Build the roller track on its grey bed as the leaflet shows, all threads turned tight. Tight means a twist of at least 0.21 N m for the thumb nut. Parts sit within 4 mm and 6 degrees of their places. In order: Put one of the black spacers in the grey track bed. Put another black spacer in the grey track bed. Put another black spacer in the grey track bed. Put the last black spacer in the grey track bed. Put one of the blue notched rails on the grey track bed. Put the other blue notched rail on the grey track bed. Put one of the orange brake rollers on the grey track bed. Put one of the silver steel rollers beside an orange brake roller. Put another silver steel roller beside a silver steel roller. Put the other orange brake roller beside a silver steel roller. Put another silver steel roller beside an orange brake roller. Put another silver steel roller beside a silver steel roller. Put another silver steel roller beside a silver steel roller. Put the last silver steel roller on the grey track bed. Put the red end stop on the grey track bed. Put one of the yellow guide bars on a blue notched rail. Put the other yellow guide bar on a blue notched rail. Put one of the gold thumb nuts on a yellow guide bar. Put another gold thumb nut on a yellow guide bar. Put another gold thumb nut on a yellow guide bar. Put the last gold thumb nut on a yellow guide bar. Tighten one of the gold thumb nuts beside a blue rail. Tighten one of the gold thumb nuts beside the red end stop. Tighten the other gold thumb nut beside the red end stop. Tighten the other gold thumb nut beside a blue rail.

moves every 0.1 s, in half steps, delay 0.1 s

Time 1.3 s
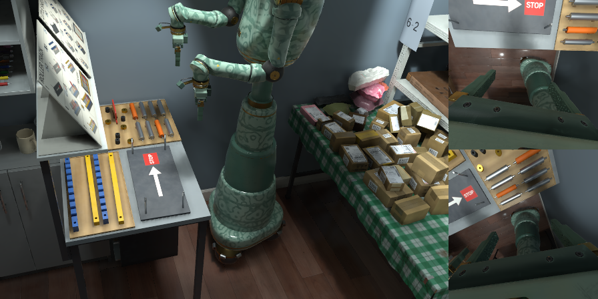C538 R465742718500600501489499599110e523702758 L494764644500600499489501599110e567712651

hold
L486500499
L460500498
L446498497
L448498498
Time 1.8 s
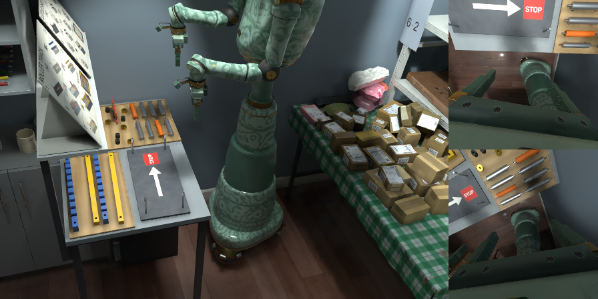C538 R465742718500600501489499599110e523702758 L488764644500600500489501599110e560711650

L464498500500500502500
hold
hold
hold
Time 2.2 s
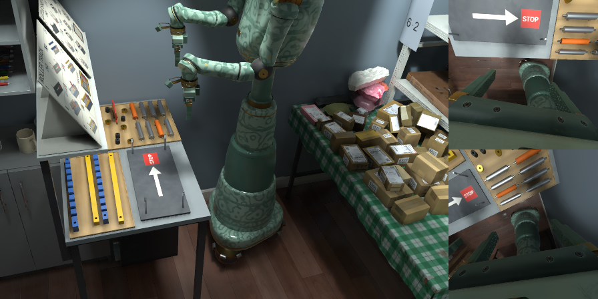C538 R465742718500600501489499599110e523702759 L483764644499600500489500599110e555710650

hold
hold
Re489498516
hold
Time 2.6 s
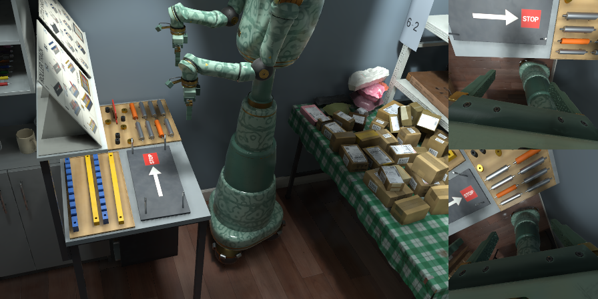C538 R465742718500600501489499599110e522702760 L483764644499600500489500599110e556710650

R502498502
hold
hold
hold
B500501501
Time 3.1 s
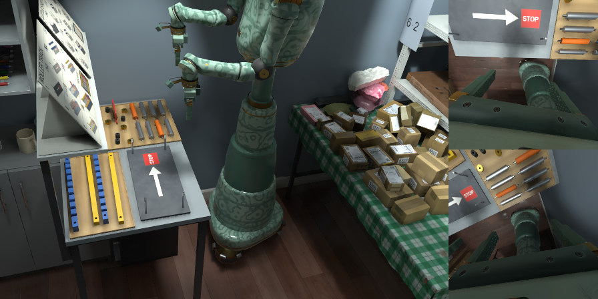C538 R465742718500600501489499599110e521702760 L483764644499600499489500599110e556710650

L500500500 B502507507
B506518516
R500500494 B509529525
B512539534
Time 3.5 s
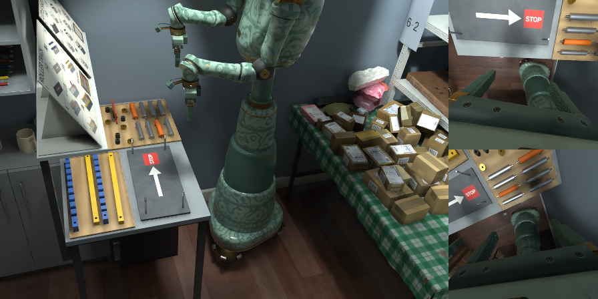C538 R465742714500600500487500599110e520702756 L484763640499600499487501599110e556710646

B514547541
B516552546
B516555548
B516556549
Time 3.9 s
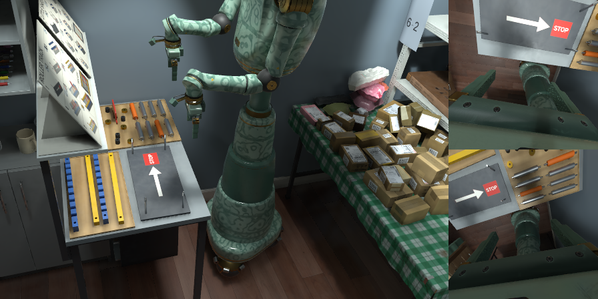C538 R462742675500600501474499596110e511702722 L491764604499600499474500596110e563710619

B515555548
B514551545
B513545539
B511536532
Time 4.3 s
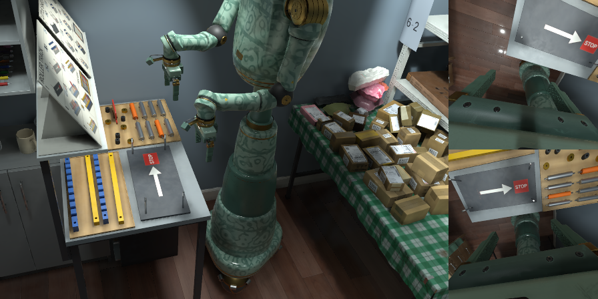C538 R466742637500600501460499592110e507702691 L505764571499600500460500592110e574710596

B508526523
B505515514
hold
hold
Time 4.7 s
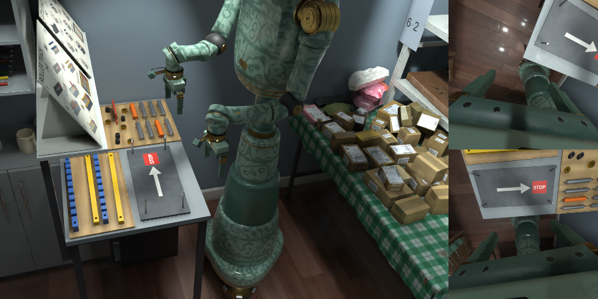C538 R469742621500600501455499589110e507702681 L512764557499600500455500589110e578710589

hold
hold
hold
hold
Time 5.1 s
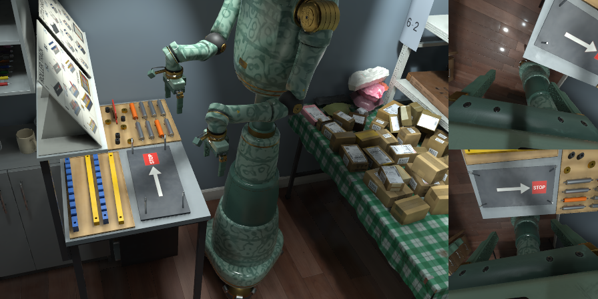C538 R469742622500600501455499589110e507702681 L512764559500600499455501589110e578710589

R500504500 L500504500
R500516504e500516500 L500516502e500516500
R500530504e500534500 L500530502e500534500
R500542500e500544500 L502542502e500544500
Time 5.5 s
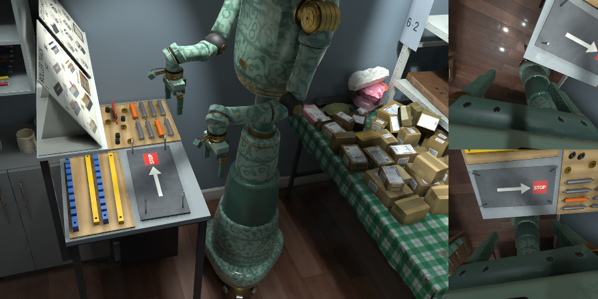C538 R469745622500600501455499589110e507705681 L512767558500600499455501589110e578714589

R500550498e498544502 L500550500e502542498
R502550498e498542502 L500550498e500542498
R502544500e500542500 L500544500e500542500
R500540502e500542500 L500540502e500542500
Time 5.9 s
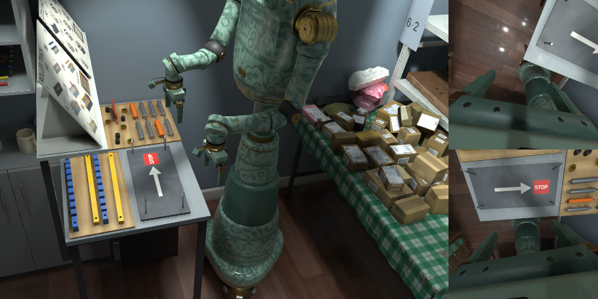C538 R469755622500600501455499589110e507715682 L512777558500600499455501589110e578723589

R500540502e500542500 L500538502e500542500
R500544500e500542500 L500542500e500542500
R500542500e500542500 L500542500e500542500
R500540500e500542500 L502542500e500542500
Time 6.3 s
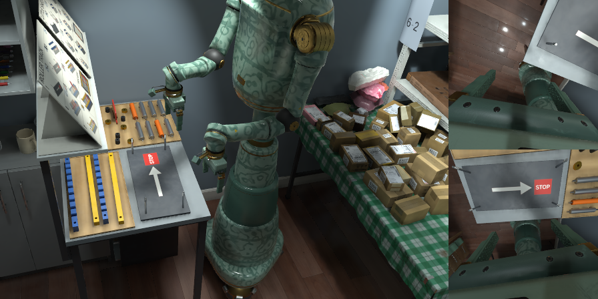C538 R469765622500600501455499589110e507724682 L512786558500600499455500589110e578732589

R500540500e500542500 L502540500e500542500
R502540500e500542500 L500538500e500542500
R502538500e500542498 L500536500e500542500
R500532500e502542496 L500532500e498542502
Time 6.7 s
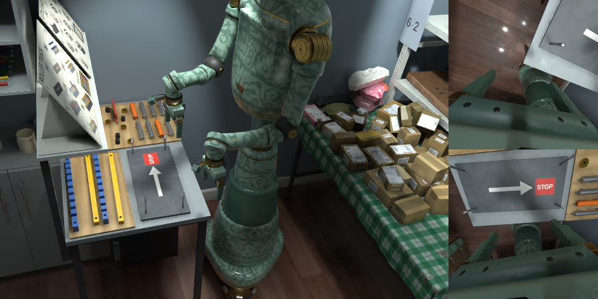C538 R469773622500600501455499589110e507733682 L512795558500600499455500589110e578741589

R500520500e502532494 L500522500e498534504
hold
hold
hold
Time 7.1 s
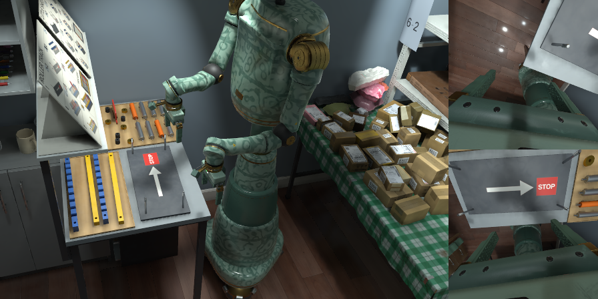C538 R469777622500600501455499589110e507737681 L511799558499600499455500589110e577745589

hold
L502500500
Le504500490
L500500500e518496461
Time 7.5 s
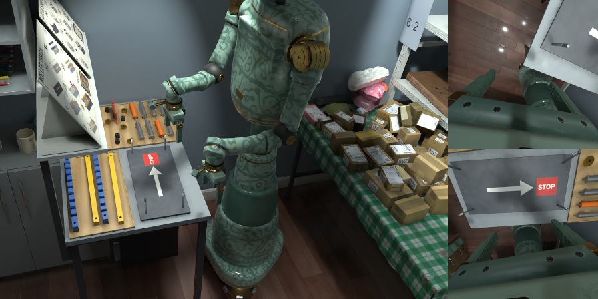C538 R469777622500600501455499589110e507737681 L512799558500600499455501589110e578745589

Le525488431
L500500500e526482415
Le522474413
Le516468413
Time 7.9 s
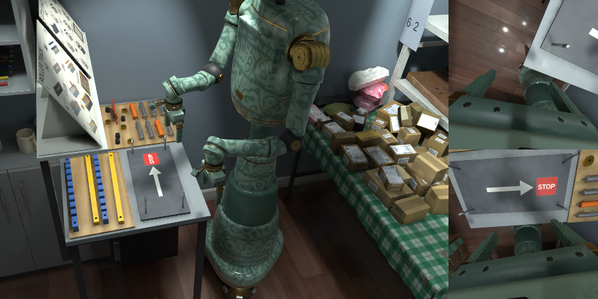C538 R469777622500600501455499589110e507737681 L511799558500600499455501589110e582743577

L500498502e508462414
Le502456420
Le495452426
Le489450429
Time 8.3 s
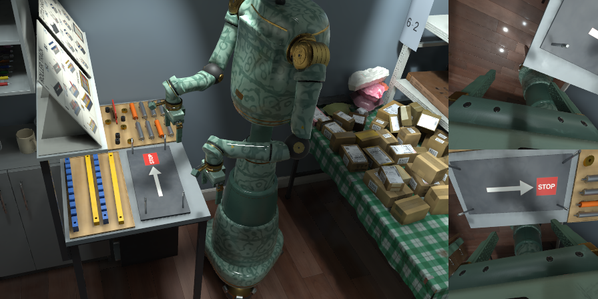C538 R469777622500600501455499589110e507737681 L512799558500600499455501589110e583735559

Le485450437
Le481448443
Le476448449
L500498502e472448455
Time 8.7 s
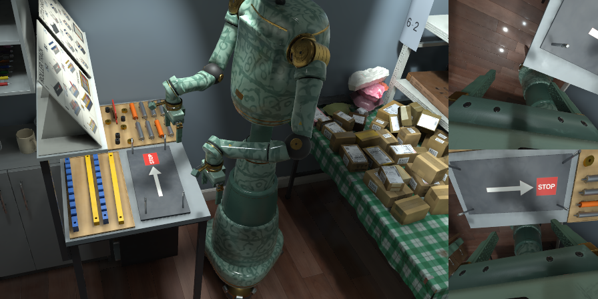C538 R469777622500600501455499589110e507737681 L512799558500600499455501589110e579722543

Le470448463
Le467448468
L500500500500502500500e465450472
Le467454476
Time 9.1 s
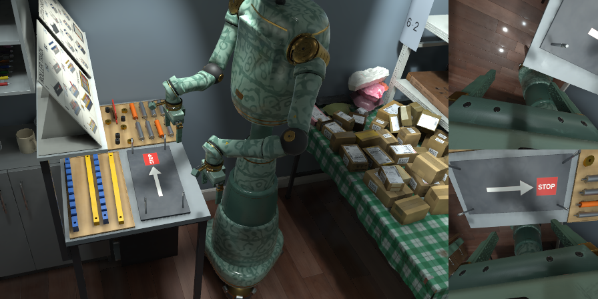C538 R469777622500600501455499589110e507737681 L512799558499600499455501589110e572711536

hold
L502498500
hold
hold
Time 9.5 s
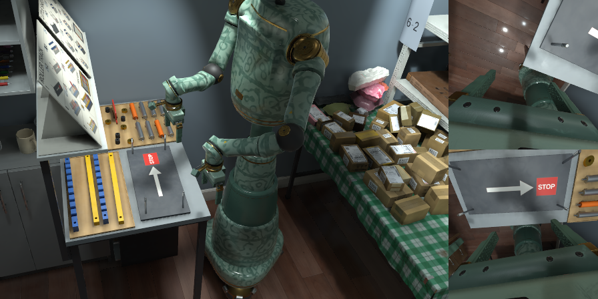C538 R469777622500600501455499589110e507737681 L512799558499600499455501589110e570708535

L500500500
Re490498508
Re461490524
Re436482537
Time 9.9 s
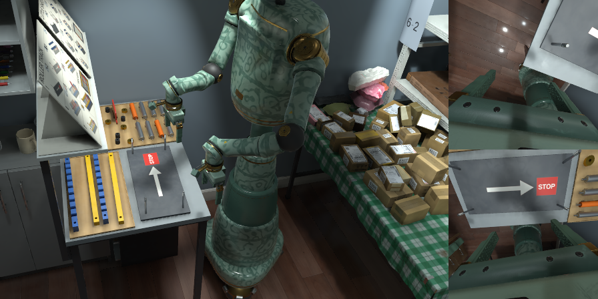C538 R469777622500600501455499589110e503736683 L512799558499600499455500589110e570708535

Re424474539
Re422466536
Re425456531
Re427448525
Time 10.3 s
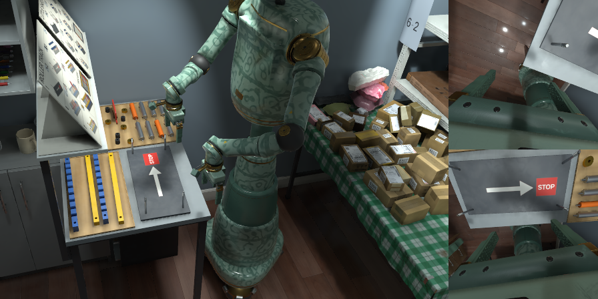C538 R469777622499600501455499589110e488729691 L512799558500600499455501589110e570708535

Re431444517
R502500502e437440511
Re442436505
R500498502e446434499
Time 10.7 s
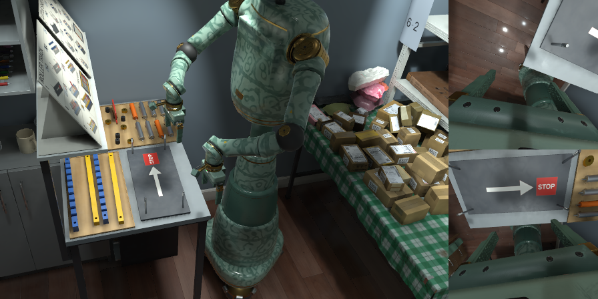C538 R469777622499600501455499589110e474717693 L512799558500600499455501589110e570708535

Re452432494
Re459430486
Re465428482
R500500502e471428477
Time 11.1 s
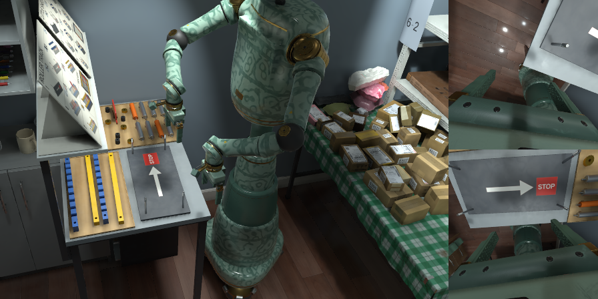C538 R469777622500600500455499589110e465702691 L512799558500600499455501589110e570708535

R498500502e483446481
R498498502
hold
hold
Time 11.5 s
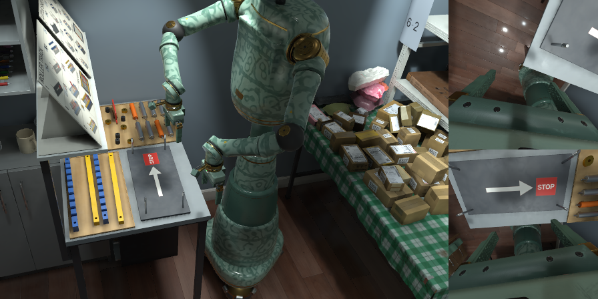C538 R469777622500600500455500589110e463695688 L512799558500600499455501589110e570708535

hold
L500498500
hold
Re498502498 Le498498496
hold
Re496504500 Le500504494
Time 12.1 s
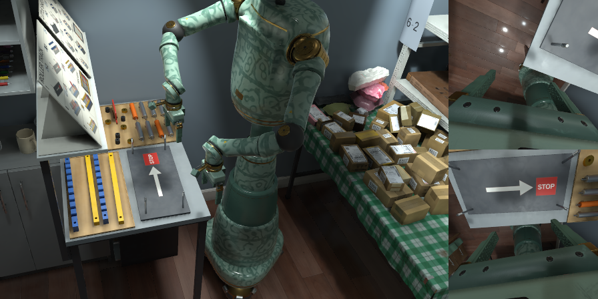C538 R469777622500600500455500589110e463695688 L512799558499600499455501589110e569708535

hold
Re496506500 Le504508494
Re496506502 Le504508494
R502498502e494510502 Le504512492
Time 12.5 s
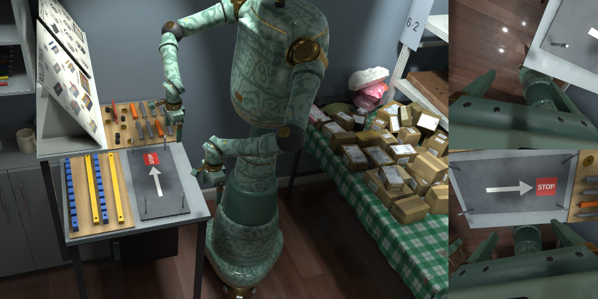C538 R469777622500600500455500589110e462696689 L512799558499600499455501589110e570709534

Re494508502 L500496500e502510492
Re494510502 Le504512490
Re494510500 Le502512492
Re494510500 Le502514490
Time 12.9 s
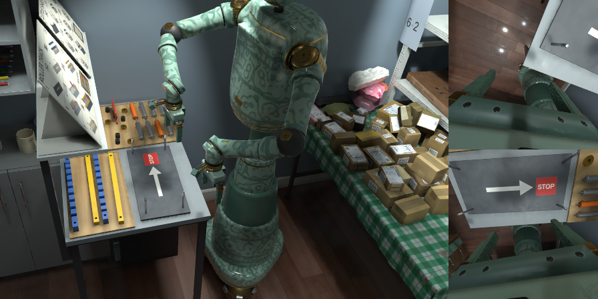C538 R469777622500600500455500589110e461698689 L512799558499600499455500589110e571711532

Re494510500 Le504516490
Re492512500 Le504518490
Re492514502 L500498500e502516490
R500498500502500500500e492514502 Le502518490
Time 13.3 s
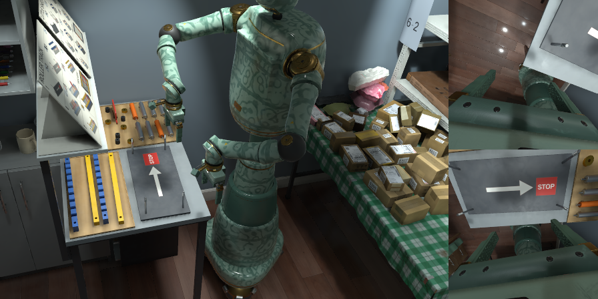C538 R469777622500600500455500589110e459701690 L512798558499600499455500589110e571715529

Re492514500 Le504520490
Re492514502 Le502520490
Re492514504 Le502520490
Re492512504 Le502522490
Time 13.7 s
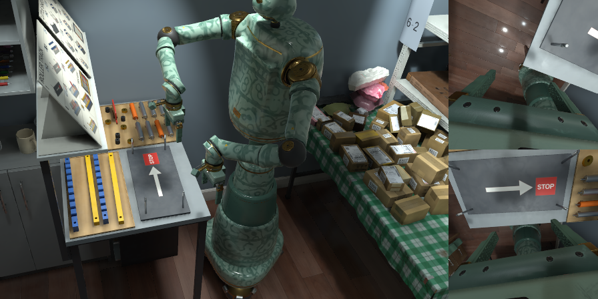C538 R469777622500600501455499589110e457704690 L512798558499600499455500589110e572720527

R502500502e492514502 Le502522490
Re492514502 Le502522490
Re492514502 Le502522490
Re492514502 Le500522490
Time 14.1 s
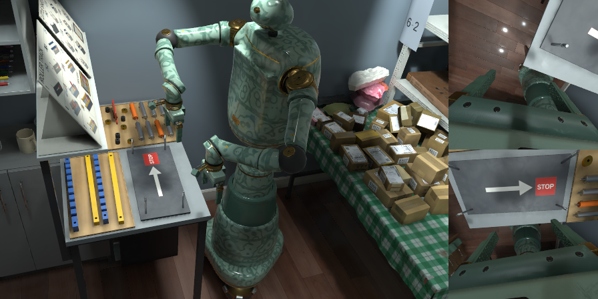C538 R469777622500600501455499589110e455707691 L512798558499600499455500589110e573725525

Re492514502 L500498500e500522490
Re494514502 Le500524490
Re494514502 Le500524492
Re494512500 Le500520492
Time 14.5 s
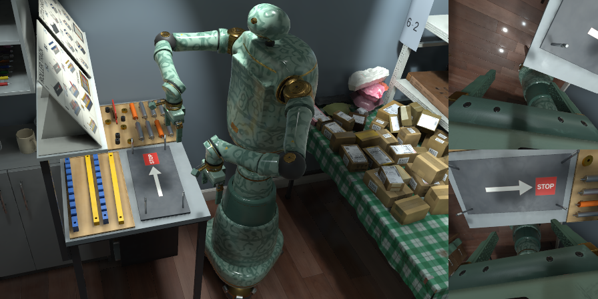C538 R469777622500600501455499589110e454710691 L512798558499600499455500589110e573730523

Re494512500 Le498520492
Re494514500 L502500500e498522492
Re494514500 Le498522492
Re494512500 Le498522492
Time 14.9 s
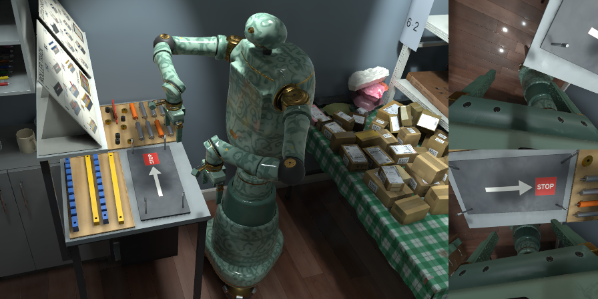C538 R469777622500600501455499589110e453713691 L512798558499600499455500589110e573734521

Re496512500 Le496522492
Re496514500 Le496524492
Re496514500 Le496524492
Re496514500 Le496524492
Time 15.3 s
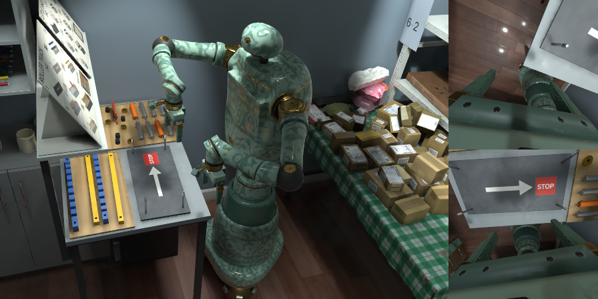C538 R469777622500600501455499589110e452715691 L512798558499600499455500589110e573738520

Re496514500 Le494522492
Re496516500 Le494524492
Re496516500 Le494524492
Re496516500 Le494524494
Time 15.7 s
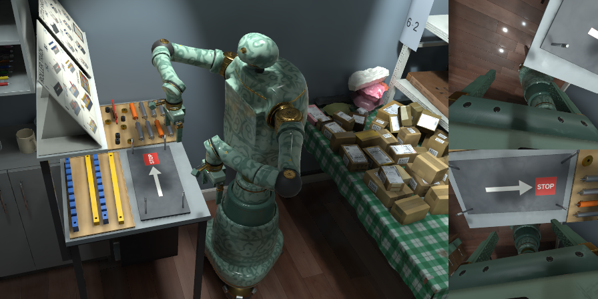C538 R469777622500600501455499589110e451718691 L512798558499600500455500589110e572743518

Re498512500 Le494520494
Re498512500 L502500500e494520494
Re498516500 Le492522494
R500500500e498516500 Le492522494
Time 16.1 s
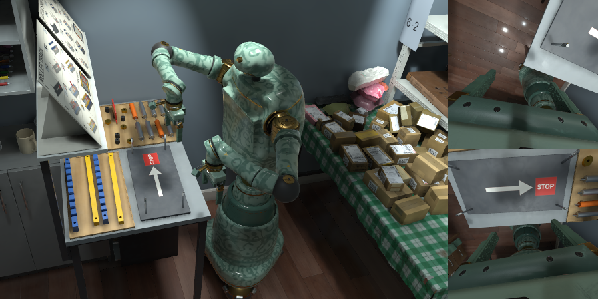C538 R469777622500600500455499589110e450722691 L512798558499600499455500589110e570749516

Re498516498 L500502500e490522494
Re498514498 Le490522494
Re498512498 Le490518496
Re498512500 Le492516496
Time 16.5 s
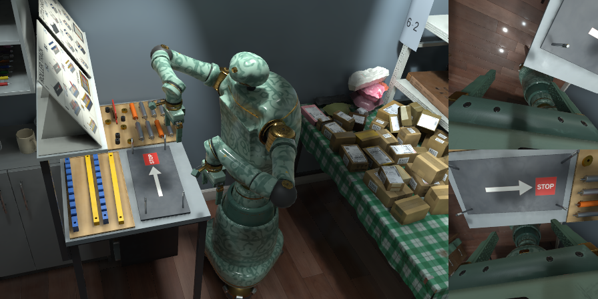C538 R469777622500600501455499589110e450725691 L512799558499600500455500589110e569753515

R500500502e498510500 Le492514496
Re498512498 Le492514498
R500502500e498510498 Le494512498
Re500508498 Le494512498
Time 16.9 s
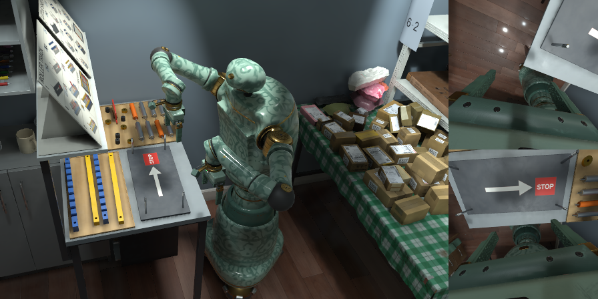C538 R469777622500600501455499589110e449727691 L512798558499600500455500589110e568756514

Re500508498 Le494510498
Re500508498 Le494510498
hold
Re500506498 Le496506498
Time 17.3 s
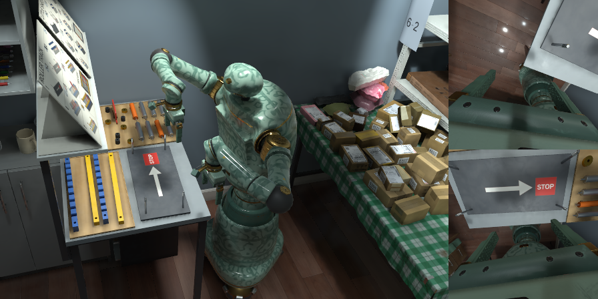C538 R469777622500600501455499589110e450729691 L511798558499600500455500589110e567758514

L502502500
hold
R500500500e500504500 Le496504500
hold
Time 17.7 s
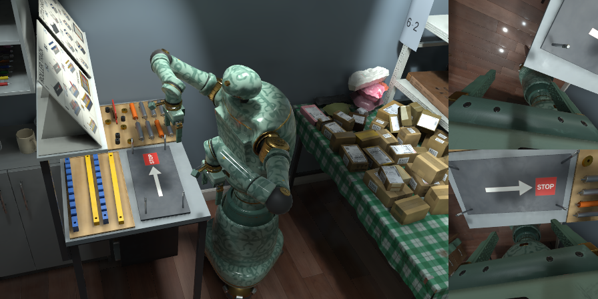C538 R469777622500600501455499589110e450730690 L512799558499600500455500589110e566759513

hold
R500498500
L502500502
hold
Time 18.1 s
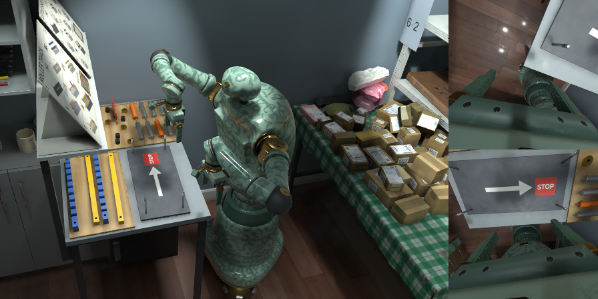C538 R469777622500600501455499589110e450730690 L512799558499600500455500589110e566759513

hold
hold
R502498502 L502498500498500500500
Re500504500 Le494506500
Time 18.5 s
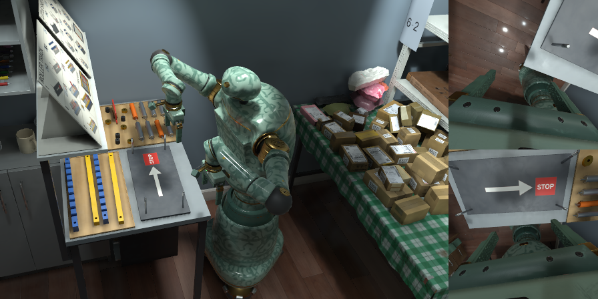C538 R469777622500600501455499589110e450730690 L512799558499600499455500589110e566759513

Re500510498 Le492512498
Re500512498 Le494514498
R500500498 L500500500
hold
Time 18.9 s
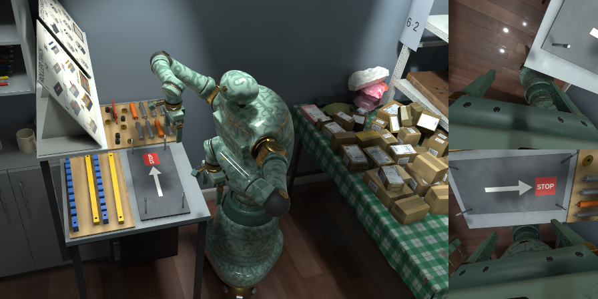C538 R469777622500600501455499589110e449732690 L511799558499600499455501589110e565761513

hold
hold
hold
hold
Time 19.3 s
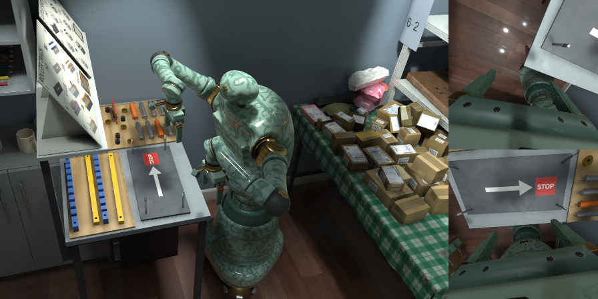C538 R469777622500600501455499589110e450732690 L512799558499600499455501589110e565761513

R485504521500500500460
R466512542500500500460
R443520567500500500460
R428524583500500502460
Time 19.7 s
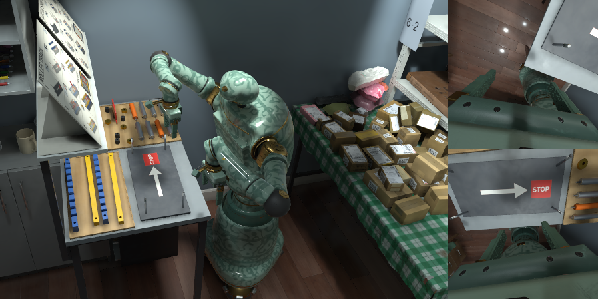C538 R462780630500600500455499589064e447735699 L512799558499600499455501589110e565761513

R422526590500500502467e483552597
R420528594
R420528594
R420526594500502502500
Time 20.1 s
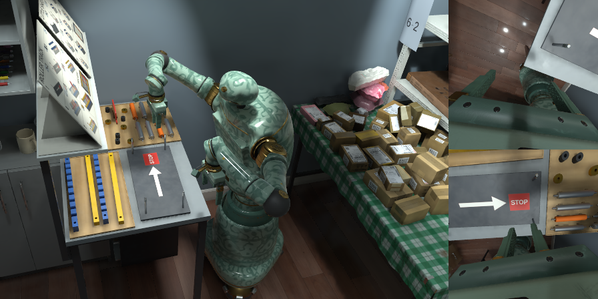C538 R445786650499600500455500589031e445746720 L512799558499600499455501589110e565761513

R420526592
R420528594500500502500
R418530594
R418528594500500502500
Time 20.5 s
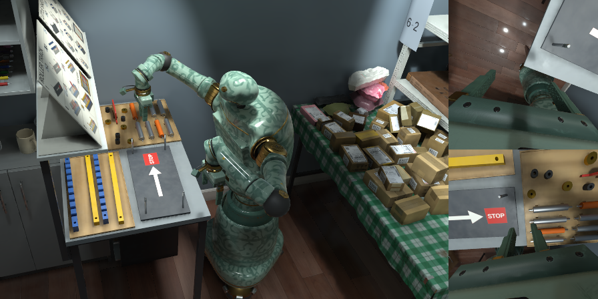C538 R428792670499600499455500589031e449756737 L512799558499600499455501589110e565761513

R418526594
R420528592
R418528592500500504500
R418528594
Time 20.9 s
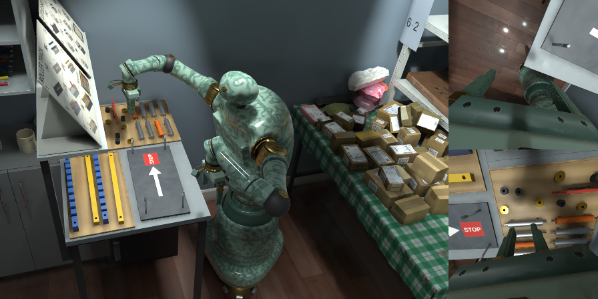C538 R410798690498600499455500589031e453764745 L512799558499600499455501589110e565761513

R418526594
R418526592
R418528592500502504500
R418532594
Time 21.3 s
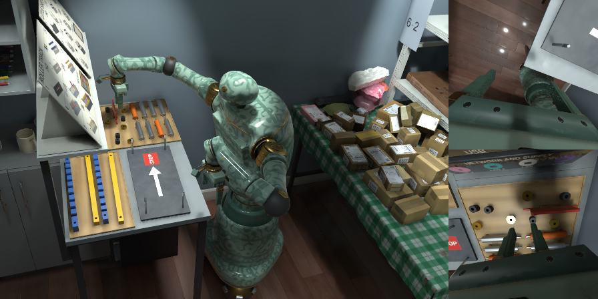C538 R395803707498600498455501590031e454767747 L512799558499600499455501589110e565761513

R420534592
R424536585500500504500
R441538565
R462538544
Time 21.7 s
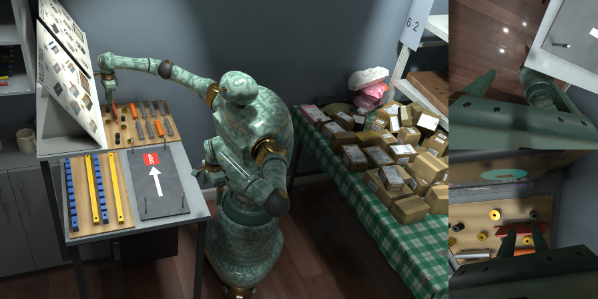C538 R378812727497600497456501590031e450771742 L512799558499600499455501589110e565761513

R481528519
R494518506
R498510500
hold
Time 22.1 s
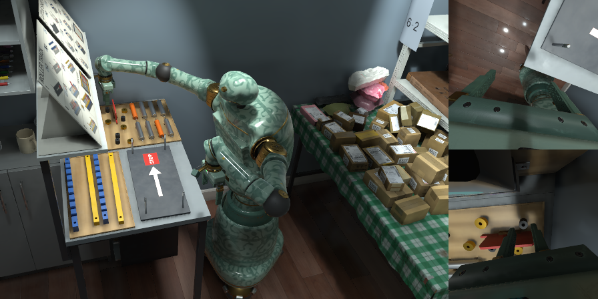C538 R376817730496600498456500590031e449773740 L512799558499600499455501589110e565761513

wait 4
R502498500
hold
hold
hold
R504516502
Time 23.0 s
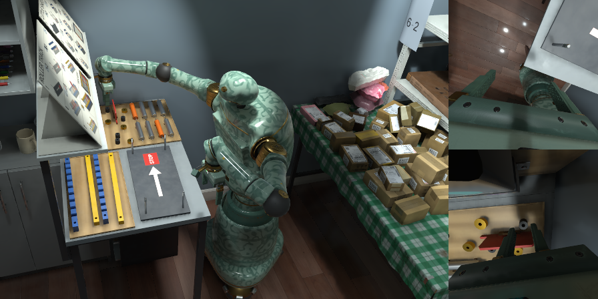C538 R376817730495600498456500590031e449773741 L512799558499600499455501589110e565761513

R506532502
R504540502
R502536502
R502526500
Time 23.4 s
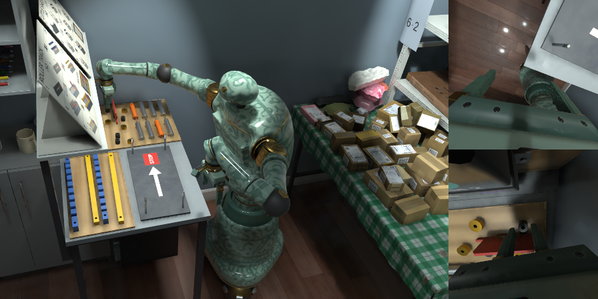C538 R376824730496600498456500590031e450776742 L512799558499600499455501589110e565761513

R502514500
R502506500
hold
hold
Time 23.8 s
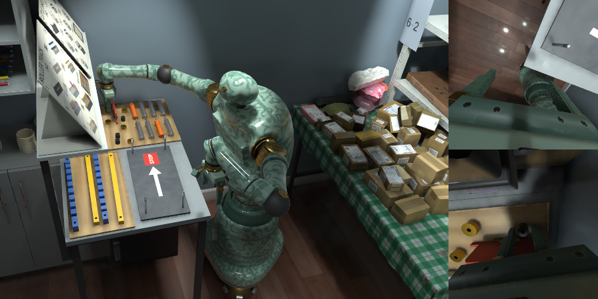C538 R376827730495600498456500590031e450777742 L512799558499600499455501589110e565761513

hold
R500498500500500500468
hold
hold
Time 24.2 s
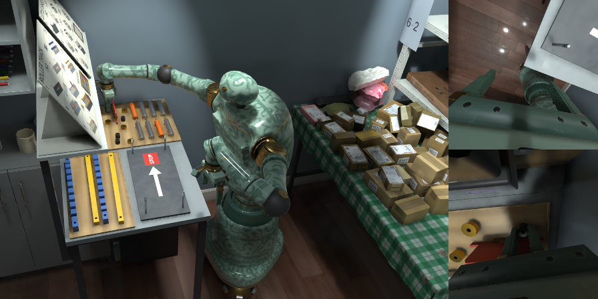C538 R376827730495600498456500590021e450777742 L512799558499600499455501589110e565761513

hold
R502484500
R502458500500498500500
R510426492500492500500
R523400479500482500500
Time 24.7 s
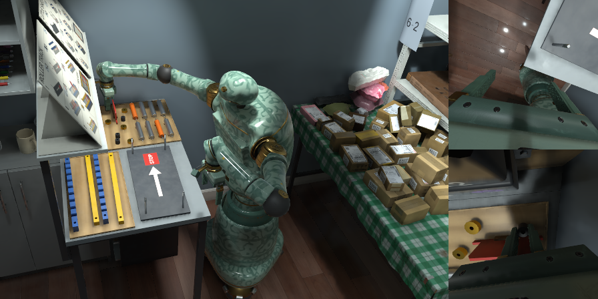C538 R377821730495600498455500589021e450774742 L512799558500600499455501589110e565761513

R546402460502476500500
R573428437502476500500
R592458422502478498500
R600478417500478496500
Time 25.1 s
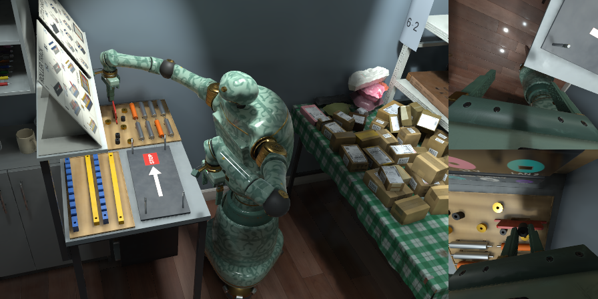C538 R385804722494600498443498582021e454770747 L512799558500600499455501589110e565761513

R600488413500478496500
R602490411500480498500
R602490411500480498500
R604490413500480496500
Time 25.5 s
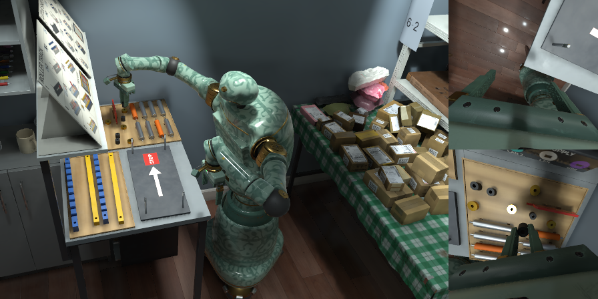C538 R409800701494600499430497571021e458769752 L512799558500600499455501589110e565761513

R602490413500480496500
R602490411500480498500
R602490411500478498500
R602490413500478496500
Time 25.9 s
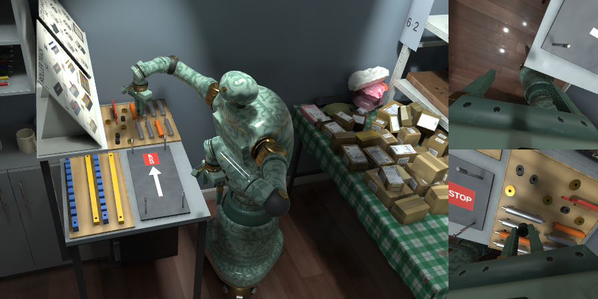C538 R430798682494600499420496560021e454765746 L512799558500600499455501589110e565761513

R602492413500480496500
R602492411500480498500
R590502424500480498500
R567520443500484498500
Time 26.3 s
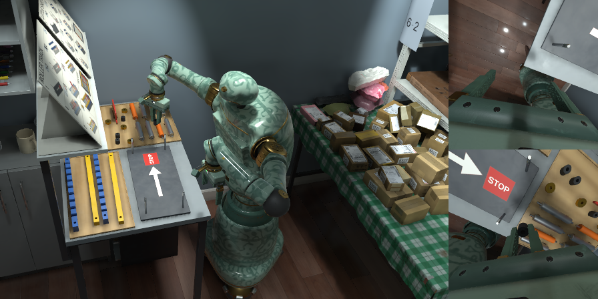C538 R448796666495600499413496548021e448760736 L512799558500600499455501589110e565761513

R542528468498490498500
R519524487
R506514496
R502508500
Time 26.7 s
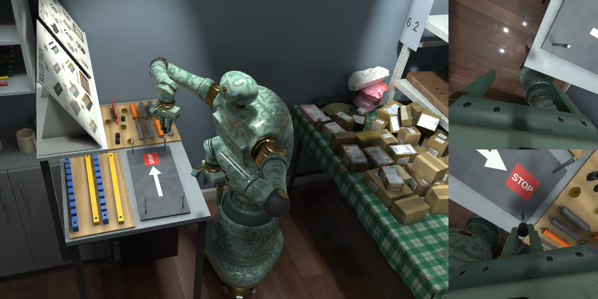C538 R458801657496600498409497541021e444759727 L512799558500600499455501589110e565761513

hold
hold
hold
R500500500
R500504500
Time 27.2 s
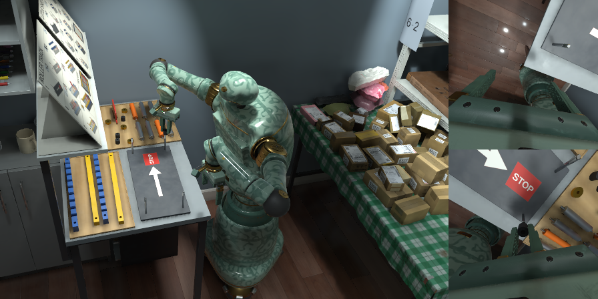C538 R458802657496600498409497541021e444760727 L512799558499600499455501589110e565761513

R500508500
R500508500
R500508500
R502510500
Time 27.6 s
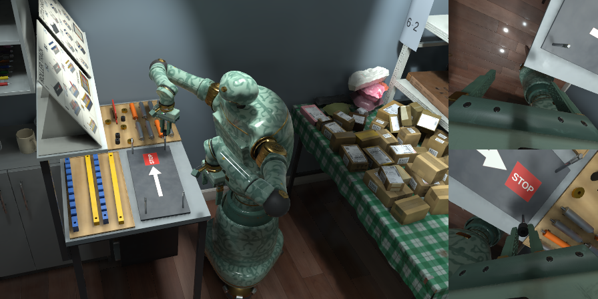C538 R457804657496600498409497541021e443761727 L512799558499600499455501589110e565761513

R502510500
R502508498
R502508498
R502510498
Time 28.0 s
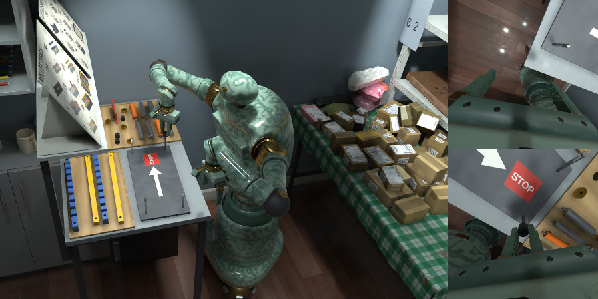C538 R457806657496600499409497541021e443762727 L512799558499600499455501589110e565761513

R502510498
R502510498
R502510498
R502510498
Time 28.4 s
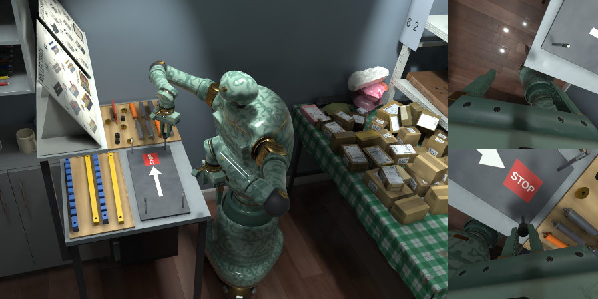C538 R457808657496600499409497541021e443764727 L512799558499600499455501589110e565761513

R502508498
hold
hold
hold
R502518498496498498500
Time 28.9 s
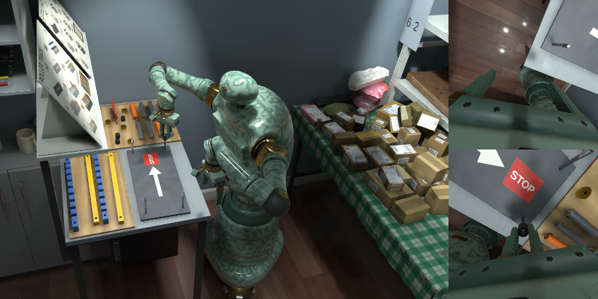C538 R457809657496600499409497541021e443765727 L512799558499600499455501589110e565761513

R502538500492498498500
R502552500494500498500
R502554500
R502546500
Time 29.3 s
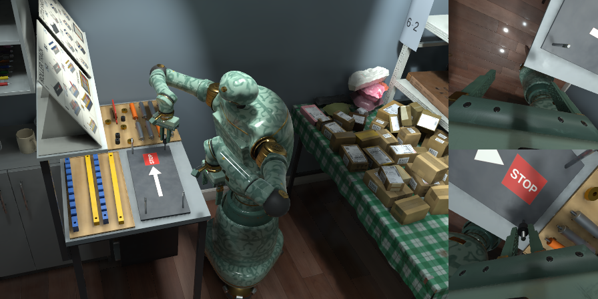C538 R457816657497600495409500541021e443770730 L512799558499600499455501589110e565761513

R502536500
R502524500
R502514500
R500506500
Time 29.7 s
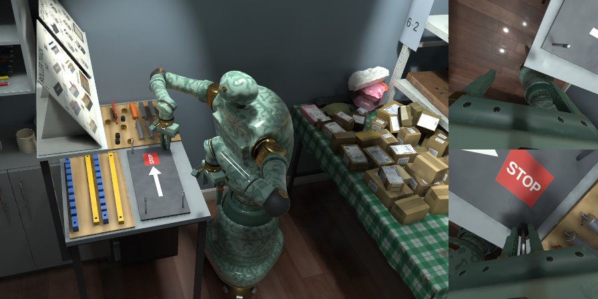C538 R457825657497600495409499541021e443776730 L512799558499600499455501589110e565761513

hold
hold
R502500500500500500513
hold
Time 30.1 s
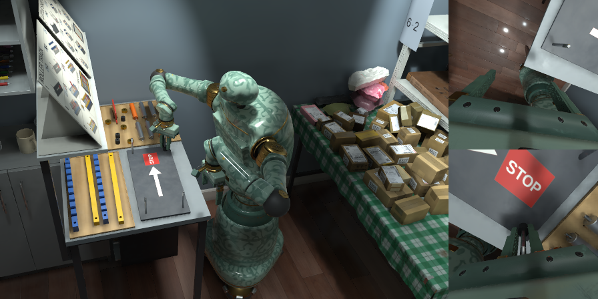C538 R457825657497600495409500541021e443776730 L512799558499600499455501589110e565761513

hold
hold
R500494500
R500472500500502500500
R500442502500506500500
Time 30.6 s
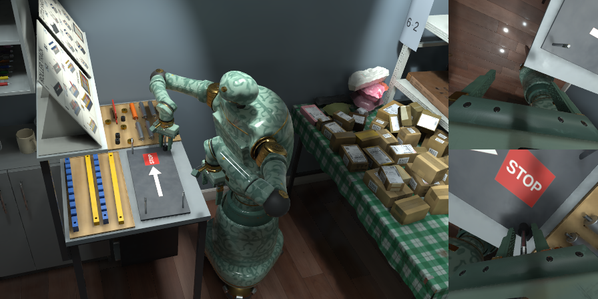C538 R457825657498600495409500541034e443775730 L512799558499600499455501589110e565761513

R502408502500514500500
R498390504500520498500
R481402519502522498500
R460432538502524498500
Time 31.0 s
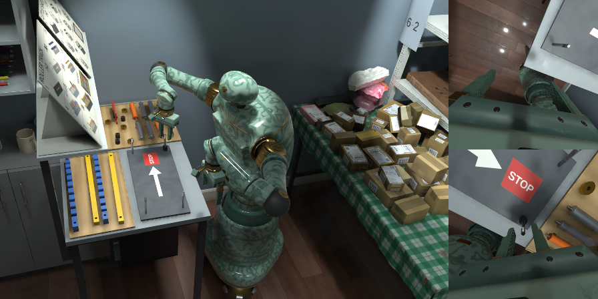C538 R457805658497600495414500551034e445761731 L512799558499600499455501589110e565761513

R435476563502526498500
R416510580502524498500
R408524588502524498500
R408528590502524498500
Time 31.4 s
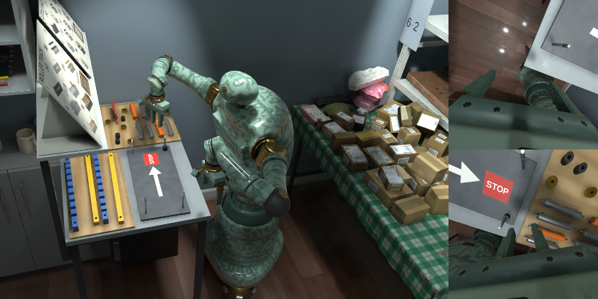C538 R444801670498600496423501564034e451763742 L512799558499600499455501589110e565761513

R408528590502524500500
R406528588502524500500
R406528588504524500500
R406528590504524500500
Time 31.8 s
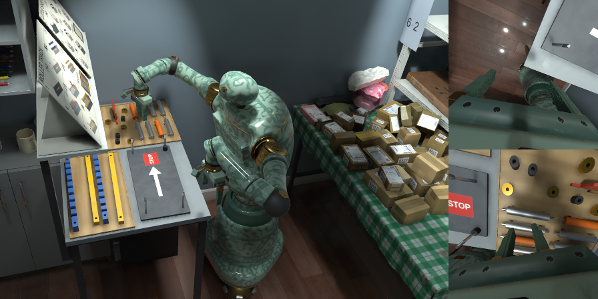C538 R425806689500600497436502577034e458769752 L512799558499600499455501589110e565761513

R406528590504522502500
R410530584502522502500
R433538563502520502500
R458544540504516502500
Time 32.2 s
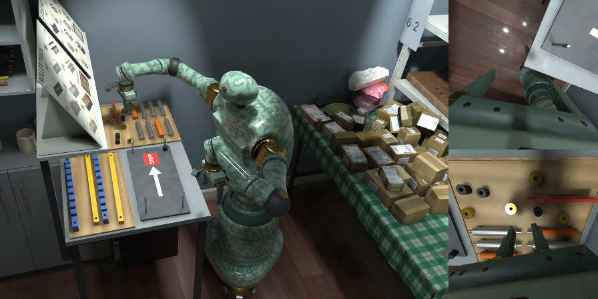C538 R403813709501600498452502587034e459772753 L512799558499600499455501589110e565761513

R481536519
R494524506
R500512500
hold
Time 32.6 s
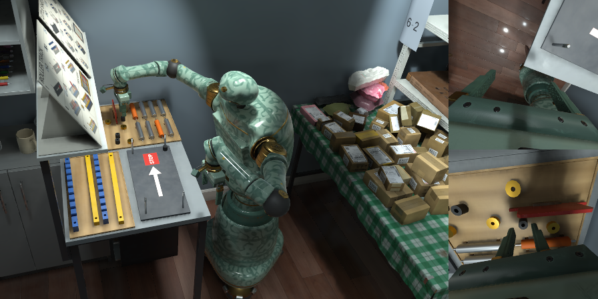C538 R399820713500600500456500590034e459774753 L512799558499600499455501589110e565761513

hold
hold
R500518500
R500534500
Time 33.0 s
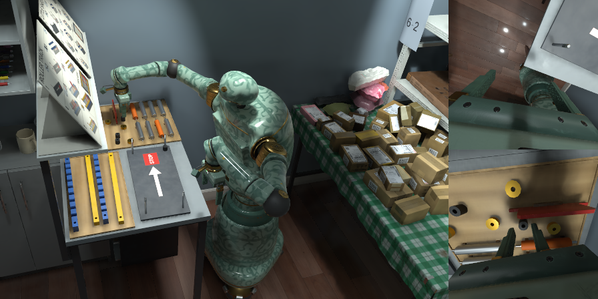C538 R399821713500600500456500590034e459774753 L512799558499600499455501589110e565761513

R500532502
R500520502
R502510500
hold
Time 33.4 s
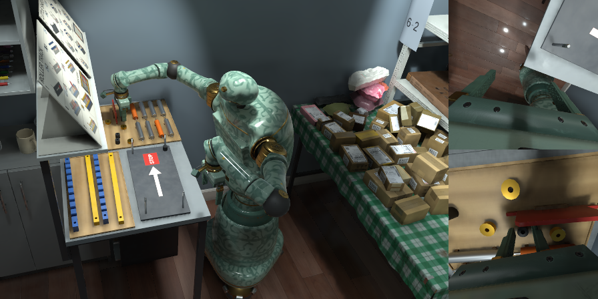C538 R399827713500600500456500590034e459775753 L512799558499600499455501589110e565761513

hold
hold
R500498500500500500466
hold
hold
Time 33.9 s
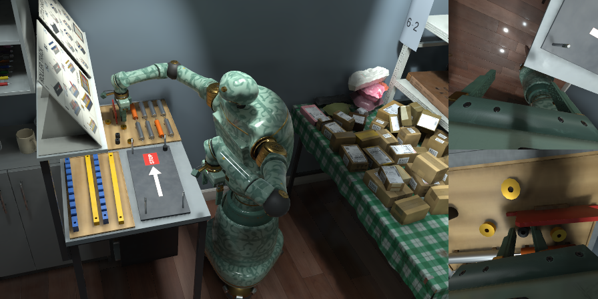C538 R399827713500600500456500590020e459775753 L512799558499600499455501589110e565761513

hold
R502488500500498500500
R502468496500496500500
R509454476500482500500
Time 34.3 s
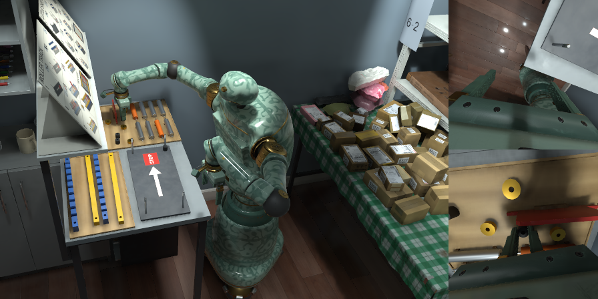C538 R399824712500600500455500589020e459775753 L512799558500600499455501589110e565761513

R521448443500462500500
R530448413500446502500
R537450394502436502500
R541452386502434500500
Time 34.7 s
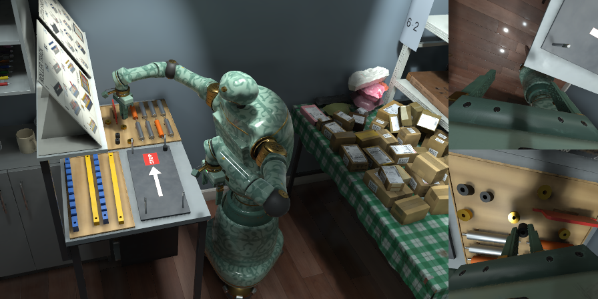C538 R405813696498600501426498567020e454772747 L512799558500600499455501589110e565761513

R544454382502434500500
R542456382500434500500e459470432
R542458380500432500500e460470422
R542460380502432500500e462474414
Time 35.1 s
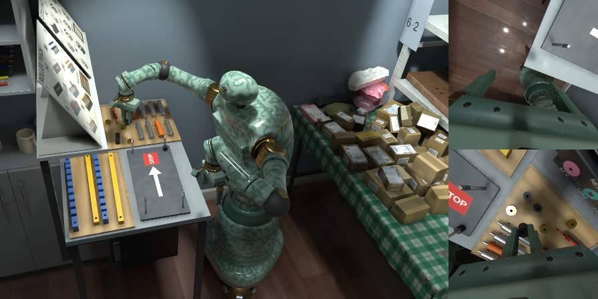C538 R414804670498600501403497522020e445767732 L512799558500600499455501589110e565761513

R542464382502432500500e464482404
R537476400502438500500
R527496429500452500500
R516510461500470500500
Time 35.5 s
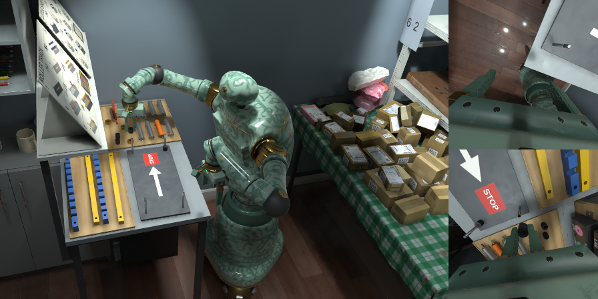C538 R421799648497600502403497478020e439764715 L512799558500600499455501589110e565761513

R505516484500486500500
R500514498
hold
R502502502
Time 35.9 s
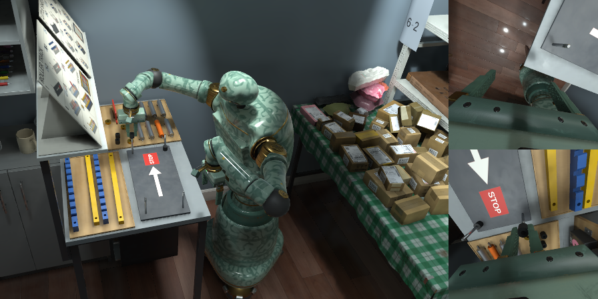C538 R421802646497600502404498472020e438766713 L512799558499600499455501589110e565761513

hold
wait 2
R500500500
R500502502
R500506502
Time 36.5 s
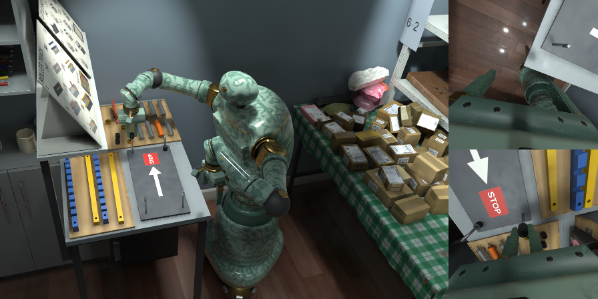C538 R421803647497600502404497472020e438767713 L512799558499600499455501589110e565761513

R500508502
R502508500
R502508500
R502510500
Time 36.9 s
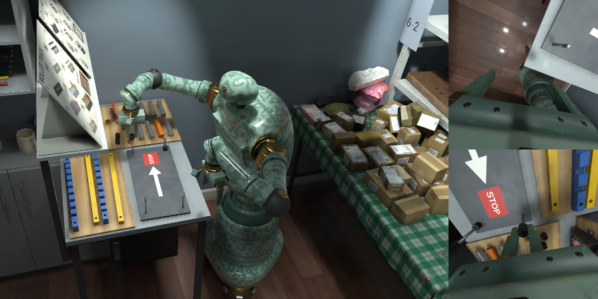C538 R421805647497600502404498472020e438768714 L512799558499600499455501589110e565761513

R502510500
R502508500
R502508500
R502510500
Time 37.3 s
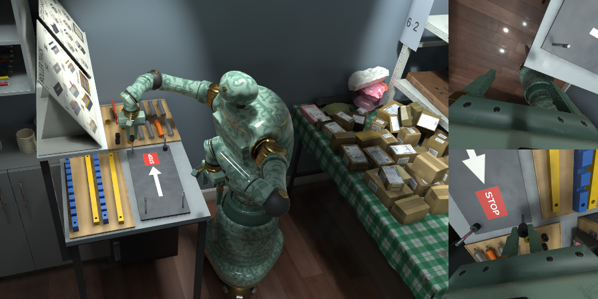C538 R421806647497600502404497472019e438769714 L512799558499600499455501589110e565761513

R502510500
R502510500
R502508500
R504506500
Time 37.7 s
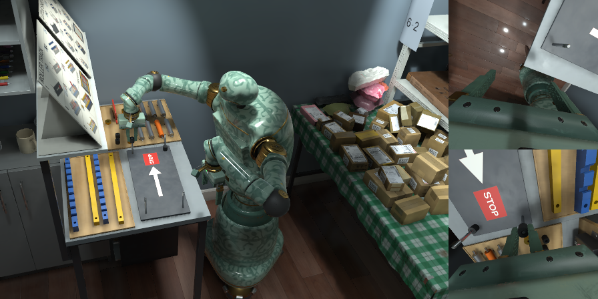C538 R421809647497600502404497472019e438771714 L512799558499600499455501589110e565761513

hold
hold
hold
R502520500498502496500
R500540500496502494500
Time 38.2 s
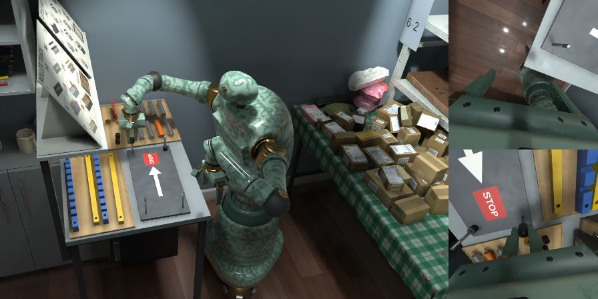C538 R421809647497600502404497472019e438772714 L512799558500600499455501589110e565761513

R500554500496500496500
R500554502
R502546502
R502534500
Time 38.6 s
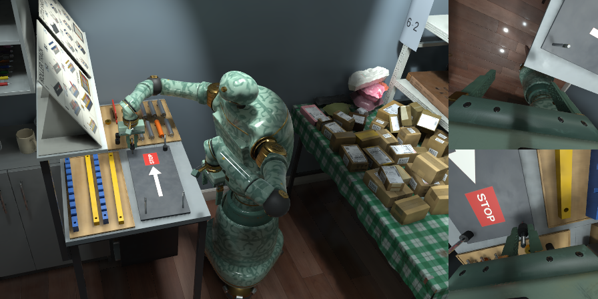C538 R421820647500600500404500472019e438778716 L512799558499600499455501589110e565761513

R502522500500500500500
R500514500
hold
hold
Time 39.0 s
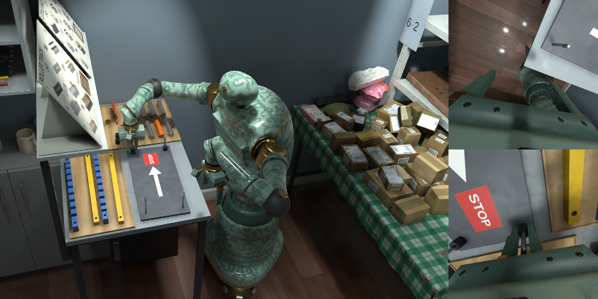C538 R421826647500600500404500473019e439782716 L512799558499600499455501589110e565761513

hold
R502500500500500500514 L505502482
R502496500 L510506460502500500500
R502474500 L515510439
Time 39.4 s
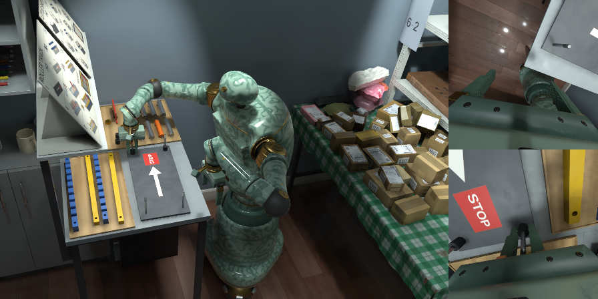C538 R421826647500600500404500473033e439782716 L512799555500600499455500589110e569763513

R500444500 L517512427
R500414500 L515508439
R502400502 L512506459500500498500
R502414502e500448492 L505502480
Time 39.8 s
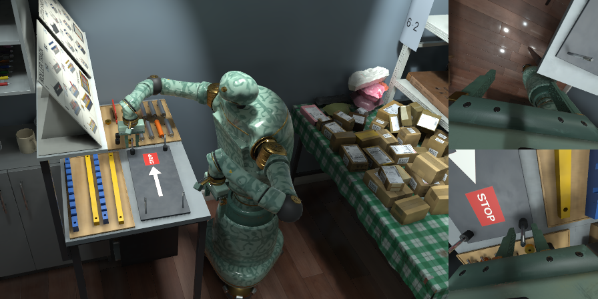C538 R421815647500600500404500473033e438775715 L515801543499600500455499589110e577767512

R500442500
R500470500 L500500500
hold
hold
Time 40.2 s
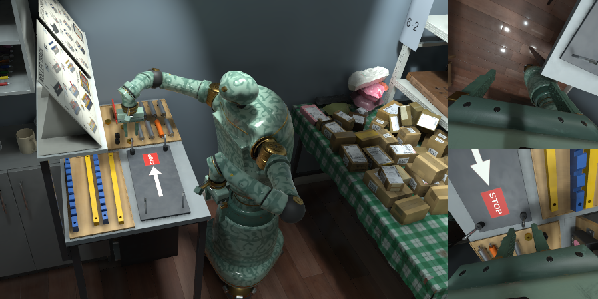C538 R421801647500600500404500473033e438766714 L516802540500600500455500589110e579767513

hold
hold
hold
L502498502
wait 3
B501503502
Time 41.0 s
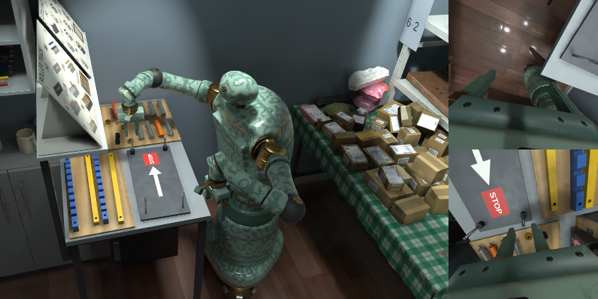C538 R421801647500600500404500473033e438766714 L516802541500600500455500589110e579767513

B506511509
B511521517
L500502494 B514528522
B515529523
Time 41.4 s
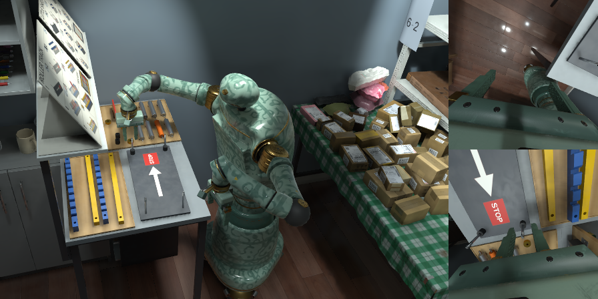C538 R422801632500600500405500468033e436767700 L521802530500600500451500587110e585767505

B513524519
B507514511
hold
hold
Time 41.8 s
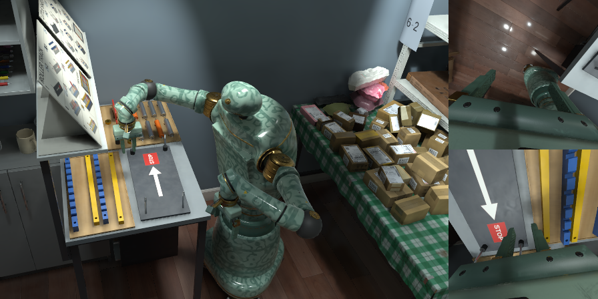C538 R423801618500600500406500465033e435766687 L525802520500600501448499585110e590767498

hold
hold
hold
hold
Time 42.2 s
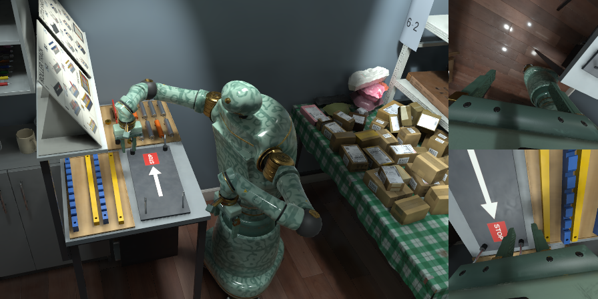C538 R423801619500600500406500465033e435766688 L525802521500600500448500585110e590767498

hold
hold
hold
R491500526500506500500
R480500553500512500500
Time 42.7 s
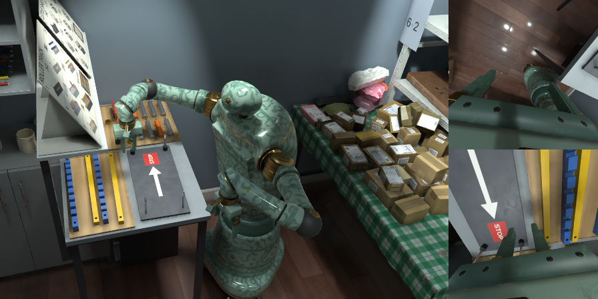C538 R423801619500600500406500465033e435767689 L525802521500600500448500585110e590767498

R466502585500520500500
R455504608500526500500
R450504620500530500500
R450506622500530500500
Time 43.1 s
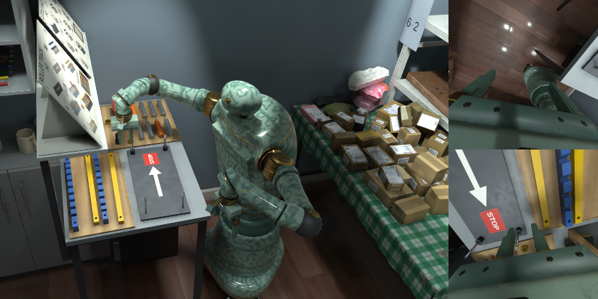C538 R416802636500600500402500478033e438767702 L525802521500600500448500585110e590767498

R450510620500530500500
R452518618502532500500
R455536612502536500500
R459552600502536500500
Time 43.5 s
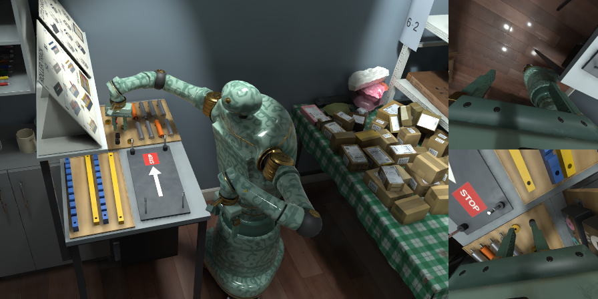C538 R404806665500600499400500505033e447771721 L525802521500600500448500585110e590767498

R473560569502528500500
R486560535500520502500
R495544512500510502500
R500524502
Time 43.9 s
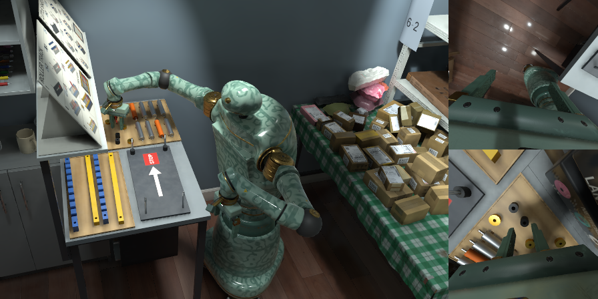C538 R399818677500600500403500524033e451775727 L525802521500600500448500585110e590767498

R500510498
hold
hold
R502498500
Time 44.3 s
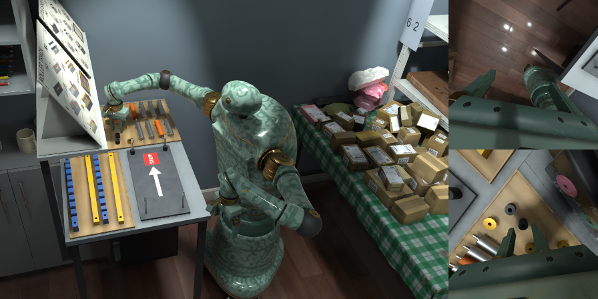C538 R399820677500600500403500524033e451775727 L525802521500600500448500585110e590767498

R502500500
R500516500
R500532500
R500530500
R500520500
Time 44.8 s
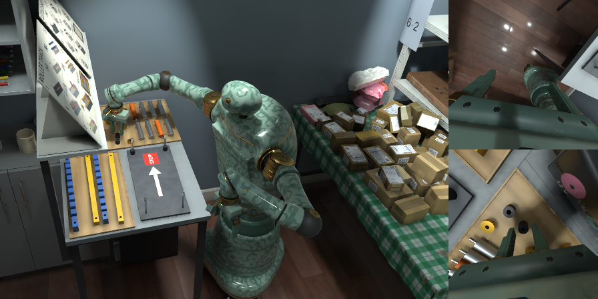C538 R399826677500600500403500524033e451777727 L525802521500600500448500585110e590767498

R502510500
hold
hold
R500498500
R500498500500500500466
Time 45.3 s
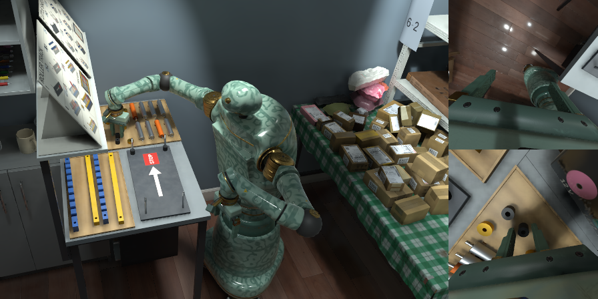C538 R399827677500600500403500524033e451777727 L525802521500600500448500585110e590767498

hold
hold
hold
R500494500
R500474500500502500500
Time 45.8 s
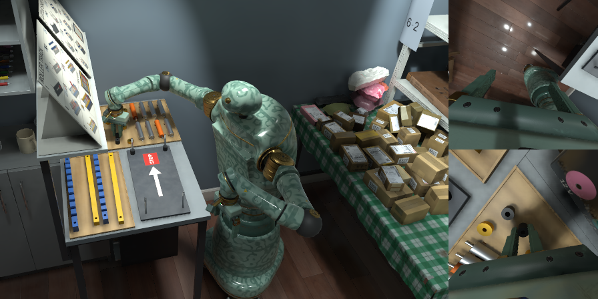C538 R399827677500600500403500524020e451777727 L525802521500600500448500585110e590767498

R502448498500506500500
R513418487500514500500
R523400471502522498500
R540404450502528498500
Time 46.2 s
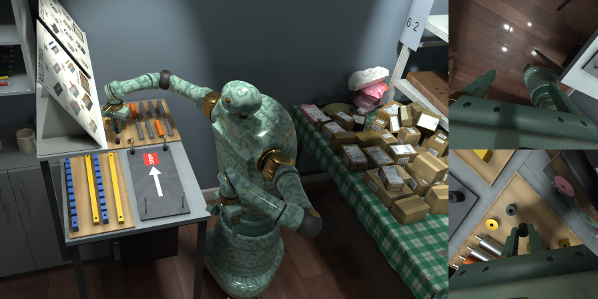C538 R400817676499600500404500529020e450774726 L525802521500600500448500585110e590767498

R555420430502530498500
R568444417502528498500
R574464407502526498500
R579482402500524498500
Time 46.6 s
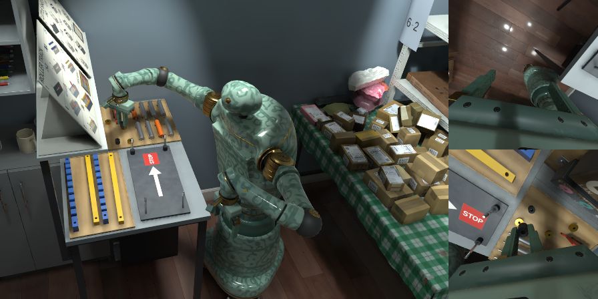C538 R412799660500600501413499550020e445765717 L525802521500600500448500585110e590767498

R579492402500524498500
R581496402500524498500
R581496402500522500500
R581496400498522500500
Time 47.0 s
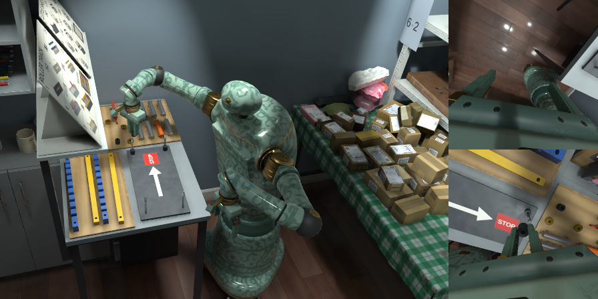C538 R429797638500600502424499564020e440758704 L525802521500600500448500585110e590767498

R581498400498522498500
R579498400500522498500
R579498402500524498500e495470400
R579498402498524500500e501474396
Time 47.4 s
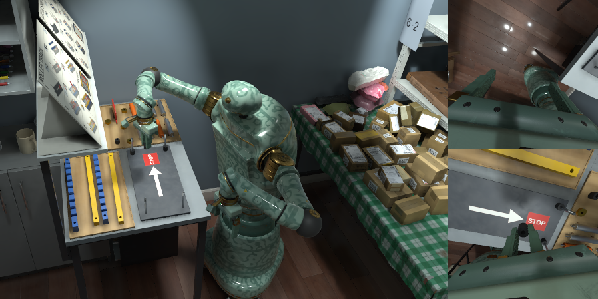C538 R445796617501600503435498576020e438750684 L525802521500600500448500585110e590767498

R581500400498522500500e509476392
R581498400500522500500
R579498400500522500500
R579500400498522500500
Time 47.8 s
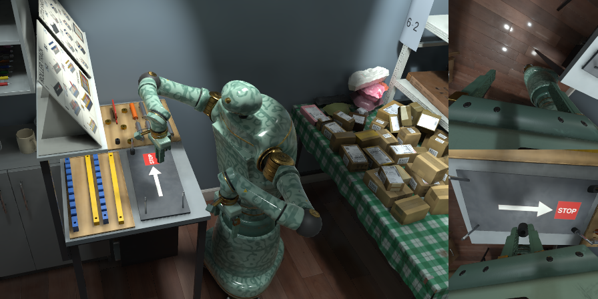C538 R459796599501600503447498585020e440746666 L525802521500600500448500585110e590767498

R579502402498524500500
R579504402498524500500e553490396
R574508407498522498500e555502400
R557518429498518498500
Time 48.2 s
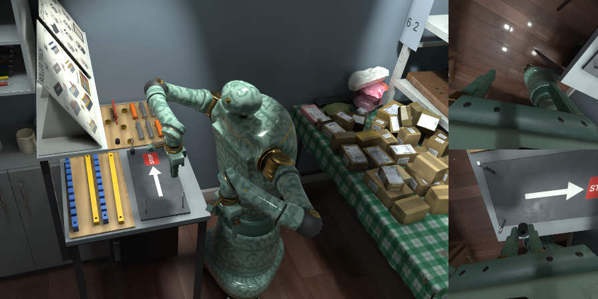C538 R476796577501600503462497593020e450741643 L525802521500600500448500585110e590767498

R538526454498514500500
R519524477
R506518492
R500510500
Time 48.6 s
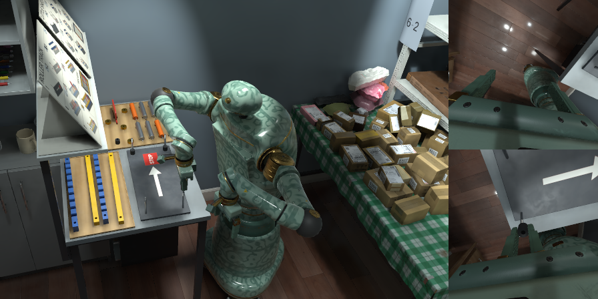C538 R484801566502600503472498596020e457743632 L525802521500600500448500585110e590767498

R500504502
hold
hold
hold
R500502500
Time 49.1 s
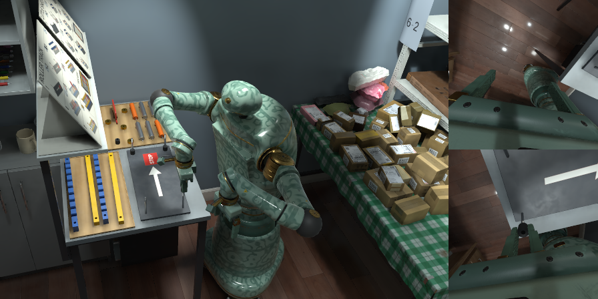C538 R484802566502600503472498596020e456744632 L525802521500600500448500585110e590767498

R500506500
R500508500
R502508500
R502508502
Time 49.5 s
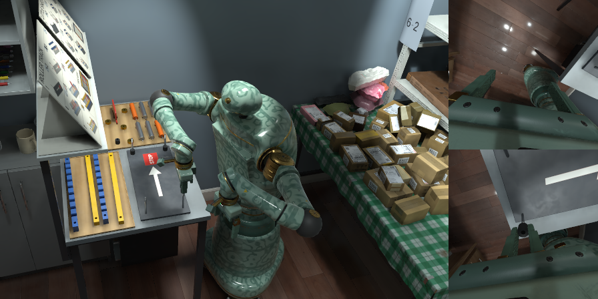C538 R484804566502600503472498596020e456745631 L525802521500600500448500585110e590767498

R500510502
R500510500
R500508500
R500508500
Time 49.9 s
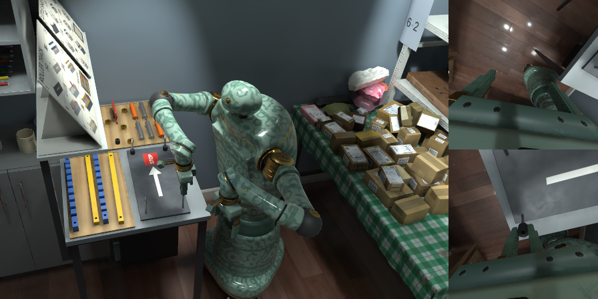C538 R484806566502600503472498596020e456746631 L525802521500600500448500585110e590767498

R500508500
R500510500
R500510500
R500510500
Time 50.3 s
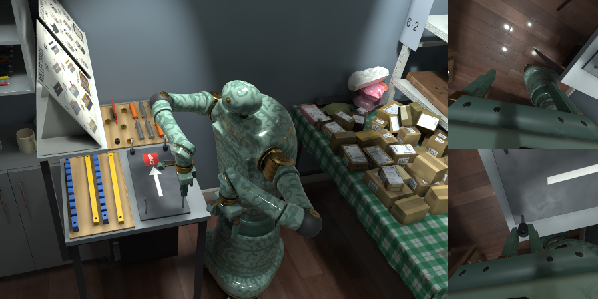C538 R484808566502600503472498596020e456747631 L525802521500600500448500585110e590767498

R500508500
R500506500
hold
hold
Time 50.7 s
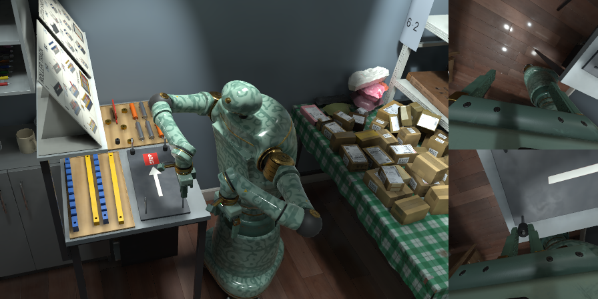C538 R484809566502600503472498596020e455748631 L525802521500600500448500585110e590767498

hold
R500518500498500502500
R500538502494500504500
R502552502
R502554502
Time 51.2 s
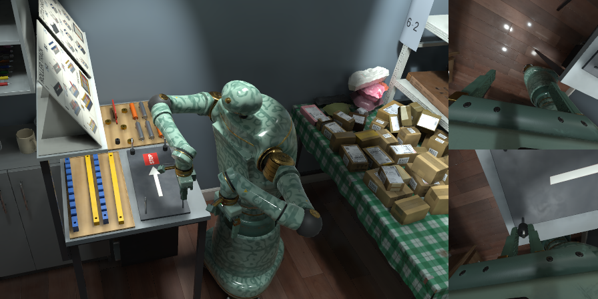C538 R484815566500600500472500596020e454751631 L525802521500600500448500585110e590767498

R502546502
R500534500
R500522500
R502514502
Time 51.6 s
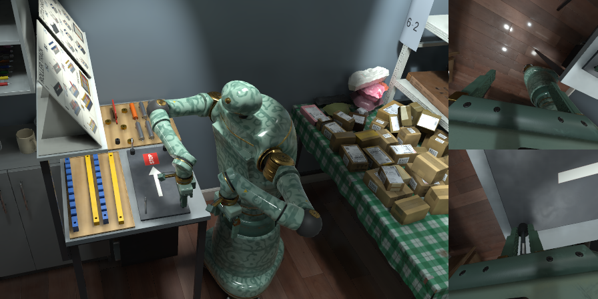C538 R484824566500600500472500596020e453756630 L525802521500600500448500585110e590767498

R502506502
hold
hold
R500500500500500500514
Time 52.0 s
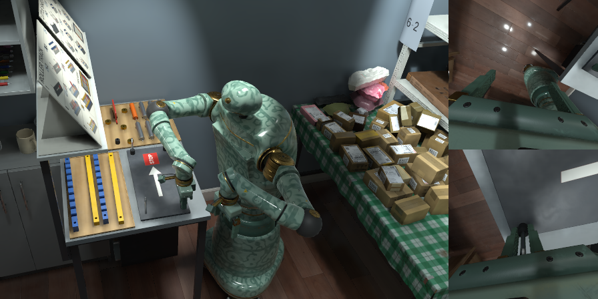C538 R484825566500600500472500596020e453757630 L525802521500600500448500585110e590767498

hold
hold
hold
R502484502
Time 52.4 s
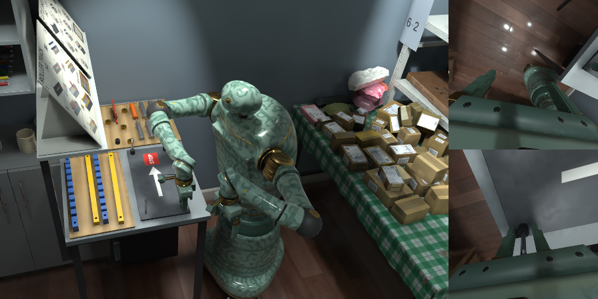C538 R484826566500600500472500596034e453757629 L525802521500600500448500585110e590767498

R502460502
R498430504500502500500
R496400508500504500500
R481394523500504500500e500440536
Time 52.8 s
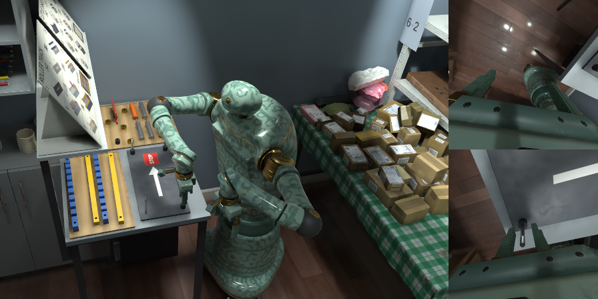C538 R484812567500600500473500596034e454748632 L525802521500600500448500585110e590767498

R460410550500506500500e481452561
R439440573500506500500e464468584
R426474589e455486598
R419496596502504500500e453504604
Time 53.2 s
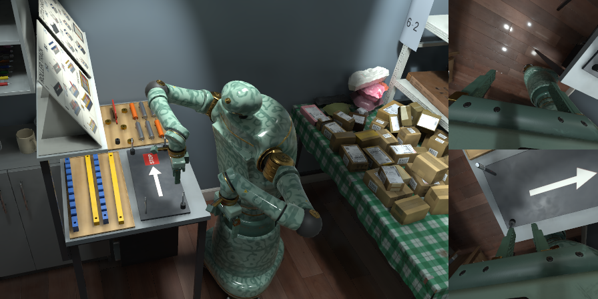C538 R474798578500600499476501597034e450741643 L525802521500600500448500585110e590767498

R419504598502504500500e457516608
R419508598502504500500e465520610
R417508598502504500500e475520611
R417508598502504500500e483524609
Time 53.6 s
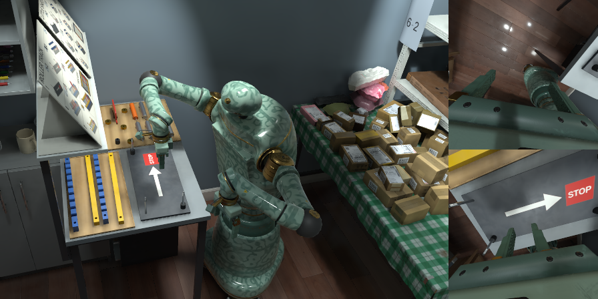C538 R455799601500600499479501598034e440744672 L525802521500600500448500585110e590767498

R419508598502504500500e491528604
R419508598502504500500e497532598
R417508598502504500500
R417508598502504502500
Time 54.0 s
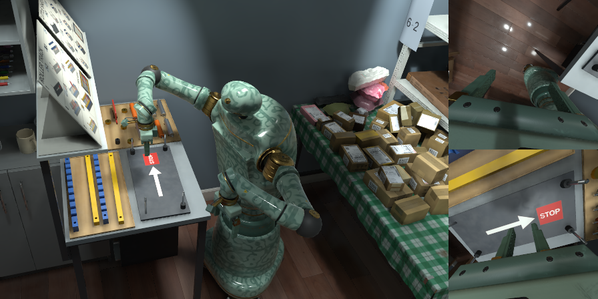C538 R440800619501600499481501598034e439749689 L525802521500600500448500585110e590767498

R419510598502504502500
R419508596502504500500
R417508598502504500500
R417510598502504500500
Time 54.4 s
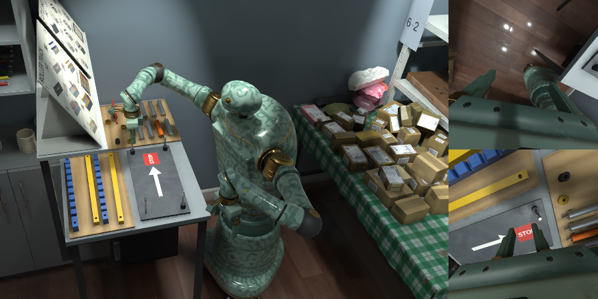C538 R423801640500600499484501599034e442756707 L525802521500600501448500585110e590767498

R419512598502504500500
R424528593502504502500
R432554583502506502500
R449568562
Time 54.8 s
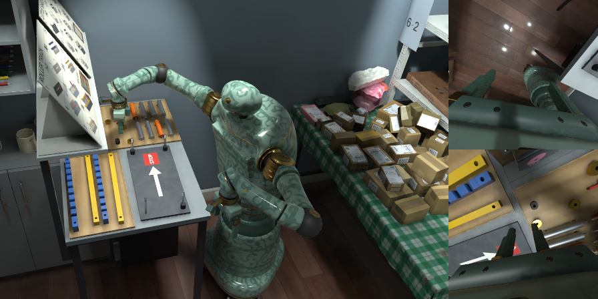C538 R406806660500600499487501599034e446762718 L525802521500600500448500585110e590767498

R472570533
R491556514502502502500
R500536504
R500518502
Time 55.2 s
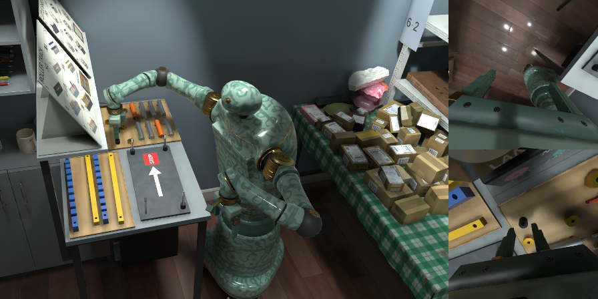C538 R401819666500600500489500599034e447768721 L525802521500600500448500585110e590767498

hold
hold
hold
R502518500
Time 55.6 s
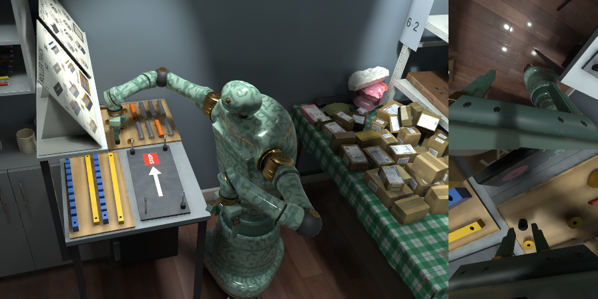C538 R401820666500600500489500599034e447769721 L525802521500600500448500585110e590767498

R502534500
R500532500
R500520500
R502510500
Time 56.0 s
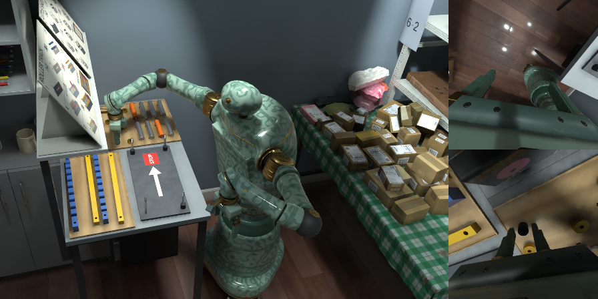C538 R401827666500600500489500599034e447771721 L525802521500600500448500585110e590767498

hold
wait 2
R500498502500500500466
hold
hold
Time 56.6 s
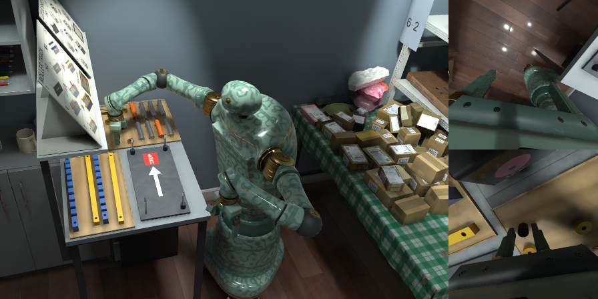C538 R401827666500600500489500599034e447771721 L525802521500600500448500585110e590767498

hold
hold
hold
R502488498
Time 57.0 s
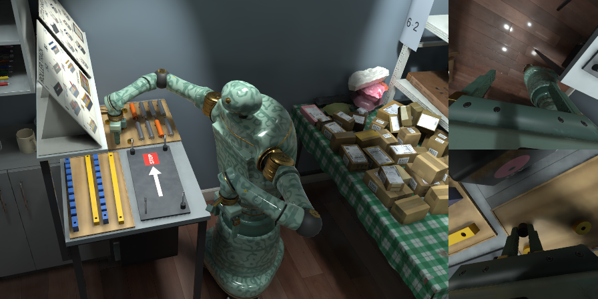C538 R401827666500600500489500599019e447771721 L525802521500600500448500585110e590767498

R502468494500502500500
R513456473500504500500
R529456439500506500500
R540462410500508498500
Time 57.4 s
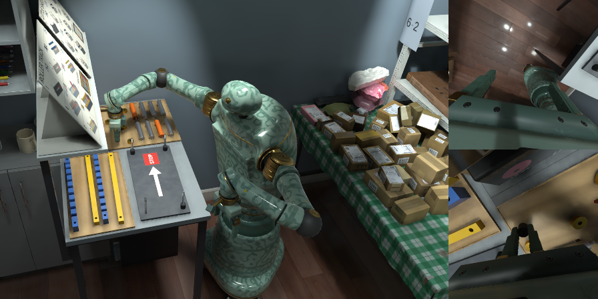C538 R403820662500600500491500600019e445768718 L525802521500600500448500585110e590767498

R545468396500510498500
R549472392500510498500
R549472390500510498500
R549474390500510500500
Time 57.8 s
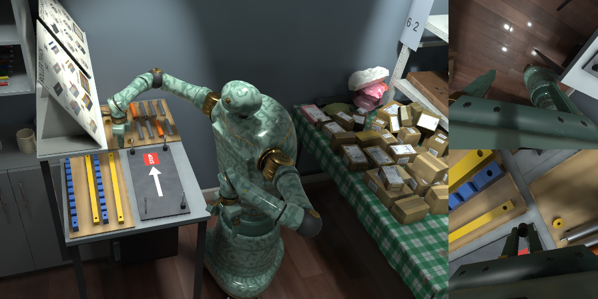C538 R412814640501600501498499600019e439762703 L525802521500600500448500585110e590767498

R549474390500510500500
R549476392498508498500
R549474390498508498500
R549476390500510500500
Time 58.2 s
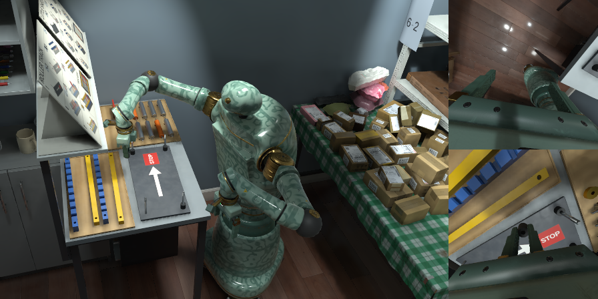C538 R422808616502600501505499600019e436755683 L525802521500600500448500585110e590767498

R549476390500510500500
R549476390498510500500
R547474392498508500500
R547474392498508500500
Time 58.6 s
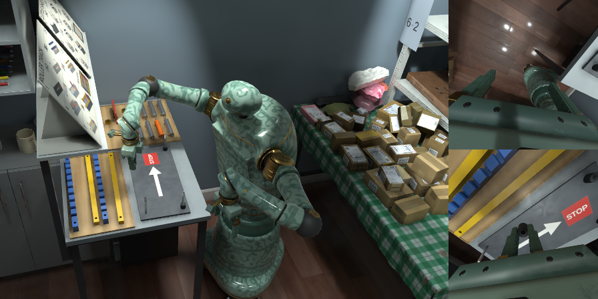C538 R433803592502600502513498599019e440749660 L525802521500600500448500585110e590767498

R549476390498510500500
R549480388500510500500
R547484390500510500500
R540494408498508500500
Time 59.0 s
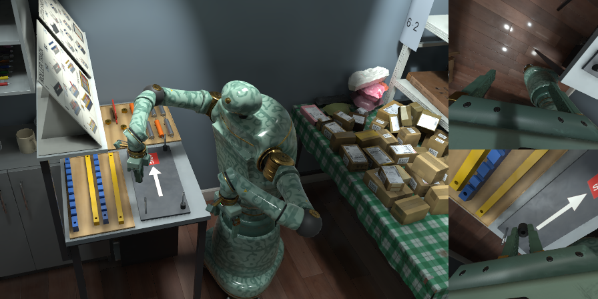C538 R442799571503600502519497598019e448747641 L525802521500600500448500585110e590767498

R527508435498506500500e541526438
R514516465498504500500e518532463
R505518486e503522486
R500512498
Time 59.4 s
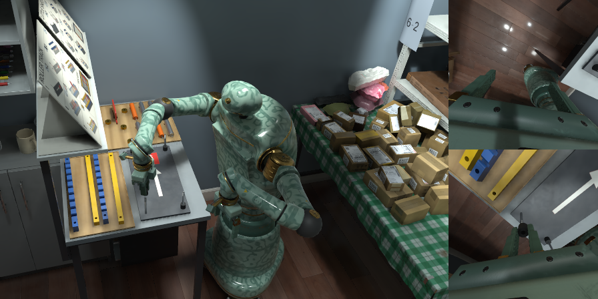C538 R448800556503600502524497597019e458751626 L525802521500600500448500585110e590767498

R498506502
R498502502
hold
hold
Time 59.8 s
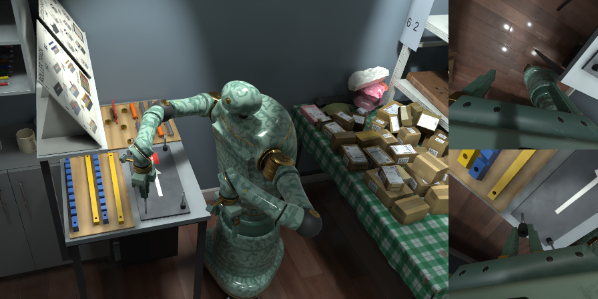C538 R448802555503600502524498597019e457753626 L525802521500600500448500585110e590767498

hold
R502500502
R500502500
R500506500
R502508500
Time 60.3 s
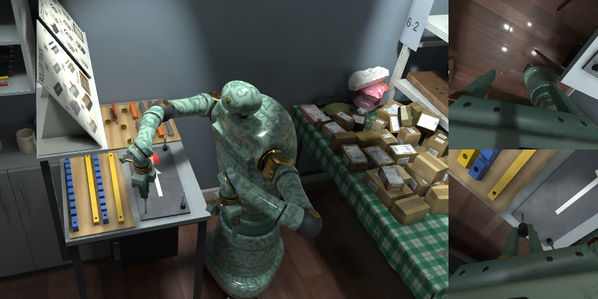C538 R448803555503600502524498597019e457753626 L525802521500600500448500585110e590767498

R502508502
R500508502
R500510500
R500510500
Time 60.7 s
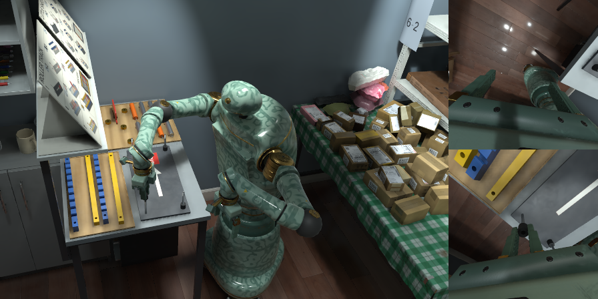C538 R448805555503600502524498597019e456754626 L525802521500600500448500585110e590767498

R500508500
R500508500
R500508500
R500510500
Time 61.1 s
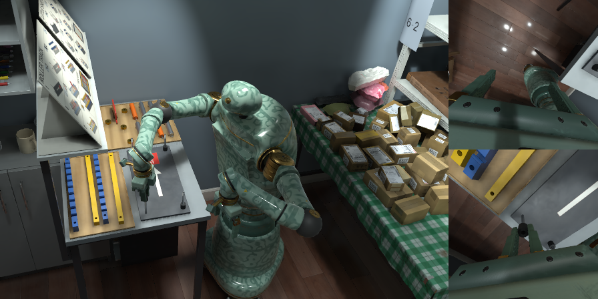C538 R448807555503600502524497597019e456755626 L525802521500600500448500585110e590767498

R500510500
R500510500
R500508500
hold
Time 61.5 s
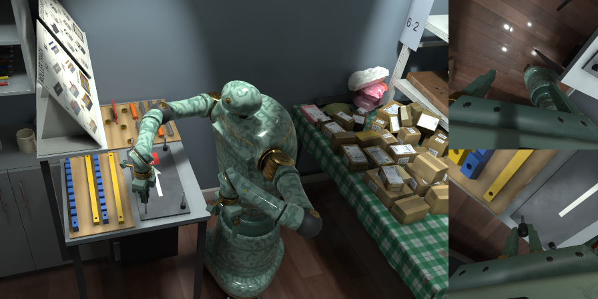C538 R448809555503600502524498597019e456756626 L525802521500600500448500585110e590767498

hold
hold
R500518500498500504500
R502538502496500506500
R502552502498500504500
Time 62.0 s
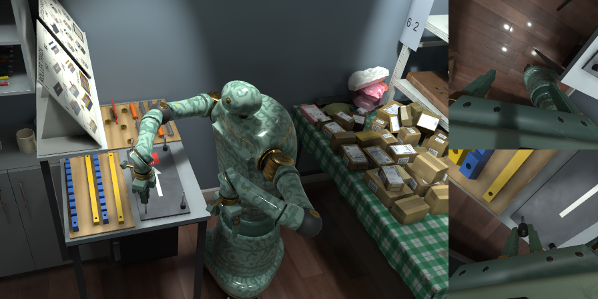C538 R448811555502600501524498597019e455757627 L525802521500600500448500585110e590767498

R500554502
R502546500
R502534500
R502522500
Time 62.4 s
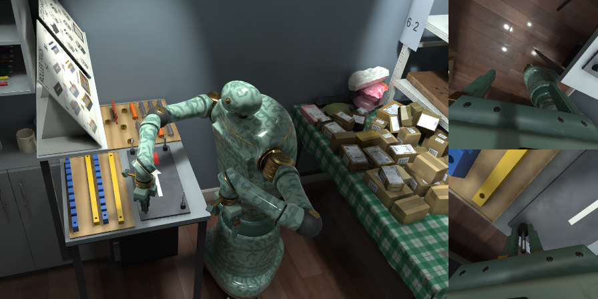C538 R448823555500600500524500597019e453763627 L525802521500600500448500585110e590767498

R500514502
hold
hold
hold
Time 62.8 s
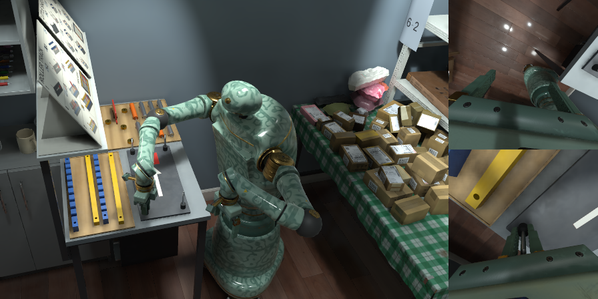C538 R448826556500600500524500597019e453764627 L525802521500600500448500585110e590767498

R502498500500500500515
hold
hold
hold
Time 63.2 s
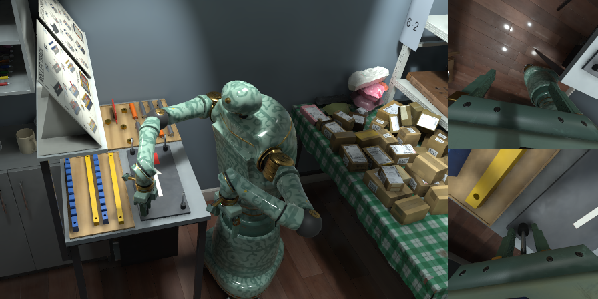C538 R448825556500600500524500597034e453764627 L525802521500600500448500585110e590767498

R500488500500498500500
R500468500500492500500
R500442502498476500500
R500418504500452500500
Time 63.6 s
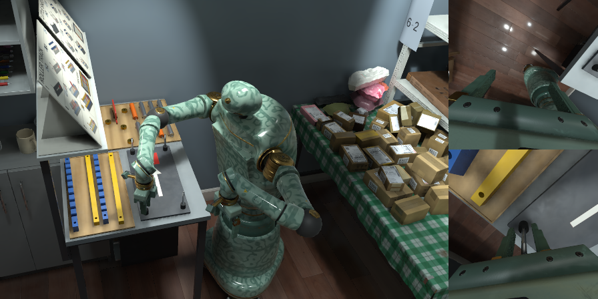C538 R448819555501600500516500599034e453761628 L525802521500600500448500585110e590767498

R485408511500428502500
R467412524500408500500
R440440541500400500500
R415478558500402500500
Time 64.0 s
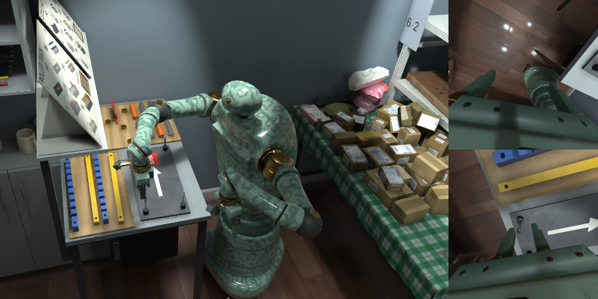C538 R443802559500600500463501593034e452757630 L525802521500600500448500585110e590767498

R401508567500406500500
R397522571500410500500
R397528571502414500500
R399528569502414502500
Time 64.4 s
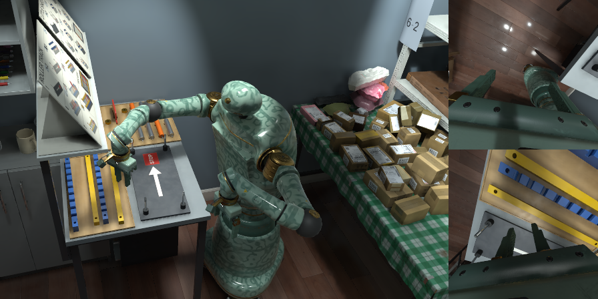C538 R422804573501600499412501548034e444763640 L525802521500600500448500585110e590767498

R401530567500416502500
R405534564500418502500
R423538553500430502500
R452538532500448502500
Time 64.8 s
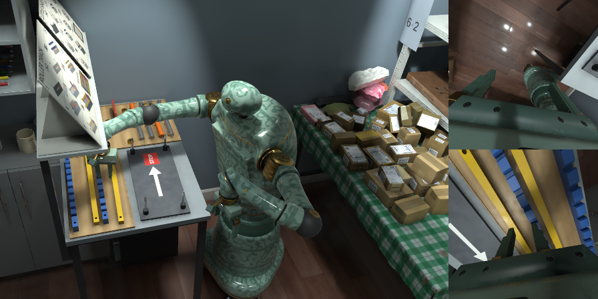C538 R400813589501600500401501483034e440773647 L525802521500600500448500585110e590767498

R477534515500468502500
R494526504
R500514500
R502504500500500500500
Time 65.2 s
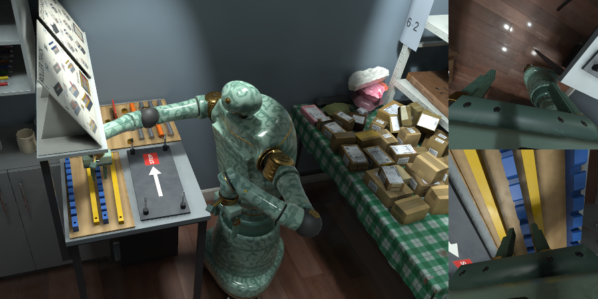C538 R397818591501600500405501469034e440776647 L525802521500600500448500585110e590767498

hold
hold
R500500500500500500492
R500504500
R500508500
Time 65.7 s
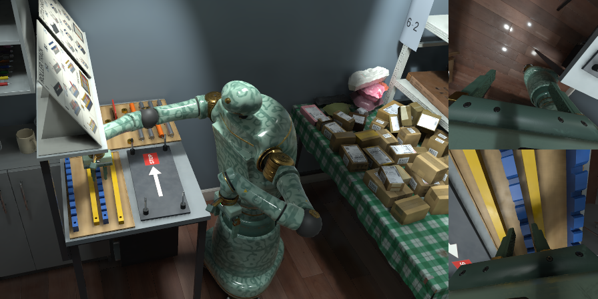C538 R397819591501600500405501469032e440777647 L525802521500600500448500585110e590767498

R502510500
R502510500
R500510502500500502500
R500510502
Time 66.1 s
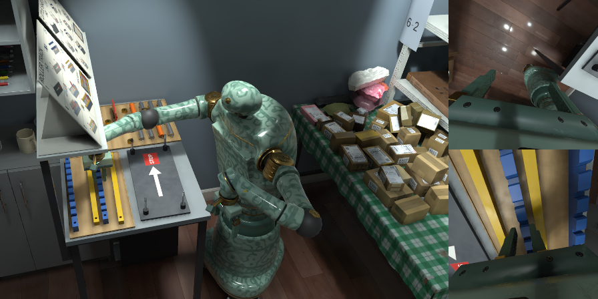C538 R397821590501600500405501469026e440778647 L525802521500600500448500585110e590767498

R500510502
R500510500
R502510500
R502510500
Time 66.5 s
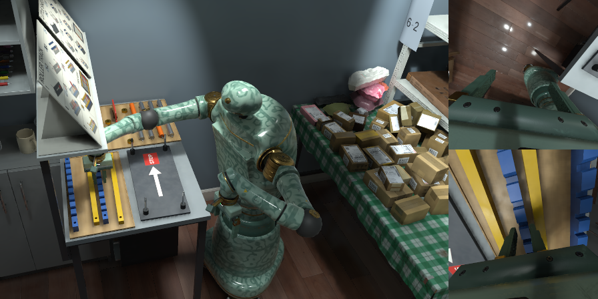C538 R397824591500600500405500469026e440780648 L525802521500600500448500585110e590767498

R500510502
R500510500
R502512500
R502512500
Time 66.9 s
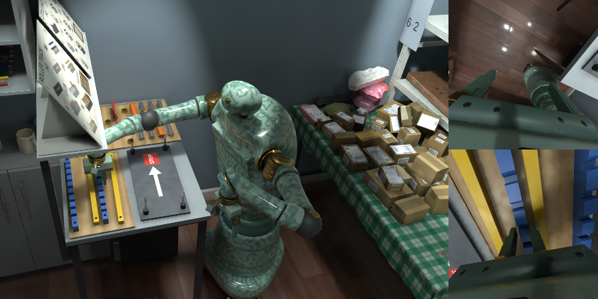C538 R397826591500600500405500469026e440781648 L525802521500600500448500585110e590767498

R500510502
R500506500
hold
hold
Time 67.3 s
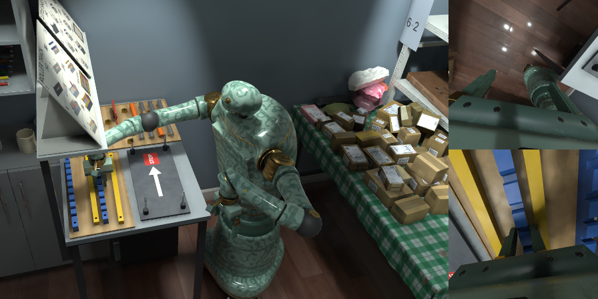C538 R397828591500600500405500469026e440782648 L525802521500600500448500585110e590767498

hold
R500498502500500500474
hold
hold
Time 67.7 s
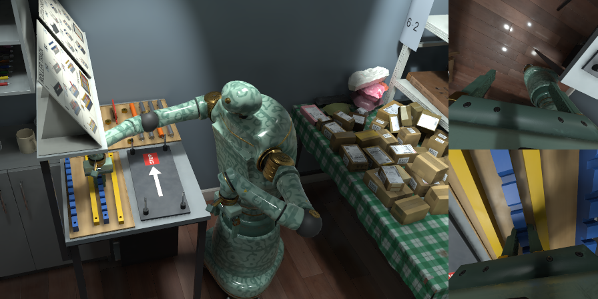C538 R397828591500600500405500469019e440782648 L525802521500600500448500585110e590767498

hold
R502486502
R502464502
R502450500500492500500
R508454500500474500500
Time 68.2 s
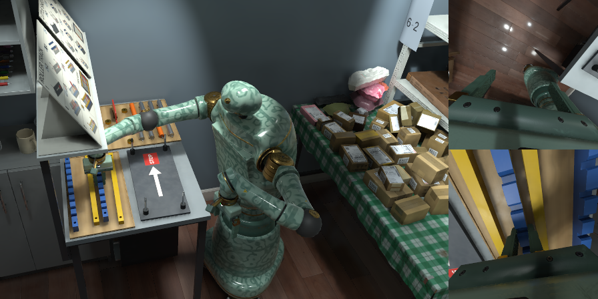C538 R397823591500600500406500467020e440779648 L525802521500600500448500585110e590767498

R516462503500448500500
R528464509500422500500
R539462512500404498500
R547462514500396498500
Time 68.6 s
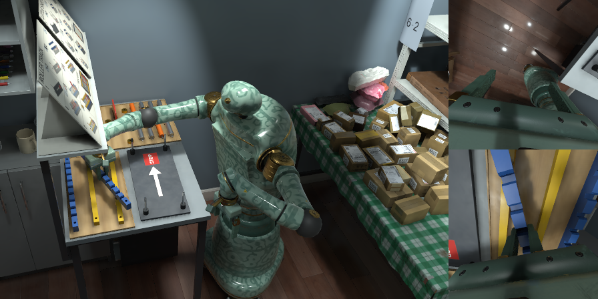C538 R401816592500600500429500430020e439779650 L525802521500600500448500585110e590767498

R551464514500394498500e490494536
R553464516500394498500e488480537
R553464516500396498500e490470538
R555466517500394498500e492468536
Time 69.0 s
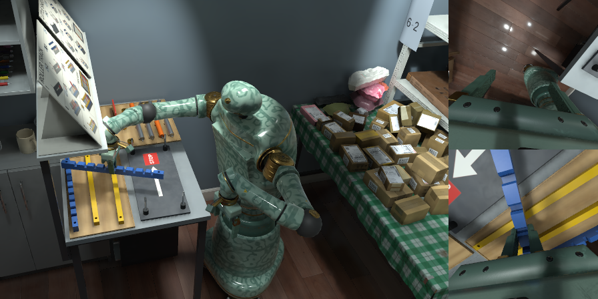C538 R411809595500600500502500400020e436778657 L525802521500600500448500585110e590767498

R555466517500394498500e494466534
R555468517498394498500e495466530
R553468516498396498500e497468526
R553470516500396498500e499468522
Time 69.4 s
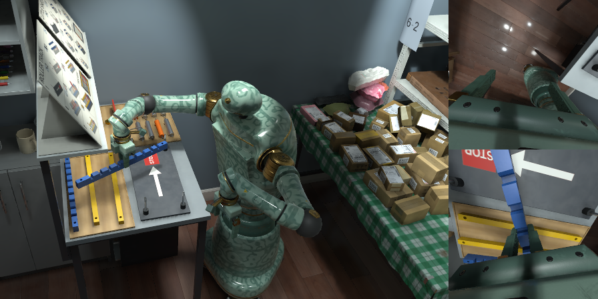C538 R424801598501600500580499440020e435770666 L525802521500600500448500585110e590767498

R549476514500396498500e501470520
R545482512498396498500e499484514
R536494510498412498500e499492512
R522506507500438498500e500502508
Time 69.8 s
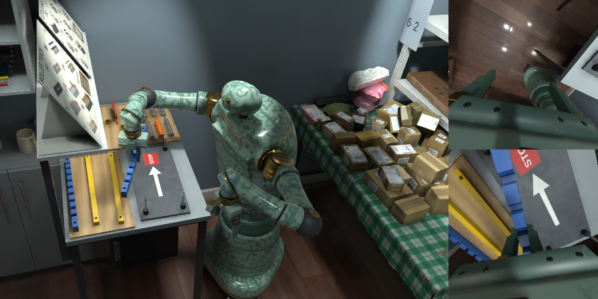C538 R433798601501600500599499511020e434766669 L525802521500600500448500585110e590767498

R510512504500464498500e498514502
R504514502e498516502
R502512500
R502504500
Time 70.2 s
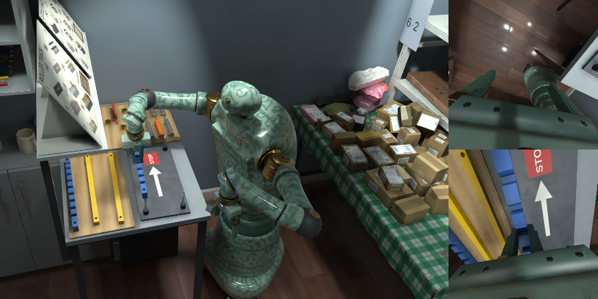C538 R435801601502600501596498527020e434769670 L525802521500600500448500585110e590767498

R502500500
hold
hold
hold
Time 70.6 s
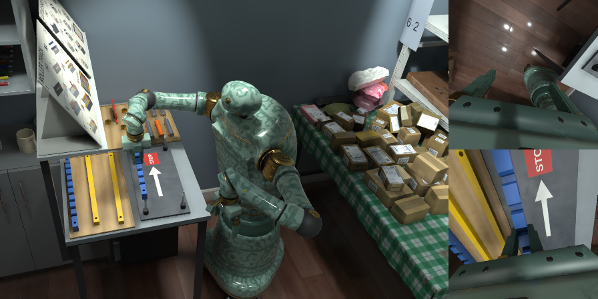C538 R435802601502600501596498526020e434769669 L525802521500600500448500585110e590767498

hold
R502500500498498500500
R500502500498496500500
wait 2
R502502500
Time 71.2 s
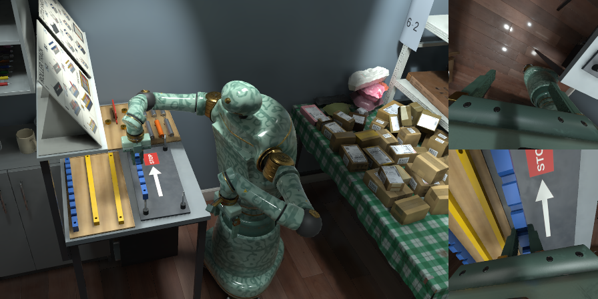C538 R435803601502600500596498528020e434770670 L525802521500600500448500585110e590767498

R502506502
R502508502
R502508500
R502508500
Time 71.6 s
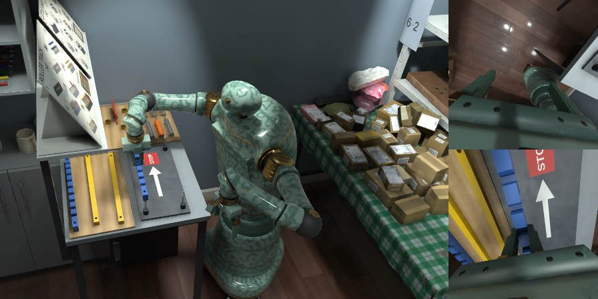C538 R435804601502600500596498528020e434771670 L525802521500600500448500585110e590767498

R500508500
R500508502
R500508502
R500508500500500500500
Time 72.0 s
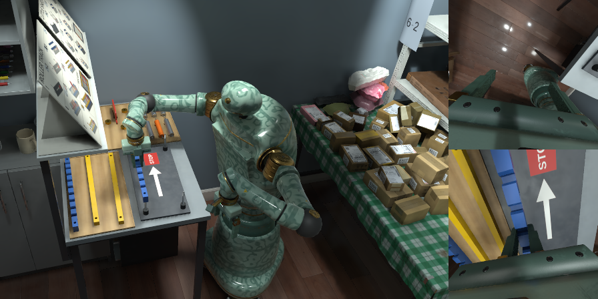C538 R435807601502600500596498528020e434773670 L525802521500600500448500585110e590767498

R500508500
R500508500
R500508500
R500508502
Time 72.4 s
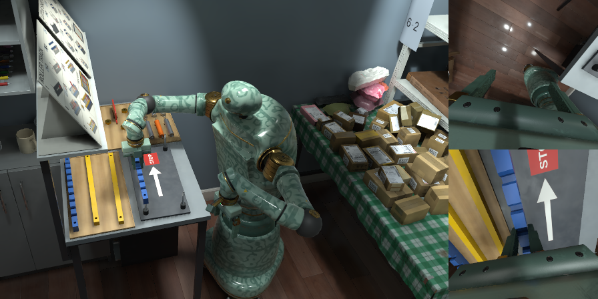C538 R435809601502600500596498529020e434776670 L525802521500600500448500585110e590767498

R500508502
R500504500
hold
hold
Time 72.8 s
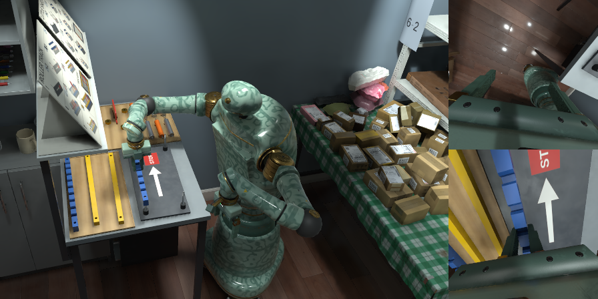C538 R435811601502600500596498528020e434777670 L525802521500600500448500585110e590767498

R502514500500500502500
R502530500500500504500
R502536500498500504500
R502532500
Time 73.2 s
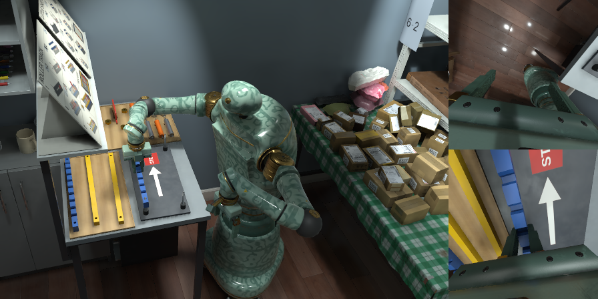C538 R435815601501600500596499528020e434780670 L525802521500600500448500585110e590767498

R502524502
R502516502
hold
R502500500
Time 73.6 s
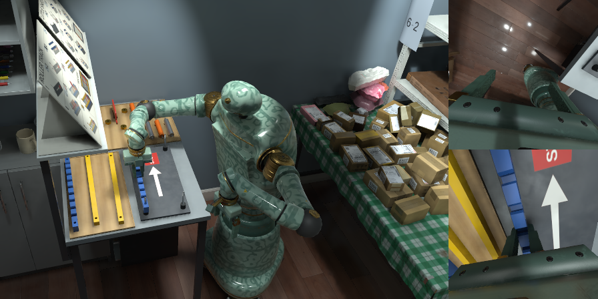C538 R435821601500600499596500528020e434785671 L525802521500600500448500585110e590767498

hold
hold
R502498500500500500512
hold
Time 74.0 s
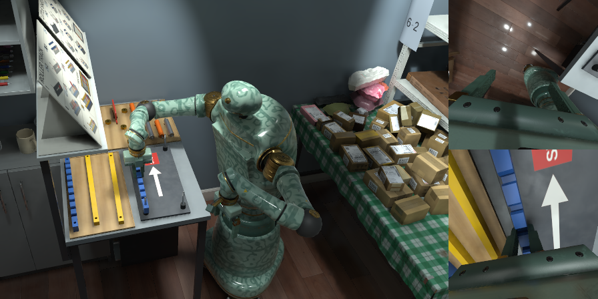C538 R435821601500600499596500528020e434785671 L525802521500600500448500585110e590767498

hold
R500500502
R500496502
R500478500
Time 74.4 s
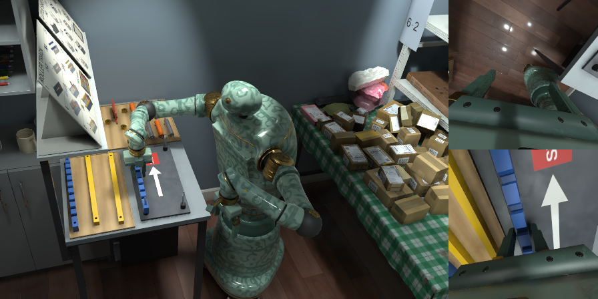C538 R435821601500600499596500528032e434785671 L525802521500600500448500585110e590767498

R500456500
R502430500
R502418502
R500430502
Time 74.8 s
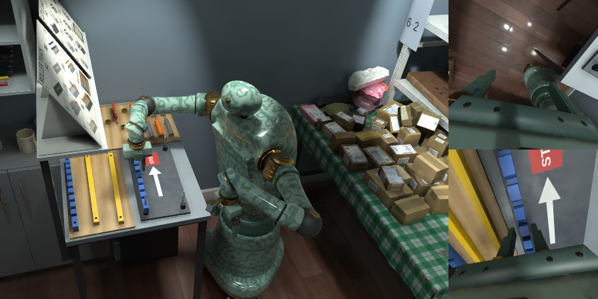C538 R435808601500600499596500528032e434774670 L525802521500600500448500585110e590767498

R500452502
R500476500502500500500
hold
R502498500
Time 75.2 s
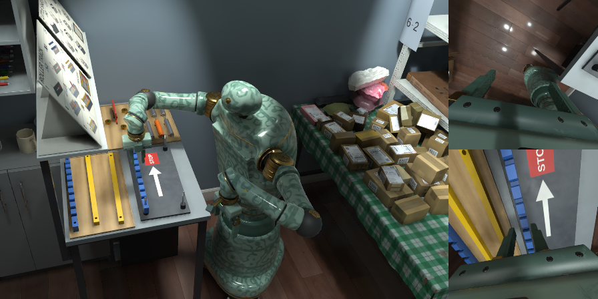C538 R435801601500600500596500528032e434769670 L525802521500600500448500585110e590767498

hold
hold
B500501506
B500502518
B501503531
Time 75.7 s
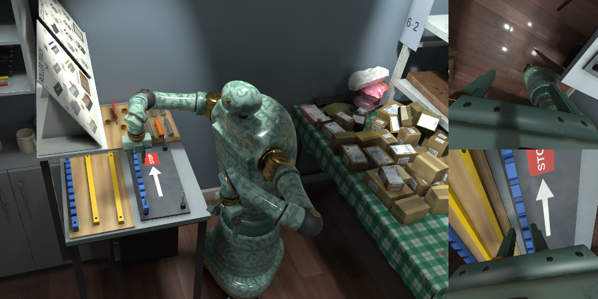C538 R435801599500600500596500530032e434769669 L527802520500600500447500585110e591767498

B501505542
B501506552
B501507561
B501508568
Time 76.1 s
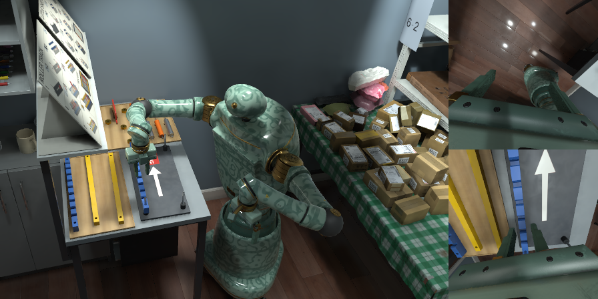C538 R445801576500600500590500545032e432769644 L548802513500600500434500575110e616767501

B501509573
B502509577
B502509578
B501509576
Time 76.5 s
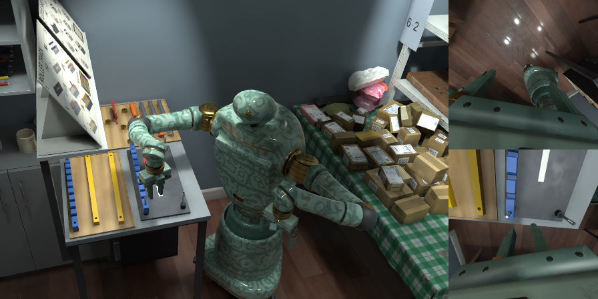C538 R464801547500600500577500564032e436769610 L578802508500600501419500558110e647767513

B501509572
B501508567
B501507560
B501506551
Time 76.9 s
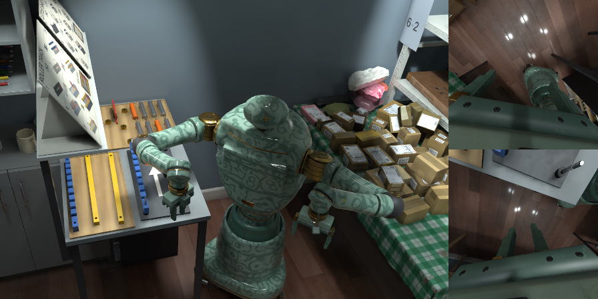C538 R484801527500600500564500577032e444769587 L604802510500600501410500543110e668767525

B501505540
B501503528
B500502516
hold
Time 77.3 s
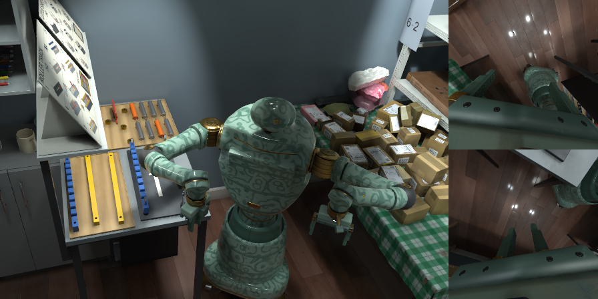C538 R498801517500600500555500583032e453769569 L619802513500600501405500532110e683767537

hold
hold
hold
hold
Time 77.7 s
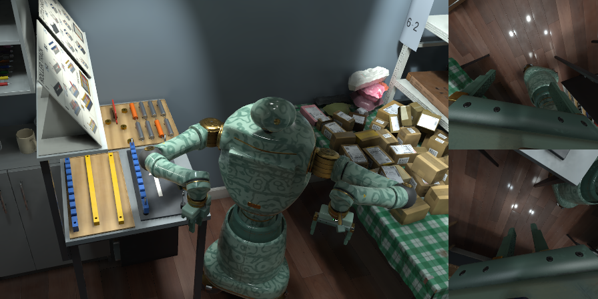C538 R498801517500600500555500583032e453769569 L619802513500600501405500532110e683767537

hold
R482500509500514500500
R461502520500532500500
R432504533500556500500
R410506544500574500500
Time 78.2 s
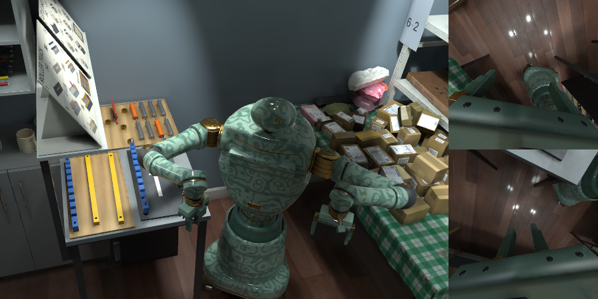C538 R494802519500600500564500577032e450768572 L619802513500600501405500532110e683767537

R394508551500586500500
R387508555500592500500
R385508555500596500500
R385508555500596500500
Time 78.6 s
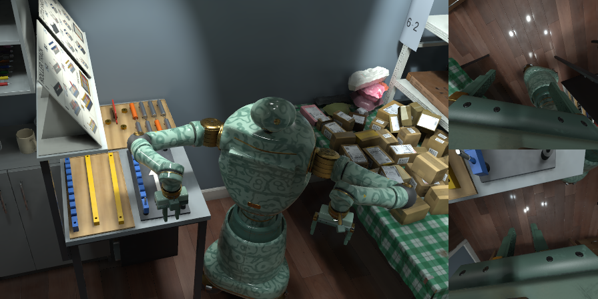C538 R472804529500600500597500525032e438766590 L619802513500600501405500532110e683767537

R385508557502594500500
R387508557502594500500
R385508555502596502500
R385508555502596502500
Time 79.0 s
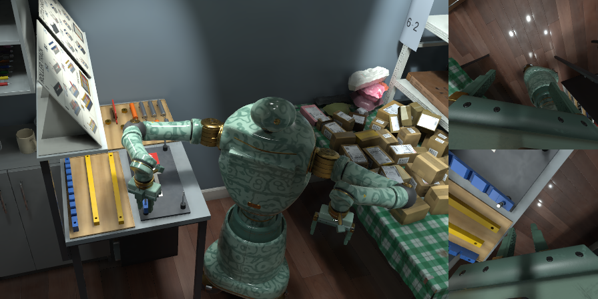C538 R448806541501600500590499456032e432766610 L619802513500600501405500532110e683767537

R385506555500594502500
R385508555500594502500
R383508555500596500500
R383508555500596500500
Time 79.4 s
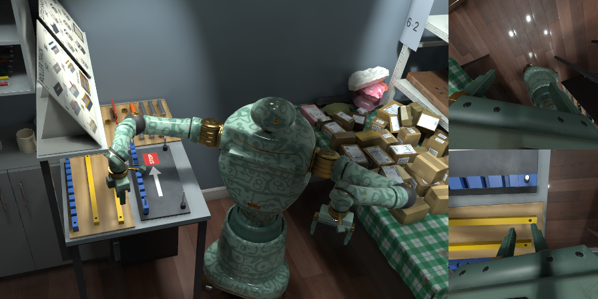C538 R420808554500600500530500405032e430769625 L619802513500600500405500532110e683767537

R385508553502594502500
R385508553502594502500
R385508553500596502500
R385512553500598502500
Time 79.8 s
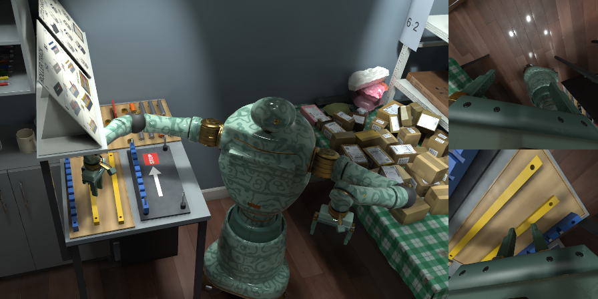C538 R398810565501600500468501405032e430769627 L619802513500600500405500532110e683767537

R392514551502594502500
R406518544502586502500e502490456
R433522529502566504500
R459524516500544504500
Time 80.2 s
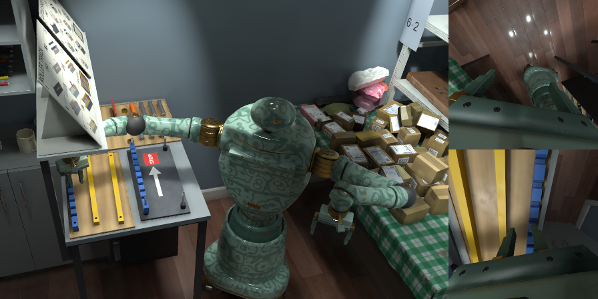C538 R376813576502600500415502448032e430769621 L619802513500600500405500532110e683767537

R482524507500522502500
R494518500
R500508498
R502502498
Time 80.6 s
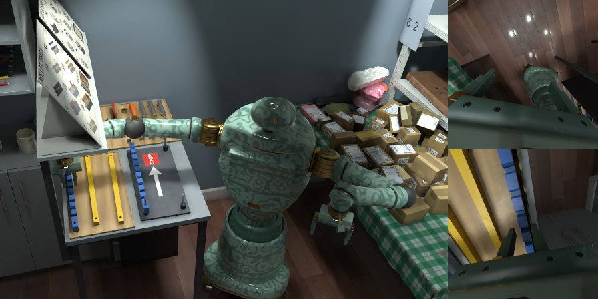C538 R370819578501600500406501467032e430769617 L619802513500600500405500532110e683767537

hold
hold
R500514502
R500530504
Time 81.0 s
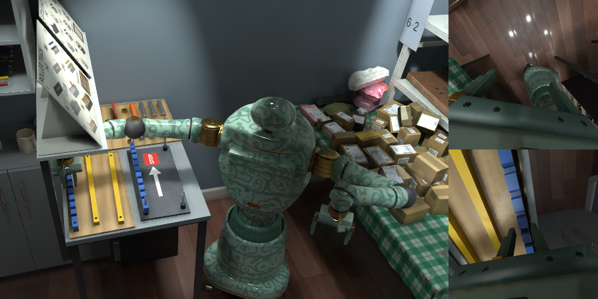C538 R370819578501600500406501467032e430770618 L619802513500600500405500532110e683767537

R500538504
R500534502
R502524500
R502516500
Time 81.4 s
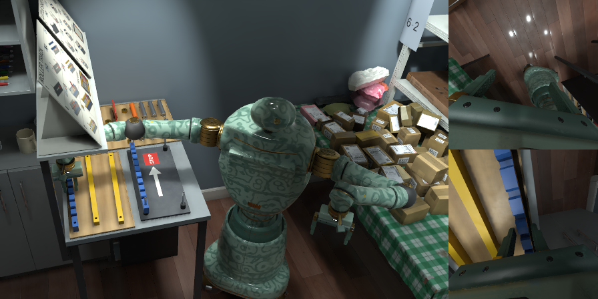C538 R370826579500600500406501467032e430772619 L619802513500600500405500532110e683767537

hold
R500502500
hold
hold
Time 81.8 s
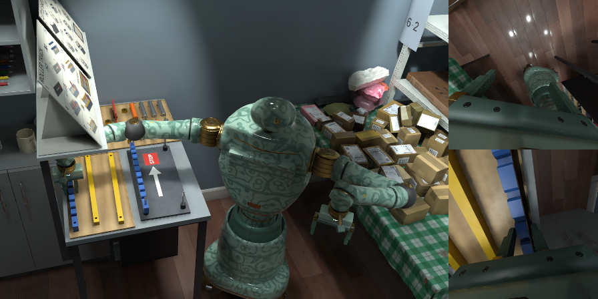C538 R370828579500600500406500467032e430773619 L619802513500600500405500532110e683767537

R500498502500500502468 L513500489
R500494502 L527500475
R500476500 L542498460
R506454498 L550498452498500500500
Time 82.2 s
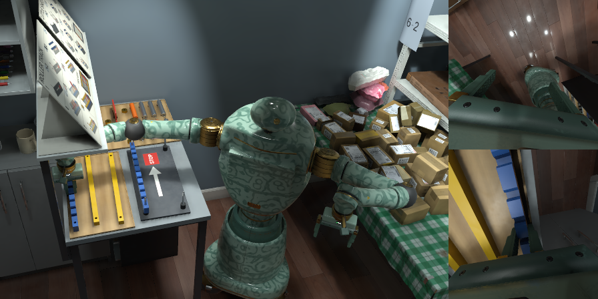C538 R370828579500600500406500467019e430773619 L622802510500600501405500532110e684768538

R528444491 L544500460
R555444487 L529500475
R581452480 L515498489
R601458473
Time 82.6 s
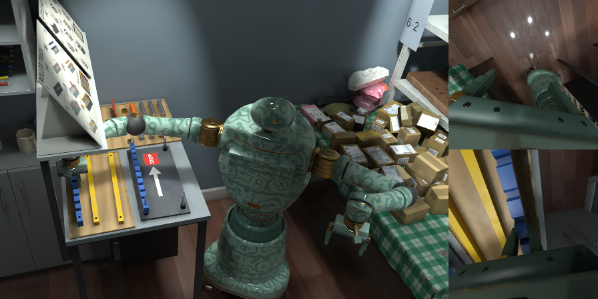C538 R378817576499600500406499467020e430770625 L630802502500600500405500532110e686769541

R614464469
R616468469
R616470469
R616470467
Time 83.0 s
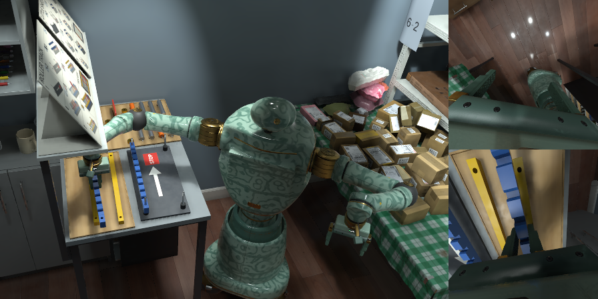C538 R404809569498600500406498467020e430770634 L630802502500600500405500532110e686769541

R616470467
R616470469e501482486 Le500500498
R613472471e497478478
R605474473e497478472
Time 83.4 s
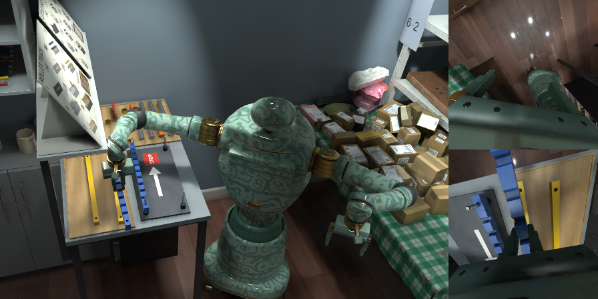C538 R425804563498600500406498467020e430769633 L630802502500600500405500532110e686769541

R581480478e499484470
R553484484e501488478
R528492493e501492488
R510496500500500498500e500496496
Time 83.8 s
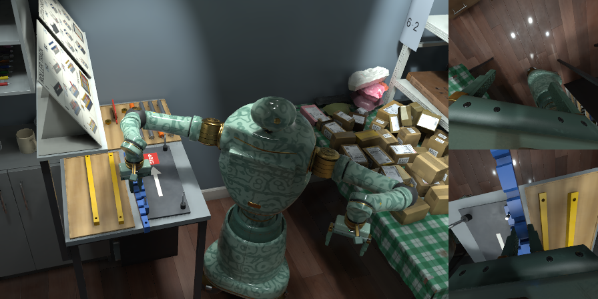C538 R440801558499600500406499467020e430765627 L630802502500600500405500532110e686769541

R502498502e500500500
Re500500498
hold
hold
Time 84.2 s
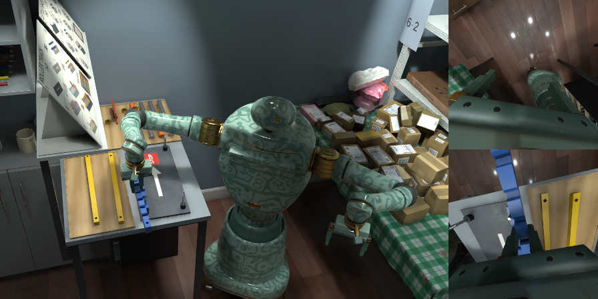C538 R440801558500600500406500467020e430765627 L630802502500600500405500532110e686769541

hold
hold
L502500500
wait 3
B500500498
B500500492
B500501483
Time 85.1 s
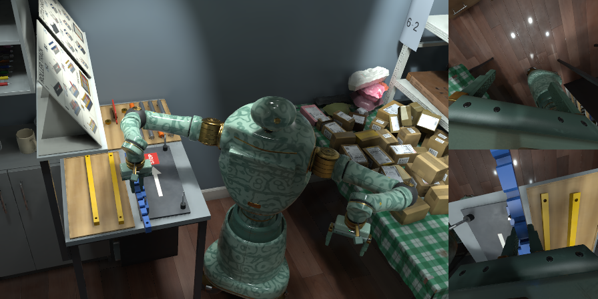C538 R440801559500600500406500467020e430765629 L630802501500600500405500533110e686769540

L500498502 B501502474
B501502466
B501502458
B502503450
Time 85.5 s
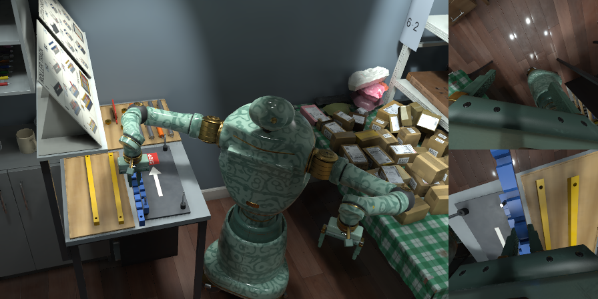C538 R435801570500600500403500475020e431765642 L619802497500600500409500540110e677769529

B502504443
B502504437
B502504431
B502504426
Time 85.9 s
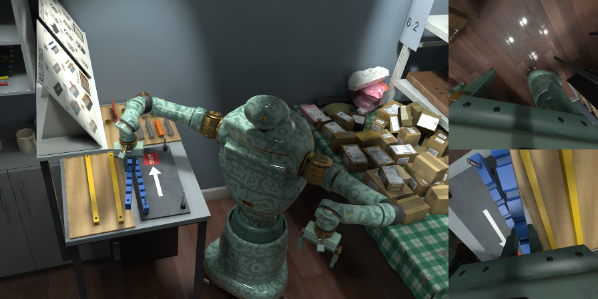C538 R428801594500600500400500493020e437765667 L596802489500600500417500556110e657769510

B503504423
B503505420
B503505418
B502505417
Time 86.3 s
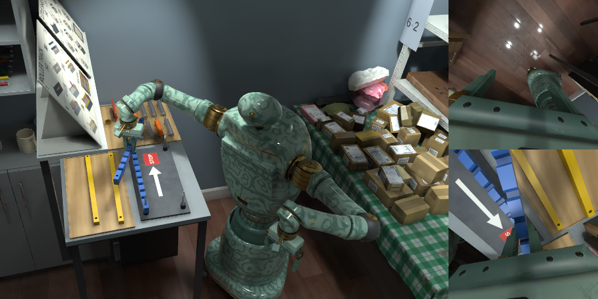C538 R424801628500600500401500516020e451765696 L564802486500600500432500574110e628769492

B502504417
B503504418
B503505421
B502505424
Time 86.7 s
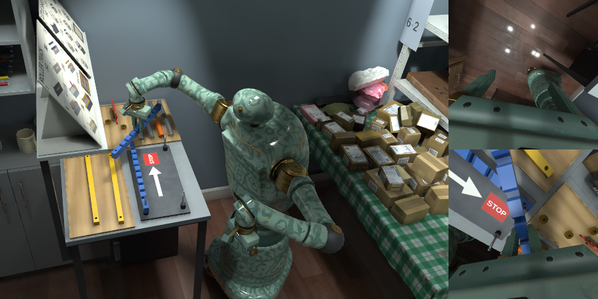C538 R428801659500600500407500537020e466765717 L534802491500600500450500587110e602769483

B502504428
B502504432
B502504438
B502503445
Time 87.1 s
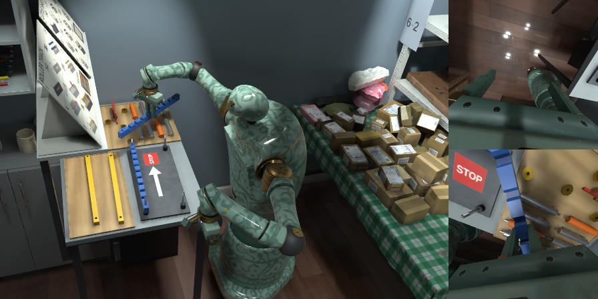C538 R441801691500600500419500558020e494765740 L503802503500600500472500596110e564769479

B502502452
B501502459
B501502467
B501502476
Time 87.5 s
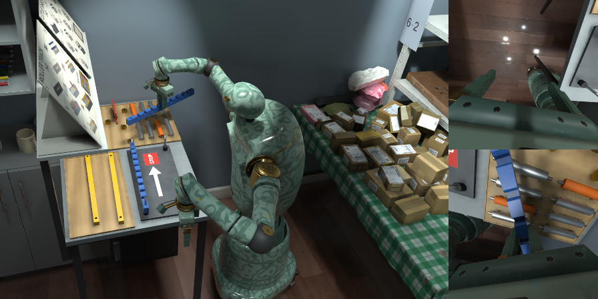C538 R451801708500600500428500569020e509765749 L487802513500600500486500599110e546769481

B501501486
hold
hold
hold
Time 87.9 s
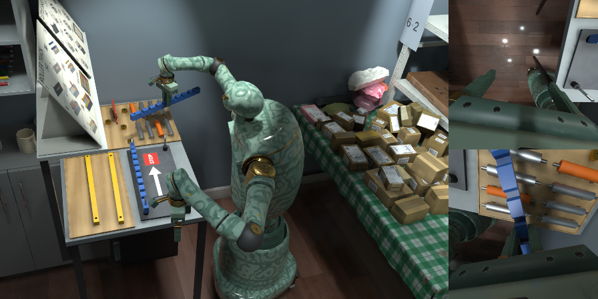C538 R454801712500600500430500572020e512765750 L483802516500600500489500599110e542769481

hold
hold
R505496478500494500500
R510494450500486500500
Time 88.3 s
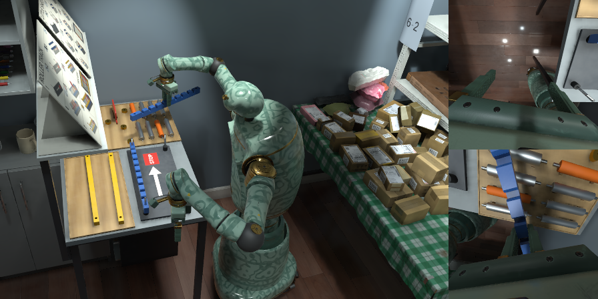C538 R454801710500600500429500570020e512765750 L483802516500600500489500599110e542769481

R516492417500476500500
R519490395500468500500
R521490383500464502500
R524490379498464502500
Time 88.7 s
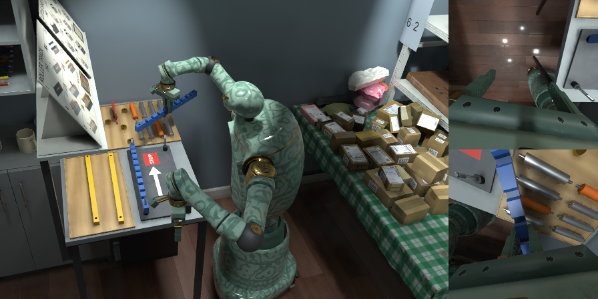C538 R457800693500600501417499556020e505762746 L483802515500600500489500599110e542769481

R524490379498464500500
R522490379500464500500
R522492377500464502500
R522490377498464502500
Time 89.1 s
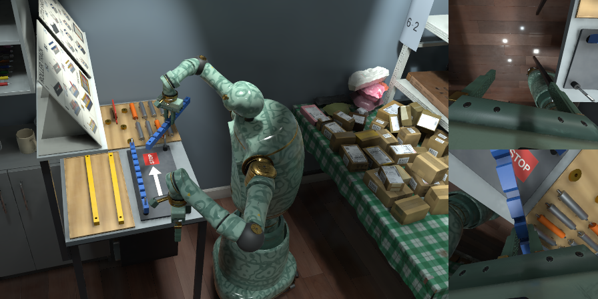C538 R462798663499600501404499529020e487755730 L483802515500600500489500599110e542769481

R524490379498464500500
R522490379500464500500
R522492377500464502500
R522494377498464502500
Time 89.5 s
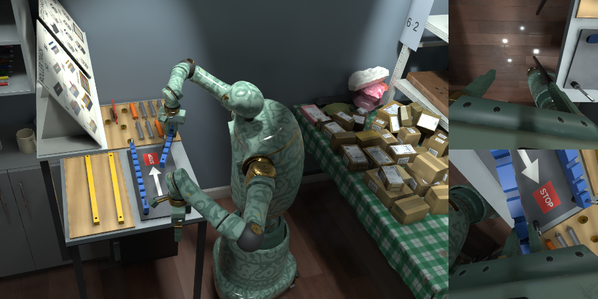C538 R467797637498600501400498502020e475750708 L483802515500600500489500599110e542769481

R522496381498464502500
R519502389498464502500
R516512415498472502500
R510520446498480500500
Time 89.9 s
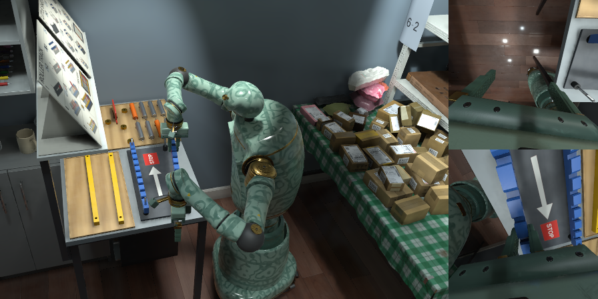C538 R471798614498600500403498477020e469751686 L483802515500600500489500599110e542769481

R505518476
R500514494
R500506500500500502500
R500502502
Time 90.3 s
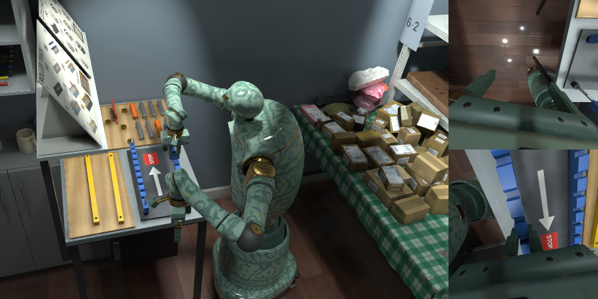C538 R471802611498600499404497473020e468754683 L483802515500600500489500599110e542769481

hold
hold
hold
R500498500500498500500
R500500502e496514500
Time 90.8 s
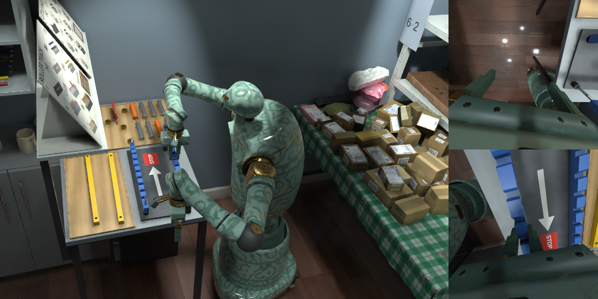C538 R471802612497600500404497473020e468754683 L483802515500600500489500599110e542769481

R500502502500498500500e496514500
R500500502500498500500e500502500
R502498502
R502504500
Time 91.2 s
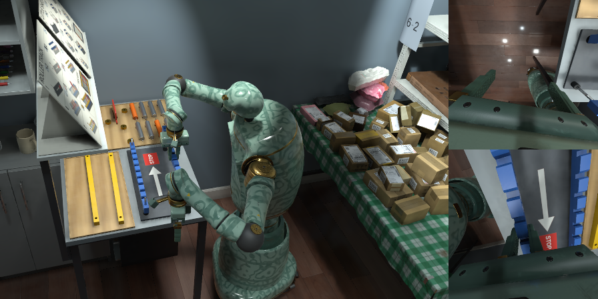C538 R471803612497600500404497471020e467755684 L483802515500600500489500599110e542769481

R502508500
R500508500
R502508500
R502508502
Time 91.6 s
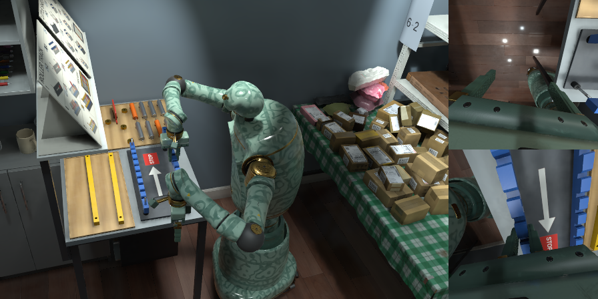C538 R471805612497600500404497471020e467757683 L483802515500600500489500599110e542769481

R502508502
R502508500
R504508500
R502508500
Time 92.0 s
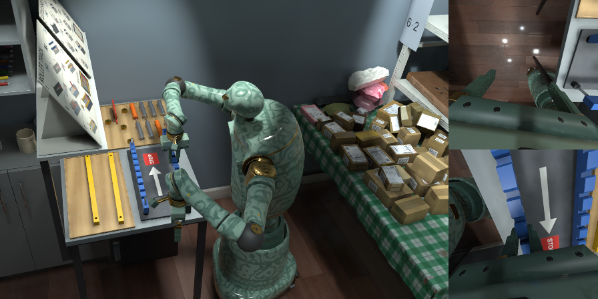C538 R471807612497600500404497471020e467758684 L483802515500600500489500599110e542769481

R502508502
R502508502
R502508500
R502508500
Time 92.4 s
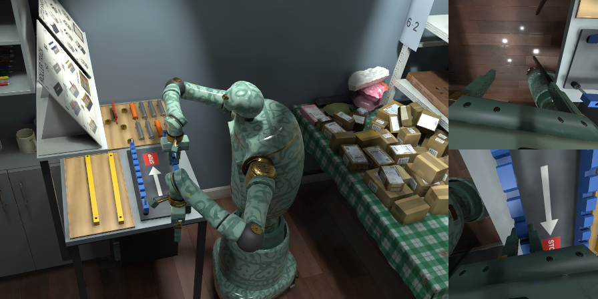C538 R471810612497600499404497471020e466760684 L483802515500600500489500599110e542769481

R502506500
hold
hold
hold
R502514500502500498500
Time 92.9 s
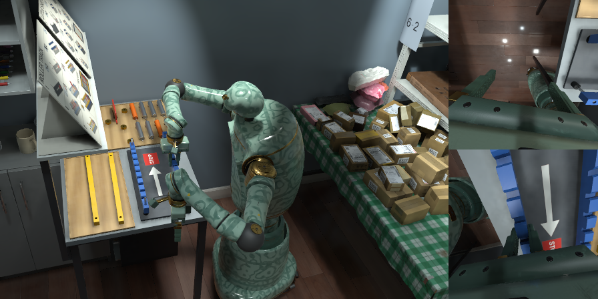C538 R471811612497600500404497471020e466761684 L483802515500600500489500599110e542769481

R500530500502500496500
R500538500
R500534500
R502524500
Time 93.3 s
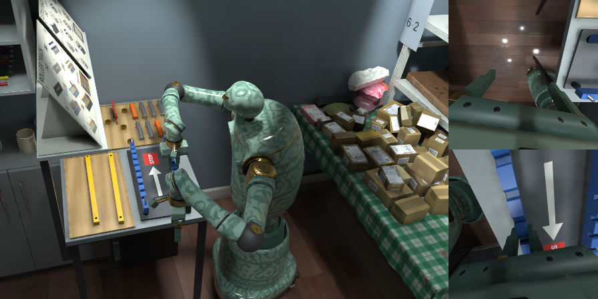C538 R471817612499600501404500471020e465765683 L483802515500600500489500599110e542769481

R502514500
hold
hold
hold
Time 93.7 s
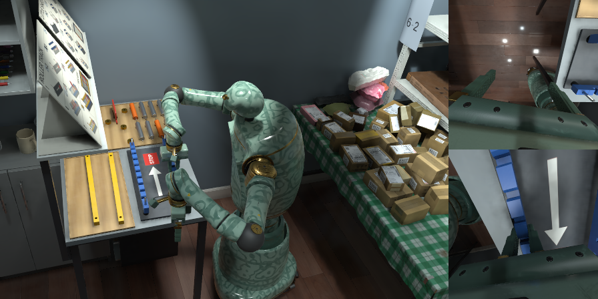C538 R471821612499600500404499471020e465769683 L483802515500600500489500599110e542769481

R500500500500500500512
hold
hold
hold
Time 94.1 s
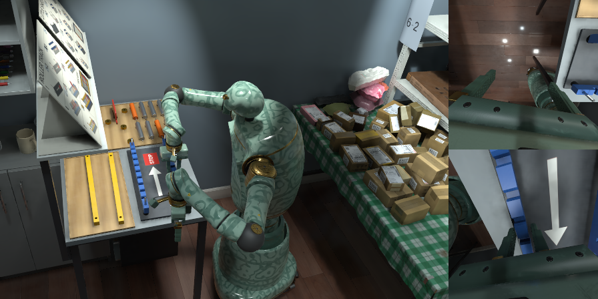C538 R471821612499600500404499471032e465769683 L483802515500600500489500599110e542769481

R502494500
R502476500
R500458504500502500500
R493458518500518500500e505468518
R482468539500538500500e508470538
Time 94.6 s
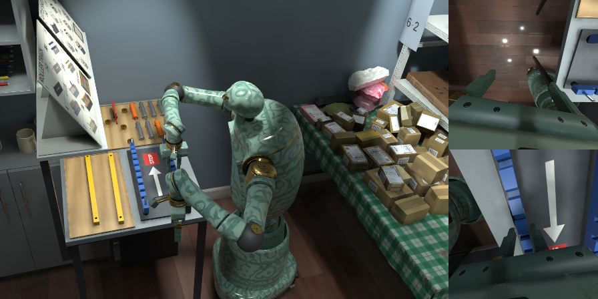C538 R470815612499600500404499473032e466763685 L483802515500600500489500599110e542769481

R465480568500558500500e513474569
R450488596500574500500e522478593
R445494610500584498500e531482606
R443494615500586500500e537486600
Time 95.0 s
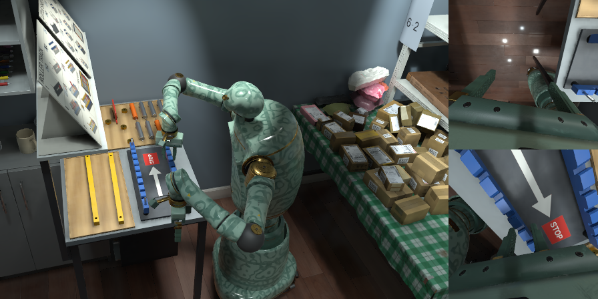C538 R462812629499600500402499520032e470759703 L483802515500600500489500599110e542769481

R441498615500584500500
R439502615500582500500
R441502615502582500500
R441500615502582500500
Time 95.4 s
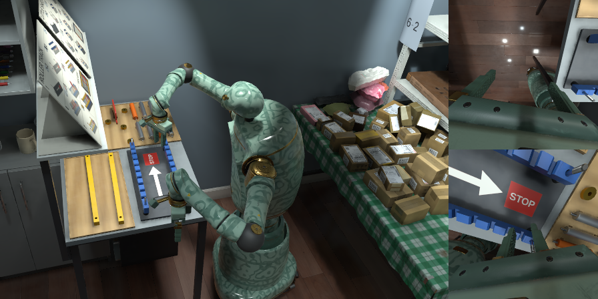C538 R451812650500600499427501568032e477758718 L483802515500600500489500599110e542769481

R441500615502582500500
R438502617502584500500
R438502617502584500500
R441500615502582502500
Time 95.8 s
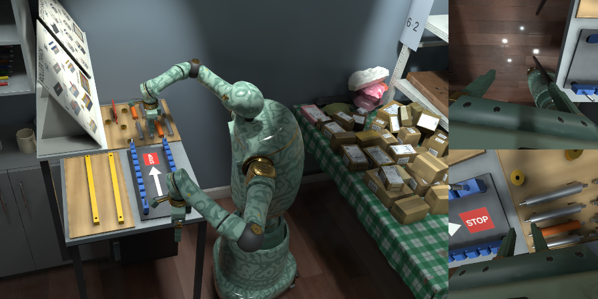C538 R438812675501600500481500598032e486758729 L483802515500600500489500599110e542769481

R441500615502582502500
R439502615502582502500
R438502617502582500500
R439504615502584500500
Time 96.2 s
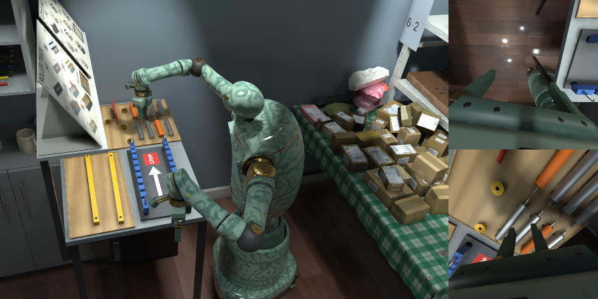C538 R425812700500600500542500591032e489759733 L483802515500600500489500599110e542769481

R441508609502584502500
R447512600502580502500
R461518574502562502500
R474524545502542502500
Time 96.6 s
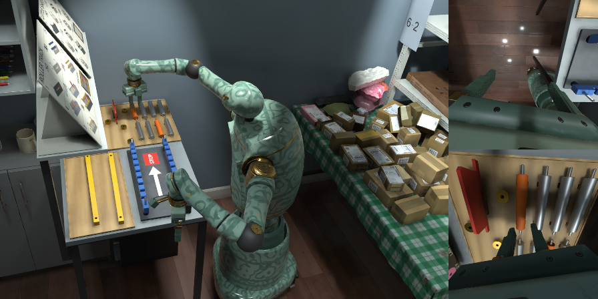C538 R413814724501600499587500550032e485760729 L483802515500600500489500599110e542769481

R487524519502522502500
R496520504
hold
R500502498
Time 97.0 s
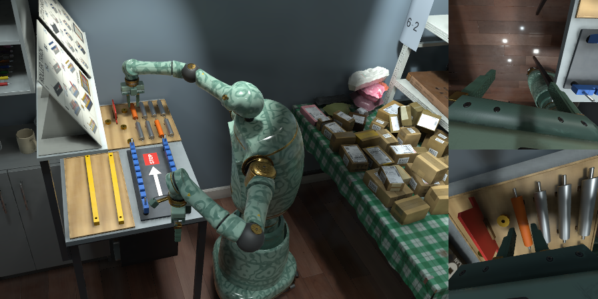C538 R410820730500600500595500531032e482763726 L483802515500600500489500599110e542769481

hold
hold
R502514498
R502528496
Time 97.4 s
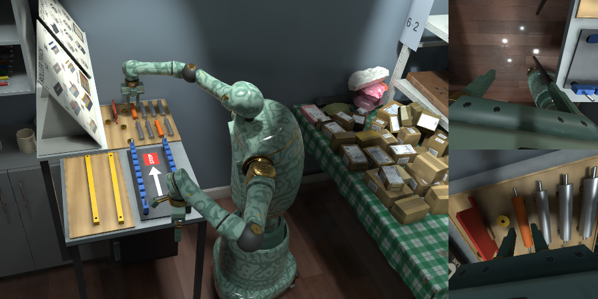C538 R410820730500600500595500531032e482764727 L483802515500600500489500599110e542769481

R502534496
R500530498
R500522500
R502514500
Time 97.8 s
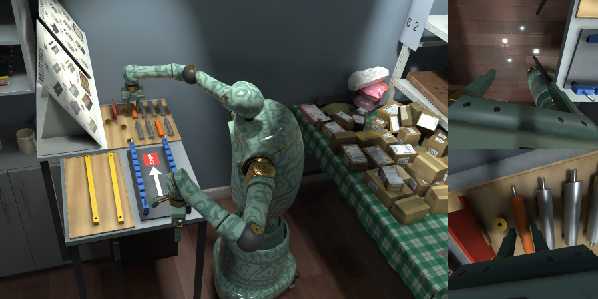C538 R410826729500600500595500532032e482766727 L483802515500600500489500599110e542769481

R502506500500498500500
hold
hold
R500498500500500500468
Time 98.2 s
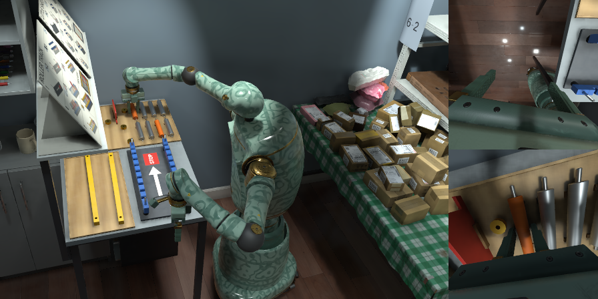C538 R410828729500600500595500532032e482767727 L483802515500600500489500599110e542769481

hold
hold
hold
R500496500
R500478500
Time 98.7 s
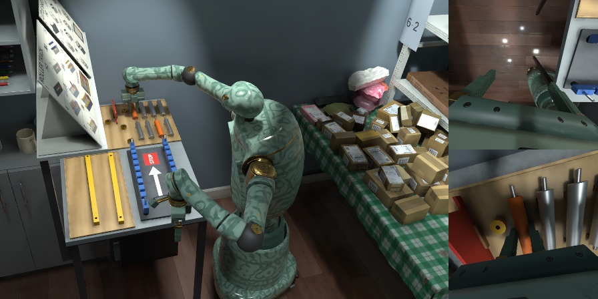C538 R410828730500600500595500532024e482767727 L483802515500600500489500599110e542769481

R502456494500498500500
R513448471500484500500e514468509
R525452441500470500500
R534458415500460500500
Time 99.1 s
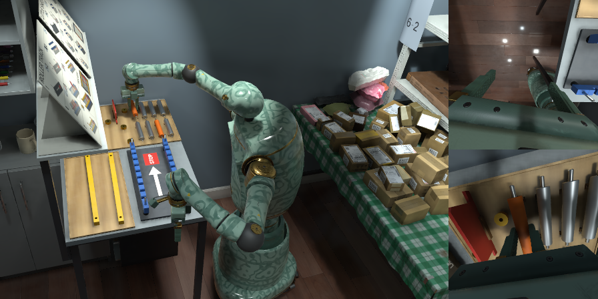C538 R411820725500600500592500540024e484762729 L483802515500600500489500599110e542769481

R539464396500454498500
R543468388500452498500
R545470386498452498500
R545470386498452498500
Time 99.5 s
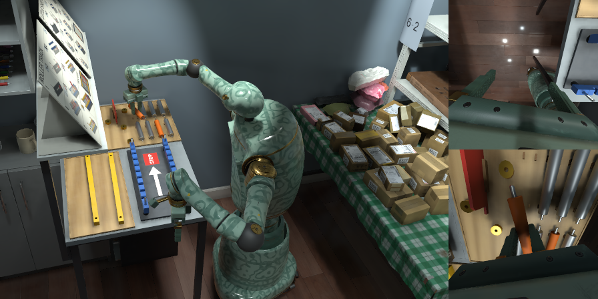C538 R418814706500600501576500564024e486758730 L483802515500600500489500599110e542769481

R545472386500452498500
R543472384500454500500
R543472384498454500500e480472465
R545474386498452500500
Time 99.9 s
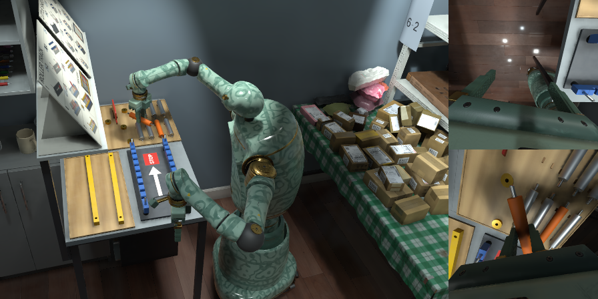C538 R427808682500600501550500587024e484754726 L483802515500600500489500599110e542769481

R545474386500450498500
R545482384500448498500
R543492384498448500500
R541512394498444500500
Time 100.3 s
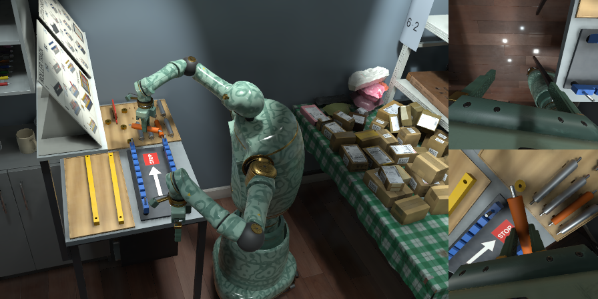C538 R437803654500600501510499599024e477749712 L483802515500600500489500599110e542769481

R536530410500442500500
R523542441500454500500
R511546472498472500500
R504536492498488500500
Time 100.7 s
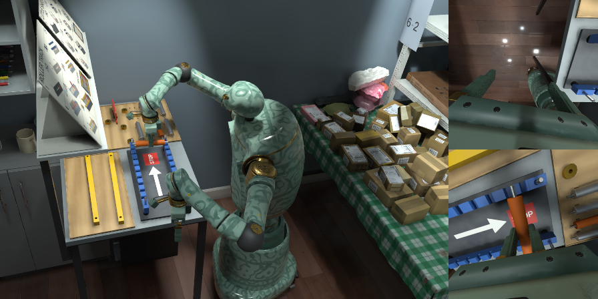C538 R443810638500600501474499597024e472754704 L483802515500600500489500599110e542769481

R500522500
R500508500
hold
R502498502
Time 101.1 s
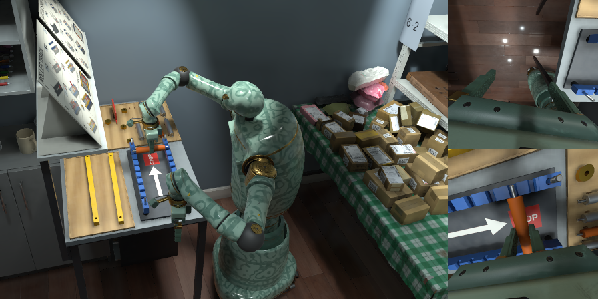C538 R443814638500600500471500596024e471756704 L483802515500600500489500599110e542769481

hold
hold
hold
R502502500
R502506500500498500500
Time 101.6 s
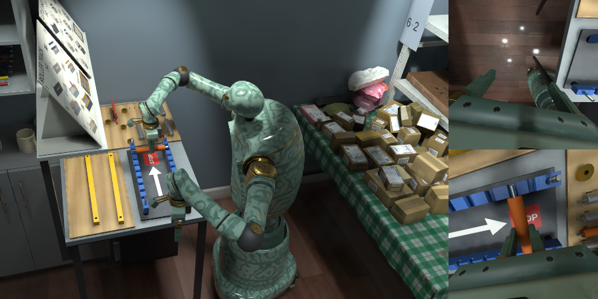C538 R444814638500600500471500596024e471756704 L483802515500600500489500599110e542769481

R502508500
R502508500
R502508500
R502508502
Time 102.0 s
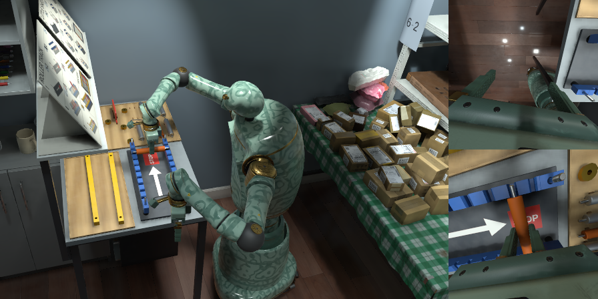C538 R444816638500600500471500596024e471758704 L483802515500600500489500599110e542769481

R500506502
R500506500
R502508500
R502508500
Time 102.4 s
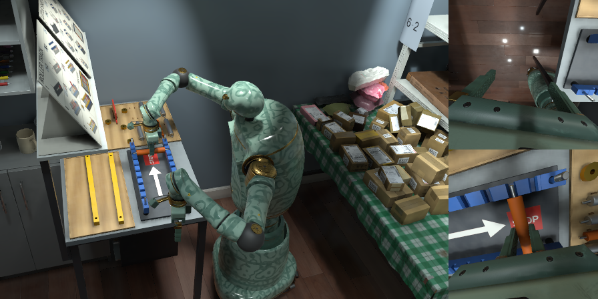C538 R444818638500600500470500596024e471759704 L483802515500600500489500599110e542769481

R500506500
hold
R502498500
hold
hold
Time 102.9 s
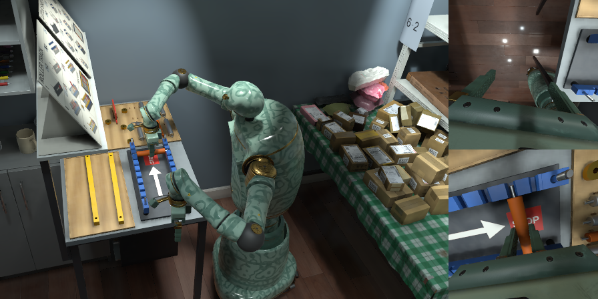C538 R444819638500600500471500596024e471759704 L483802515500600500489500599110e542769481

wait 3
R500498500500500500510
R500498500500500500506
R502496500
R502480502
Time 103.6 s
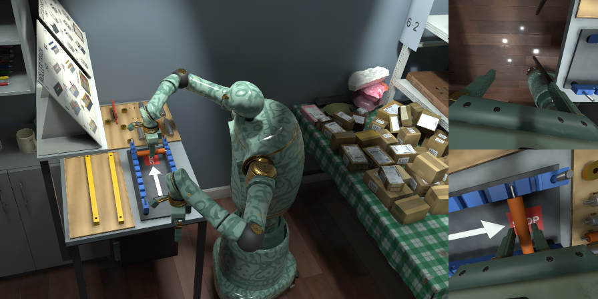C538 R444819638500600500471500596030e471759704 L483802515500600500489500599110e542769481

R502462506500502500500
R501458530500518500500
R501468562500534500500
R500482594500544500500
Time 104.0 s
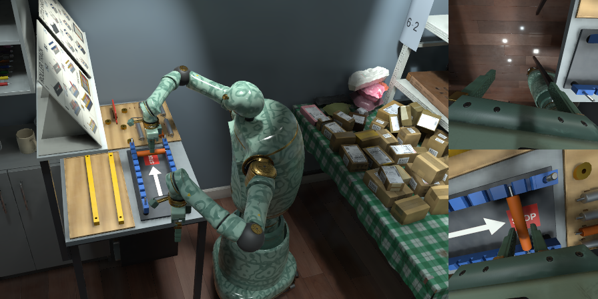C538 R444813640500600500476500597030e473755706 L483802515500600500489500599110e542769481

R501494614500548500500
R500500622500550500500
R502502622500550498500
R500502622500550498500
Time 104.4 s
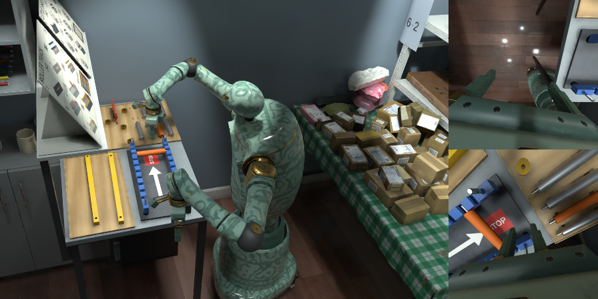C538 R444811663499600500510500599030e483754724 L483802515500600500489500599110e542769481

R500502624502548500500
R500502626502548500500
R500502624502550500500
R500504624502550500500
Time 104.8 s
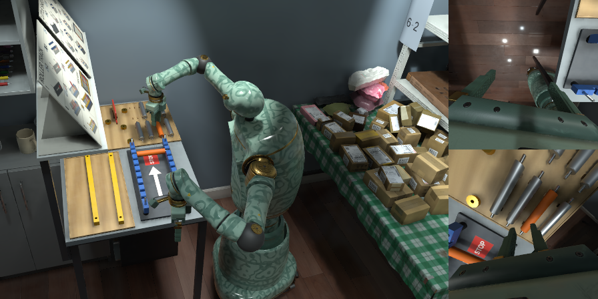C538 R444811693500600499549501587030e500758742 L483802515500600500489500599110e542769481

R500504624502550500500
R500504626502550500500
R498502626502548500500
R498506622502548500500
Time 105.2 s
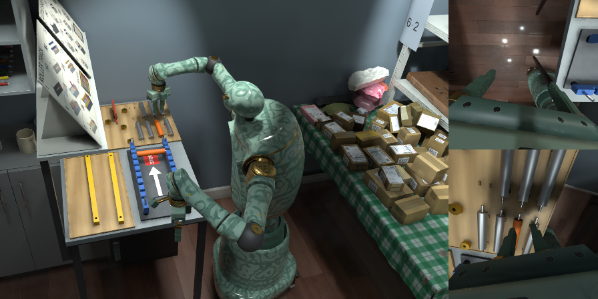C538 R444812719500600500577500563030e511763749 L483802515500600500489500599110e542769481

R501512614502548500500
R502522584502540500500
R500528552502528500500
R499526524502516500500
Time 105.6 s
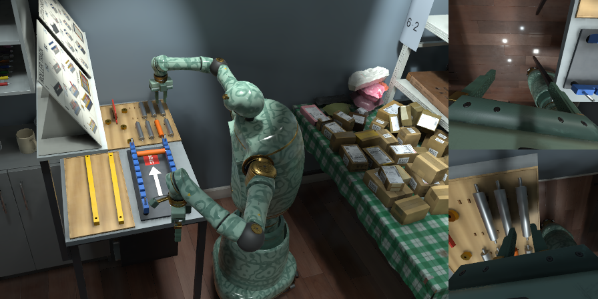C538 R444815738500600499592500538030e515766751 L483802516500600500489500599110e542769481

R500520508
R500510500
hold
hold
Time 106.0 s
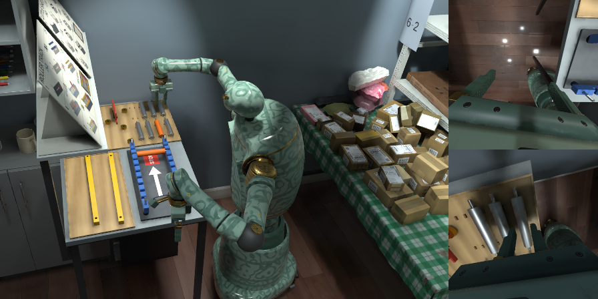C538 R444820741500600500595500532030e516767751 L483802515500600500489500599110e542769481

R500514500500500500505
R500530498
R502534500
R502528500
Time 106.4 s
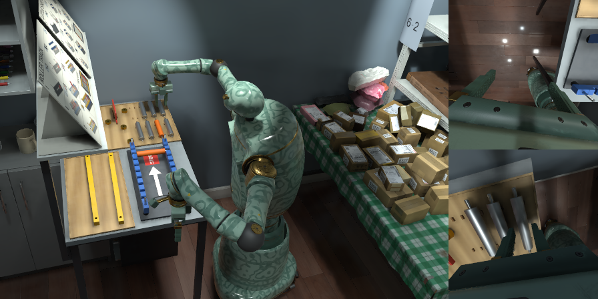C538 R444823741500600500595500532035e515768751 L483802515500600500489500599110e542769481

R500520500
R500514500
hold
R502502500
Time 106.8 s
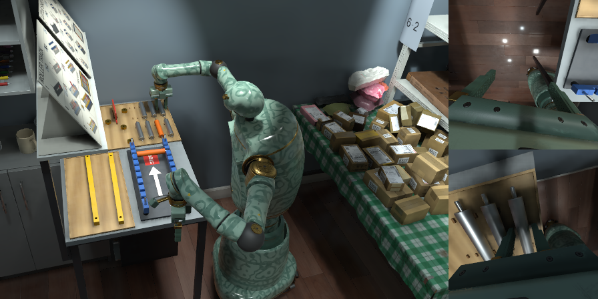C538 R444828741500600500595500532035e515769751 L483802515500600500489500599110e542769481

hold
hold
R500498500500500500465
hold
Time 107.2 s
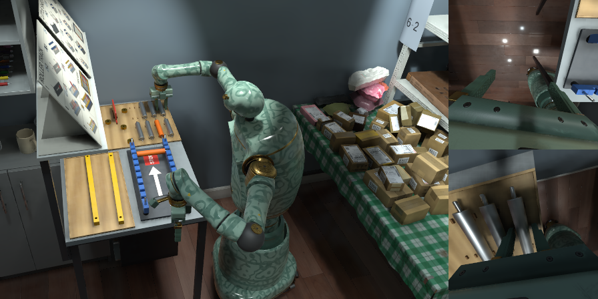C538 R444828741500600500595500532035e515769751 L483802515500600500489500599110e542769481

hold
hold
R500494500
R500474500
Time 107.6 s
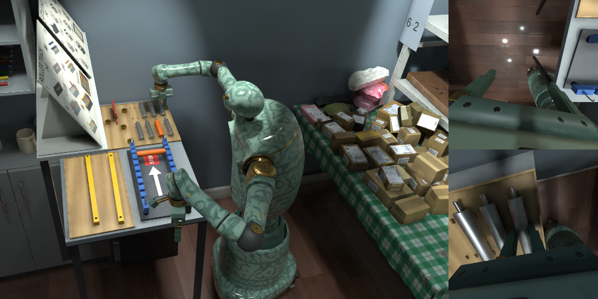C538 R444828741500600500595500532024e515769751 L483802515500600500489500599110e542769481

R500454494500496500500
R504448462500484500500
R503450426500470500500
R503456398500462500500e476474489
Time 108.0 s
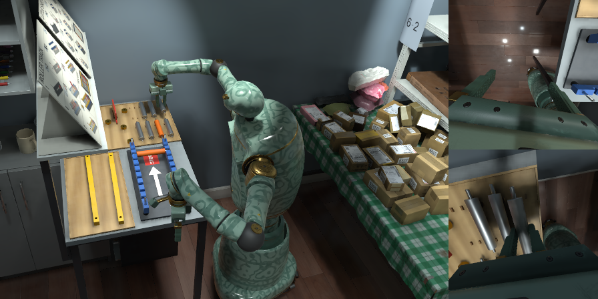C538 R444818733500600500590500543024e514767751 L483802516500600500489500599110e542769481

R503462384500460498500e467470482
R506466376498458498500e459468474
R506470376498458500500e455468470
R504470376498460500500e450466464
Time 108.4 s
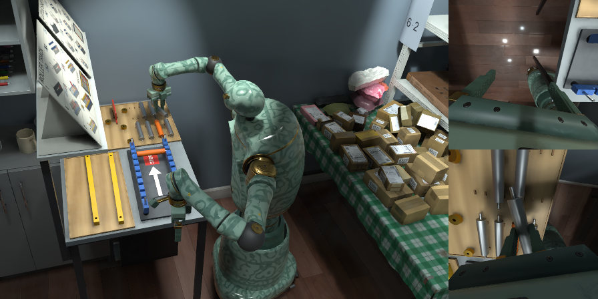C538 R445811708500600500573500568024e506760746 L483802515500600500489500599110e542768481

R506470376500460500500e444464455
R504470376500460500500
R504470374498460500500
R506470376498458500500
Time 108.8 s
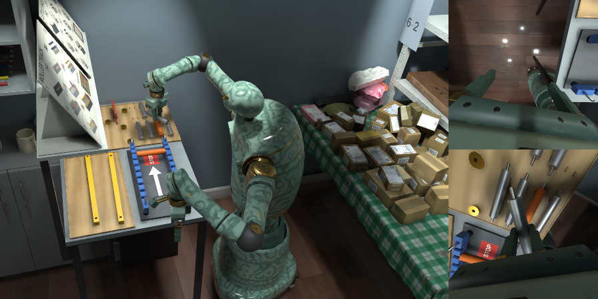C538 R445806685500600501554499584024e497754738 L483802515500600500489500599110e542769481

R504470376498458500500
R504472374498460500500
R504476372498458500500
R504484374498454500500
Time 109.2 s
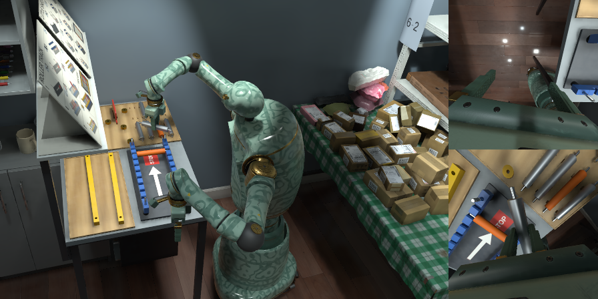C538 R446799655500600500522500598024e481746718 L483802515500600500489500599110e542769481

R504498376498450500500
R503528388500446500500
R504554406500446500500
R503562442498458500500
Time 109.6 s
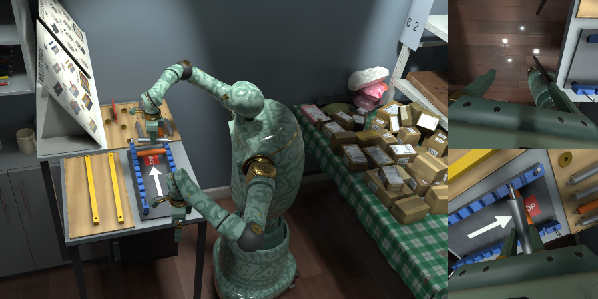C538 R446804631500600501483499599024e472749698 L483802515500600500489500599110e542769481

R501558476496474500500
R500542494498488502500
R500526500
hold
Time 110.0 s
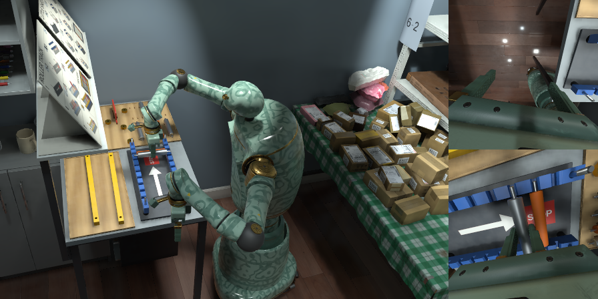C538 R446814628500600500471500596024e469756696 L483802516500600500489500599110e542769481

R500502500
hold
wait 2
R502502500
R502508500500498500500
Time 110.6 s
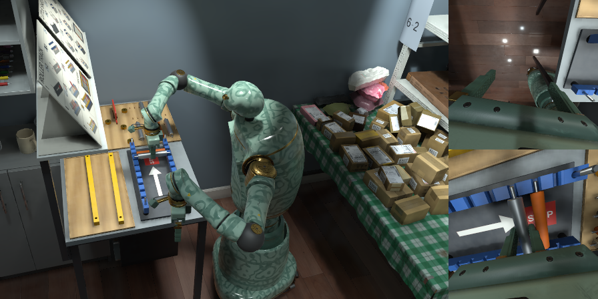C538 R446814628500600500472500596024e469757696 L483802515500600500489500599110e542769481

R502510500
R502508500
R500506500
R500506500
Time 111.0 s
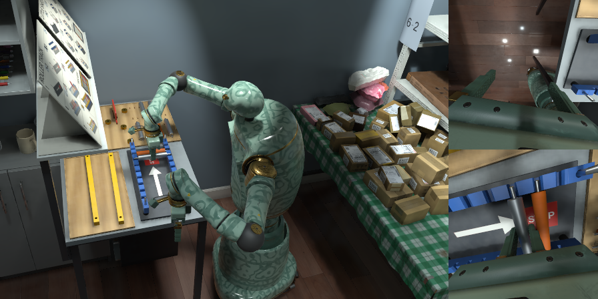C538 R446817628500600500471500596024e469758696 L483802515500600500489500599110e542769481

R502508500
R502508500
R500506502
R500506502
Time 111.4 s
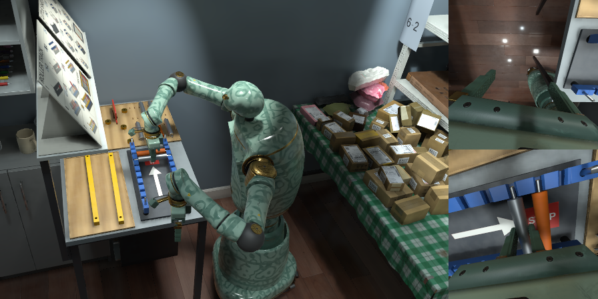C538 R446819628500600500471500596024e468759696 L483802515500600500489500599110e542769481

R502504500
hold
hold
R500502500498500500510
R500502500498500500506
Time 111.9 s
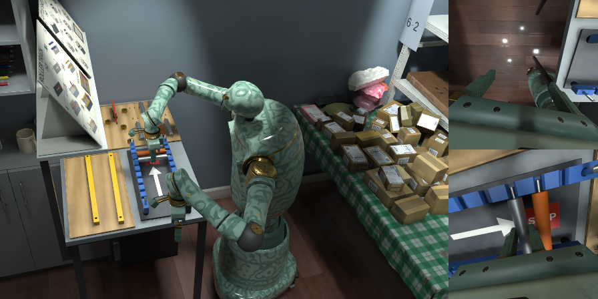C538 R446819628500600500471500596026e468760697 L483802515500600500489500599110e542769481

hold
R502484502500502500500
R502462502
R499456524500512500500
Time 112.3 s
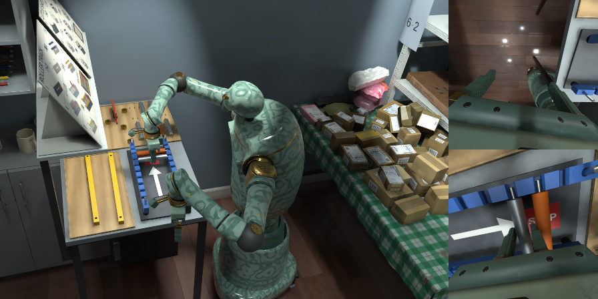C538 R446817628500600500471500596030e469758697 L483802515500600500489500599110e542769481

R493464562500530500500
R488478596500544500500
R485490617500548498500
R484500625500548498500
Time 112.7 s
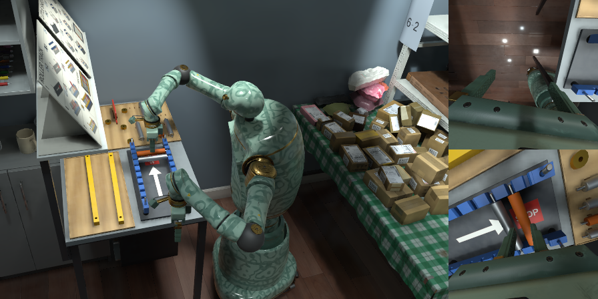C538 R445811640499600499490501600030e473754707 L483802515500600500489500599110e542769481

R484502627502548500500
R484502627502548500500
R484502629502550500500
R484502629502550500500
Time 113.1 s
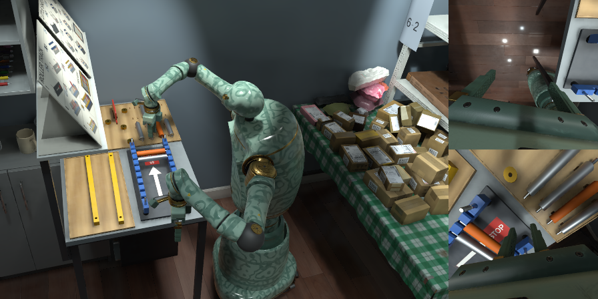C538 R441811667500600499526501597030e484755726 L483802515500600500489500599110e542769481

R484502627502548500500
R484502627500548500500
R484502627500548500500
R484502629502548500500
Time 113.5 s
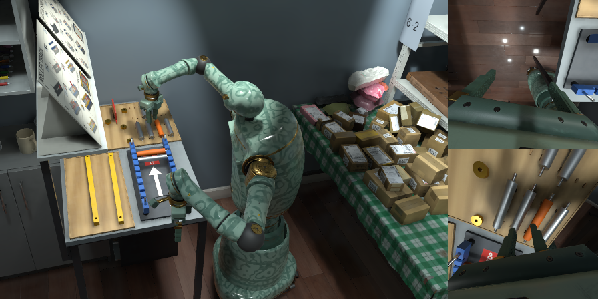C538 R438812698500600499562501578030e498759741 L483802515500600500489500599110e542769481

R484502629502548500500
R482504625502548500500
R482508623502548500500
R487516602502542500500
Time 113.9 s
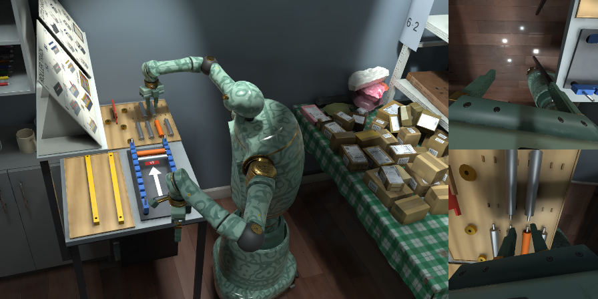C538 R434813725500600499586500551030e504762745 L483802515500600500489500599110e542769481

R493526570502534500500
R494530536502520500500
R497524512502508500500
R500514502
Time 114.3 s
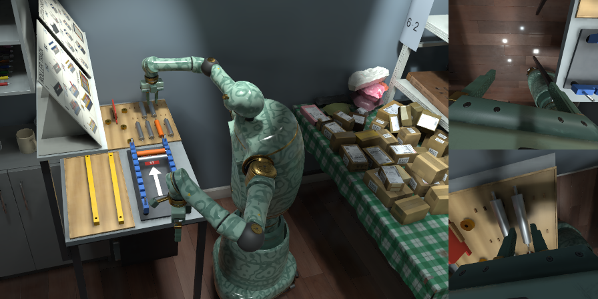C538 R433819738500600499595500532030e504764746 L483802515500600500489500599110e542769481

hold
hold
R500500498500500502505
R500514498
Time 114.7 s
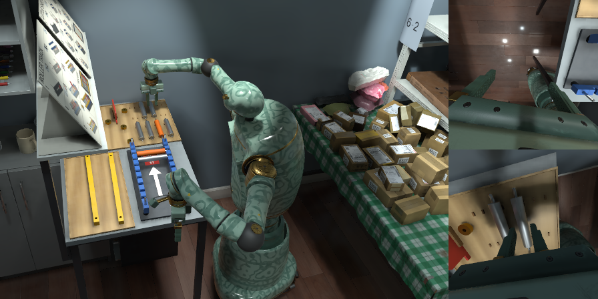C538 R433820738500600500595500532031e505765746 L483802515500600500489500599110e542769481

R500528500500500500500
R502532500
R500528500
R502522500
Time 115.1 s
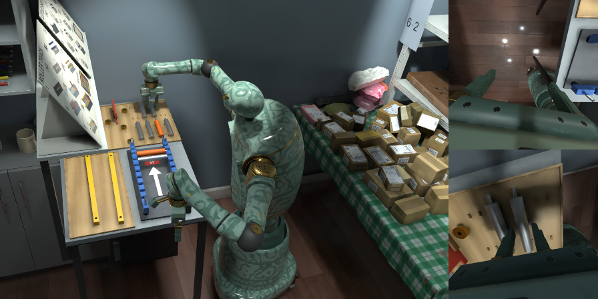C538 R433826737500600500595500532035e504767746 L483802516500600500489500599110e542769481

R502514500
hold
R500502500
hold
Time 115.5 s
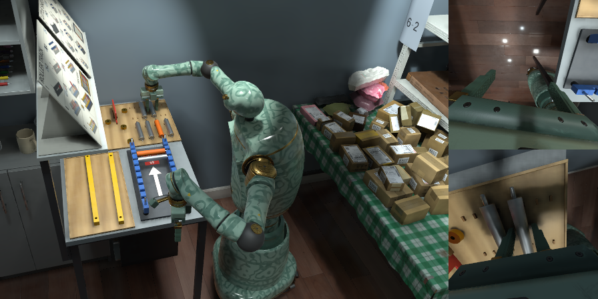C538 R433828737500600500595500532035e504767746 L483802515500600500489500599110e542769481

hold
R502498500500500500465
hold
hold
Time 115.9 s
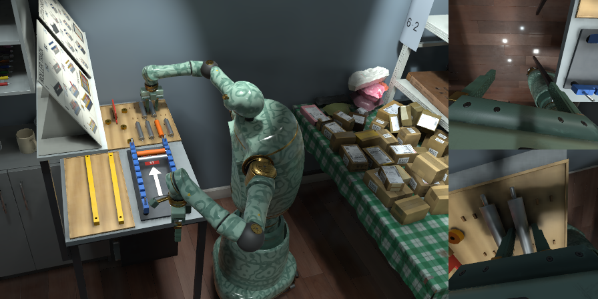C538 R433828737500600500595500532033e504767746 L483802515500600500489500599110e542769481

hold
R500494500
R500472500
R500446494500494500500
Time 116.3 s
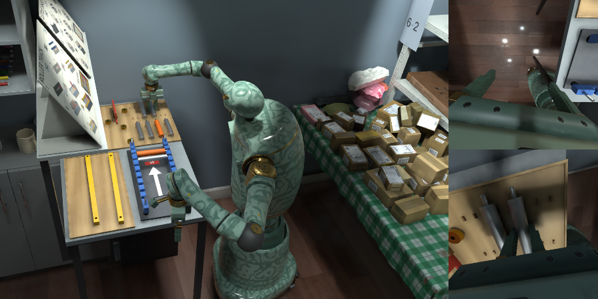C538 R433826738500600500595500532024e504767746 L483802516500600500489500599110e542769481

R505426470500480500500
R509416440500464500500
R514428409500454500500
R517448385500452500500
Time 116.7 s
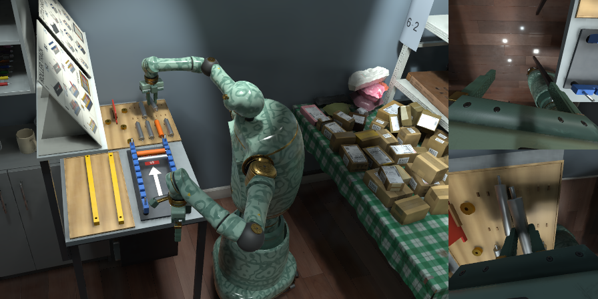C538 R434812729499600500587501548024e504763746 L483802516500600500489500599110e542769481

R520466375500456498500e477470477
R520476371500458498500
R522482367500458500500
R520486367498460500500
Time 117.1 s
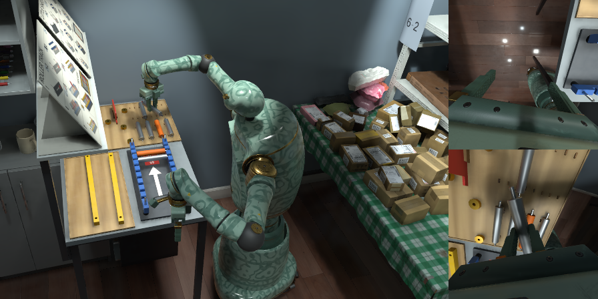C538 R438805699499600501564500577024e497756739 L483802515500600500489500599110e542769481

R520486367498460498500
R520486367498460498500
R522488367498460500500
R522488367498460500500
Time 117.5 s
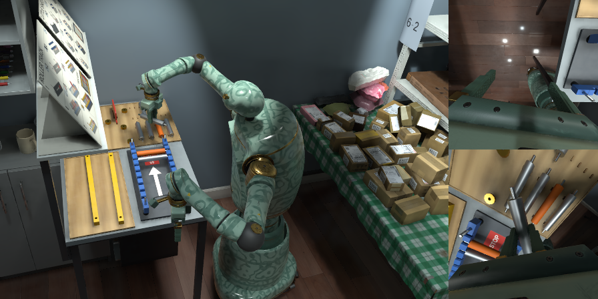C538 R441803674500600500543500590024e489752731 L483802515500600500489500599110e542769481

R522488367498460500500
R522488367498460500500
R522494367498458500500
R520502369500456500500
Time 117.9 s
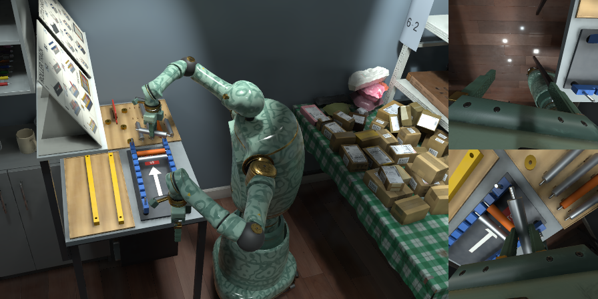C538 R446800643500600500510500599024e476747708 L483802515500600500489500599110e542769481

R520520373500452500500
R519538385498450500500
R514552421496460500500
R508556460498472500500
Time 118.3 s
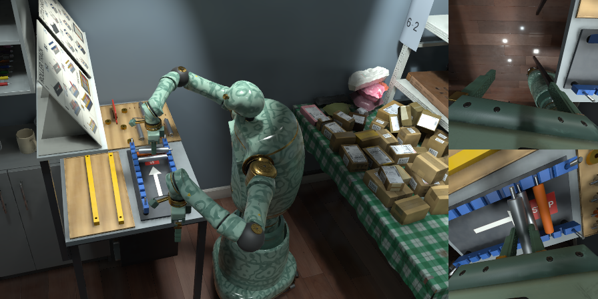C538 R449806621500600501480499598024e470750692 L483802515500600500489500599110e542769481

R503544486498486502500
R502526496
R502510498
hold
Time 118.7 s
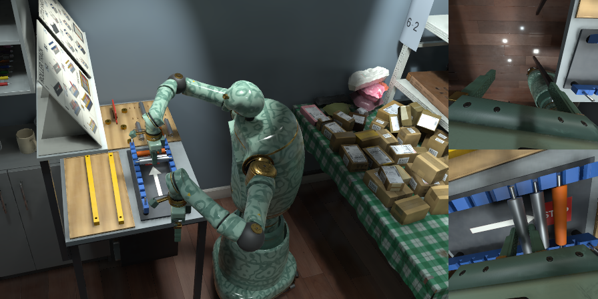C538 R449814618499600500472500596024e467757688 L483802515500600500489500599110e542769481

hold
hold
R502502500
R502506500
R502508500
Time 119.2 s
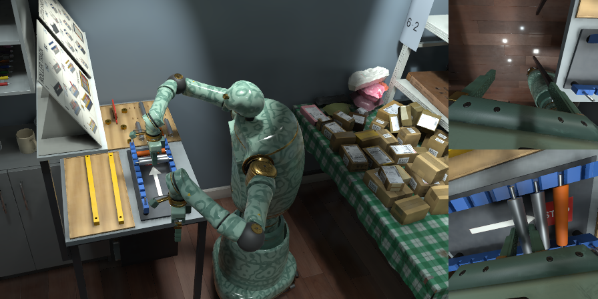C538 R449815618500600500472500596024e467757688 L483802515500600500489500599110e542769481

R502508500500498500500
R502508500
R500506500
R500506502
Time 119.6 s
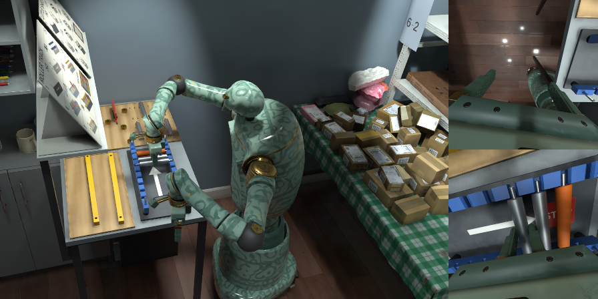C538 R449817618500600500471500596024e467759688 L483802515500600500489500599110e542769481

R502508502
R502508500
R502506500
R500504500
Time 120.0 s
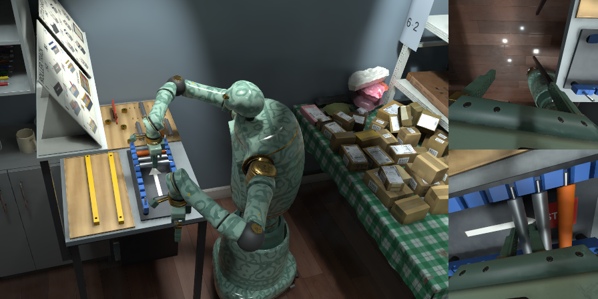C538 R449819618500600500471500596024e467760688 L483802515500600500489500599110e542769481

hold
R500500500500500500500
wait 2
R502502500500500500510
R502502500500500500506
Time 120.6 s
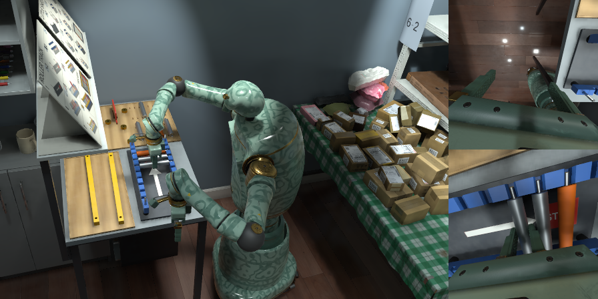C538 R449819618500600500471500596024e467760688 L483802515500600500489500599110e542769481

hold
hold
R500490500
R500468502
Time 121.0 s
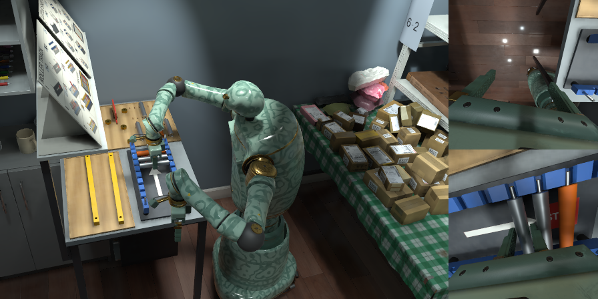C538 R449819618500600500471500596030e467760688 L483802515500600500489500599110e542769481

R502448510500490500500
R501436528500466500500
R499438558500446500500e512490553
R498454594500432500500e516508581
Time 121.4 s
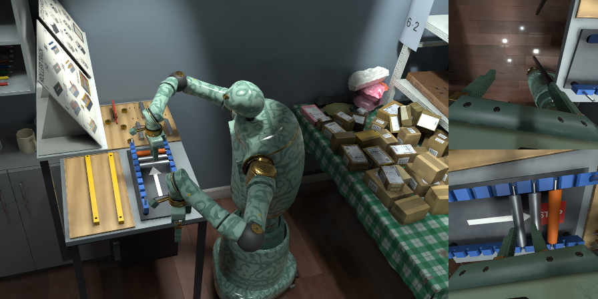C538 R449808622500600500455500589030e468755691 L483802515500600500489500599110e542769481

R494474620500428500500e525524603
R494490632500430500500e535530608
R496502634502434498500e543540606
R496510632502438498500
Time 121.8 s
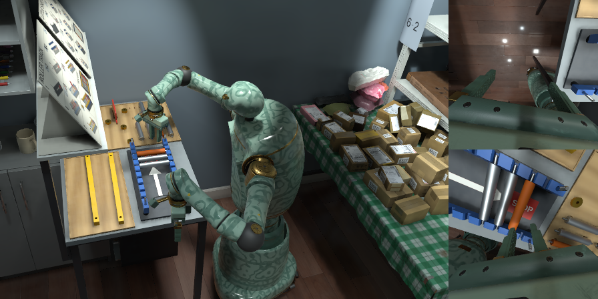C538 R448804651500600499414500551030e476762717 L483802515500600500489500599110e542769481

R496516632502438500500
R496518634502436500500
R496524632502436500500
R496534624502434500500
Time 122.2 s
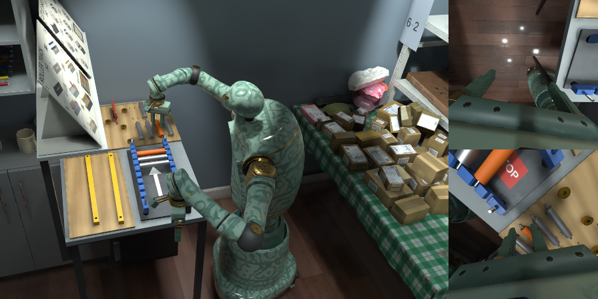C538 R447807679500600499400500507030e489771735 L483802515500600500489500599110e542769481

R497544606502438500500
R497550570502452500500
R498548538502468500500
R501534514
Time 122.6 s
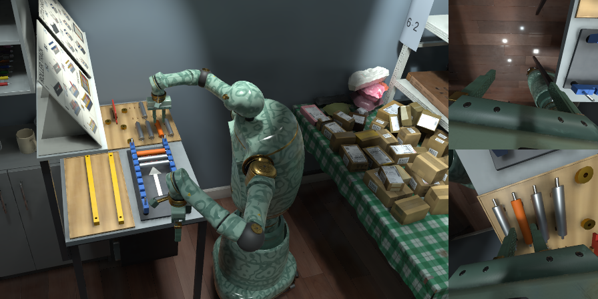C538 R446817695500600500405500470030e498779742 L483802515500600500489500599110e542769481

R502520504
R500508500500500500500
hold
hold
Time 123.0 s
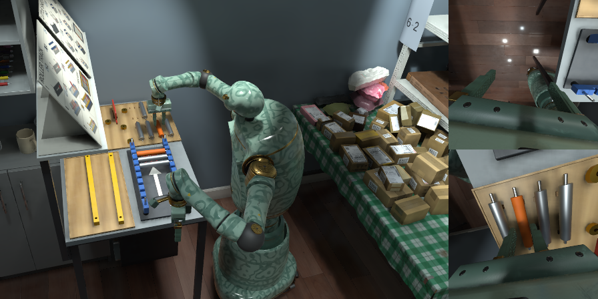C538 R446820696500600500405500469030e499780743 L483802515500600500489500599110e542769481

hold
R502514500500500500505
R500528500
R500532500
R500530500
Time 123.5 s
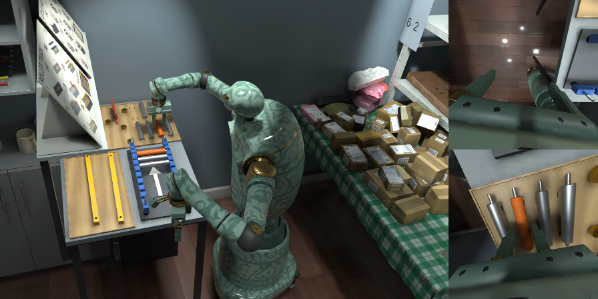C538 R446823696500600500405500469035e499781743 L483802515500600500489500599110e542769481

R502522500
R502514500
hold
hold
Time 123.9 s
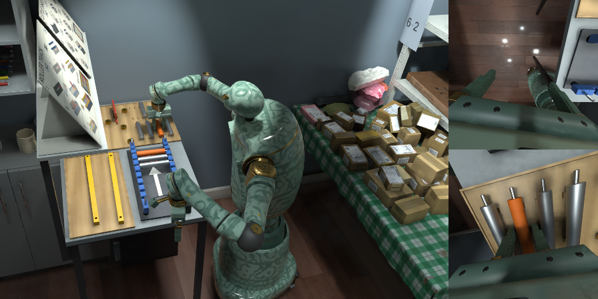C538 R446828696500600500405500469035e500783743 L483802515500600500489500599110e542769481

hold
R500500500500500500465
hold
hold
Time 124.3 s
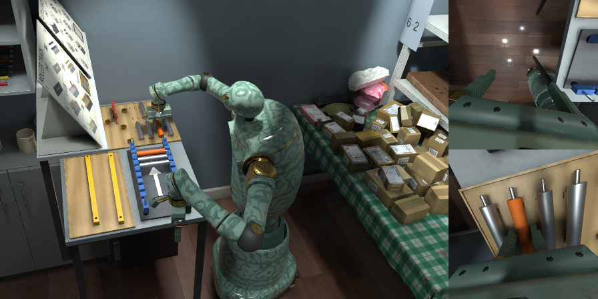C538 R446828696500600500405500469024e500783743 L483802515500600500489500599110e542769481

hold
R500486500
R500460500500498502500
R502432490500486502500
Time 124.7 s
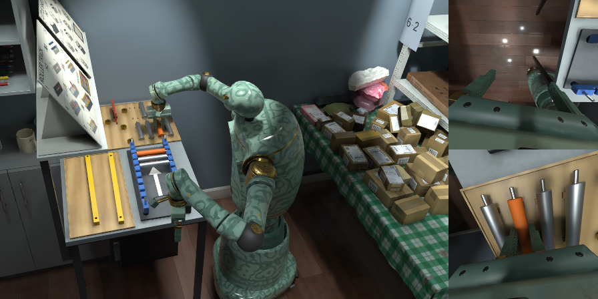C538 R446826696500600500405500469024e500783743 L483802515500600500489500599110e542769481

R503410472500466500500
R505410444502450498500
R506422412502442500500
R509442388500440500500
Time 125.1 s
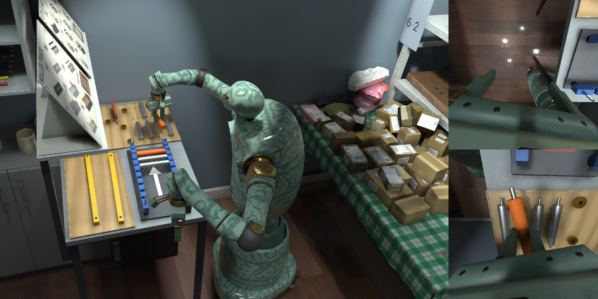C538 R447807684500600501421500439024e491774736 L483802515500600500489500599110e542769481

R512460378498444500500e435460429
R512474372498448500500e438464421
R512482370498450500500
R510488368498450500500
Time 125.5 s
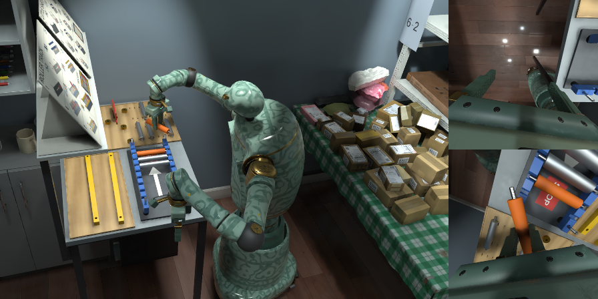C538 R449801657500600501451501413024e477767719 L483802515500600500489500599110e542769481

R510492370498452500500e451484398
R512496368498450500500
R512500368498448502500
R510514372498444502500
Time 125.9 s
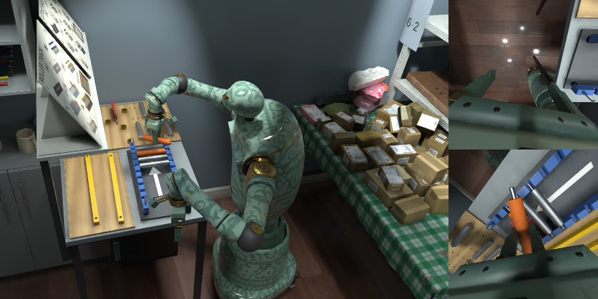C538 R451800629500600501487501401024e467765696 L483802515500600500489500599110e542769481

R510532380498440500500
R508548408498446500500e492550414
R505558446498462500500e498554454
R501552478496478502500e501548484
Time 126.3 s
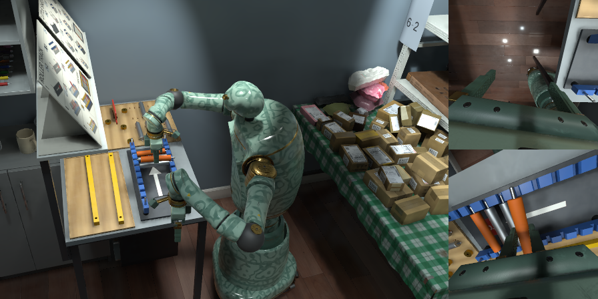C538 R452809610500600501525501403024e465774677 L483802515500600500489500599110e542769481

R500536494498490500500e502536498
R500516500
hold
R500500502
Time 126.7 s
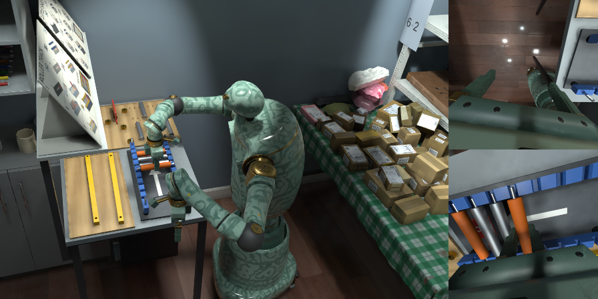C538 R452814609500600500529500404024e465779676 L483802515500600500489500599110e542769481

hold
hold
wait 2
R502504502
R502508502
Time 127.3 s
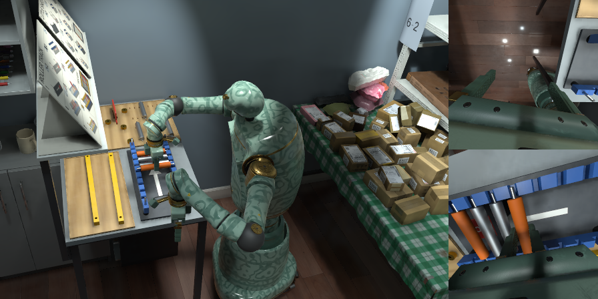C538 R452814609500600500529500404024e465779677 L483802515500600500489500599110e542769481

R500510502
R500508500
R502508500
R502506500
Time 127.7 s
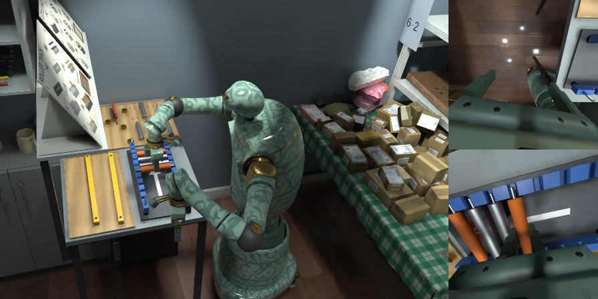C538 R452817609500600500529500404024e465781677 L483802515500600500489500599110e542769481

R502506502
R502506500
R502508500
R500508500498500502500
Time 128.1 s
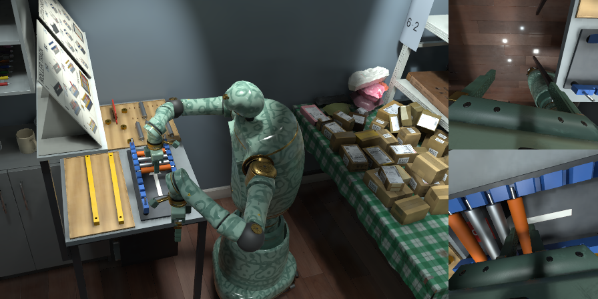C538 R452819609500600500529500404024e465783677 L483802515500600500489500599110e542769481

R500506500
hold
R502498500
hold
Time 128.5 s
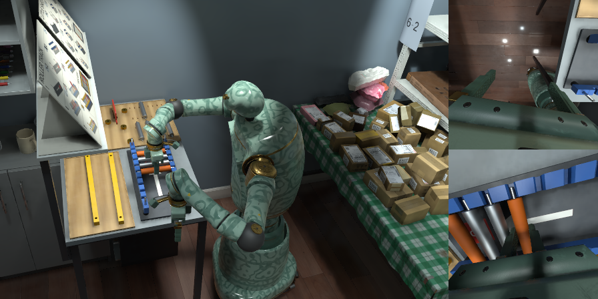C538 R452819609500600500529500404024e466784677 L483802515500600500489500599110e542769481

hold
hold
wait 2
R502498500500500500510
R502498500500500500506
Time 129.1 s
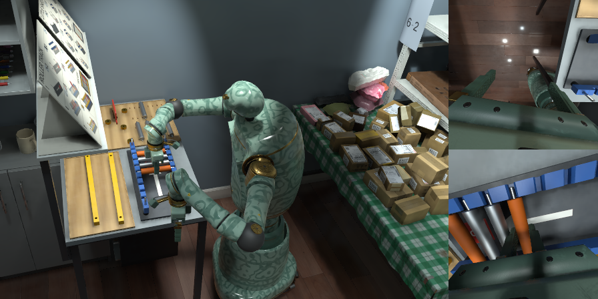C538 R452819609500600500529500404034e466784677 L483802515500600500489500599110e542769481

hold
R500500502
R500492502500502500500
R500470502
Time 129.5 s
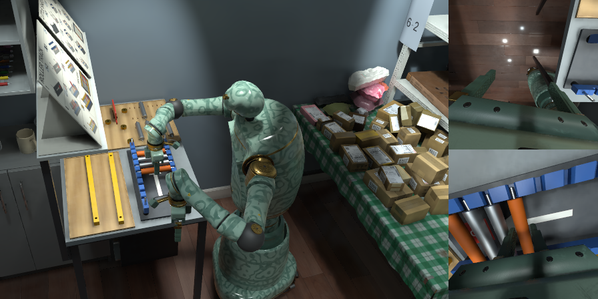C538 R452819609500600500528500404030e465783677 L483802515500600500489500599110e542769481

R497456518502508500500
R487462557502524500500
R478478595500538500500
R471488617500542500500
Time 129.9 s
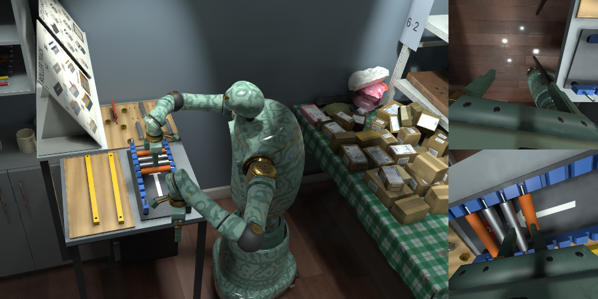C538 R449811620499600500513500401030e466775688 L483802515500600500489500599110e542769481

R470496625502542500500e521492605
R470500627502544500500e529498601
R468502627502544500500e536498596
R468502629502542500500e540498590
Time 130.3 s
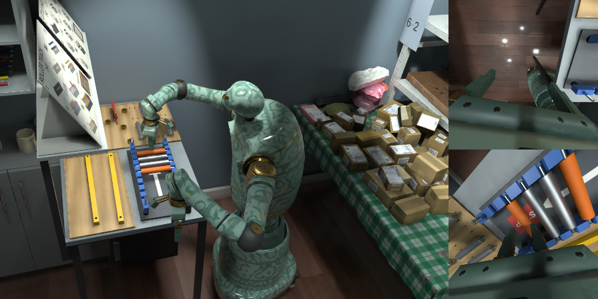C538 R444811643499600501484500401030e470774705 L483802515500600500489500599110e542769481

R468502629504542500500e544500584
R468502627504542502500
R468502627502542502500
R470502627502542502500
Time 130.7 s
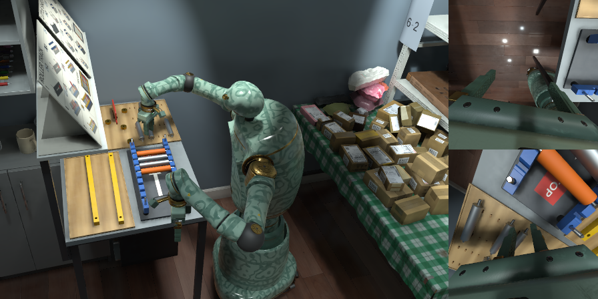C538 R437812671499600502455501411030e479774723 L483802515500600500489500599110e542769481

R468502627502542502500
R468502627502542502500
R468502625502542502500
R468504627502544502500
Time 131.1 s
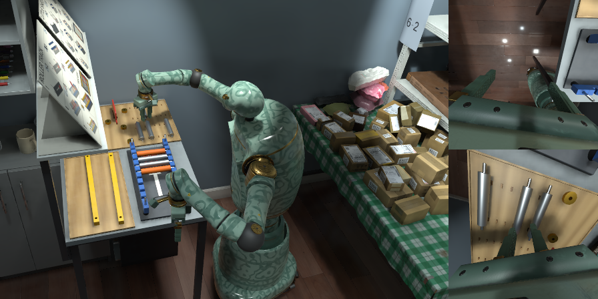C538 R429812702499600503426501432030e490775736 L483802515500600500489500599110e542769481

R468506625502544502500
R468508623502544502500
R471514611504540504500
R480524581504532504500
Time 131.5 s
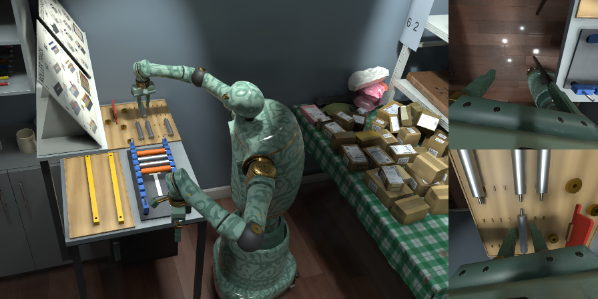C538 R423814728499600504409501459030e493775738 L483802515500600500489500599110e542769481

R488528547502522502500
R493522520
R498516504
hold
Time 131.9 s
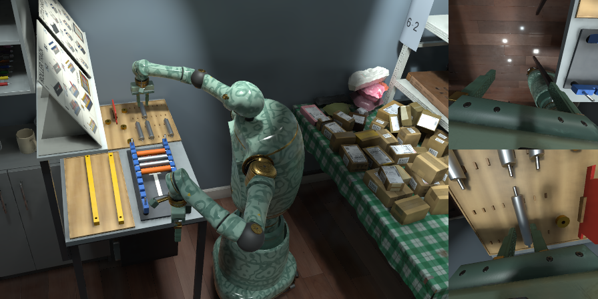C538 R421820734499600505405500468030e493777738 L483802515500600500489500599110e542769481

hold
hold
R500514498500500500505
R498528498
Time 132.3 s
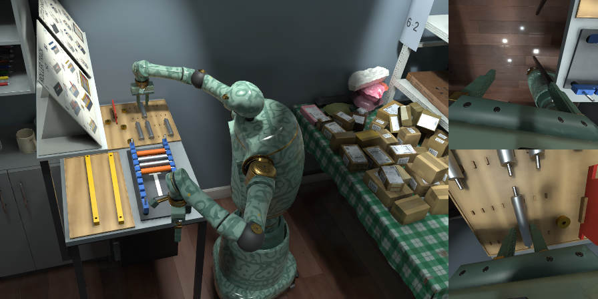C538 R421820734498600505405500468030e493777738 L483802515500600500489500599110e542769481

R498534500
R500530500
R502522500
R502512500
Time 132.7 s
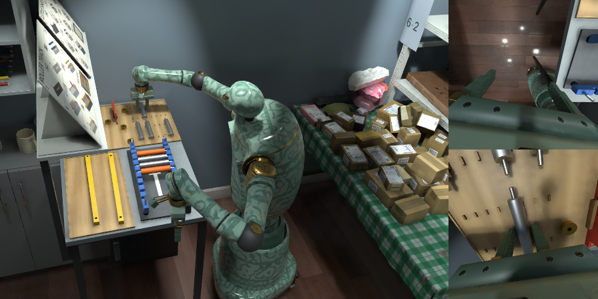C538 R421827734499600505405500468035e493781738 L483802515500600500489500599110e542769481

R502506500
hold
hold
hold
R500498500500500502465
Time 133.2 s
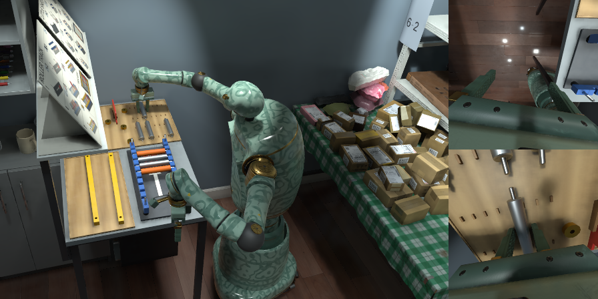C538 R421828734499600505405500468035e493781738 L483802515500600500489500599110e542769481

hold
hold
hold
R500486500
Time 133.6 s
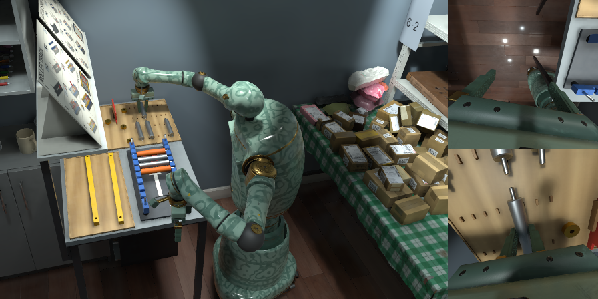C538 R421828734498600505405500468024e494781739 L483802515500600500489500599110e542769481

R500462500
R504434490500492500500
R509410470500476498500
R515410445500462498500
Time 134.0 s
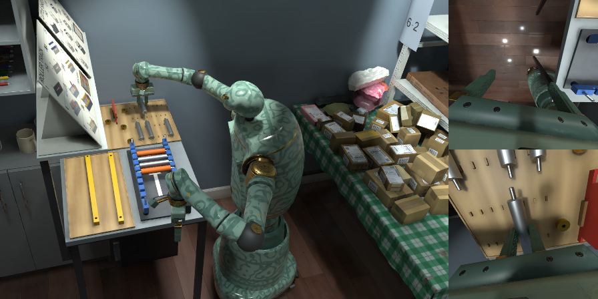C538 R422816731498600505408500461024e493776738 L483802516500600500489500599110e542769481

R522426415500456498500
R529450393498458498500
R531468383498460498500
R534482379498462498500
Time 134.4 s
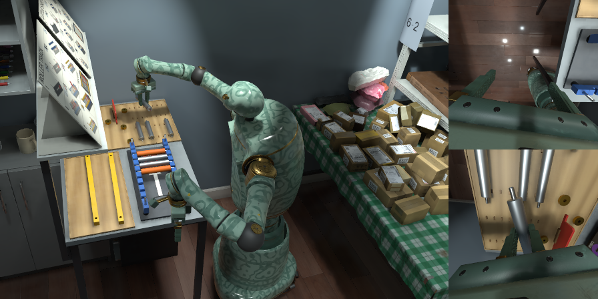C538 R427804710497600504424500435024e491772737 L483802515500600500489500599110e542769481

R534492377498466498500
R534498377498466498500
R534500377498466498500
R534498377498466500500
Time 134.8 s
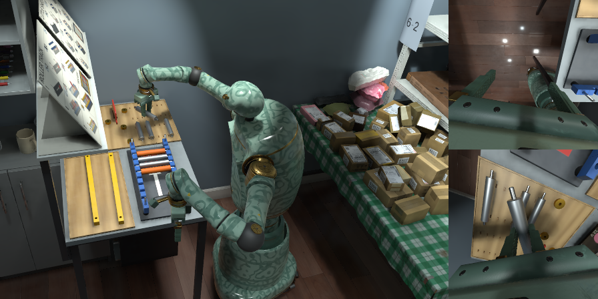C538 R433803685497600503443500418024e485770730 L483802515500600500489500599110e542769481

R534496377498466500500
R534498377500468500500
R534498377500468500500
R534498379498466500500
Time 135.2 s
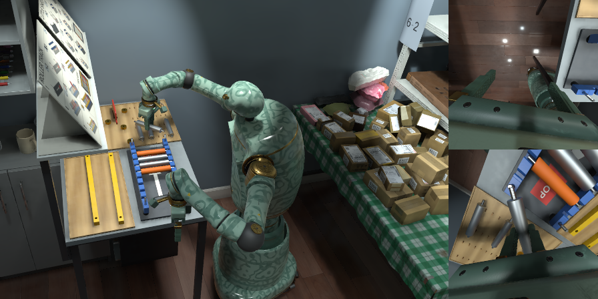C538 R439803661496600502462501408024e478769722 L483802515500600500489500599110e542769481

R532498381498466500500
R532498379498466500500e464504412
R532498379498468500500e468506404
R534500379498466502500e475508399
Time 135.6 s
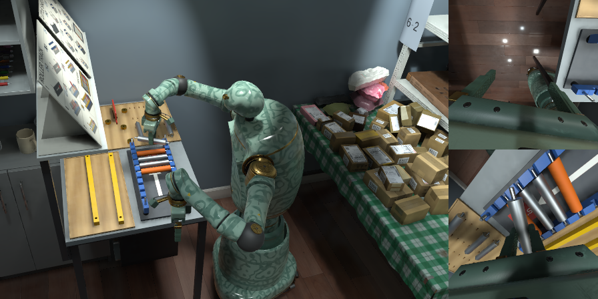C538 R446803632496600501489500401024e468768699 L483802515500600500489500599110e542769481

R534502381498466502500e481510395
R531510383500464502500
R529522387500462502500
R524532407498466502500
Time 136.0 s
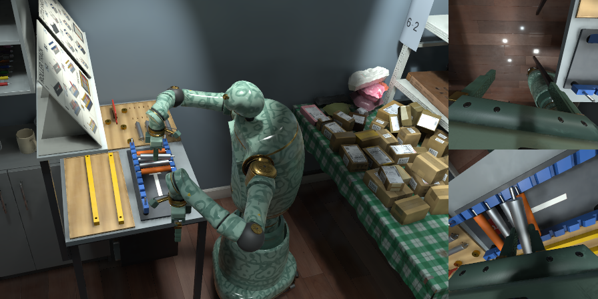C538 R453805607495600500516501401024e465771676 L483802515500600500489500599110e542769481

R517542443498476500500
R507540476498486500500
R502528494
R500514500
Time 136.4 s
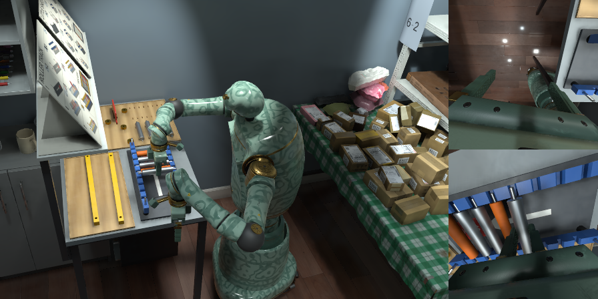C538 R455813599495600499528500404024e466778669 L483802515500600500489500599110e542769481

hold
hold
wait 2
R502500500
R502504500500498502500
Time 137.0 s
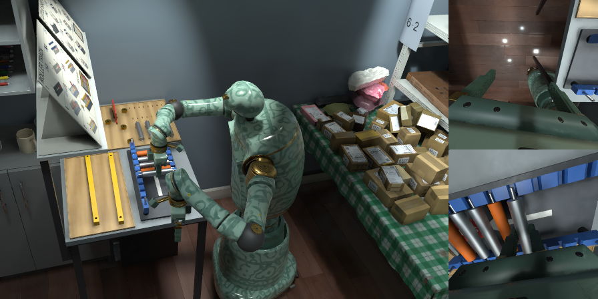C538 R455814599495600498528500404024e466780669 L483802515500600500489500599110e542769481

R502508502
R500508502
R500508502
R502508500
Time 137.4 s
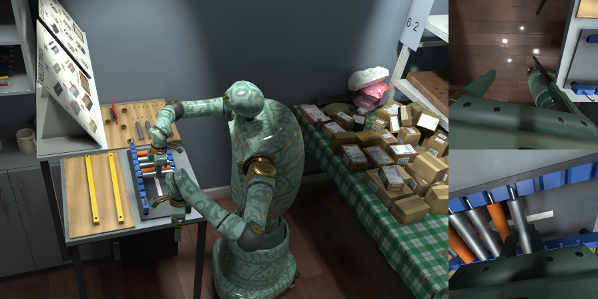C538 R455816599494600498529500404024e466781669 L483802515500600500489500599110e542769481

R502506500
R502506500
R500508500
R500508500
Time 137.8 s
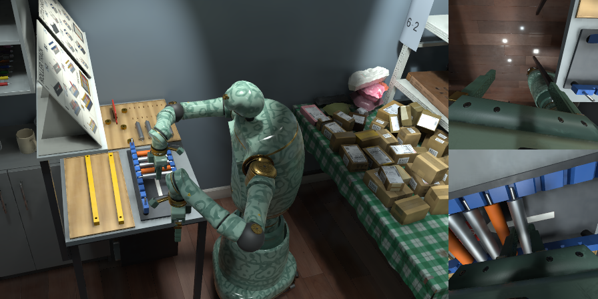C538 R455818599494600498529500404024e466783669 L483802515500600500489500599110e542769481

R502506500e502516500
R502504500e502514500
hold
hold
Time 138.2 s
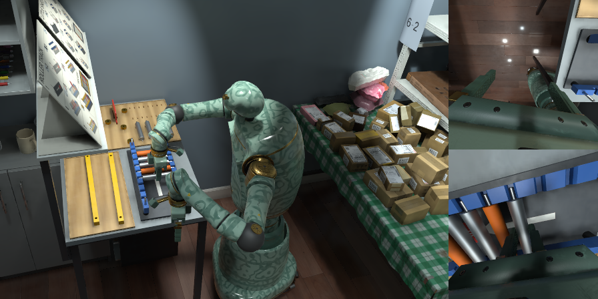C538 R455819599495600498529500404024e466785669 L483802515500600500489500599110e542769481

R500500500500500502510
R500502500498500502506
R502500500
R502484502
R500460502500502500500
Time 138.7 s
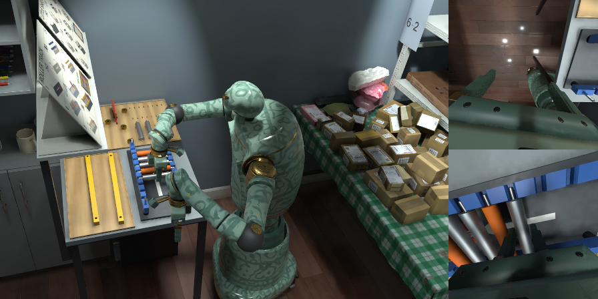C538 R455819599494600498529499404030e466785669 L483802515500600500489500599110e542769481

R501434514500516500500
R502416534500538498500
R503422566498552496500
R503444598498556496500
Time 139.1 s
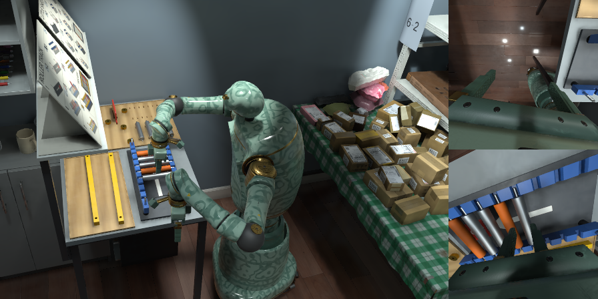C538 R455805604494600498511499401030e465768677 L483802515500600500489500599110e542769481

R502470620498556496500
R504488626500552496500e520480619
R504504628500548496500
R504512628500546496500
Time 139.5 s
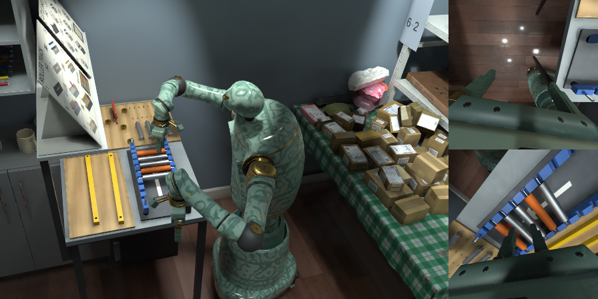C538 R456799629496600498472497404030e469763702 L483802515500600500489500599110e542769481

R504514628500546496500
R504516628500544498500
R504516626502544498500
R504518626502544496500
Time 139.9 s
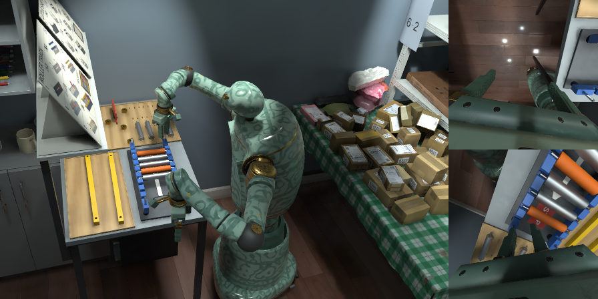C538 R457803656496600498442497419030e482764726 L483802515500600500489500599110e542769481

R502520628502544496500
R502522628500546498500
R502530622502548498500
R505540616502548496500
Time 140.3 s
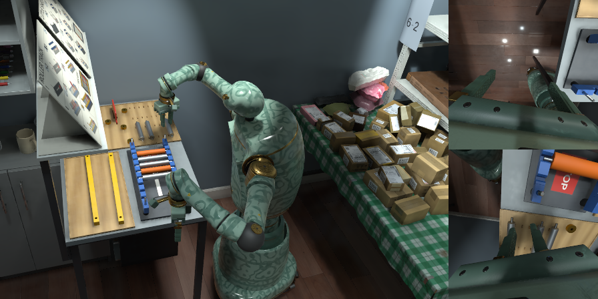C538 R457807683498600499418498443030e500768743 L483802515500600500489500599110e542769481

R504548590502542498500
R503552554502532498500
R501542524502518500500
R500528508
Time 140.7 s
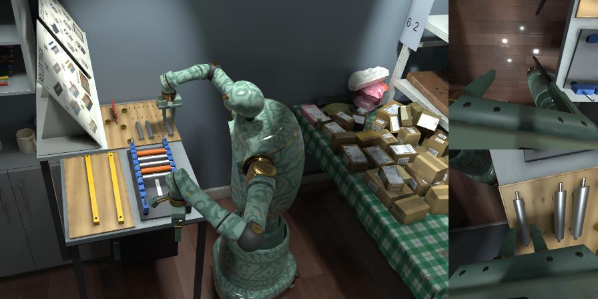C538 R458817699500600500405500468030e509772749 L483802516500600500489500599110e542769481

R502514502
hold
hold
R500502500500500500505
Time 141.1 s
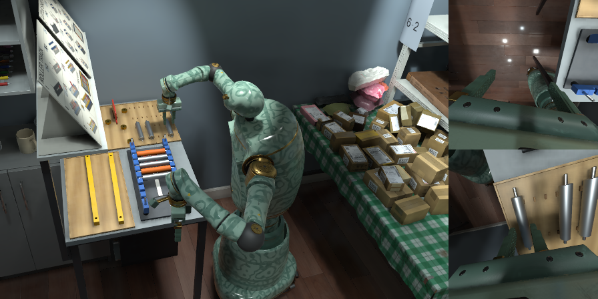C538 R458820700499600500405499469030e510773749 L483802515500600500489500599110e542769481

R500514500
R500526500
R500532500
R502530500
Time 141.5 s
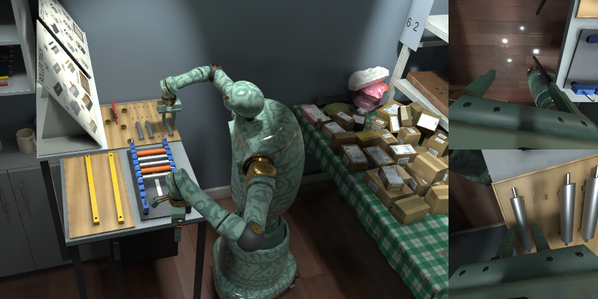C538 R458823699499600500405500469035e510774749 L483802515500600500489500599110e542769481

R502522502
R502514500
R500506500
hold
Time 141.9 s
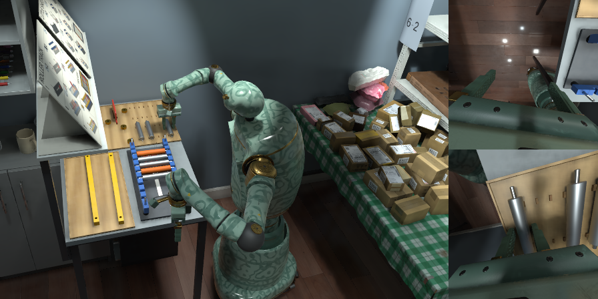C538 R458828700500600500405500468035e510775749 L483802515500600500489500599110e542769481

hold
hold
R502498500500500500465
hold
hold
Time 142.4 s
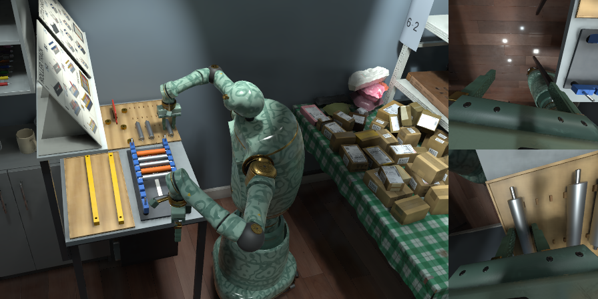C538 R458828700499600500405500469024e510775749 L483802515500600500489500599110e542769481

hold
R500486500
R500462500
R500434490500488500500
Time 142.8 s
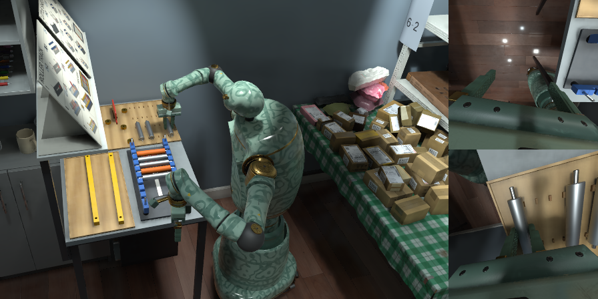C538 R458825700499600500405500469024e510774749 L483802516500600500489500599110e542769481

R501412472500470500500
R501410444500458500500
R500424414502452498500
R501444392502452498500
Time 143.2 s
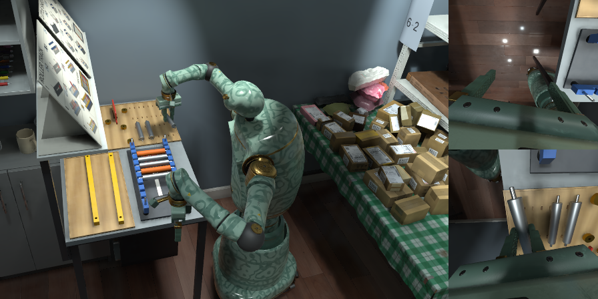C538 R458807688500600501417500444024e500769744 L483802516500600500489500599110e542769481

R502462380500454500500
R504476376498456500500
R502486376498460500500
R502490374498462500500
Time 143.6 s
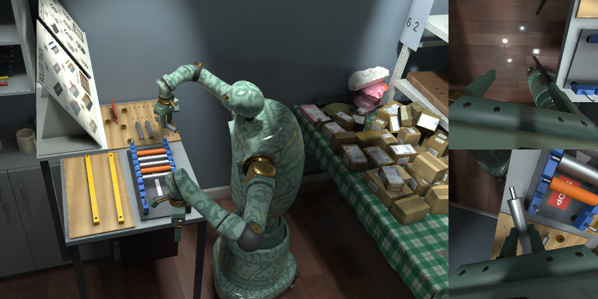C538 R457802662500600501440501420024e483763727 L483802515500600500489500599110e542769481

R502492374498460500500
R502492374498460500500
R502492374498462500500
R502492374498462502500
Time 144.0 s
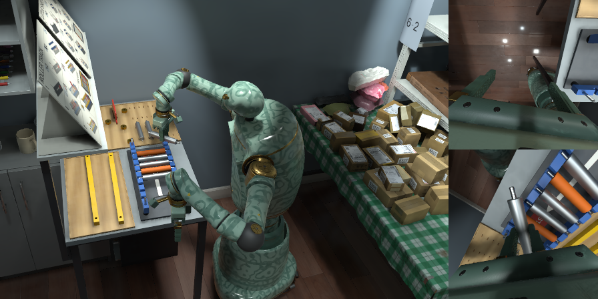C538 R458800639500600501462501407024e473762710 L483802515500600500489500599110e542769481

R502494374498460502500e470512378
R502498374498458502500
R502506374498458500500
R502518380496456500500
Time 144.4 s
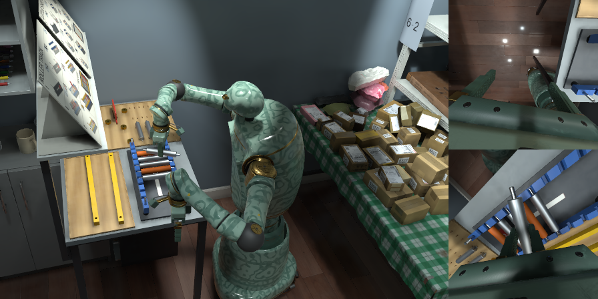C538 R458800608500600501496501400024e466763677 L483802515500600500489500599110e542769481

R501538388496452502500
R500552416498456502500
R500556452498468502500
R499548482498482500500
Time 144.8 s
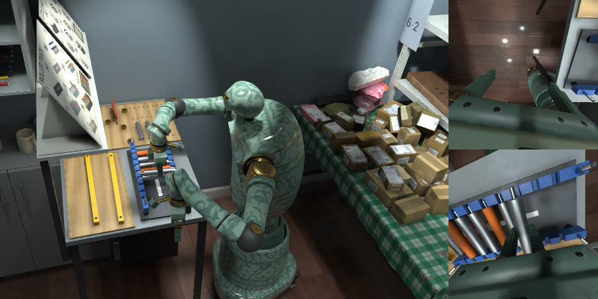C538 R458809590500600501526501403024e467774659 L483802515500600500489500599110e542769481

R498532498498494500500
R500516500
R500506500
Re502510498
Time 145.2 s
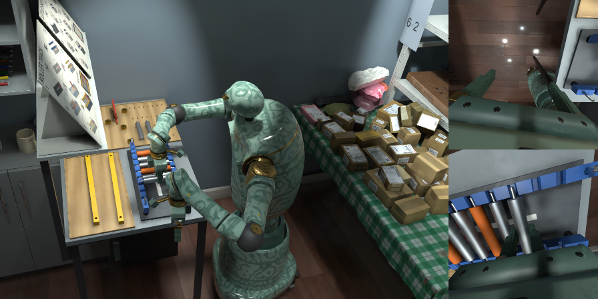C538 R458814589500600500529500404024e468778658 L483802515500600500489500599110e542769481

hold
R502498502
hold
hold
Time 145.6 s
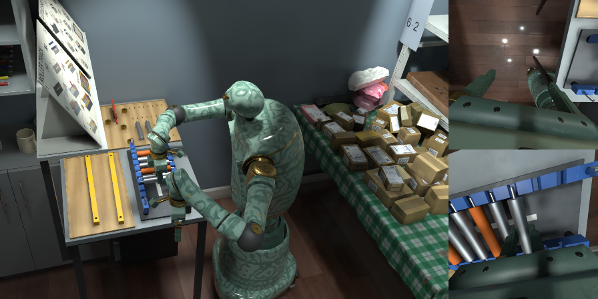C538 R458814590500600500529500404024e468780658 L483802515500600500489500599110e542769481

R500500500
R500504502
R502508502
R502510502
R502508500
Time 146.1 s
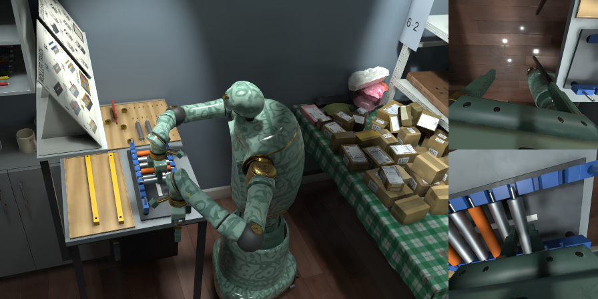C538 R458816590500600500528500404024e468781658 L483802515500600500489500599110e542769481

R502506500
R502506500
R500508500
R500508500
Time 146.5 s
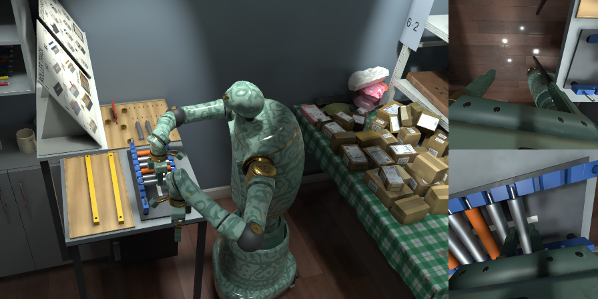C538 R458817590500600500528500404024e468782658 L483802515500600500489500599110e542769481

R502506500
R502506502
hold
hold
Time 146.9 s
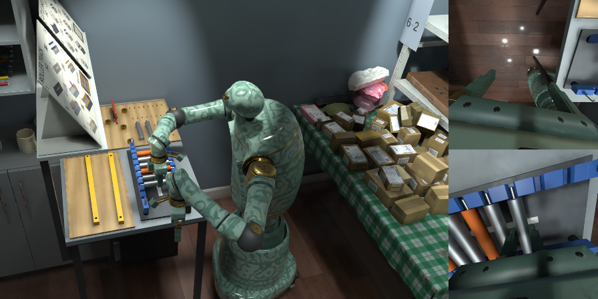C538 R458819590500600500529500404024e468784659 L483802515500600500489500599110e542769481

R500502500500500500510
R500502500500500500506
hold
R502482502
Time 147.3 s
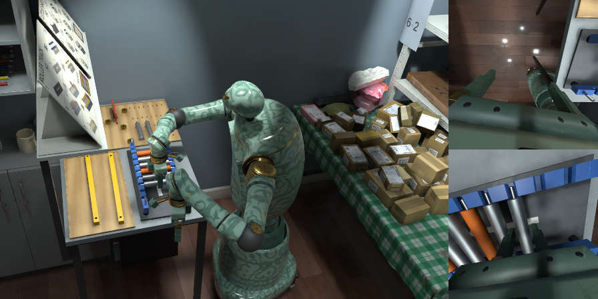C538 R457820590500600500529500404030e468784659 L483802515500600500489500599110e542769481

R502462502500502500500
R497456524500514500500
R487464555500530500500
R480480589500542500500
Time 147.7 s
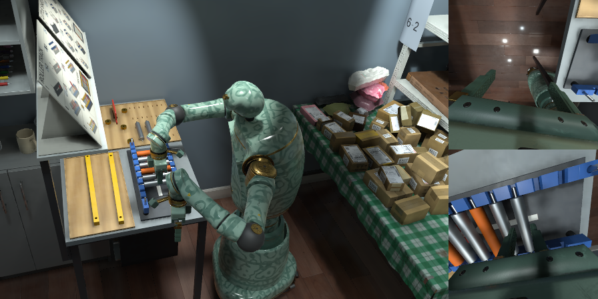C538 R457813593500600500522500402030e466777664 L483802515500600500489500599110e542769481

R475492611500548500500
R474498621502550498500e497492614
R472500623502550498500
R472504623500550498500
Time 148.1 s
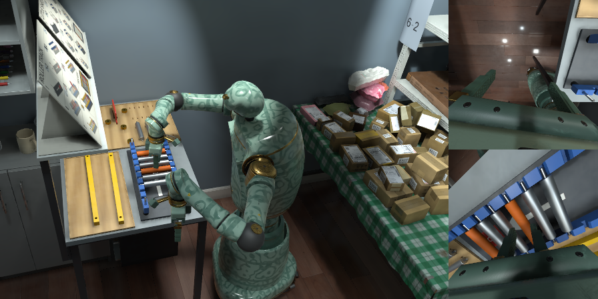C538 R452811616500600500487500401030e465774688 L483802515500600500489500599110e542769481

R472502623500550500500
R474502623502550500500
R474504623502550498500
R472504623502550498500
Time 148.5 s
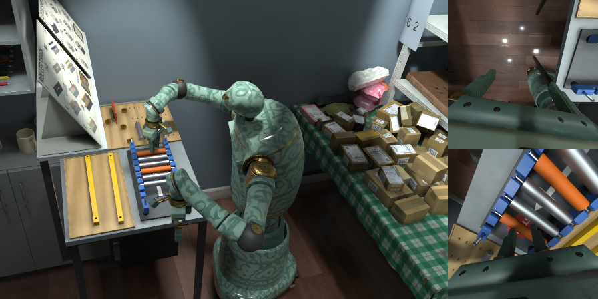C538 R446812643499600500452499412030e472772711 L483802515500600500489500599110e542769481

R472502623502550500500e546502582
R472502621502550500500
R472502621500548500500
R474506619500548500500
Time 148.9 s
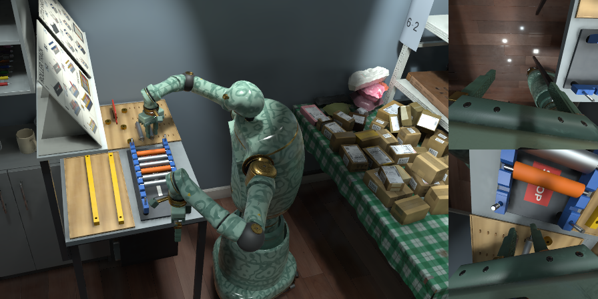C538 R440812669500600500423500436030e482773728 L483802515500600500489500599110e542769481

R475510615502550500500
R480520587502542500500
R488528553502530500500
R495528526502516500500
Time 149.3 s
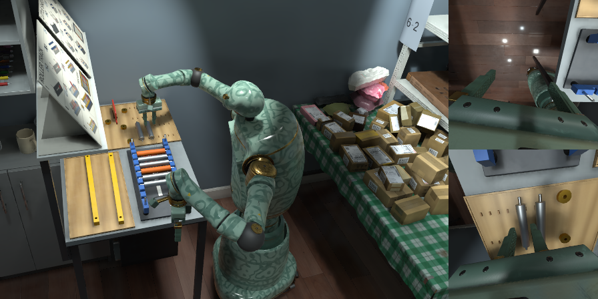C538 R436815689500600500407500462030e489774735 L483802516500600500489500599110e542769481

R500522510500506500500
R502512500
hold
hold
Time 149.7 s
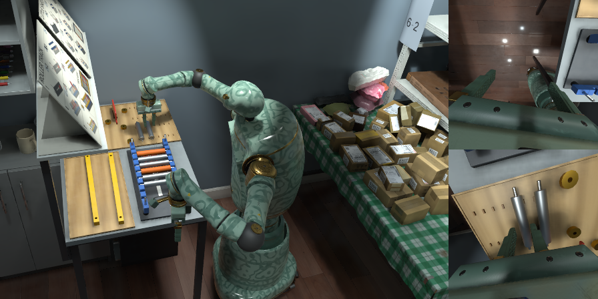C538 R435820692500600500405500469030e491776736 L483802515500600500489500599110e542769481

R500498500
R500498500500500500505
R500510500
R502524500
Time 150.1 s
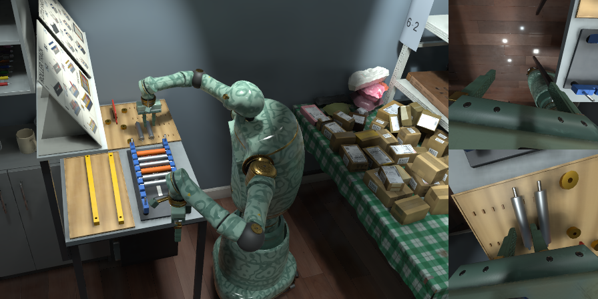C538 R435820692500600500405500469032e491776736 L483802515500600500489500599110e542769481

R502532500
R500530500
R500524500
R502516500
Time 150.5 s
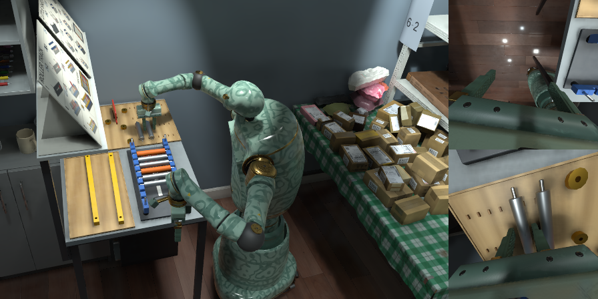C538 R435826692500600500405500469035e491779736 L483802515500600500489500599110e542769481

R502508500
hold
hold
R500498500500500502465
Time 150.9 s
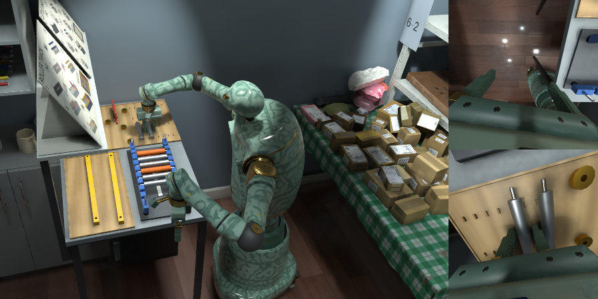C538 R435828692500600500405500469035e491780736 L483802515500600500489500599110e542769481

hold
hold
hold
hold
R500482500
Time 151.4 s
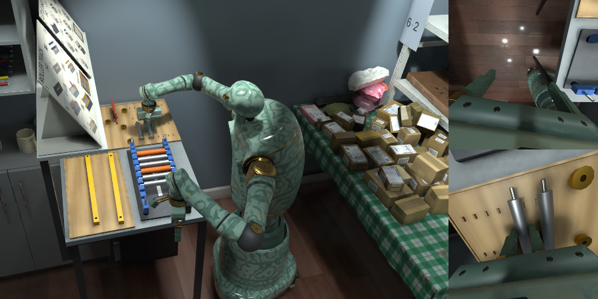C538 R435828692500600500405500469024e491780737 L483802515500600500489500599110e542769481

R500460500
R507444480500486500500
R514436453500470500500
R520444421502460498500
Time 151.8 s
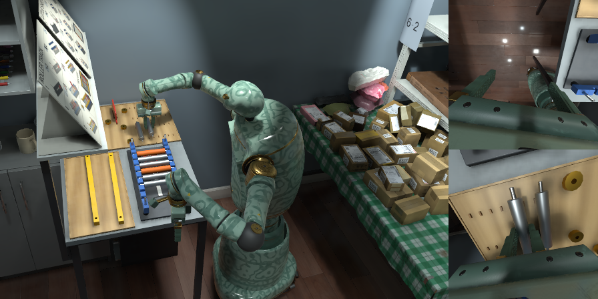C538 R436820689499600500407499462024e489775735 L483802516500600500489500599110e542769481

R525458397502454498500
R527470385500454500500
R530478381498456500500
R530482381498458500500
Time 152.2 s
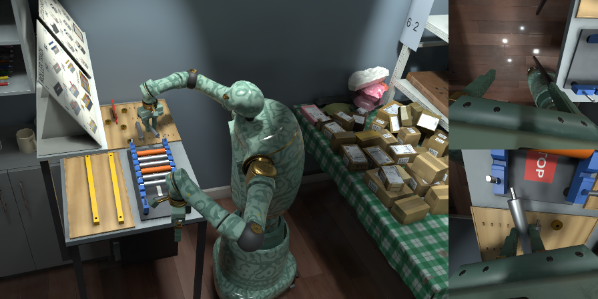C538 R440811667500600501425500434024e479771723 L483802515500600500489500599110e542769481

R530486381498458500500
R530486379498458500500
R530486379500460500500e460498404
R532486381500460500500
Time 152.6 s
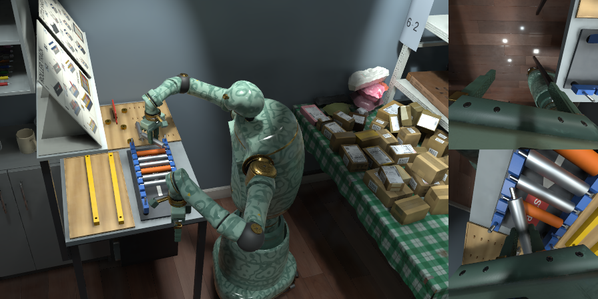C538 R446808641500600501449500414024e469769704 L483802515500600500489500599110e542769481

R530488381498460500500
R530486381498458500500
R530486381498458500500
R530488379498458502500
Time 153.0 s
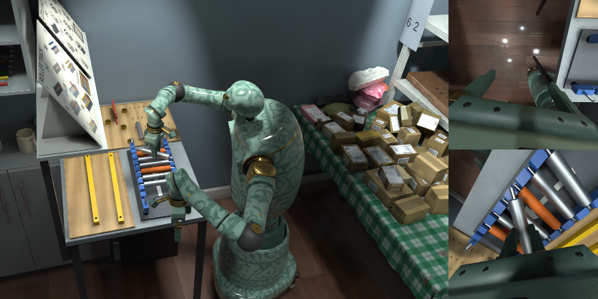C538 R452806618500600501474501404024e466768687 L483802515500600500489500599110e542769481

R528494379498458502500e507512382
R527502383498454502500e515524383
R527514389498452500500
R520526417498460500500
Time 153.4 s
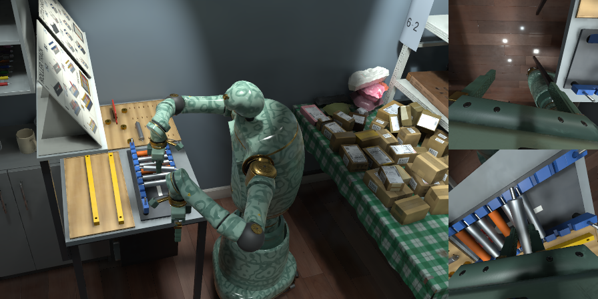C538 R459806590500600501511501401024e468771655 L483802515500600500489500599110e542769481

R512538453498472502500
R503536482498484502500
R498526496
R500512500
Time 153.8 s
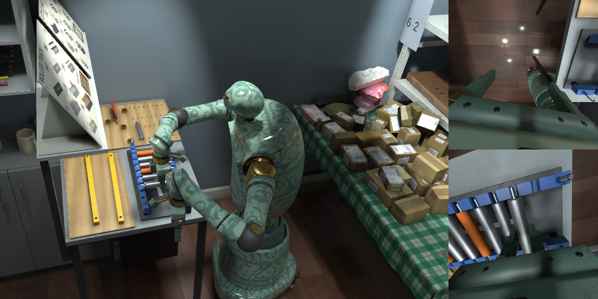C538 R461812580500600500529500404024e471777649 L483802515500600500489500599110e542769481

hold
hold
hold
hold
R500500502
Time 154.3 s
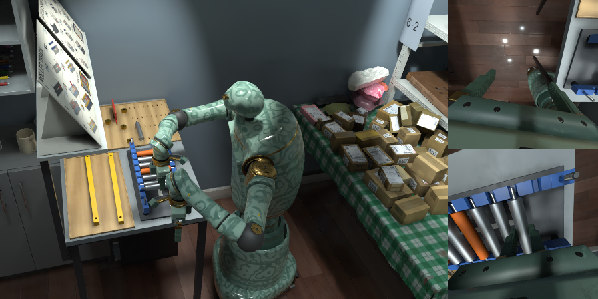C538 R461814580500600500529500404024e471779649 L483802515500600500489500599110e542769481

R500504502
R500508502
R500508500
R502508500
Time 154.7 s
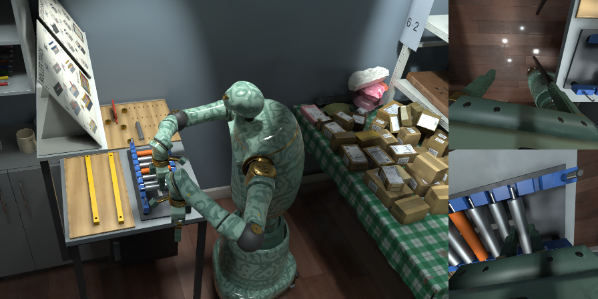C538 R460816580500600500529500404024e471780649 L483802515500600500489500599110e542769481

R502508500
R500506502
R500506502
R502506500
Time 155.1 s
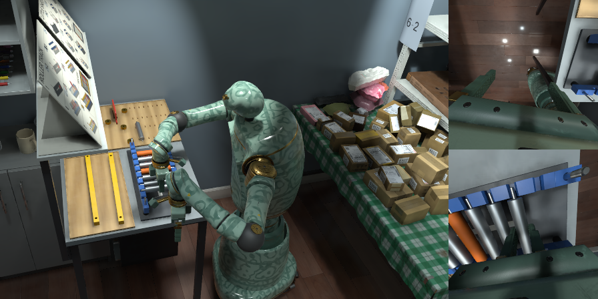C538 R460818580500600500529500404024e471782649 L483802515500600500489500599110e542769481

R502508500
R502508500
hold
hold
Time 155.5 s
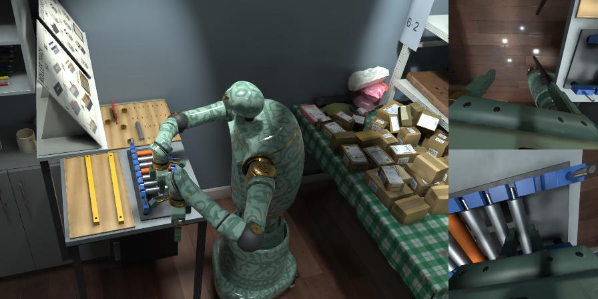C538 R461819580500600500529500404024e471783649 L483802515500600500489500599110e542769481

R500500502500500500510
R500500502500500500506
R502498500
R502478500500502500500
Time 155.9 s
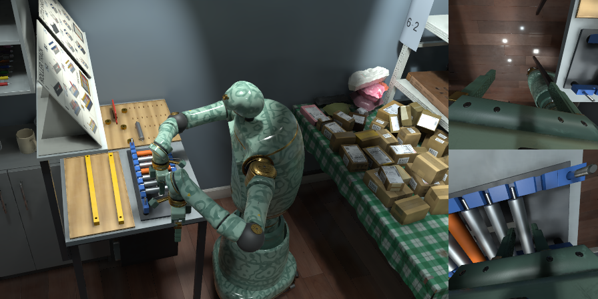C538 R461819580500600500529500404030e471783649 L483802515500600500489500599110e542769481

R500458506500506500500
R488456537500520500500
R474468575500534500500
R463484604500544500500e473484601
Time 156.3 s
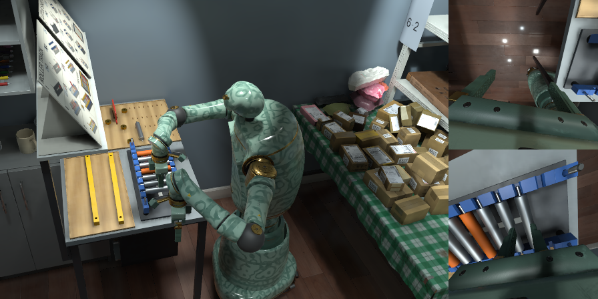C538 R458811588499600500515500401030e468775657 L483802515500600500489500599110e542769481

R458496620500548500500e479494615
R458502626500550498500e487496618
R458502626500550498500
R456502628502548500500
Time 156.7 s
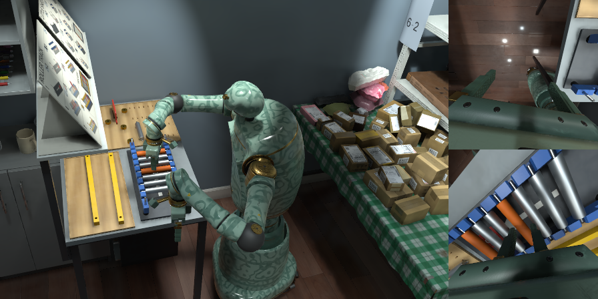C538 R450811610500600499484499401030e465775676 L483802515500600500489500599110e542769481

R456502628502548500500
R456502628502548498500
R456504626500548498500
R458504624500548500500e532504588
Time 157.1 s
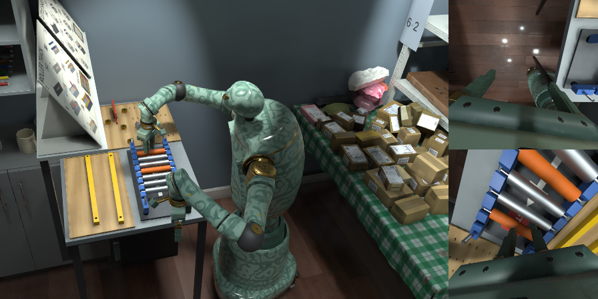C538 R441812637500600500451500413030e468773699 L483802515500600500489500599110e542769481

R458502626502548500500e534506578
R458502626502548500500
R456502624502548500500
R456506622502548500500
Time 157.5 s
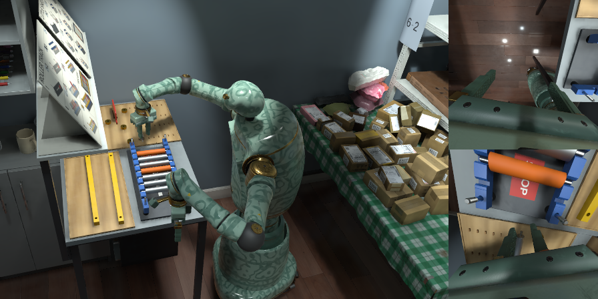C538 R432812664500600500423500436030e475774717 L483802515500600500489500599110e542769481

R459510616500548500500
R470520591500540500500
R481528559502530500500
R491528528502516500500
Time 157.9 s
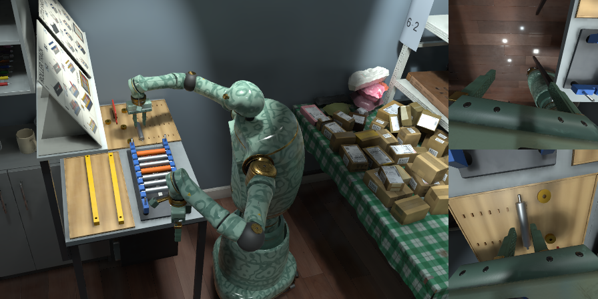C538 R424817687501600500406500466030e482775727 L483802516500600500489500599110e542769481

R498520508
R502510500
R502502498500500502500
hold
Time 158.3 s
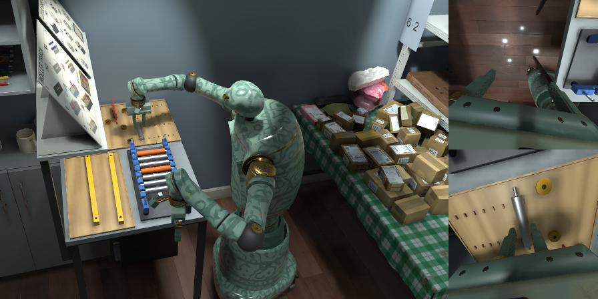C538 R423820688500600500405500468030e483777728 L483802515500600500489500599110e542769481

hold
R500514502500500500505
R500528502
R500534502
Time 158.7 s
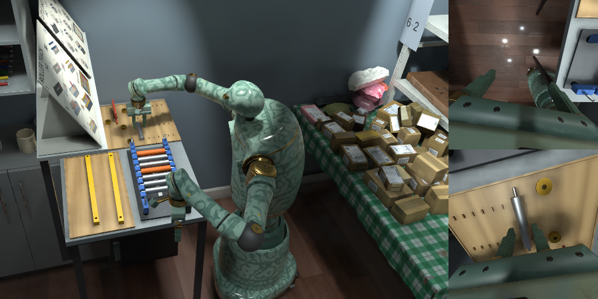C538 R423822689500600500405500469035e483778728 L483802515500600500489500599110e542769481

R500530500
R500522500
R500514500
hold
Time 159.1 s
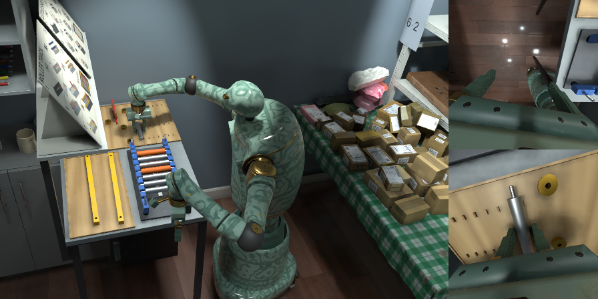C538 R423828689500600500405500469035e483781728 L483802515500600500489500599110e542769481

hold
R502498500
hold
R502498500500500500465
hold
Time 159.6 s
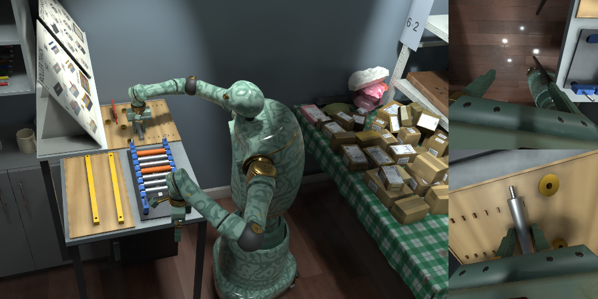C538 R423828689500600500405500468024e483782728 L483802515500600500489500599110e542769481

R500498500
hold
R500494500
R500474500
R502450498500496500500
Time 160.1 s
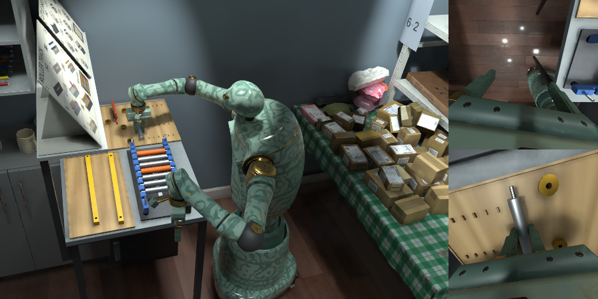C538 R423826689500600500405500468024e483781728 L483802515500600500489500599110e542769481

R509424482500480500500
R514408461500466500500
R523416431502456500500
R534436407500454500500
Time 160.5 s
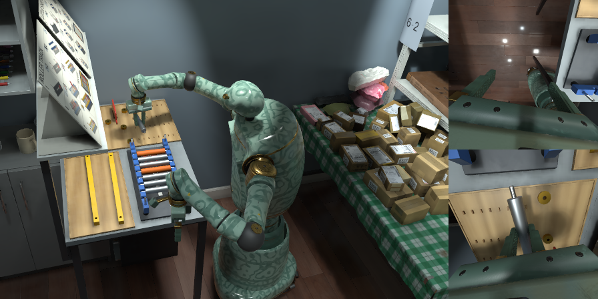C538 R425811683499600500412500453024e481774726 L483802516500600500489500599110e542769481

R539460392500456500500
R541476386500458498500
R541488384500462498500
R541494384498464500500
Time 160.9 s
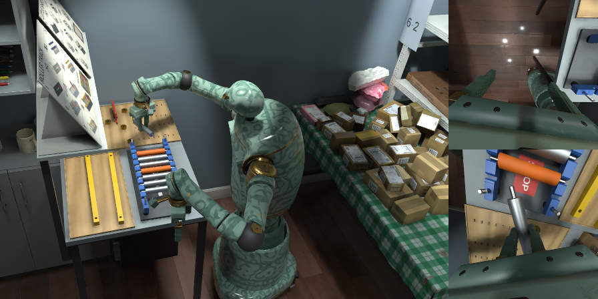C538 R434803656500600501434501424024e473767713 L483802515500600500489500599110e542769481

R543496384498464500500
R543496384498464500500e470504419
R541498384500464500500
R541498384500464500500
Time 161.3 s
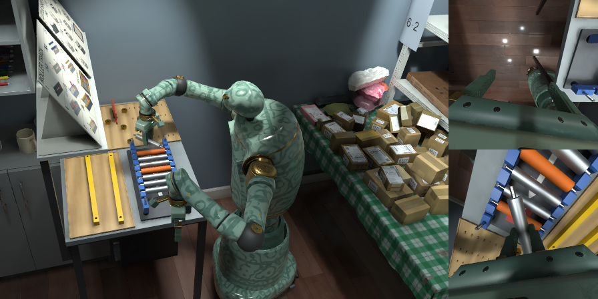C538 R442803634500600500454500411024e469767701 L483802515500600500489500599110e542769481

R541496384498464500500
R543496384498464500500
R541498384498464500500
R541498384498464502500e507512388
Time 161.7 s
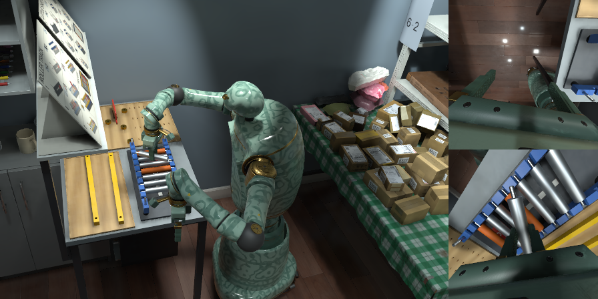C538 R451803606500600501483501401024e465766674 L483802515500600500489500599110e542769481

R541502384498464500500
R539506386498462500500
R539516388498460502500
R537528398498462502500e539518402
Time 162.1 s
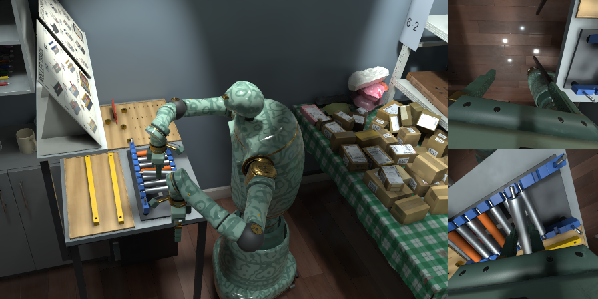C538 R460805581500600501512500401024e471770649 L483802515500600500489500599110e542769481

R525538429498470502500e531524435
R512542463498478502500
R503534488498488500500
R498522498
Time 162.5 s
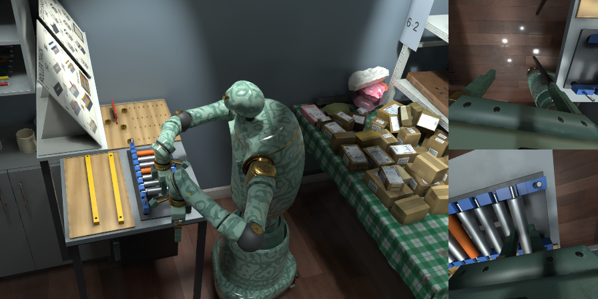C538 R464813570500600500529500404024e475775639 L483802515500600500489500599110e542769481

R498510502
hold
hold
hold
hold
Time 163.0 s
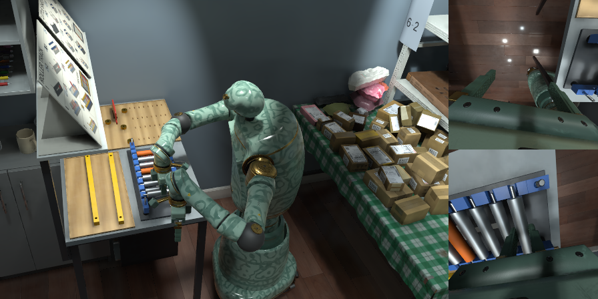C538 R463814571500600500529500404024e475777640 L483802515500600500489500599110e542769481

R500502500
R500506502
R500510502
R500508502
R502506500
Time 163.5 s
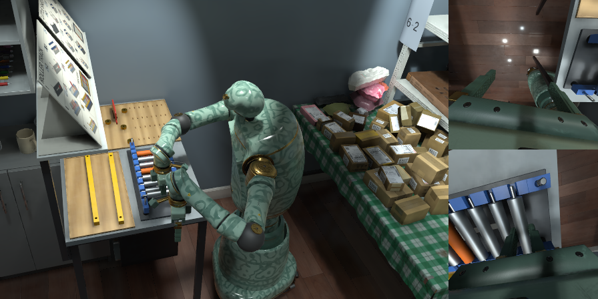C538 R463816571500600500529500404024e475778640 L483802515500600500489500599110e542769481

R502506500
R502508500
R500508500
R500508500
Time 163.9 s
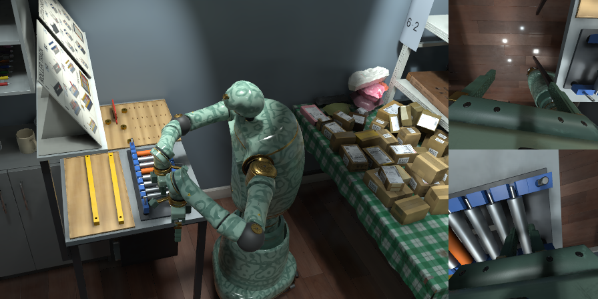C538 R463818571500600500529500404024e475780640 L483802515500600500489500599110e542769481

R502506500
R502504502
hold
hold
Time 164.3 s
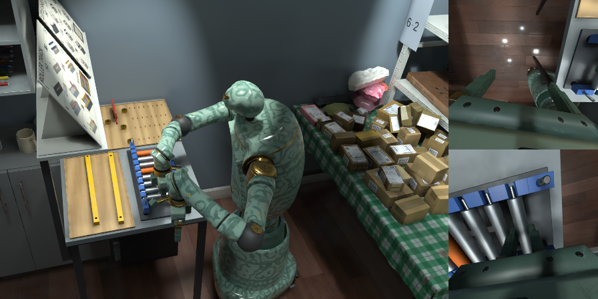C538 R463819571500600500529500404024e475780640 L483802515500600500489500599110e542769481

R500498500
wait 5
R502498502500500502510
R502498502500500502506
hold
hold
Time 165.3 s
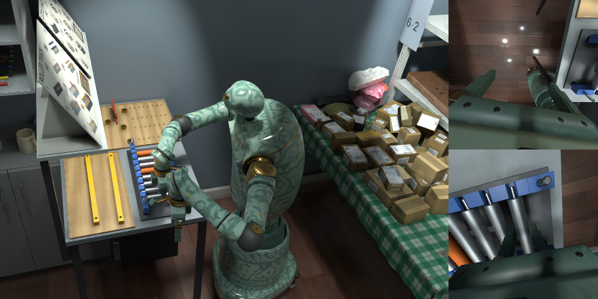C538 R463819571499600500529500404030e475780640 L483802515500600500489500599110e542769481

R500490500
R502470500
R502448500
R502430500
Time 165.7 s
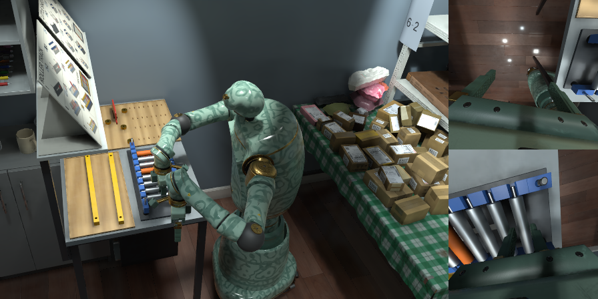C538 R463813571499600500529500404030e475776640 L483802515500600500489500599110e542769481

R500430500
R500446500
R502468502
R502486502
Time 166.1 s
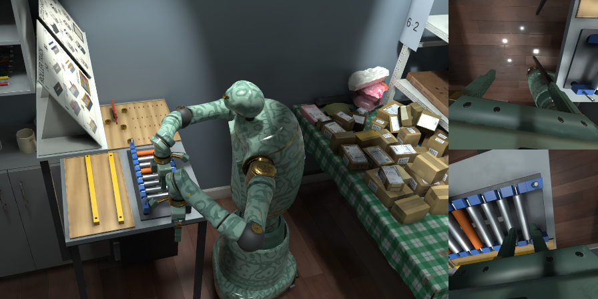C538 R463802571499600500529500404030e476768639 L483802515500600500489500599110e542769481

hold
hold
B500500501
B500499508
B501498522
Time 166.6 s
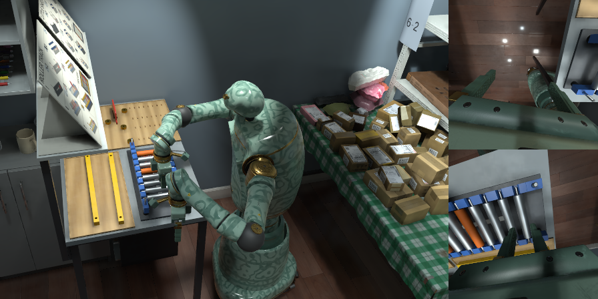C538 R463801570499600500529500404030e476767638 L483802515500600500489500599110e543769481

B503497538
B504496552
B504495562
B504494569
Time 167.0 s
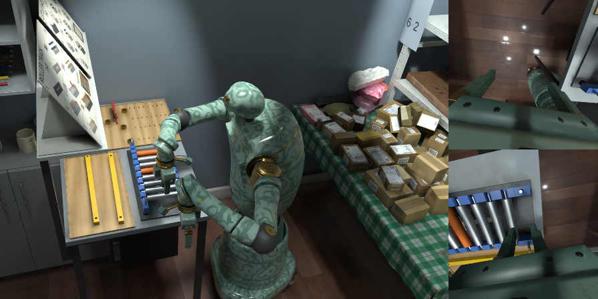C538 R468801560500600500539500408030e474767630 L493802507500600500479500598110e556769480

B504494571
B504494569
B504494564
B503495556
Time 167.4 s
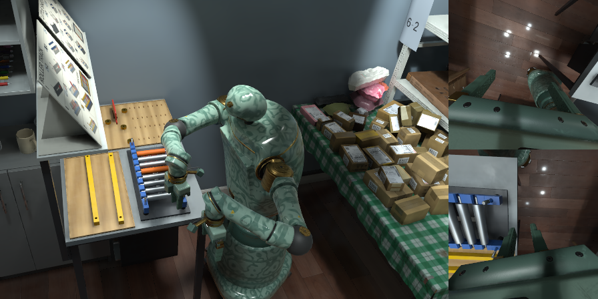C538 R481801542499600500557500418030e472767610 L516802495500600500459500591110e583769481

B502496544
B502498529
B501499513
hold
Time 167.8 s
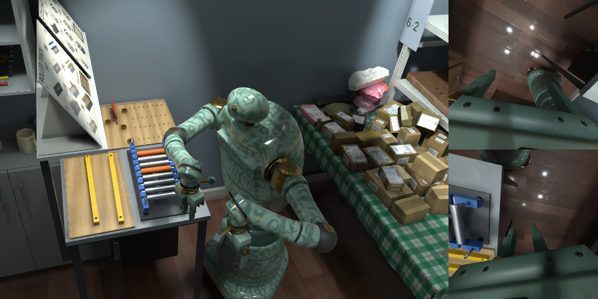C538 R492801531499600500568500426030e473767597 L533802489500600500447500585110e602769485

hold
hold
hold
hold
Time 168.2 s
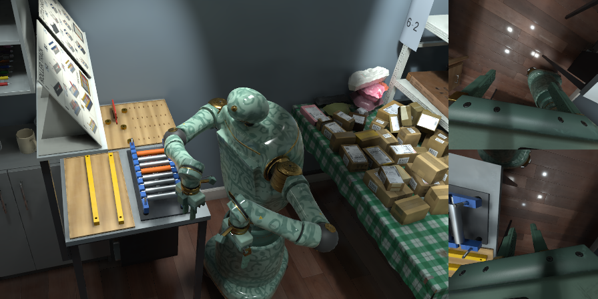C538 R491801531500600500568500426030e473767598 L533802489500600500447500585110e601769485

hold
R489498520500514500486
R476500543500532500500
R459500570500552500500
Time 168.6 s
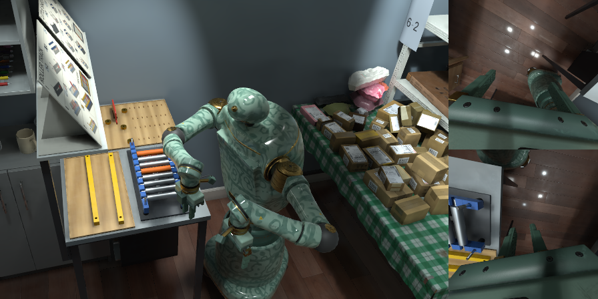C538 R490801533499600500562500422016e471766599 L533802489500600500447500585110e601769485

R448500594500570498500
R439502609500582498500
R437502615502588498500
R434500617502590498500
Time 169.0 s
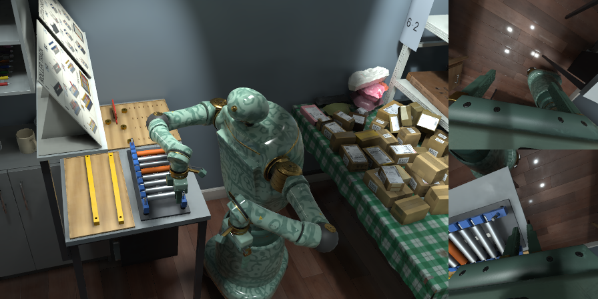C538 R477802556500600499506499400016e450760623 L533802489500600500447500585110e601769485

R434500617502588500500e448472624
R434500617502588498500
R434502617502588498500
R434500617502590498500
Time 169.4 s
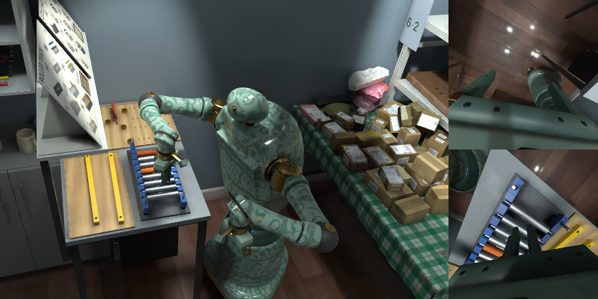C538 R463802581500600499444499417016e441755650 L533802489500600500447500585110e601769485

R434500617502590498500
R434500617502588500500
R434500617502588500500
R436500617502588500500
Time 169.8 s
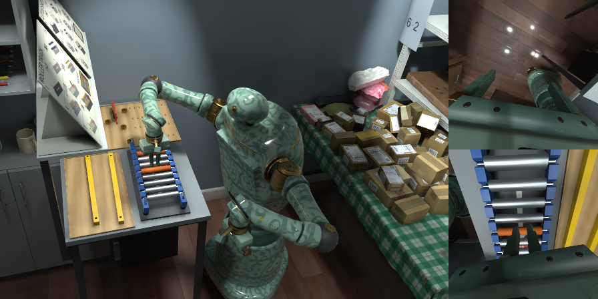C538 R451803603500600499408499460016e441752671 L533802489500600500447500585110e601769485

R436500617502588500500
R436502617502588500500
R434502619502590498500
R434500619502590500500
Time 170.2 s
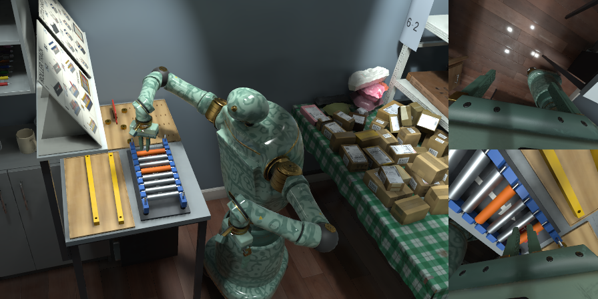C538 R437803627500600499403500524016e448754696 L533802489500600500447500585110e601769485

R436500619502588500500
R438500619502588500500
R436502619502590500500
R436502619502590500500
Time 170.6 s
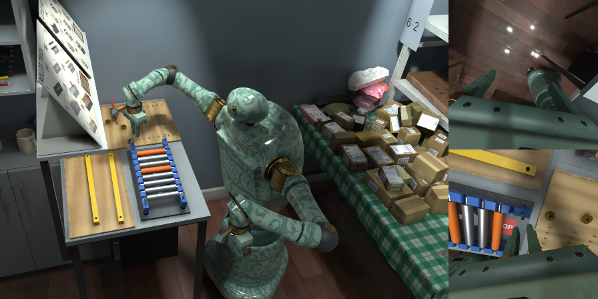C538 R422804656501600499445501583016e460762716 L533802490500600500447500585110e601769485

R436500619502588500500
R436500619502588502500
R436500619502588502500
R438500619502588500500
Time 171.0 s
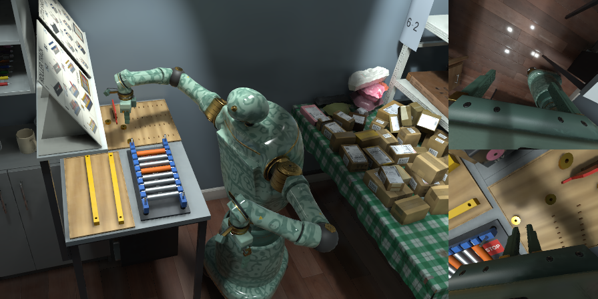C538 R411804678500600499498501600016e465767721 L533802489500600500447500585110e601769485

R438500619502590500500
R436500619502590500500
R436502619502590500500
R441506615504588502500
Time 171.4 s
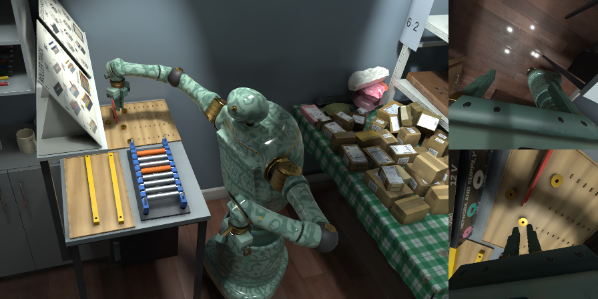C538 R397804703501600498560501580016e465768721 L533802490500600500447500585110e601769485

R445508606504582502500e470476465
R460518576504566502500e472480467
R478526545502548502500e483492479
R489526522502526502500
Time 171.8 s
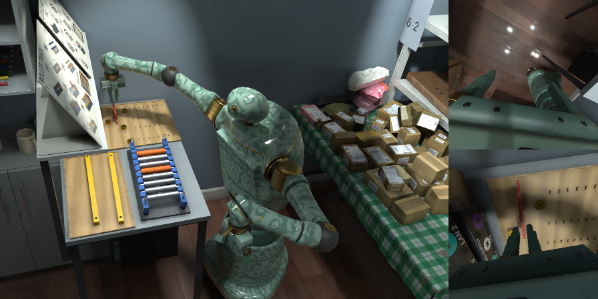C538 R388809722501600499594499535016e458763714 L533802489500600500447500585110e602769485

R496518510
R500510504
hold
hold
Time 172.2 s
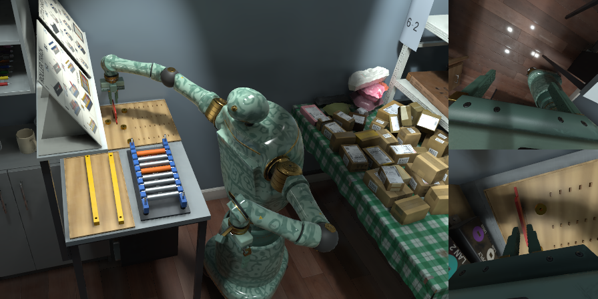C538 R387811723500600500595500531016e458764714 L533802490500600500447500585110e601769485

hold
R502514500
R502530500
R500538500
R500534500
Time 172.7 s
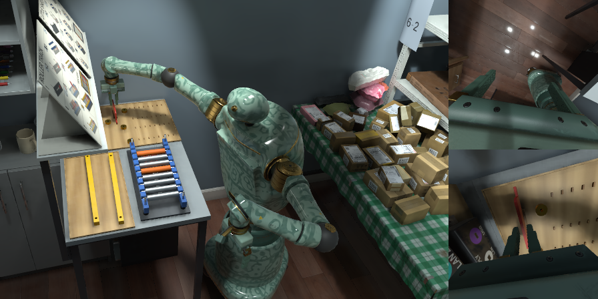C538 R387816723500600500595500531016e459766715 L533802490500600500447500585110e601769485

R502524500
R502516502
hold
hold
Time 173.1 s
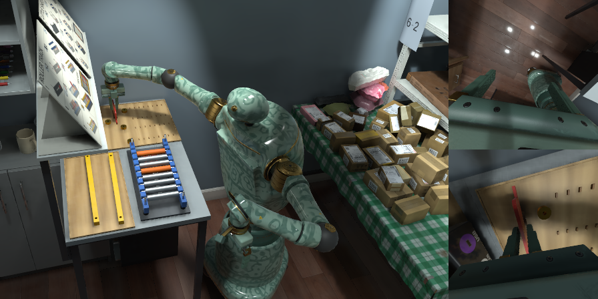C538 R387821723500600500595500531016e459767715 L533802490500600500447500585110e601769485

hold
R500498500500500500484
hold
hold
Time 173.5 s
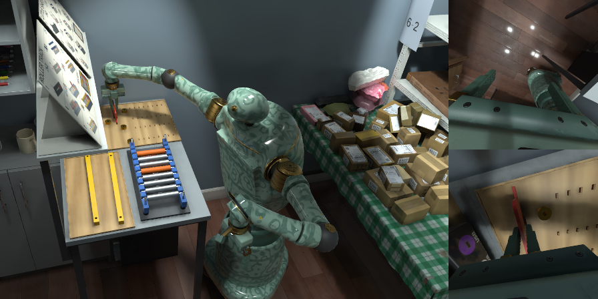C538 R387821723500600500595500531005e459767715 L533802490500600500447500585110e601769485

R502500500
R502486500
R502464500
R507450488500492500500
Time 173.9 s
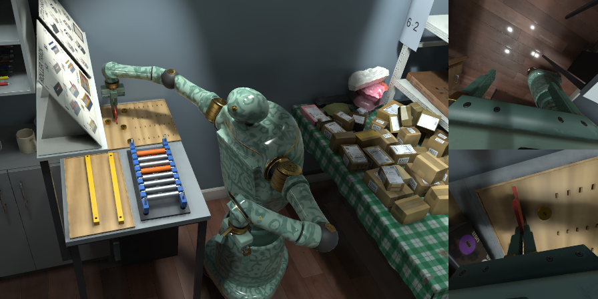C538 R387819723500600500595500531005e459766715 L533802490500600500447500585110e601769485

R517448469500480500500
R533458441500468500500
R546468414500458500500
R557476399500454500500
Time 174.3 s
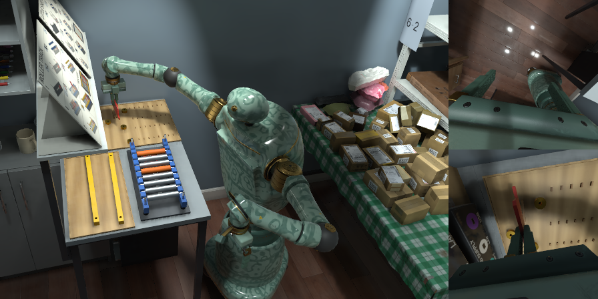C538 R390810716500600500590500544005e462766718 L533802490500600500447500585110e601769485

R559480393498454498500
R559482393498454498500
R559482393498454498500
R561480393498454498500
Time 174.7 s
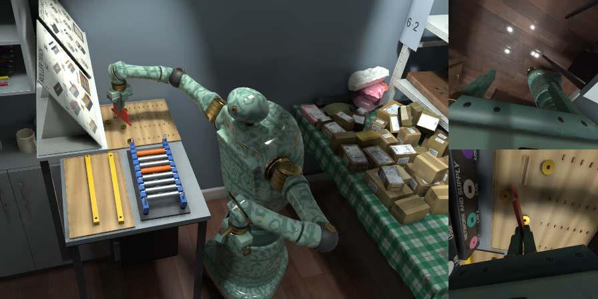C538 R404805692499600501567500574005e466769723 L533802490500600500447500585110e601769485

R563480393500452498500
R567478395500452498500e485474483 Le500500498
R569476399498452496500
R573468401498452498500
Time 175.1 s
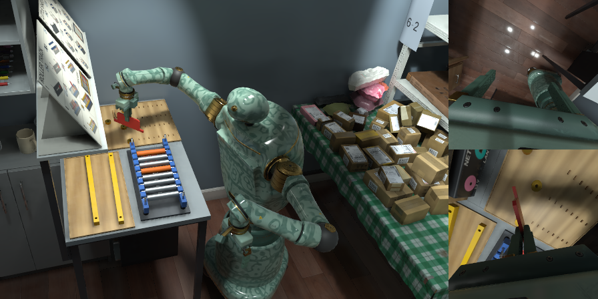C538 R417800669499600501538500593005e463764720 L533802489500600500447500585110e601769485

R578466408498452498500
R580464420500454498500
R581464436500456498500
R568486455498456498500
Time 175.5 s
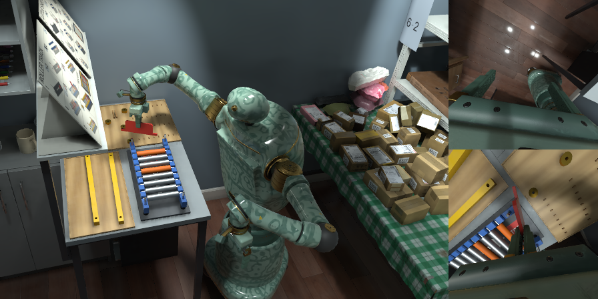C538 R430794653499600500508500600005e460759715 L533802489500600500447500585110e601769485

R547528472498456496500
R527554485500462496500
R512556493500474498500
R506540498498486500500
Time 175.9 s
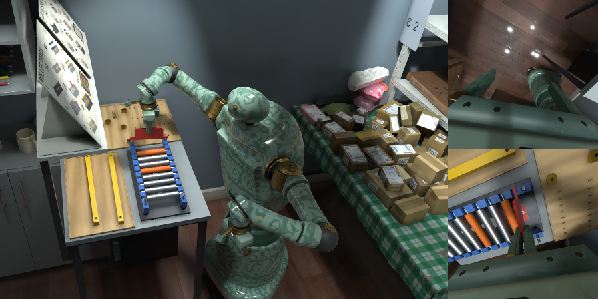C538 R441799645500600501475499597005e458760714 L533802490500600500447500585110e601769485

R504526500
R502514500
hold
R500500500
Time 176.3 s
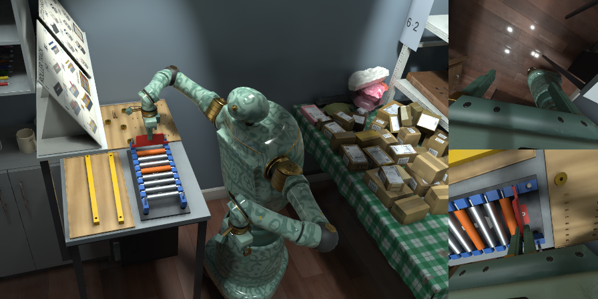C538 R441804645500600499471500596005e459762714 L533802490500600500447500585110e601769485

hold
hold
R500502500
R498506500
R498508500
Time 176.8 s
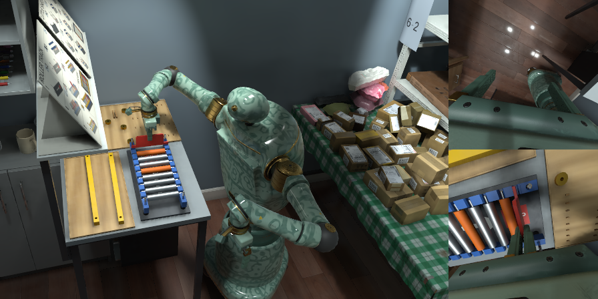C538 R441805645500600500471500596005e459762714 L533802489500600500447500585110e601769485

R500508500
R502508500
R502508502
R500506502
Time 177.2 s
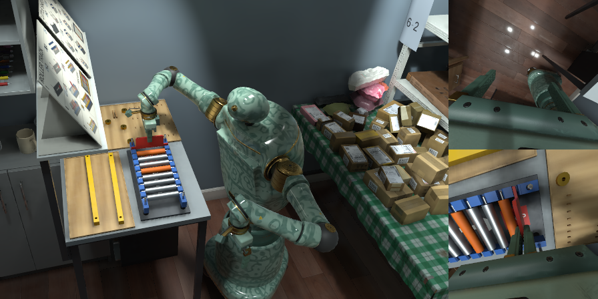C538 R441807645500600500471500596005e459763715 L533802489500600500447500585110e601769485

R500508500
R502508500
R502508500
hold
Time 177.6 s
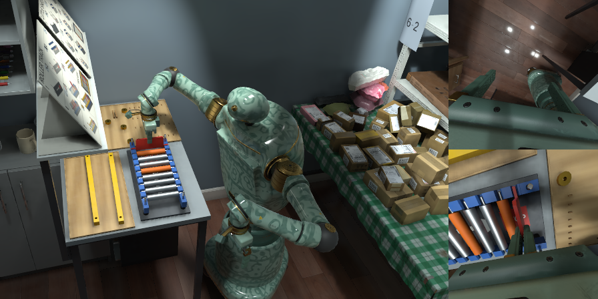C538 R441809645500600500471500596005e459763715 L533802489500600500447500585110e601769485

R500502500
hold
hold
R500498500
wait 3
R502500500500500500513
hold
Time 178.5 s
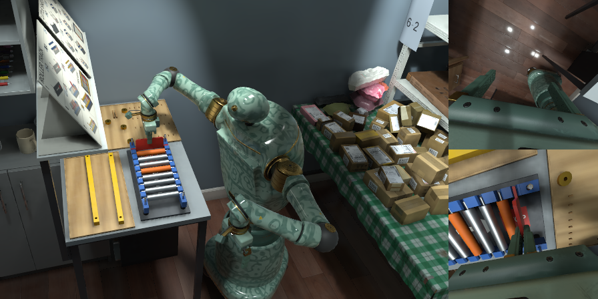C538 R441809645500600500471500596005e459764715 L533802489500600500447500585110e601769485

hold
hold
R500490502
R500468502
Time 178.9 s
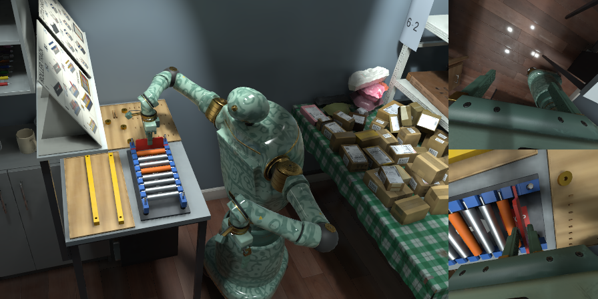C538 R441809645500600500471500596018e459763715 L533802489500600500447500585110e601769485

R494454494500508500500
R481452479502528500500
R462464456502548500500
R437486431500564500500
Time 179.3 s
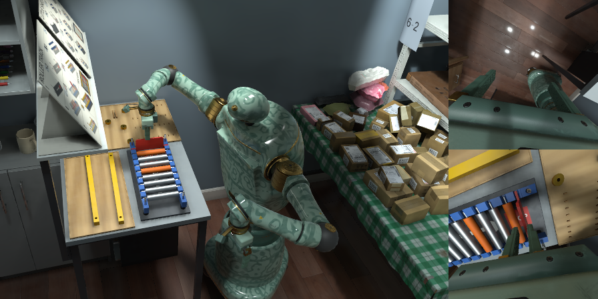C538 R438800642500600500485500599018e457760712 L533802490500600500447500585110e601769485

R420506412500572500500
R412520406500570502500
R412528406500566502500
R412532406498564502500
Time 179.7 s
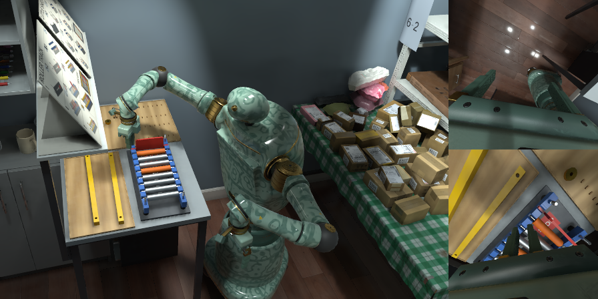C538 R419803621501600501540498591018e445752687 L533802489500600500447500585110e601769485

R414534406498564504500
R414536406500564504500
R416536410500562504500
R424534418498556504500
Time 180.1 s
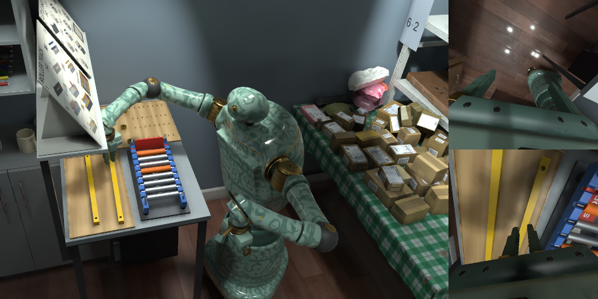C538 R403809604501600501574498567018e441752668 L533802489500600500447500585110e601769485

R433534427498552504500
R447536443498544502500
R464538460500536502500
R479534479500522504500
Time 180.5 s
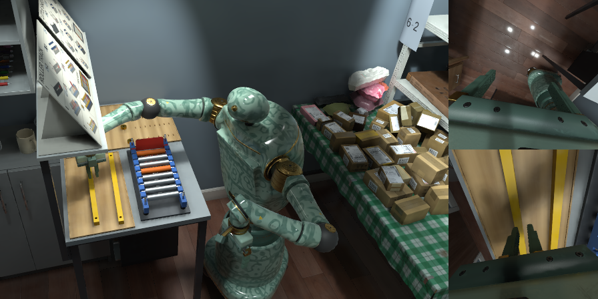C538 R389818589502600501594498534018e444763635 L533802489500600500447500585110e601769485

R492526494
R496514502
hold
R500500500
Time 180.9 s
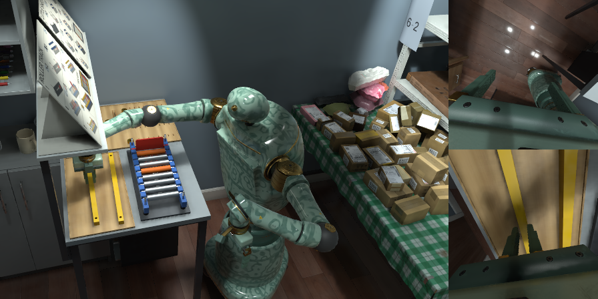C538 R388821588500600500595500531018e444765633 L533802490500600500447500585110e601769485

hold
R502500502500500500512
R502514500
R504532498
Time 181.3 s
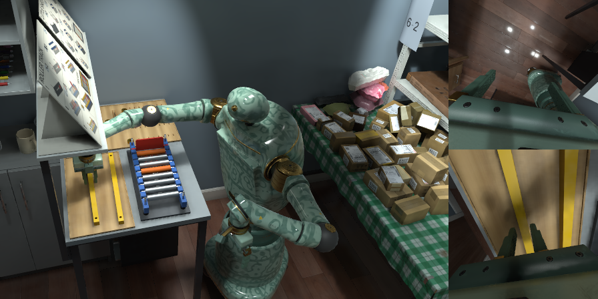C538 R388822588500600500595500531030e444766634 L533802489500600500447500585110e601769485

R504534498
R502524500
R502512500
hold
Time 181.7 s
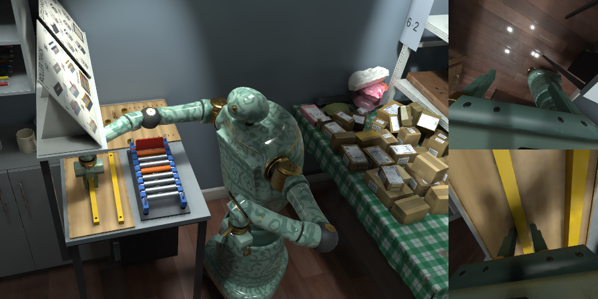C538 R389828588500600500595500531030e444768634 L533802489500600500447500585110e601769485

hold
R500498502500500500470
hold
hold
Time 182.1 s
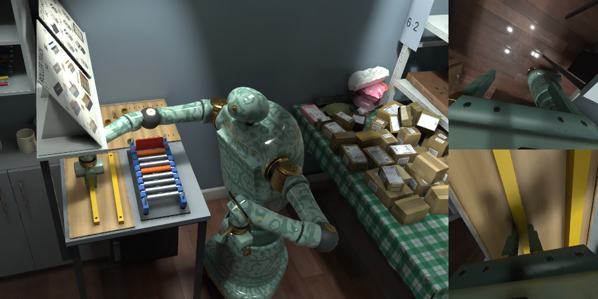C538 R388828588500600501595500531019e444768634 L533802489500600500447500585110e601769485

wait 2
R502480500
R506456502
R526442509e492444546
R553442516e486432575
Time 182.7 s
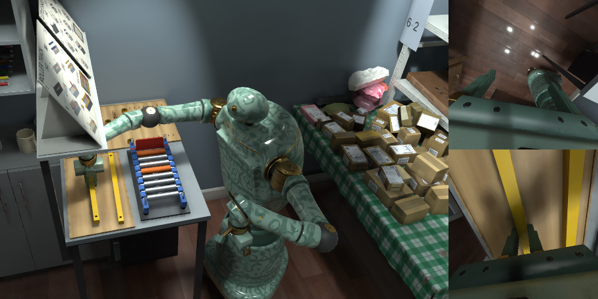C538 R389823588500600501595500531019e443762638 L533802489500600500447500585110e601769485

R571444525
R589440528
R603438533
R608436535e529410571
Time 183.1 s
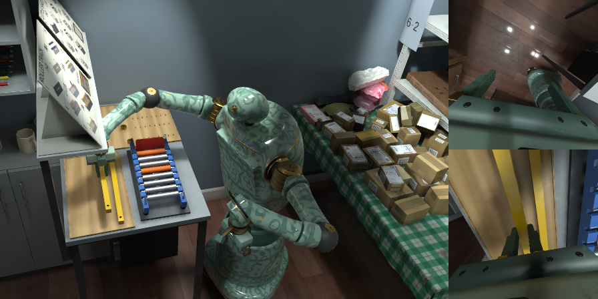C538 R405811593499600500595501531019e442748658 L533802489500600500447500585110e601769485

R608438535500494498500e544396552
R606442535500472498500e542418548
R593452530502444498500
R563468521502420498500
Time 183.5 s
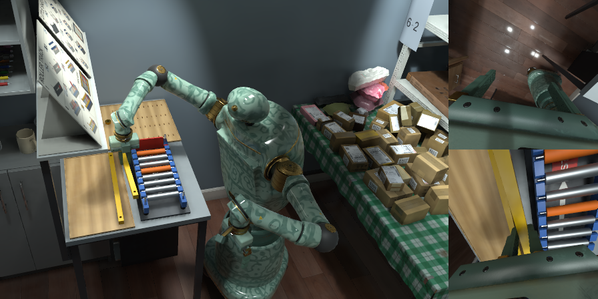C538 R425800599499600500592501539019e449733667 L533802489500600500447500585110e601769485

R534484510500404498500
R516496505500398498500
R506500502500396500500
R504502500500396500500
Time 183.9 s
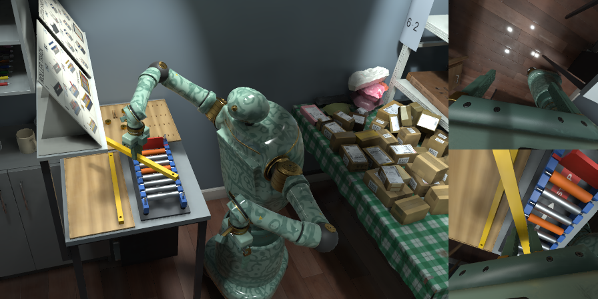C538 R434795602500600500547501588019e448736673 L533802489500600500447500585110e601769485

R504502500502398502500
R502502500502398502500
R502504500500398500500
R502504500500398500500
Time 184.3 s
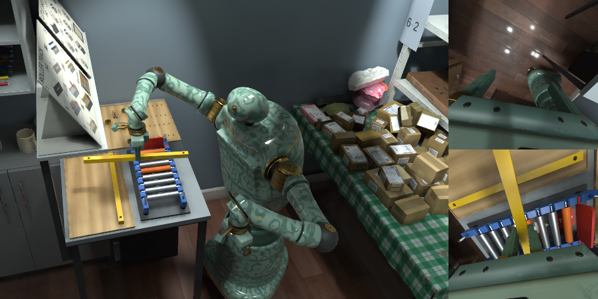C538 R435796602499600500462500592019e444745674 L533802489500600500447500585110e601769485

R502504500500398502500
R502504500502398502500
R502504500502398502500
R500504500502400502500
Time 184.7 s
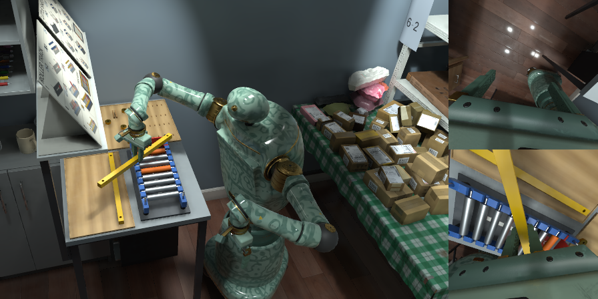C538 R435797602498600499412499548019e442751674 L533802489500600500447500585110e601769485

R500506500502406502500
R502508500500430500500
R502510500500456500500
R502512502500478500500
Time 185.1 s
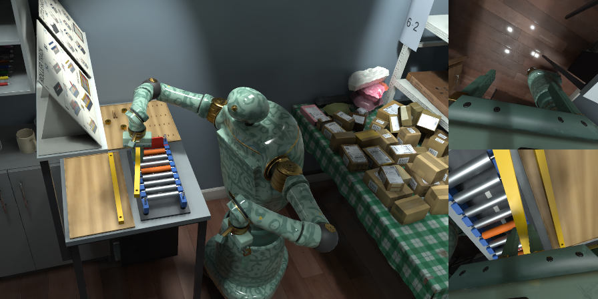C538 R435800602498600499402498479019e440758673 L533802489500600500447500585110e601769485

R502510502
R502506500
R500502500
hold
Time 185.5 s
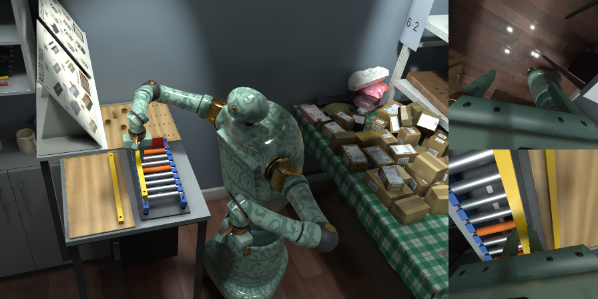C538 R435802602498600499404498473019e440760673 L533802489500600500447500585110e601769485

hold
hold
R502500500500498502500
R500502500500496502500
hold
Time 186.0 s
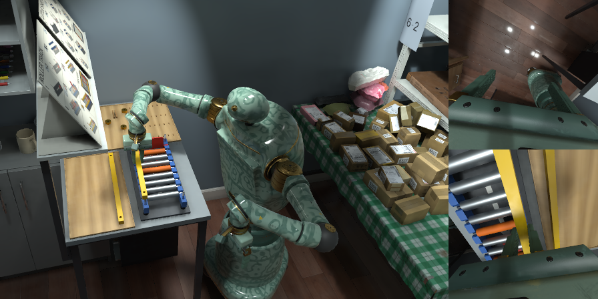C538 R435802602497600499404497472019e440760673 L533802489500600500447500585110e601769485

hold
R502502502
R502506500
R500508500
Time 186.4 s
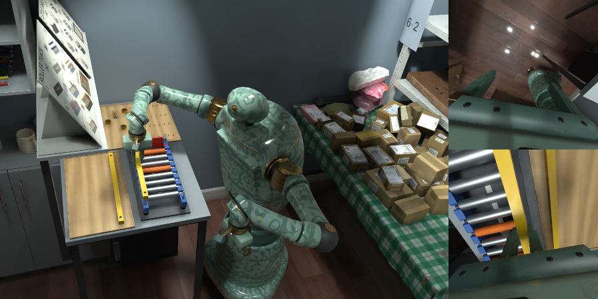C538 R435803602497600499404497472019e440760673 L533802489500600500447500585110e601769485

R500508500
R502508502
R502510502
R502510500502500500500
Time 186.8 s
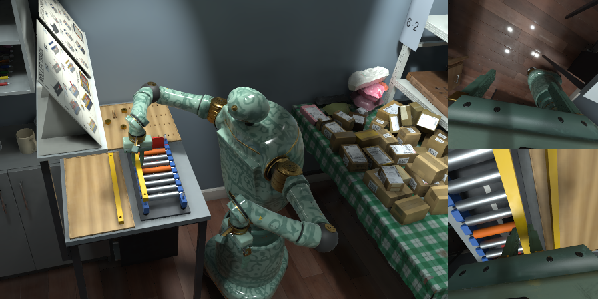C538 R435805602497600499404497472019e440762673 L533802489500600500447500585110e601769485

R502510500
R502508500
R502508502
R502508502
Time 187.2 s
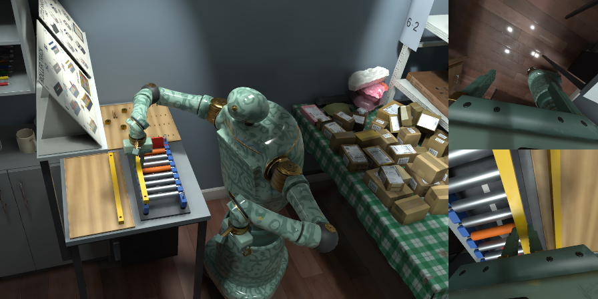C538 R435808602497600500404497472019e439763673 L533802489500600500447500585110e601769485

R502510500
R502510500
R502510502
R502508502
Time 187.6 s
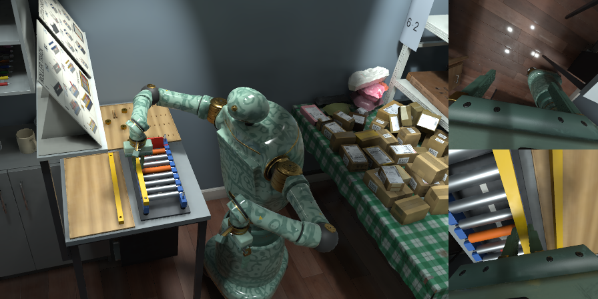C538 R435810602497600500404497471019e439765673 L533802489500600500447500585110e601769485

R502508500
R502510500
R502510500
R502506502
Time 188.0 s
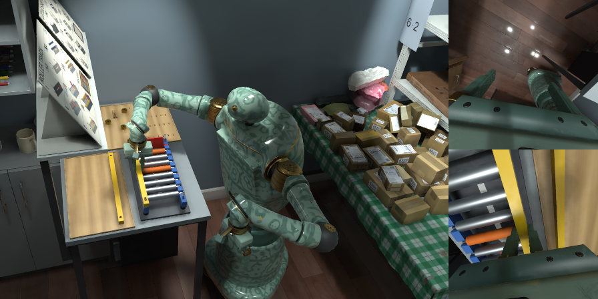C538 R435813602497600500404497472019e439766673 L533802489500600500447500585110e601769485

hold
hold
R502498502500500500513
R502500502
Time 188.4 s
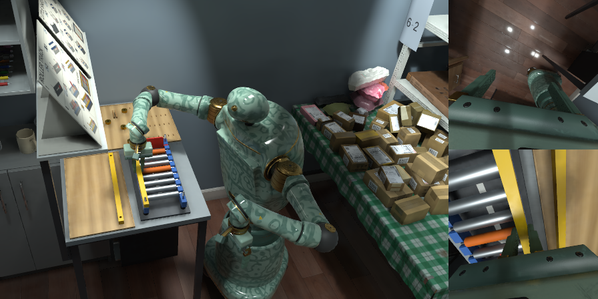C538 R435814602498600499404497472019e439767674 L533802489500600500447500585110e601769485

hold
R498486500
R496466498
R473464487
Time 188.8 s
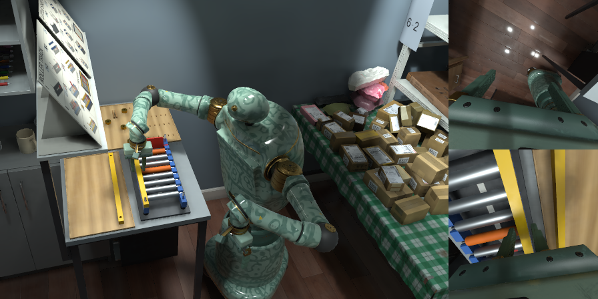C538 R435812602498600499404497472032e439766674 L533802489500600500447500585110e601769485

R439478471502500498500
R414504460
R402528455e495534432
R421546466500500500500
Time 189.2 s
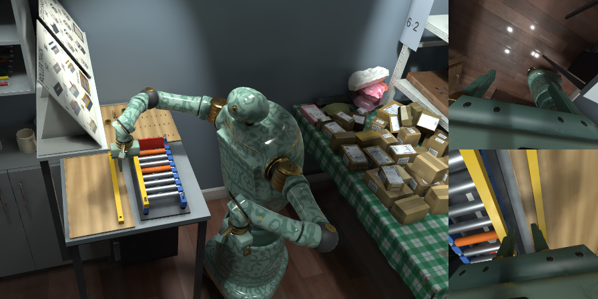C538 R418810594499600500404500472032e438767662 L533802489500600500447500585110e601769485

R457556482
R484550493
R496532498
R500516500
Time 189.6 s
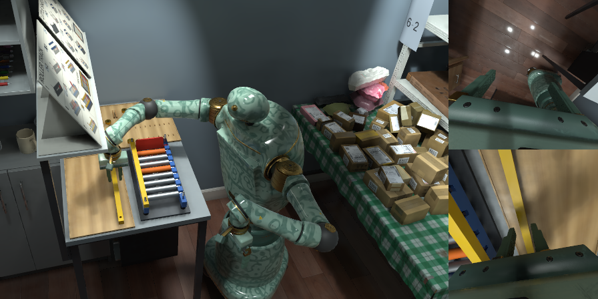C538 R412820591500600500404500472032e438774658 L533802489500600500447500585110e602768485

hold
R500500502500500500500
hold
hold
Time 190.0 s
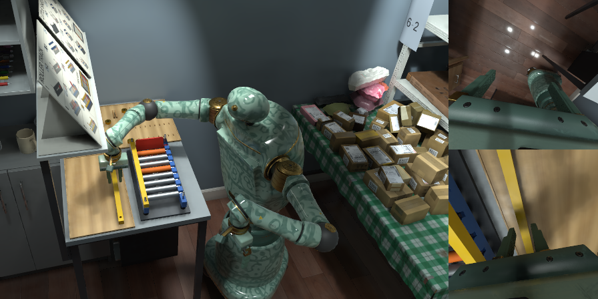C538 R412821591500600500404500472032e438774658 L533802489500600500447500585110e602768485

R502510500
R500530500
R500536502
R500528502
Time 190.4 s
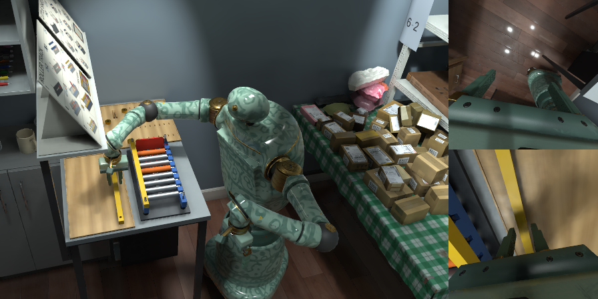C538 R412826591500600500404500472032e439777658 L533802489500600500447500585110e602768485

R502514500
hold
hold
R500498502500500500468
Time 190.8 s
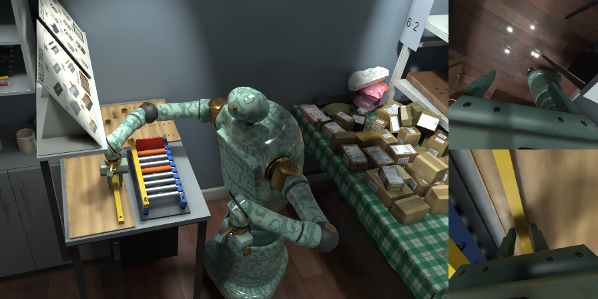C538 R412828591500600500404500472032e439778658 L533802489500600500447500585110e602768485

hold
hold
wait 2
R500482500
R502456500
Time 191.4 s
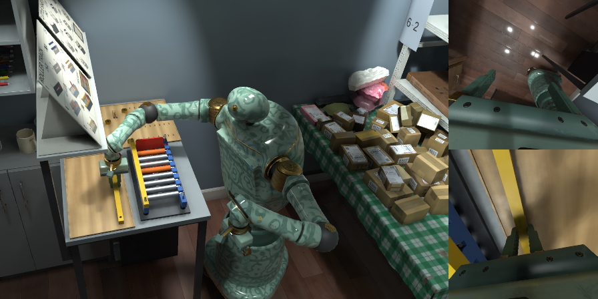C538 R412828592500600500404500472019e439778658 L533802489500600500447500585110e602768485

R518424505
R539400514
R565398523
R587414532500500500500
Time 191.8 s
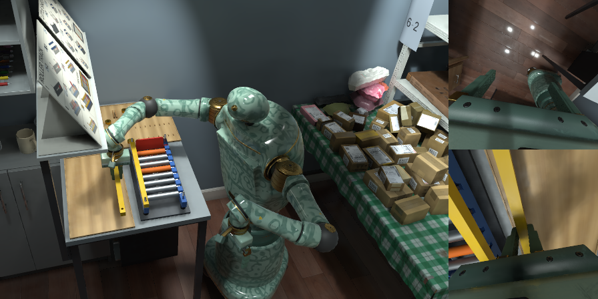C538 R416814593499600500404499472019e438770660 L533802489500600500447500585110e602768485

R604436537500500500500
R614450541
R618460544
R622468544500500498500
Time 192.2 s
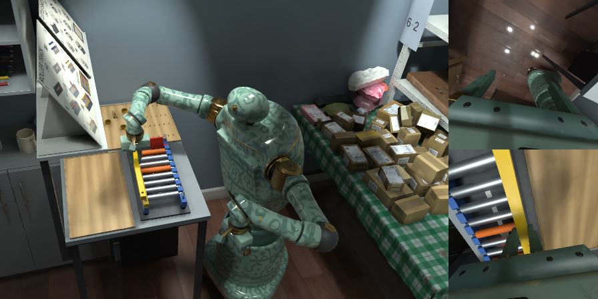C538 R439798601498600499404498472019e441756673 L533802489500600500447500585110e602768485

R624478544
R622488544502500500500
R600508537
R569532525
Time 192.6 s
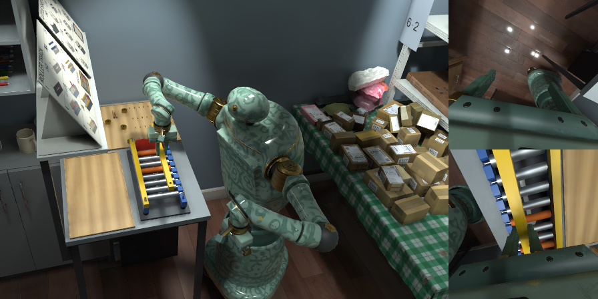C538 R462795608497600499404497472019e443750677 L533802489500600500447500585110e602768485

R535536514500502498500
R514526505
R506512502
R502504500
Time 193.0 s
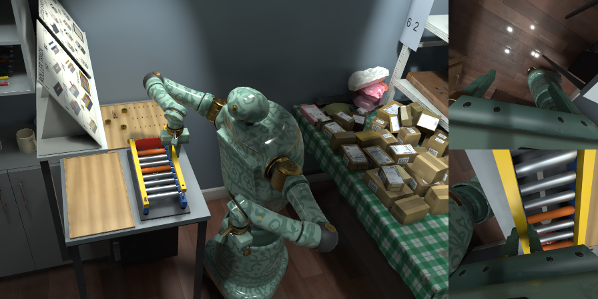C538 R471801612498600499404497473019e443751677 L533802489500600500447500585110e601768485

hold
R500500500
hold
hold
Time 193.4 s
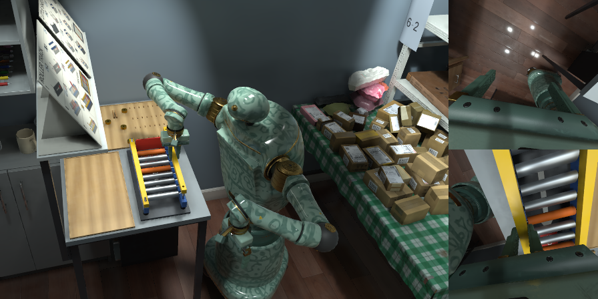C538 R471802612498600500404498473019e443752677 L533802489500600500447500585110e602768485

hold
R502500502500498500500
R500502502500496500500
hold
hold
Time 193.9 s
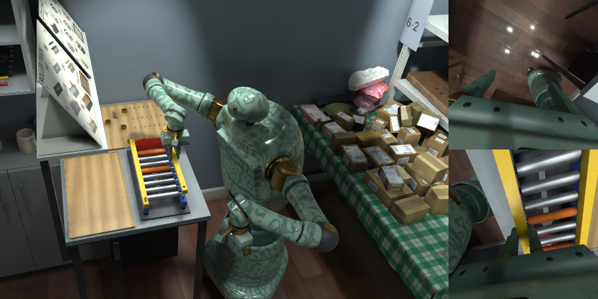C538 R471802612498600500404498471019e442752678 L533802489500600500447500585110e602768485

R502500500
R502506500
R500510500
R500510502
R502508502e496514500
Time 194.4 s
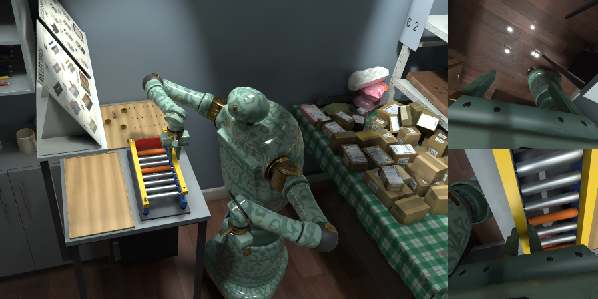C538 R471804612498600500404497471019e442753677 L533802489500600500447500585110e602768485

R502508500
R502510500
R502510502
R502510502
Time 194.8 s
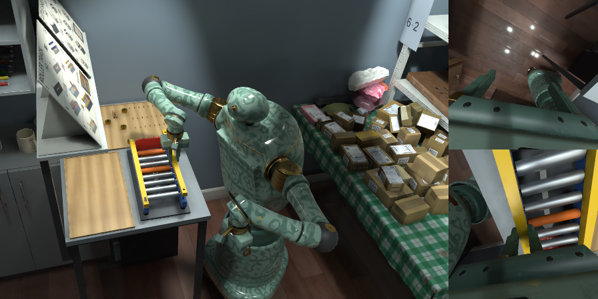C538 R471807612497600500404497471019e441756677 L533802489500600500447500585110e601769485

R504510502
R504508500
R504508500
R504510502
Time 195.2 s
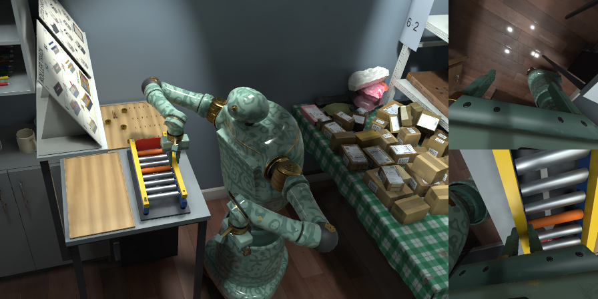C538 R471809612497600499404497471019e441758677 L533802489500600500447500585110e601769485

R504512502
R504510502
R504510502
R504510502
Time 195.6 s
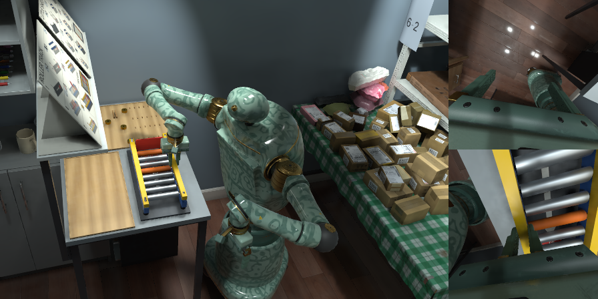C538 R471811612497600499404497471019e441759677 L533802489500600500447500585110e601769485

R504512502
R504508502
hold
hold
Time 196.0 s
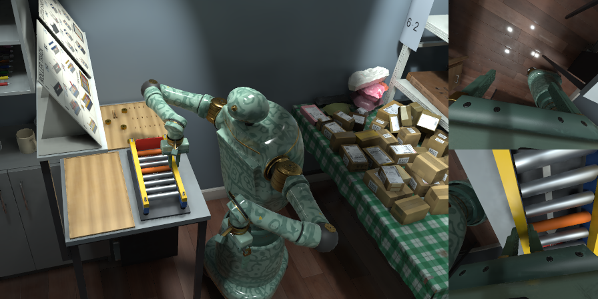C538 R471813612497600499404497471019e440761677 L533802489500600500447500585110e601769485

R502498500500500500500
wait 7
R502498500500500500513
hold
hold
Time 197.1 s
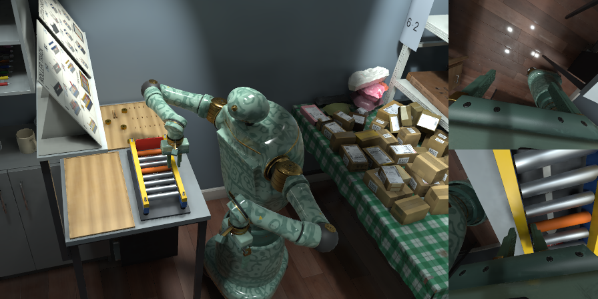C538 R471813612497600499404497471032e440761677 L533802489500600500447500585110e601769485

R500484502
R502460502500502500500
R502426504500512500500
R500400504500522500500
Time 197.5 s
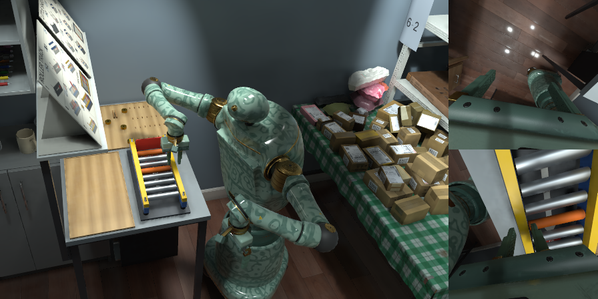C538 R471805612497600499403497475032e442754678 L533802489500600500447500585110e601769485

R481402519498530500500
R458422540498534500500
R433462561498534500500
R419500572500530500500
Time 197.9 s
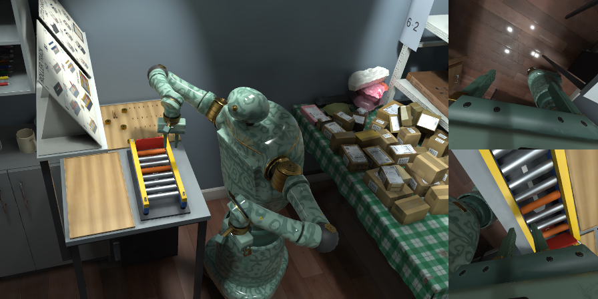C538 R465789618497600498400497495032e447746685 L533802489500600500447500585110e601769485

R412524578500528500500
R410532582500528500500
R412532584500528500500
R412532584500528500500
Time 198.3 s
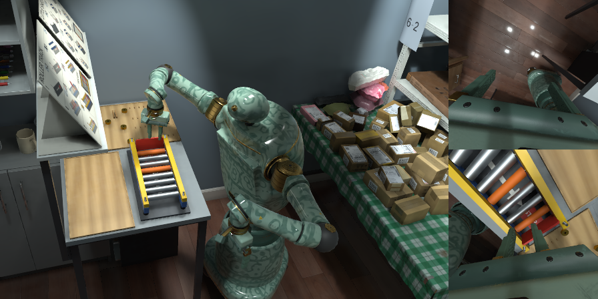C538 R446794634498600498401498516032e452755704 L533802489500600500447500585110e602769485

R412532584500528502500
R414532586500528502500
R416530588500526502500
R416530588500526502500
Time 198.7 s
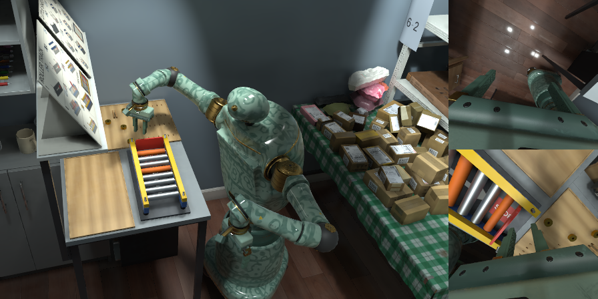C538 R426801655497600497408499538032e461765717 L533802489500600500447500585110e602769485

R416530590502528502500
R416530590502528500500
R418528592500528500500
R420528594500528502500
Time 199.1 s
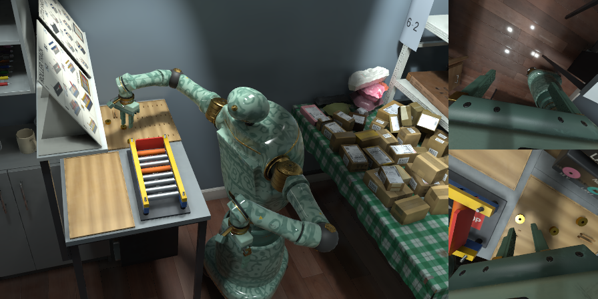C538 R408807674498600497417500556032e464769720 L533802489500600500447500585110e602769485

R420526592500528502500
R420526592500528502500
R420530592502526502500
R424534591502526502500
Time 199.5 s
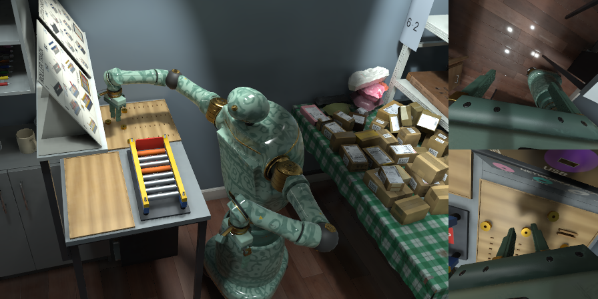C538 R394812691497600496429501570032e462769719 L533802489500600500447500585110e602769485

R441538571502524502500
R464542546502518502500e483500481
R483536523502510502500
R494524508
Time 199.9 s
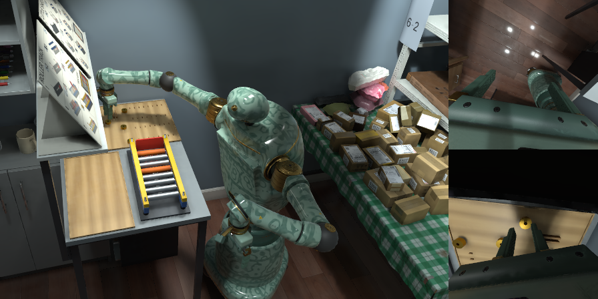C538 R383820704497600496440501580032e457769713 L533802489500600500447500585110e602769485

R498514502
hold
hold
hold
R500518500500500500508
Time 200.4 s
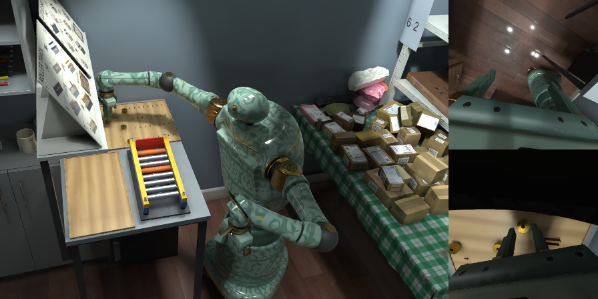C538 R382822704496600497441500580032e456770713 L533802489500600500447500585110e601769485

R500534500
R500534502
R500522502
R502510500
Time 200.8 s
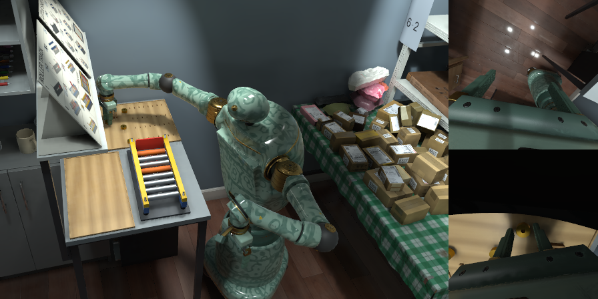C538 R382828704496600497441500580040e456771712 L533802490500600500447500585110e601769485

R502502500
hold
hold
R500498500500500500460
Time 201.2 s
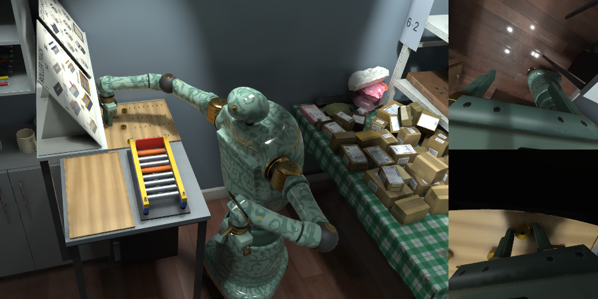C538 R382829704496600497441500580040e456772713 L533802489500600500447500585110e601769485

hold
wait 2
R502496500
R502478498500498502500
R506458490500492502500
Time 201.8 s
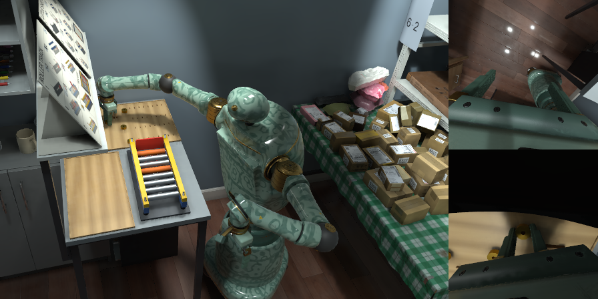C538 R382829704496600497441500580029e456772713 L533802490500600500447500585110e601769485

R526448465500474500500
R545448436502458498500
R560448417502448498500
R569450403500442498500
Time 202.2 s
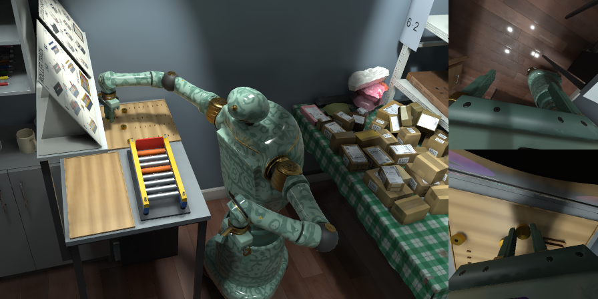C538 R389818694496600497424499565029e460770717 L533802490500600500447500585110e601769485

R573452397500440498500
R575456397500440496500
R575458397500440496500
R575460395498440498500e485480483
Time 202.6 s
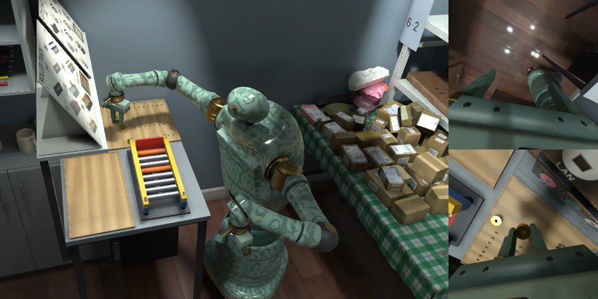C538 R402809675497600497405499532029e461769718 L533802490500600500447500585110e601769485

R573462395498440498500e479476479
R571468401498442498500
R556488422498450498500
R536504450498462498500
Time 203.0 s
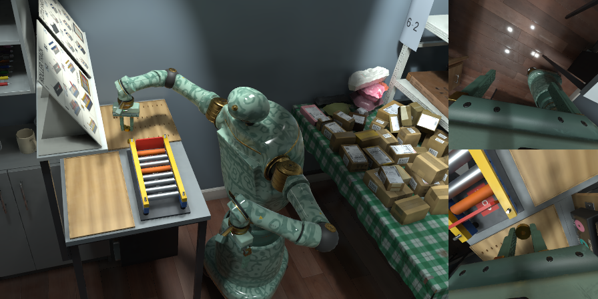C538 R417801654500600496401499489029e457765713 L533802490500600500447500585110e601769485

R521514475498480498500
R508514492
R502510500500498500500
R500504500
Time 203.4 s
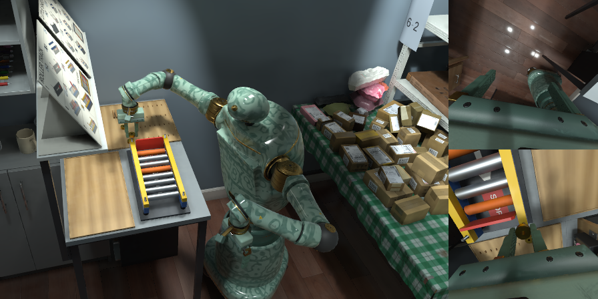C538 R422804647501600495404500472029e455765711 L533802489500600500447500585110e601769485

hold
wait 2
R500500502
R500504502
R500508500
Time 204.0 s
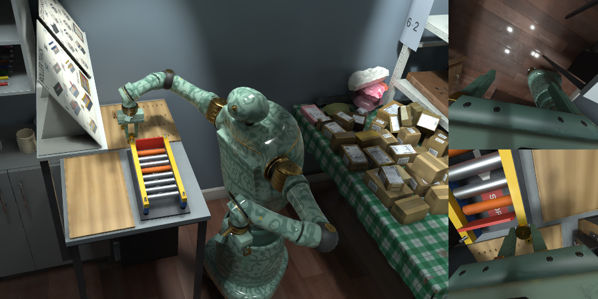C538 R421804647501600495404500471029e455765711 L533802489500600500447500585110e601769485

R502510500
R502510500
R500508500
R500508500
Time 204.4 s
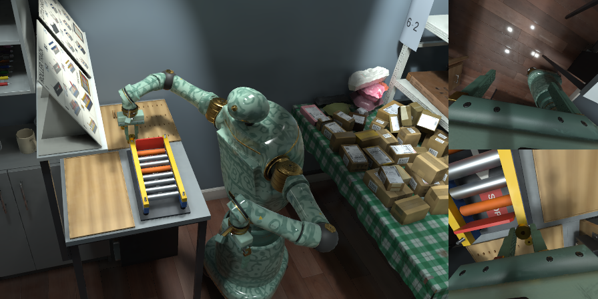C538 R421807647501600495404500472029e455766711 L533802489500600500447500585110e601769485

R500510500
R502508502
R502504500
hold
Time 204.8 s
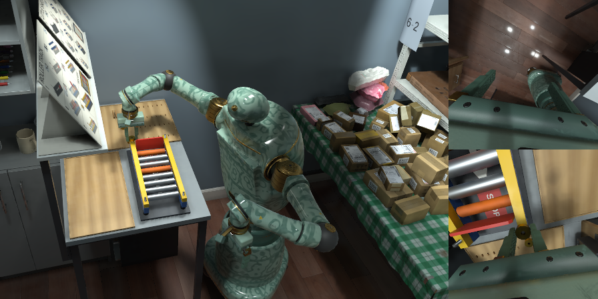C538 R421808647501600495404500471028e455766711 L533802489500600500447500585110e601769485

hold
R500498500
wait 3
R500500500500500500510
hold
hold
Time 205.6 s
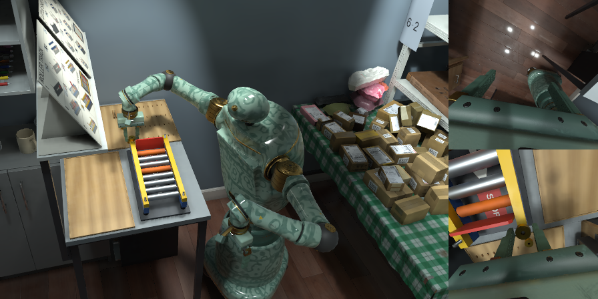C538 R421809647501600495404500471038e455766711 L533802489500600500447500585110e601769485

hold
R502490502
R502470502
R502458502502500502500
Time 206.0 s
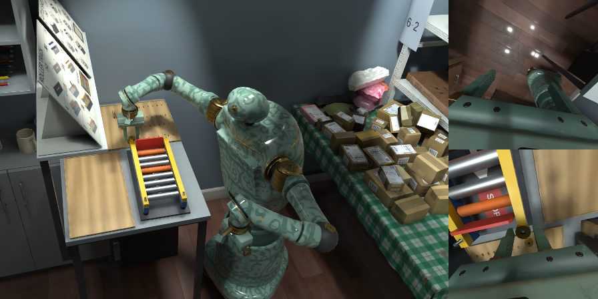C538 R421806647501600495404500471038e455766711 L533802489500600500447500585110e601769485

R500468502508500502500
R500484502510500502500
hold
hold
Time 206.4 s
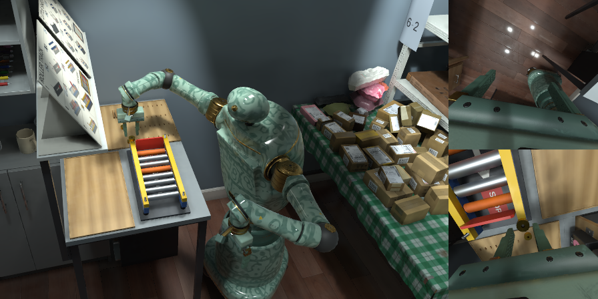C538 R421801647500600500404500471038e454763709 L533802489500600500447500585110e601769485

hold
B499500497
B497500484
B494500466
B491501452
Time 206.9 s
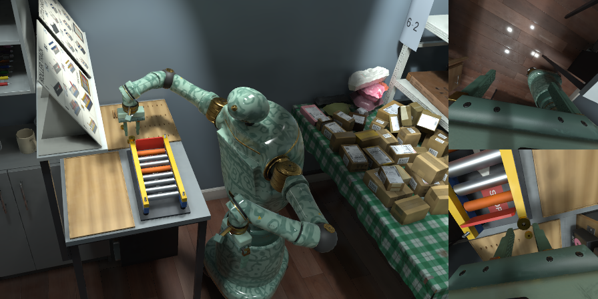C538 R423801652500600500403500474038e459763715 L529802491500600500450500586110e596769484

B490501448
B491501454
B494500469
hold
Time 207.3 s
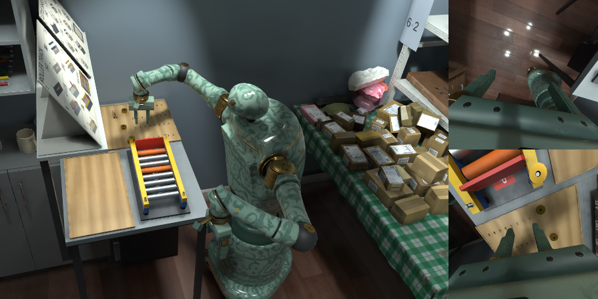C538 R431801673500600500401500487038e473764729 L516801499500600500461500592110e582769484

hold
hold
hold
hold
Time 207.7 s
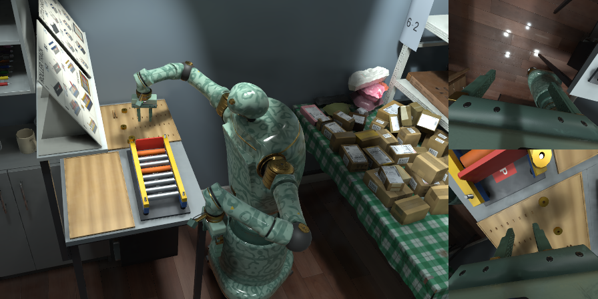C538 R432801676500600500401500489038e476764731 L513802501500600500463500593110e580769484

hold
hold
R487504521500508500500
R472510547500516500500
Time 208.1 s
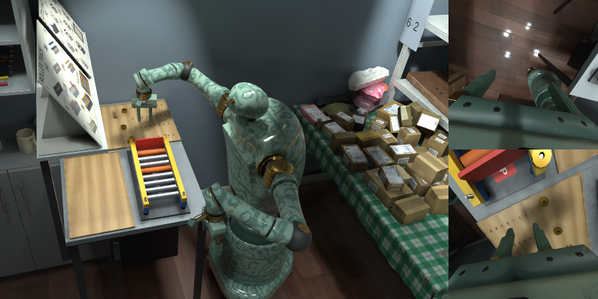C538 R431802678500600500400500491038e476764731 L514802501500600500463500593110e580769484

R455518574500524500500
R442524593500532500500
R435526605500536500500
R433526609500538502500
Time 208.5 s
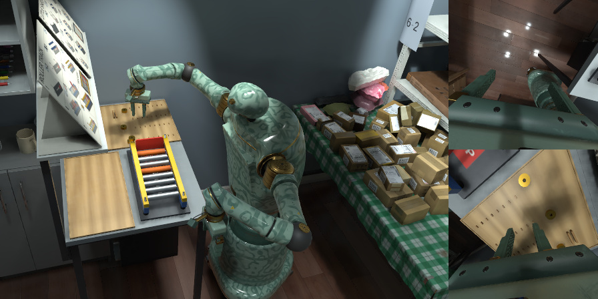C538 R421806693501600500400501510038e478766734 L513802501500600500463500593110e580769484

R433528609500538502500
R433528607502538502500
R433530605502538502500
R437534601502538502500
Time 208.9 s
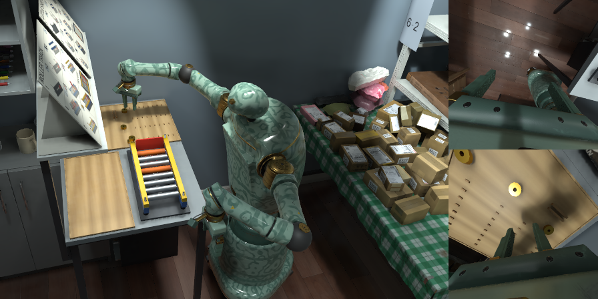C538 R405813719501600499408501540038e475769731 L513802501500600500463500593110e580769484

R452538578502530502500
R470538551502522502500
R485530525502512502500
R494520508
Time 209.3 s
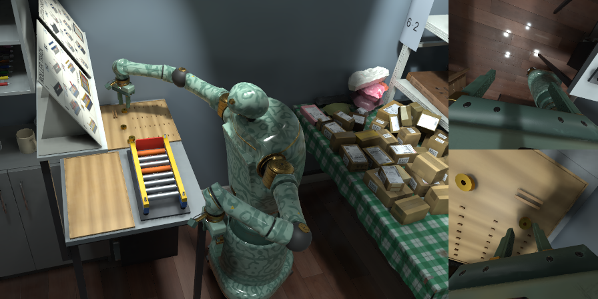C538 R398821731501600500417501555038e470771726 L513802501500600500463500593110e580769484

hold
R500502498
hold
hold
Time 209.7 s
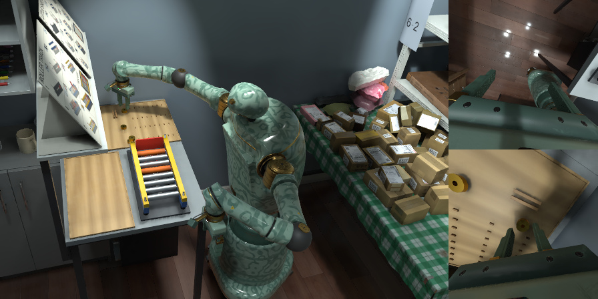C538 R398822731500600500417500555038e470771726 L513802501500600500463500593110e580769484

R500518498e500498500
R500534496
R500532498
R500522500
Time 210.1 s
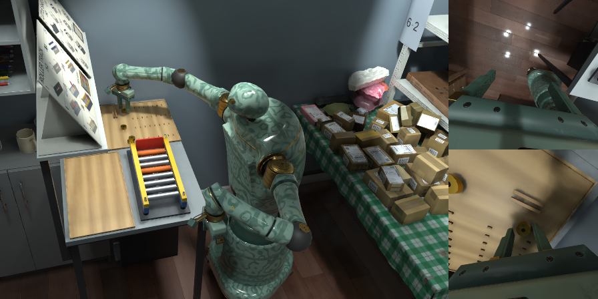C538 R398828731500600500417500555038e470772726 L513802501500600500463500593110e580768484

R500510500
hold
R502500500
hold
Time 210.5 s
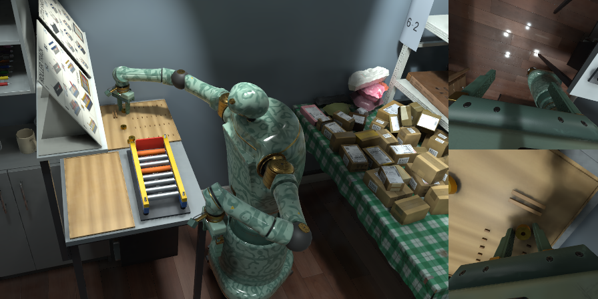C538 R398829731500600500417500555038e470772726 L513802501500600500463500593110e580768484

R502498500500500500461
R500498500
hold
hold
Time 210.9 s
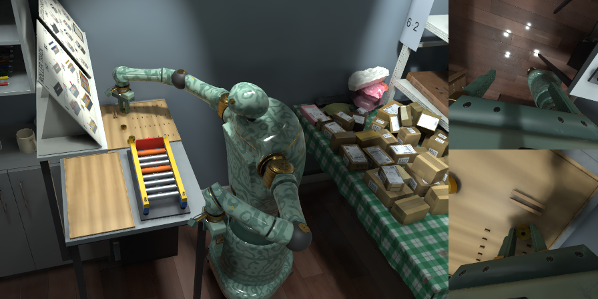C538 R398829731500600500417500555029e470773726 L513802501500600500463500593110e580768484

R502496500
R504478498
R508458490
R530448463500494500500
R555452434500490500500
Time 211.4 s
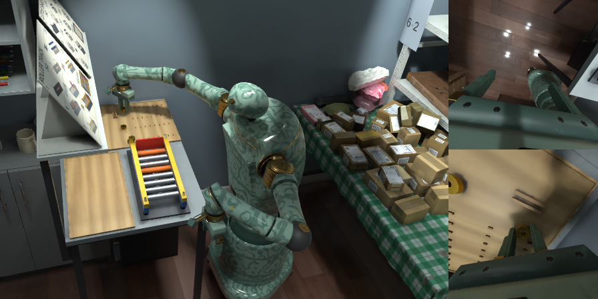C538 R398825730500600500417500555029e471771727 L513802501500600500463500593110e580768484

R570458417500488500500
R576462409498488498500
R578466408498488498500
R578468408498488498500
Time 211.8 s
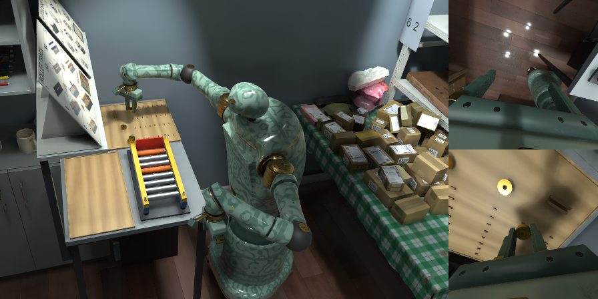C538 R413815711499600501412498547029e482769737 L513802501500600500463500593110e580768484

R578468406498488498500
R578468406498488496500
R578470406500488496500
R579470404500488498500
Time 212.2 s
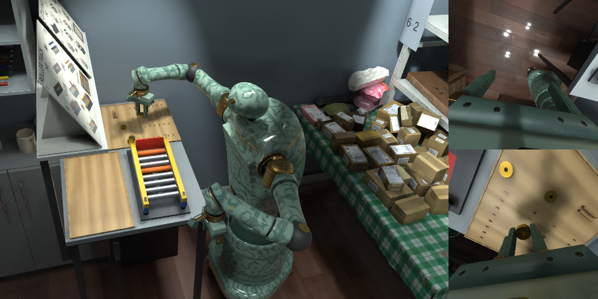C538 R428809694499600500409499540029e483769738 L513802501500600500463500593110e580768484

R581470404498488498500e479476483
R580470406498488498500e473470479
R578474406498486498500e466470466
R574482409500486498500e460472460
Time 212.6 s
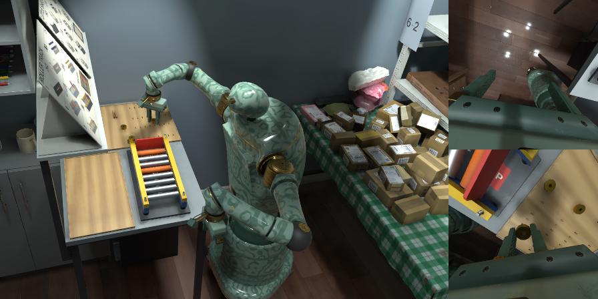C538 R446802671499600500405499531029e477763732 L514802501500600500463500593110e580769484

R559496429500490498500e466478464
R542510452498492498500e477490475
R521518477e488500489
R506516492
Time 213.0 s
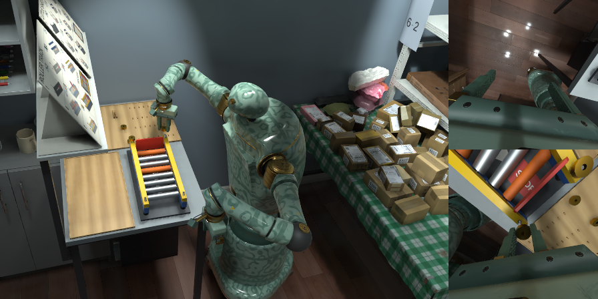C538 R457802658499600501403499524029e472760727 L514802501500600500463500593110e580768484

R502508498
R502502500
R500500500
hold
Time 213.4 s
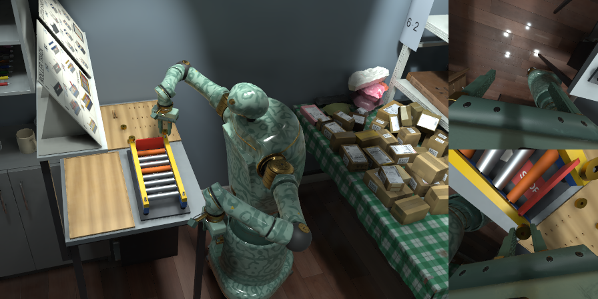C538 R457804657500600500403500524029e472761727 L514802501500600500463500593110e580769484

hold
hold
hold
R502502500
R500506500
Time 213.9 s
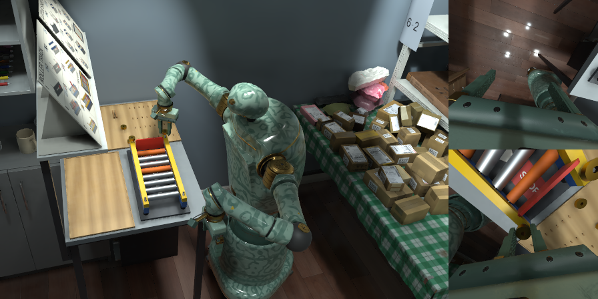C538 R457804657500600500403500524029e472761727 L513802501500600500463500593110e580769484

R500510502
R500510502
R502510500
R502510500
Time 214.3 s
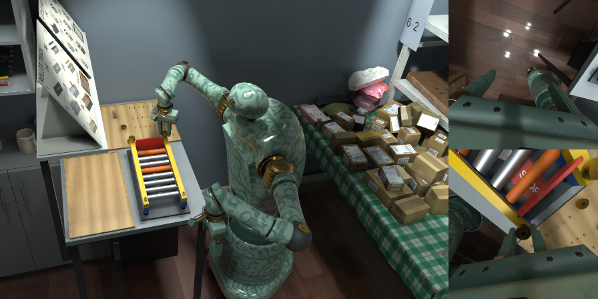C538 R457807657500600500403500524029e472762727 L513802501500600500463500593110e580769484

R500510500
R500510500
hold
hold
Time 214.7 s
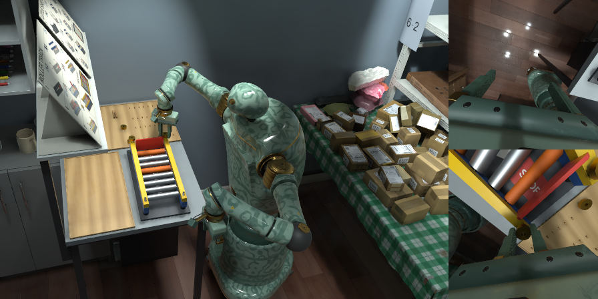C538 R457808657500600500403500524029e472763727 L514801501500600500463500593110e580769484

R500502500500500500510
R500502500500500500509
hold
hold
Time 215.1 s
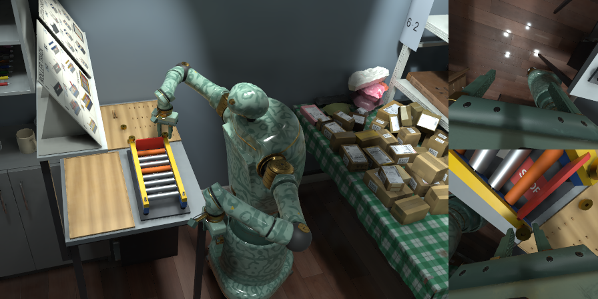C538 R457809657500600500403500524038e472763727 L513802501500600500463500593110e580769484

R502494500
R502476502
R496458506500502500500
R471464521500512500500
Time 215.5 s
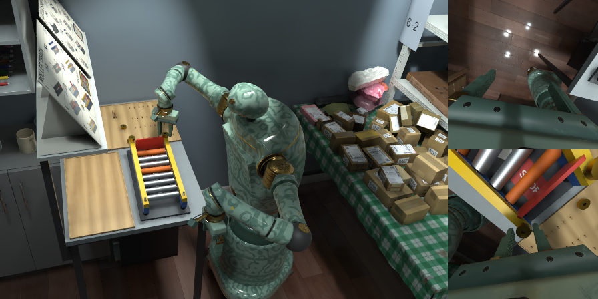C538 R457806657500600500403500524038e472762727 L513802501500600500463500593110e580769484

R442484539500520500500
R417506558500524500500
R403522568500524500500
R399528571500526502500
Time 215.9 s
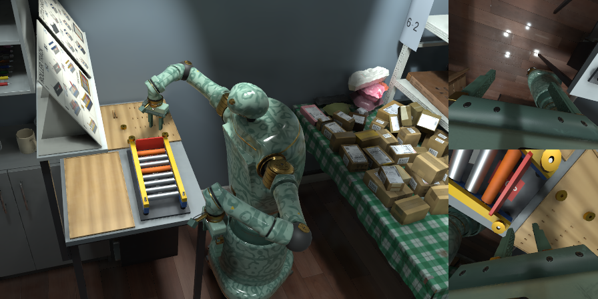C538 R441804669501600500408501540038e475763730 L513802501500600500463500593110e580769484

R399530571502526502500
R399530571502526502500
R397530571502526502500
R399532571502526502500
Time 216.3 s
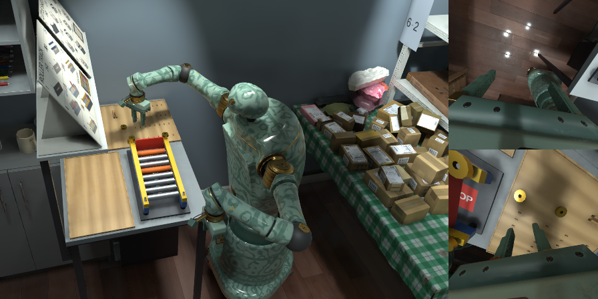C538 R419811684501600500418501557038e473767729 L513802501500600500463500593110e580769484

R405536566500524502500
R430542551500520502500
R456542532502516504500
R479532515
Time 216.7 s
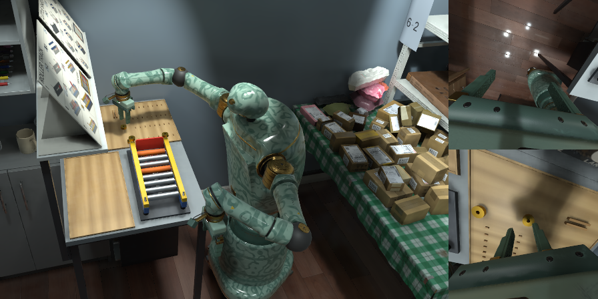C538 R404818694501600500426501568038e469769725 L513802501500600500463500593110e580769484

R494522504
hold
hold
R502500500
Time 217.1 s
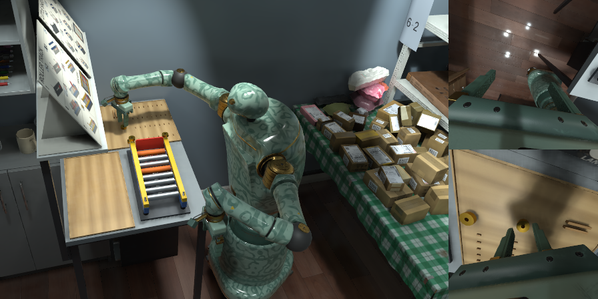C538 R403822695500600500428500569038e469771725 L513802501500600500463500593110e580769484

hold
R502502500
R500518500
R500534500
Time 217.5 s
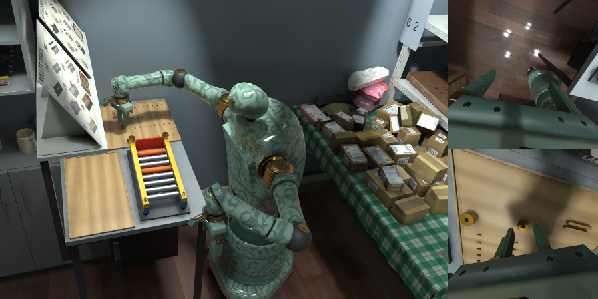C538 R403823695500600500428499569038e469771725 L513802501500600500463500593110e580769484

R500532500
R502522500
R502510502
hold
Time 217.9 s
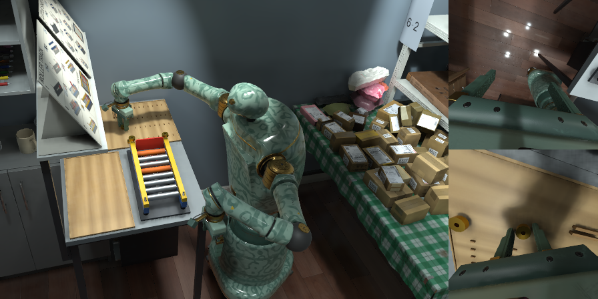C538 R403829695500600500428499569038e469773725 L513802501500600500463500593110e580769484

hold
hold
R500498500500500500462
hold
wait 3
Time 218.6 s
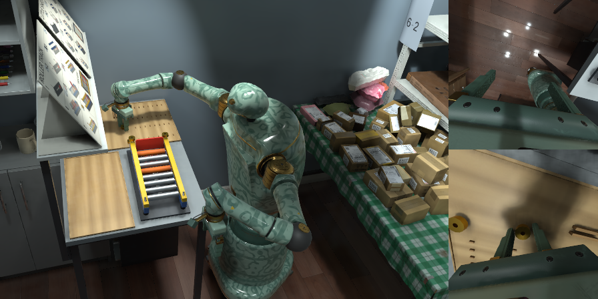C538 R403829695500600500428500569036e469773725 L513802501500600500463500593110e580769484

hold
hold
hold
R502486500e500488500
R502462500500502500500
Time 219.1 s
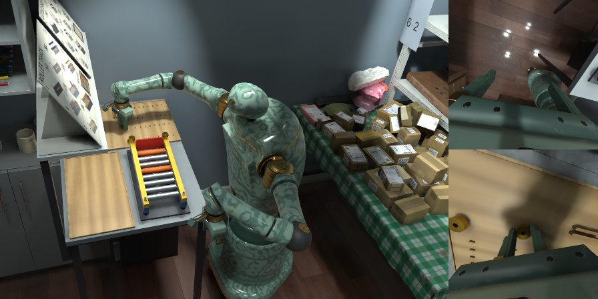C538 R403828695500600500428500569029e469772725 L513802501500600500463500593110e580769484

R506430492500506500500
R513404479500512500500
R526400457500516498500
R543410436500518498500
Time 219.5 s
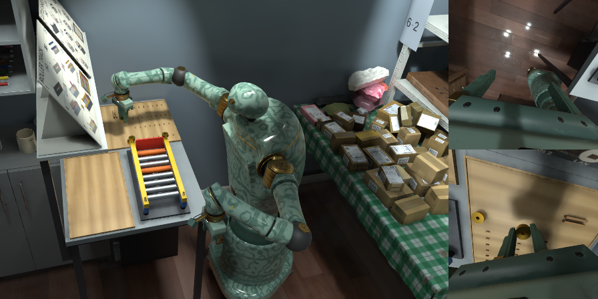C538 R405811691500600500434500575029e469766724 L513802501500600500463500593110e580769484

R554432416500518500500
R562454405500516498500
R567472399500516498500
R569486395500516498500
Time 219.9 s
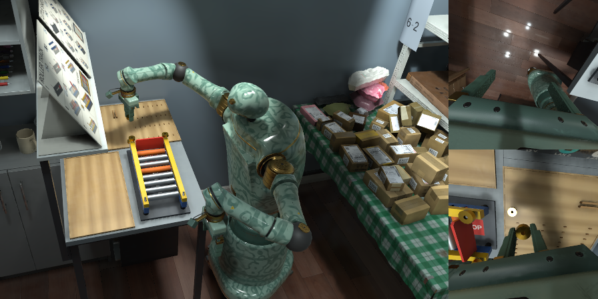C538 R418800671499600501443499582029e468759721 L513802501500600500463500593110e580769484

R569494393498514498500
R571498393498514498500
R571498393500514500500
R571498393500514500500
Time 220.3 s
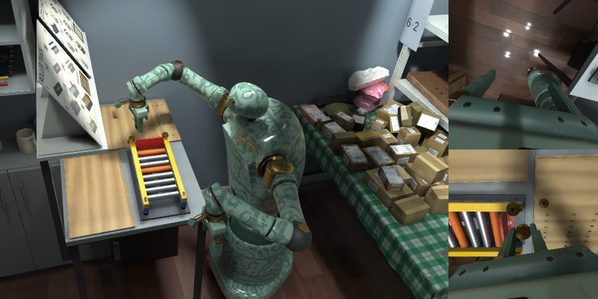C538 R430799652500600501451499587029e465755716 L513802501500600500463500593110e580769484

R569498393498514498500
R569498393498514498500
R569498393498514500500
R571498393498514500500
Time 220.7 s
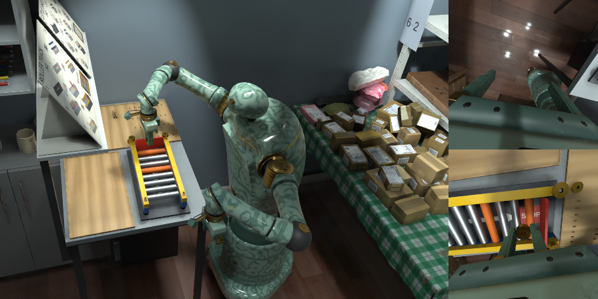C538 R444798629500600501461499592029e459748701 L513802501500600500463500593110e580769484

R571498393498514500500
R571498393498514500500
R569498393498512498500
R569498393498512498500
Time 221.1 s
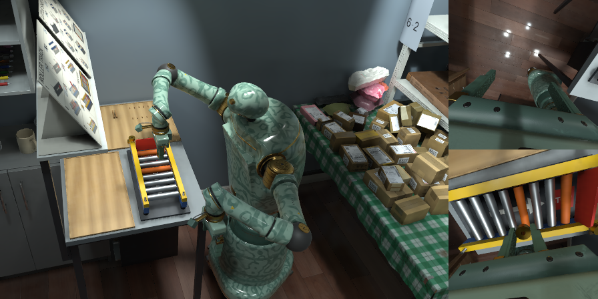C538 R461798604500600501471499596029e458740675 L513802501500600500463500593110e580769484

R569498393498514500500
R571500393498514500500
R571502393498514500500
R569506395498514500500
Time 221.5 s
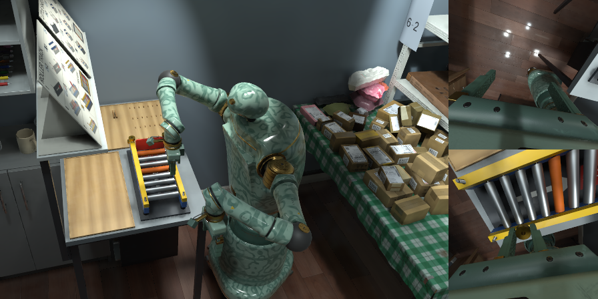C538 R473798584500600501480499598029e462736657 L513802501500600500463500593110e580769484

R560514409498514500500
R543522436496510500500
R524526463496506500500
R511522484
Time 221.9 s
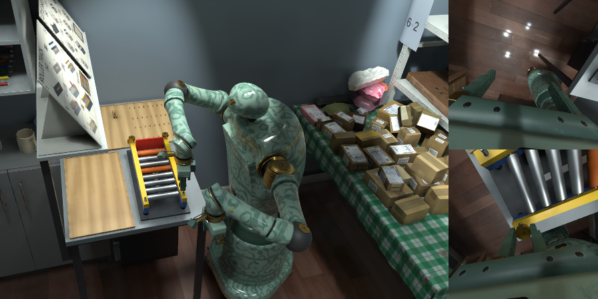C538 R484801567500600500488500599029e470736638 L514802501500600500463500593110e580769484

R504514496
R502506500500500500500
hold
hold
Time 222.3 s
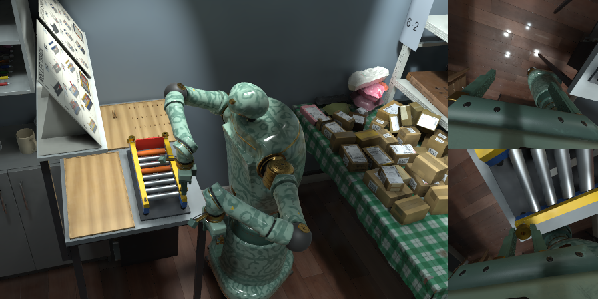C538 R484804566500600500489500599029e470738636 L513802501500600500463500593110e580769484

hold
R500502502
R500506502
R502508500
R502510500
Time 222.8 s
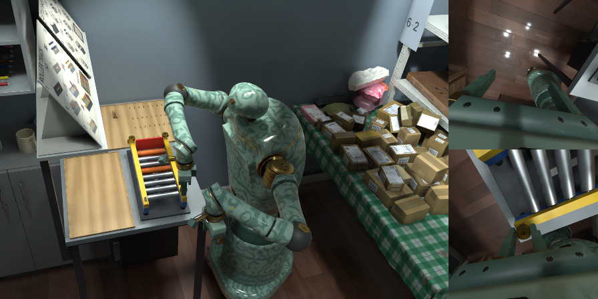C538 R484805566500600500489500599029e470738636 L513802501500600500463500593110e580769484

R500510500
R500510500
R502510500
R502510500
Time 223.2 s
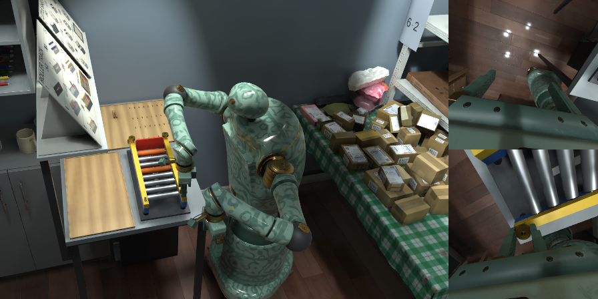C538 R484808566500600500489500599029e469739635 L513802501500600500463500593110e580769484

hold
R502504500
hold
hold
R500498500
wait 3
R500500500500500500510
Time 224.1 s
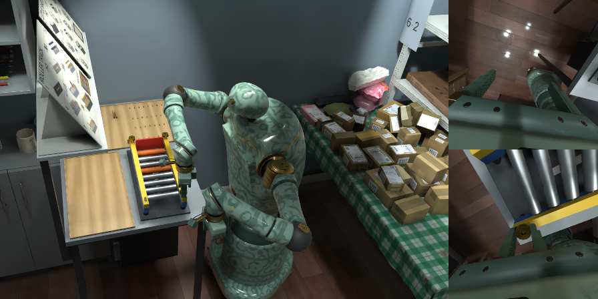C538 R484808566500600500489500599029e469740635 L514802501500600500463500593110e580769484

R500500500500500500509
hold
hold
R502490500
R502472500
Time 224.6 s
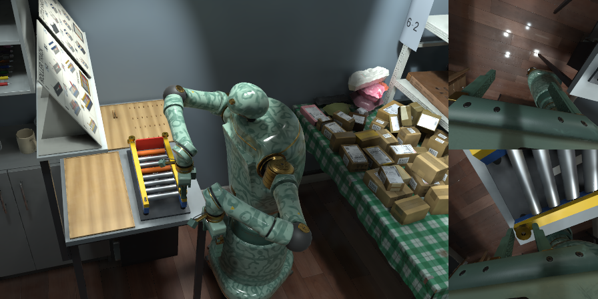C538 R484808566500600500489500599038e469740635 L513802501500600500463500593110e580769484

R495460512500502500500
R476462541500504500500
R455472570500508500500
R438486589500510500500
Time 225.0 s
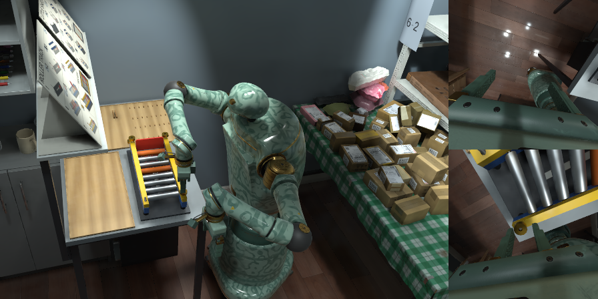C538 R482802569500600500490500600038e469736640 L514802501500600500463500593110e580769484

R431494599500508500500
R431498603502508500500
R431500605502508498500
R429502605502510498500
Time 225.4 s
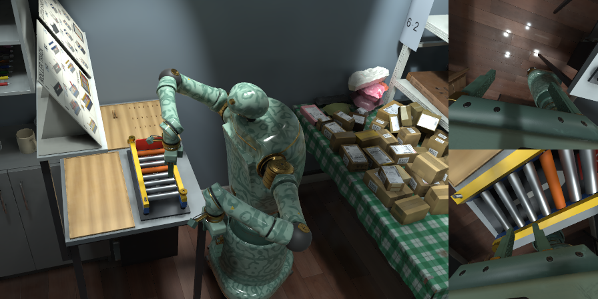C538 R466800592500600500498500600038e460735667 L513802501500600500463500593110e580769484

R429502607502510500500
R429500605502508502500
R429500605502508500500
R429500605502508500500
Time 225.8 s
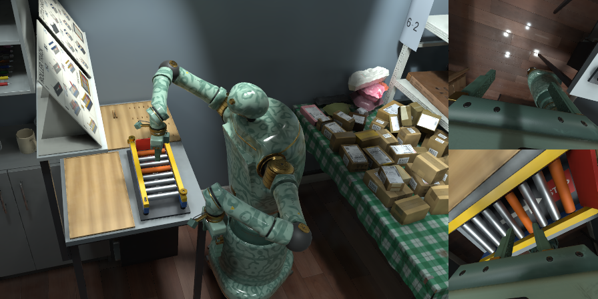C538 R453800612500600500504500600038e459738684 L513802501500600500463500593110e580769484

R429500605502508500500
R431500605502508500500
R429502605502510500500
R429502605500510502500
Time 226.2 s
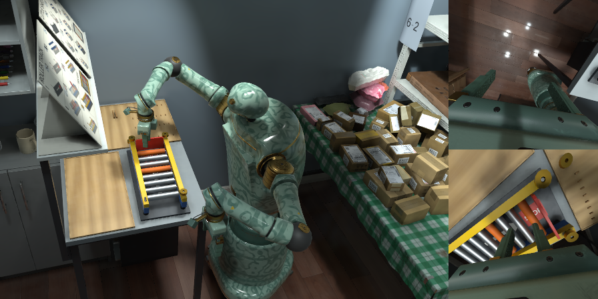C538 R436800637501600500511500599038e463744706 L513802501500600500463500593110e580769484

R429504605500508502500
R429512605502508500500
R436532595502510500500
R451566574502512500500
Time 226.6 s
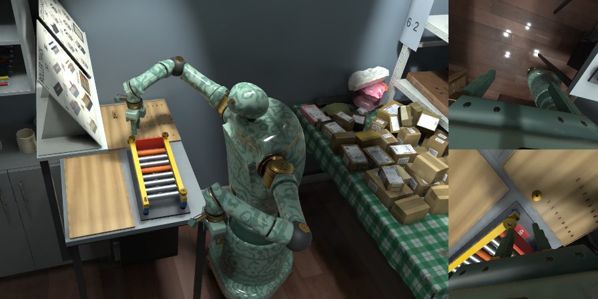C538 R422802659501600499517501599038e466751716 L514802501500600500463500593110e580769484

R466586552502510502500
R483580527502508502500
R496560510
R500538502
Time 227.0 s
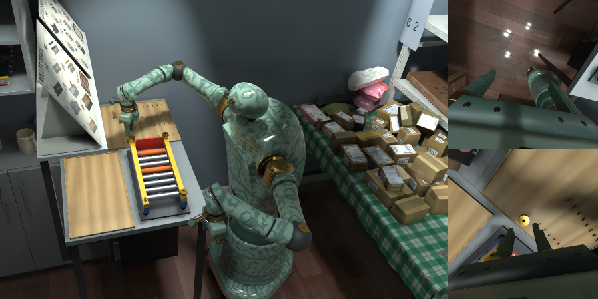C538 R416817668500600500523500597038e466758719 L513802501500600500463500593110e580769484

R500520500
hold
hold
R502500500
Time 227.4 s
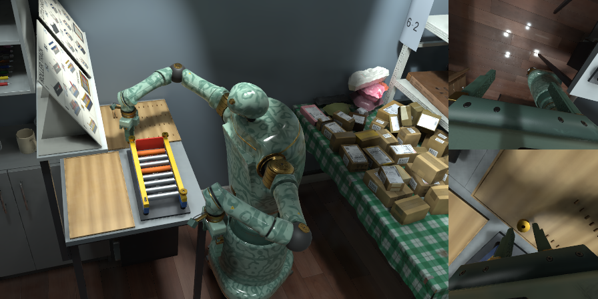C538 R415822668500600500524500597038e466760719 L513802501500600500463500593110e580769484

hold
R500506500
R500524500
R502534500
R502530500
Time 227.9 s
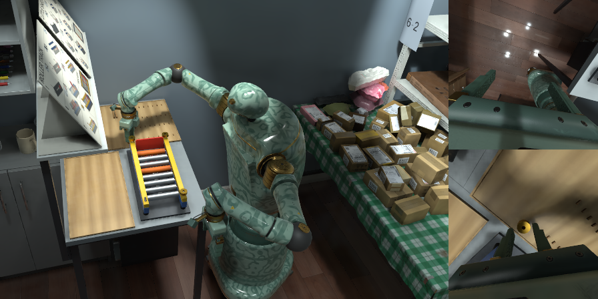C538 R415825668500600500524500597038e465761719 L514802501500600500463500593110e580769484

R502518500
R502508500
hold
hold
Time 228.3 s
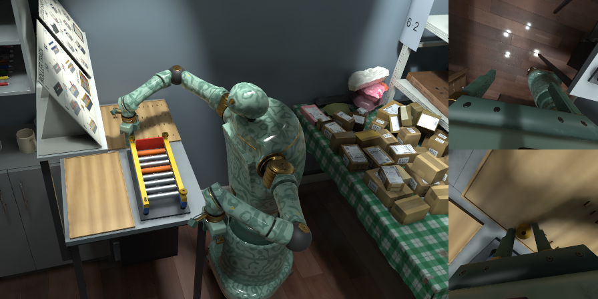C538 R416829668500600500524500597038e465763719 L514802501500600500463500593110e580769484

R502500502500500500462
hold
hold
hold
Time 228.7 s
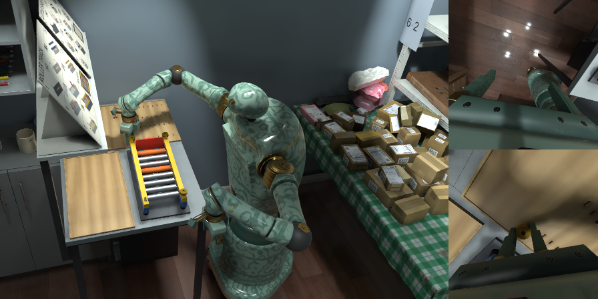C538 R416829668500600500524500597028e465763719 L513802501500600500463500593110e580769484

R500490500
R500466500
R500432498500502500500
R502398492500504500500
R507384474500504500500
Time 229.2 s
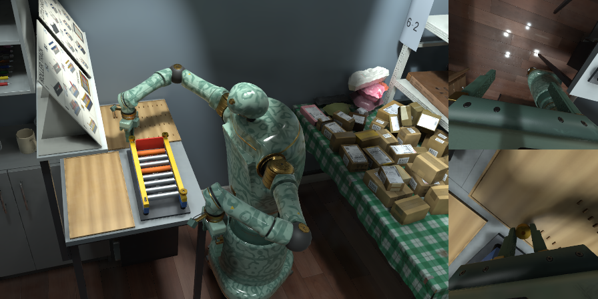C538 R415819668500600500525500597028e466758719 L513802501500600500463500593110e580769484

R519398441500504498500
R528426409500506498500
R535460388502506500500
R538484378500504500500
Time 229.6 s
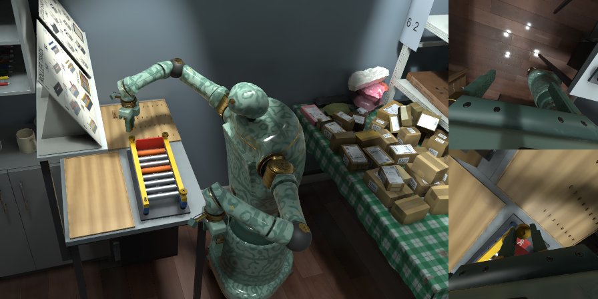C538 R420800653500600500529500596028e463748708 L513802501500600500463500593110e580769484

R538494376498504500500
R538496374498504500500
R538496374498504500500
R540496374498504500500
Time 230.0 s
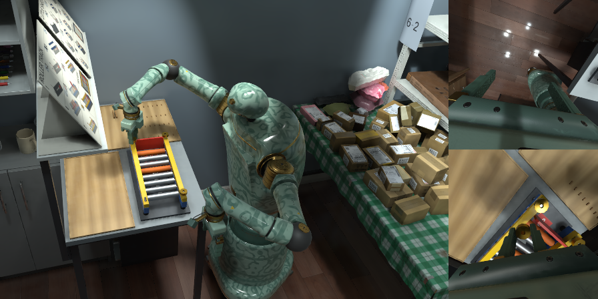C538 R427799629500600501531499595028e459743693 L513802501500600500463500593110e580769484

R540498374498506500500
R538498374
R538496374498504502500
R538496374498504502500
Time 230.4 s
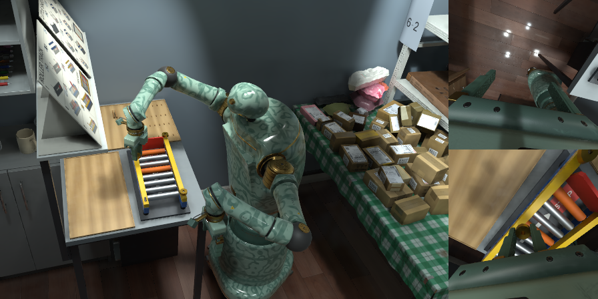C538 R436798599501600501535499594028e459740664 L513802501500600500463500593110e580769484

R538496374498504500500
R538498374498504500500e532526377
R538498374498504502500e538550378
R533506385498504502500e542566382
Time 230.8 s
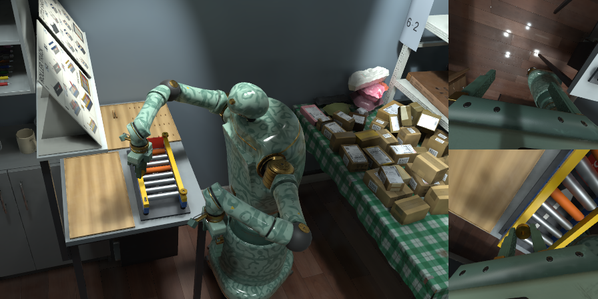C538 R444798572501600501538499593028e465745637 L513802501500600500463500593110e580769484

R526522413498504500500e540564412
R514530449498504500500
R505526478
R500516496
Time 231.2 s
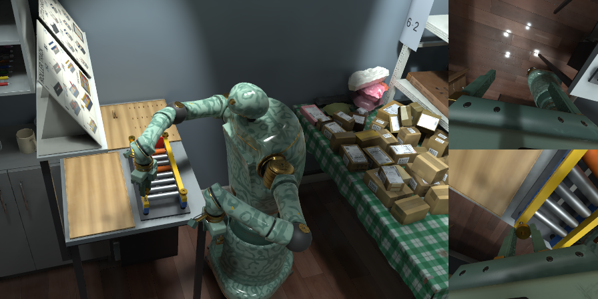C538 R449802556501600501540499592028e472755623 L513802501500600500463500593110e580769484

R498508500
R498504502
hold
hold
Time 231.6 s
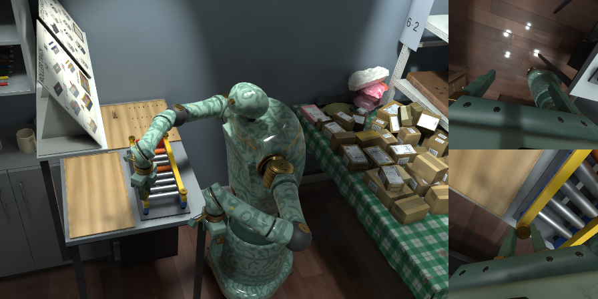C538 R448804555501600500540500592028e471756624 L513802501500600500463500593110e580769484

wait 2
R502498500
R502500500
R502502502
R502506502
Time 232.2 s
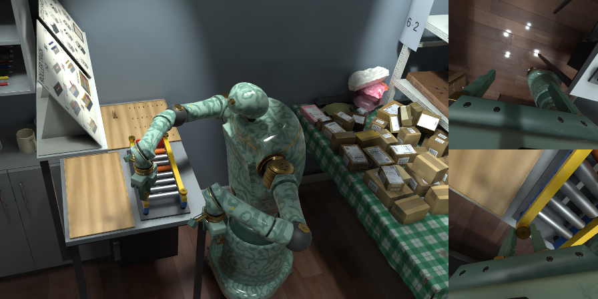C538 R448805555501600500540500592028e471756624 L513802501500600500463500593110e580769484

R500510502
R500510500
R500510500
R502510500
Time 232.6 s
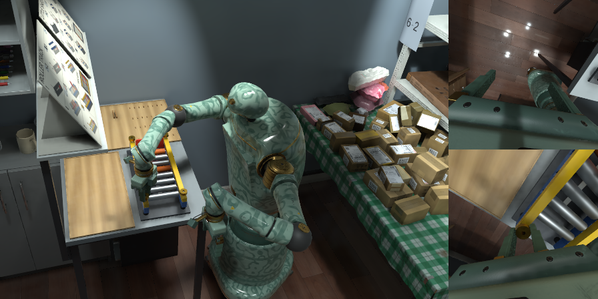C538 R448807555501600500540500592028e471757624 L513802501500600500463500593110e580769484

R502510502
R500506502
hold
hold
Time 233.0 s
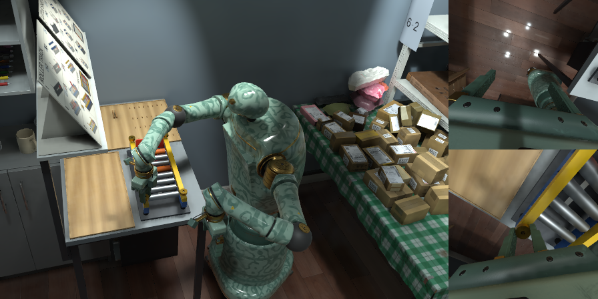C538 R448808556501600500540500591028e470757624 L514802501500600500463500593110e580769484

R500500500
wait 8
R500500500500500500510
hold
hold
hold
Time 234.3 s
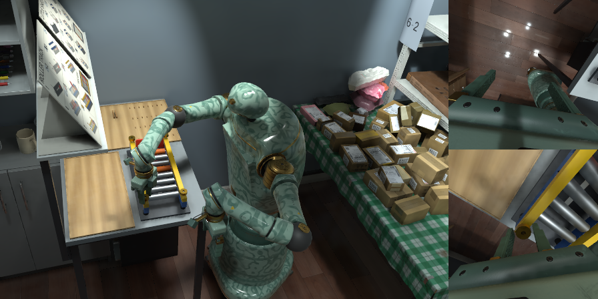C538 R448808555501600500540499591038e470758624 L513802501500600500463500593110e580769484

R502488502
R502472502500500502500
R500462504500490502500 L498498510500498500500
R500466508500470500500 L489498530500492500500
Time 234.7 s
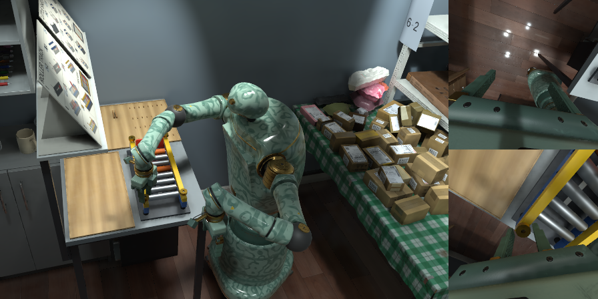C538 R448805556500600500540500592038e471755624 L513802501500600500463500593110e579768484

R495474522500444500500 L478500553500486500500
R488482541500420500500 L464500580500480500500
R483488557500404498500 L455498600500476500500
R479494569500398498500 L453498606500474502500
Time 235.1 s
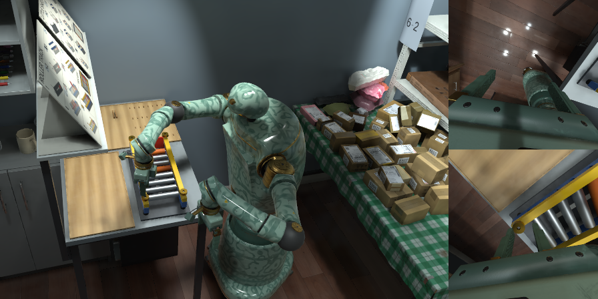C538 R447800560500600500503500600038e467754629 L509802511500600500454500589110e572767484

R481498573500394500500 L455500608500474502500
R481498573500394500500 L455500608502474500500
R481498573502394500500 L453500608502472500500
R479500571502396500500 L453500608502472502500
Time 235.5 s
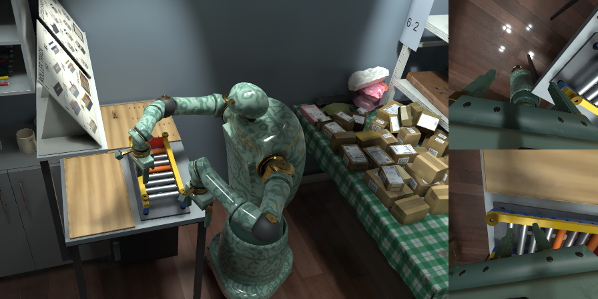C538 R443799575500600499432500573038e457759645 L499802534500600499438501578110e551761487

R479500571502394498500 L453500606502474502500e401478553
R481500573502394498500 L455498602502474502500e407482560
R481500573500396500500e485516563 L462500586502478502500
R481498571500396500500e489500568 L475500563502484502500
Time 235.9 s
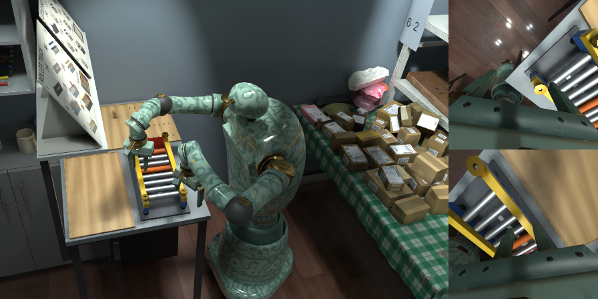C538 R437799593500600500400500493038e452767661 L487802559500600499422500562110e527755501

R481498571502394500500e493494566 L486498537
R481500571502394500500e495496564 L493498514500496500500
R481498571502394500500e499498564 L498498504
R479498571500394500500e501500562
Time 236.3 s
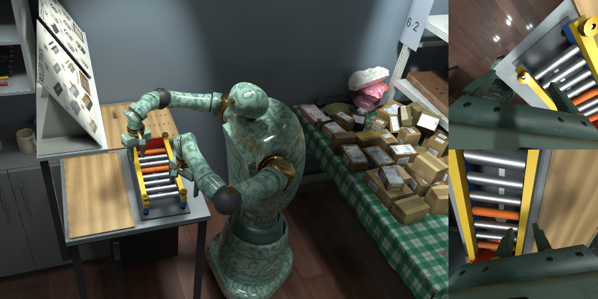C538 R433799608500600500434500425038e451767676 L484802565500600499418500558110e523753505

R479496571500394500500e505496562
R481498571500396500500e507494560
R481498571500394500500e509496558
R479498573502394500500e511500557
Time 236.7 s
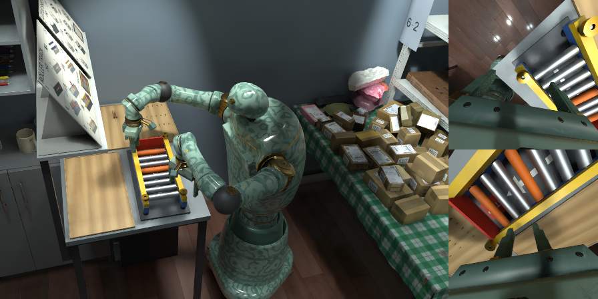C538 R428799623500600500506500400038e452766690 L484802565500600499418500558110e523753505

R479498573502394500500e513500555
R481498571500394500500e516500553
R481502565500396500500e516506549
R483508557500400500500e514512541
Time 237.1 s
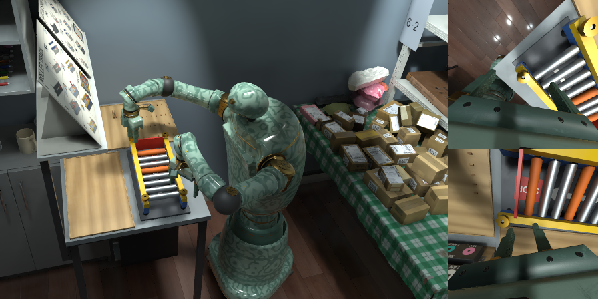C538 R424798637500600500568500427038e454767698 L484802565500600499418500558110e523753505

R488514543500414500500e511518531
R493516524500440500500e503522512
R498514510502464500500
hold
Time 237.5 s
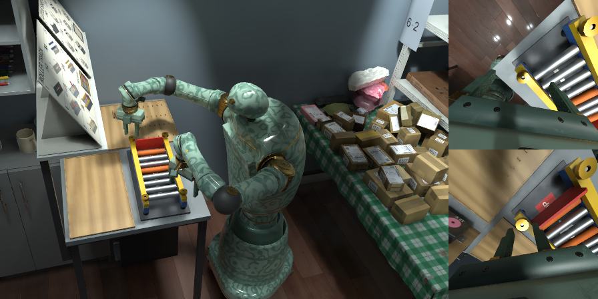C538 R421802647500600500599500483038e457771705 L484802566500600499418500558110e523753505

R502500500
hold
hold
R500514500 L502514500502500500460
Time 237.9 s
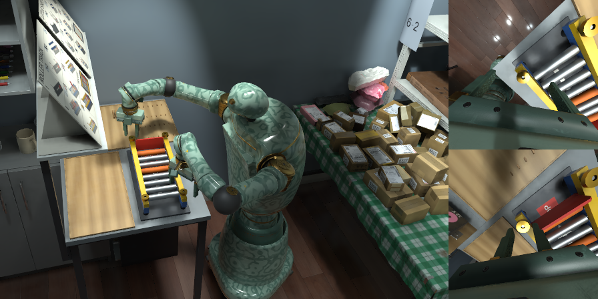C538 R421802647500600500599500486038e457771705 L484802565500600499418500558110e523753505

R500528500 L502530500502500500460
R502530500 L500530500500500500460
R502522500 L500522500500500500466
R502510502
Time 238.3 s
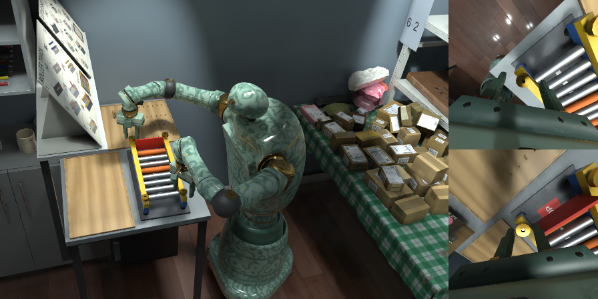C538 R421807647500600500599500486038e457775705 L484807565500600500418500558043e522757504

hold
hold
L502500500
hold
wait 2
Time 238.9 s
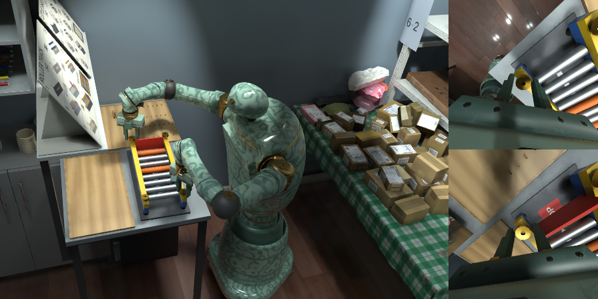C538 R421808647500600500599500486038e457776705 L485808565500600500418500558036e522758504

R500498500500500500462 L500498500500500500464
hold
hold
hold
R502500500500524500500 L500500500500526502500
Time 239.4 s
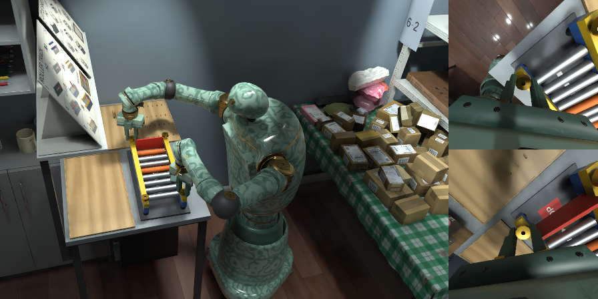C538 R421808647500600500599500486027e457775705 L484808565500600500418500558029e522758504

R502500500500568502500 L500500500500574502500
R502500500500600502500 L500500500500606500500e490544500
R502500500500612500500 L500500500500618500500
R502500500500614500500 L500500500500618500500e490550504
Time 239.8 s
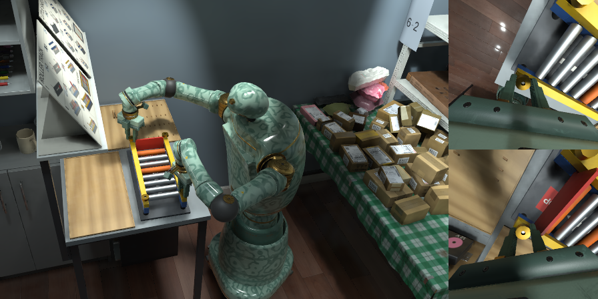C538 R421808647500600500578500437027e457771707 L484808565500600500462500593029e521765504

R502500500500614500500 L500498500500618500500
R502500500500614500500 L500498500500618500500
R502500500500614500500 L500498500500618500500e494526504
R502500500500614500500 L500498498500618500500e498514502
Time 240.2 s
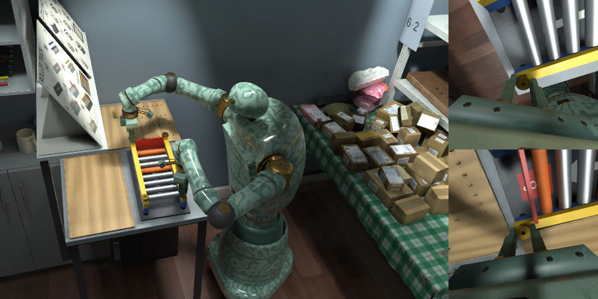C538 R421808647500600500504500400027e458765708 L484808566500600500547500588029e519773505

R502500500500614500500 L500498498500620500500e500502500
R502500500500612500500 L500498498500618500500e500500500
R502500500500614500500 L500498498500618500500e500498500
R502500500500614500500 L500498498498618502500e500494500
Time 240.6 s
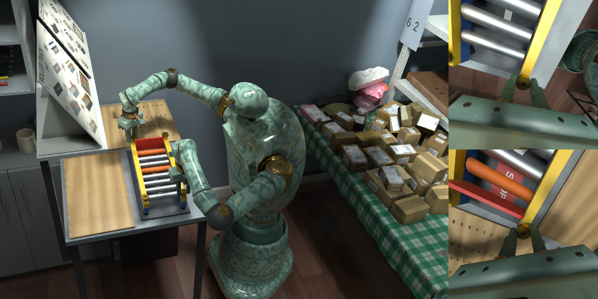C538 R421808647500600500428500431027e459760708 L485808566500600500598500519029e519774506

R500500500500612500500 L500498498498618502500e500498500
R500500500500614500500 L498498498498618500500e500498500
R500500500500614500500 L498498498500618500500e500498500
R500500500500614500500 L498498498500618502500e500496500
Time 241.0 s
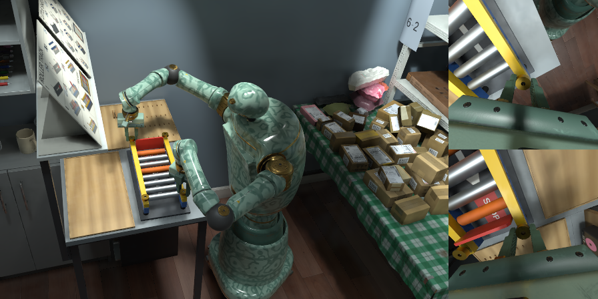C538 R421808647500600500400500498027e460756708 L485808566500600500584500445029e519774506

R500500500500614500500 L498498498498618502500e500500500
R500500500500614500500 L498498498498618502500e500500500
R500500500500612500500 L498498500500618500500e500496500
R500500500500612500500 L498498500498618500500e500496498
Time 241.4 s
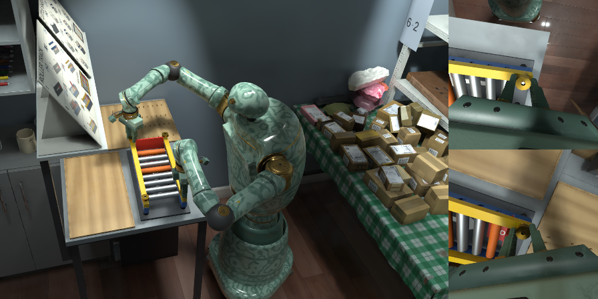C538 R421808647500600500440500580027e461749706 L485808566500600500500500400029e519774506

R500500500500614500500 L498498500500618502500e500498500
R500500500500614500500e504486496 L498498500500618502500e500502500
R500500500500614500500e500498500 L498498500498618502500e500500500
R500500502500614500500e502498502 L498498500500620502500
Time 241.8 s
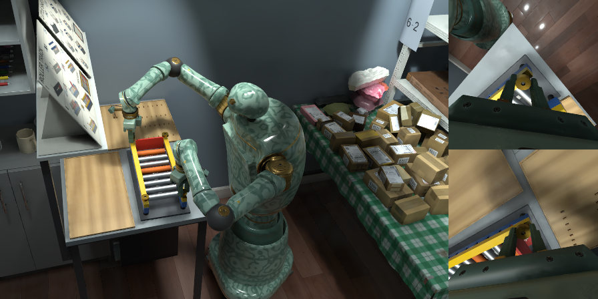C538 R421809647500600500520500598027e462746705 L485809565500600500423500436029e519774506

R500500502500614502500e500500502 L498498500500618502500e494528508
R500500502500588500500 L498498500500592502500
R500500502500544500500 L500498500500546502500
hold
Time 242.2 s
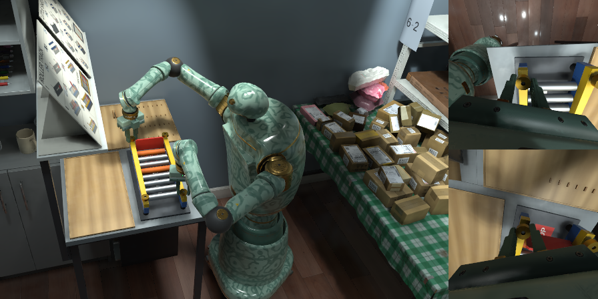C538 R421809647500600500577500564027e462745705 L485809565500600500400500501029e518779506

hold
R500494502500450500510 L500498500500450502510
R500488500500402500509 L500498500500402500507
R500474500500382500500 L500498500500384500500
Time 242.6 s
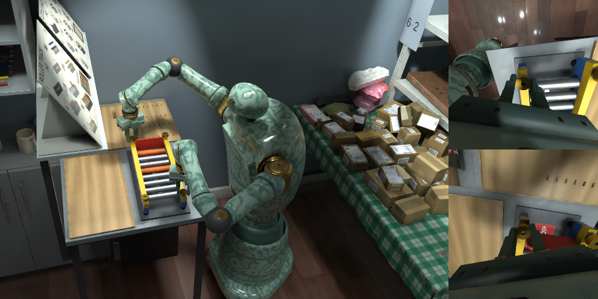C538 R421808647500600500563500577036e462747706 L484809565500600500402500482038e518775506

R502466500500382500500 L502500500500384502500
R502470500500382500500 L502500500500382502500e508458496
R502482500500382500500 L502498500500382500500
R502492500500382500500 L500498500500384500500
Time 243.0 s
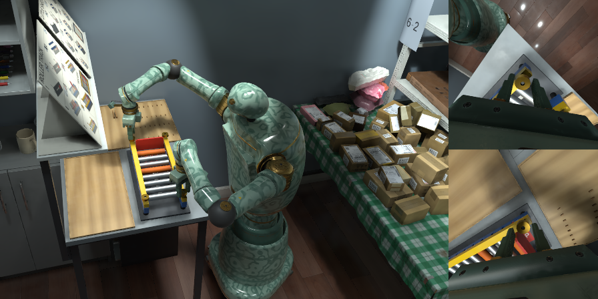C538 R421803647500600500492500600036e461750707 L484809565499600499441499419036e520767504

R502498500500384500500 L500498500500384500500
R502500498500382500500 L502498500500384500500
R502500500500382500500 L502498500500384502500
R500498500500384500500 L502500500500384502500
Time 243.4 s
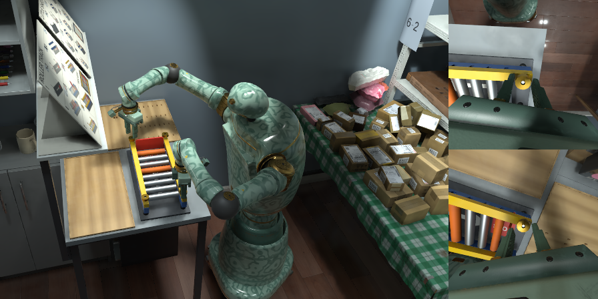C538 R421802647500600500412500548036e459757707 L484808565500600499534499406036e523755505

R500498500500382500500 L502498500500382500500
R502500500500382500500 L502498500502382500500
R502500500500382500500 L500498502502384500500
R502500500500382502500 L502500502500384500500
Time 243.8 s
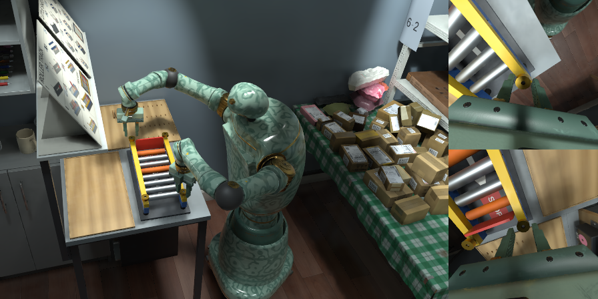C538 R421802647501600500403501474036e458761707 L484808565500600500590500456036e524748506

R500498500500382500500 L502500500500384500500
R500498502500384500500 L502498500500384500500
R502498500500384500500 L500498500500384500500
R502500500500382500500e498520498 L500498500500382500500
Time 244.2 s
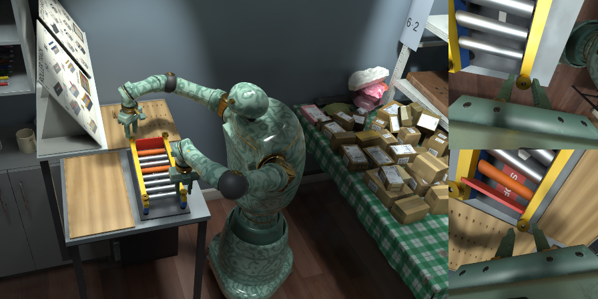C538 R421802647500600500468500405036e457769705 L484809565500600500587500550036e527736510

R502500500500382500500e498510498 L502498500500382500500
R502498500500384500500e500504500 L502498500500384500500
R502498500500382500500e500502500 L502498500500384500500e507468522
R500500500498382500500e500502500 L500498500500384502500e504488508
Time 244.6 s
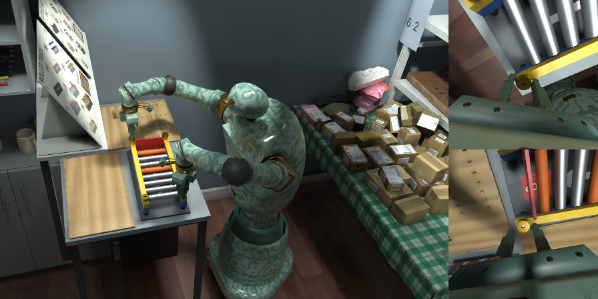C538 R421802647500600501552501415036e457770705 L484808565500600500518500598036e530727516

R500502498500384500500e500504500 L500500500500384502500e500500500
R500504500500396500500 L502500500500382500500e500502498
R502510500500412500500 L502498500500390500500e500502498
R502528502500446500500 L502498500500432500500
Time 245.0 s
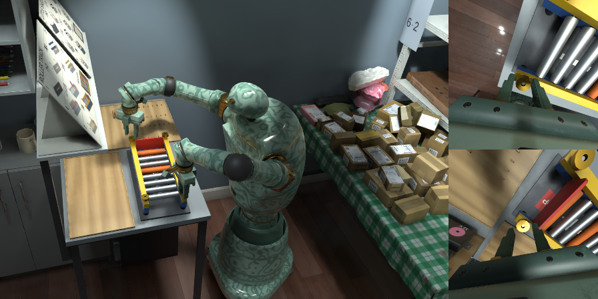C538 R421802647500600500598500479036e456773704 L484809565500600500437500577036e530727516

R502540500500478500500 L500498500500476500500e500504496
R502528500 L500500500500496500500
hold
hold
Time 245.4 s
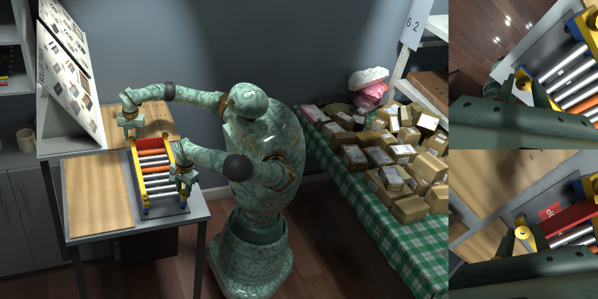C538 R421809647500600500600500496036e457778705 L484809565500600500422500563036e529727515

L502498502
R500500500
hold
R502500500500500500464 L502500500500500500464
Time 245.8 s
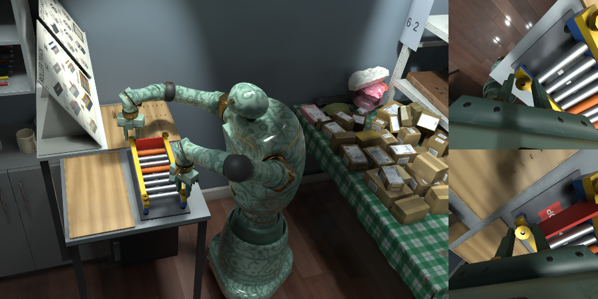C538 R421809647500600500600500496036e457778705 L484808565500600500422500563036e529727516

hold
hold
hold
R502498500500526500500 L502498500500526500500
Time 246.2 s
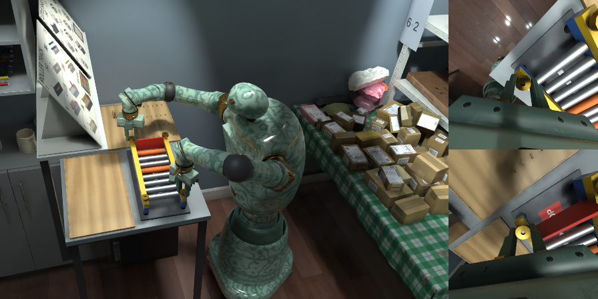C538 R421809647500600500600500496027e457778704 L484808565500600500422500563029e529727516

R502498500500572500500 L502498500500572500500
R502498500500606500500 L502498500500606500500
R502498500500616500500 L500498500500616500500
R502498500500616500500 L500498500500616500500
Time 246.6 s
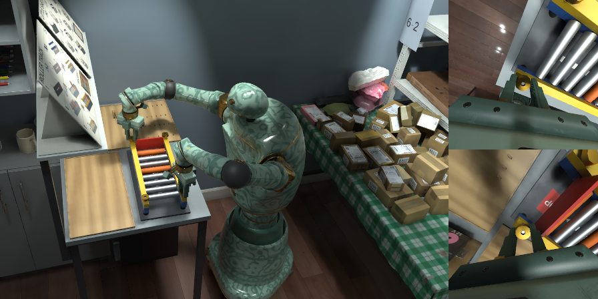C538 R421809647500600500582500443027e457773706 L484809566499600500468500595029e527735510

R502498500500618500500 L502498500500616500500
R502498500500618500500 L502498500500616500500
R502498500500616500500 L500498500500618500500
R502498500500616500500 L500498498500618500500
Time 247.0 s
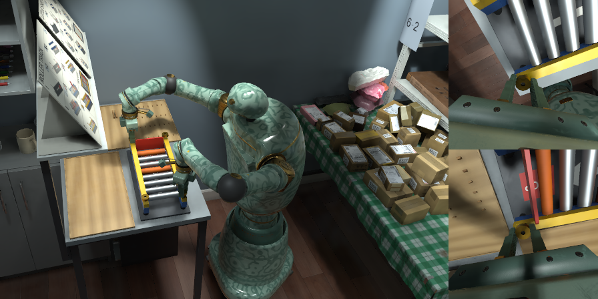C538 R421809647500600500520500402027e458768707 L484809566499600500542500591029e526743507

R502498500500618500500 L500498498500616500500
R502498500500618500500 L500498498500616500500
R500498500500616500500 L500498498500616500500
R500498500500616500500 L500498498498618500500
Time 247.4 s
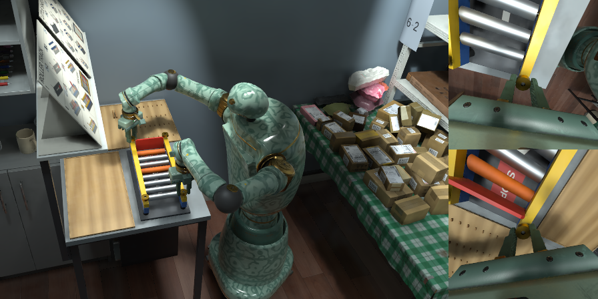C538 R421809647500600500438500422027e459763708 L484809566500600501597500526029e523753505

R500498500502618500500 L498498498498618500500
R500498500502618500500 L498498498500616500500
R500498500500616500500 L498498498500616500500
R500498500500616500500 L498498498500616502500
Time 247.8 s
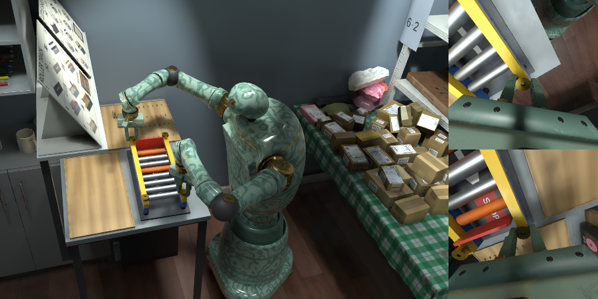C538 R421809647500600500400500497027e460758708 L485809566500600500582500443029e521762504

R500498500500618500500 L498498498500618502500e490550506
R500498500500618500500 L498498500500618502500
R500498500500616500500 L496498500500616502500
R500498500500616500500e508466492 L496498500500616502500e496520504
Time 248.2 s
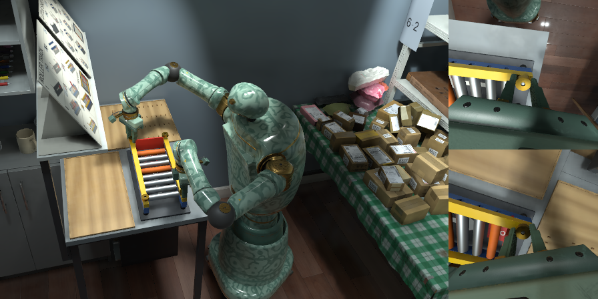C538 R422809647500600500442500581027e461751707 L485809566500600500498500400029e519774505

R500498500500618500500 L498498500500618502500e500502500
R500498500500618500500 L498498500500618502500e500500500
R500498500500616500500e504486496 L498498500500616502500e500500502
R500498502500616500500e500500500 L498498500500590502500e500500502
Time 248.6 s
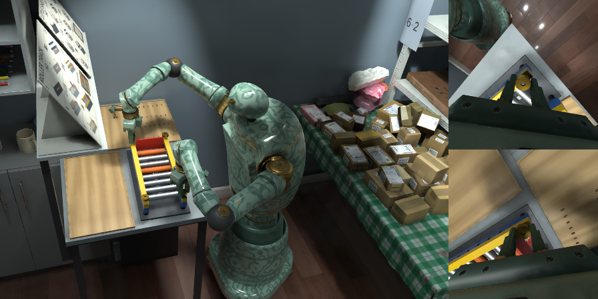C538 R422809647500600500525500597027e462745705 L485809565500600500422500437029e519775505

R500498502500618500500 L498498502500546502500
R500498502500592500500
R500498502500544500500
R500498502500512500500
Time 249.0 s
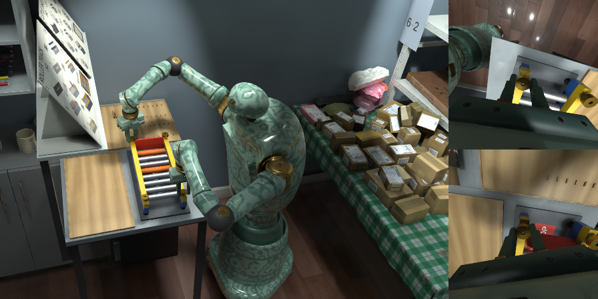C538 R422809646500600500583500556027e463743705 L485809565500600500407500464029e519775505

hold
hold
L500500500500500500500
hold
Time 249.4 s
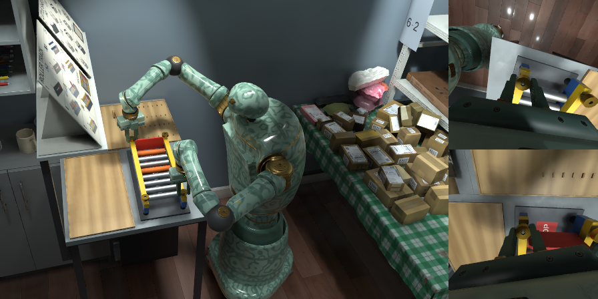C538 R422809646500600500584500554027e463743705 L485809565500600500407500464029e519775505

hold
hold
R500498502500452500510 L500498502500450502510
R500494502500406500509 L498498502500402502507
R500480502500388500500 L498498502500384500500
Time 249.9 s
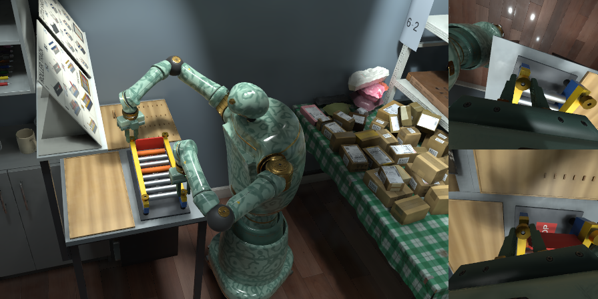C538 R421809647500600500570500572037e462745706 L485809565499600500418499443039e519771505

R502468502500388500500 L502498502500386500500
R502466500500388500500 L504498500500386500500
R502472500500388500500 L502498500500386500500
R502486500500388500500 L500498500500386500500e508462500
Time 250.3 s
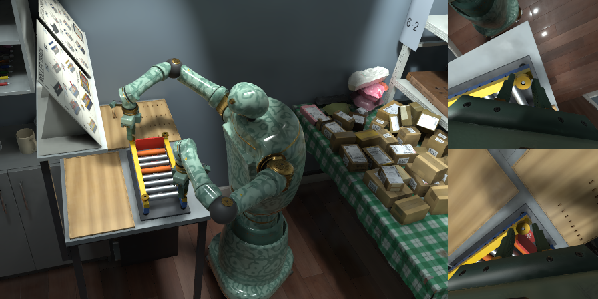C538 R421803647500600500494500600036e462749707 L484809565500600499489499401036e521760504

R500496500500390500500 L500498502500386500500
R500498500502390500500 L502498500500388500500
R502498500500388500500 L502498500500388502500
R502500500500388500500 L502500500500386502500
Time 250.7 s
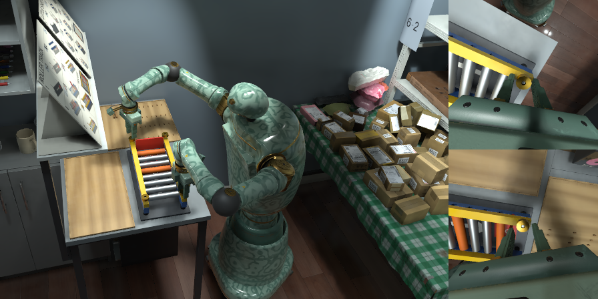C538 R421802647500600500422500563036e460755707 L484809565500600500567500426036e523752505

R502500500500390500500 L502500502500386500500
R500498500500390500500 L500498500500386500500
R500498500500388500500 L500498500500388500500
R502500500500388500500 L502498500500386500500
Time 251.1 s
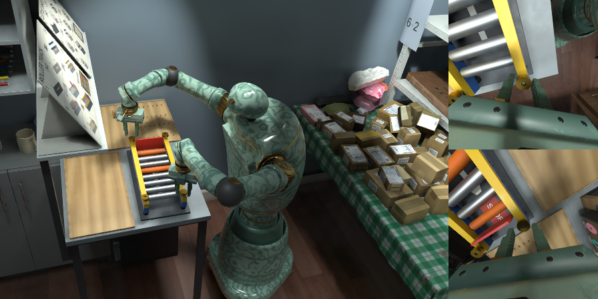C538 R421802647500600500400500496036e459759707 L484809565500600500600500491036e525744507

R502500500500390500500 L502498500500386500500
R502498500500390500500 L502498500500386502500
R502498500500388500500 L502498500500386502500
R502500500498388500500 L502498500500386500500
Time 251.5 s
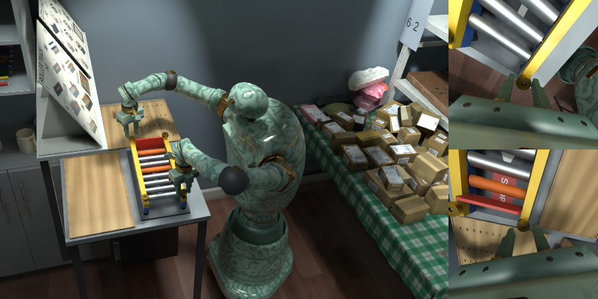C538 R421802647500600501444501417036e457766706 L484809565500600500565500576036e528733512

R500500500498388500500 L502500500502388500500
R500500500500388500500 L500500500500388502500e507472518
R502498500500390502500e498508498 L500498500500386500500e502488510
R502498500500390500500e500498502 L500498500500386500500e500498500
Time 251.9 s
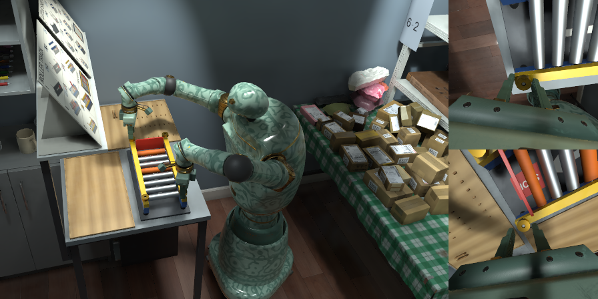C538 R421802647500600500514500401036e457770705 L484809566499600500497500600036e529727516

R502500500500390500500e500496502 L502498500500386502500e500502498
R500500498500388500500e500498500 L502498500500388502500e502498500
R500500500500390500500e500500500 L502500500502394500500
R502506502500406500500 L502500500500432500500
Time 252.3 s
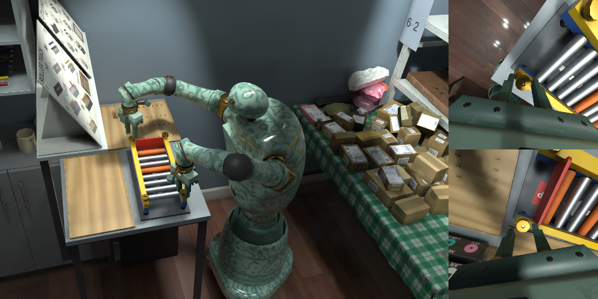C538 R421802647500600500582500443036e457770705 L484809565499600500423499564036e530726516

R502516502500428500500
R502530500498456500500
R500538498500480500500e504526506
R500526500500494500500
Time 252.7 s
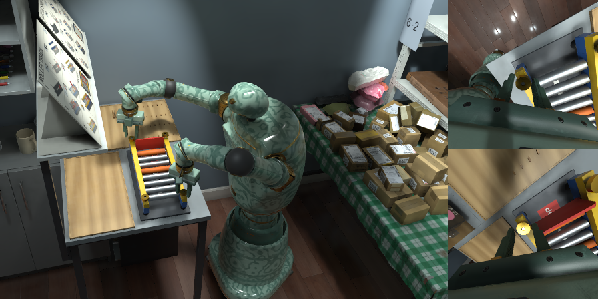C538 R421807647500600500600500496036e457776705 L484809565499600500408500538036e530724518

hold
hold
hold
R502500500500500500464 L500498500500500500464
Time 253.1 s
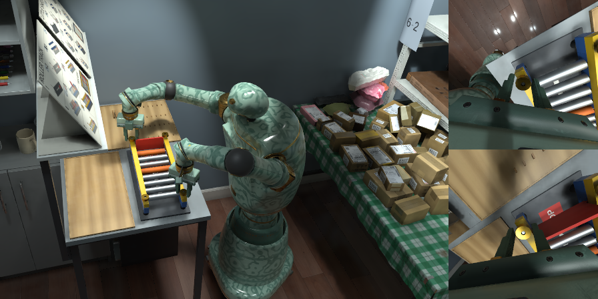C538 R421809647500600500600500497036e457776705 L484809565499600500408500539036e530724518

hold
hold
hold
R502498500500526500500 L500498502500526500500
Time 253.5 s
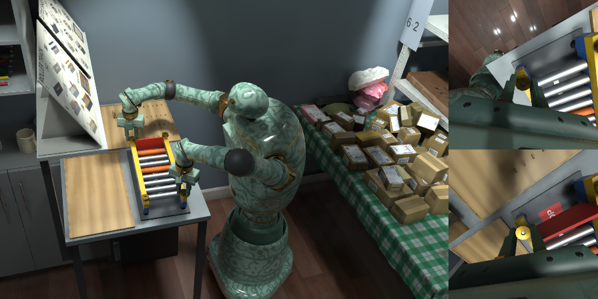C538 R421809647500600500600500497027e457776705 L484809565500600500408500539029e530724518

R502498500500568500500 L500498502502572500500
R502498500500600500500 L500498502502604500500
R500498500500610500500 L500498502500616500500
R500498500500610500500 L500498502500618500500
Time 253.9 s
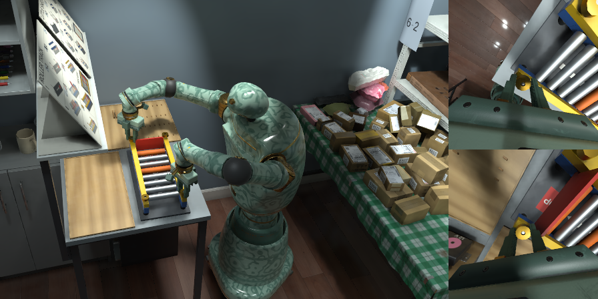C538 R421809647500600500584500446027e457773706 L484809565499600500442500581029e529729514

R500498500500612500500 L500498500500618500500
R500498502500612500500 L500498500500618500500
R500498502500610500500 L500498500500618500500
R500498500500610500500 L500498500500618500500
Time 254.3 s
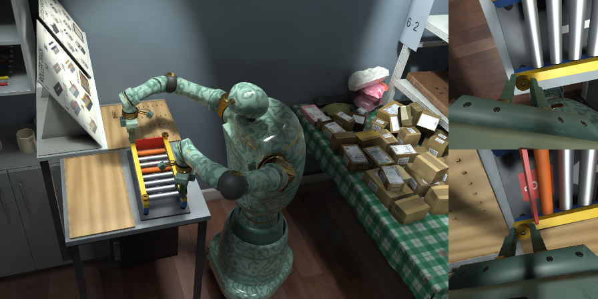C538 R421809647500600500518500402027e458768707 L484809566499600500526500597029e526740508

R500498500500612500500 L500498500500618500500
R500498500500612500500 L500498498500618500500
R500498500500610500500 L500498498498618500500
R500498502500610500500 L500498498498618500500
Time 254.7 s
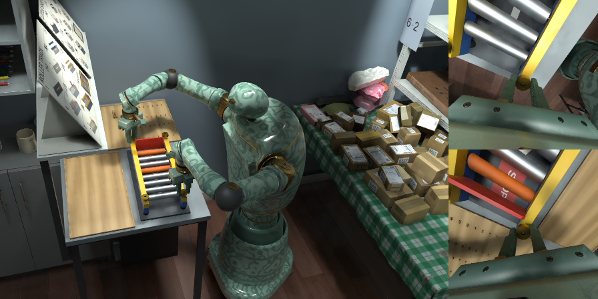C538 R421809647500600500432500427027e459761708 L484809566500600500595500532029e523752505

R500498502500612500500 L498498498498618500500
R500498502500612500500 L498498498500618500500e488550497
R500498500500610500500 L498498498500616500500
R500498500500610500500 L498498498500616502500
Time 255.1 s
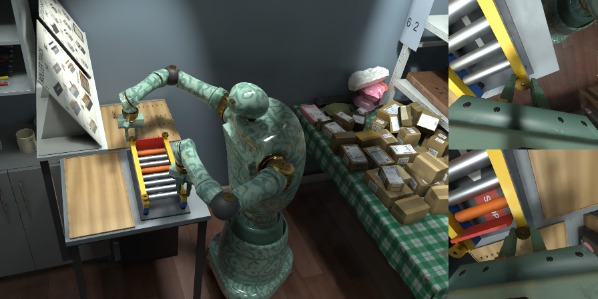C538 R421809647500600500400500490027e460758708 L485809566501600500590500457029e522760504

R500498502500610500500 L498498500500618502500
R500498502500612500500e506470494 L496498500500618502500
R500498502500612500500 L496498500500618502500e490552508
R500498502500610500500 L496498500500618502500
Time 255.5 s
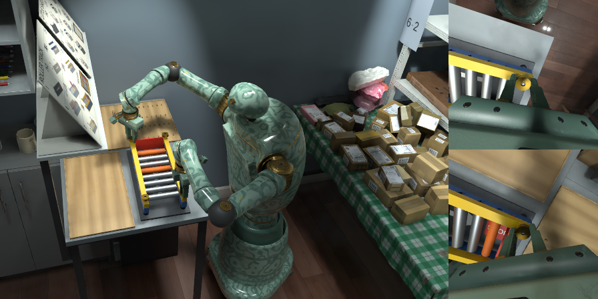C538 R421809647500600500433500574027e461751707 L485809566501600500514500401029e519772505

R500498502500610500500 L496498500500618502500e496524504
R500498502500612500500 L496498500500618502500e500504500
R500498502500612500500e504484496 L496498502500618502500e500502498
R500498502500610500500e502494498 L498498502500618502500e500502498
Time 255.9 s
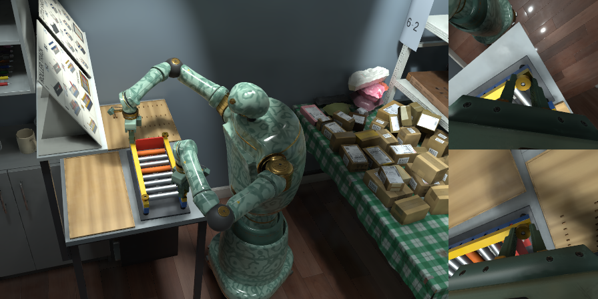C538 R421809647500600500509500600027e462746706 L485809565500600500433500425029e519775506

R500498502500610500500e500498500 L498498502500618502500e500510500
R500498502500610500500e500502502 L498498502500592502500
R500498502500612500500 L498498502500546502500
R500498502500586500500
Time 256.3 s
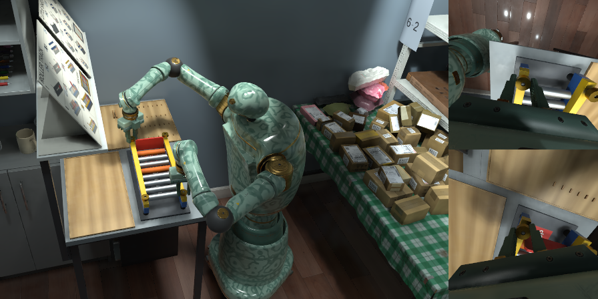C538 R421809647500600500579500561027e462745705 L485809565500600500402500480029e518777506

R500498502500542500500
hold
hold
L500500502500500500500
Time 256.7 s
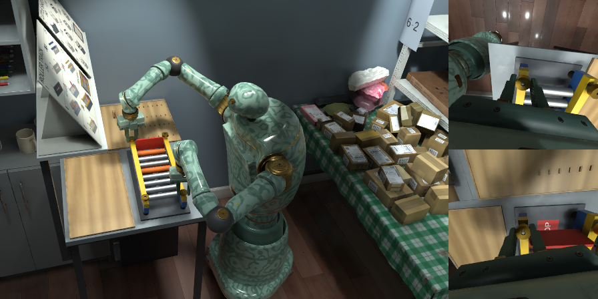C538 R421809647500600500589500545027e463744705 L485809565500600500402500481029e518777506

hold
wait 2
R500498502500452500510 L500498502500450500510e506466492
R500496502500404500509 L500498502500400500507
R502484500500386500500 L498498502500380502500
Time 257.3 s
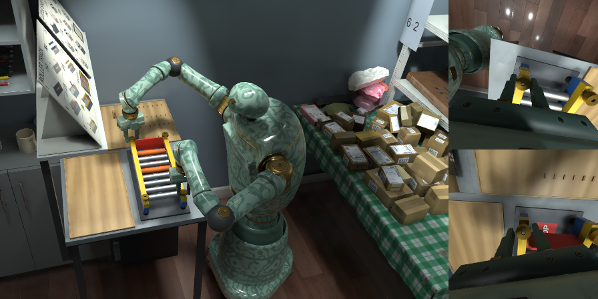C538 R421809647500600500569500572036e462746706 L485809565500600500414500449029e519772505

R500474500500386500500 L498498502500380500500
R500466500500386500500 L498498502500380500500
R502468500500386500500 L502498500500382500500
R502478500500386500500 L502498500500384502500
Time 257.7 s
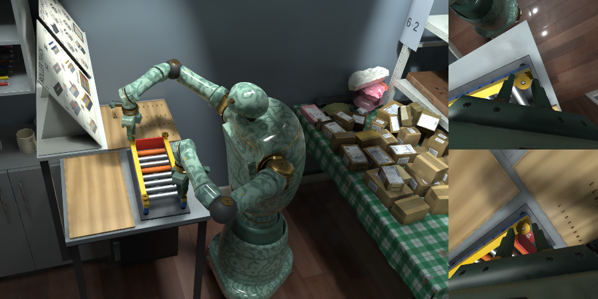C538 R421803647500600500502500600036e462749707 L484809566500600500475500403036e521764504

R502492500500388500500 L502498500500384500500
R500500500502386500500 L502498500500382500500
R502500500502386500500 L502498500500382500500e508466504
R502498498500386500500 L502498500500382500500
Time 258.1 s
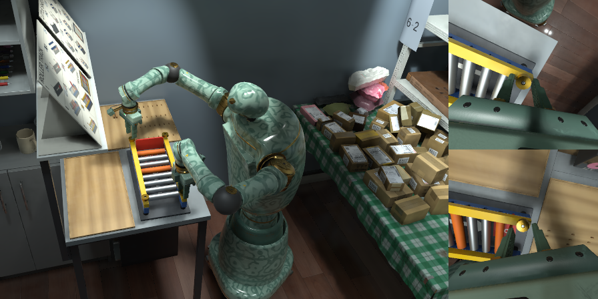C538 R421802647500600500426500568036e460754707 L484809565500600500558500419036e523753505

R502500500500386500500 L502500500500382500500
R500500502500388500500 L500500502500384500500
R502498500500388500500 L502498502500384500500
R502498500500386500500 L502498500500382500500
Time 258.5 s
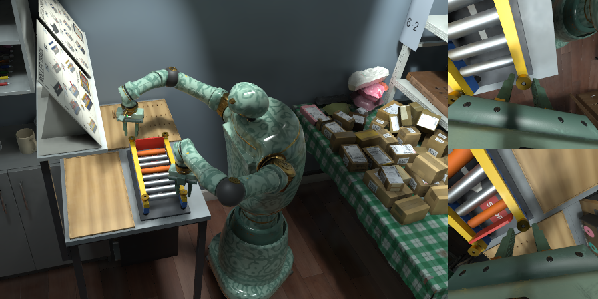C538 R421802647500600500402500479036e459761707 L484809566500600500600500503036e525743508

R502500500500386500500 L502498500500382500500
R500500500500386500500 L502498500500384500500
R500500500500386500500 L500498500500384500500
R502498500500388500500 L500500500500384500500
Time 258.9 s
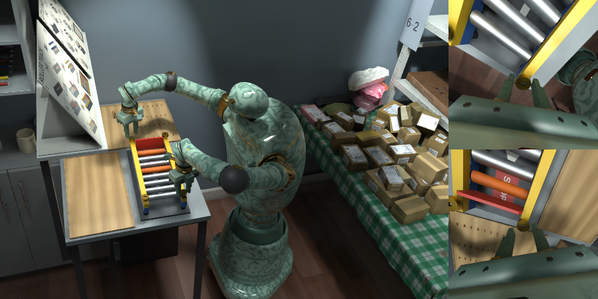C538 R421802647500600500451500413036e457767706 L484809565500600500562500579036e528733512

R502498500500388500500 L502500500500382502500
R502500500500386502500e498516496 L502498500500382502500e509470518
R502500500500386502500e500504500 L502498500500384500500e504488508
R500498500500386500500e500498500 L500498500500384500500e500496504
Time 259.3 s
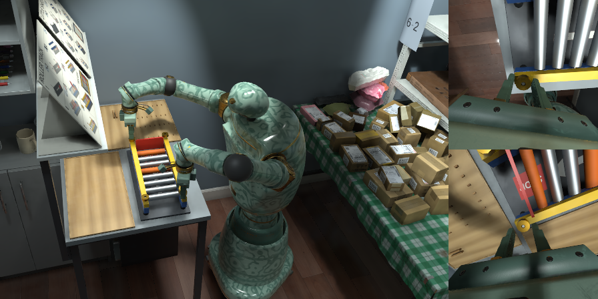C538 R421802647500600500532500405036e457770705 L484809566500600500479500598036e529727516

R500498500500386500500e500498500 L500498500500382500500e500502498
R500498500500386500500e500500500 L500498500500382500500e500500498
R502500500500390500500 L502500500500390502500e502494504
R502508500500406500500e498518498 L502500500500430502500
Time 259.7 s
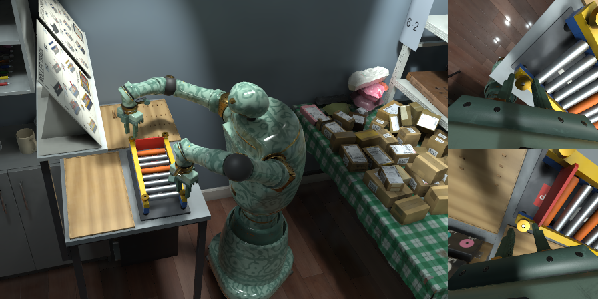C538 R421802647500600501588501452036e457770705 L484809565500600500417500556036e529727516

R502518500500428500500
R500530500500460500500
R500538500500484500500
R502528500 L502498500500500500500
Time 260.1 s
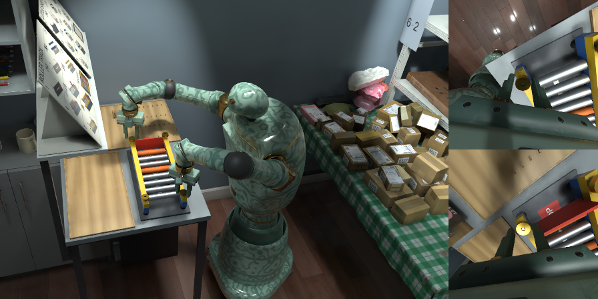C538 R421807647500600501600500494036e457775705 L484809565499600500408499538036e530726517

hold
hold
hold
R502498502500500500464 L500500502500500500464
hold
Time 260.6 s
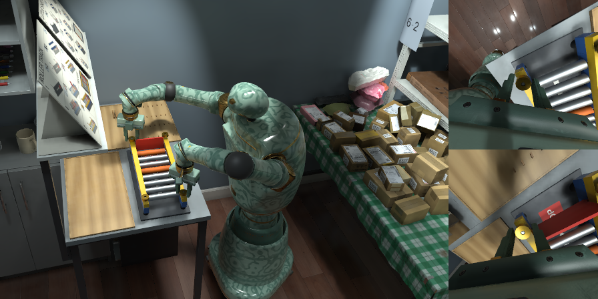C538 R421809647500600500600500495036e457778705 L484809565499600500408499538036e530725517

hold
hold
R502498500500526500500 L500498500500526500500
R502500500500574500500 L500500502500574500500
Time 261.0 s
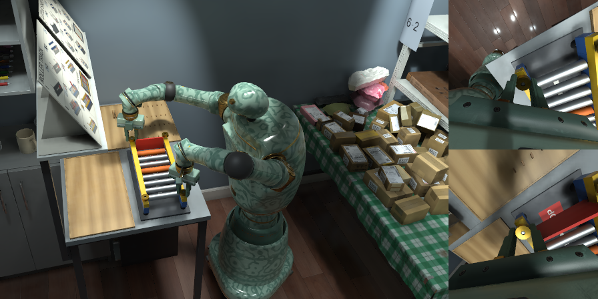C538 R421809647500600501599500488028e457777705 L484809565499600500411499545027e530726516

R500500500500606500500 L500500502500608500500
R500500500500616500500 L500500502500618500500
R500500500500618500500 L500500502500620500500
R502500502500618500500 L500498502500620500500
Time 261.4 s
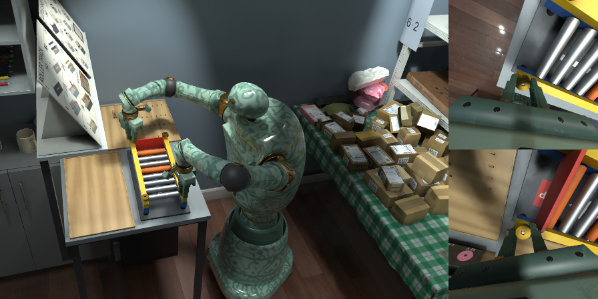C538 R421809647500600500559500419028e457771707 L484809566499600500473500596027e527736510

R502500502500618500500 L500498500500620500500
R502498500500618500500 L500498500500620500500
R500498500500616500500 L500498500500618500500
R500498500500616500500 L500498500500618500500
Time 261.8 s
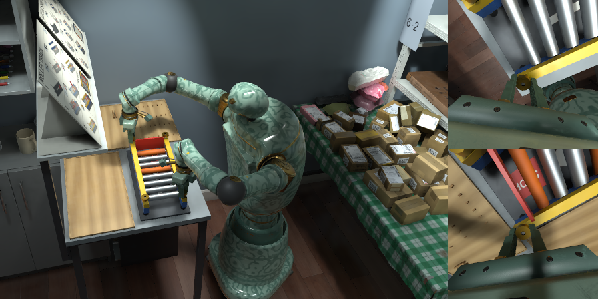C538 R421809647500600500476500403027e458766708 L484809566500600501558500582027e525747506

R500498500500618500500 L500498500498618500500
R500498500500618500500 L500498500498618500500
R500498500500618500500 L498498500500618500500
R500498500500618500500 L498498500500620500500
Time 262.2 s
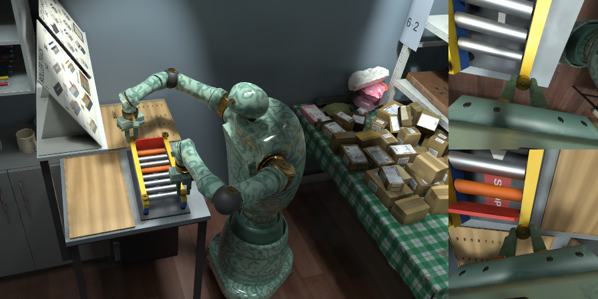C538 R421809647500600500410500457027e459760708 L485809566500600500600500508027e522756505

R500498500502618500500 L498498500500620500500
R500498500502618500500 L498498500500618502500
R500498500500616500500 L498498500500618502500e490550502
R500498500500616500500 L498498500500618502500
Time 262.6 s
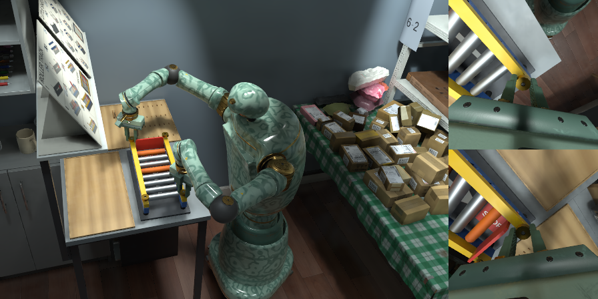C538 R421809647500600500409500541027e460755707 L485809566500600500569500428027e520766504

R500498502500618500500 L496498500500620502500
R500498502500618502500 L496498500500620502500e490550510
R500498502500618502500 L496498500500618502500e494538508
R500498502500616500500 L496498500500618502500e498514502
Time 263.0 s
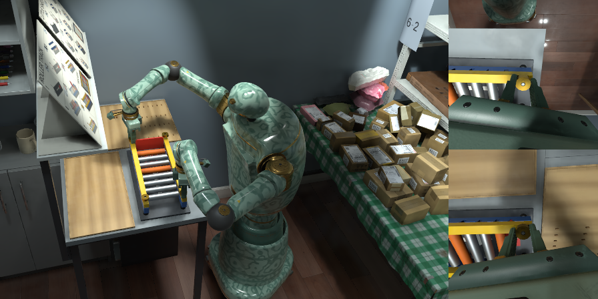C538 R421809647500600500463500593027e461751707 L485809565500600500498500400027e519773505

R500498502500616500500 L496498500500618502500e500502500
R500498500500618500500e504480494 L498498502500618502500e500500500
R500498500500618500500e502494498 L498498502500620502500e500502500
R500498502500616500500 L498498502500620502500e500504500
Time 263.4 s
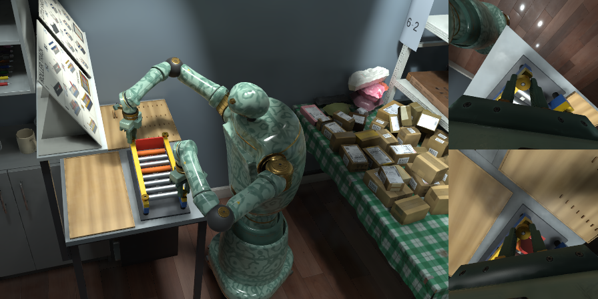C538 R422810647500600500556500583027e462746706 L485809565500600500415500447027e519775506

R500498502500592500500 L498498502500592502500
R500498502500546500500 L498498502500546502500
hold
hold
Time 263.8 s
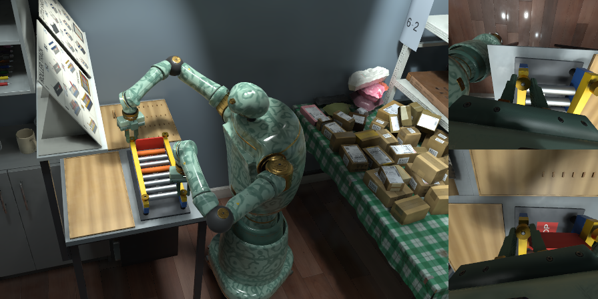C538 R422810647500600500585500552027e463743705 L485809565500600500401500487027e518777506

L500500502500500500500
hold
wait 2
R500498502500450500510 L500498502500452502510
R500494502500400500509 L500498502500404502509
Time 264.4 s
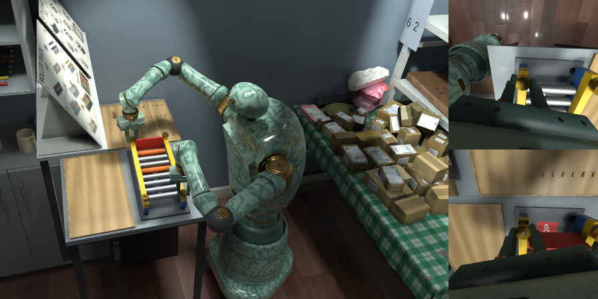C538 R421809647500600500578500563037e463744705 L484809565500600500403499474037e519775506

R502478502500382500500 L500498502500386500500
R502462500500382500500 L502498500502388500500
R502462498500380500500 L502498500502388500500
R502472498502382500500 L502500500500388500500e506460500
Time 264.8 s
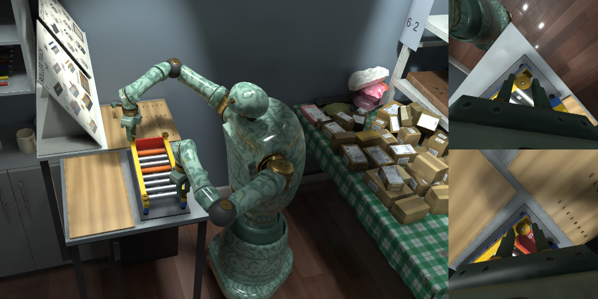C538 R421804647500600500512500599036e462748707 L484809565499600500446500416036e520768504

R502486500502382500500 L502500502500388500500
R500496500500382500500 L502498502500388500500
R500500500500382500500 L502498500500388500500
R502500500500382500500 L502498500500388500500
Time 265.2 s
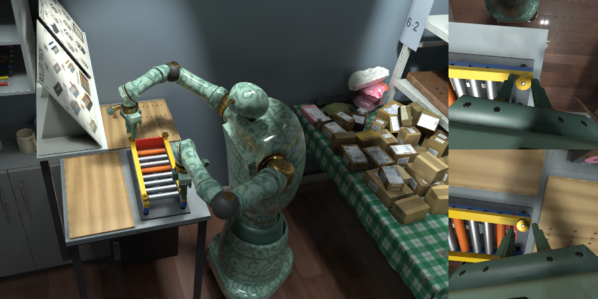C538 R421802647500600500423500564036e460754707 L484809566500600500536500407036e522756505

R502498500500382500500 L502498500500388500500
R502498500500382500500 L500498500500388500500
R502500500500382500500 L500498500500388500500
R500500500500382500500 L502498500500388500500
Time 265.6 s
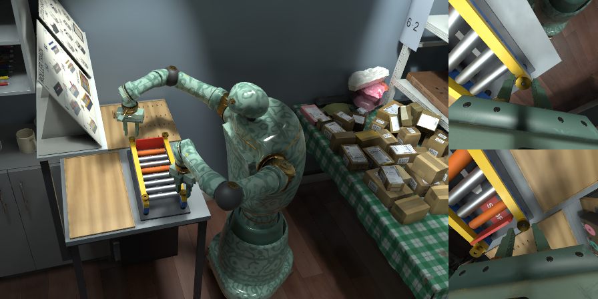C538 R421802647500600500402500481036e459760707 L484809566500600500593500464036e524747506

R500498500500382500500 L502498500500388500500
R502498500500382500500 L502500500500388500500
R502500500500384502500 L502500500500388500500
R502500500500382502500 L502498500500388500500
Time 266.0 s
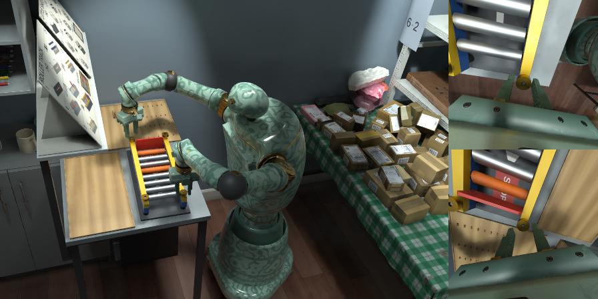C538 R421802647500600500451500413036e458766706 L484809566500600500589500546036e527738509

R502500502500382500500 L502498500500388500500
R502500500500382500500e496518494 L500498500500388500500
R500500500500382500500e498508496 L500498500500388500500
R500498500500382500500e500502498 L502498500500388500500e509468522
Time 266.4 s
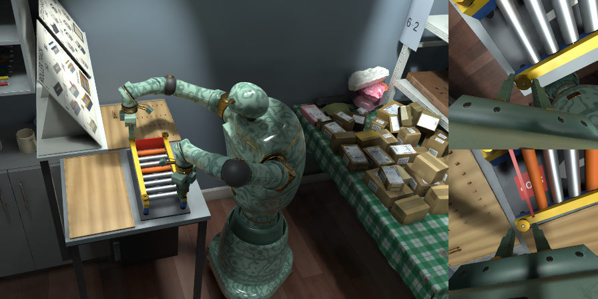C538 R421802647500600500526500404036e457770705 L484809565500600501535499594036e528731513

R502498500500382500500e500502500 L502498500500388500500e504488508
R502500500500386502500e500502500 L500500500500396500500e498504498
R500508500500404500500e500506502 L500500500500434502500e498506496
R500518500500428500500e500512502
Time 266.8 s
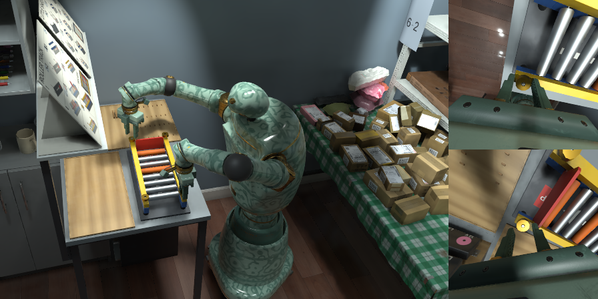C538 R421802647500600500593500463036e457771705 L484809565500600501457499590036e529727516

R502532500500458500500 L502498500500498500500
R502540500
R502528500
hold
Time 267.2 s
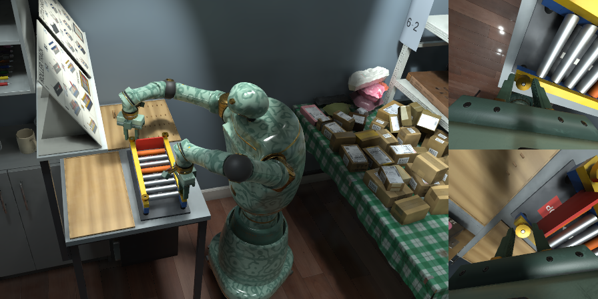C538 R421809647500600500598500481036e457775706 L484809565500600501456499590036e529727516

hold
hold
R500498502500500500464 L500500502500500500464
hold
L502498500
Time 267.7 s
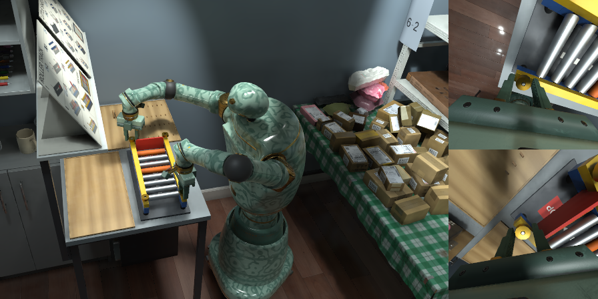C538 R421809647500600500598500480030e457775706 L484809566500600501456499590029e529727516

hold
R502500500500508500500 L502498500500506500500
R502500500500548500500 L502498500500544500500
R500500500500592500500 L502498500500586500500
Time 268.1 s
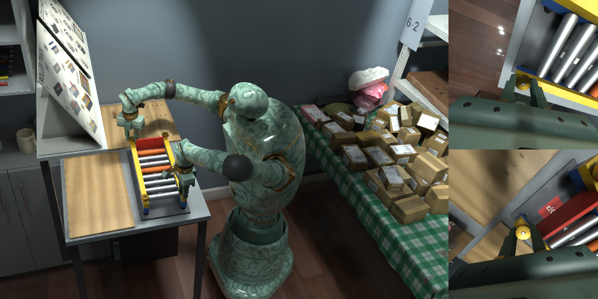C538 R421809647500600500597500474027e457774706 L484809566500600501462499592029e529729514

R500500500500612500500 L502498500500606500500
R500500500500616502500 L500498500500610500500
R500500500500616502500 L500498500500610500500
R500500500500616500500 L500498500500610500500
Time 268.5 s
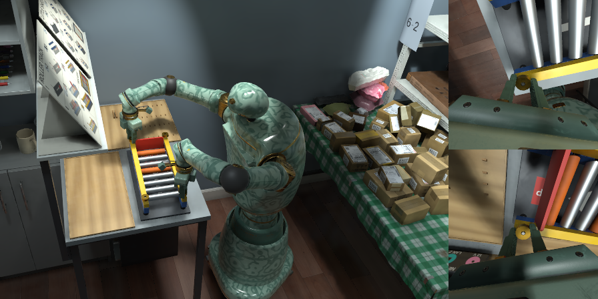C538 R421809647500600500547500412027e458769707 L484809566500600500537500593029e526739509

R500500500500616500500 L500498500500610500500
R500500500500616500500 L500498500500610500500
R500500500500616500500 L500498500500608500500
R500500500500616500500 L500498500500608500500
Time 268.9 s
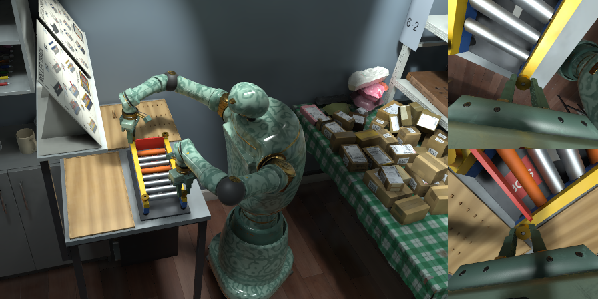C538 R421809647500600500474500403027e458765708 L484809566500600500589500545029e525746507

R500500500500614500500 L498498500500610500500
R500500500500616500500 L498498500500610500500
R500500502500616500500 L498498500500610500500
R500500502500616500500 L498498500500610502500
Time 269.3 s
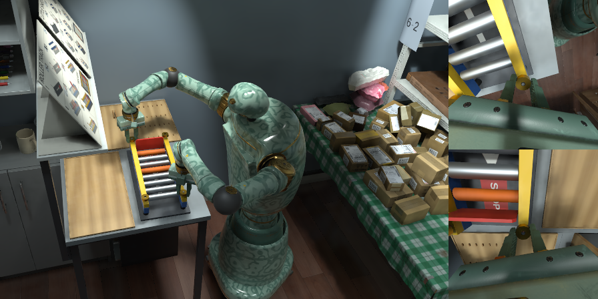C538 R421810647500600500410500457027e459760708 L485810566500600500594500467029e523755505

R500498502500614500500 L498498500500608502500
R500498502500616500500e504468494 L498498500500608500500
R500498502500616500500 L500498502500610500500
R500498502500612500500 L502500502500606500500
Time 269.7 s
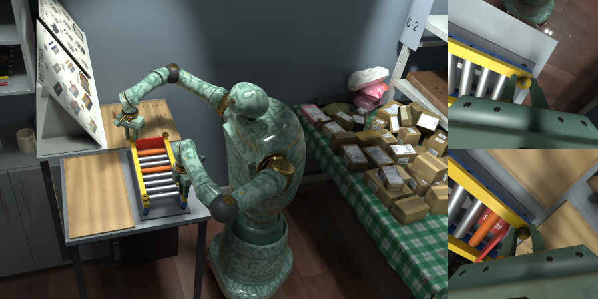C538 R421810647500600500413500550027e461752707 L484809565500600500531500405027e520766504

R500498500500486500500 L502498500500486500500
hold
hold
hold
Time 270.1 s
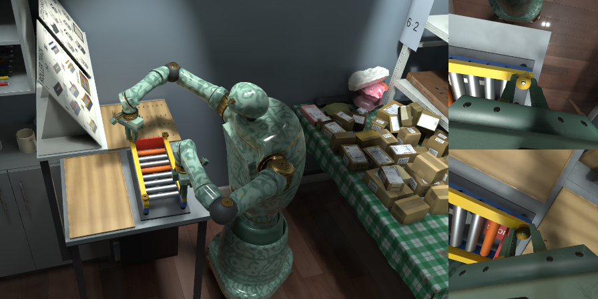C538 R421810647500600500416500555027e461753707 L484809565500600500526500403027e521764504

hold
L500498502500546500500
L502498502500592500500
L502498502500610500500e490548506
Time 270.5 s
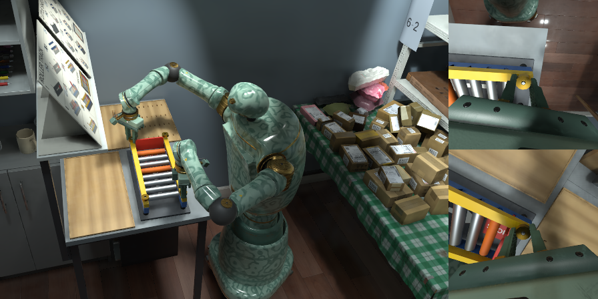C538 R421810647500600500416500554027e461753707 L484809566500600500494500400027e520768505

L502498502500612500500
R502500502 L502498502500612500500
L502498500500608500500e498518504
R502498500500500500500 L502498500500474500500e502490498
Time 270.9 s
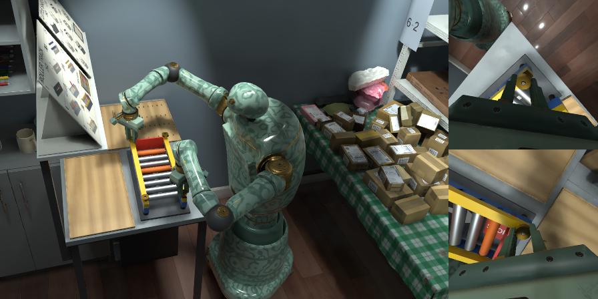C538 R421810647500600500416500554027e461753707 L484810566500600500424500435028e519776506

hold
hold
hold
hold
R502498500500532500500 L502498500500528500500
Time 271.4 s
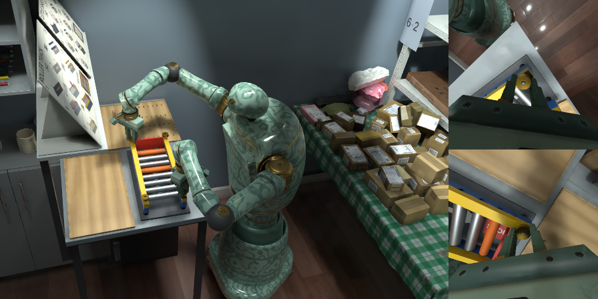C538 R421810647500600500416500554027e461753707 L484809566500600500446500416027e519774505

R502498502500562500500 L502498500500560500500e498508502
R502498502500578502500 L502498500500576502500e498506502
R500498500500580500500 L502498502500580502500e500500500
R500498500500580500500 L500498502500582500500e500498500
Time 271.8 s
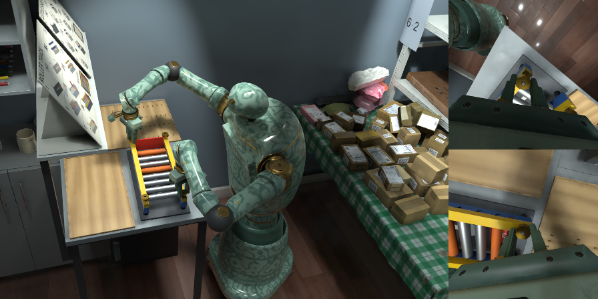C538 R421810647500600500445500584029e461750707 L485809566499600500418499443029e519775505

R500498502500574500500 L502498500498576500500
R502498502500548500500 L502498500498548500500
L500498500500518500500
hold
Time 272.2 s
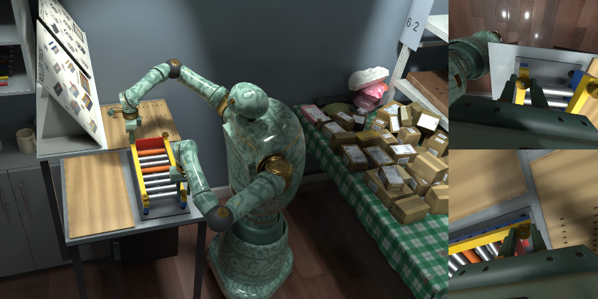C538 R421810647500600500483500599028e462748706 L485809566499600500402499482028e518776506

hold
R500498502502498500510 L502500500500498500510
R500498502502498500508 L502500500500498500508
hold
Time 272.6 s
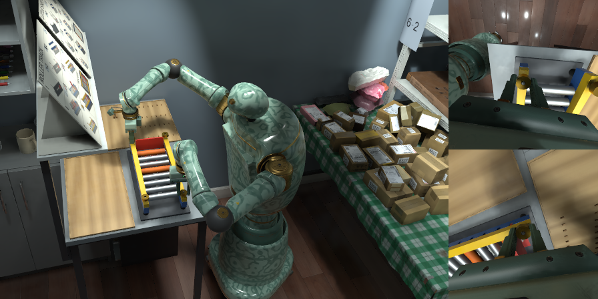C538 R421810647500600500485500599037e462748706 L485809566500600500401500484037e518776506

R502498500 L500498502
R502494500 L500494502
R502476500 L502476500
R502458500500496500500 L502458500500498500500
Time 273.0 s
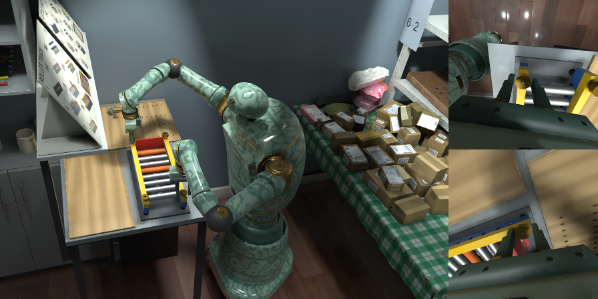C538 R421809647500600501484499599035e462747706 L484809566500600500401500483036e518776506

R504458500498482500500 L500460500500480502500
R506472500500462500500 L498474500500458502500
R510480502500432500500 L494484498500430500500
R516484505500406500500 L488490495500406500500
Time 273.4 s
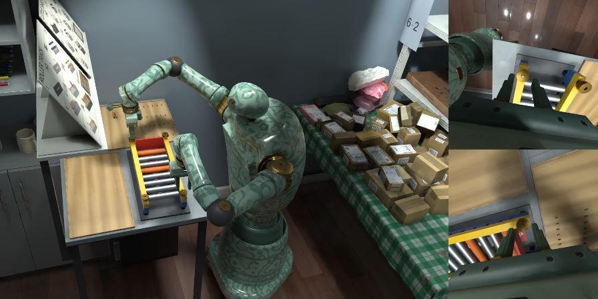C538 R422801647500600500464500593035e463746707 L484802566499600500407499462036e519765506

R524488507500396500500 L484492495500394500500
R528492509500394500500 L484492495502392500500
R532494509500392500500 L482494493502392502500
R534496510500392500500 L480496493500392502500
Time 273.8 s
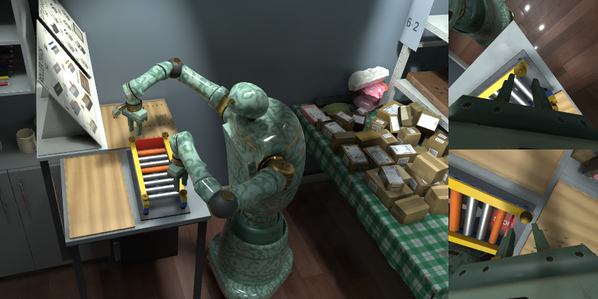C538 R427799648499600500409500542035e463751711 L481800565500600500461500408036e521756506

R536498510500392500500 L480498493500392500500
R536500510500392500500 L478498493500392500500
R536498510502392500500e507516520 L478498493500390500500
R535498512502394500500 L478498493500392500500
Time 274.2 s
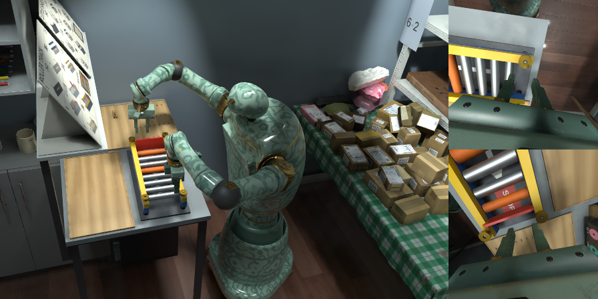C538 R434799651499600499407499463035e465756716 L476800563500600500540500408036e522747508

R535498512500394500500 L478500493500392502500
R534500510500392498500 L478500493500392502500
R534500510500392498500 L478500493500392500500
R536498510500392500500 L476500493500392500500
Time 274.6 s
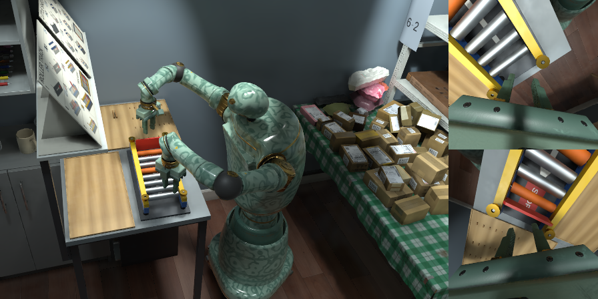C538 R441799653500600500462500407035e466761719 L471800561500600500594500466036e523739512

R535498512500392500500 L476500493500390500500
R535498512500394500500 L478500493500392500500
R534500510500394500500 L476502493500392502500
R534500510500392500500 L476500493500390502500e495480524
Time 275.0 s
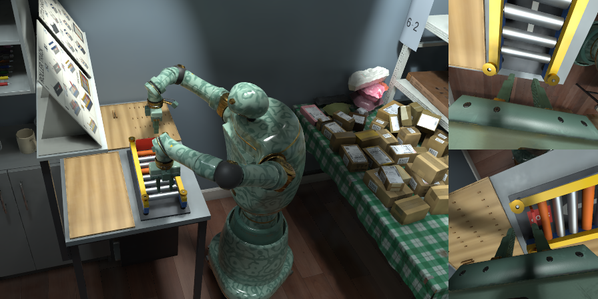C538 R449798655500600499540500408035e467765722 L465800560500600500589500545036e522733518

R532502509500392498500 L476500493500390500500e489498514
R530506507500392498500e508508510 L476502493500392500500e486512507
R524510507500394500500e506508508 L476502493500392500500e488510505
R518512507500402500500e506508508 L476502493500392502500e488510505
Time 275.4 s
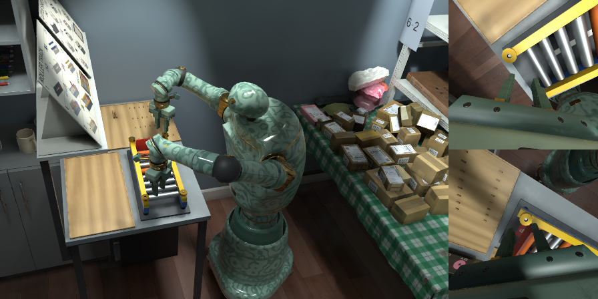C538 R455800657500600500594500465035e469768724 L460801558500600500528500596036e520734520

R512512505500426500500e504508504 L476500493500390502500e488510505
R508510500500450500500 L476502493500390500500e486518503
R504506500500476500500 L476500493500392500500e486516505
R500502500500492500500 L476502493500392502500e488508509
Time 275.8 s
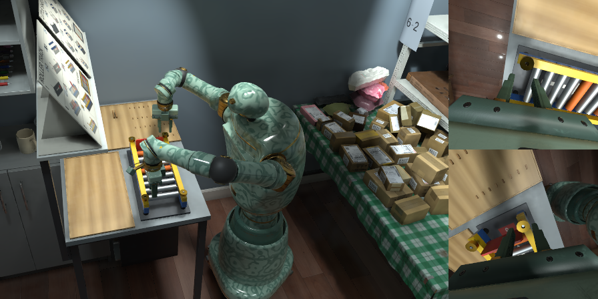C538 R457802657500600500599500512035e469769725 L455801557500600500458500591036e517736521

L476500493500394502500e488512507
L478500493500400500500e490514506
L484502493500422500500e492504510
L490500496500448502500
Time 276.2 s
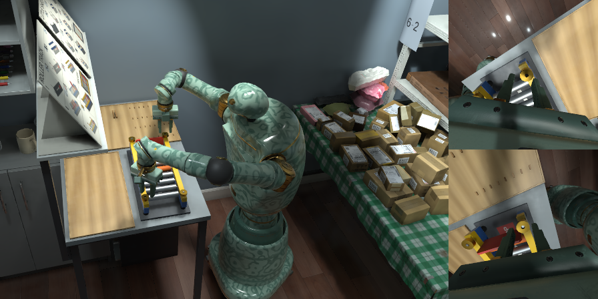C538 R457802657500600500599500516035e469770725 L450802555500600500406500535036e514739523

L496498500500474502500
R502498500 L498498500500492500500
hold
L502500500
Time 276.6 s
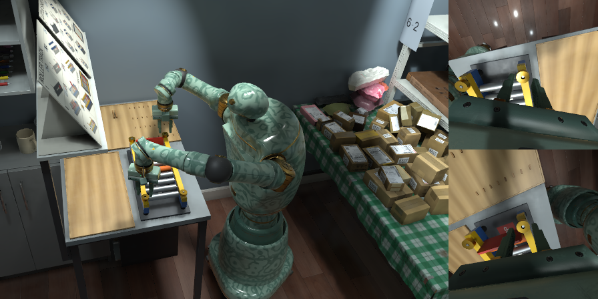C538 R457802657500600500599500515035e469770725 L448802554499600500401499511036e514738525

R502502500 L502502502
R502514500 L502512502
R500526500 L502526500
R500528502500502500500 L502528500
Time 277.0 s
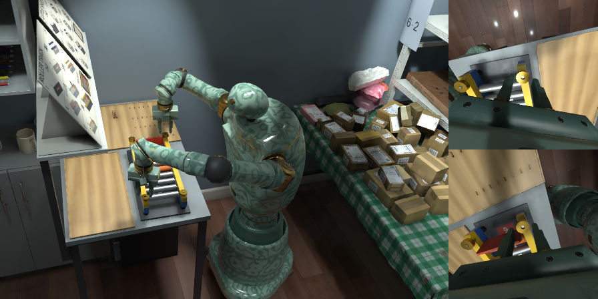C538 R457803657500600500599500515035e469771725 L448803555499600500401499512036e514738525

R502522502 L500520500
R502510500 L502510502
hold
hold
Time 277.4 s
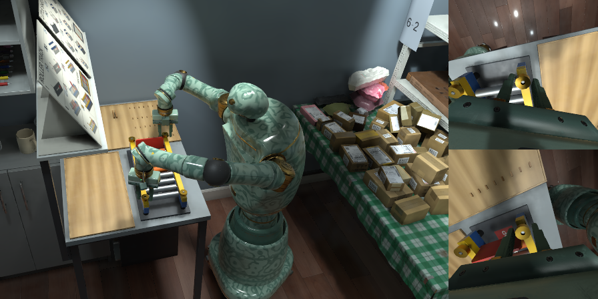C538 R457808658500600500599500514035e470773726 L448808555499600500401499512036e513740524

hold
R502500500500500500464 L502498500500500500464
hold
hold
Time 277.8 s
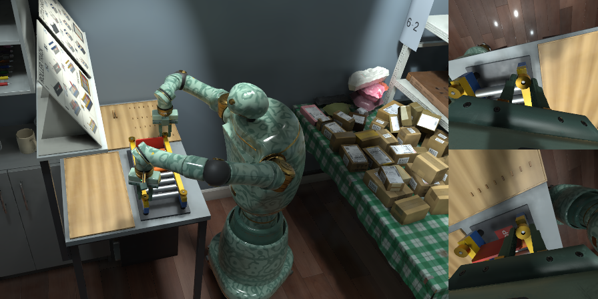C538 R457808657500600500599500514027e469773725 L449808555500600500401500512029e513740524

hold
R502500500500524500500 L500498500500526500500
R502500500500566500500 L500498500500570500500
R502500500500598500500 L500498500500602500500
R502500502500608500500 L500498500500612500500
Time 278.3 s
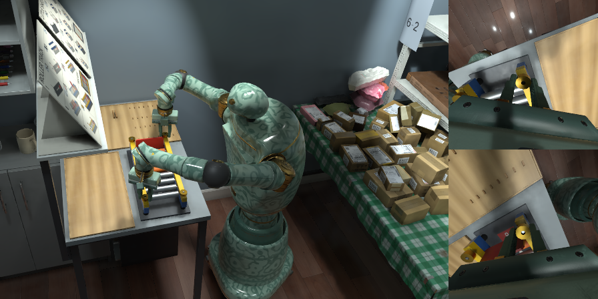C538 R457808657500600500599500483027e470771726 L449808555500600500410500544029e512745521

R502500500500608500500 L500498500500614500500
R502500500500610500500 L500498500500614500500
R502500500500610500500 L500498500500614500500
R502500500500610500500 L500498500500614500500
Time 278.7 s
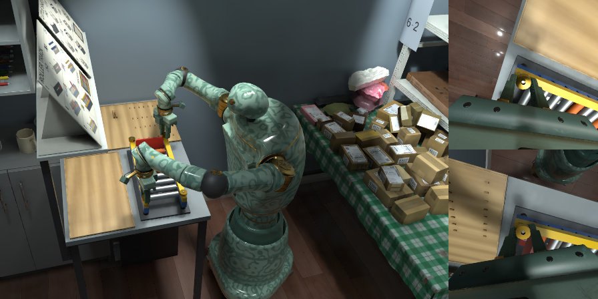C538 R457808657500600500564500423027e471769727 L449808555500600500462500593029e511751519

R502500500500608500500 L500498500500614500500
R502500500500608500500 L500498500500614500500
R502500500500608500500 L498498502500612500500
R502500500500610500500 L498498502500612500500
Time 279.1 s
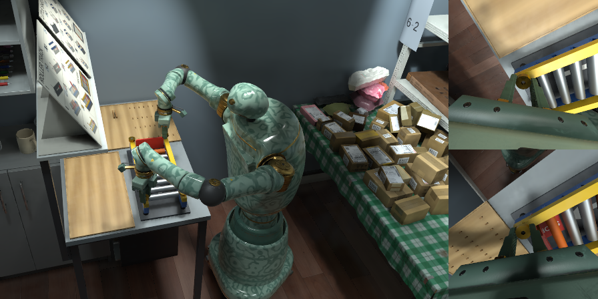C538 R457808657500600500478500402027e472765727 L449808554500600500553500585029e510760517

R502500500500610500500e506478504 L500498502500614500500
R502500500500608500500 L500498502502614500500
R502500500500608500500 L500498502502614500500
R502500500500608500500 L500498502500614500500
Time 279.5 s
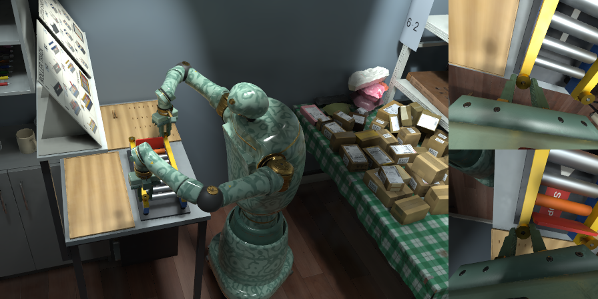C538 R457808657499600500420499440027e472762728 L449808554500600500596500527029e509766517

R502500500500610500500 L500498502500614500500
R502500500500610500500 L500498502500612500500
R500500500500608500500 L500498502500612500500
R500500500500608500500 L500498502500614500500e496524508
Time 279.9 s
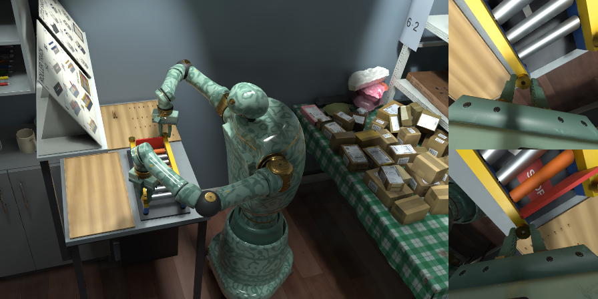C538 R457808657500600500404499527027e473759727 L449808554500600500578500438029e507774519

R500500500500610500500 L500498502500614500500e498510504
R500500500500608500500 L500498502500612500500e502504500
R500500500500584500500 L502498500500612500500e500500500
R500500500500542500500 L502498500500614500500e502496498
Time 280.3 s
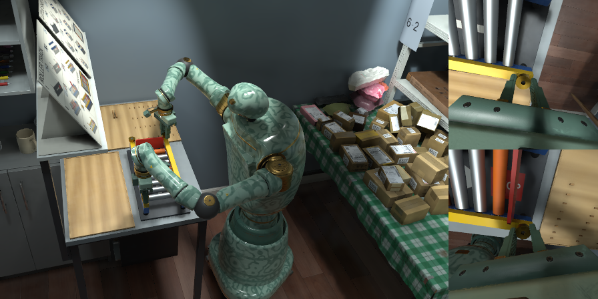C538 R457808657500600500451500587027e474756727 L448808555500600500506500400029e507776520

L502498500500614500500e500494498
L500498500500614500500
L500498500500588500500
L500498500500542500500
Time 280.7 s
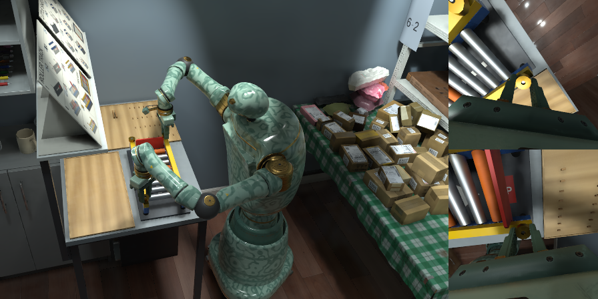C538 R457808657500600500460500592027e474755727 L449808555500600500437500422029e507777520

hold
hold
R500500500500454500510 L500498498500454500510
R500500500500406500509 L502498498500406500507
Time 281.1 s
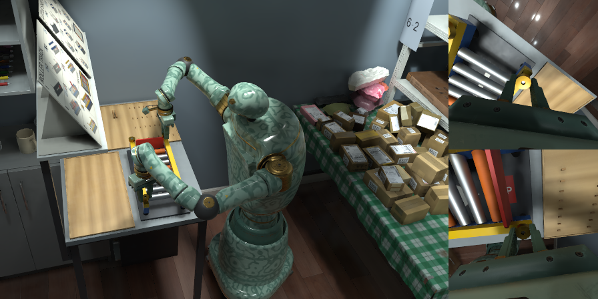C538 R457808657500600500460500592027e474755727 L449808555500600500424500435029e507778520

R500500500498388500500 L502498500500386500500
R502498500498388500500 L502498500500386500500
R502494500500388500500 L502498500500386500500
R502488500500386500500 L502500500500386500500
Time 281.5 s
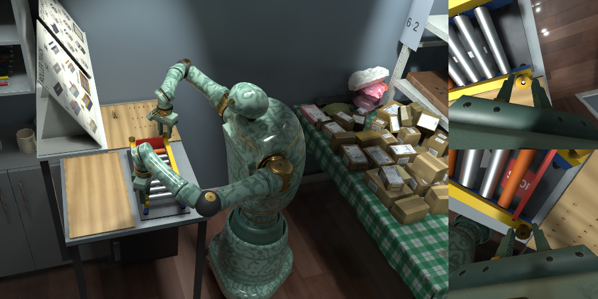C538 R457808657500600500405500530036e473760728 L449808554500600500500500400036e509769518

R502476500500386500500 L502500500500388500500
R502468500500388500500e498494498 L502498500500388500500e504480498
R502472500500388502500 L502498500500386500500e506464500
R500480500500388502500 L500500500500386500500
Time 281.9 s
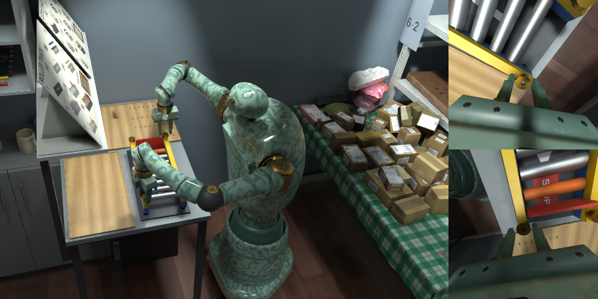C538 R457803657500600500414500449036e472760727 L449808555500600500575500434036e510762517

R502492500500388500500 L500496500500386500500
R502498500500386500500 L502498502500386500500
R500498500500388500500 L502498500500386500500
R502500500500388500500 L502498500500388500500
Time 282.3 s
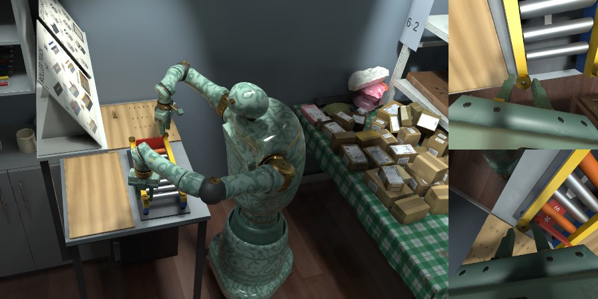C538 R457802657500600500481500402036e471763726 L449808555500600500599500513036e511753518

R502504500500388500500 L500498500500388500500
R502510500500386500500 L500498500500386500500
R500522500500388500500 L502498500500386502500e507458512
R500532500500388500500 L502498500500386502500
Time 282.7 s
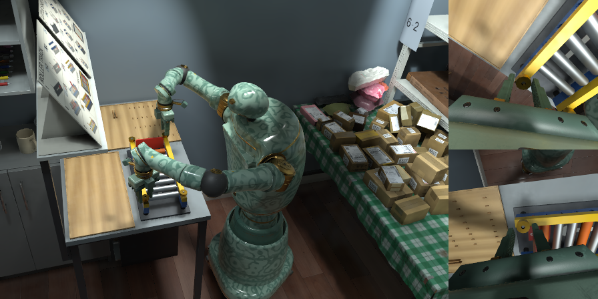C538 R457803657500600500560500420036e470768726 L448808554500600500556500583036e512746521

R502528502500388500500 L502498500500386500500
R502516500500388500500e500522500 L502498500500386500500e504486510
R502506500500388500500 L502498500500388500500e500502498
R500502500500394500500 L502500500502388500500e500504496
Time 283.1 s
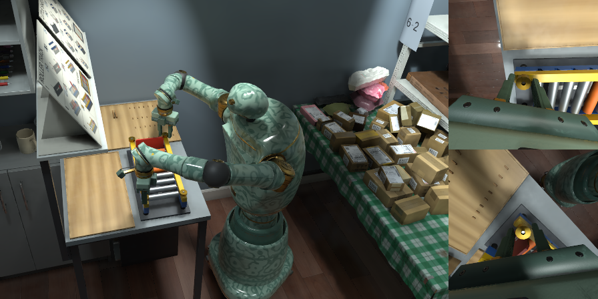C538 R457808657500600501600500491036e469774725 L449808555500600500475500597036e513742523

R500500500498434500500 L500502500502386500500e498502500
R502498500498476500500 L500498502500386500500e500498502
R502498500 L502498500500386500500e500494504
L502498500500394500500e502498500
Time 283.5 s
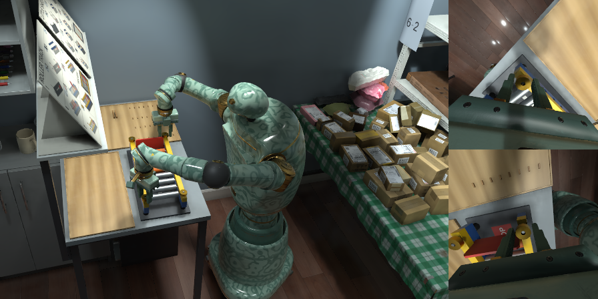C538 R457808657500600500595500531036e469776725 L448808555500600500411500546036e513741523

L502500500500432500500
hold
hold
hold
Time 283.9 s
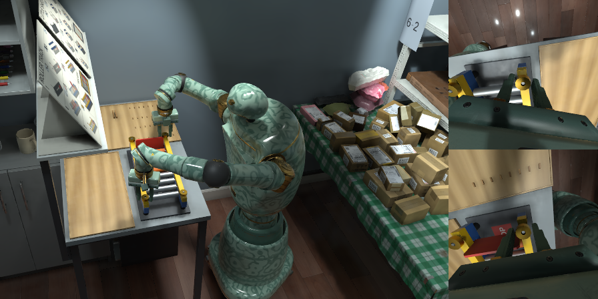C538 R457808657500600500595500531036e469776725 L449808554500600500400500506036e513741523

R502500500500500500464 L500498500500500500464
hold
hold
hold
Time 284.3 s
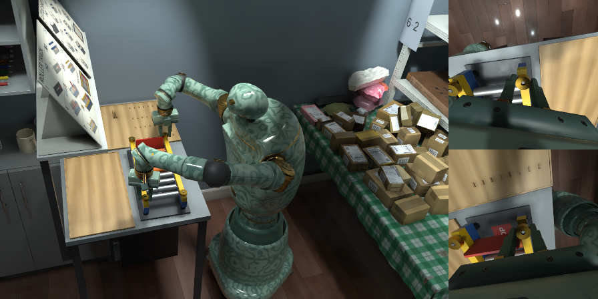C538 R457808657500600500595500531028e469776725 L449808554500600500400500506029e513741523

R502500500500508500500 L500498500500508502500
R502500500500546500500 L500498500500550502500
R502500500502588500500 L500498500500594500500
R502500500502610500500 L500498500500614502500
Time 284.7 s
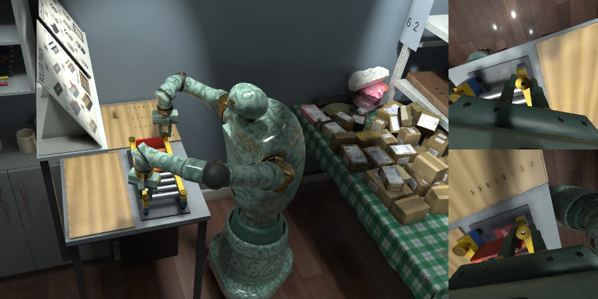C538 R457808657500600500600500498028e469774725 L449808554500600500409500541029e512744521

R502500500500614500500 L500498502500618502500
R502500500500612500500 L500498502500618500500
R502500500500612500500 L500498502500618500500
R502500500500612500500 L500498502500618500500
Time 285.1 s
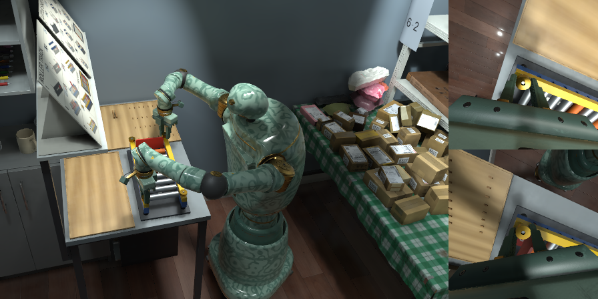C538 R457808657500600500565500424028e470770726 L448808555500600500473500596029e511753518

R502500500500614500500 L500498500500618500500
R502500500500614500500 L500498500500618500500
R502500500500612500500 L500498500500618500500
R500500500500612500500 L500498500500618500500
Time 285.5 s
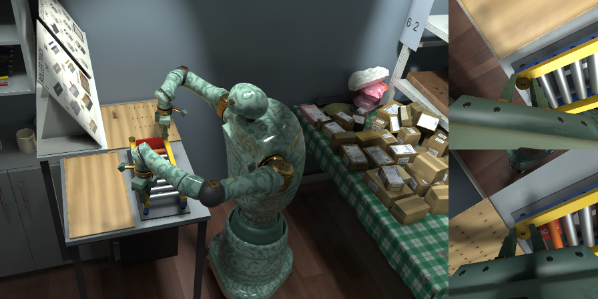C538 R457809657500600500487500401027e471767727 L449808555500600500557500582029e510761517

R500500500500614500500 L500498500500618500500
R500500502500614500500 L500498500500618500500
R500500502500612500500 L500498500500618500500
R502500502500612500500 L500498500500618500500
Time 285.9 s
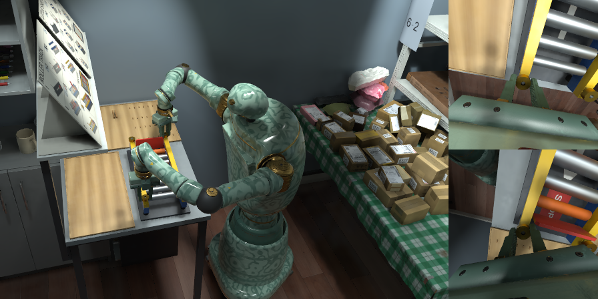C538 R457809657500600500424500435027e472765727 L449808555500600500598500519029e509767517

R502500502500612500500e506478500 L500498500500618500500
R502500502500614500500 L500498500500620500500
R502500500500614500500 L500498500500620502500
R502500502500612500500 L500498500500618502500e498518504
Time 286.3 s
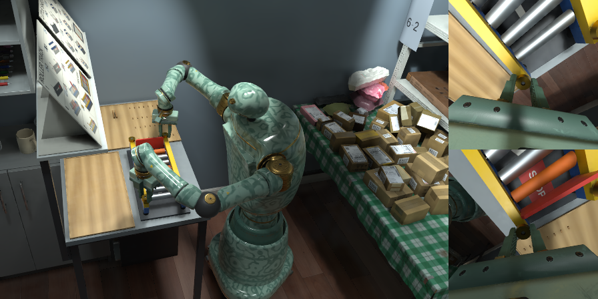C538 R457809657499600500403500524027e473760728 L449809555500600500570500428029e507776519

R502500502500612500500 L500498500500618500500e498504502
R502500502500614500500 L500498500500618502500e500500498
R502500502500606500500 L500498500500618502500e500500498
R502500500500566500500 L500498500500618500500e500502500
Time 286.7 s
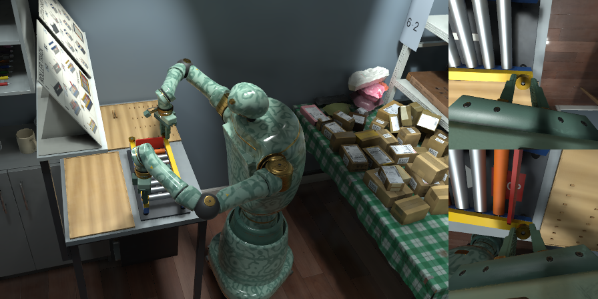C538 R457809657499600500451500587027e474758728 L449809555500600500490500401029e507776519

L500498500500618500500e500504500
L500498500500620502500e500502500
L500498500500612502500
L500498500500570500500
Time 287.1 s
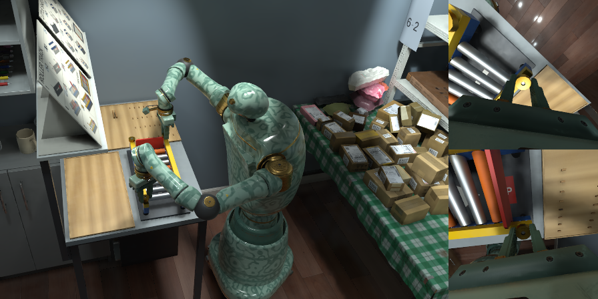C538 R457809657499600500460500592027e474757728 L449809554500600500418500443029e507778520

hold
R502500502500500500500 L500498500500504502500
hold
hold
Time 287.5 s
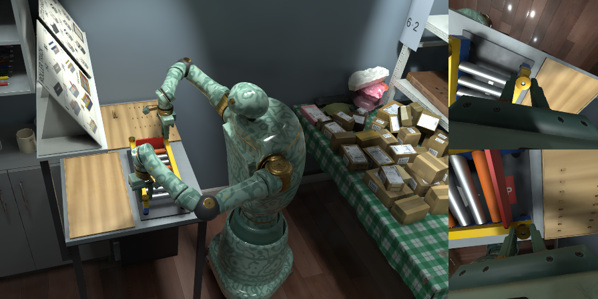C538 R457809657499600500461500592027e474757728 L449809554500600500412500453029e507779520

R502500500500500500500 L500498500
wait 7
R502500500500492500510 L500498500498490500510
R502500500500452500509 L500498500498450500507
R500498502500410500500 L500498502500406500500
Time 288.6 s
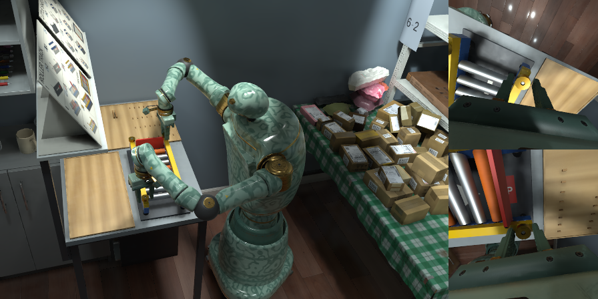C538 R457809657499600500448500585036e474758728 L449809554500600499420500440036e507777520

R502498502500390500500 L502498502500384502500
R502498500502386500500 L502498502500380500500
R502496500502386500500 L502498500500380500500
R500488500500386500500 L500500498500382500500
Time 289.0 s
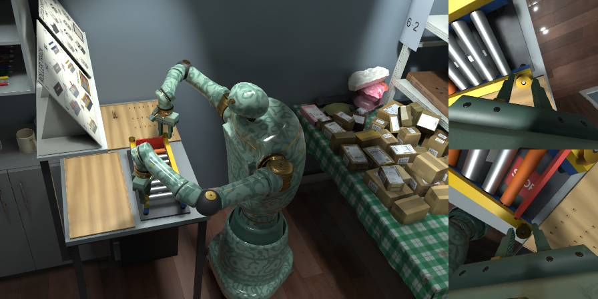C538 R457808657500600500402500519036e473761728 L449808555500600499495499400036e508768518

R500474500500388500500 L502500500500382500500
R502466500500388500500 L502498502500382502500
R502470500500386500500 L502498500500382502500
R502482500500386500500 L502498500500382500500
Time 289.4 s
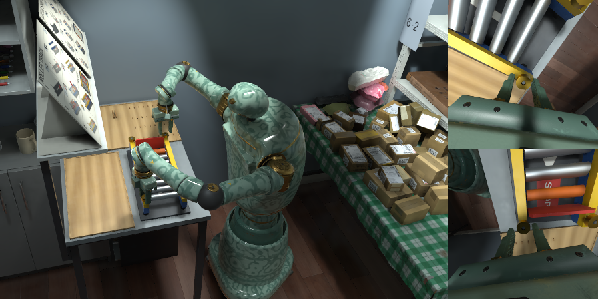C538 R457803657500600500420500439036e472762727 L449809554500600499573500432036e510760517

R500492500500386500500 L500498500502380500500
R500498500500386500500 L500498500500382500500
R502498500500388500500e496510498 L502498500500382500500
R502500500500388500500 L502498502500380500500
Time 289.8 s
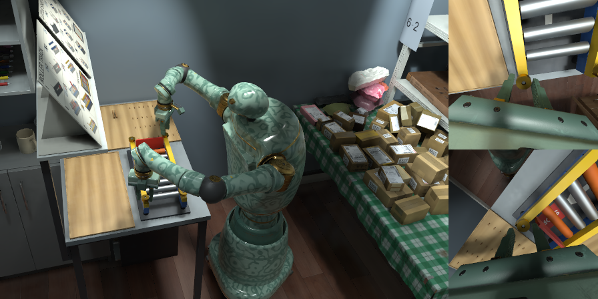C538 R457802657500600500482500402036e471764726 L448809554500600500600500503036e511755518

R502504500500386502500 L502498500500382500500
R500512500500386500500 L502500500500382500500
R500524500500388500500 L502500500500382500500
R502534500500386500500 L500498500500382500500
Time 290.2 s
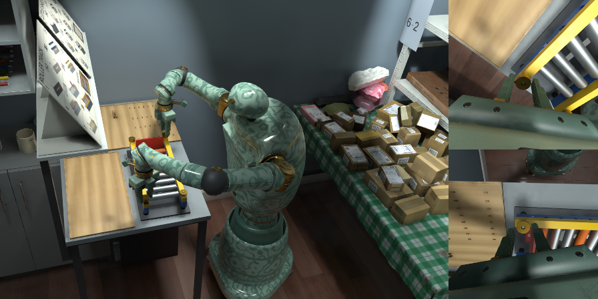C538 R457804657500600500570500428036e469770725 L449809554500600500552500586036e512746521

R502528500500386500500 L500498502500382502500
R502516500500386500500 L502498500500380502500e504486504
R502506500498388500500 L502498500500380500500e502500498
R500502500500396500500 L502500498502382500500e500498500
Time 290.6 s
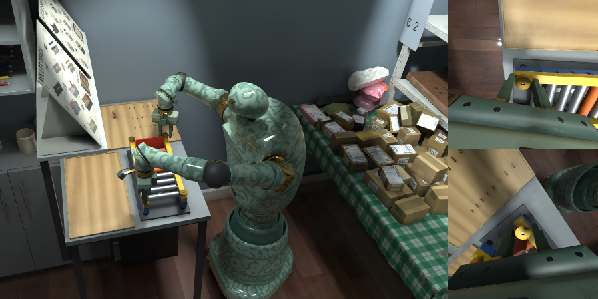C538 R457809657500600500600500504036e469777725 L449809555499600500466500594036e513742523

R500498500500434500500 L500498500500382500500e500498502
R502498500500474500500 L502498500500380500500e500500500
L502500502500382500500e500498502
L502498500500390500500
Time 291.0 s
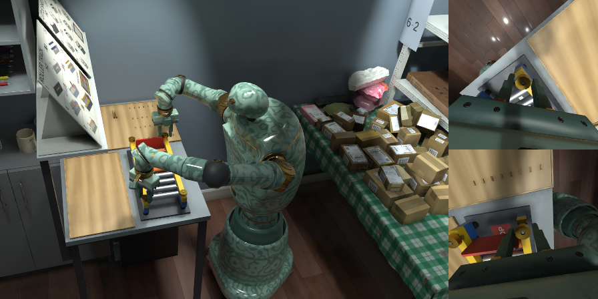C538 R457809657500600500594500534036e469779724 L448808554500600500406500534036e513741523

L502498500500430502500
L500498500500474502500
L500500500500496500500
hold
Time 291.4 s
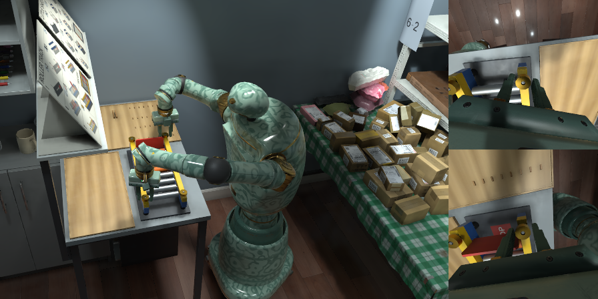C538 R457809657500600500594500534036e469779724 L448808555499600500400499503036e513739525

R502500500500500500464 L502498500500500500464
L502498500
hold
hold
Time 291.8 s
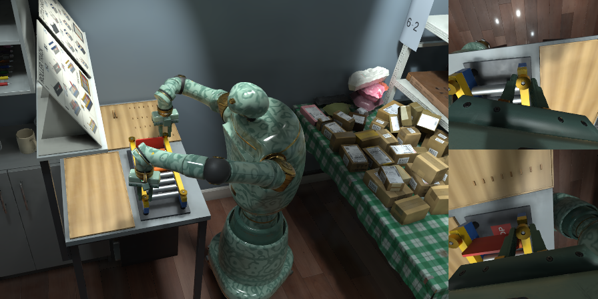C538 R457809657500600500594500534027e469779724 L449808555499600500400499503027e513739525

R502498500500508500500 L500498500500508500500
R502498500500548500500 L500498500500550500500
R502500500500590500500 L500498500500594500500
R502500500500610500500 L500498500500614500500
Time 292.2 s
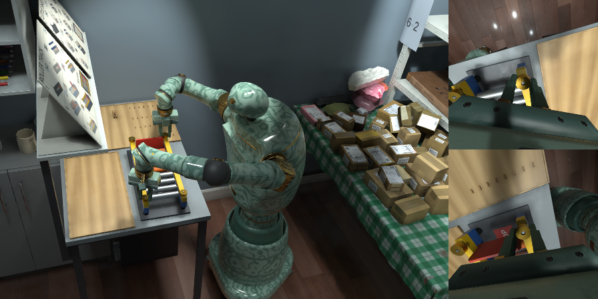C538 R457809657500600500600500501027e469776725 L449808555499600500407500537027e512742523

R502500500500614500500 L500498500500618500500
R502500500500614500500 L500498500500620500500
R502500500500614500500 L500498502500620500500
R502500500500614500500 L500498502500618500500
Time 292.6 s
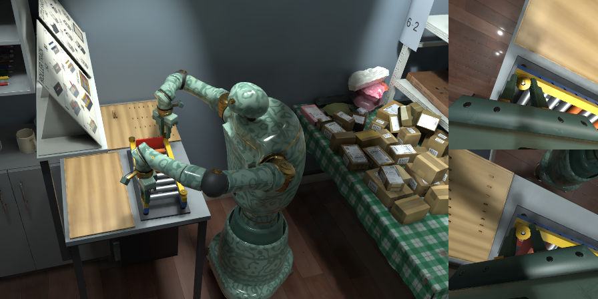C538 R457809657500600500574500433027e470773726 L449809555499600500459500591027e512749520

R502500500500614500500 L500498502500618500500
R502500500500614500500 L500498500500618500500
R502500500500614500500 L500498500500618500500
R502500500500614500500 L500498500500618500500
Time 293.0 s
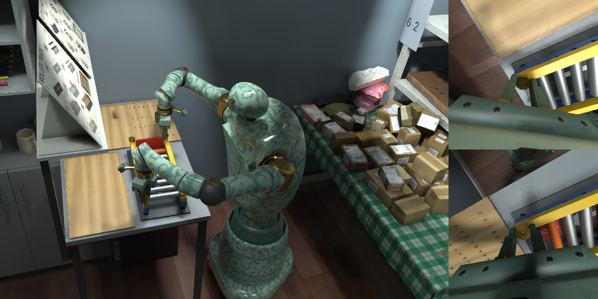C538 R457809657500600500499500400027e471769727 L449809555500600500544500590027e511757517

R502500500500614500500 L500498502500618500500
R502500500500614500500 L500498502500618500500
R502500500500614500500 L500498500500618500500
R502500500500614500500 L500498500500618500500
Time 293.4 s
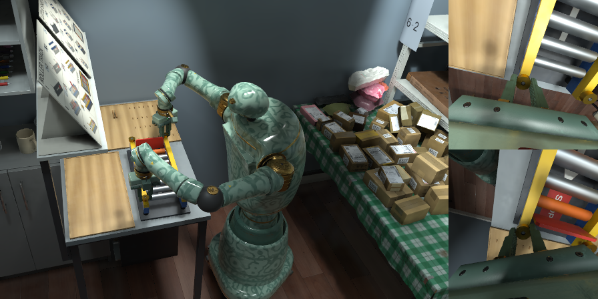C538 R457809657500600500424500435027e471766727 L449809555500600500597500524027e509765517

R502500500500614500500 L500498500500618500500
R502500500500614500500 L500498500500618500500
R502498502500614500500 L500498500500618500500
R502498502500614500500 L500498500500618502500
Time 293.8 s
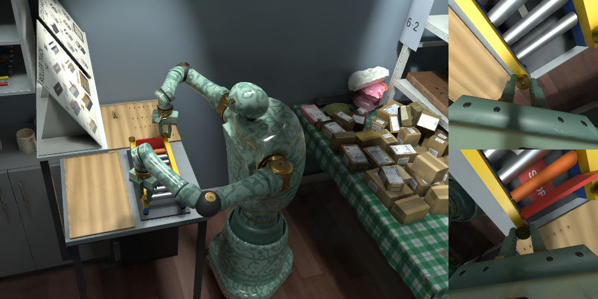C538 R457809657500600500403500524027e472762728 L449809555500600500573500432027e508774519

R502498502500614500500 L500498500500618502500e496520506
R502498502500614500500 L500498500500618502500e498508502
R502498500500606500500 L500498500500618502500e498500500
R502498500500566500500 L500498500500618502500e500500498
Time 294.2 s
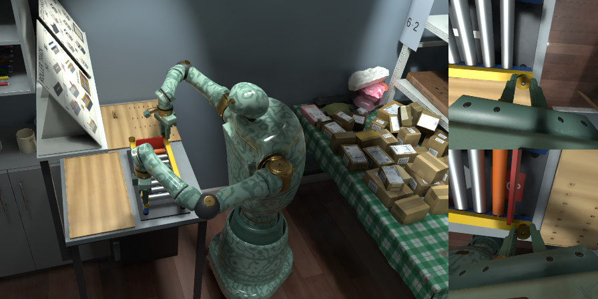C538 R457809657500600500452500588027e473760728 L449809555500600500494500400027e507776519

R502498502500524500500 L500498500500618502500e500502500
L500498500500618500500e500506502
L500498500500610500500
L500498500500570502500
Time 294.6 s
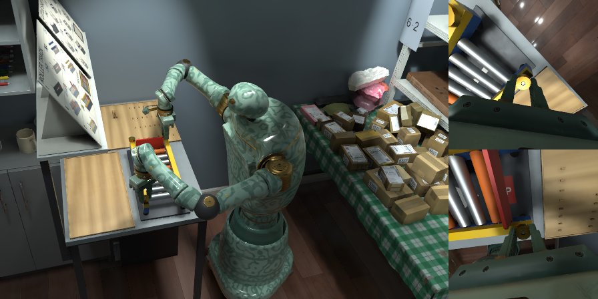C538 R457809657500600500462500593027e473759728 L449809554500600500427500431027e507777520

L500498500500526502500
hold
hold
R502498500500500500500 L502498500500500500500
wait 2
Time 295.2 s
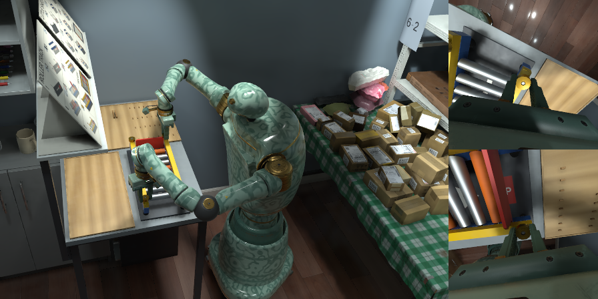C538 R457809657500600500463500593027e473759728 L449809554500600500414500449027e507779520

hold
R502498500500500500500 L502498500500500500500
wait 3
R502498500500452500510 L500498500500450500510
R502498500500404500509 L500498500500402500509
R500500502500386500500 L500498500500384500500
R500500500500384500500 L502498500500384500500
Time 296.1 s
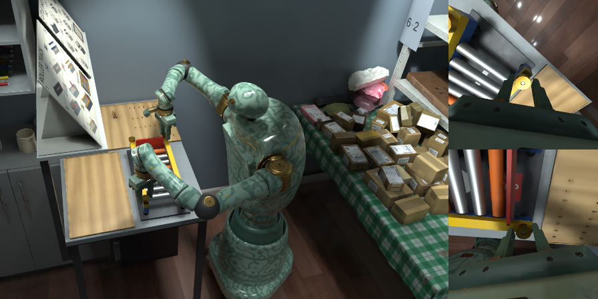C538 R457809657500600500426500567036e473762728 L449809554500600500446500416036e508774519

R502494500500384500500 L502498500500382500500
R502486500500384500500 L502498500500382500500
R500474500500386500500 L502498500500382500500
R500464500500386500500 L502500502500384500500
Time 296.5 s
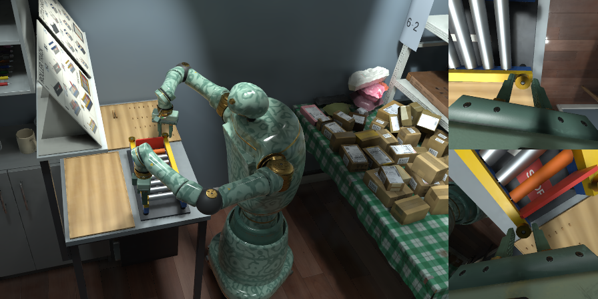C538 R457808657500600500400500498036e472764727 L449809554500600499520499402036e509767517

R502470500500386502500 L500500500500384500500
R502482500500384502500 L500498500500382502500
R502492500500386500500 L502498500500384502500
R500496500500386500500 L502498502500384500500
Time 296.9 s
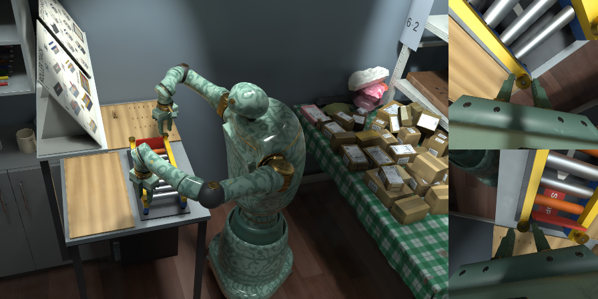C538 R457802657500600500436499423036e471765726 L448809554500600500588500452036e510759517

R500498500500384500500 L502498500500382500500
R500502500500384500500 L500498500500382500500
R502508500500386500500 L502498500502382500500
R502514500500386502500 L502498500502384500500
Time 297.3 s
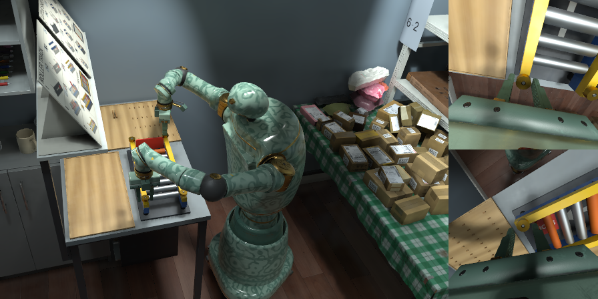C538 R457802657500600500526500404036e469770725 L448809554500600500588500547036e511750519

R502526500500386502500e500526500 L502498500500384500500
R502534500500384500500e502526502 L500498502500382500500
R502528500500386500500e500526498 L500498500500382500500
R500514500500386500500e500516500 L502498500500382500500e504478510
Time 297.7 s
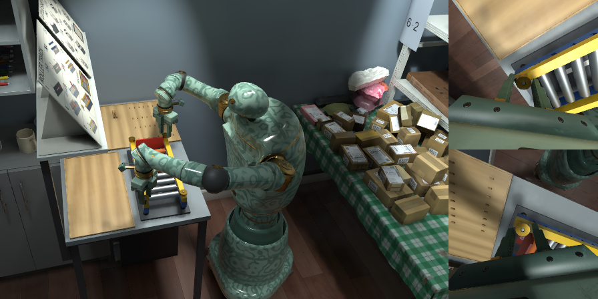C538 R457808657500600500590500456036e469776725 L448809555500600500521500598036e512743523

R500504500500384500500 L502498500500384500500e504494500
R502500500500392500500 L502500500500384500500e500500500
R502500500500432500500 L500500500500382500500e500500500
L500498500500382500500e500500500
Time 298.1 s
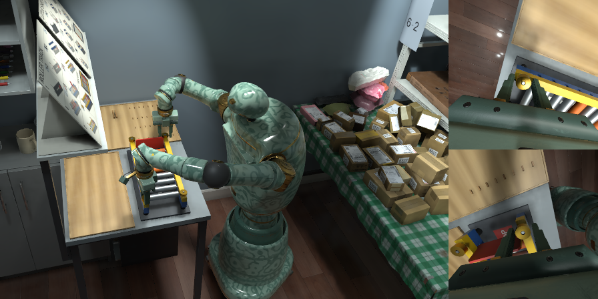C538 R457809657500600500596500528036e469778724 L449809554500600500447500585036e513742523

L502498500500384500500e500498502
L502500500500392500500
L500500500500430500500
hold
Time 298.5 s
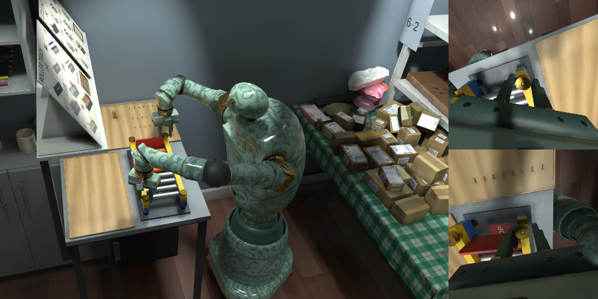C538 R457809657500600500593500537036e468779724 L448809554500600500401500510036e513740525

hold
L502498500
R500500500500500500464 L502498500500500500464
hold
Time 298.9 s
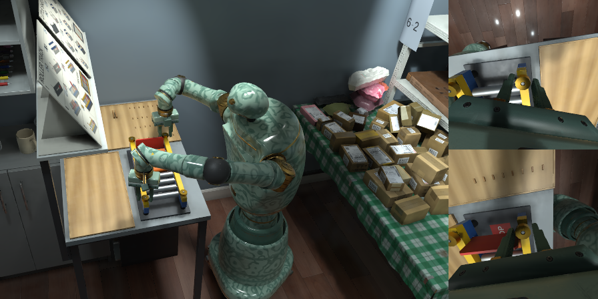C538 R457809657500600500593500537036e468779724 L448809554500600500400500505036e513739525

hold
hold
R502498500500508500500 L500500500500508502500
R502498500500546500500 L500500500500548502500
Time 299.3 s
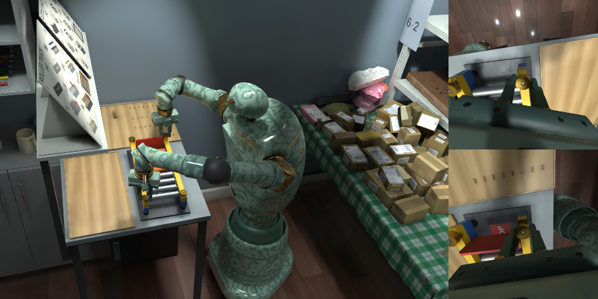C538 R457809657500600500593500537027e468779724 L449809554500600500400500505028e513739525

R500498500500590500500 L500500500500592500500
R500498500500612500500 L500500500500614500500
R502498500500614500500 L500500500500620500500
R502498500500614500500 L500500502500618500500
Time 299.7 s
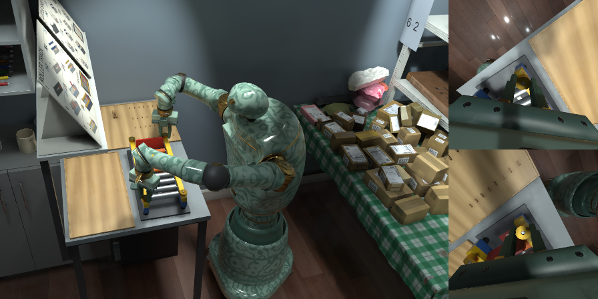C538 R457809657500600500596500472027e469774725 L448809554499600500425499567027e512747520

R502498500500614500500 L500500502500618500500
R502498500500616500500 L500500502500618500500
R502498500500614500500 L500498500500618500500
R502498500500614500500 L500498500500618500500
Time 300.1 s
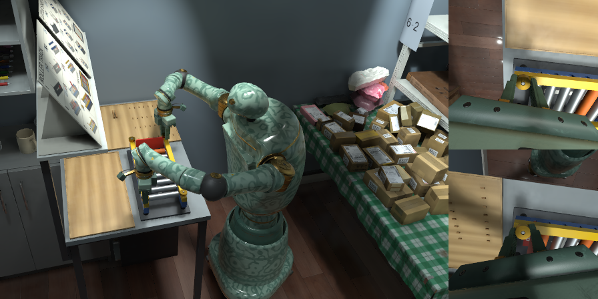C538 R457809657500600500543500410027e470770726 L448809555500600500503500600027e511755518

R502498500500616500500 L500498500500618500500
R502498500500616500500 L500498500500618500500
R502498500500614500500 L500498500500618500500
R502498500500616500500 L500498500500618500500
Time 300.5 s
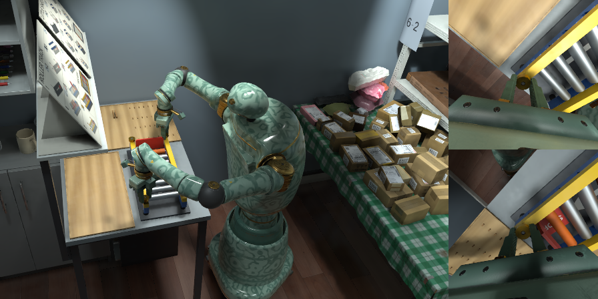C538 R457809657500600500460500409027e471767727 L449809555500600500579500561027e509763517

R502498500500616500500 L500498500500618500500
R502498500500614500500 L500498500500618500500
R502498498500614500500 L500498500500618500500
R502498498500616500500 L500498500500618500500
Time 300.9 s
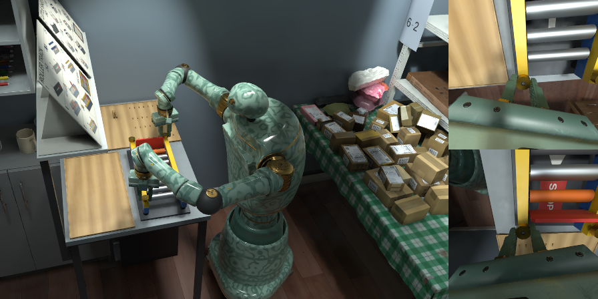C538 R457809658500600500404500470027e472764727 L449809555500600500598500478027e508771518

R500498498500616500500 L500498500500618500500
R500498500500614500500 L500498500500618502500
R500498500500614500500 L500498500500618502500e498520506
R500498500500614500500 L500498500500618502500e500508502
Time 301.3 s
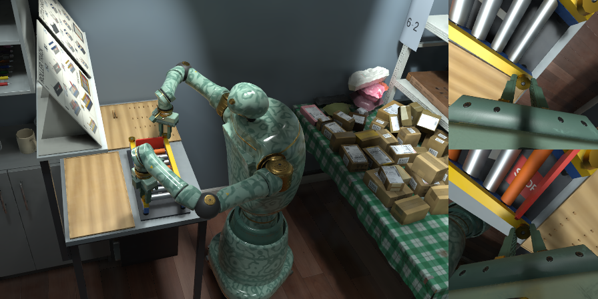C538 R457809658500600500410500544027e473762728 L449809555500600500555500417027e507776519

R500498500500608500500 L500498500500618500500e502504500
R500498500500568500500 L500498500500620500500e500500500
R500498500500524500500 L500498500500618500500e502498498
R500498500500504500500 L500498500500618500500e500500500
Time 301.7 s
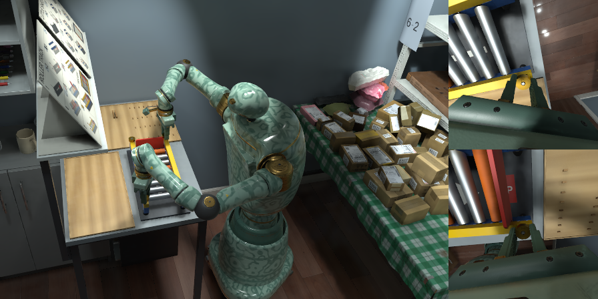C538 R457809657500600500461500592027e473759728 L449809554500600500461500408027e507777519

L500498500500610502500
L500498500500570502500
hold
hold
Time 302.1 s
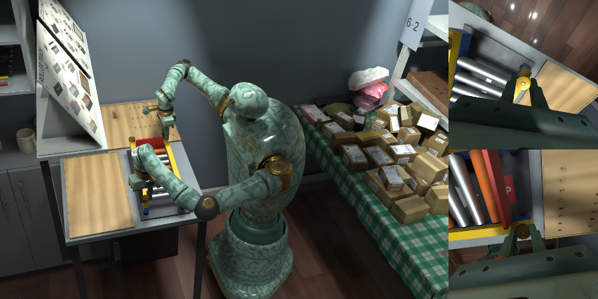C538 R457809657500600500462500592027e473759728 L449809554500600500414500449027e507779520

hold
hold
hold
L498498500
hold
hold
L500500500500500500500
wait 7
R500498500500452500510 L500498500500452500510
R500498500500406500509 L498498502500402500509
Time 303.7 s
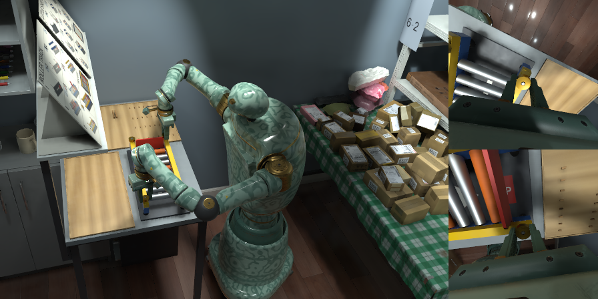C538 R457809657500600500458500591027e473760728 L449809554500600500416500446027e507778520

R500498500500388500500 L498498502500382500500
R502498500500384500500 L500498500500382500500
R502494500500384500500 L502498500500382500500
R500488500500386500500 L502498500500380500500
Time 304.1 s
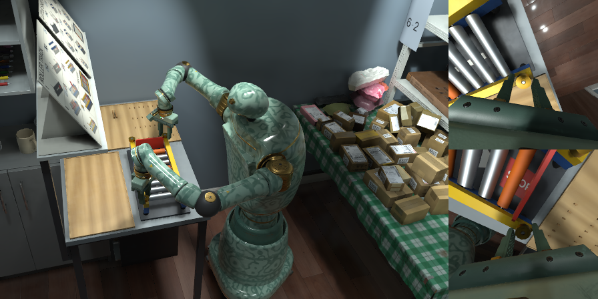C538 R457809657500600500408500540036e472762728 L448809555500600500475500403036e508771518

R500474500500386500500 L502498500500382500500
R502462500500384500500 L502498500500382500500
R502468500500384500500 L502498500500382500500
R502482500500386500500 L502498500500382500500
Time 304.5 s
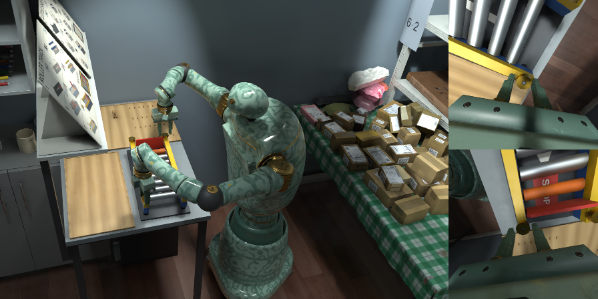C538 R457803657500600500415500447036e471764726 L448809555500600500568500427036e510761518

R502492500500386500500 L502500500500382500500
R500496500500386502500 L502500500500380500500
R500498500500386502500 L500498502500380500500
R502500500500386500500 L500498502500382500500
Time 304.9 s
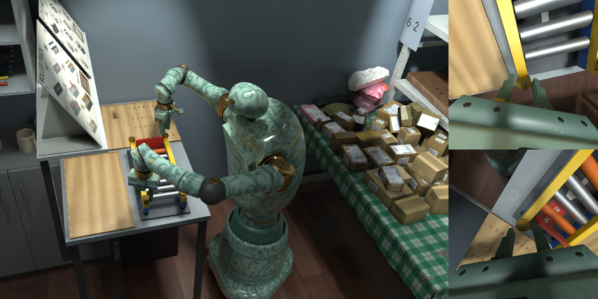C538 R457801657500600500483500401036e470767725 L448809554500600500600500507036e511754519

R502508500500384500500 L502498500500382500500
R500516500500386500500 L502498500500382500500
R500528500500386500500 L502498500500382500500
R502536500500384500500e502528502 L500498500500382500500
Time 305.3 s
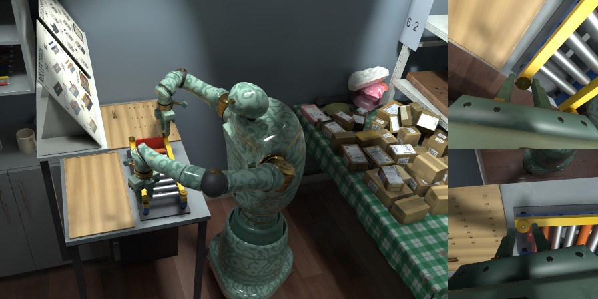C538 R457804657500600500563500423036e469774724 L448809555500600500558500581036e512746521

R502528500500384500500e502522502 L500498500500382500500
R502514500500386500500e502514502 L502498500500380502500e506486508
R502504500498386500500e500512500 L502498500500380502500e500496498
R502500498498392500500 L502500498500390500500e500502498
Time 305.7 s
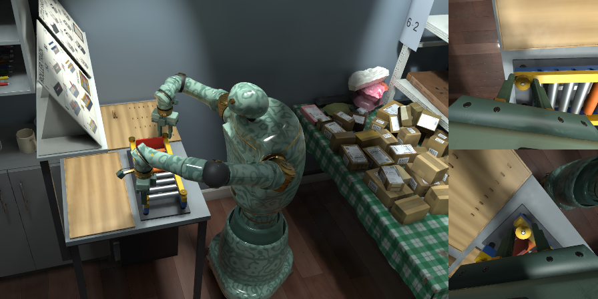C538 R457809657500600500600500497036e469777725 L448809555499600500474500597036e512742523

R502500500500432500500 L502498500500430500500
R500498500500476500500
hold
hold
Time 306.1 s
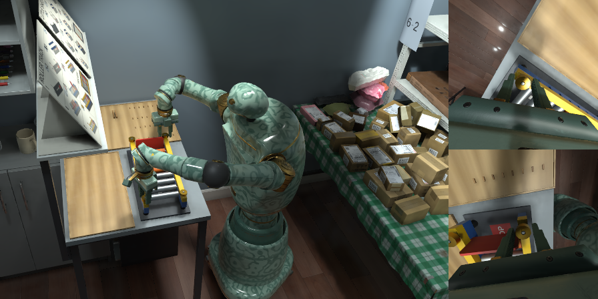C538 R457809657500600500593500538036e469779724 L448809555499600500437500577036e513742523

L500500500
hold
R502500502500500502464 L500500500500500500464
hold
hold
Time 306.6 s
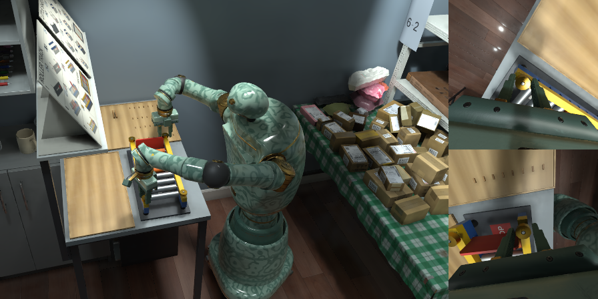C538 R457809657500600500593500537028e469779724 L448809554499600500437500577027e512742523

hold
R500500500500526500500 L500500502500526500500
R500500500500570500500 L500500502500572500500
R500500500500602500500 L500500502500606500500
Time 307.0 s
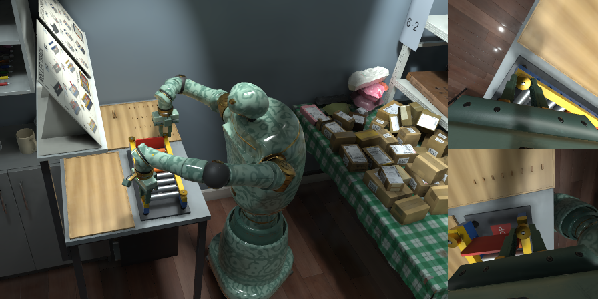C538 R457809657499600500595501531027e469778724 L448809554499600500442500582027e512743523

R500500500500614500500 L500498502500618500500
R500500500500616500500 L500498502500620500500
R500500500500614500500 L500498502500618500500
R502500500500614500500 L500498502500618500500
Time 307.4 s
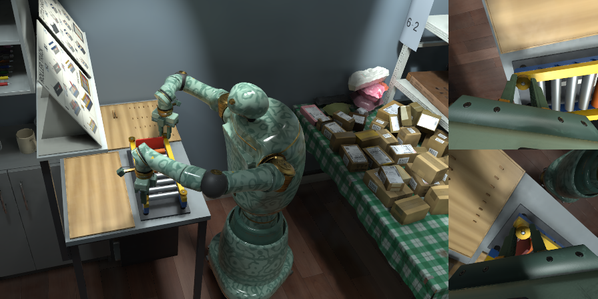C538 R457809657499600500588501453027e470774726 L448809555499600500521500598027e511751519

R502500500500614500500 L500498500500618500500
R502500500500614500500 L500498500500618500500e492532498
R502500500500614500500 L500498500500618500500
R502500500500614500500 L500498500500618500500
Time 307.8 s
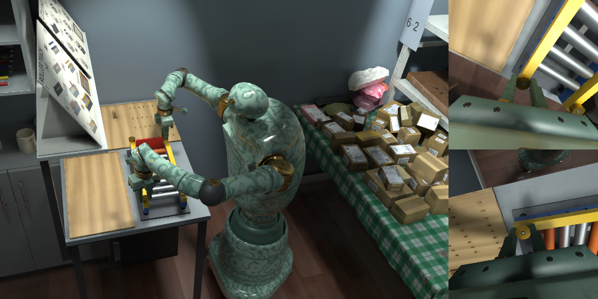C538 R457809657499600500513500401027e471769727 L449809555500600500593500538027e510760517

R502500500500614500500 L498498500500620500500
R502500500500614500500 L498498500500618500500
R502500500498616500500 L498498500500618500500
R502500500498614500500 L498498500500618500500
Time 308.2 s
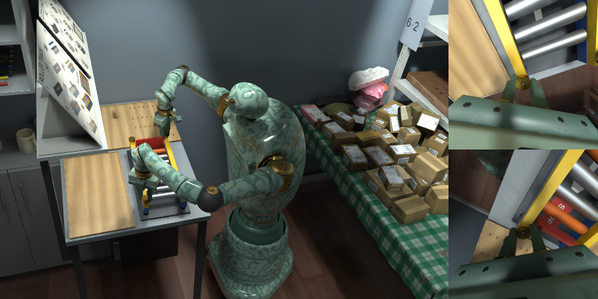C538 R457809658500600500442500419027e471767727 L449809555500600500593500463027e509766517

R502500500500614500500 L498498500500618502500
R500500500500598500500 L496498500500602502500
R500500500500466500500 L500500500500466500500
L502500502
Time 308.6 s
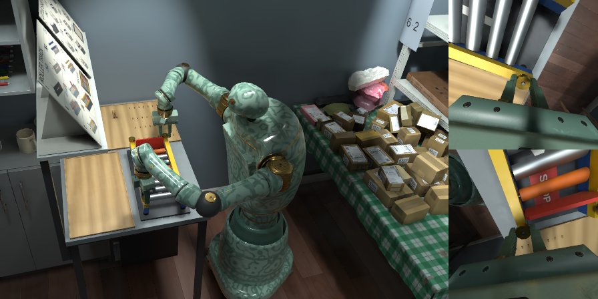C538 R457809658500600500401500486027e472764727 L449809554500600500538500407028e508773518

hold
hold
hold
R500500500500544500500
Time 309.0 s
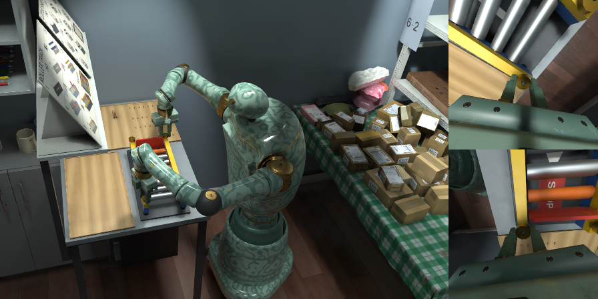C538 R457809658500600500410500456027e472765727 L449809554500600500564500423027e508770518

R502500500500590500500
R502500500500610502500
R502500500500610502500
R502500500500610500500
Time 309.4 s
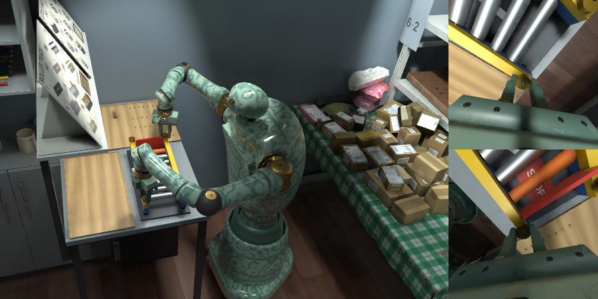C538 R457809658500600500404500527027e472763728 L449809555500600500564500423027e508770518

R502500500500610500500
R502500500500610500500
R502500498500602500500
R502500498500564500500
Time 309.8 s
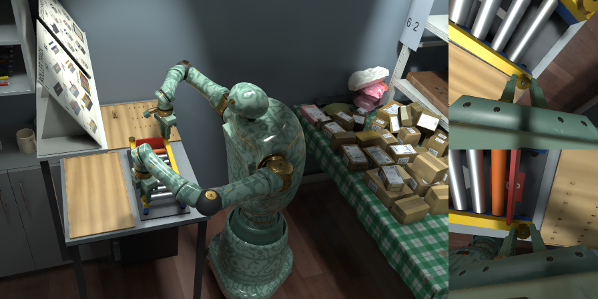C538 R457809657500600500452500588027e473760728 L449809555500600500564500423027e508770518

R502500500500524500500
hold
hold
R500500500500452500510
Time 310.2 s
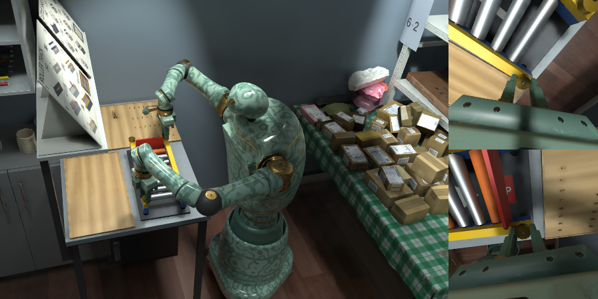C538 R457809657500600500462500592027e473760728 L449809555500600500564500423027e508770518

R500500498500404500509
R500500498500386502500e496508498
R500498500500384502500
R500492502500384500500
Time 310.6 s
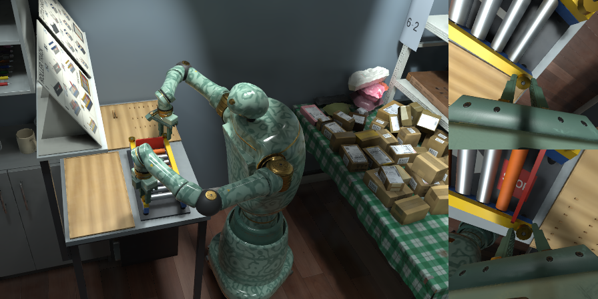C538 R457810657499600500413499550036e472761727 L449809555500600500564500423027e508770518

R502486500500386500500
R502472500500386500500
R502462500500384500500
R500468500500384500500
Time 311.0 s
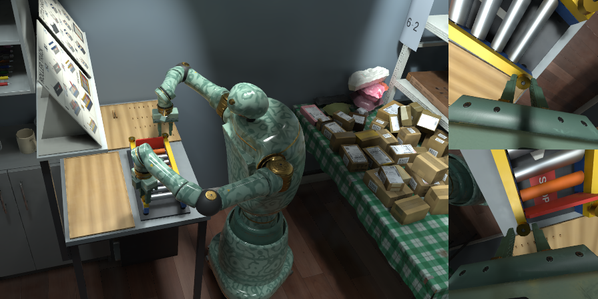C538 R457805657500600500406500467036e472763727 L449809555500600500564500423027e508770518

R500482500500384500500
R502492500500386500500
R502496500500386502500
R502498502500384502500
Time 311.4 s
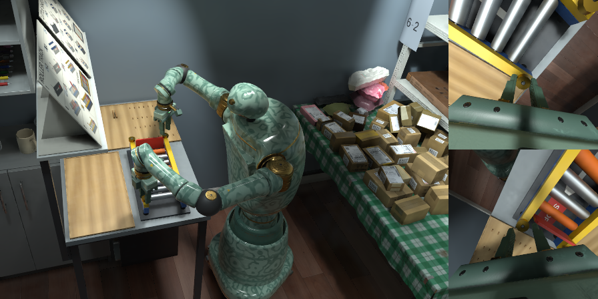C538 R457802657500600500474500403036e470766726 L449809555500600500564500423027e508770518

R500500502500386500500
R500508500500386500500
R502516500500384500500
R502530500500384500500
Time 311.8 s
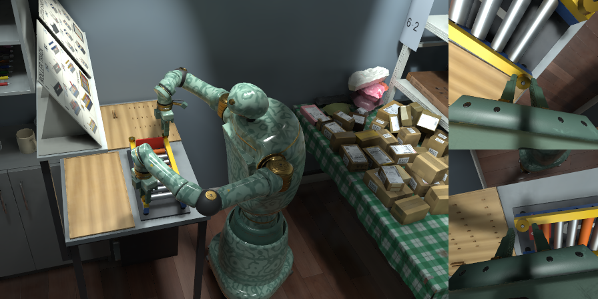C538 R457803657500600500556500417036e469771725 L449809555500600500564500423027e508770518

R502538500500386500500
R502530500500386500500e502526502
R502514502500392500500e502512502
R502502502500432500500
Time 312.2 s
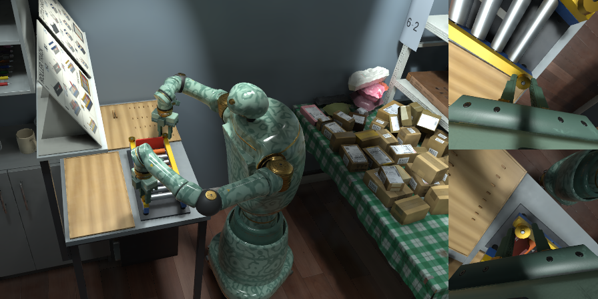C538 R457809657500600501599500486036e469777725 L449809555500600500564500423027e508770518

R502500500500476500500
hold
hold
R500500500500500500464
hold
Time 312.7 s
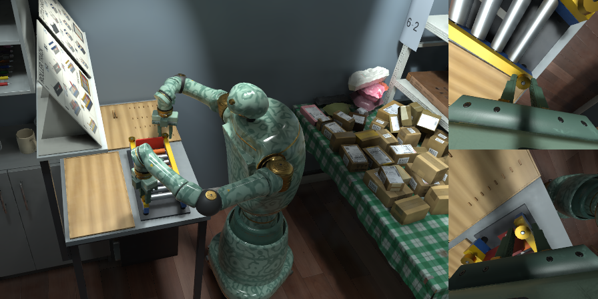C538 R457809657500600501600500496036e469777724 L449809555500600500564500423027e508770518

hold
hold
R502498502498508500500
R502498500498548500500
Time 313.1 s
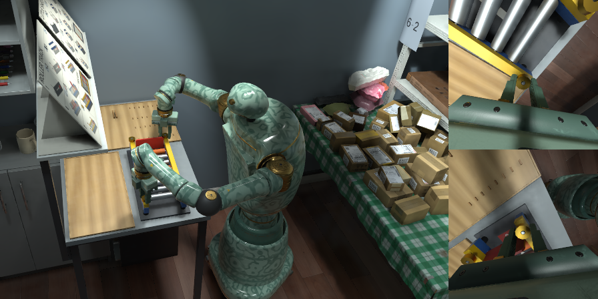C538 R457810657500600500600500495028e469777725 L449809555500600500564500423027e508770518

R502498500500590500500
R502498500500610500500
R502498500500616500500
R502498500500616500500
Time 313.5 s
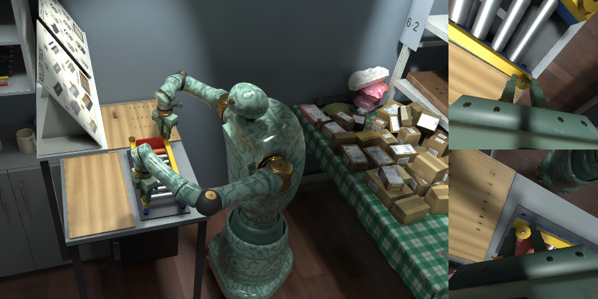C538 R457810657500600500577500437028e469774725 L449809555500600500564500423027e508770518

R502498500500616500500
R502498500500616500500
R502498500500616500500
R504498500500616500500
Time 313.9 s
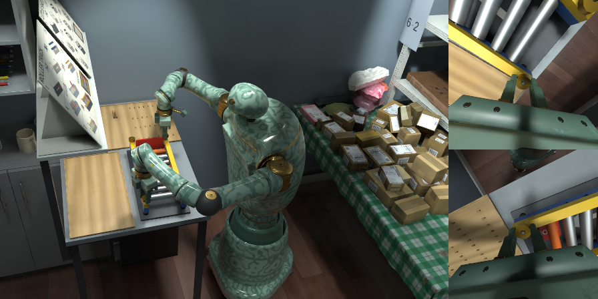C538 R457810657499600500492500400028e471770727 L449809555500600500564500423027e508770518

R502498498500616500500
R502498498498616500500
R502498498498616500500
R502498498500616500500
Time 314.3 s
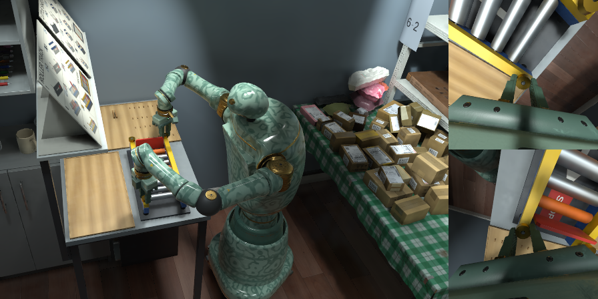C538 R457810658499600500427500432027e471767727 L449809555500600500564499423027e508770518

R502498498500612500500
R500498500500472500500 L502500500
hold
hold
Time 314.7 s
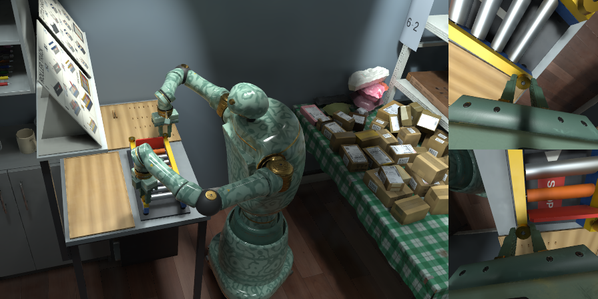C538 R457810658500600501415500448027e471766727 L449809555500600500564500423027e508770518

hold
hold
R500500500500532502500 L500500500500530500500
R500500500498564502500 L500498500500560500500
R500500500498578500500 L500498500500576502500
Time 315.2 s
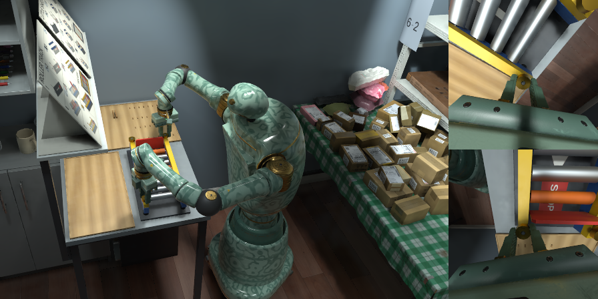C538 R457810658499600501412500453027e471766727 L449809554500600500559500419027e508771518

R500500500500582500500 L500498500500578502500
R500500500500582500500 L502498500500580500500
R500498500500576502500 L502500500500572500500
R500498500500548502500 L500500500500546500500
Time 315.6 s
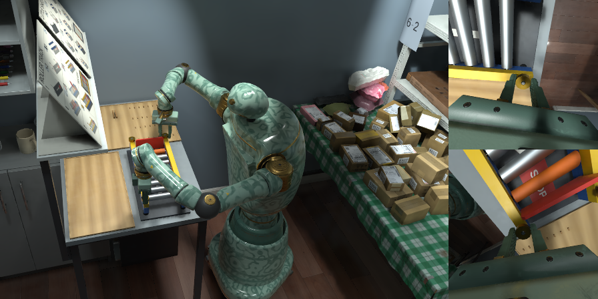C538 R457810658500600500400500507029e472764727 L449809555500600500508500400029e508775519

R500498500500518500500
L502500500500504500500
hold
hold
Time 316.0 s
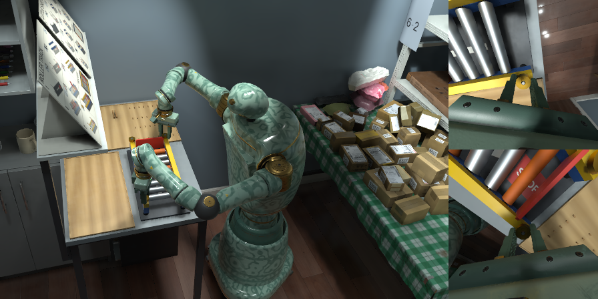C538 R457810658500600500404500529028e472763727 L449809555500600500487500401028e507777519

R500498500500498500510 L502500500500500500510
R500498500500498500508 L502500500500500500508
hold
hold
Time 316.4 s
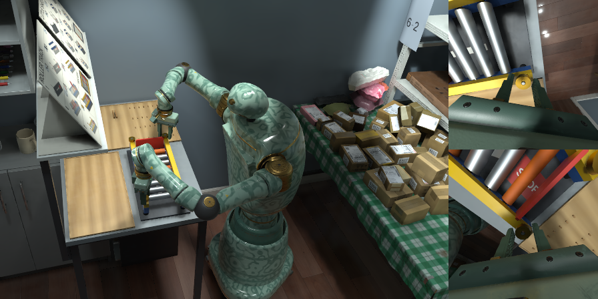C538 R457810657500600500404500528036e472763727 L449809554499600500487500401036e507777519

R502496502 L500494500
R502480500 L500476500
R502462500 L502456498500498500500
R502456500500492500500 L510446492500486500500e506444490
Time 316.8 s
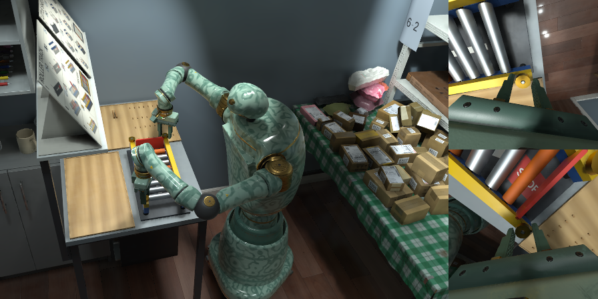C538 R457807657500600500404500528036e472762727 L449806554500600500488500401036e507773519

R502460500500482500500 L521444483500472500500e519436479
R502452500500460500500 L540434468500452500500e538428462
R502442500500440500500 L556424455500438500500e552424452
R502438498500434500500 L560426449502438500500
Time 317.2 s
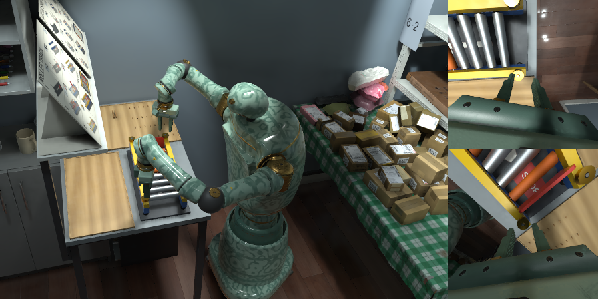C538 R457797658500600500400500507036e472758726 L455793549499600500514500401036e515758512

R500440500500436500500e504462490 L556434451502442498500
R500452500500448500500e516448497 L546450460500454498500
R502466502500464500500e522448501 L533464474500468498500
R502482502500482500500e516466501 L519480487500482498500
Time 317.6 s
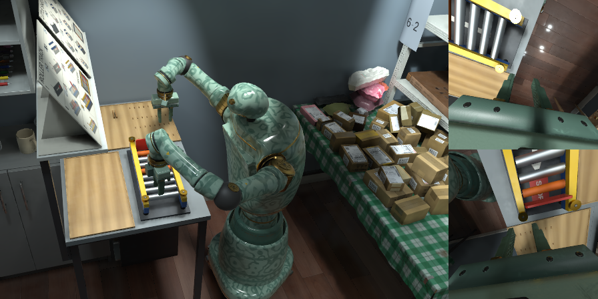C538 R457786657500600500406500465036e475749725 L465780540499600500550501413036e525748505

hold
hold
hold
hold
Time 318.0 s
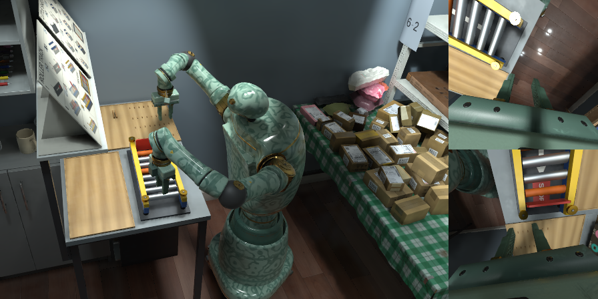C538 R457784658500600500408500460036e475747725 L467779539500600500555500416036e526746505

hold
hold
hold
hold
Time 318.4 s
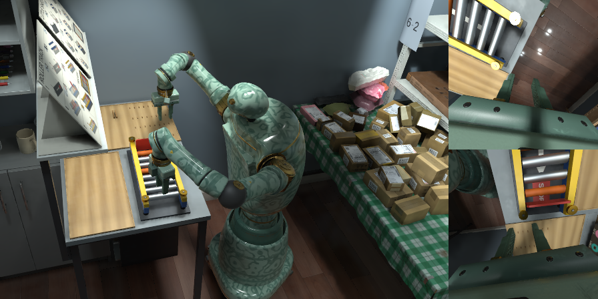C538 R457784658500600500408500460036e475747725 L467779539500600500554500416036e526746505

hold
hold
hold
hold
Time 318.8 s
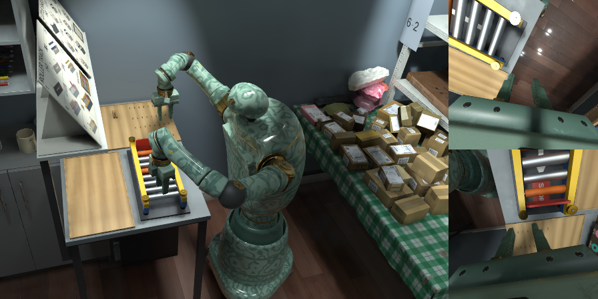C538 R457784658500600500408500460036e475747725 L467779539500600500554500416036e526746505

hold
hold
hold
hold
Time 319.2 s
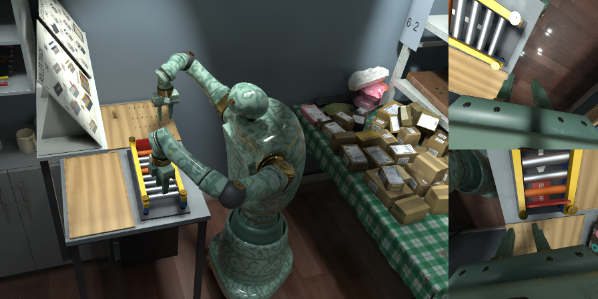C538 R457784658500600500408500460036e475747725 L467779539500600500554500416036e526746505

done
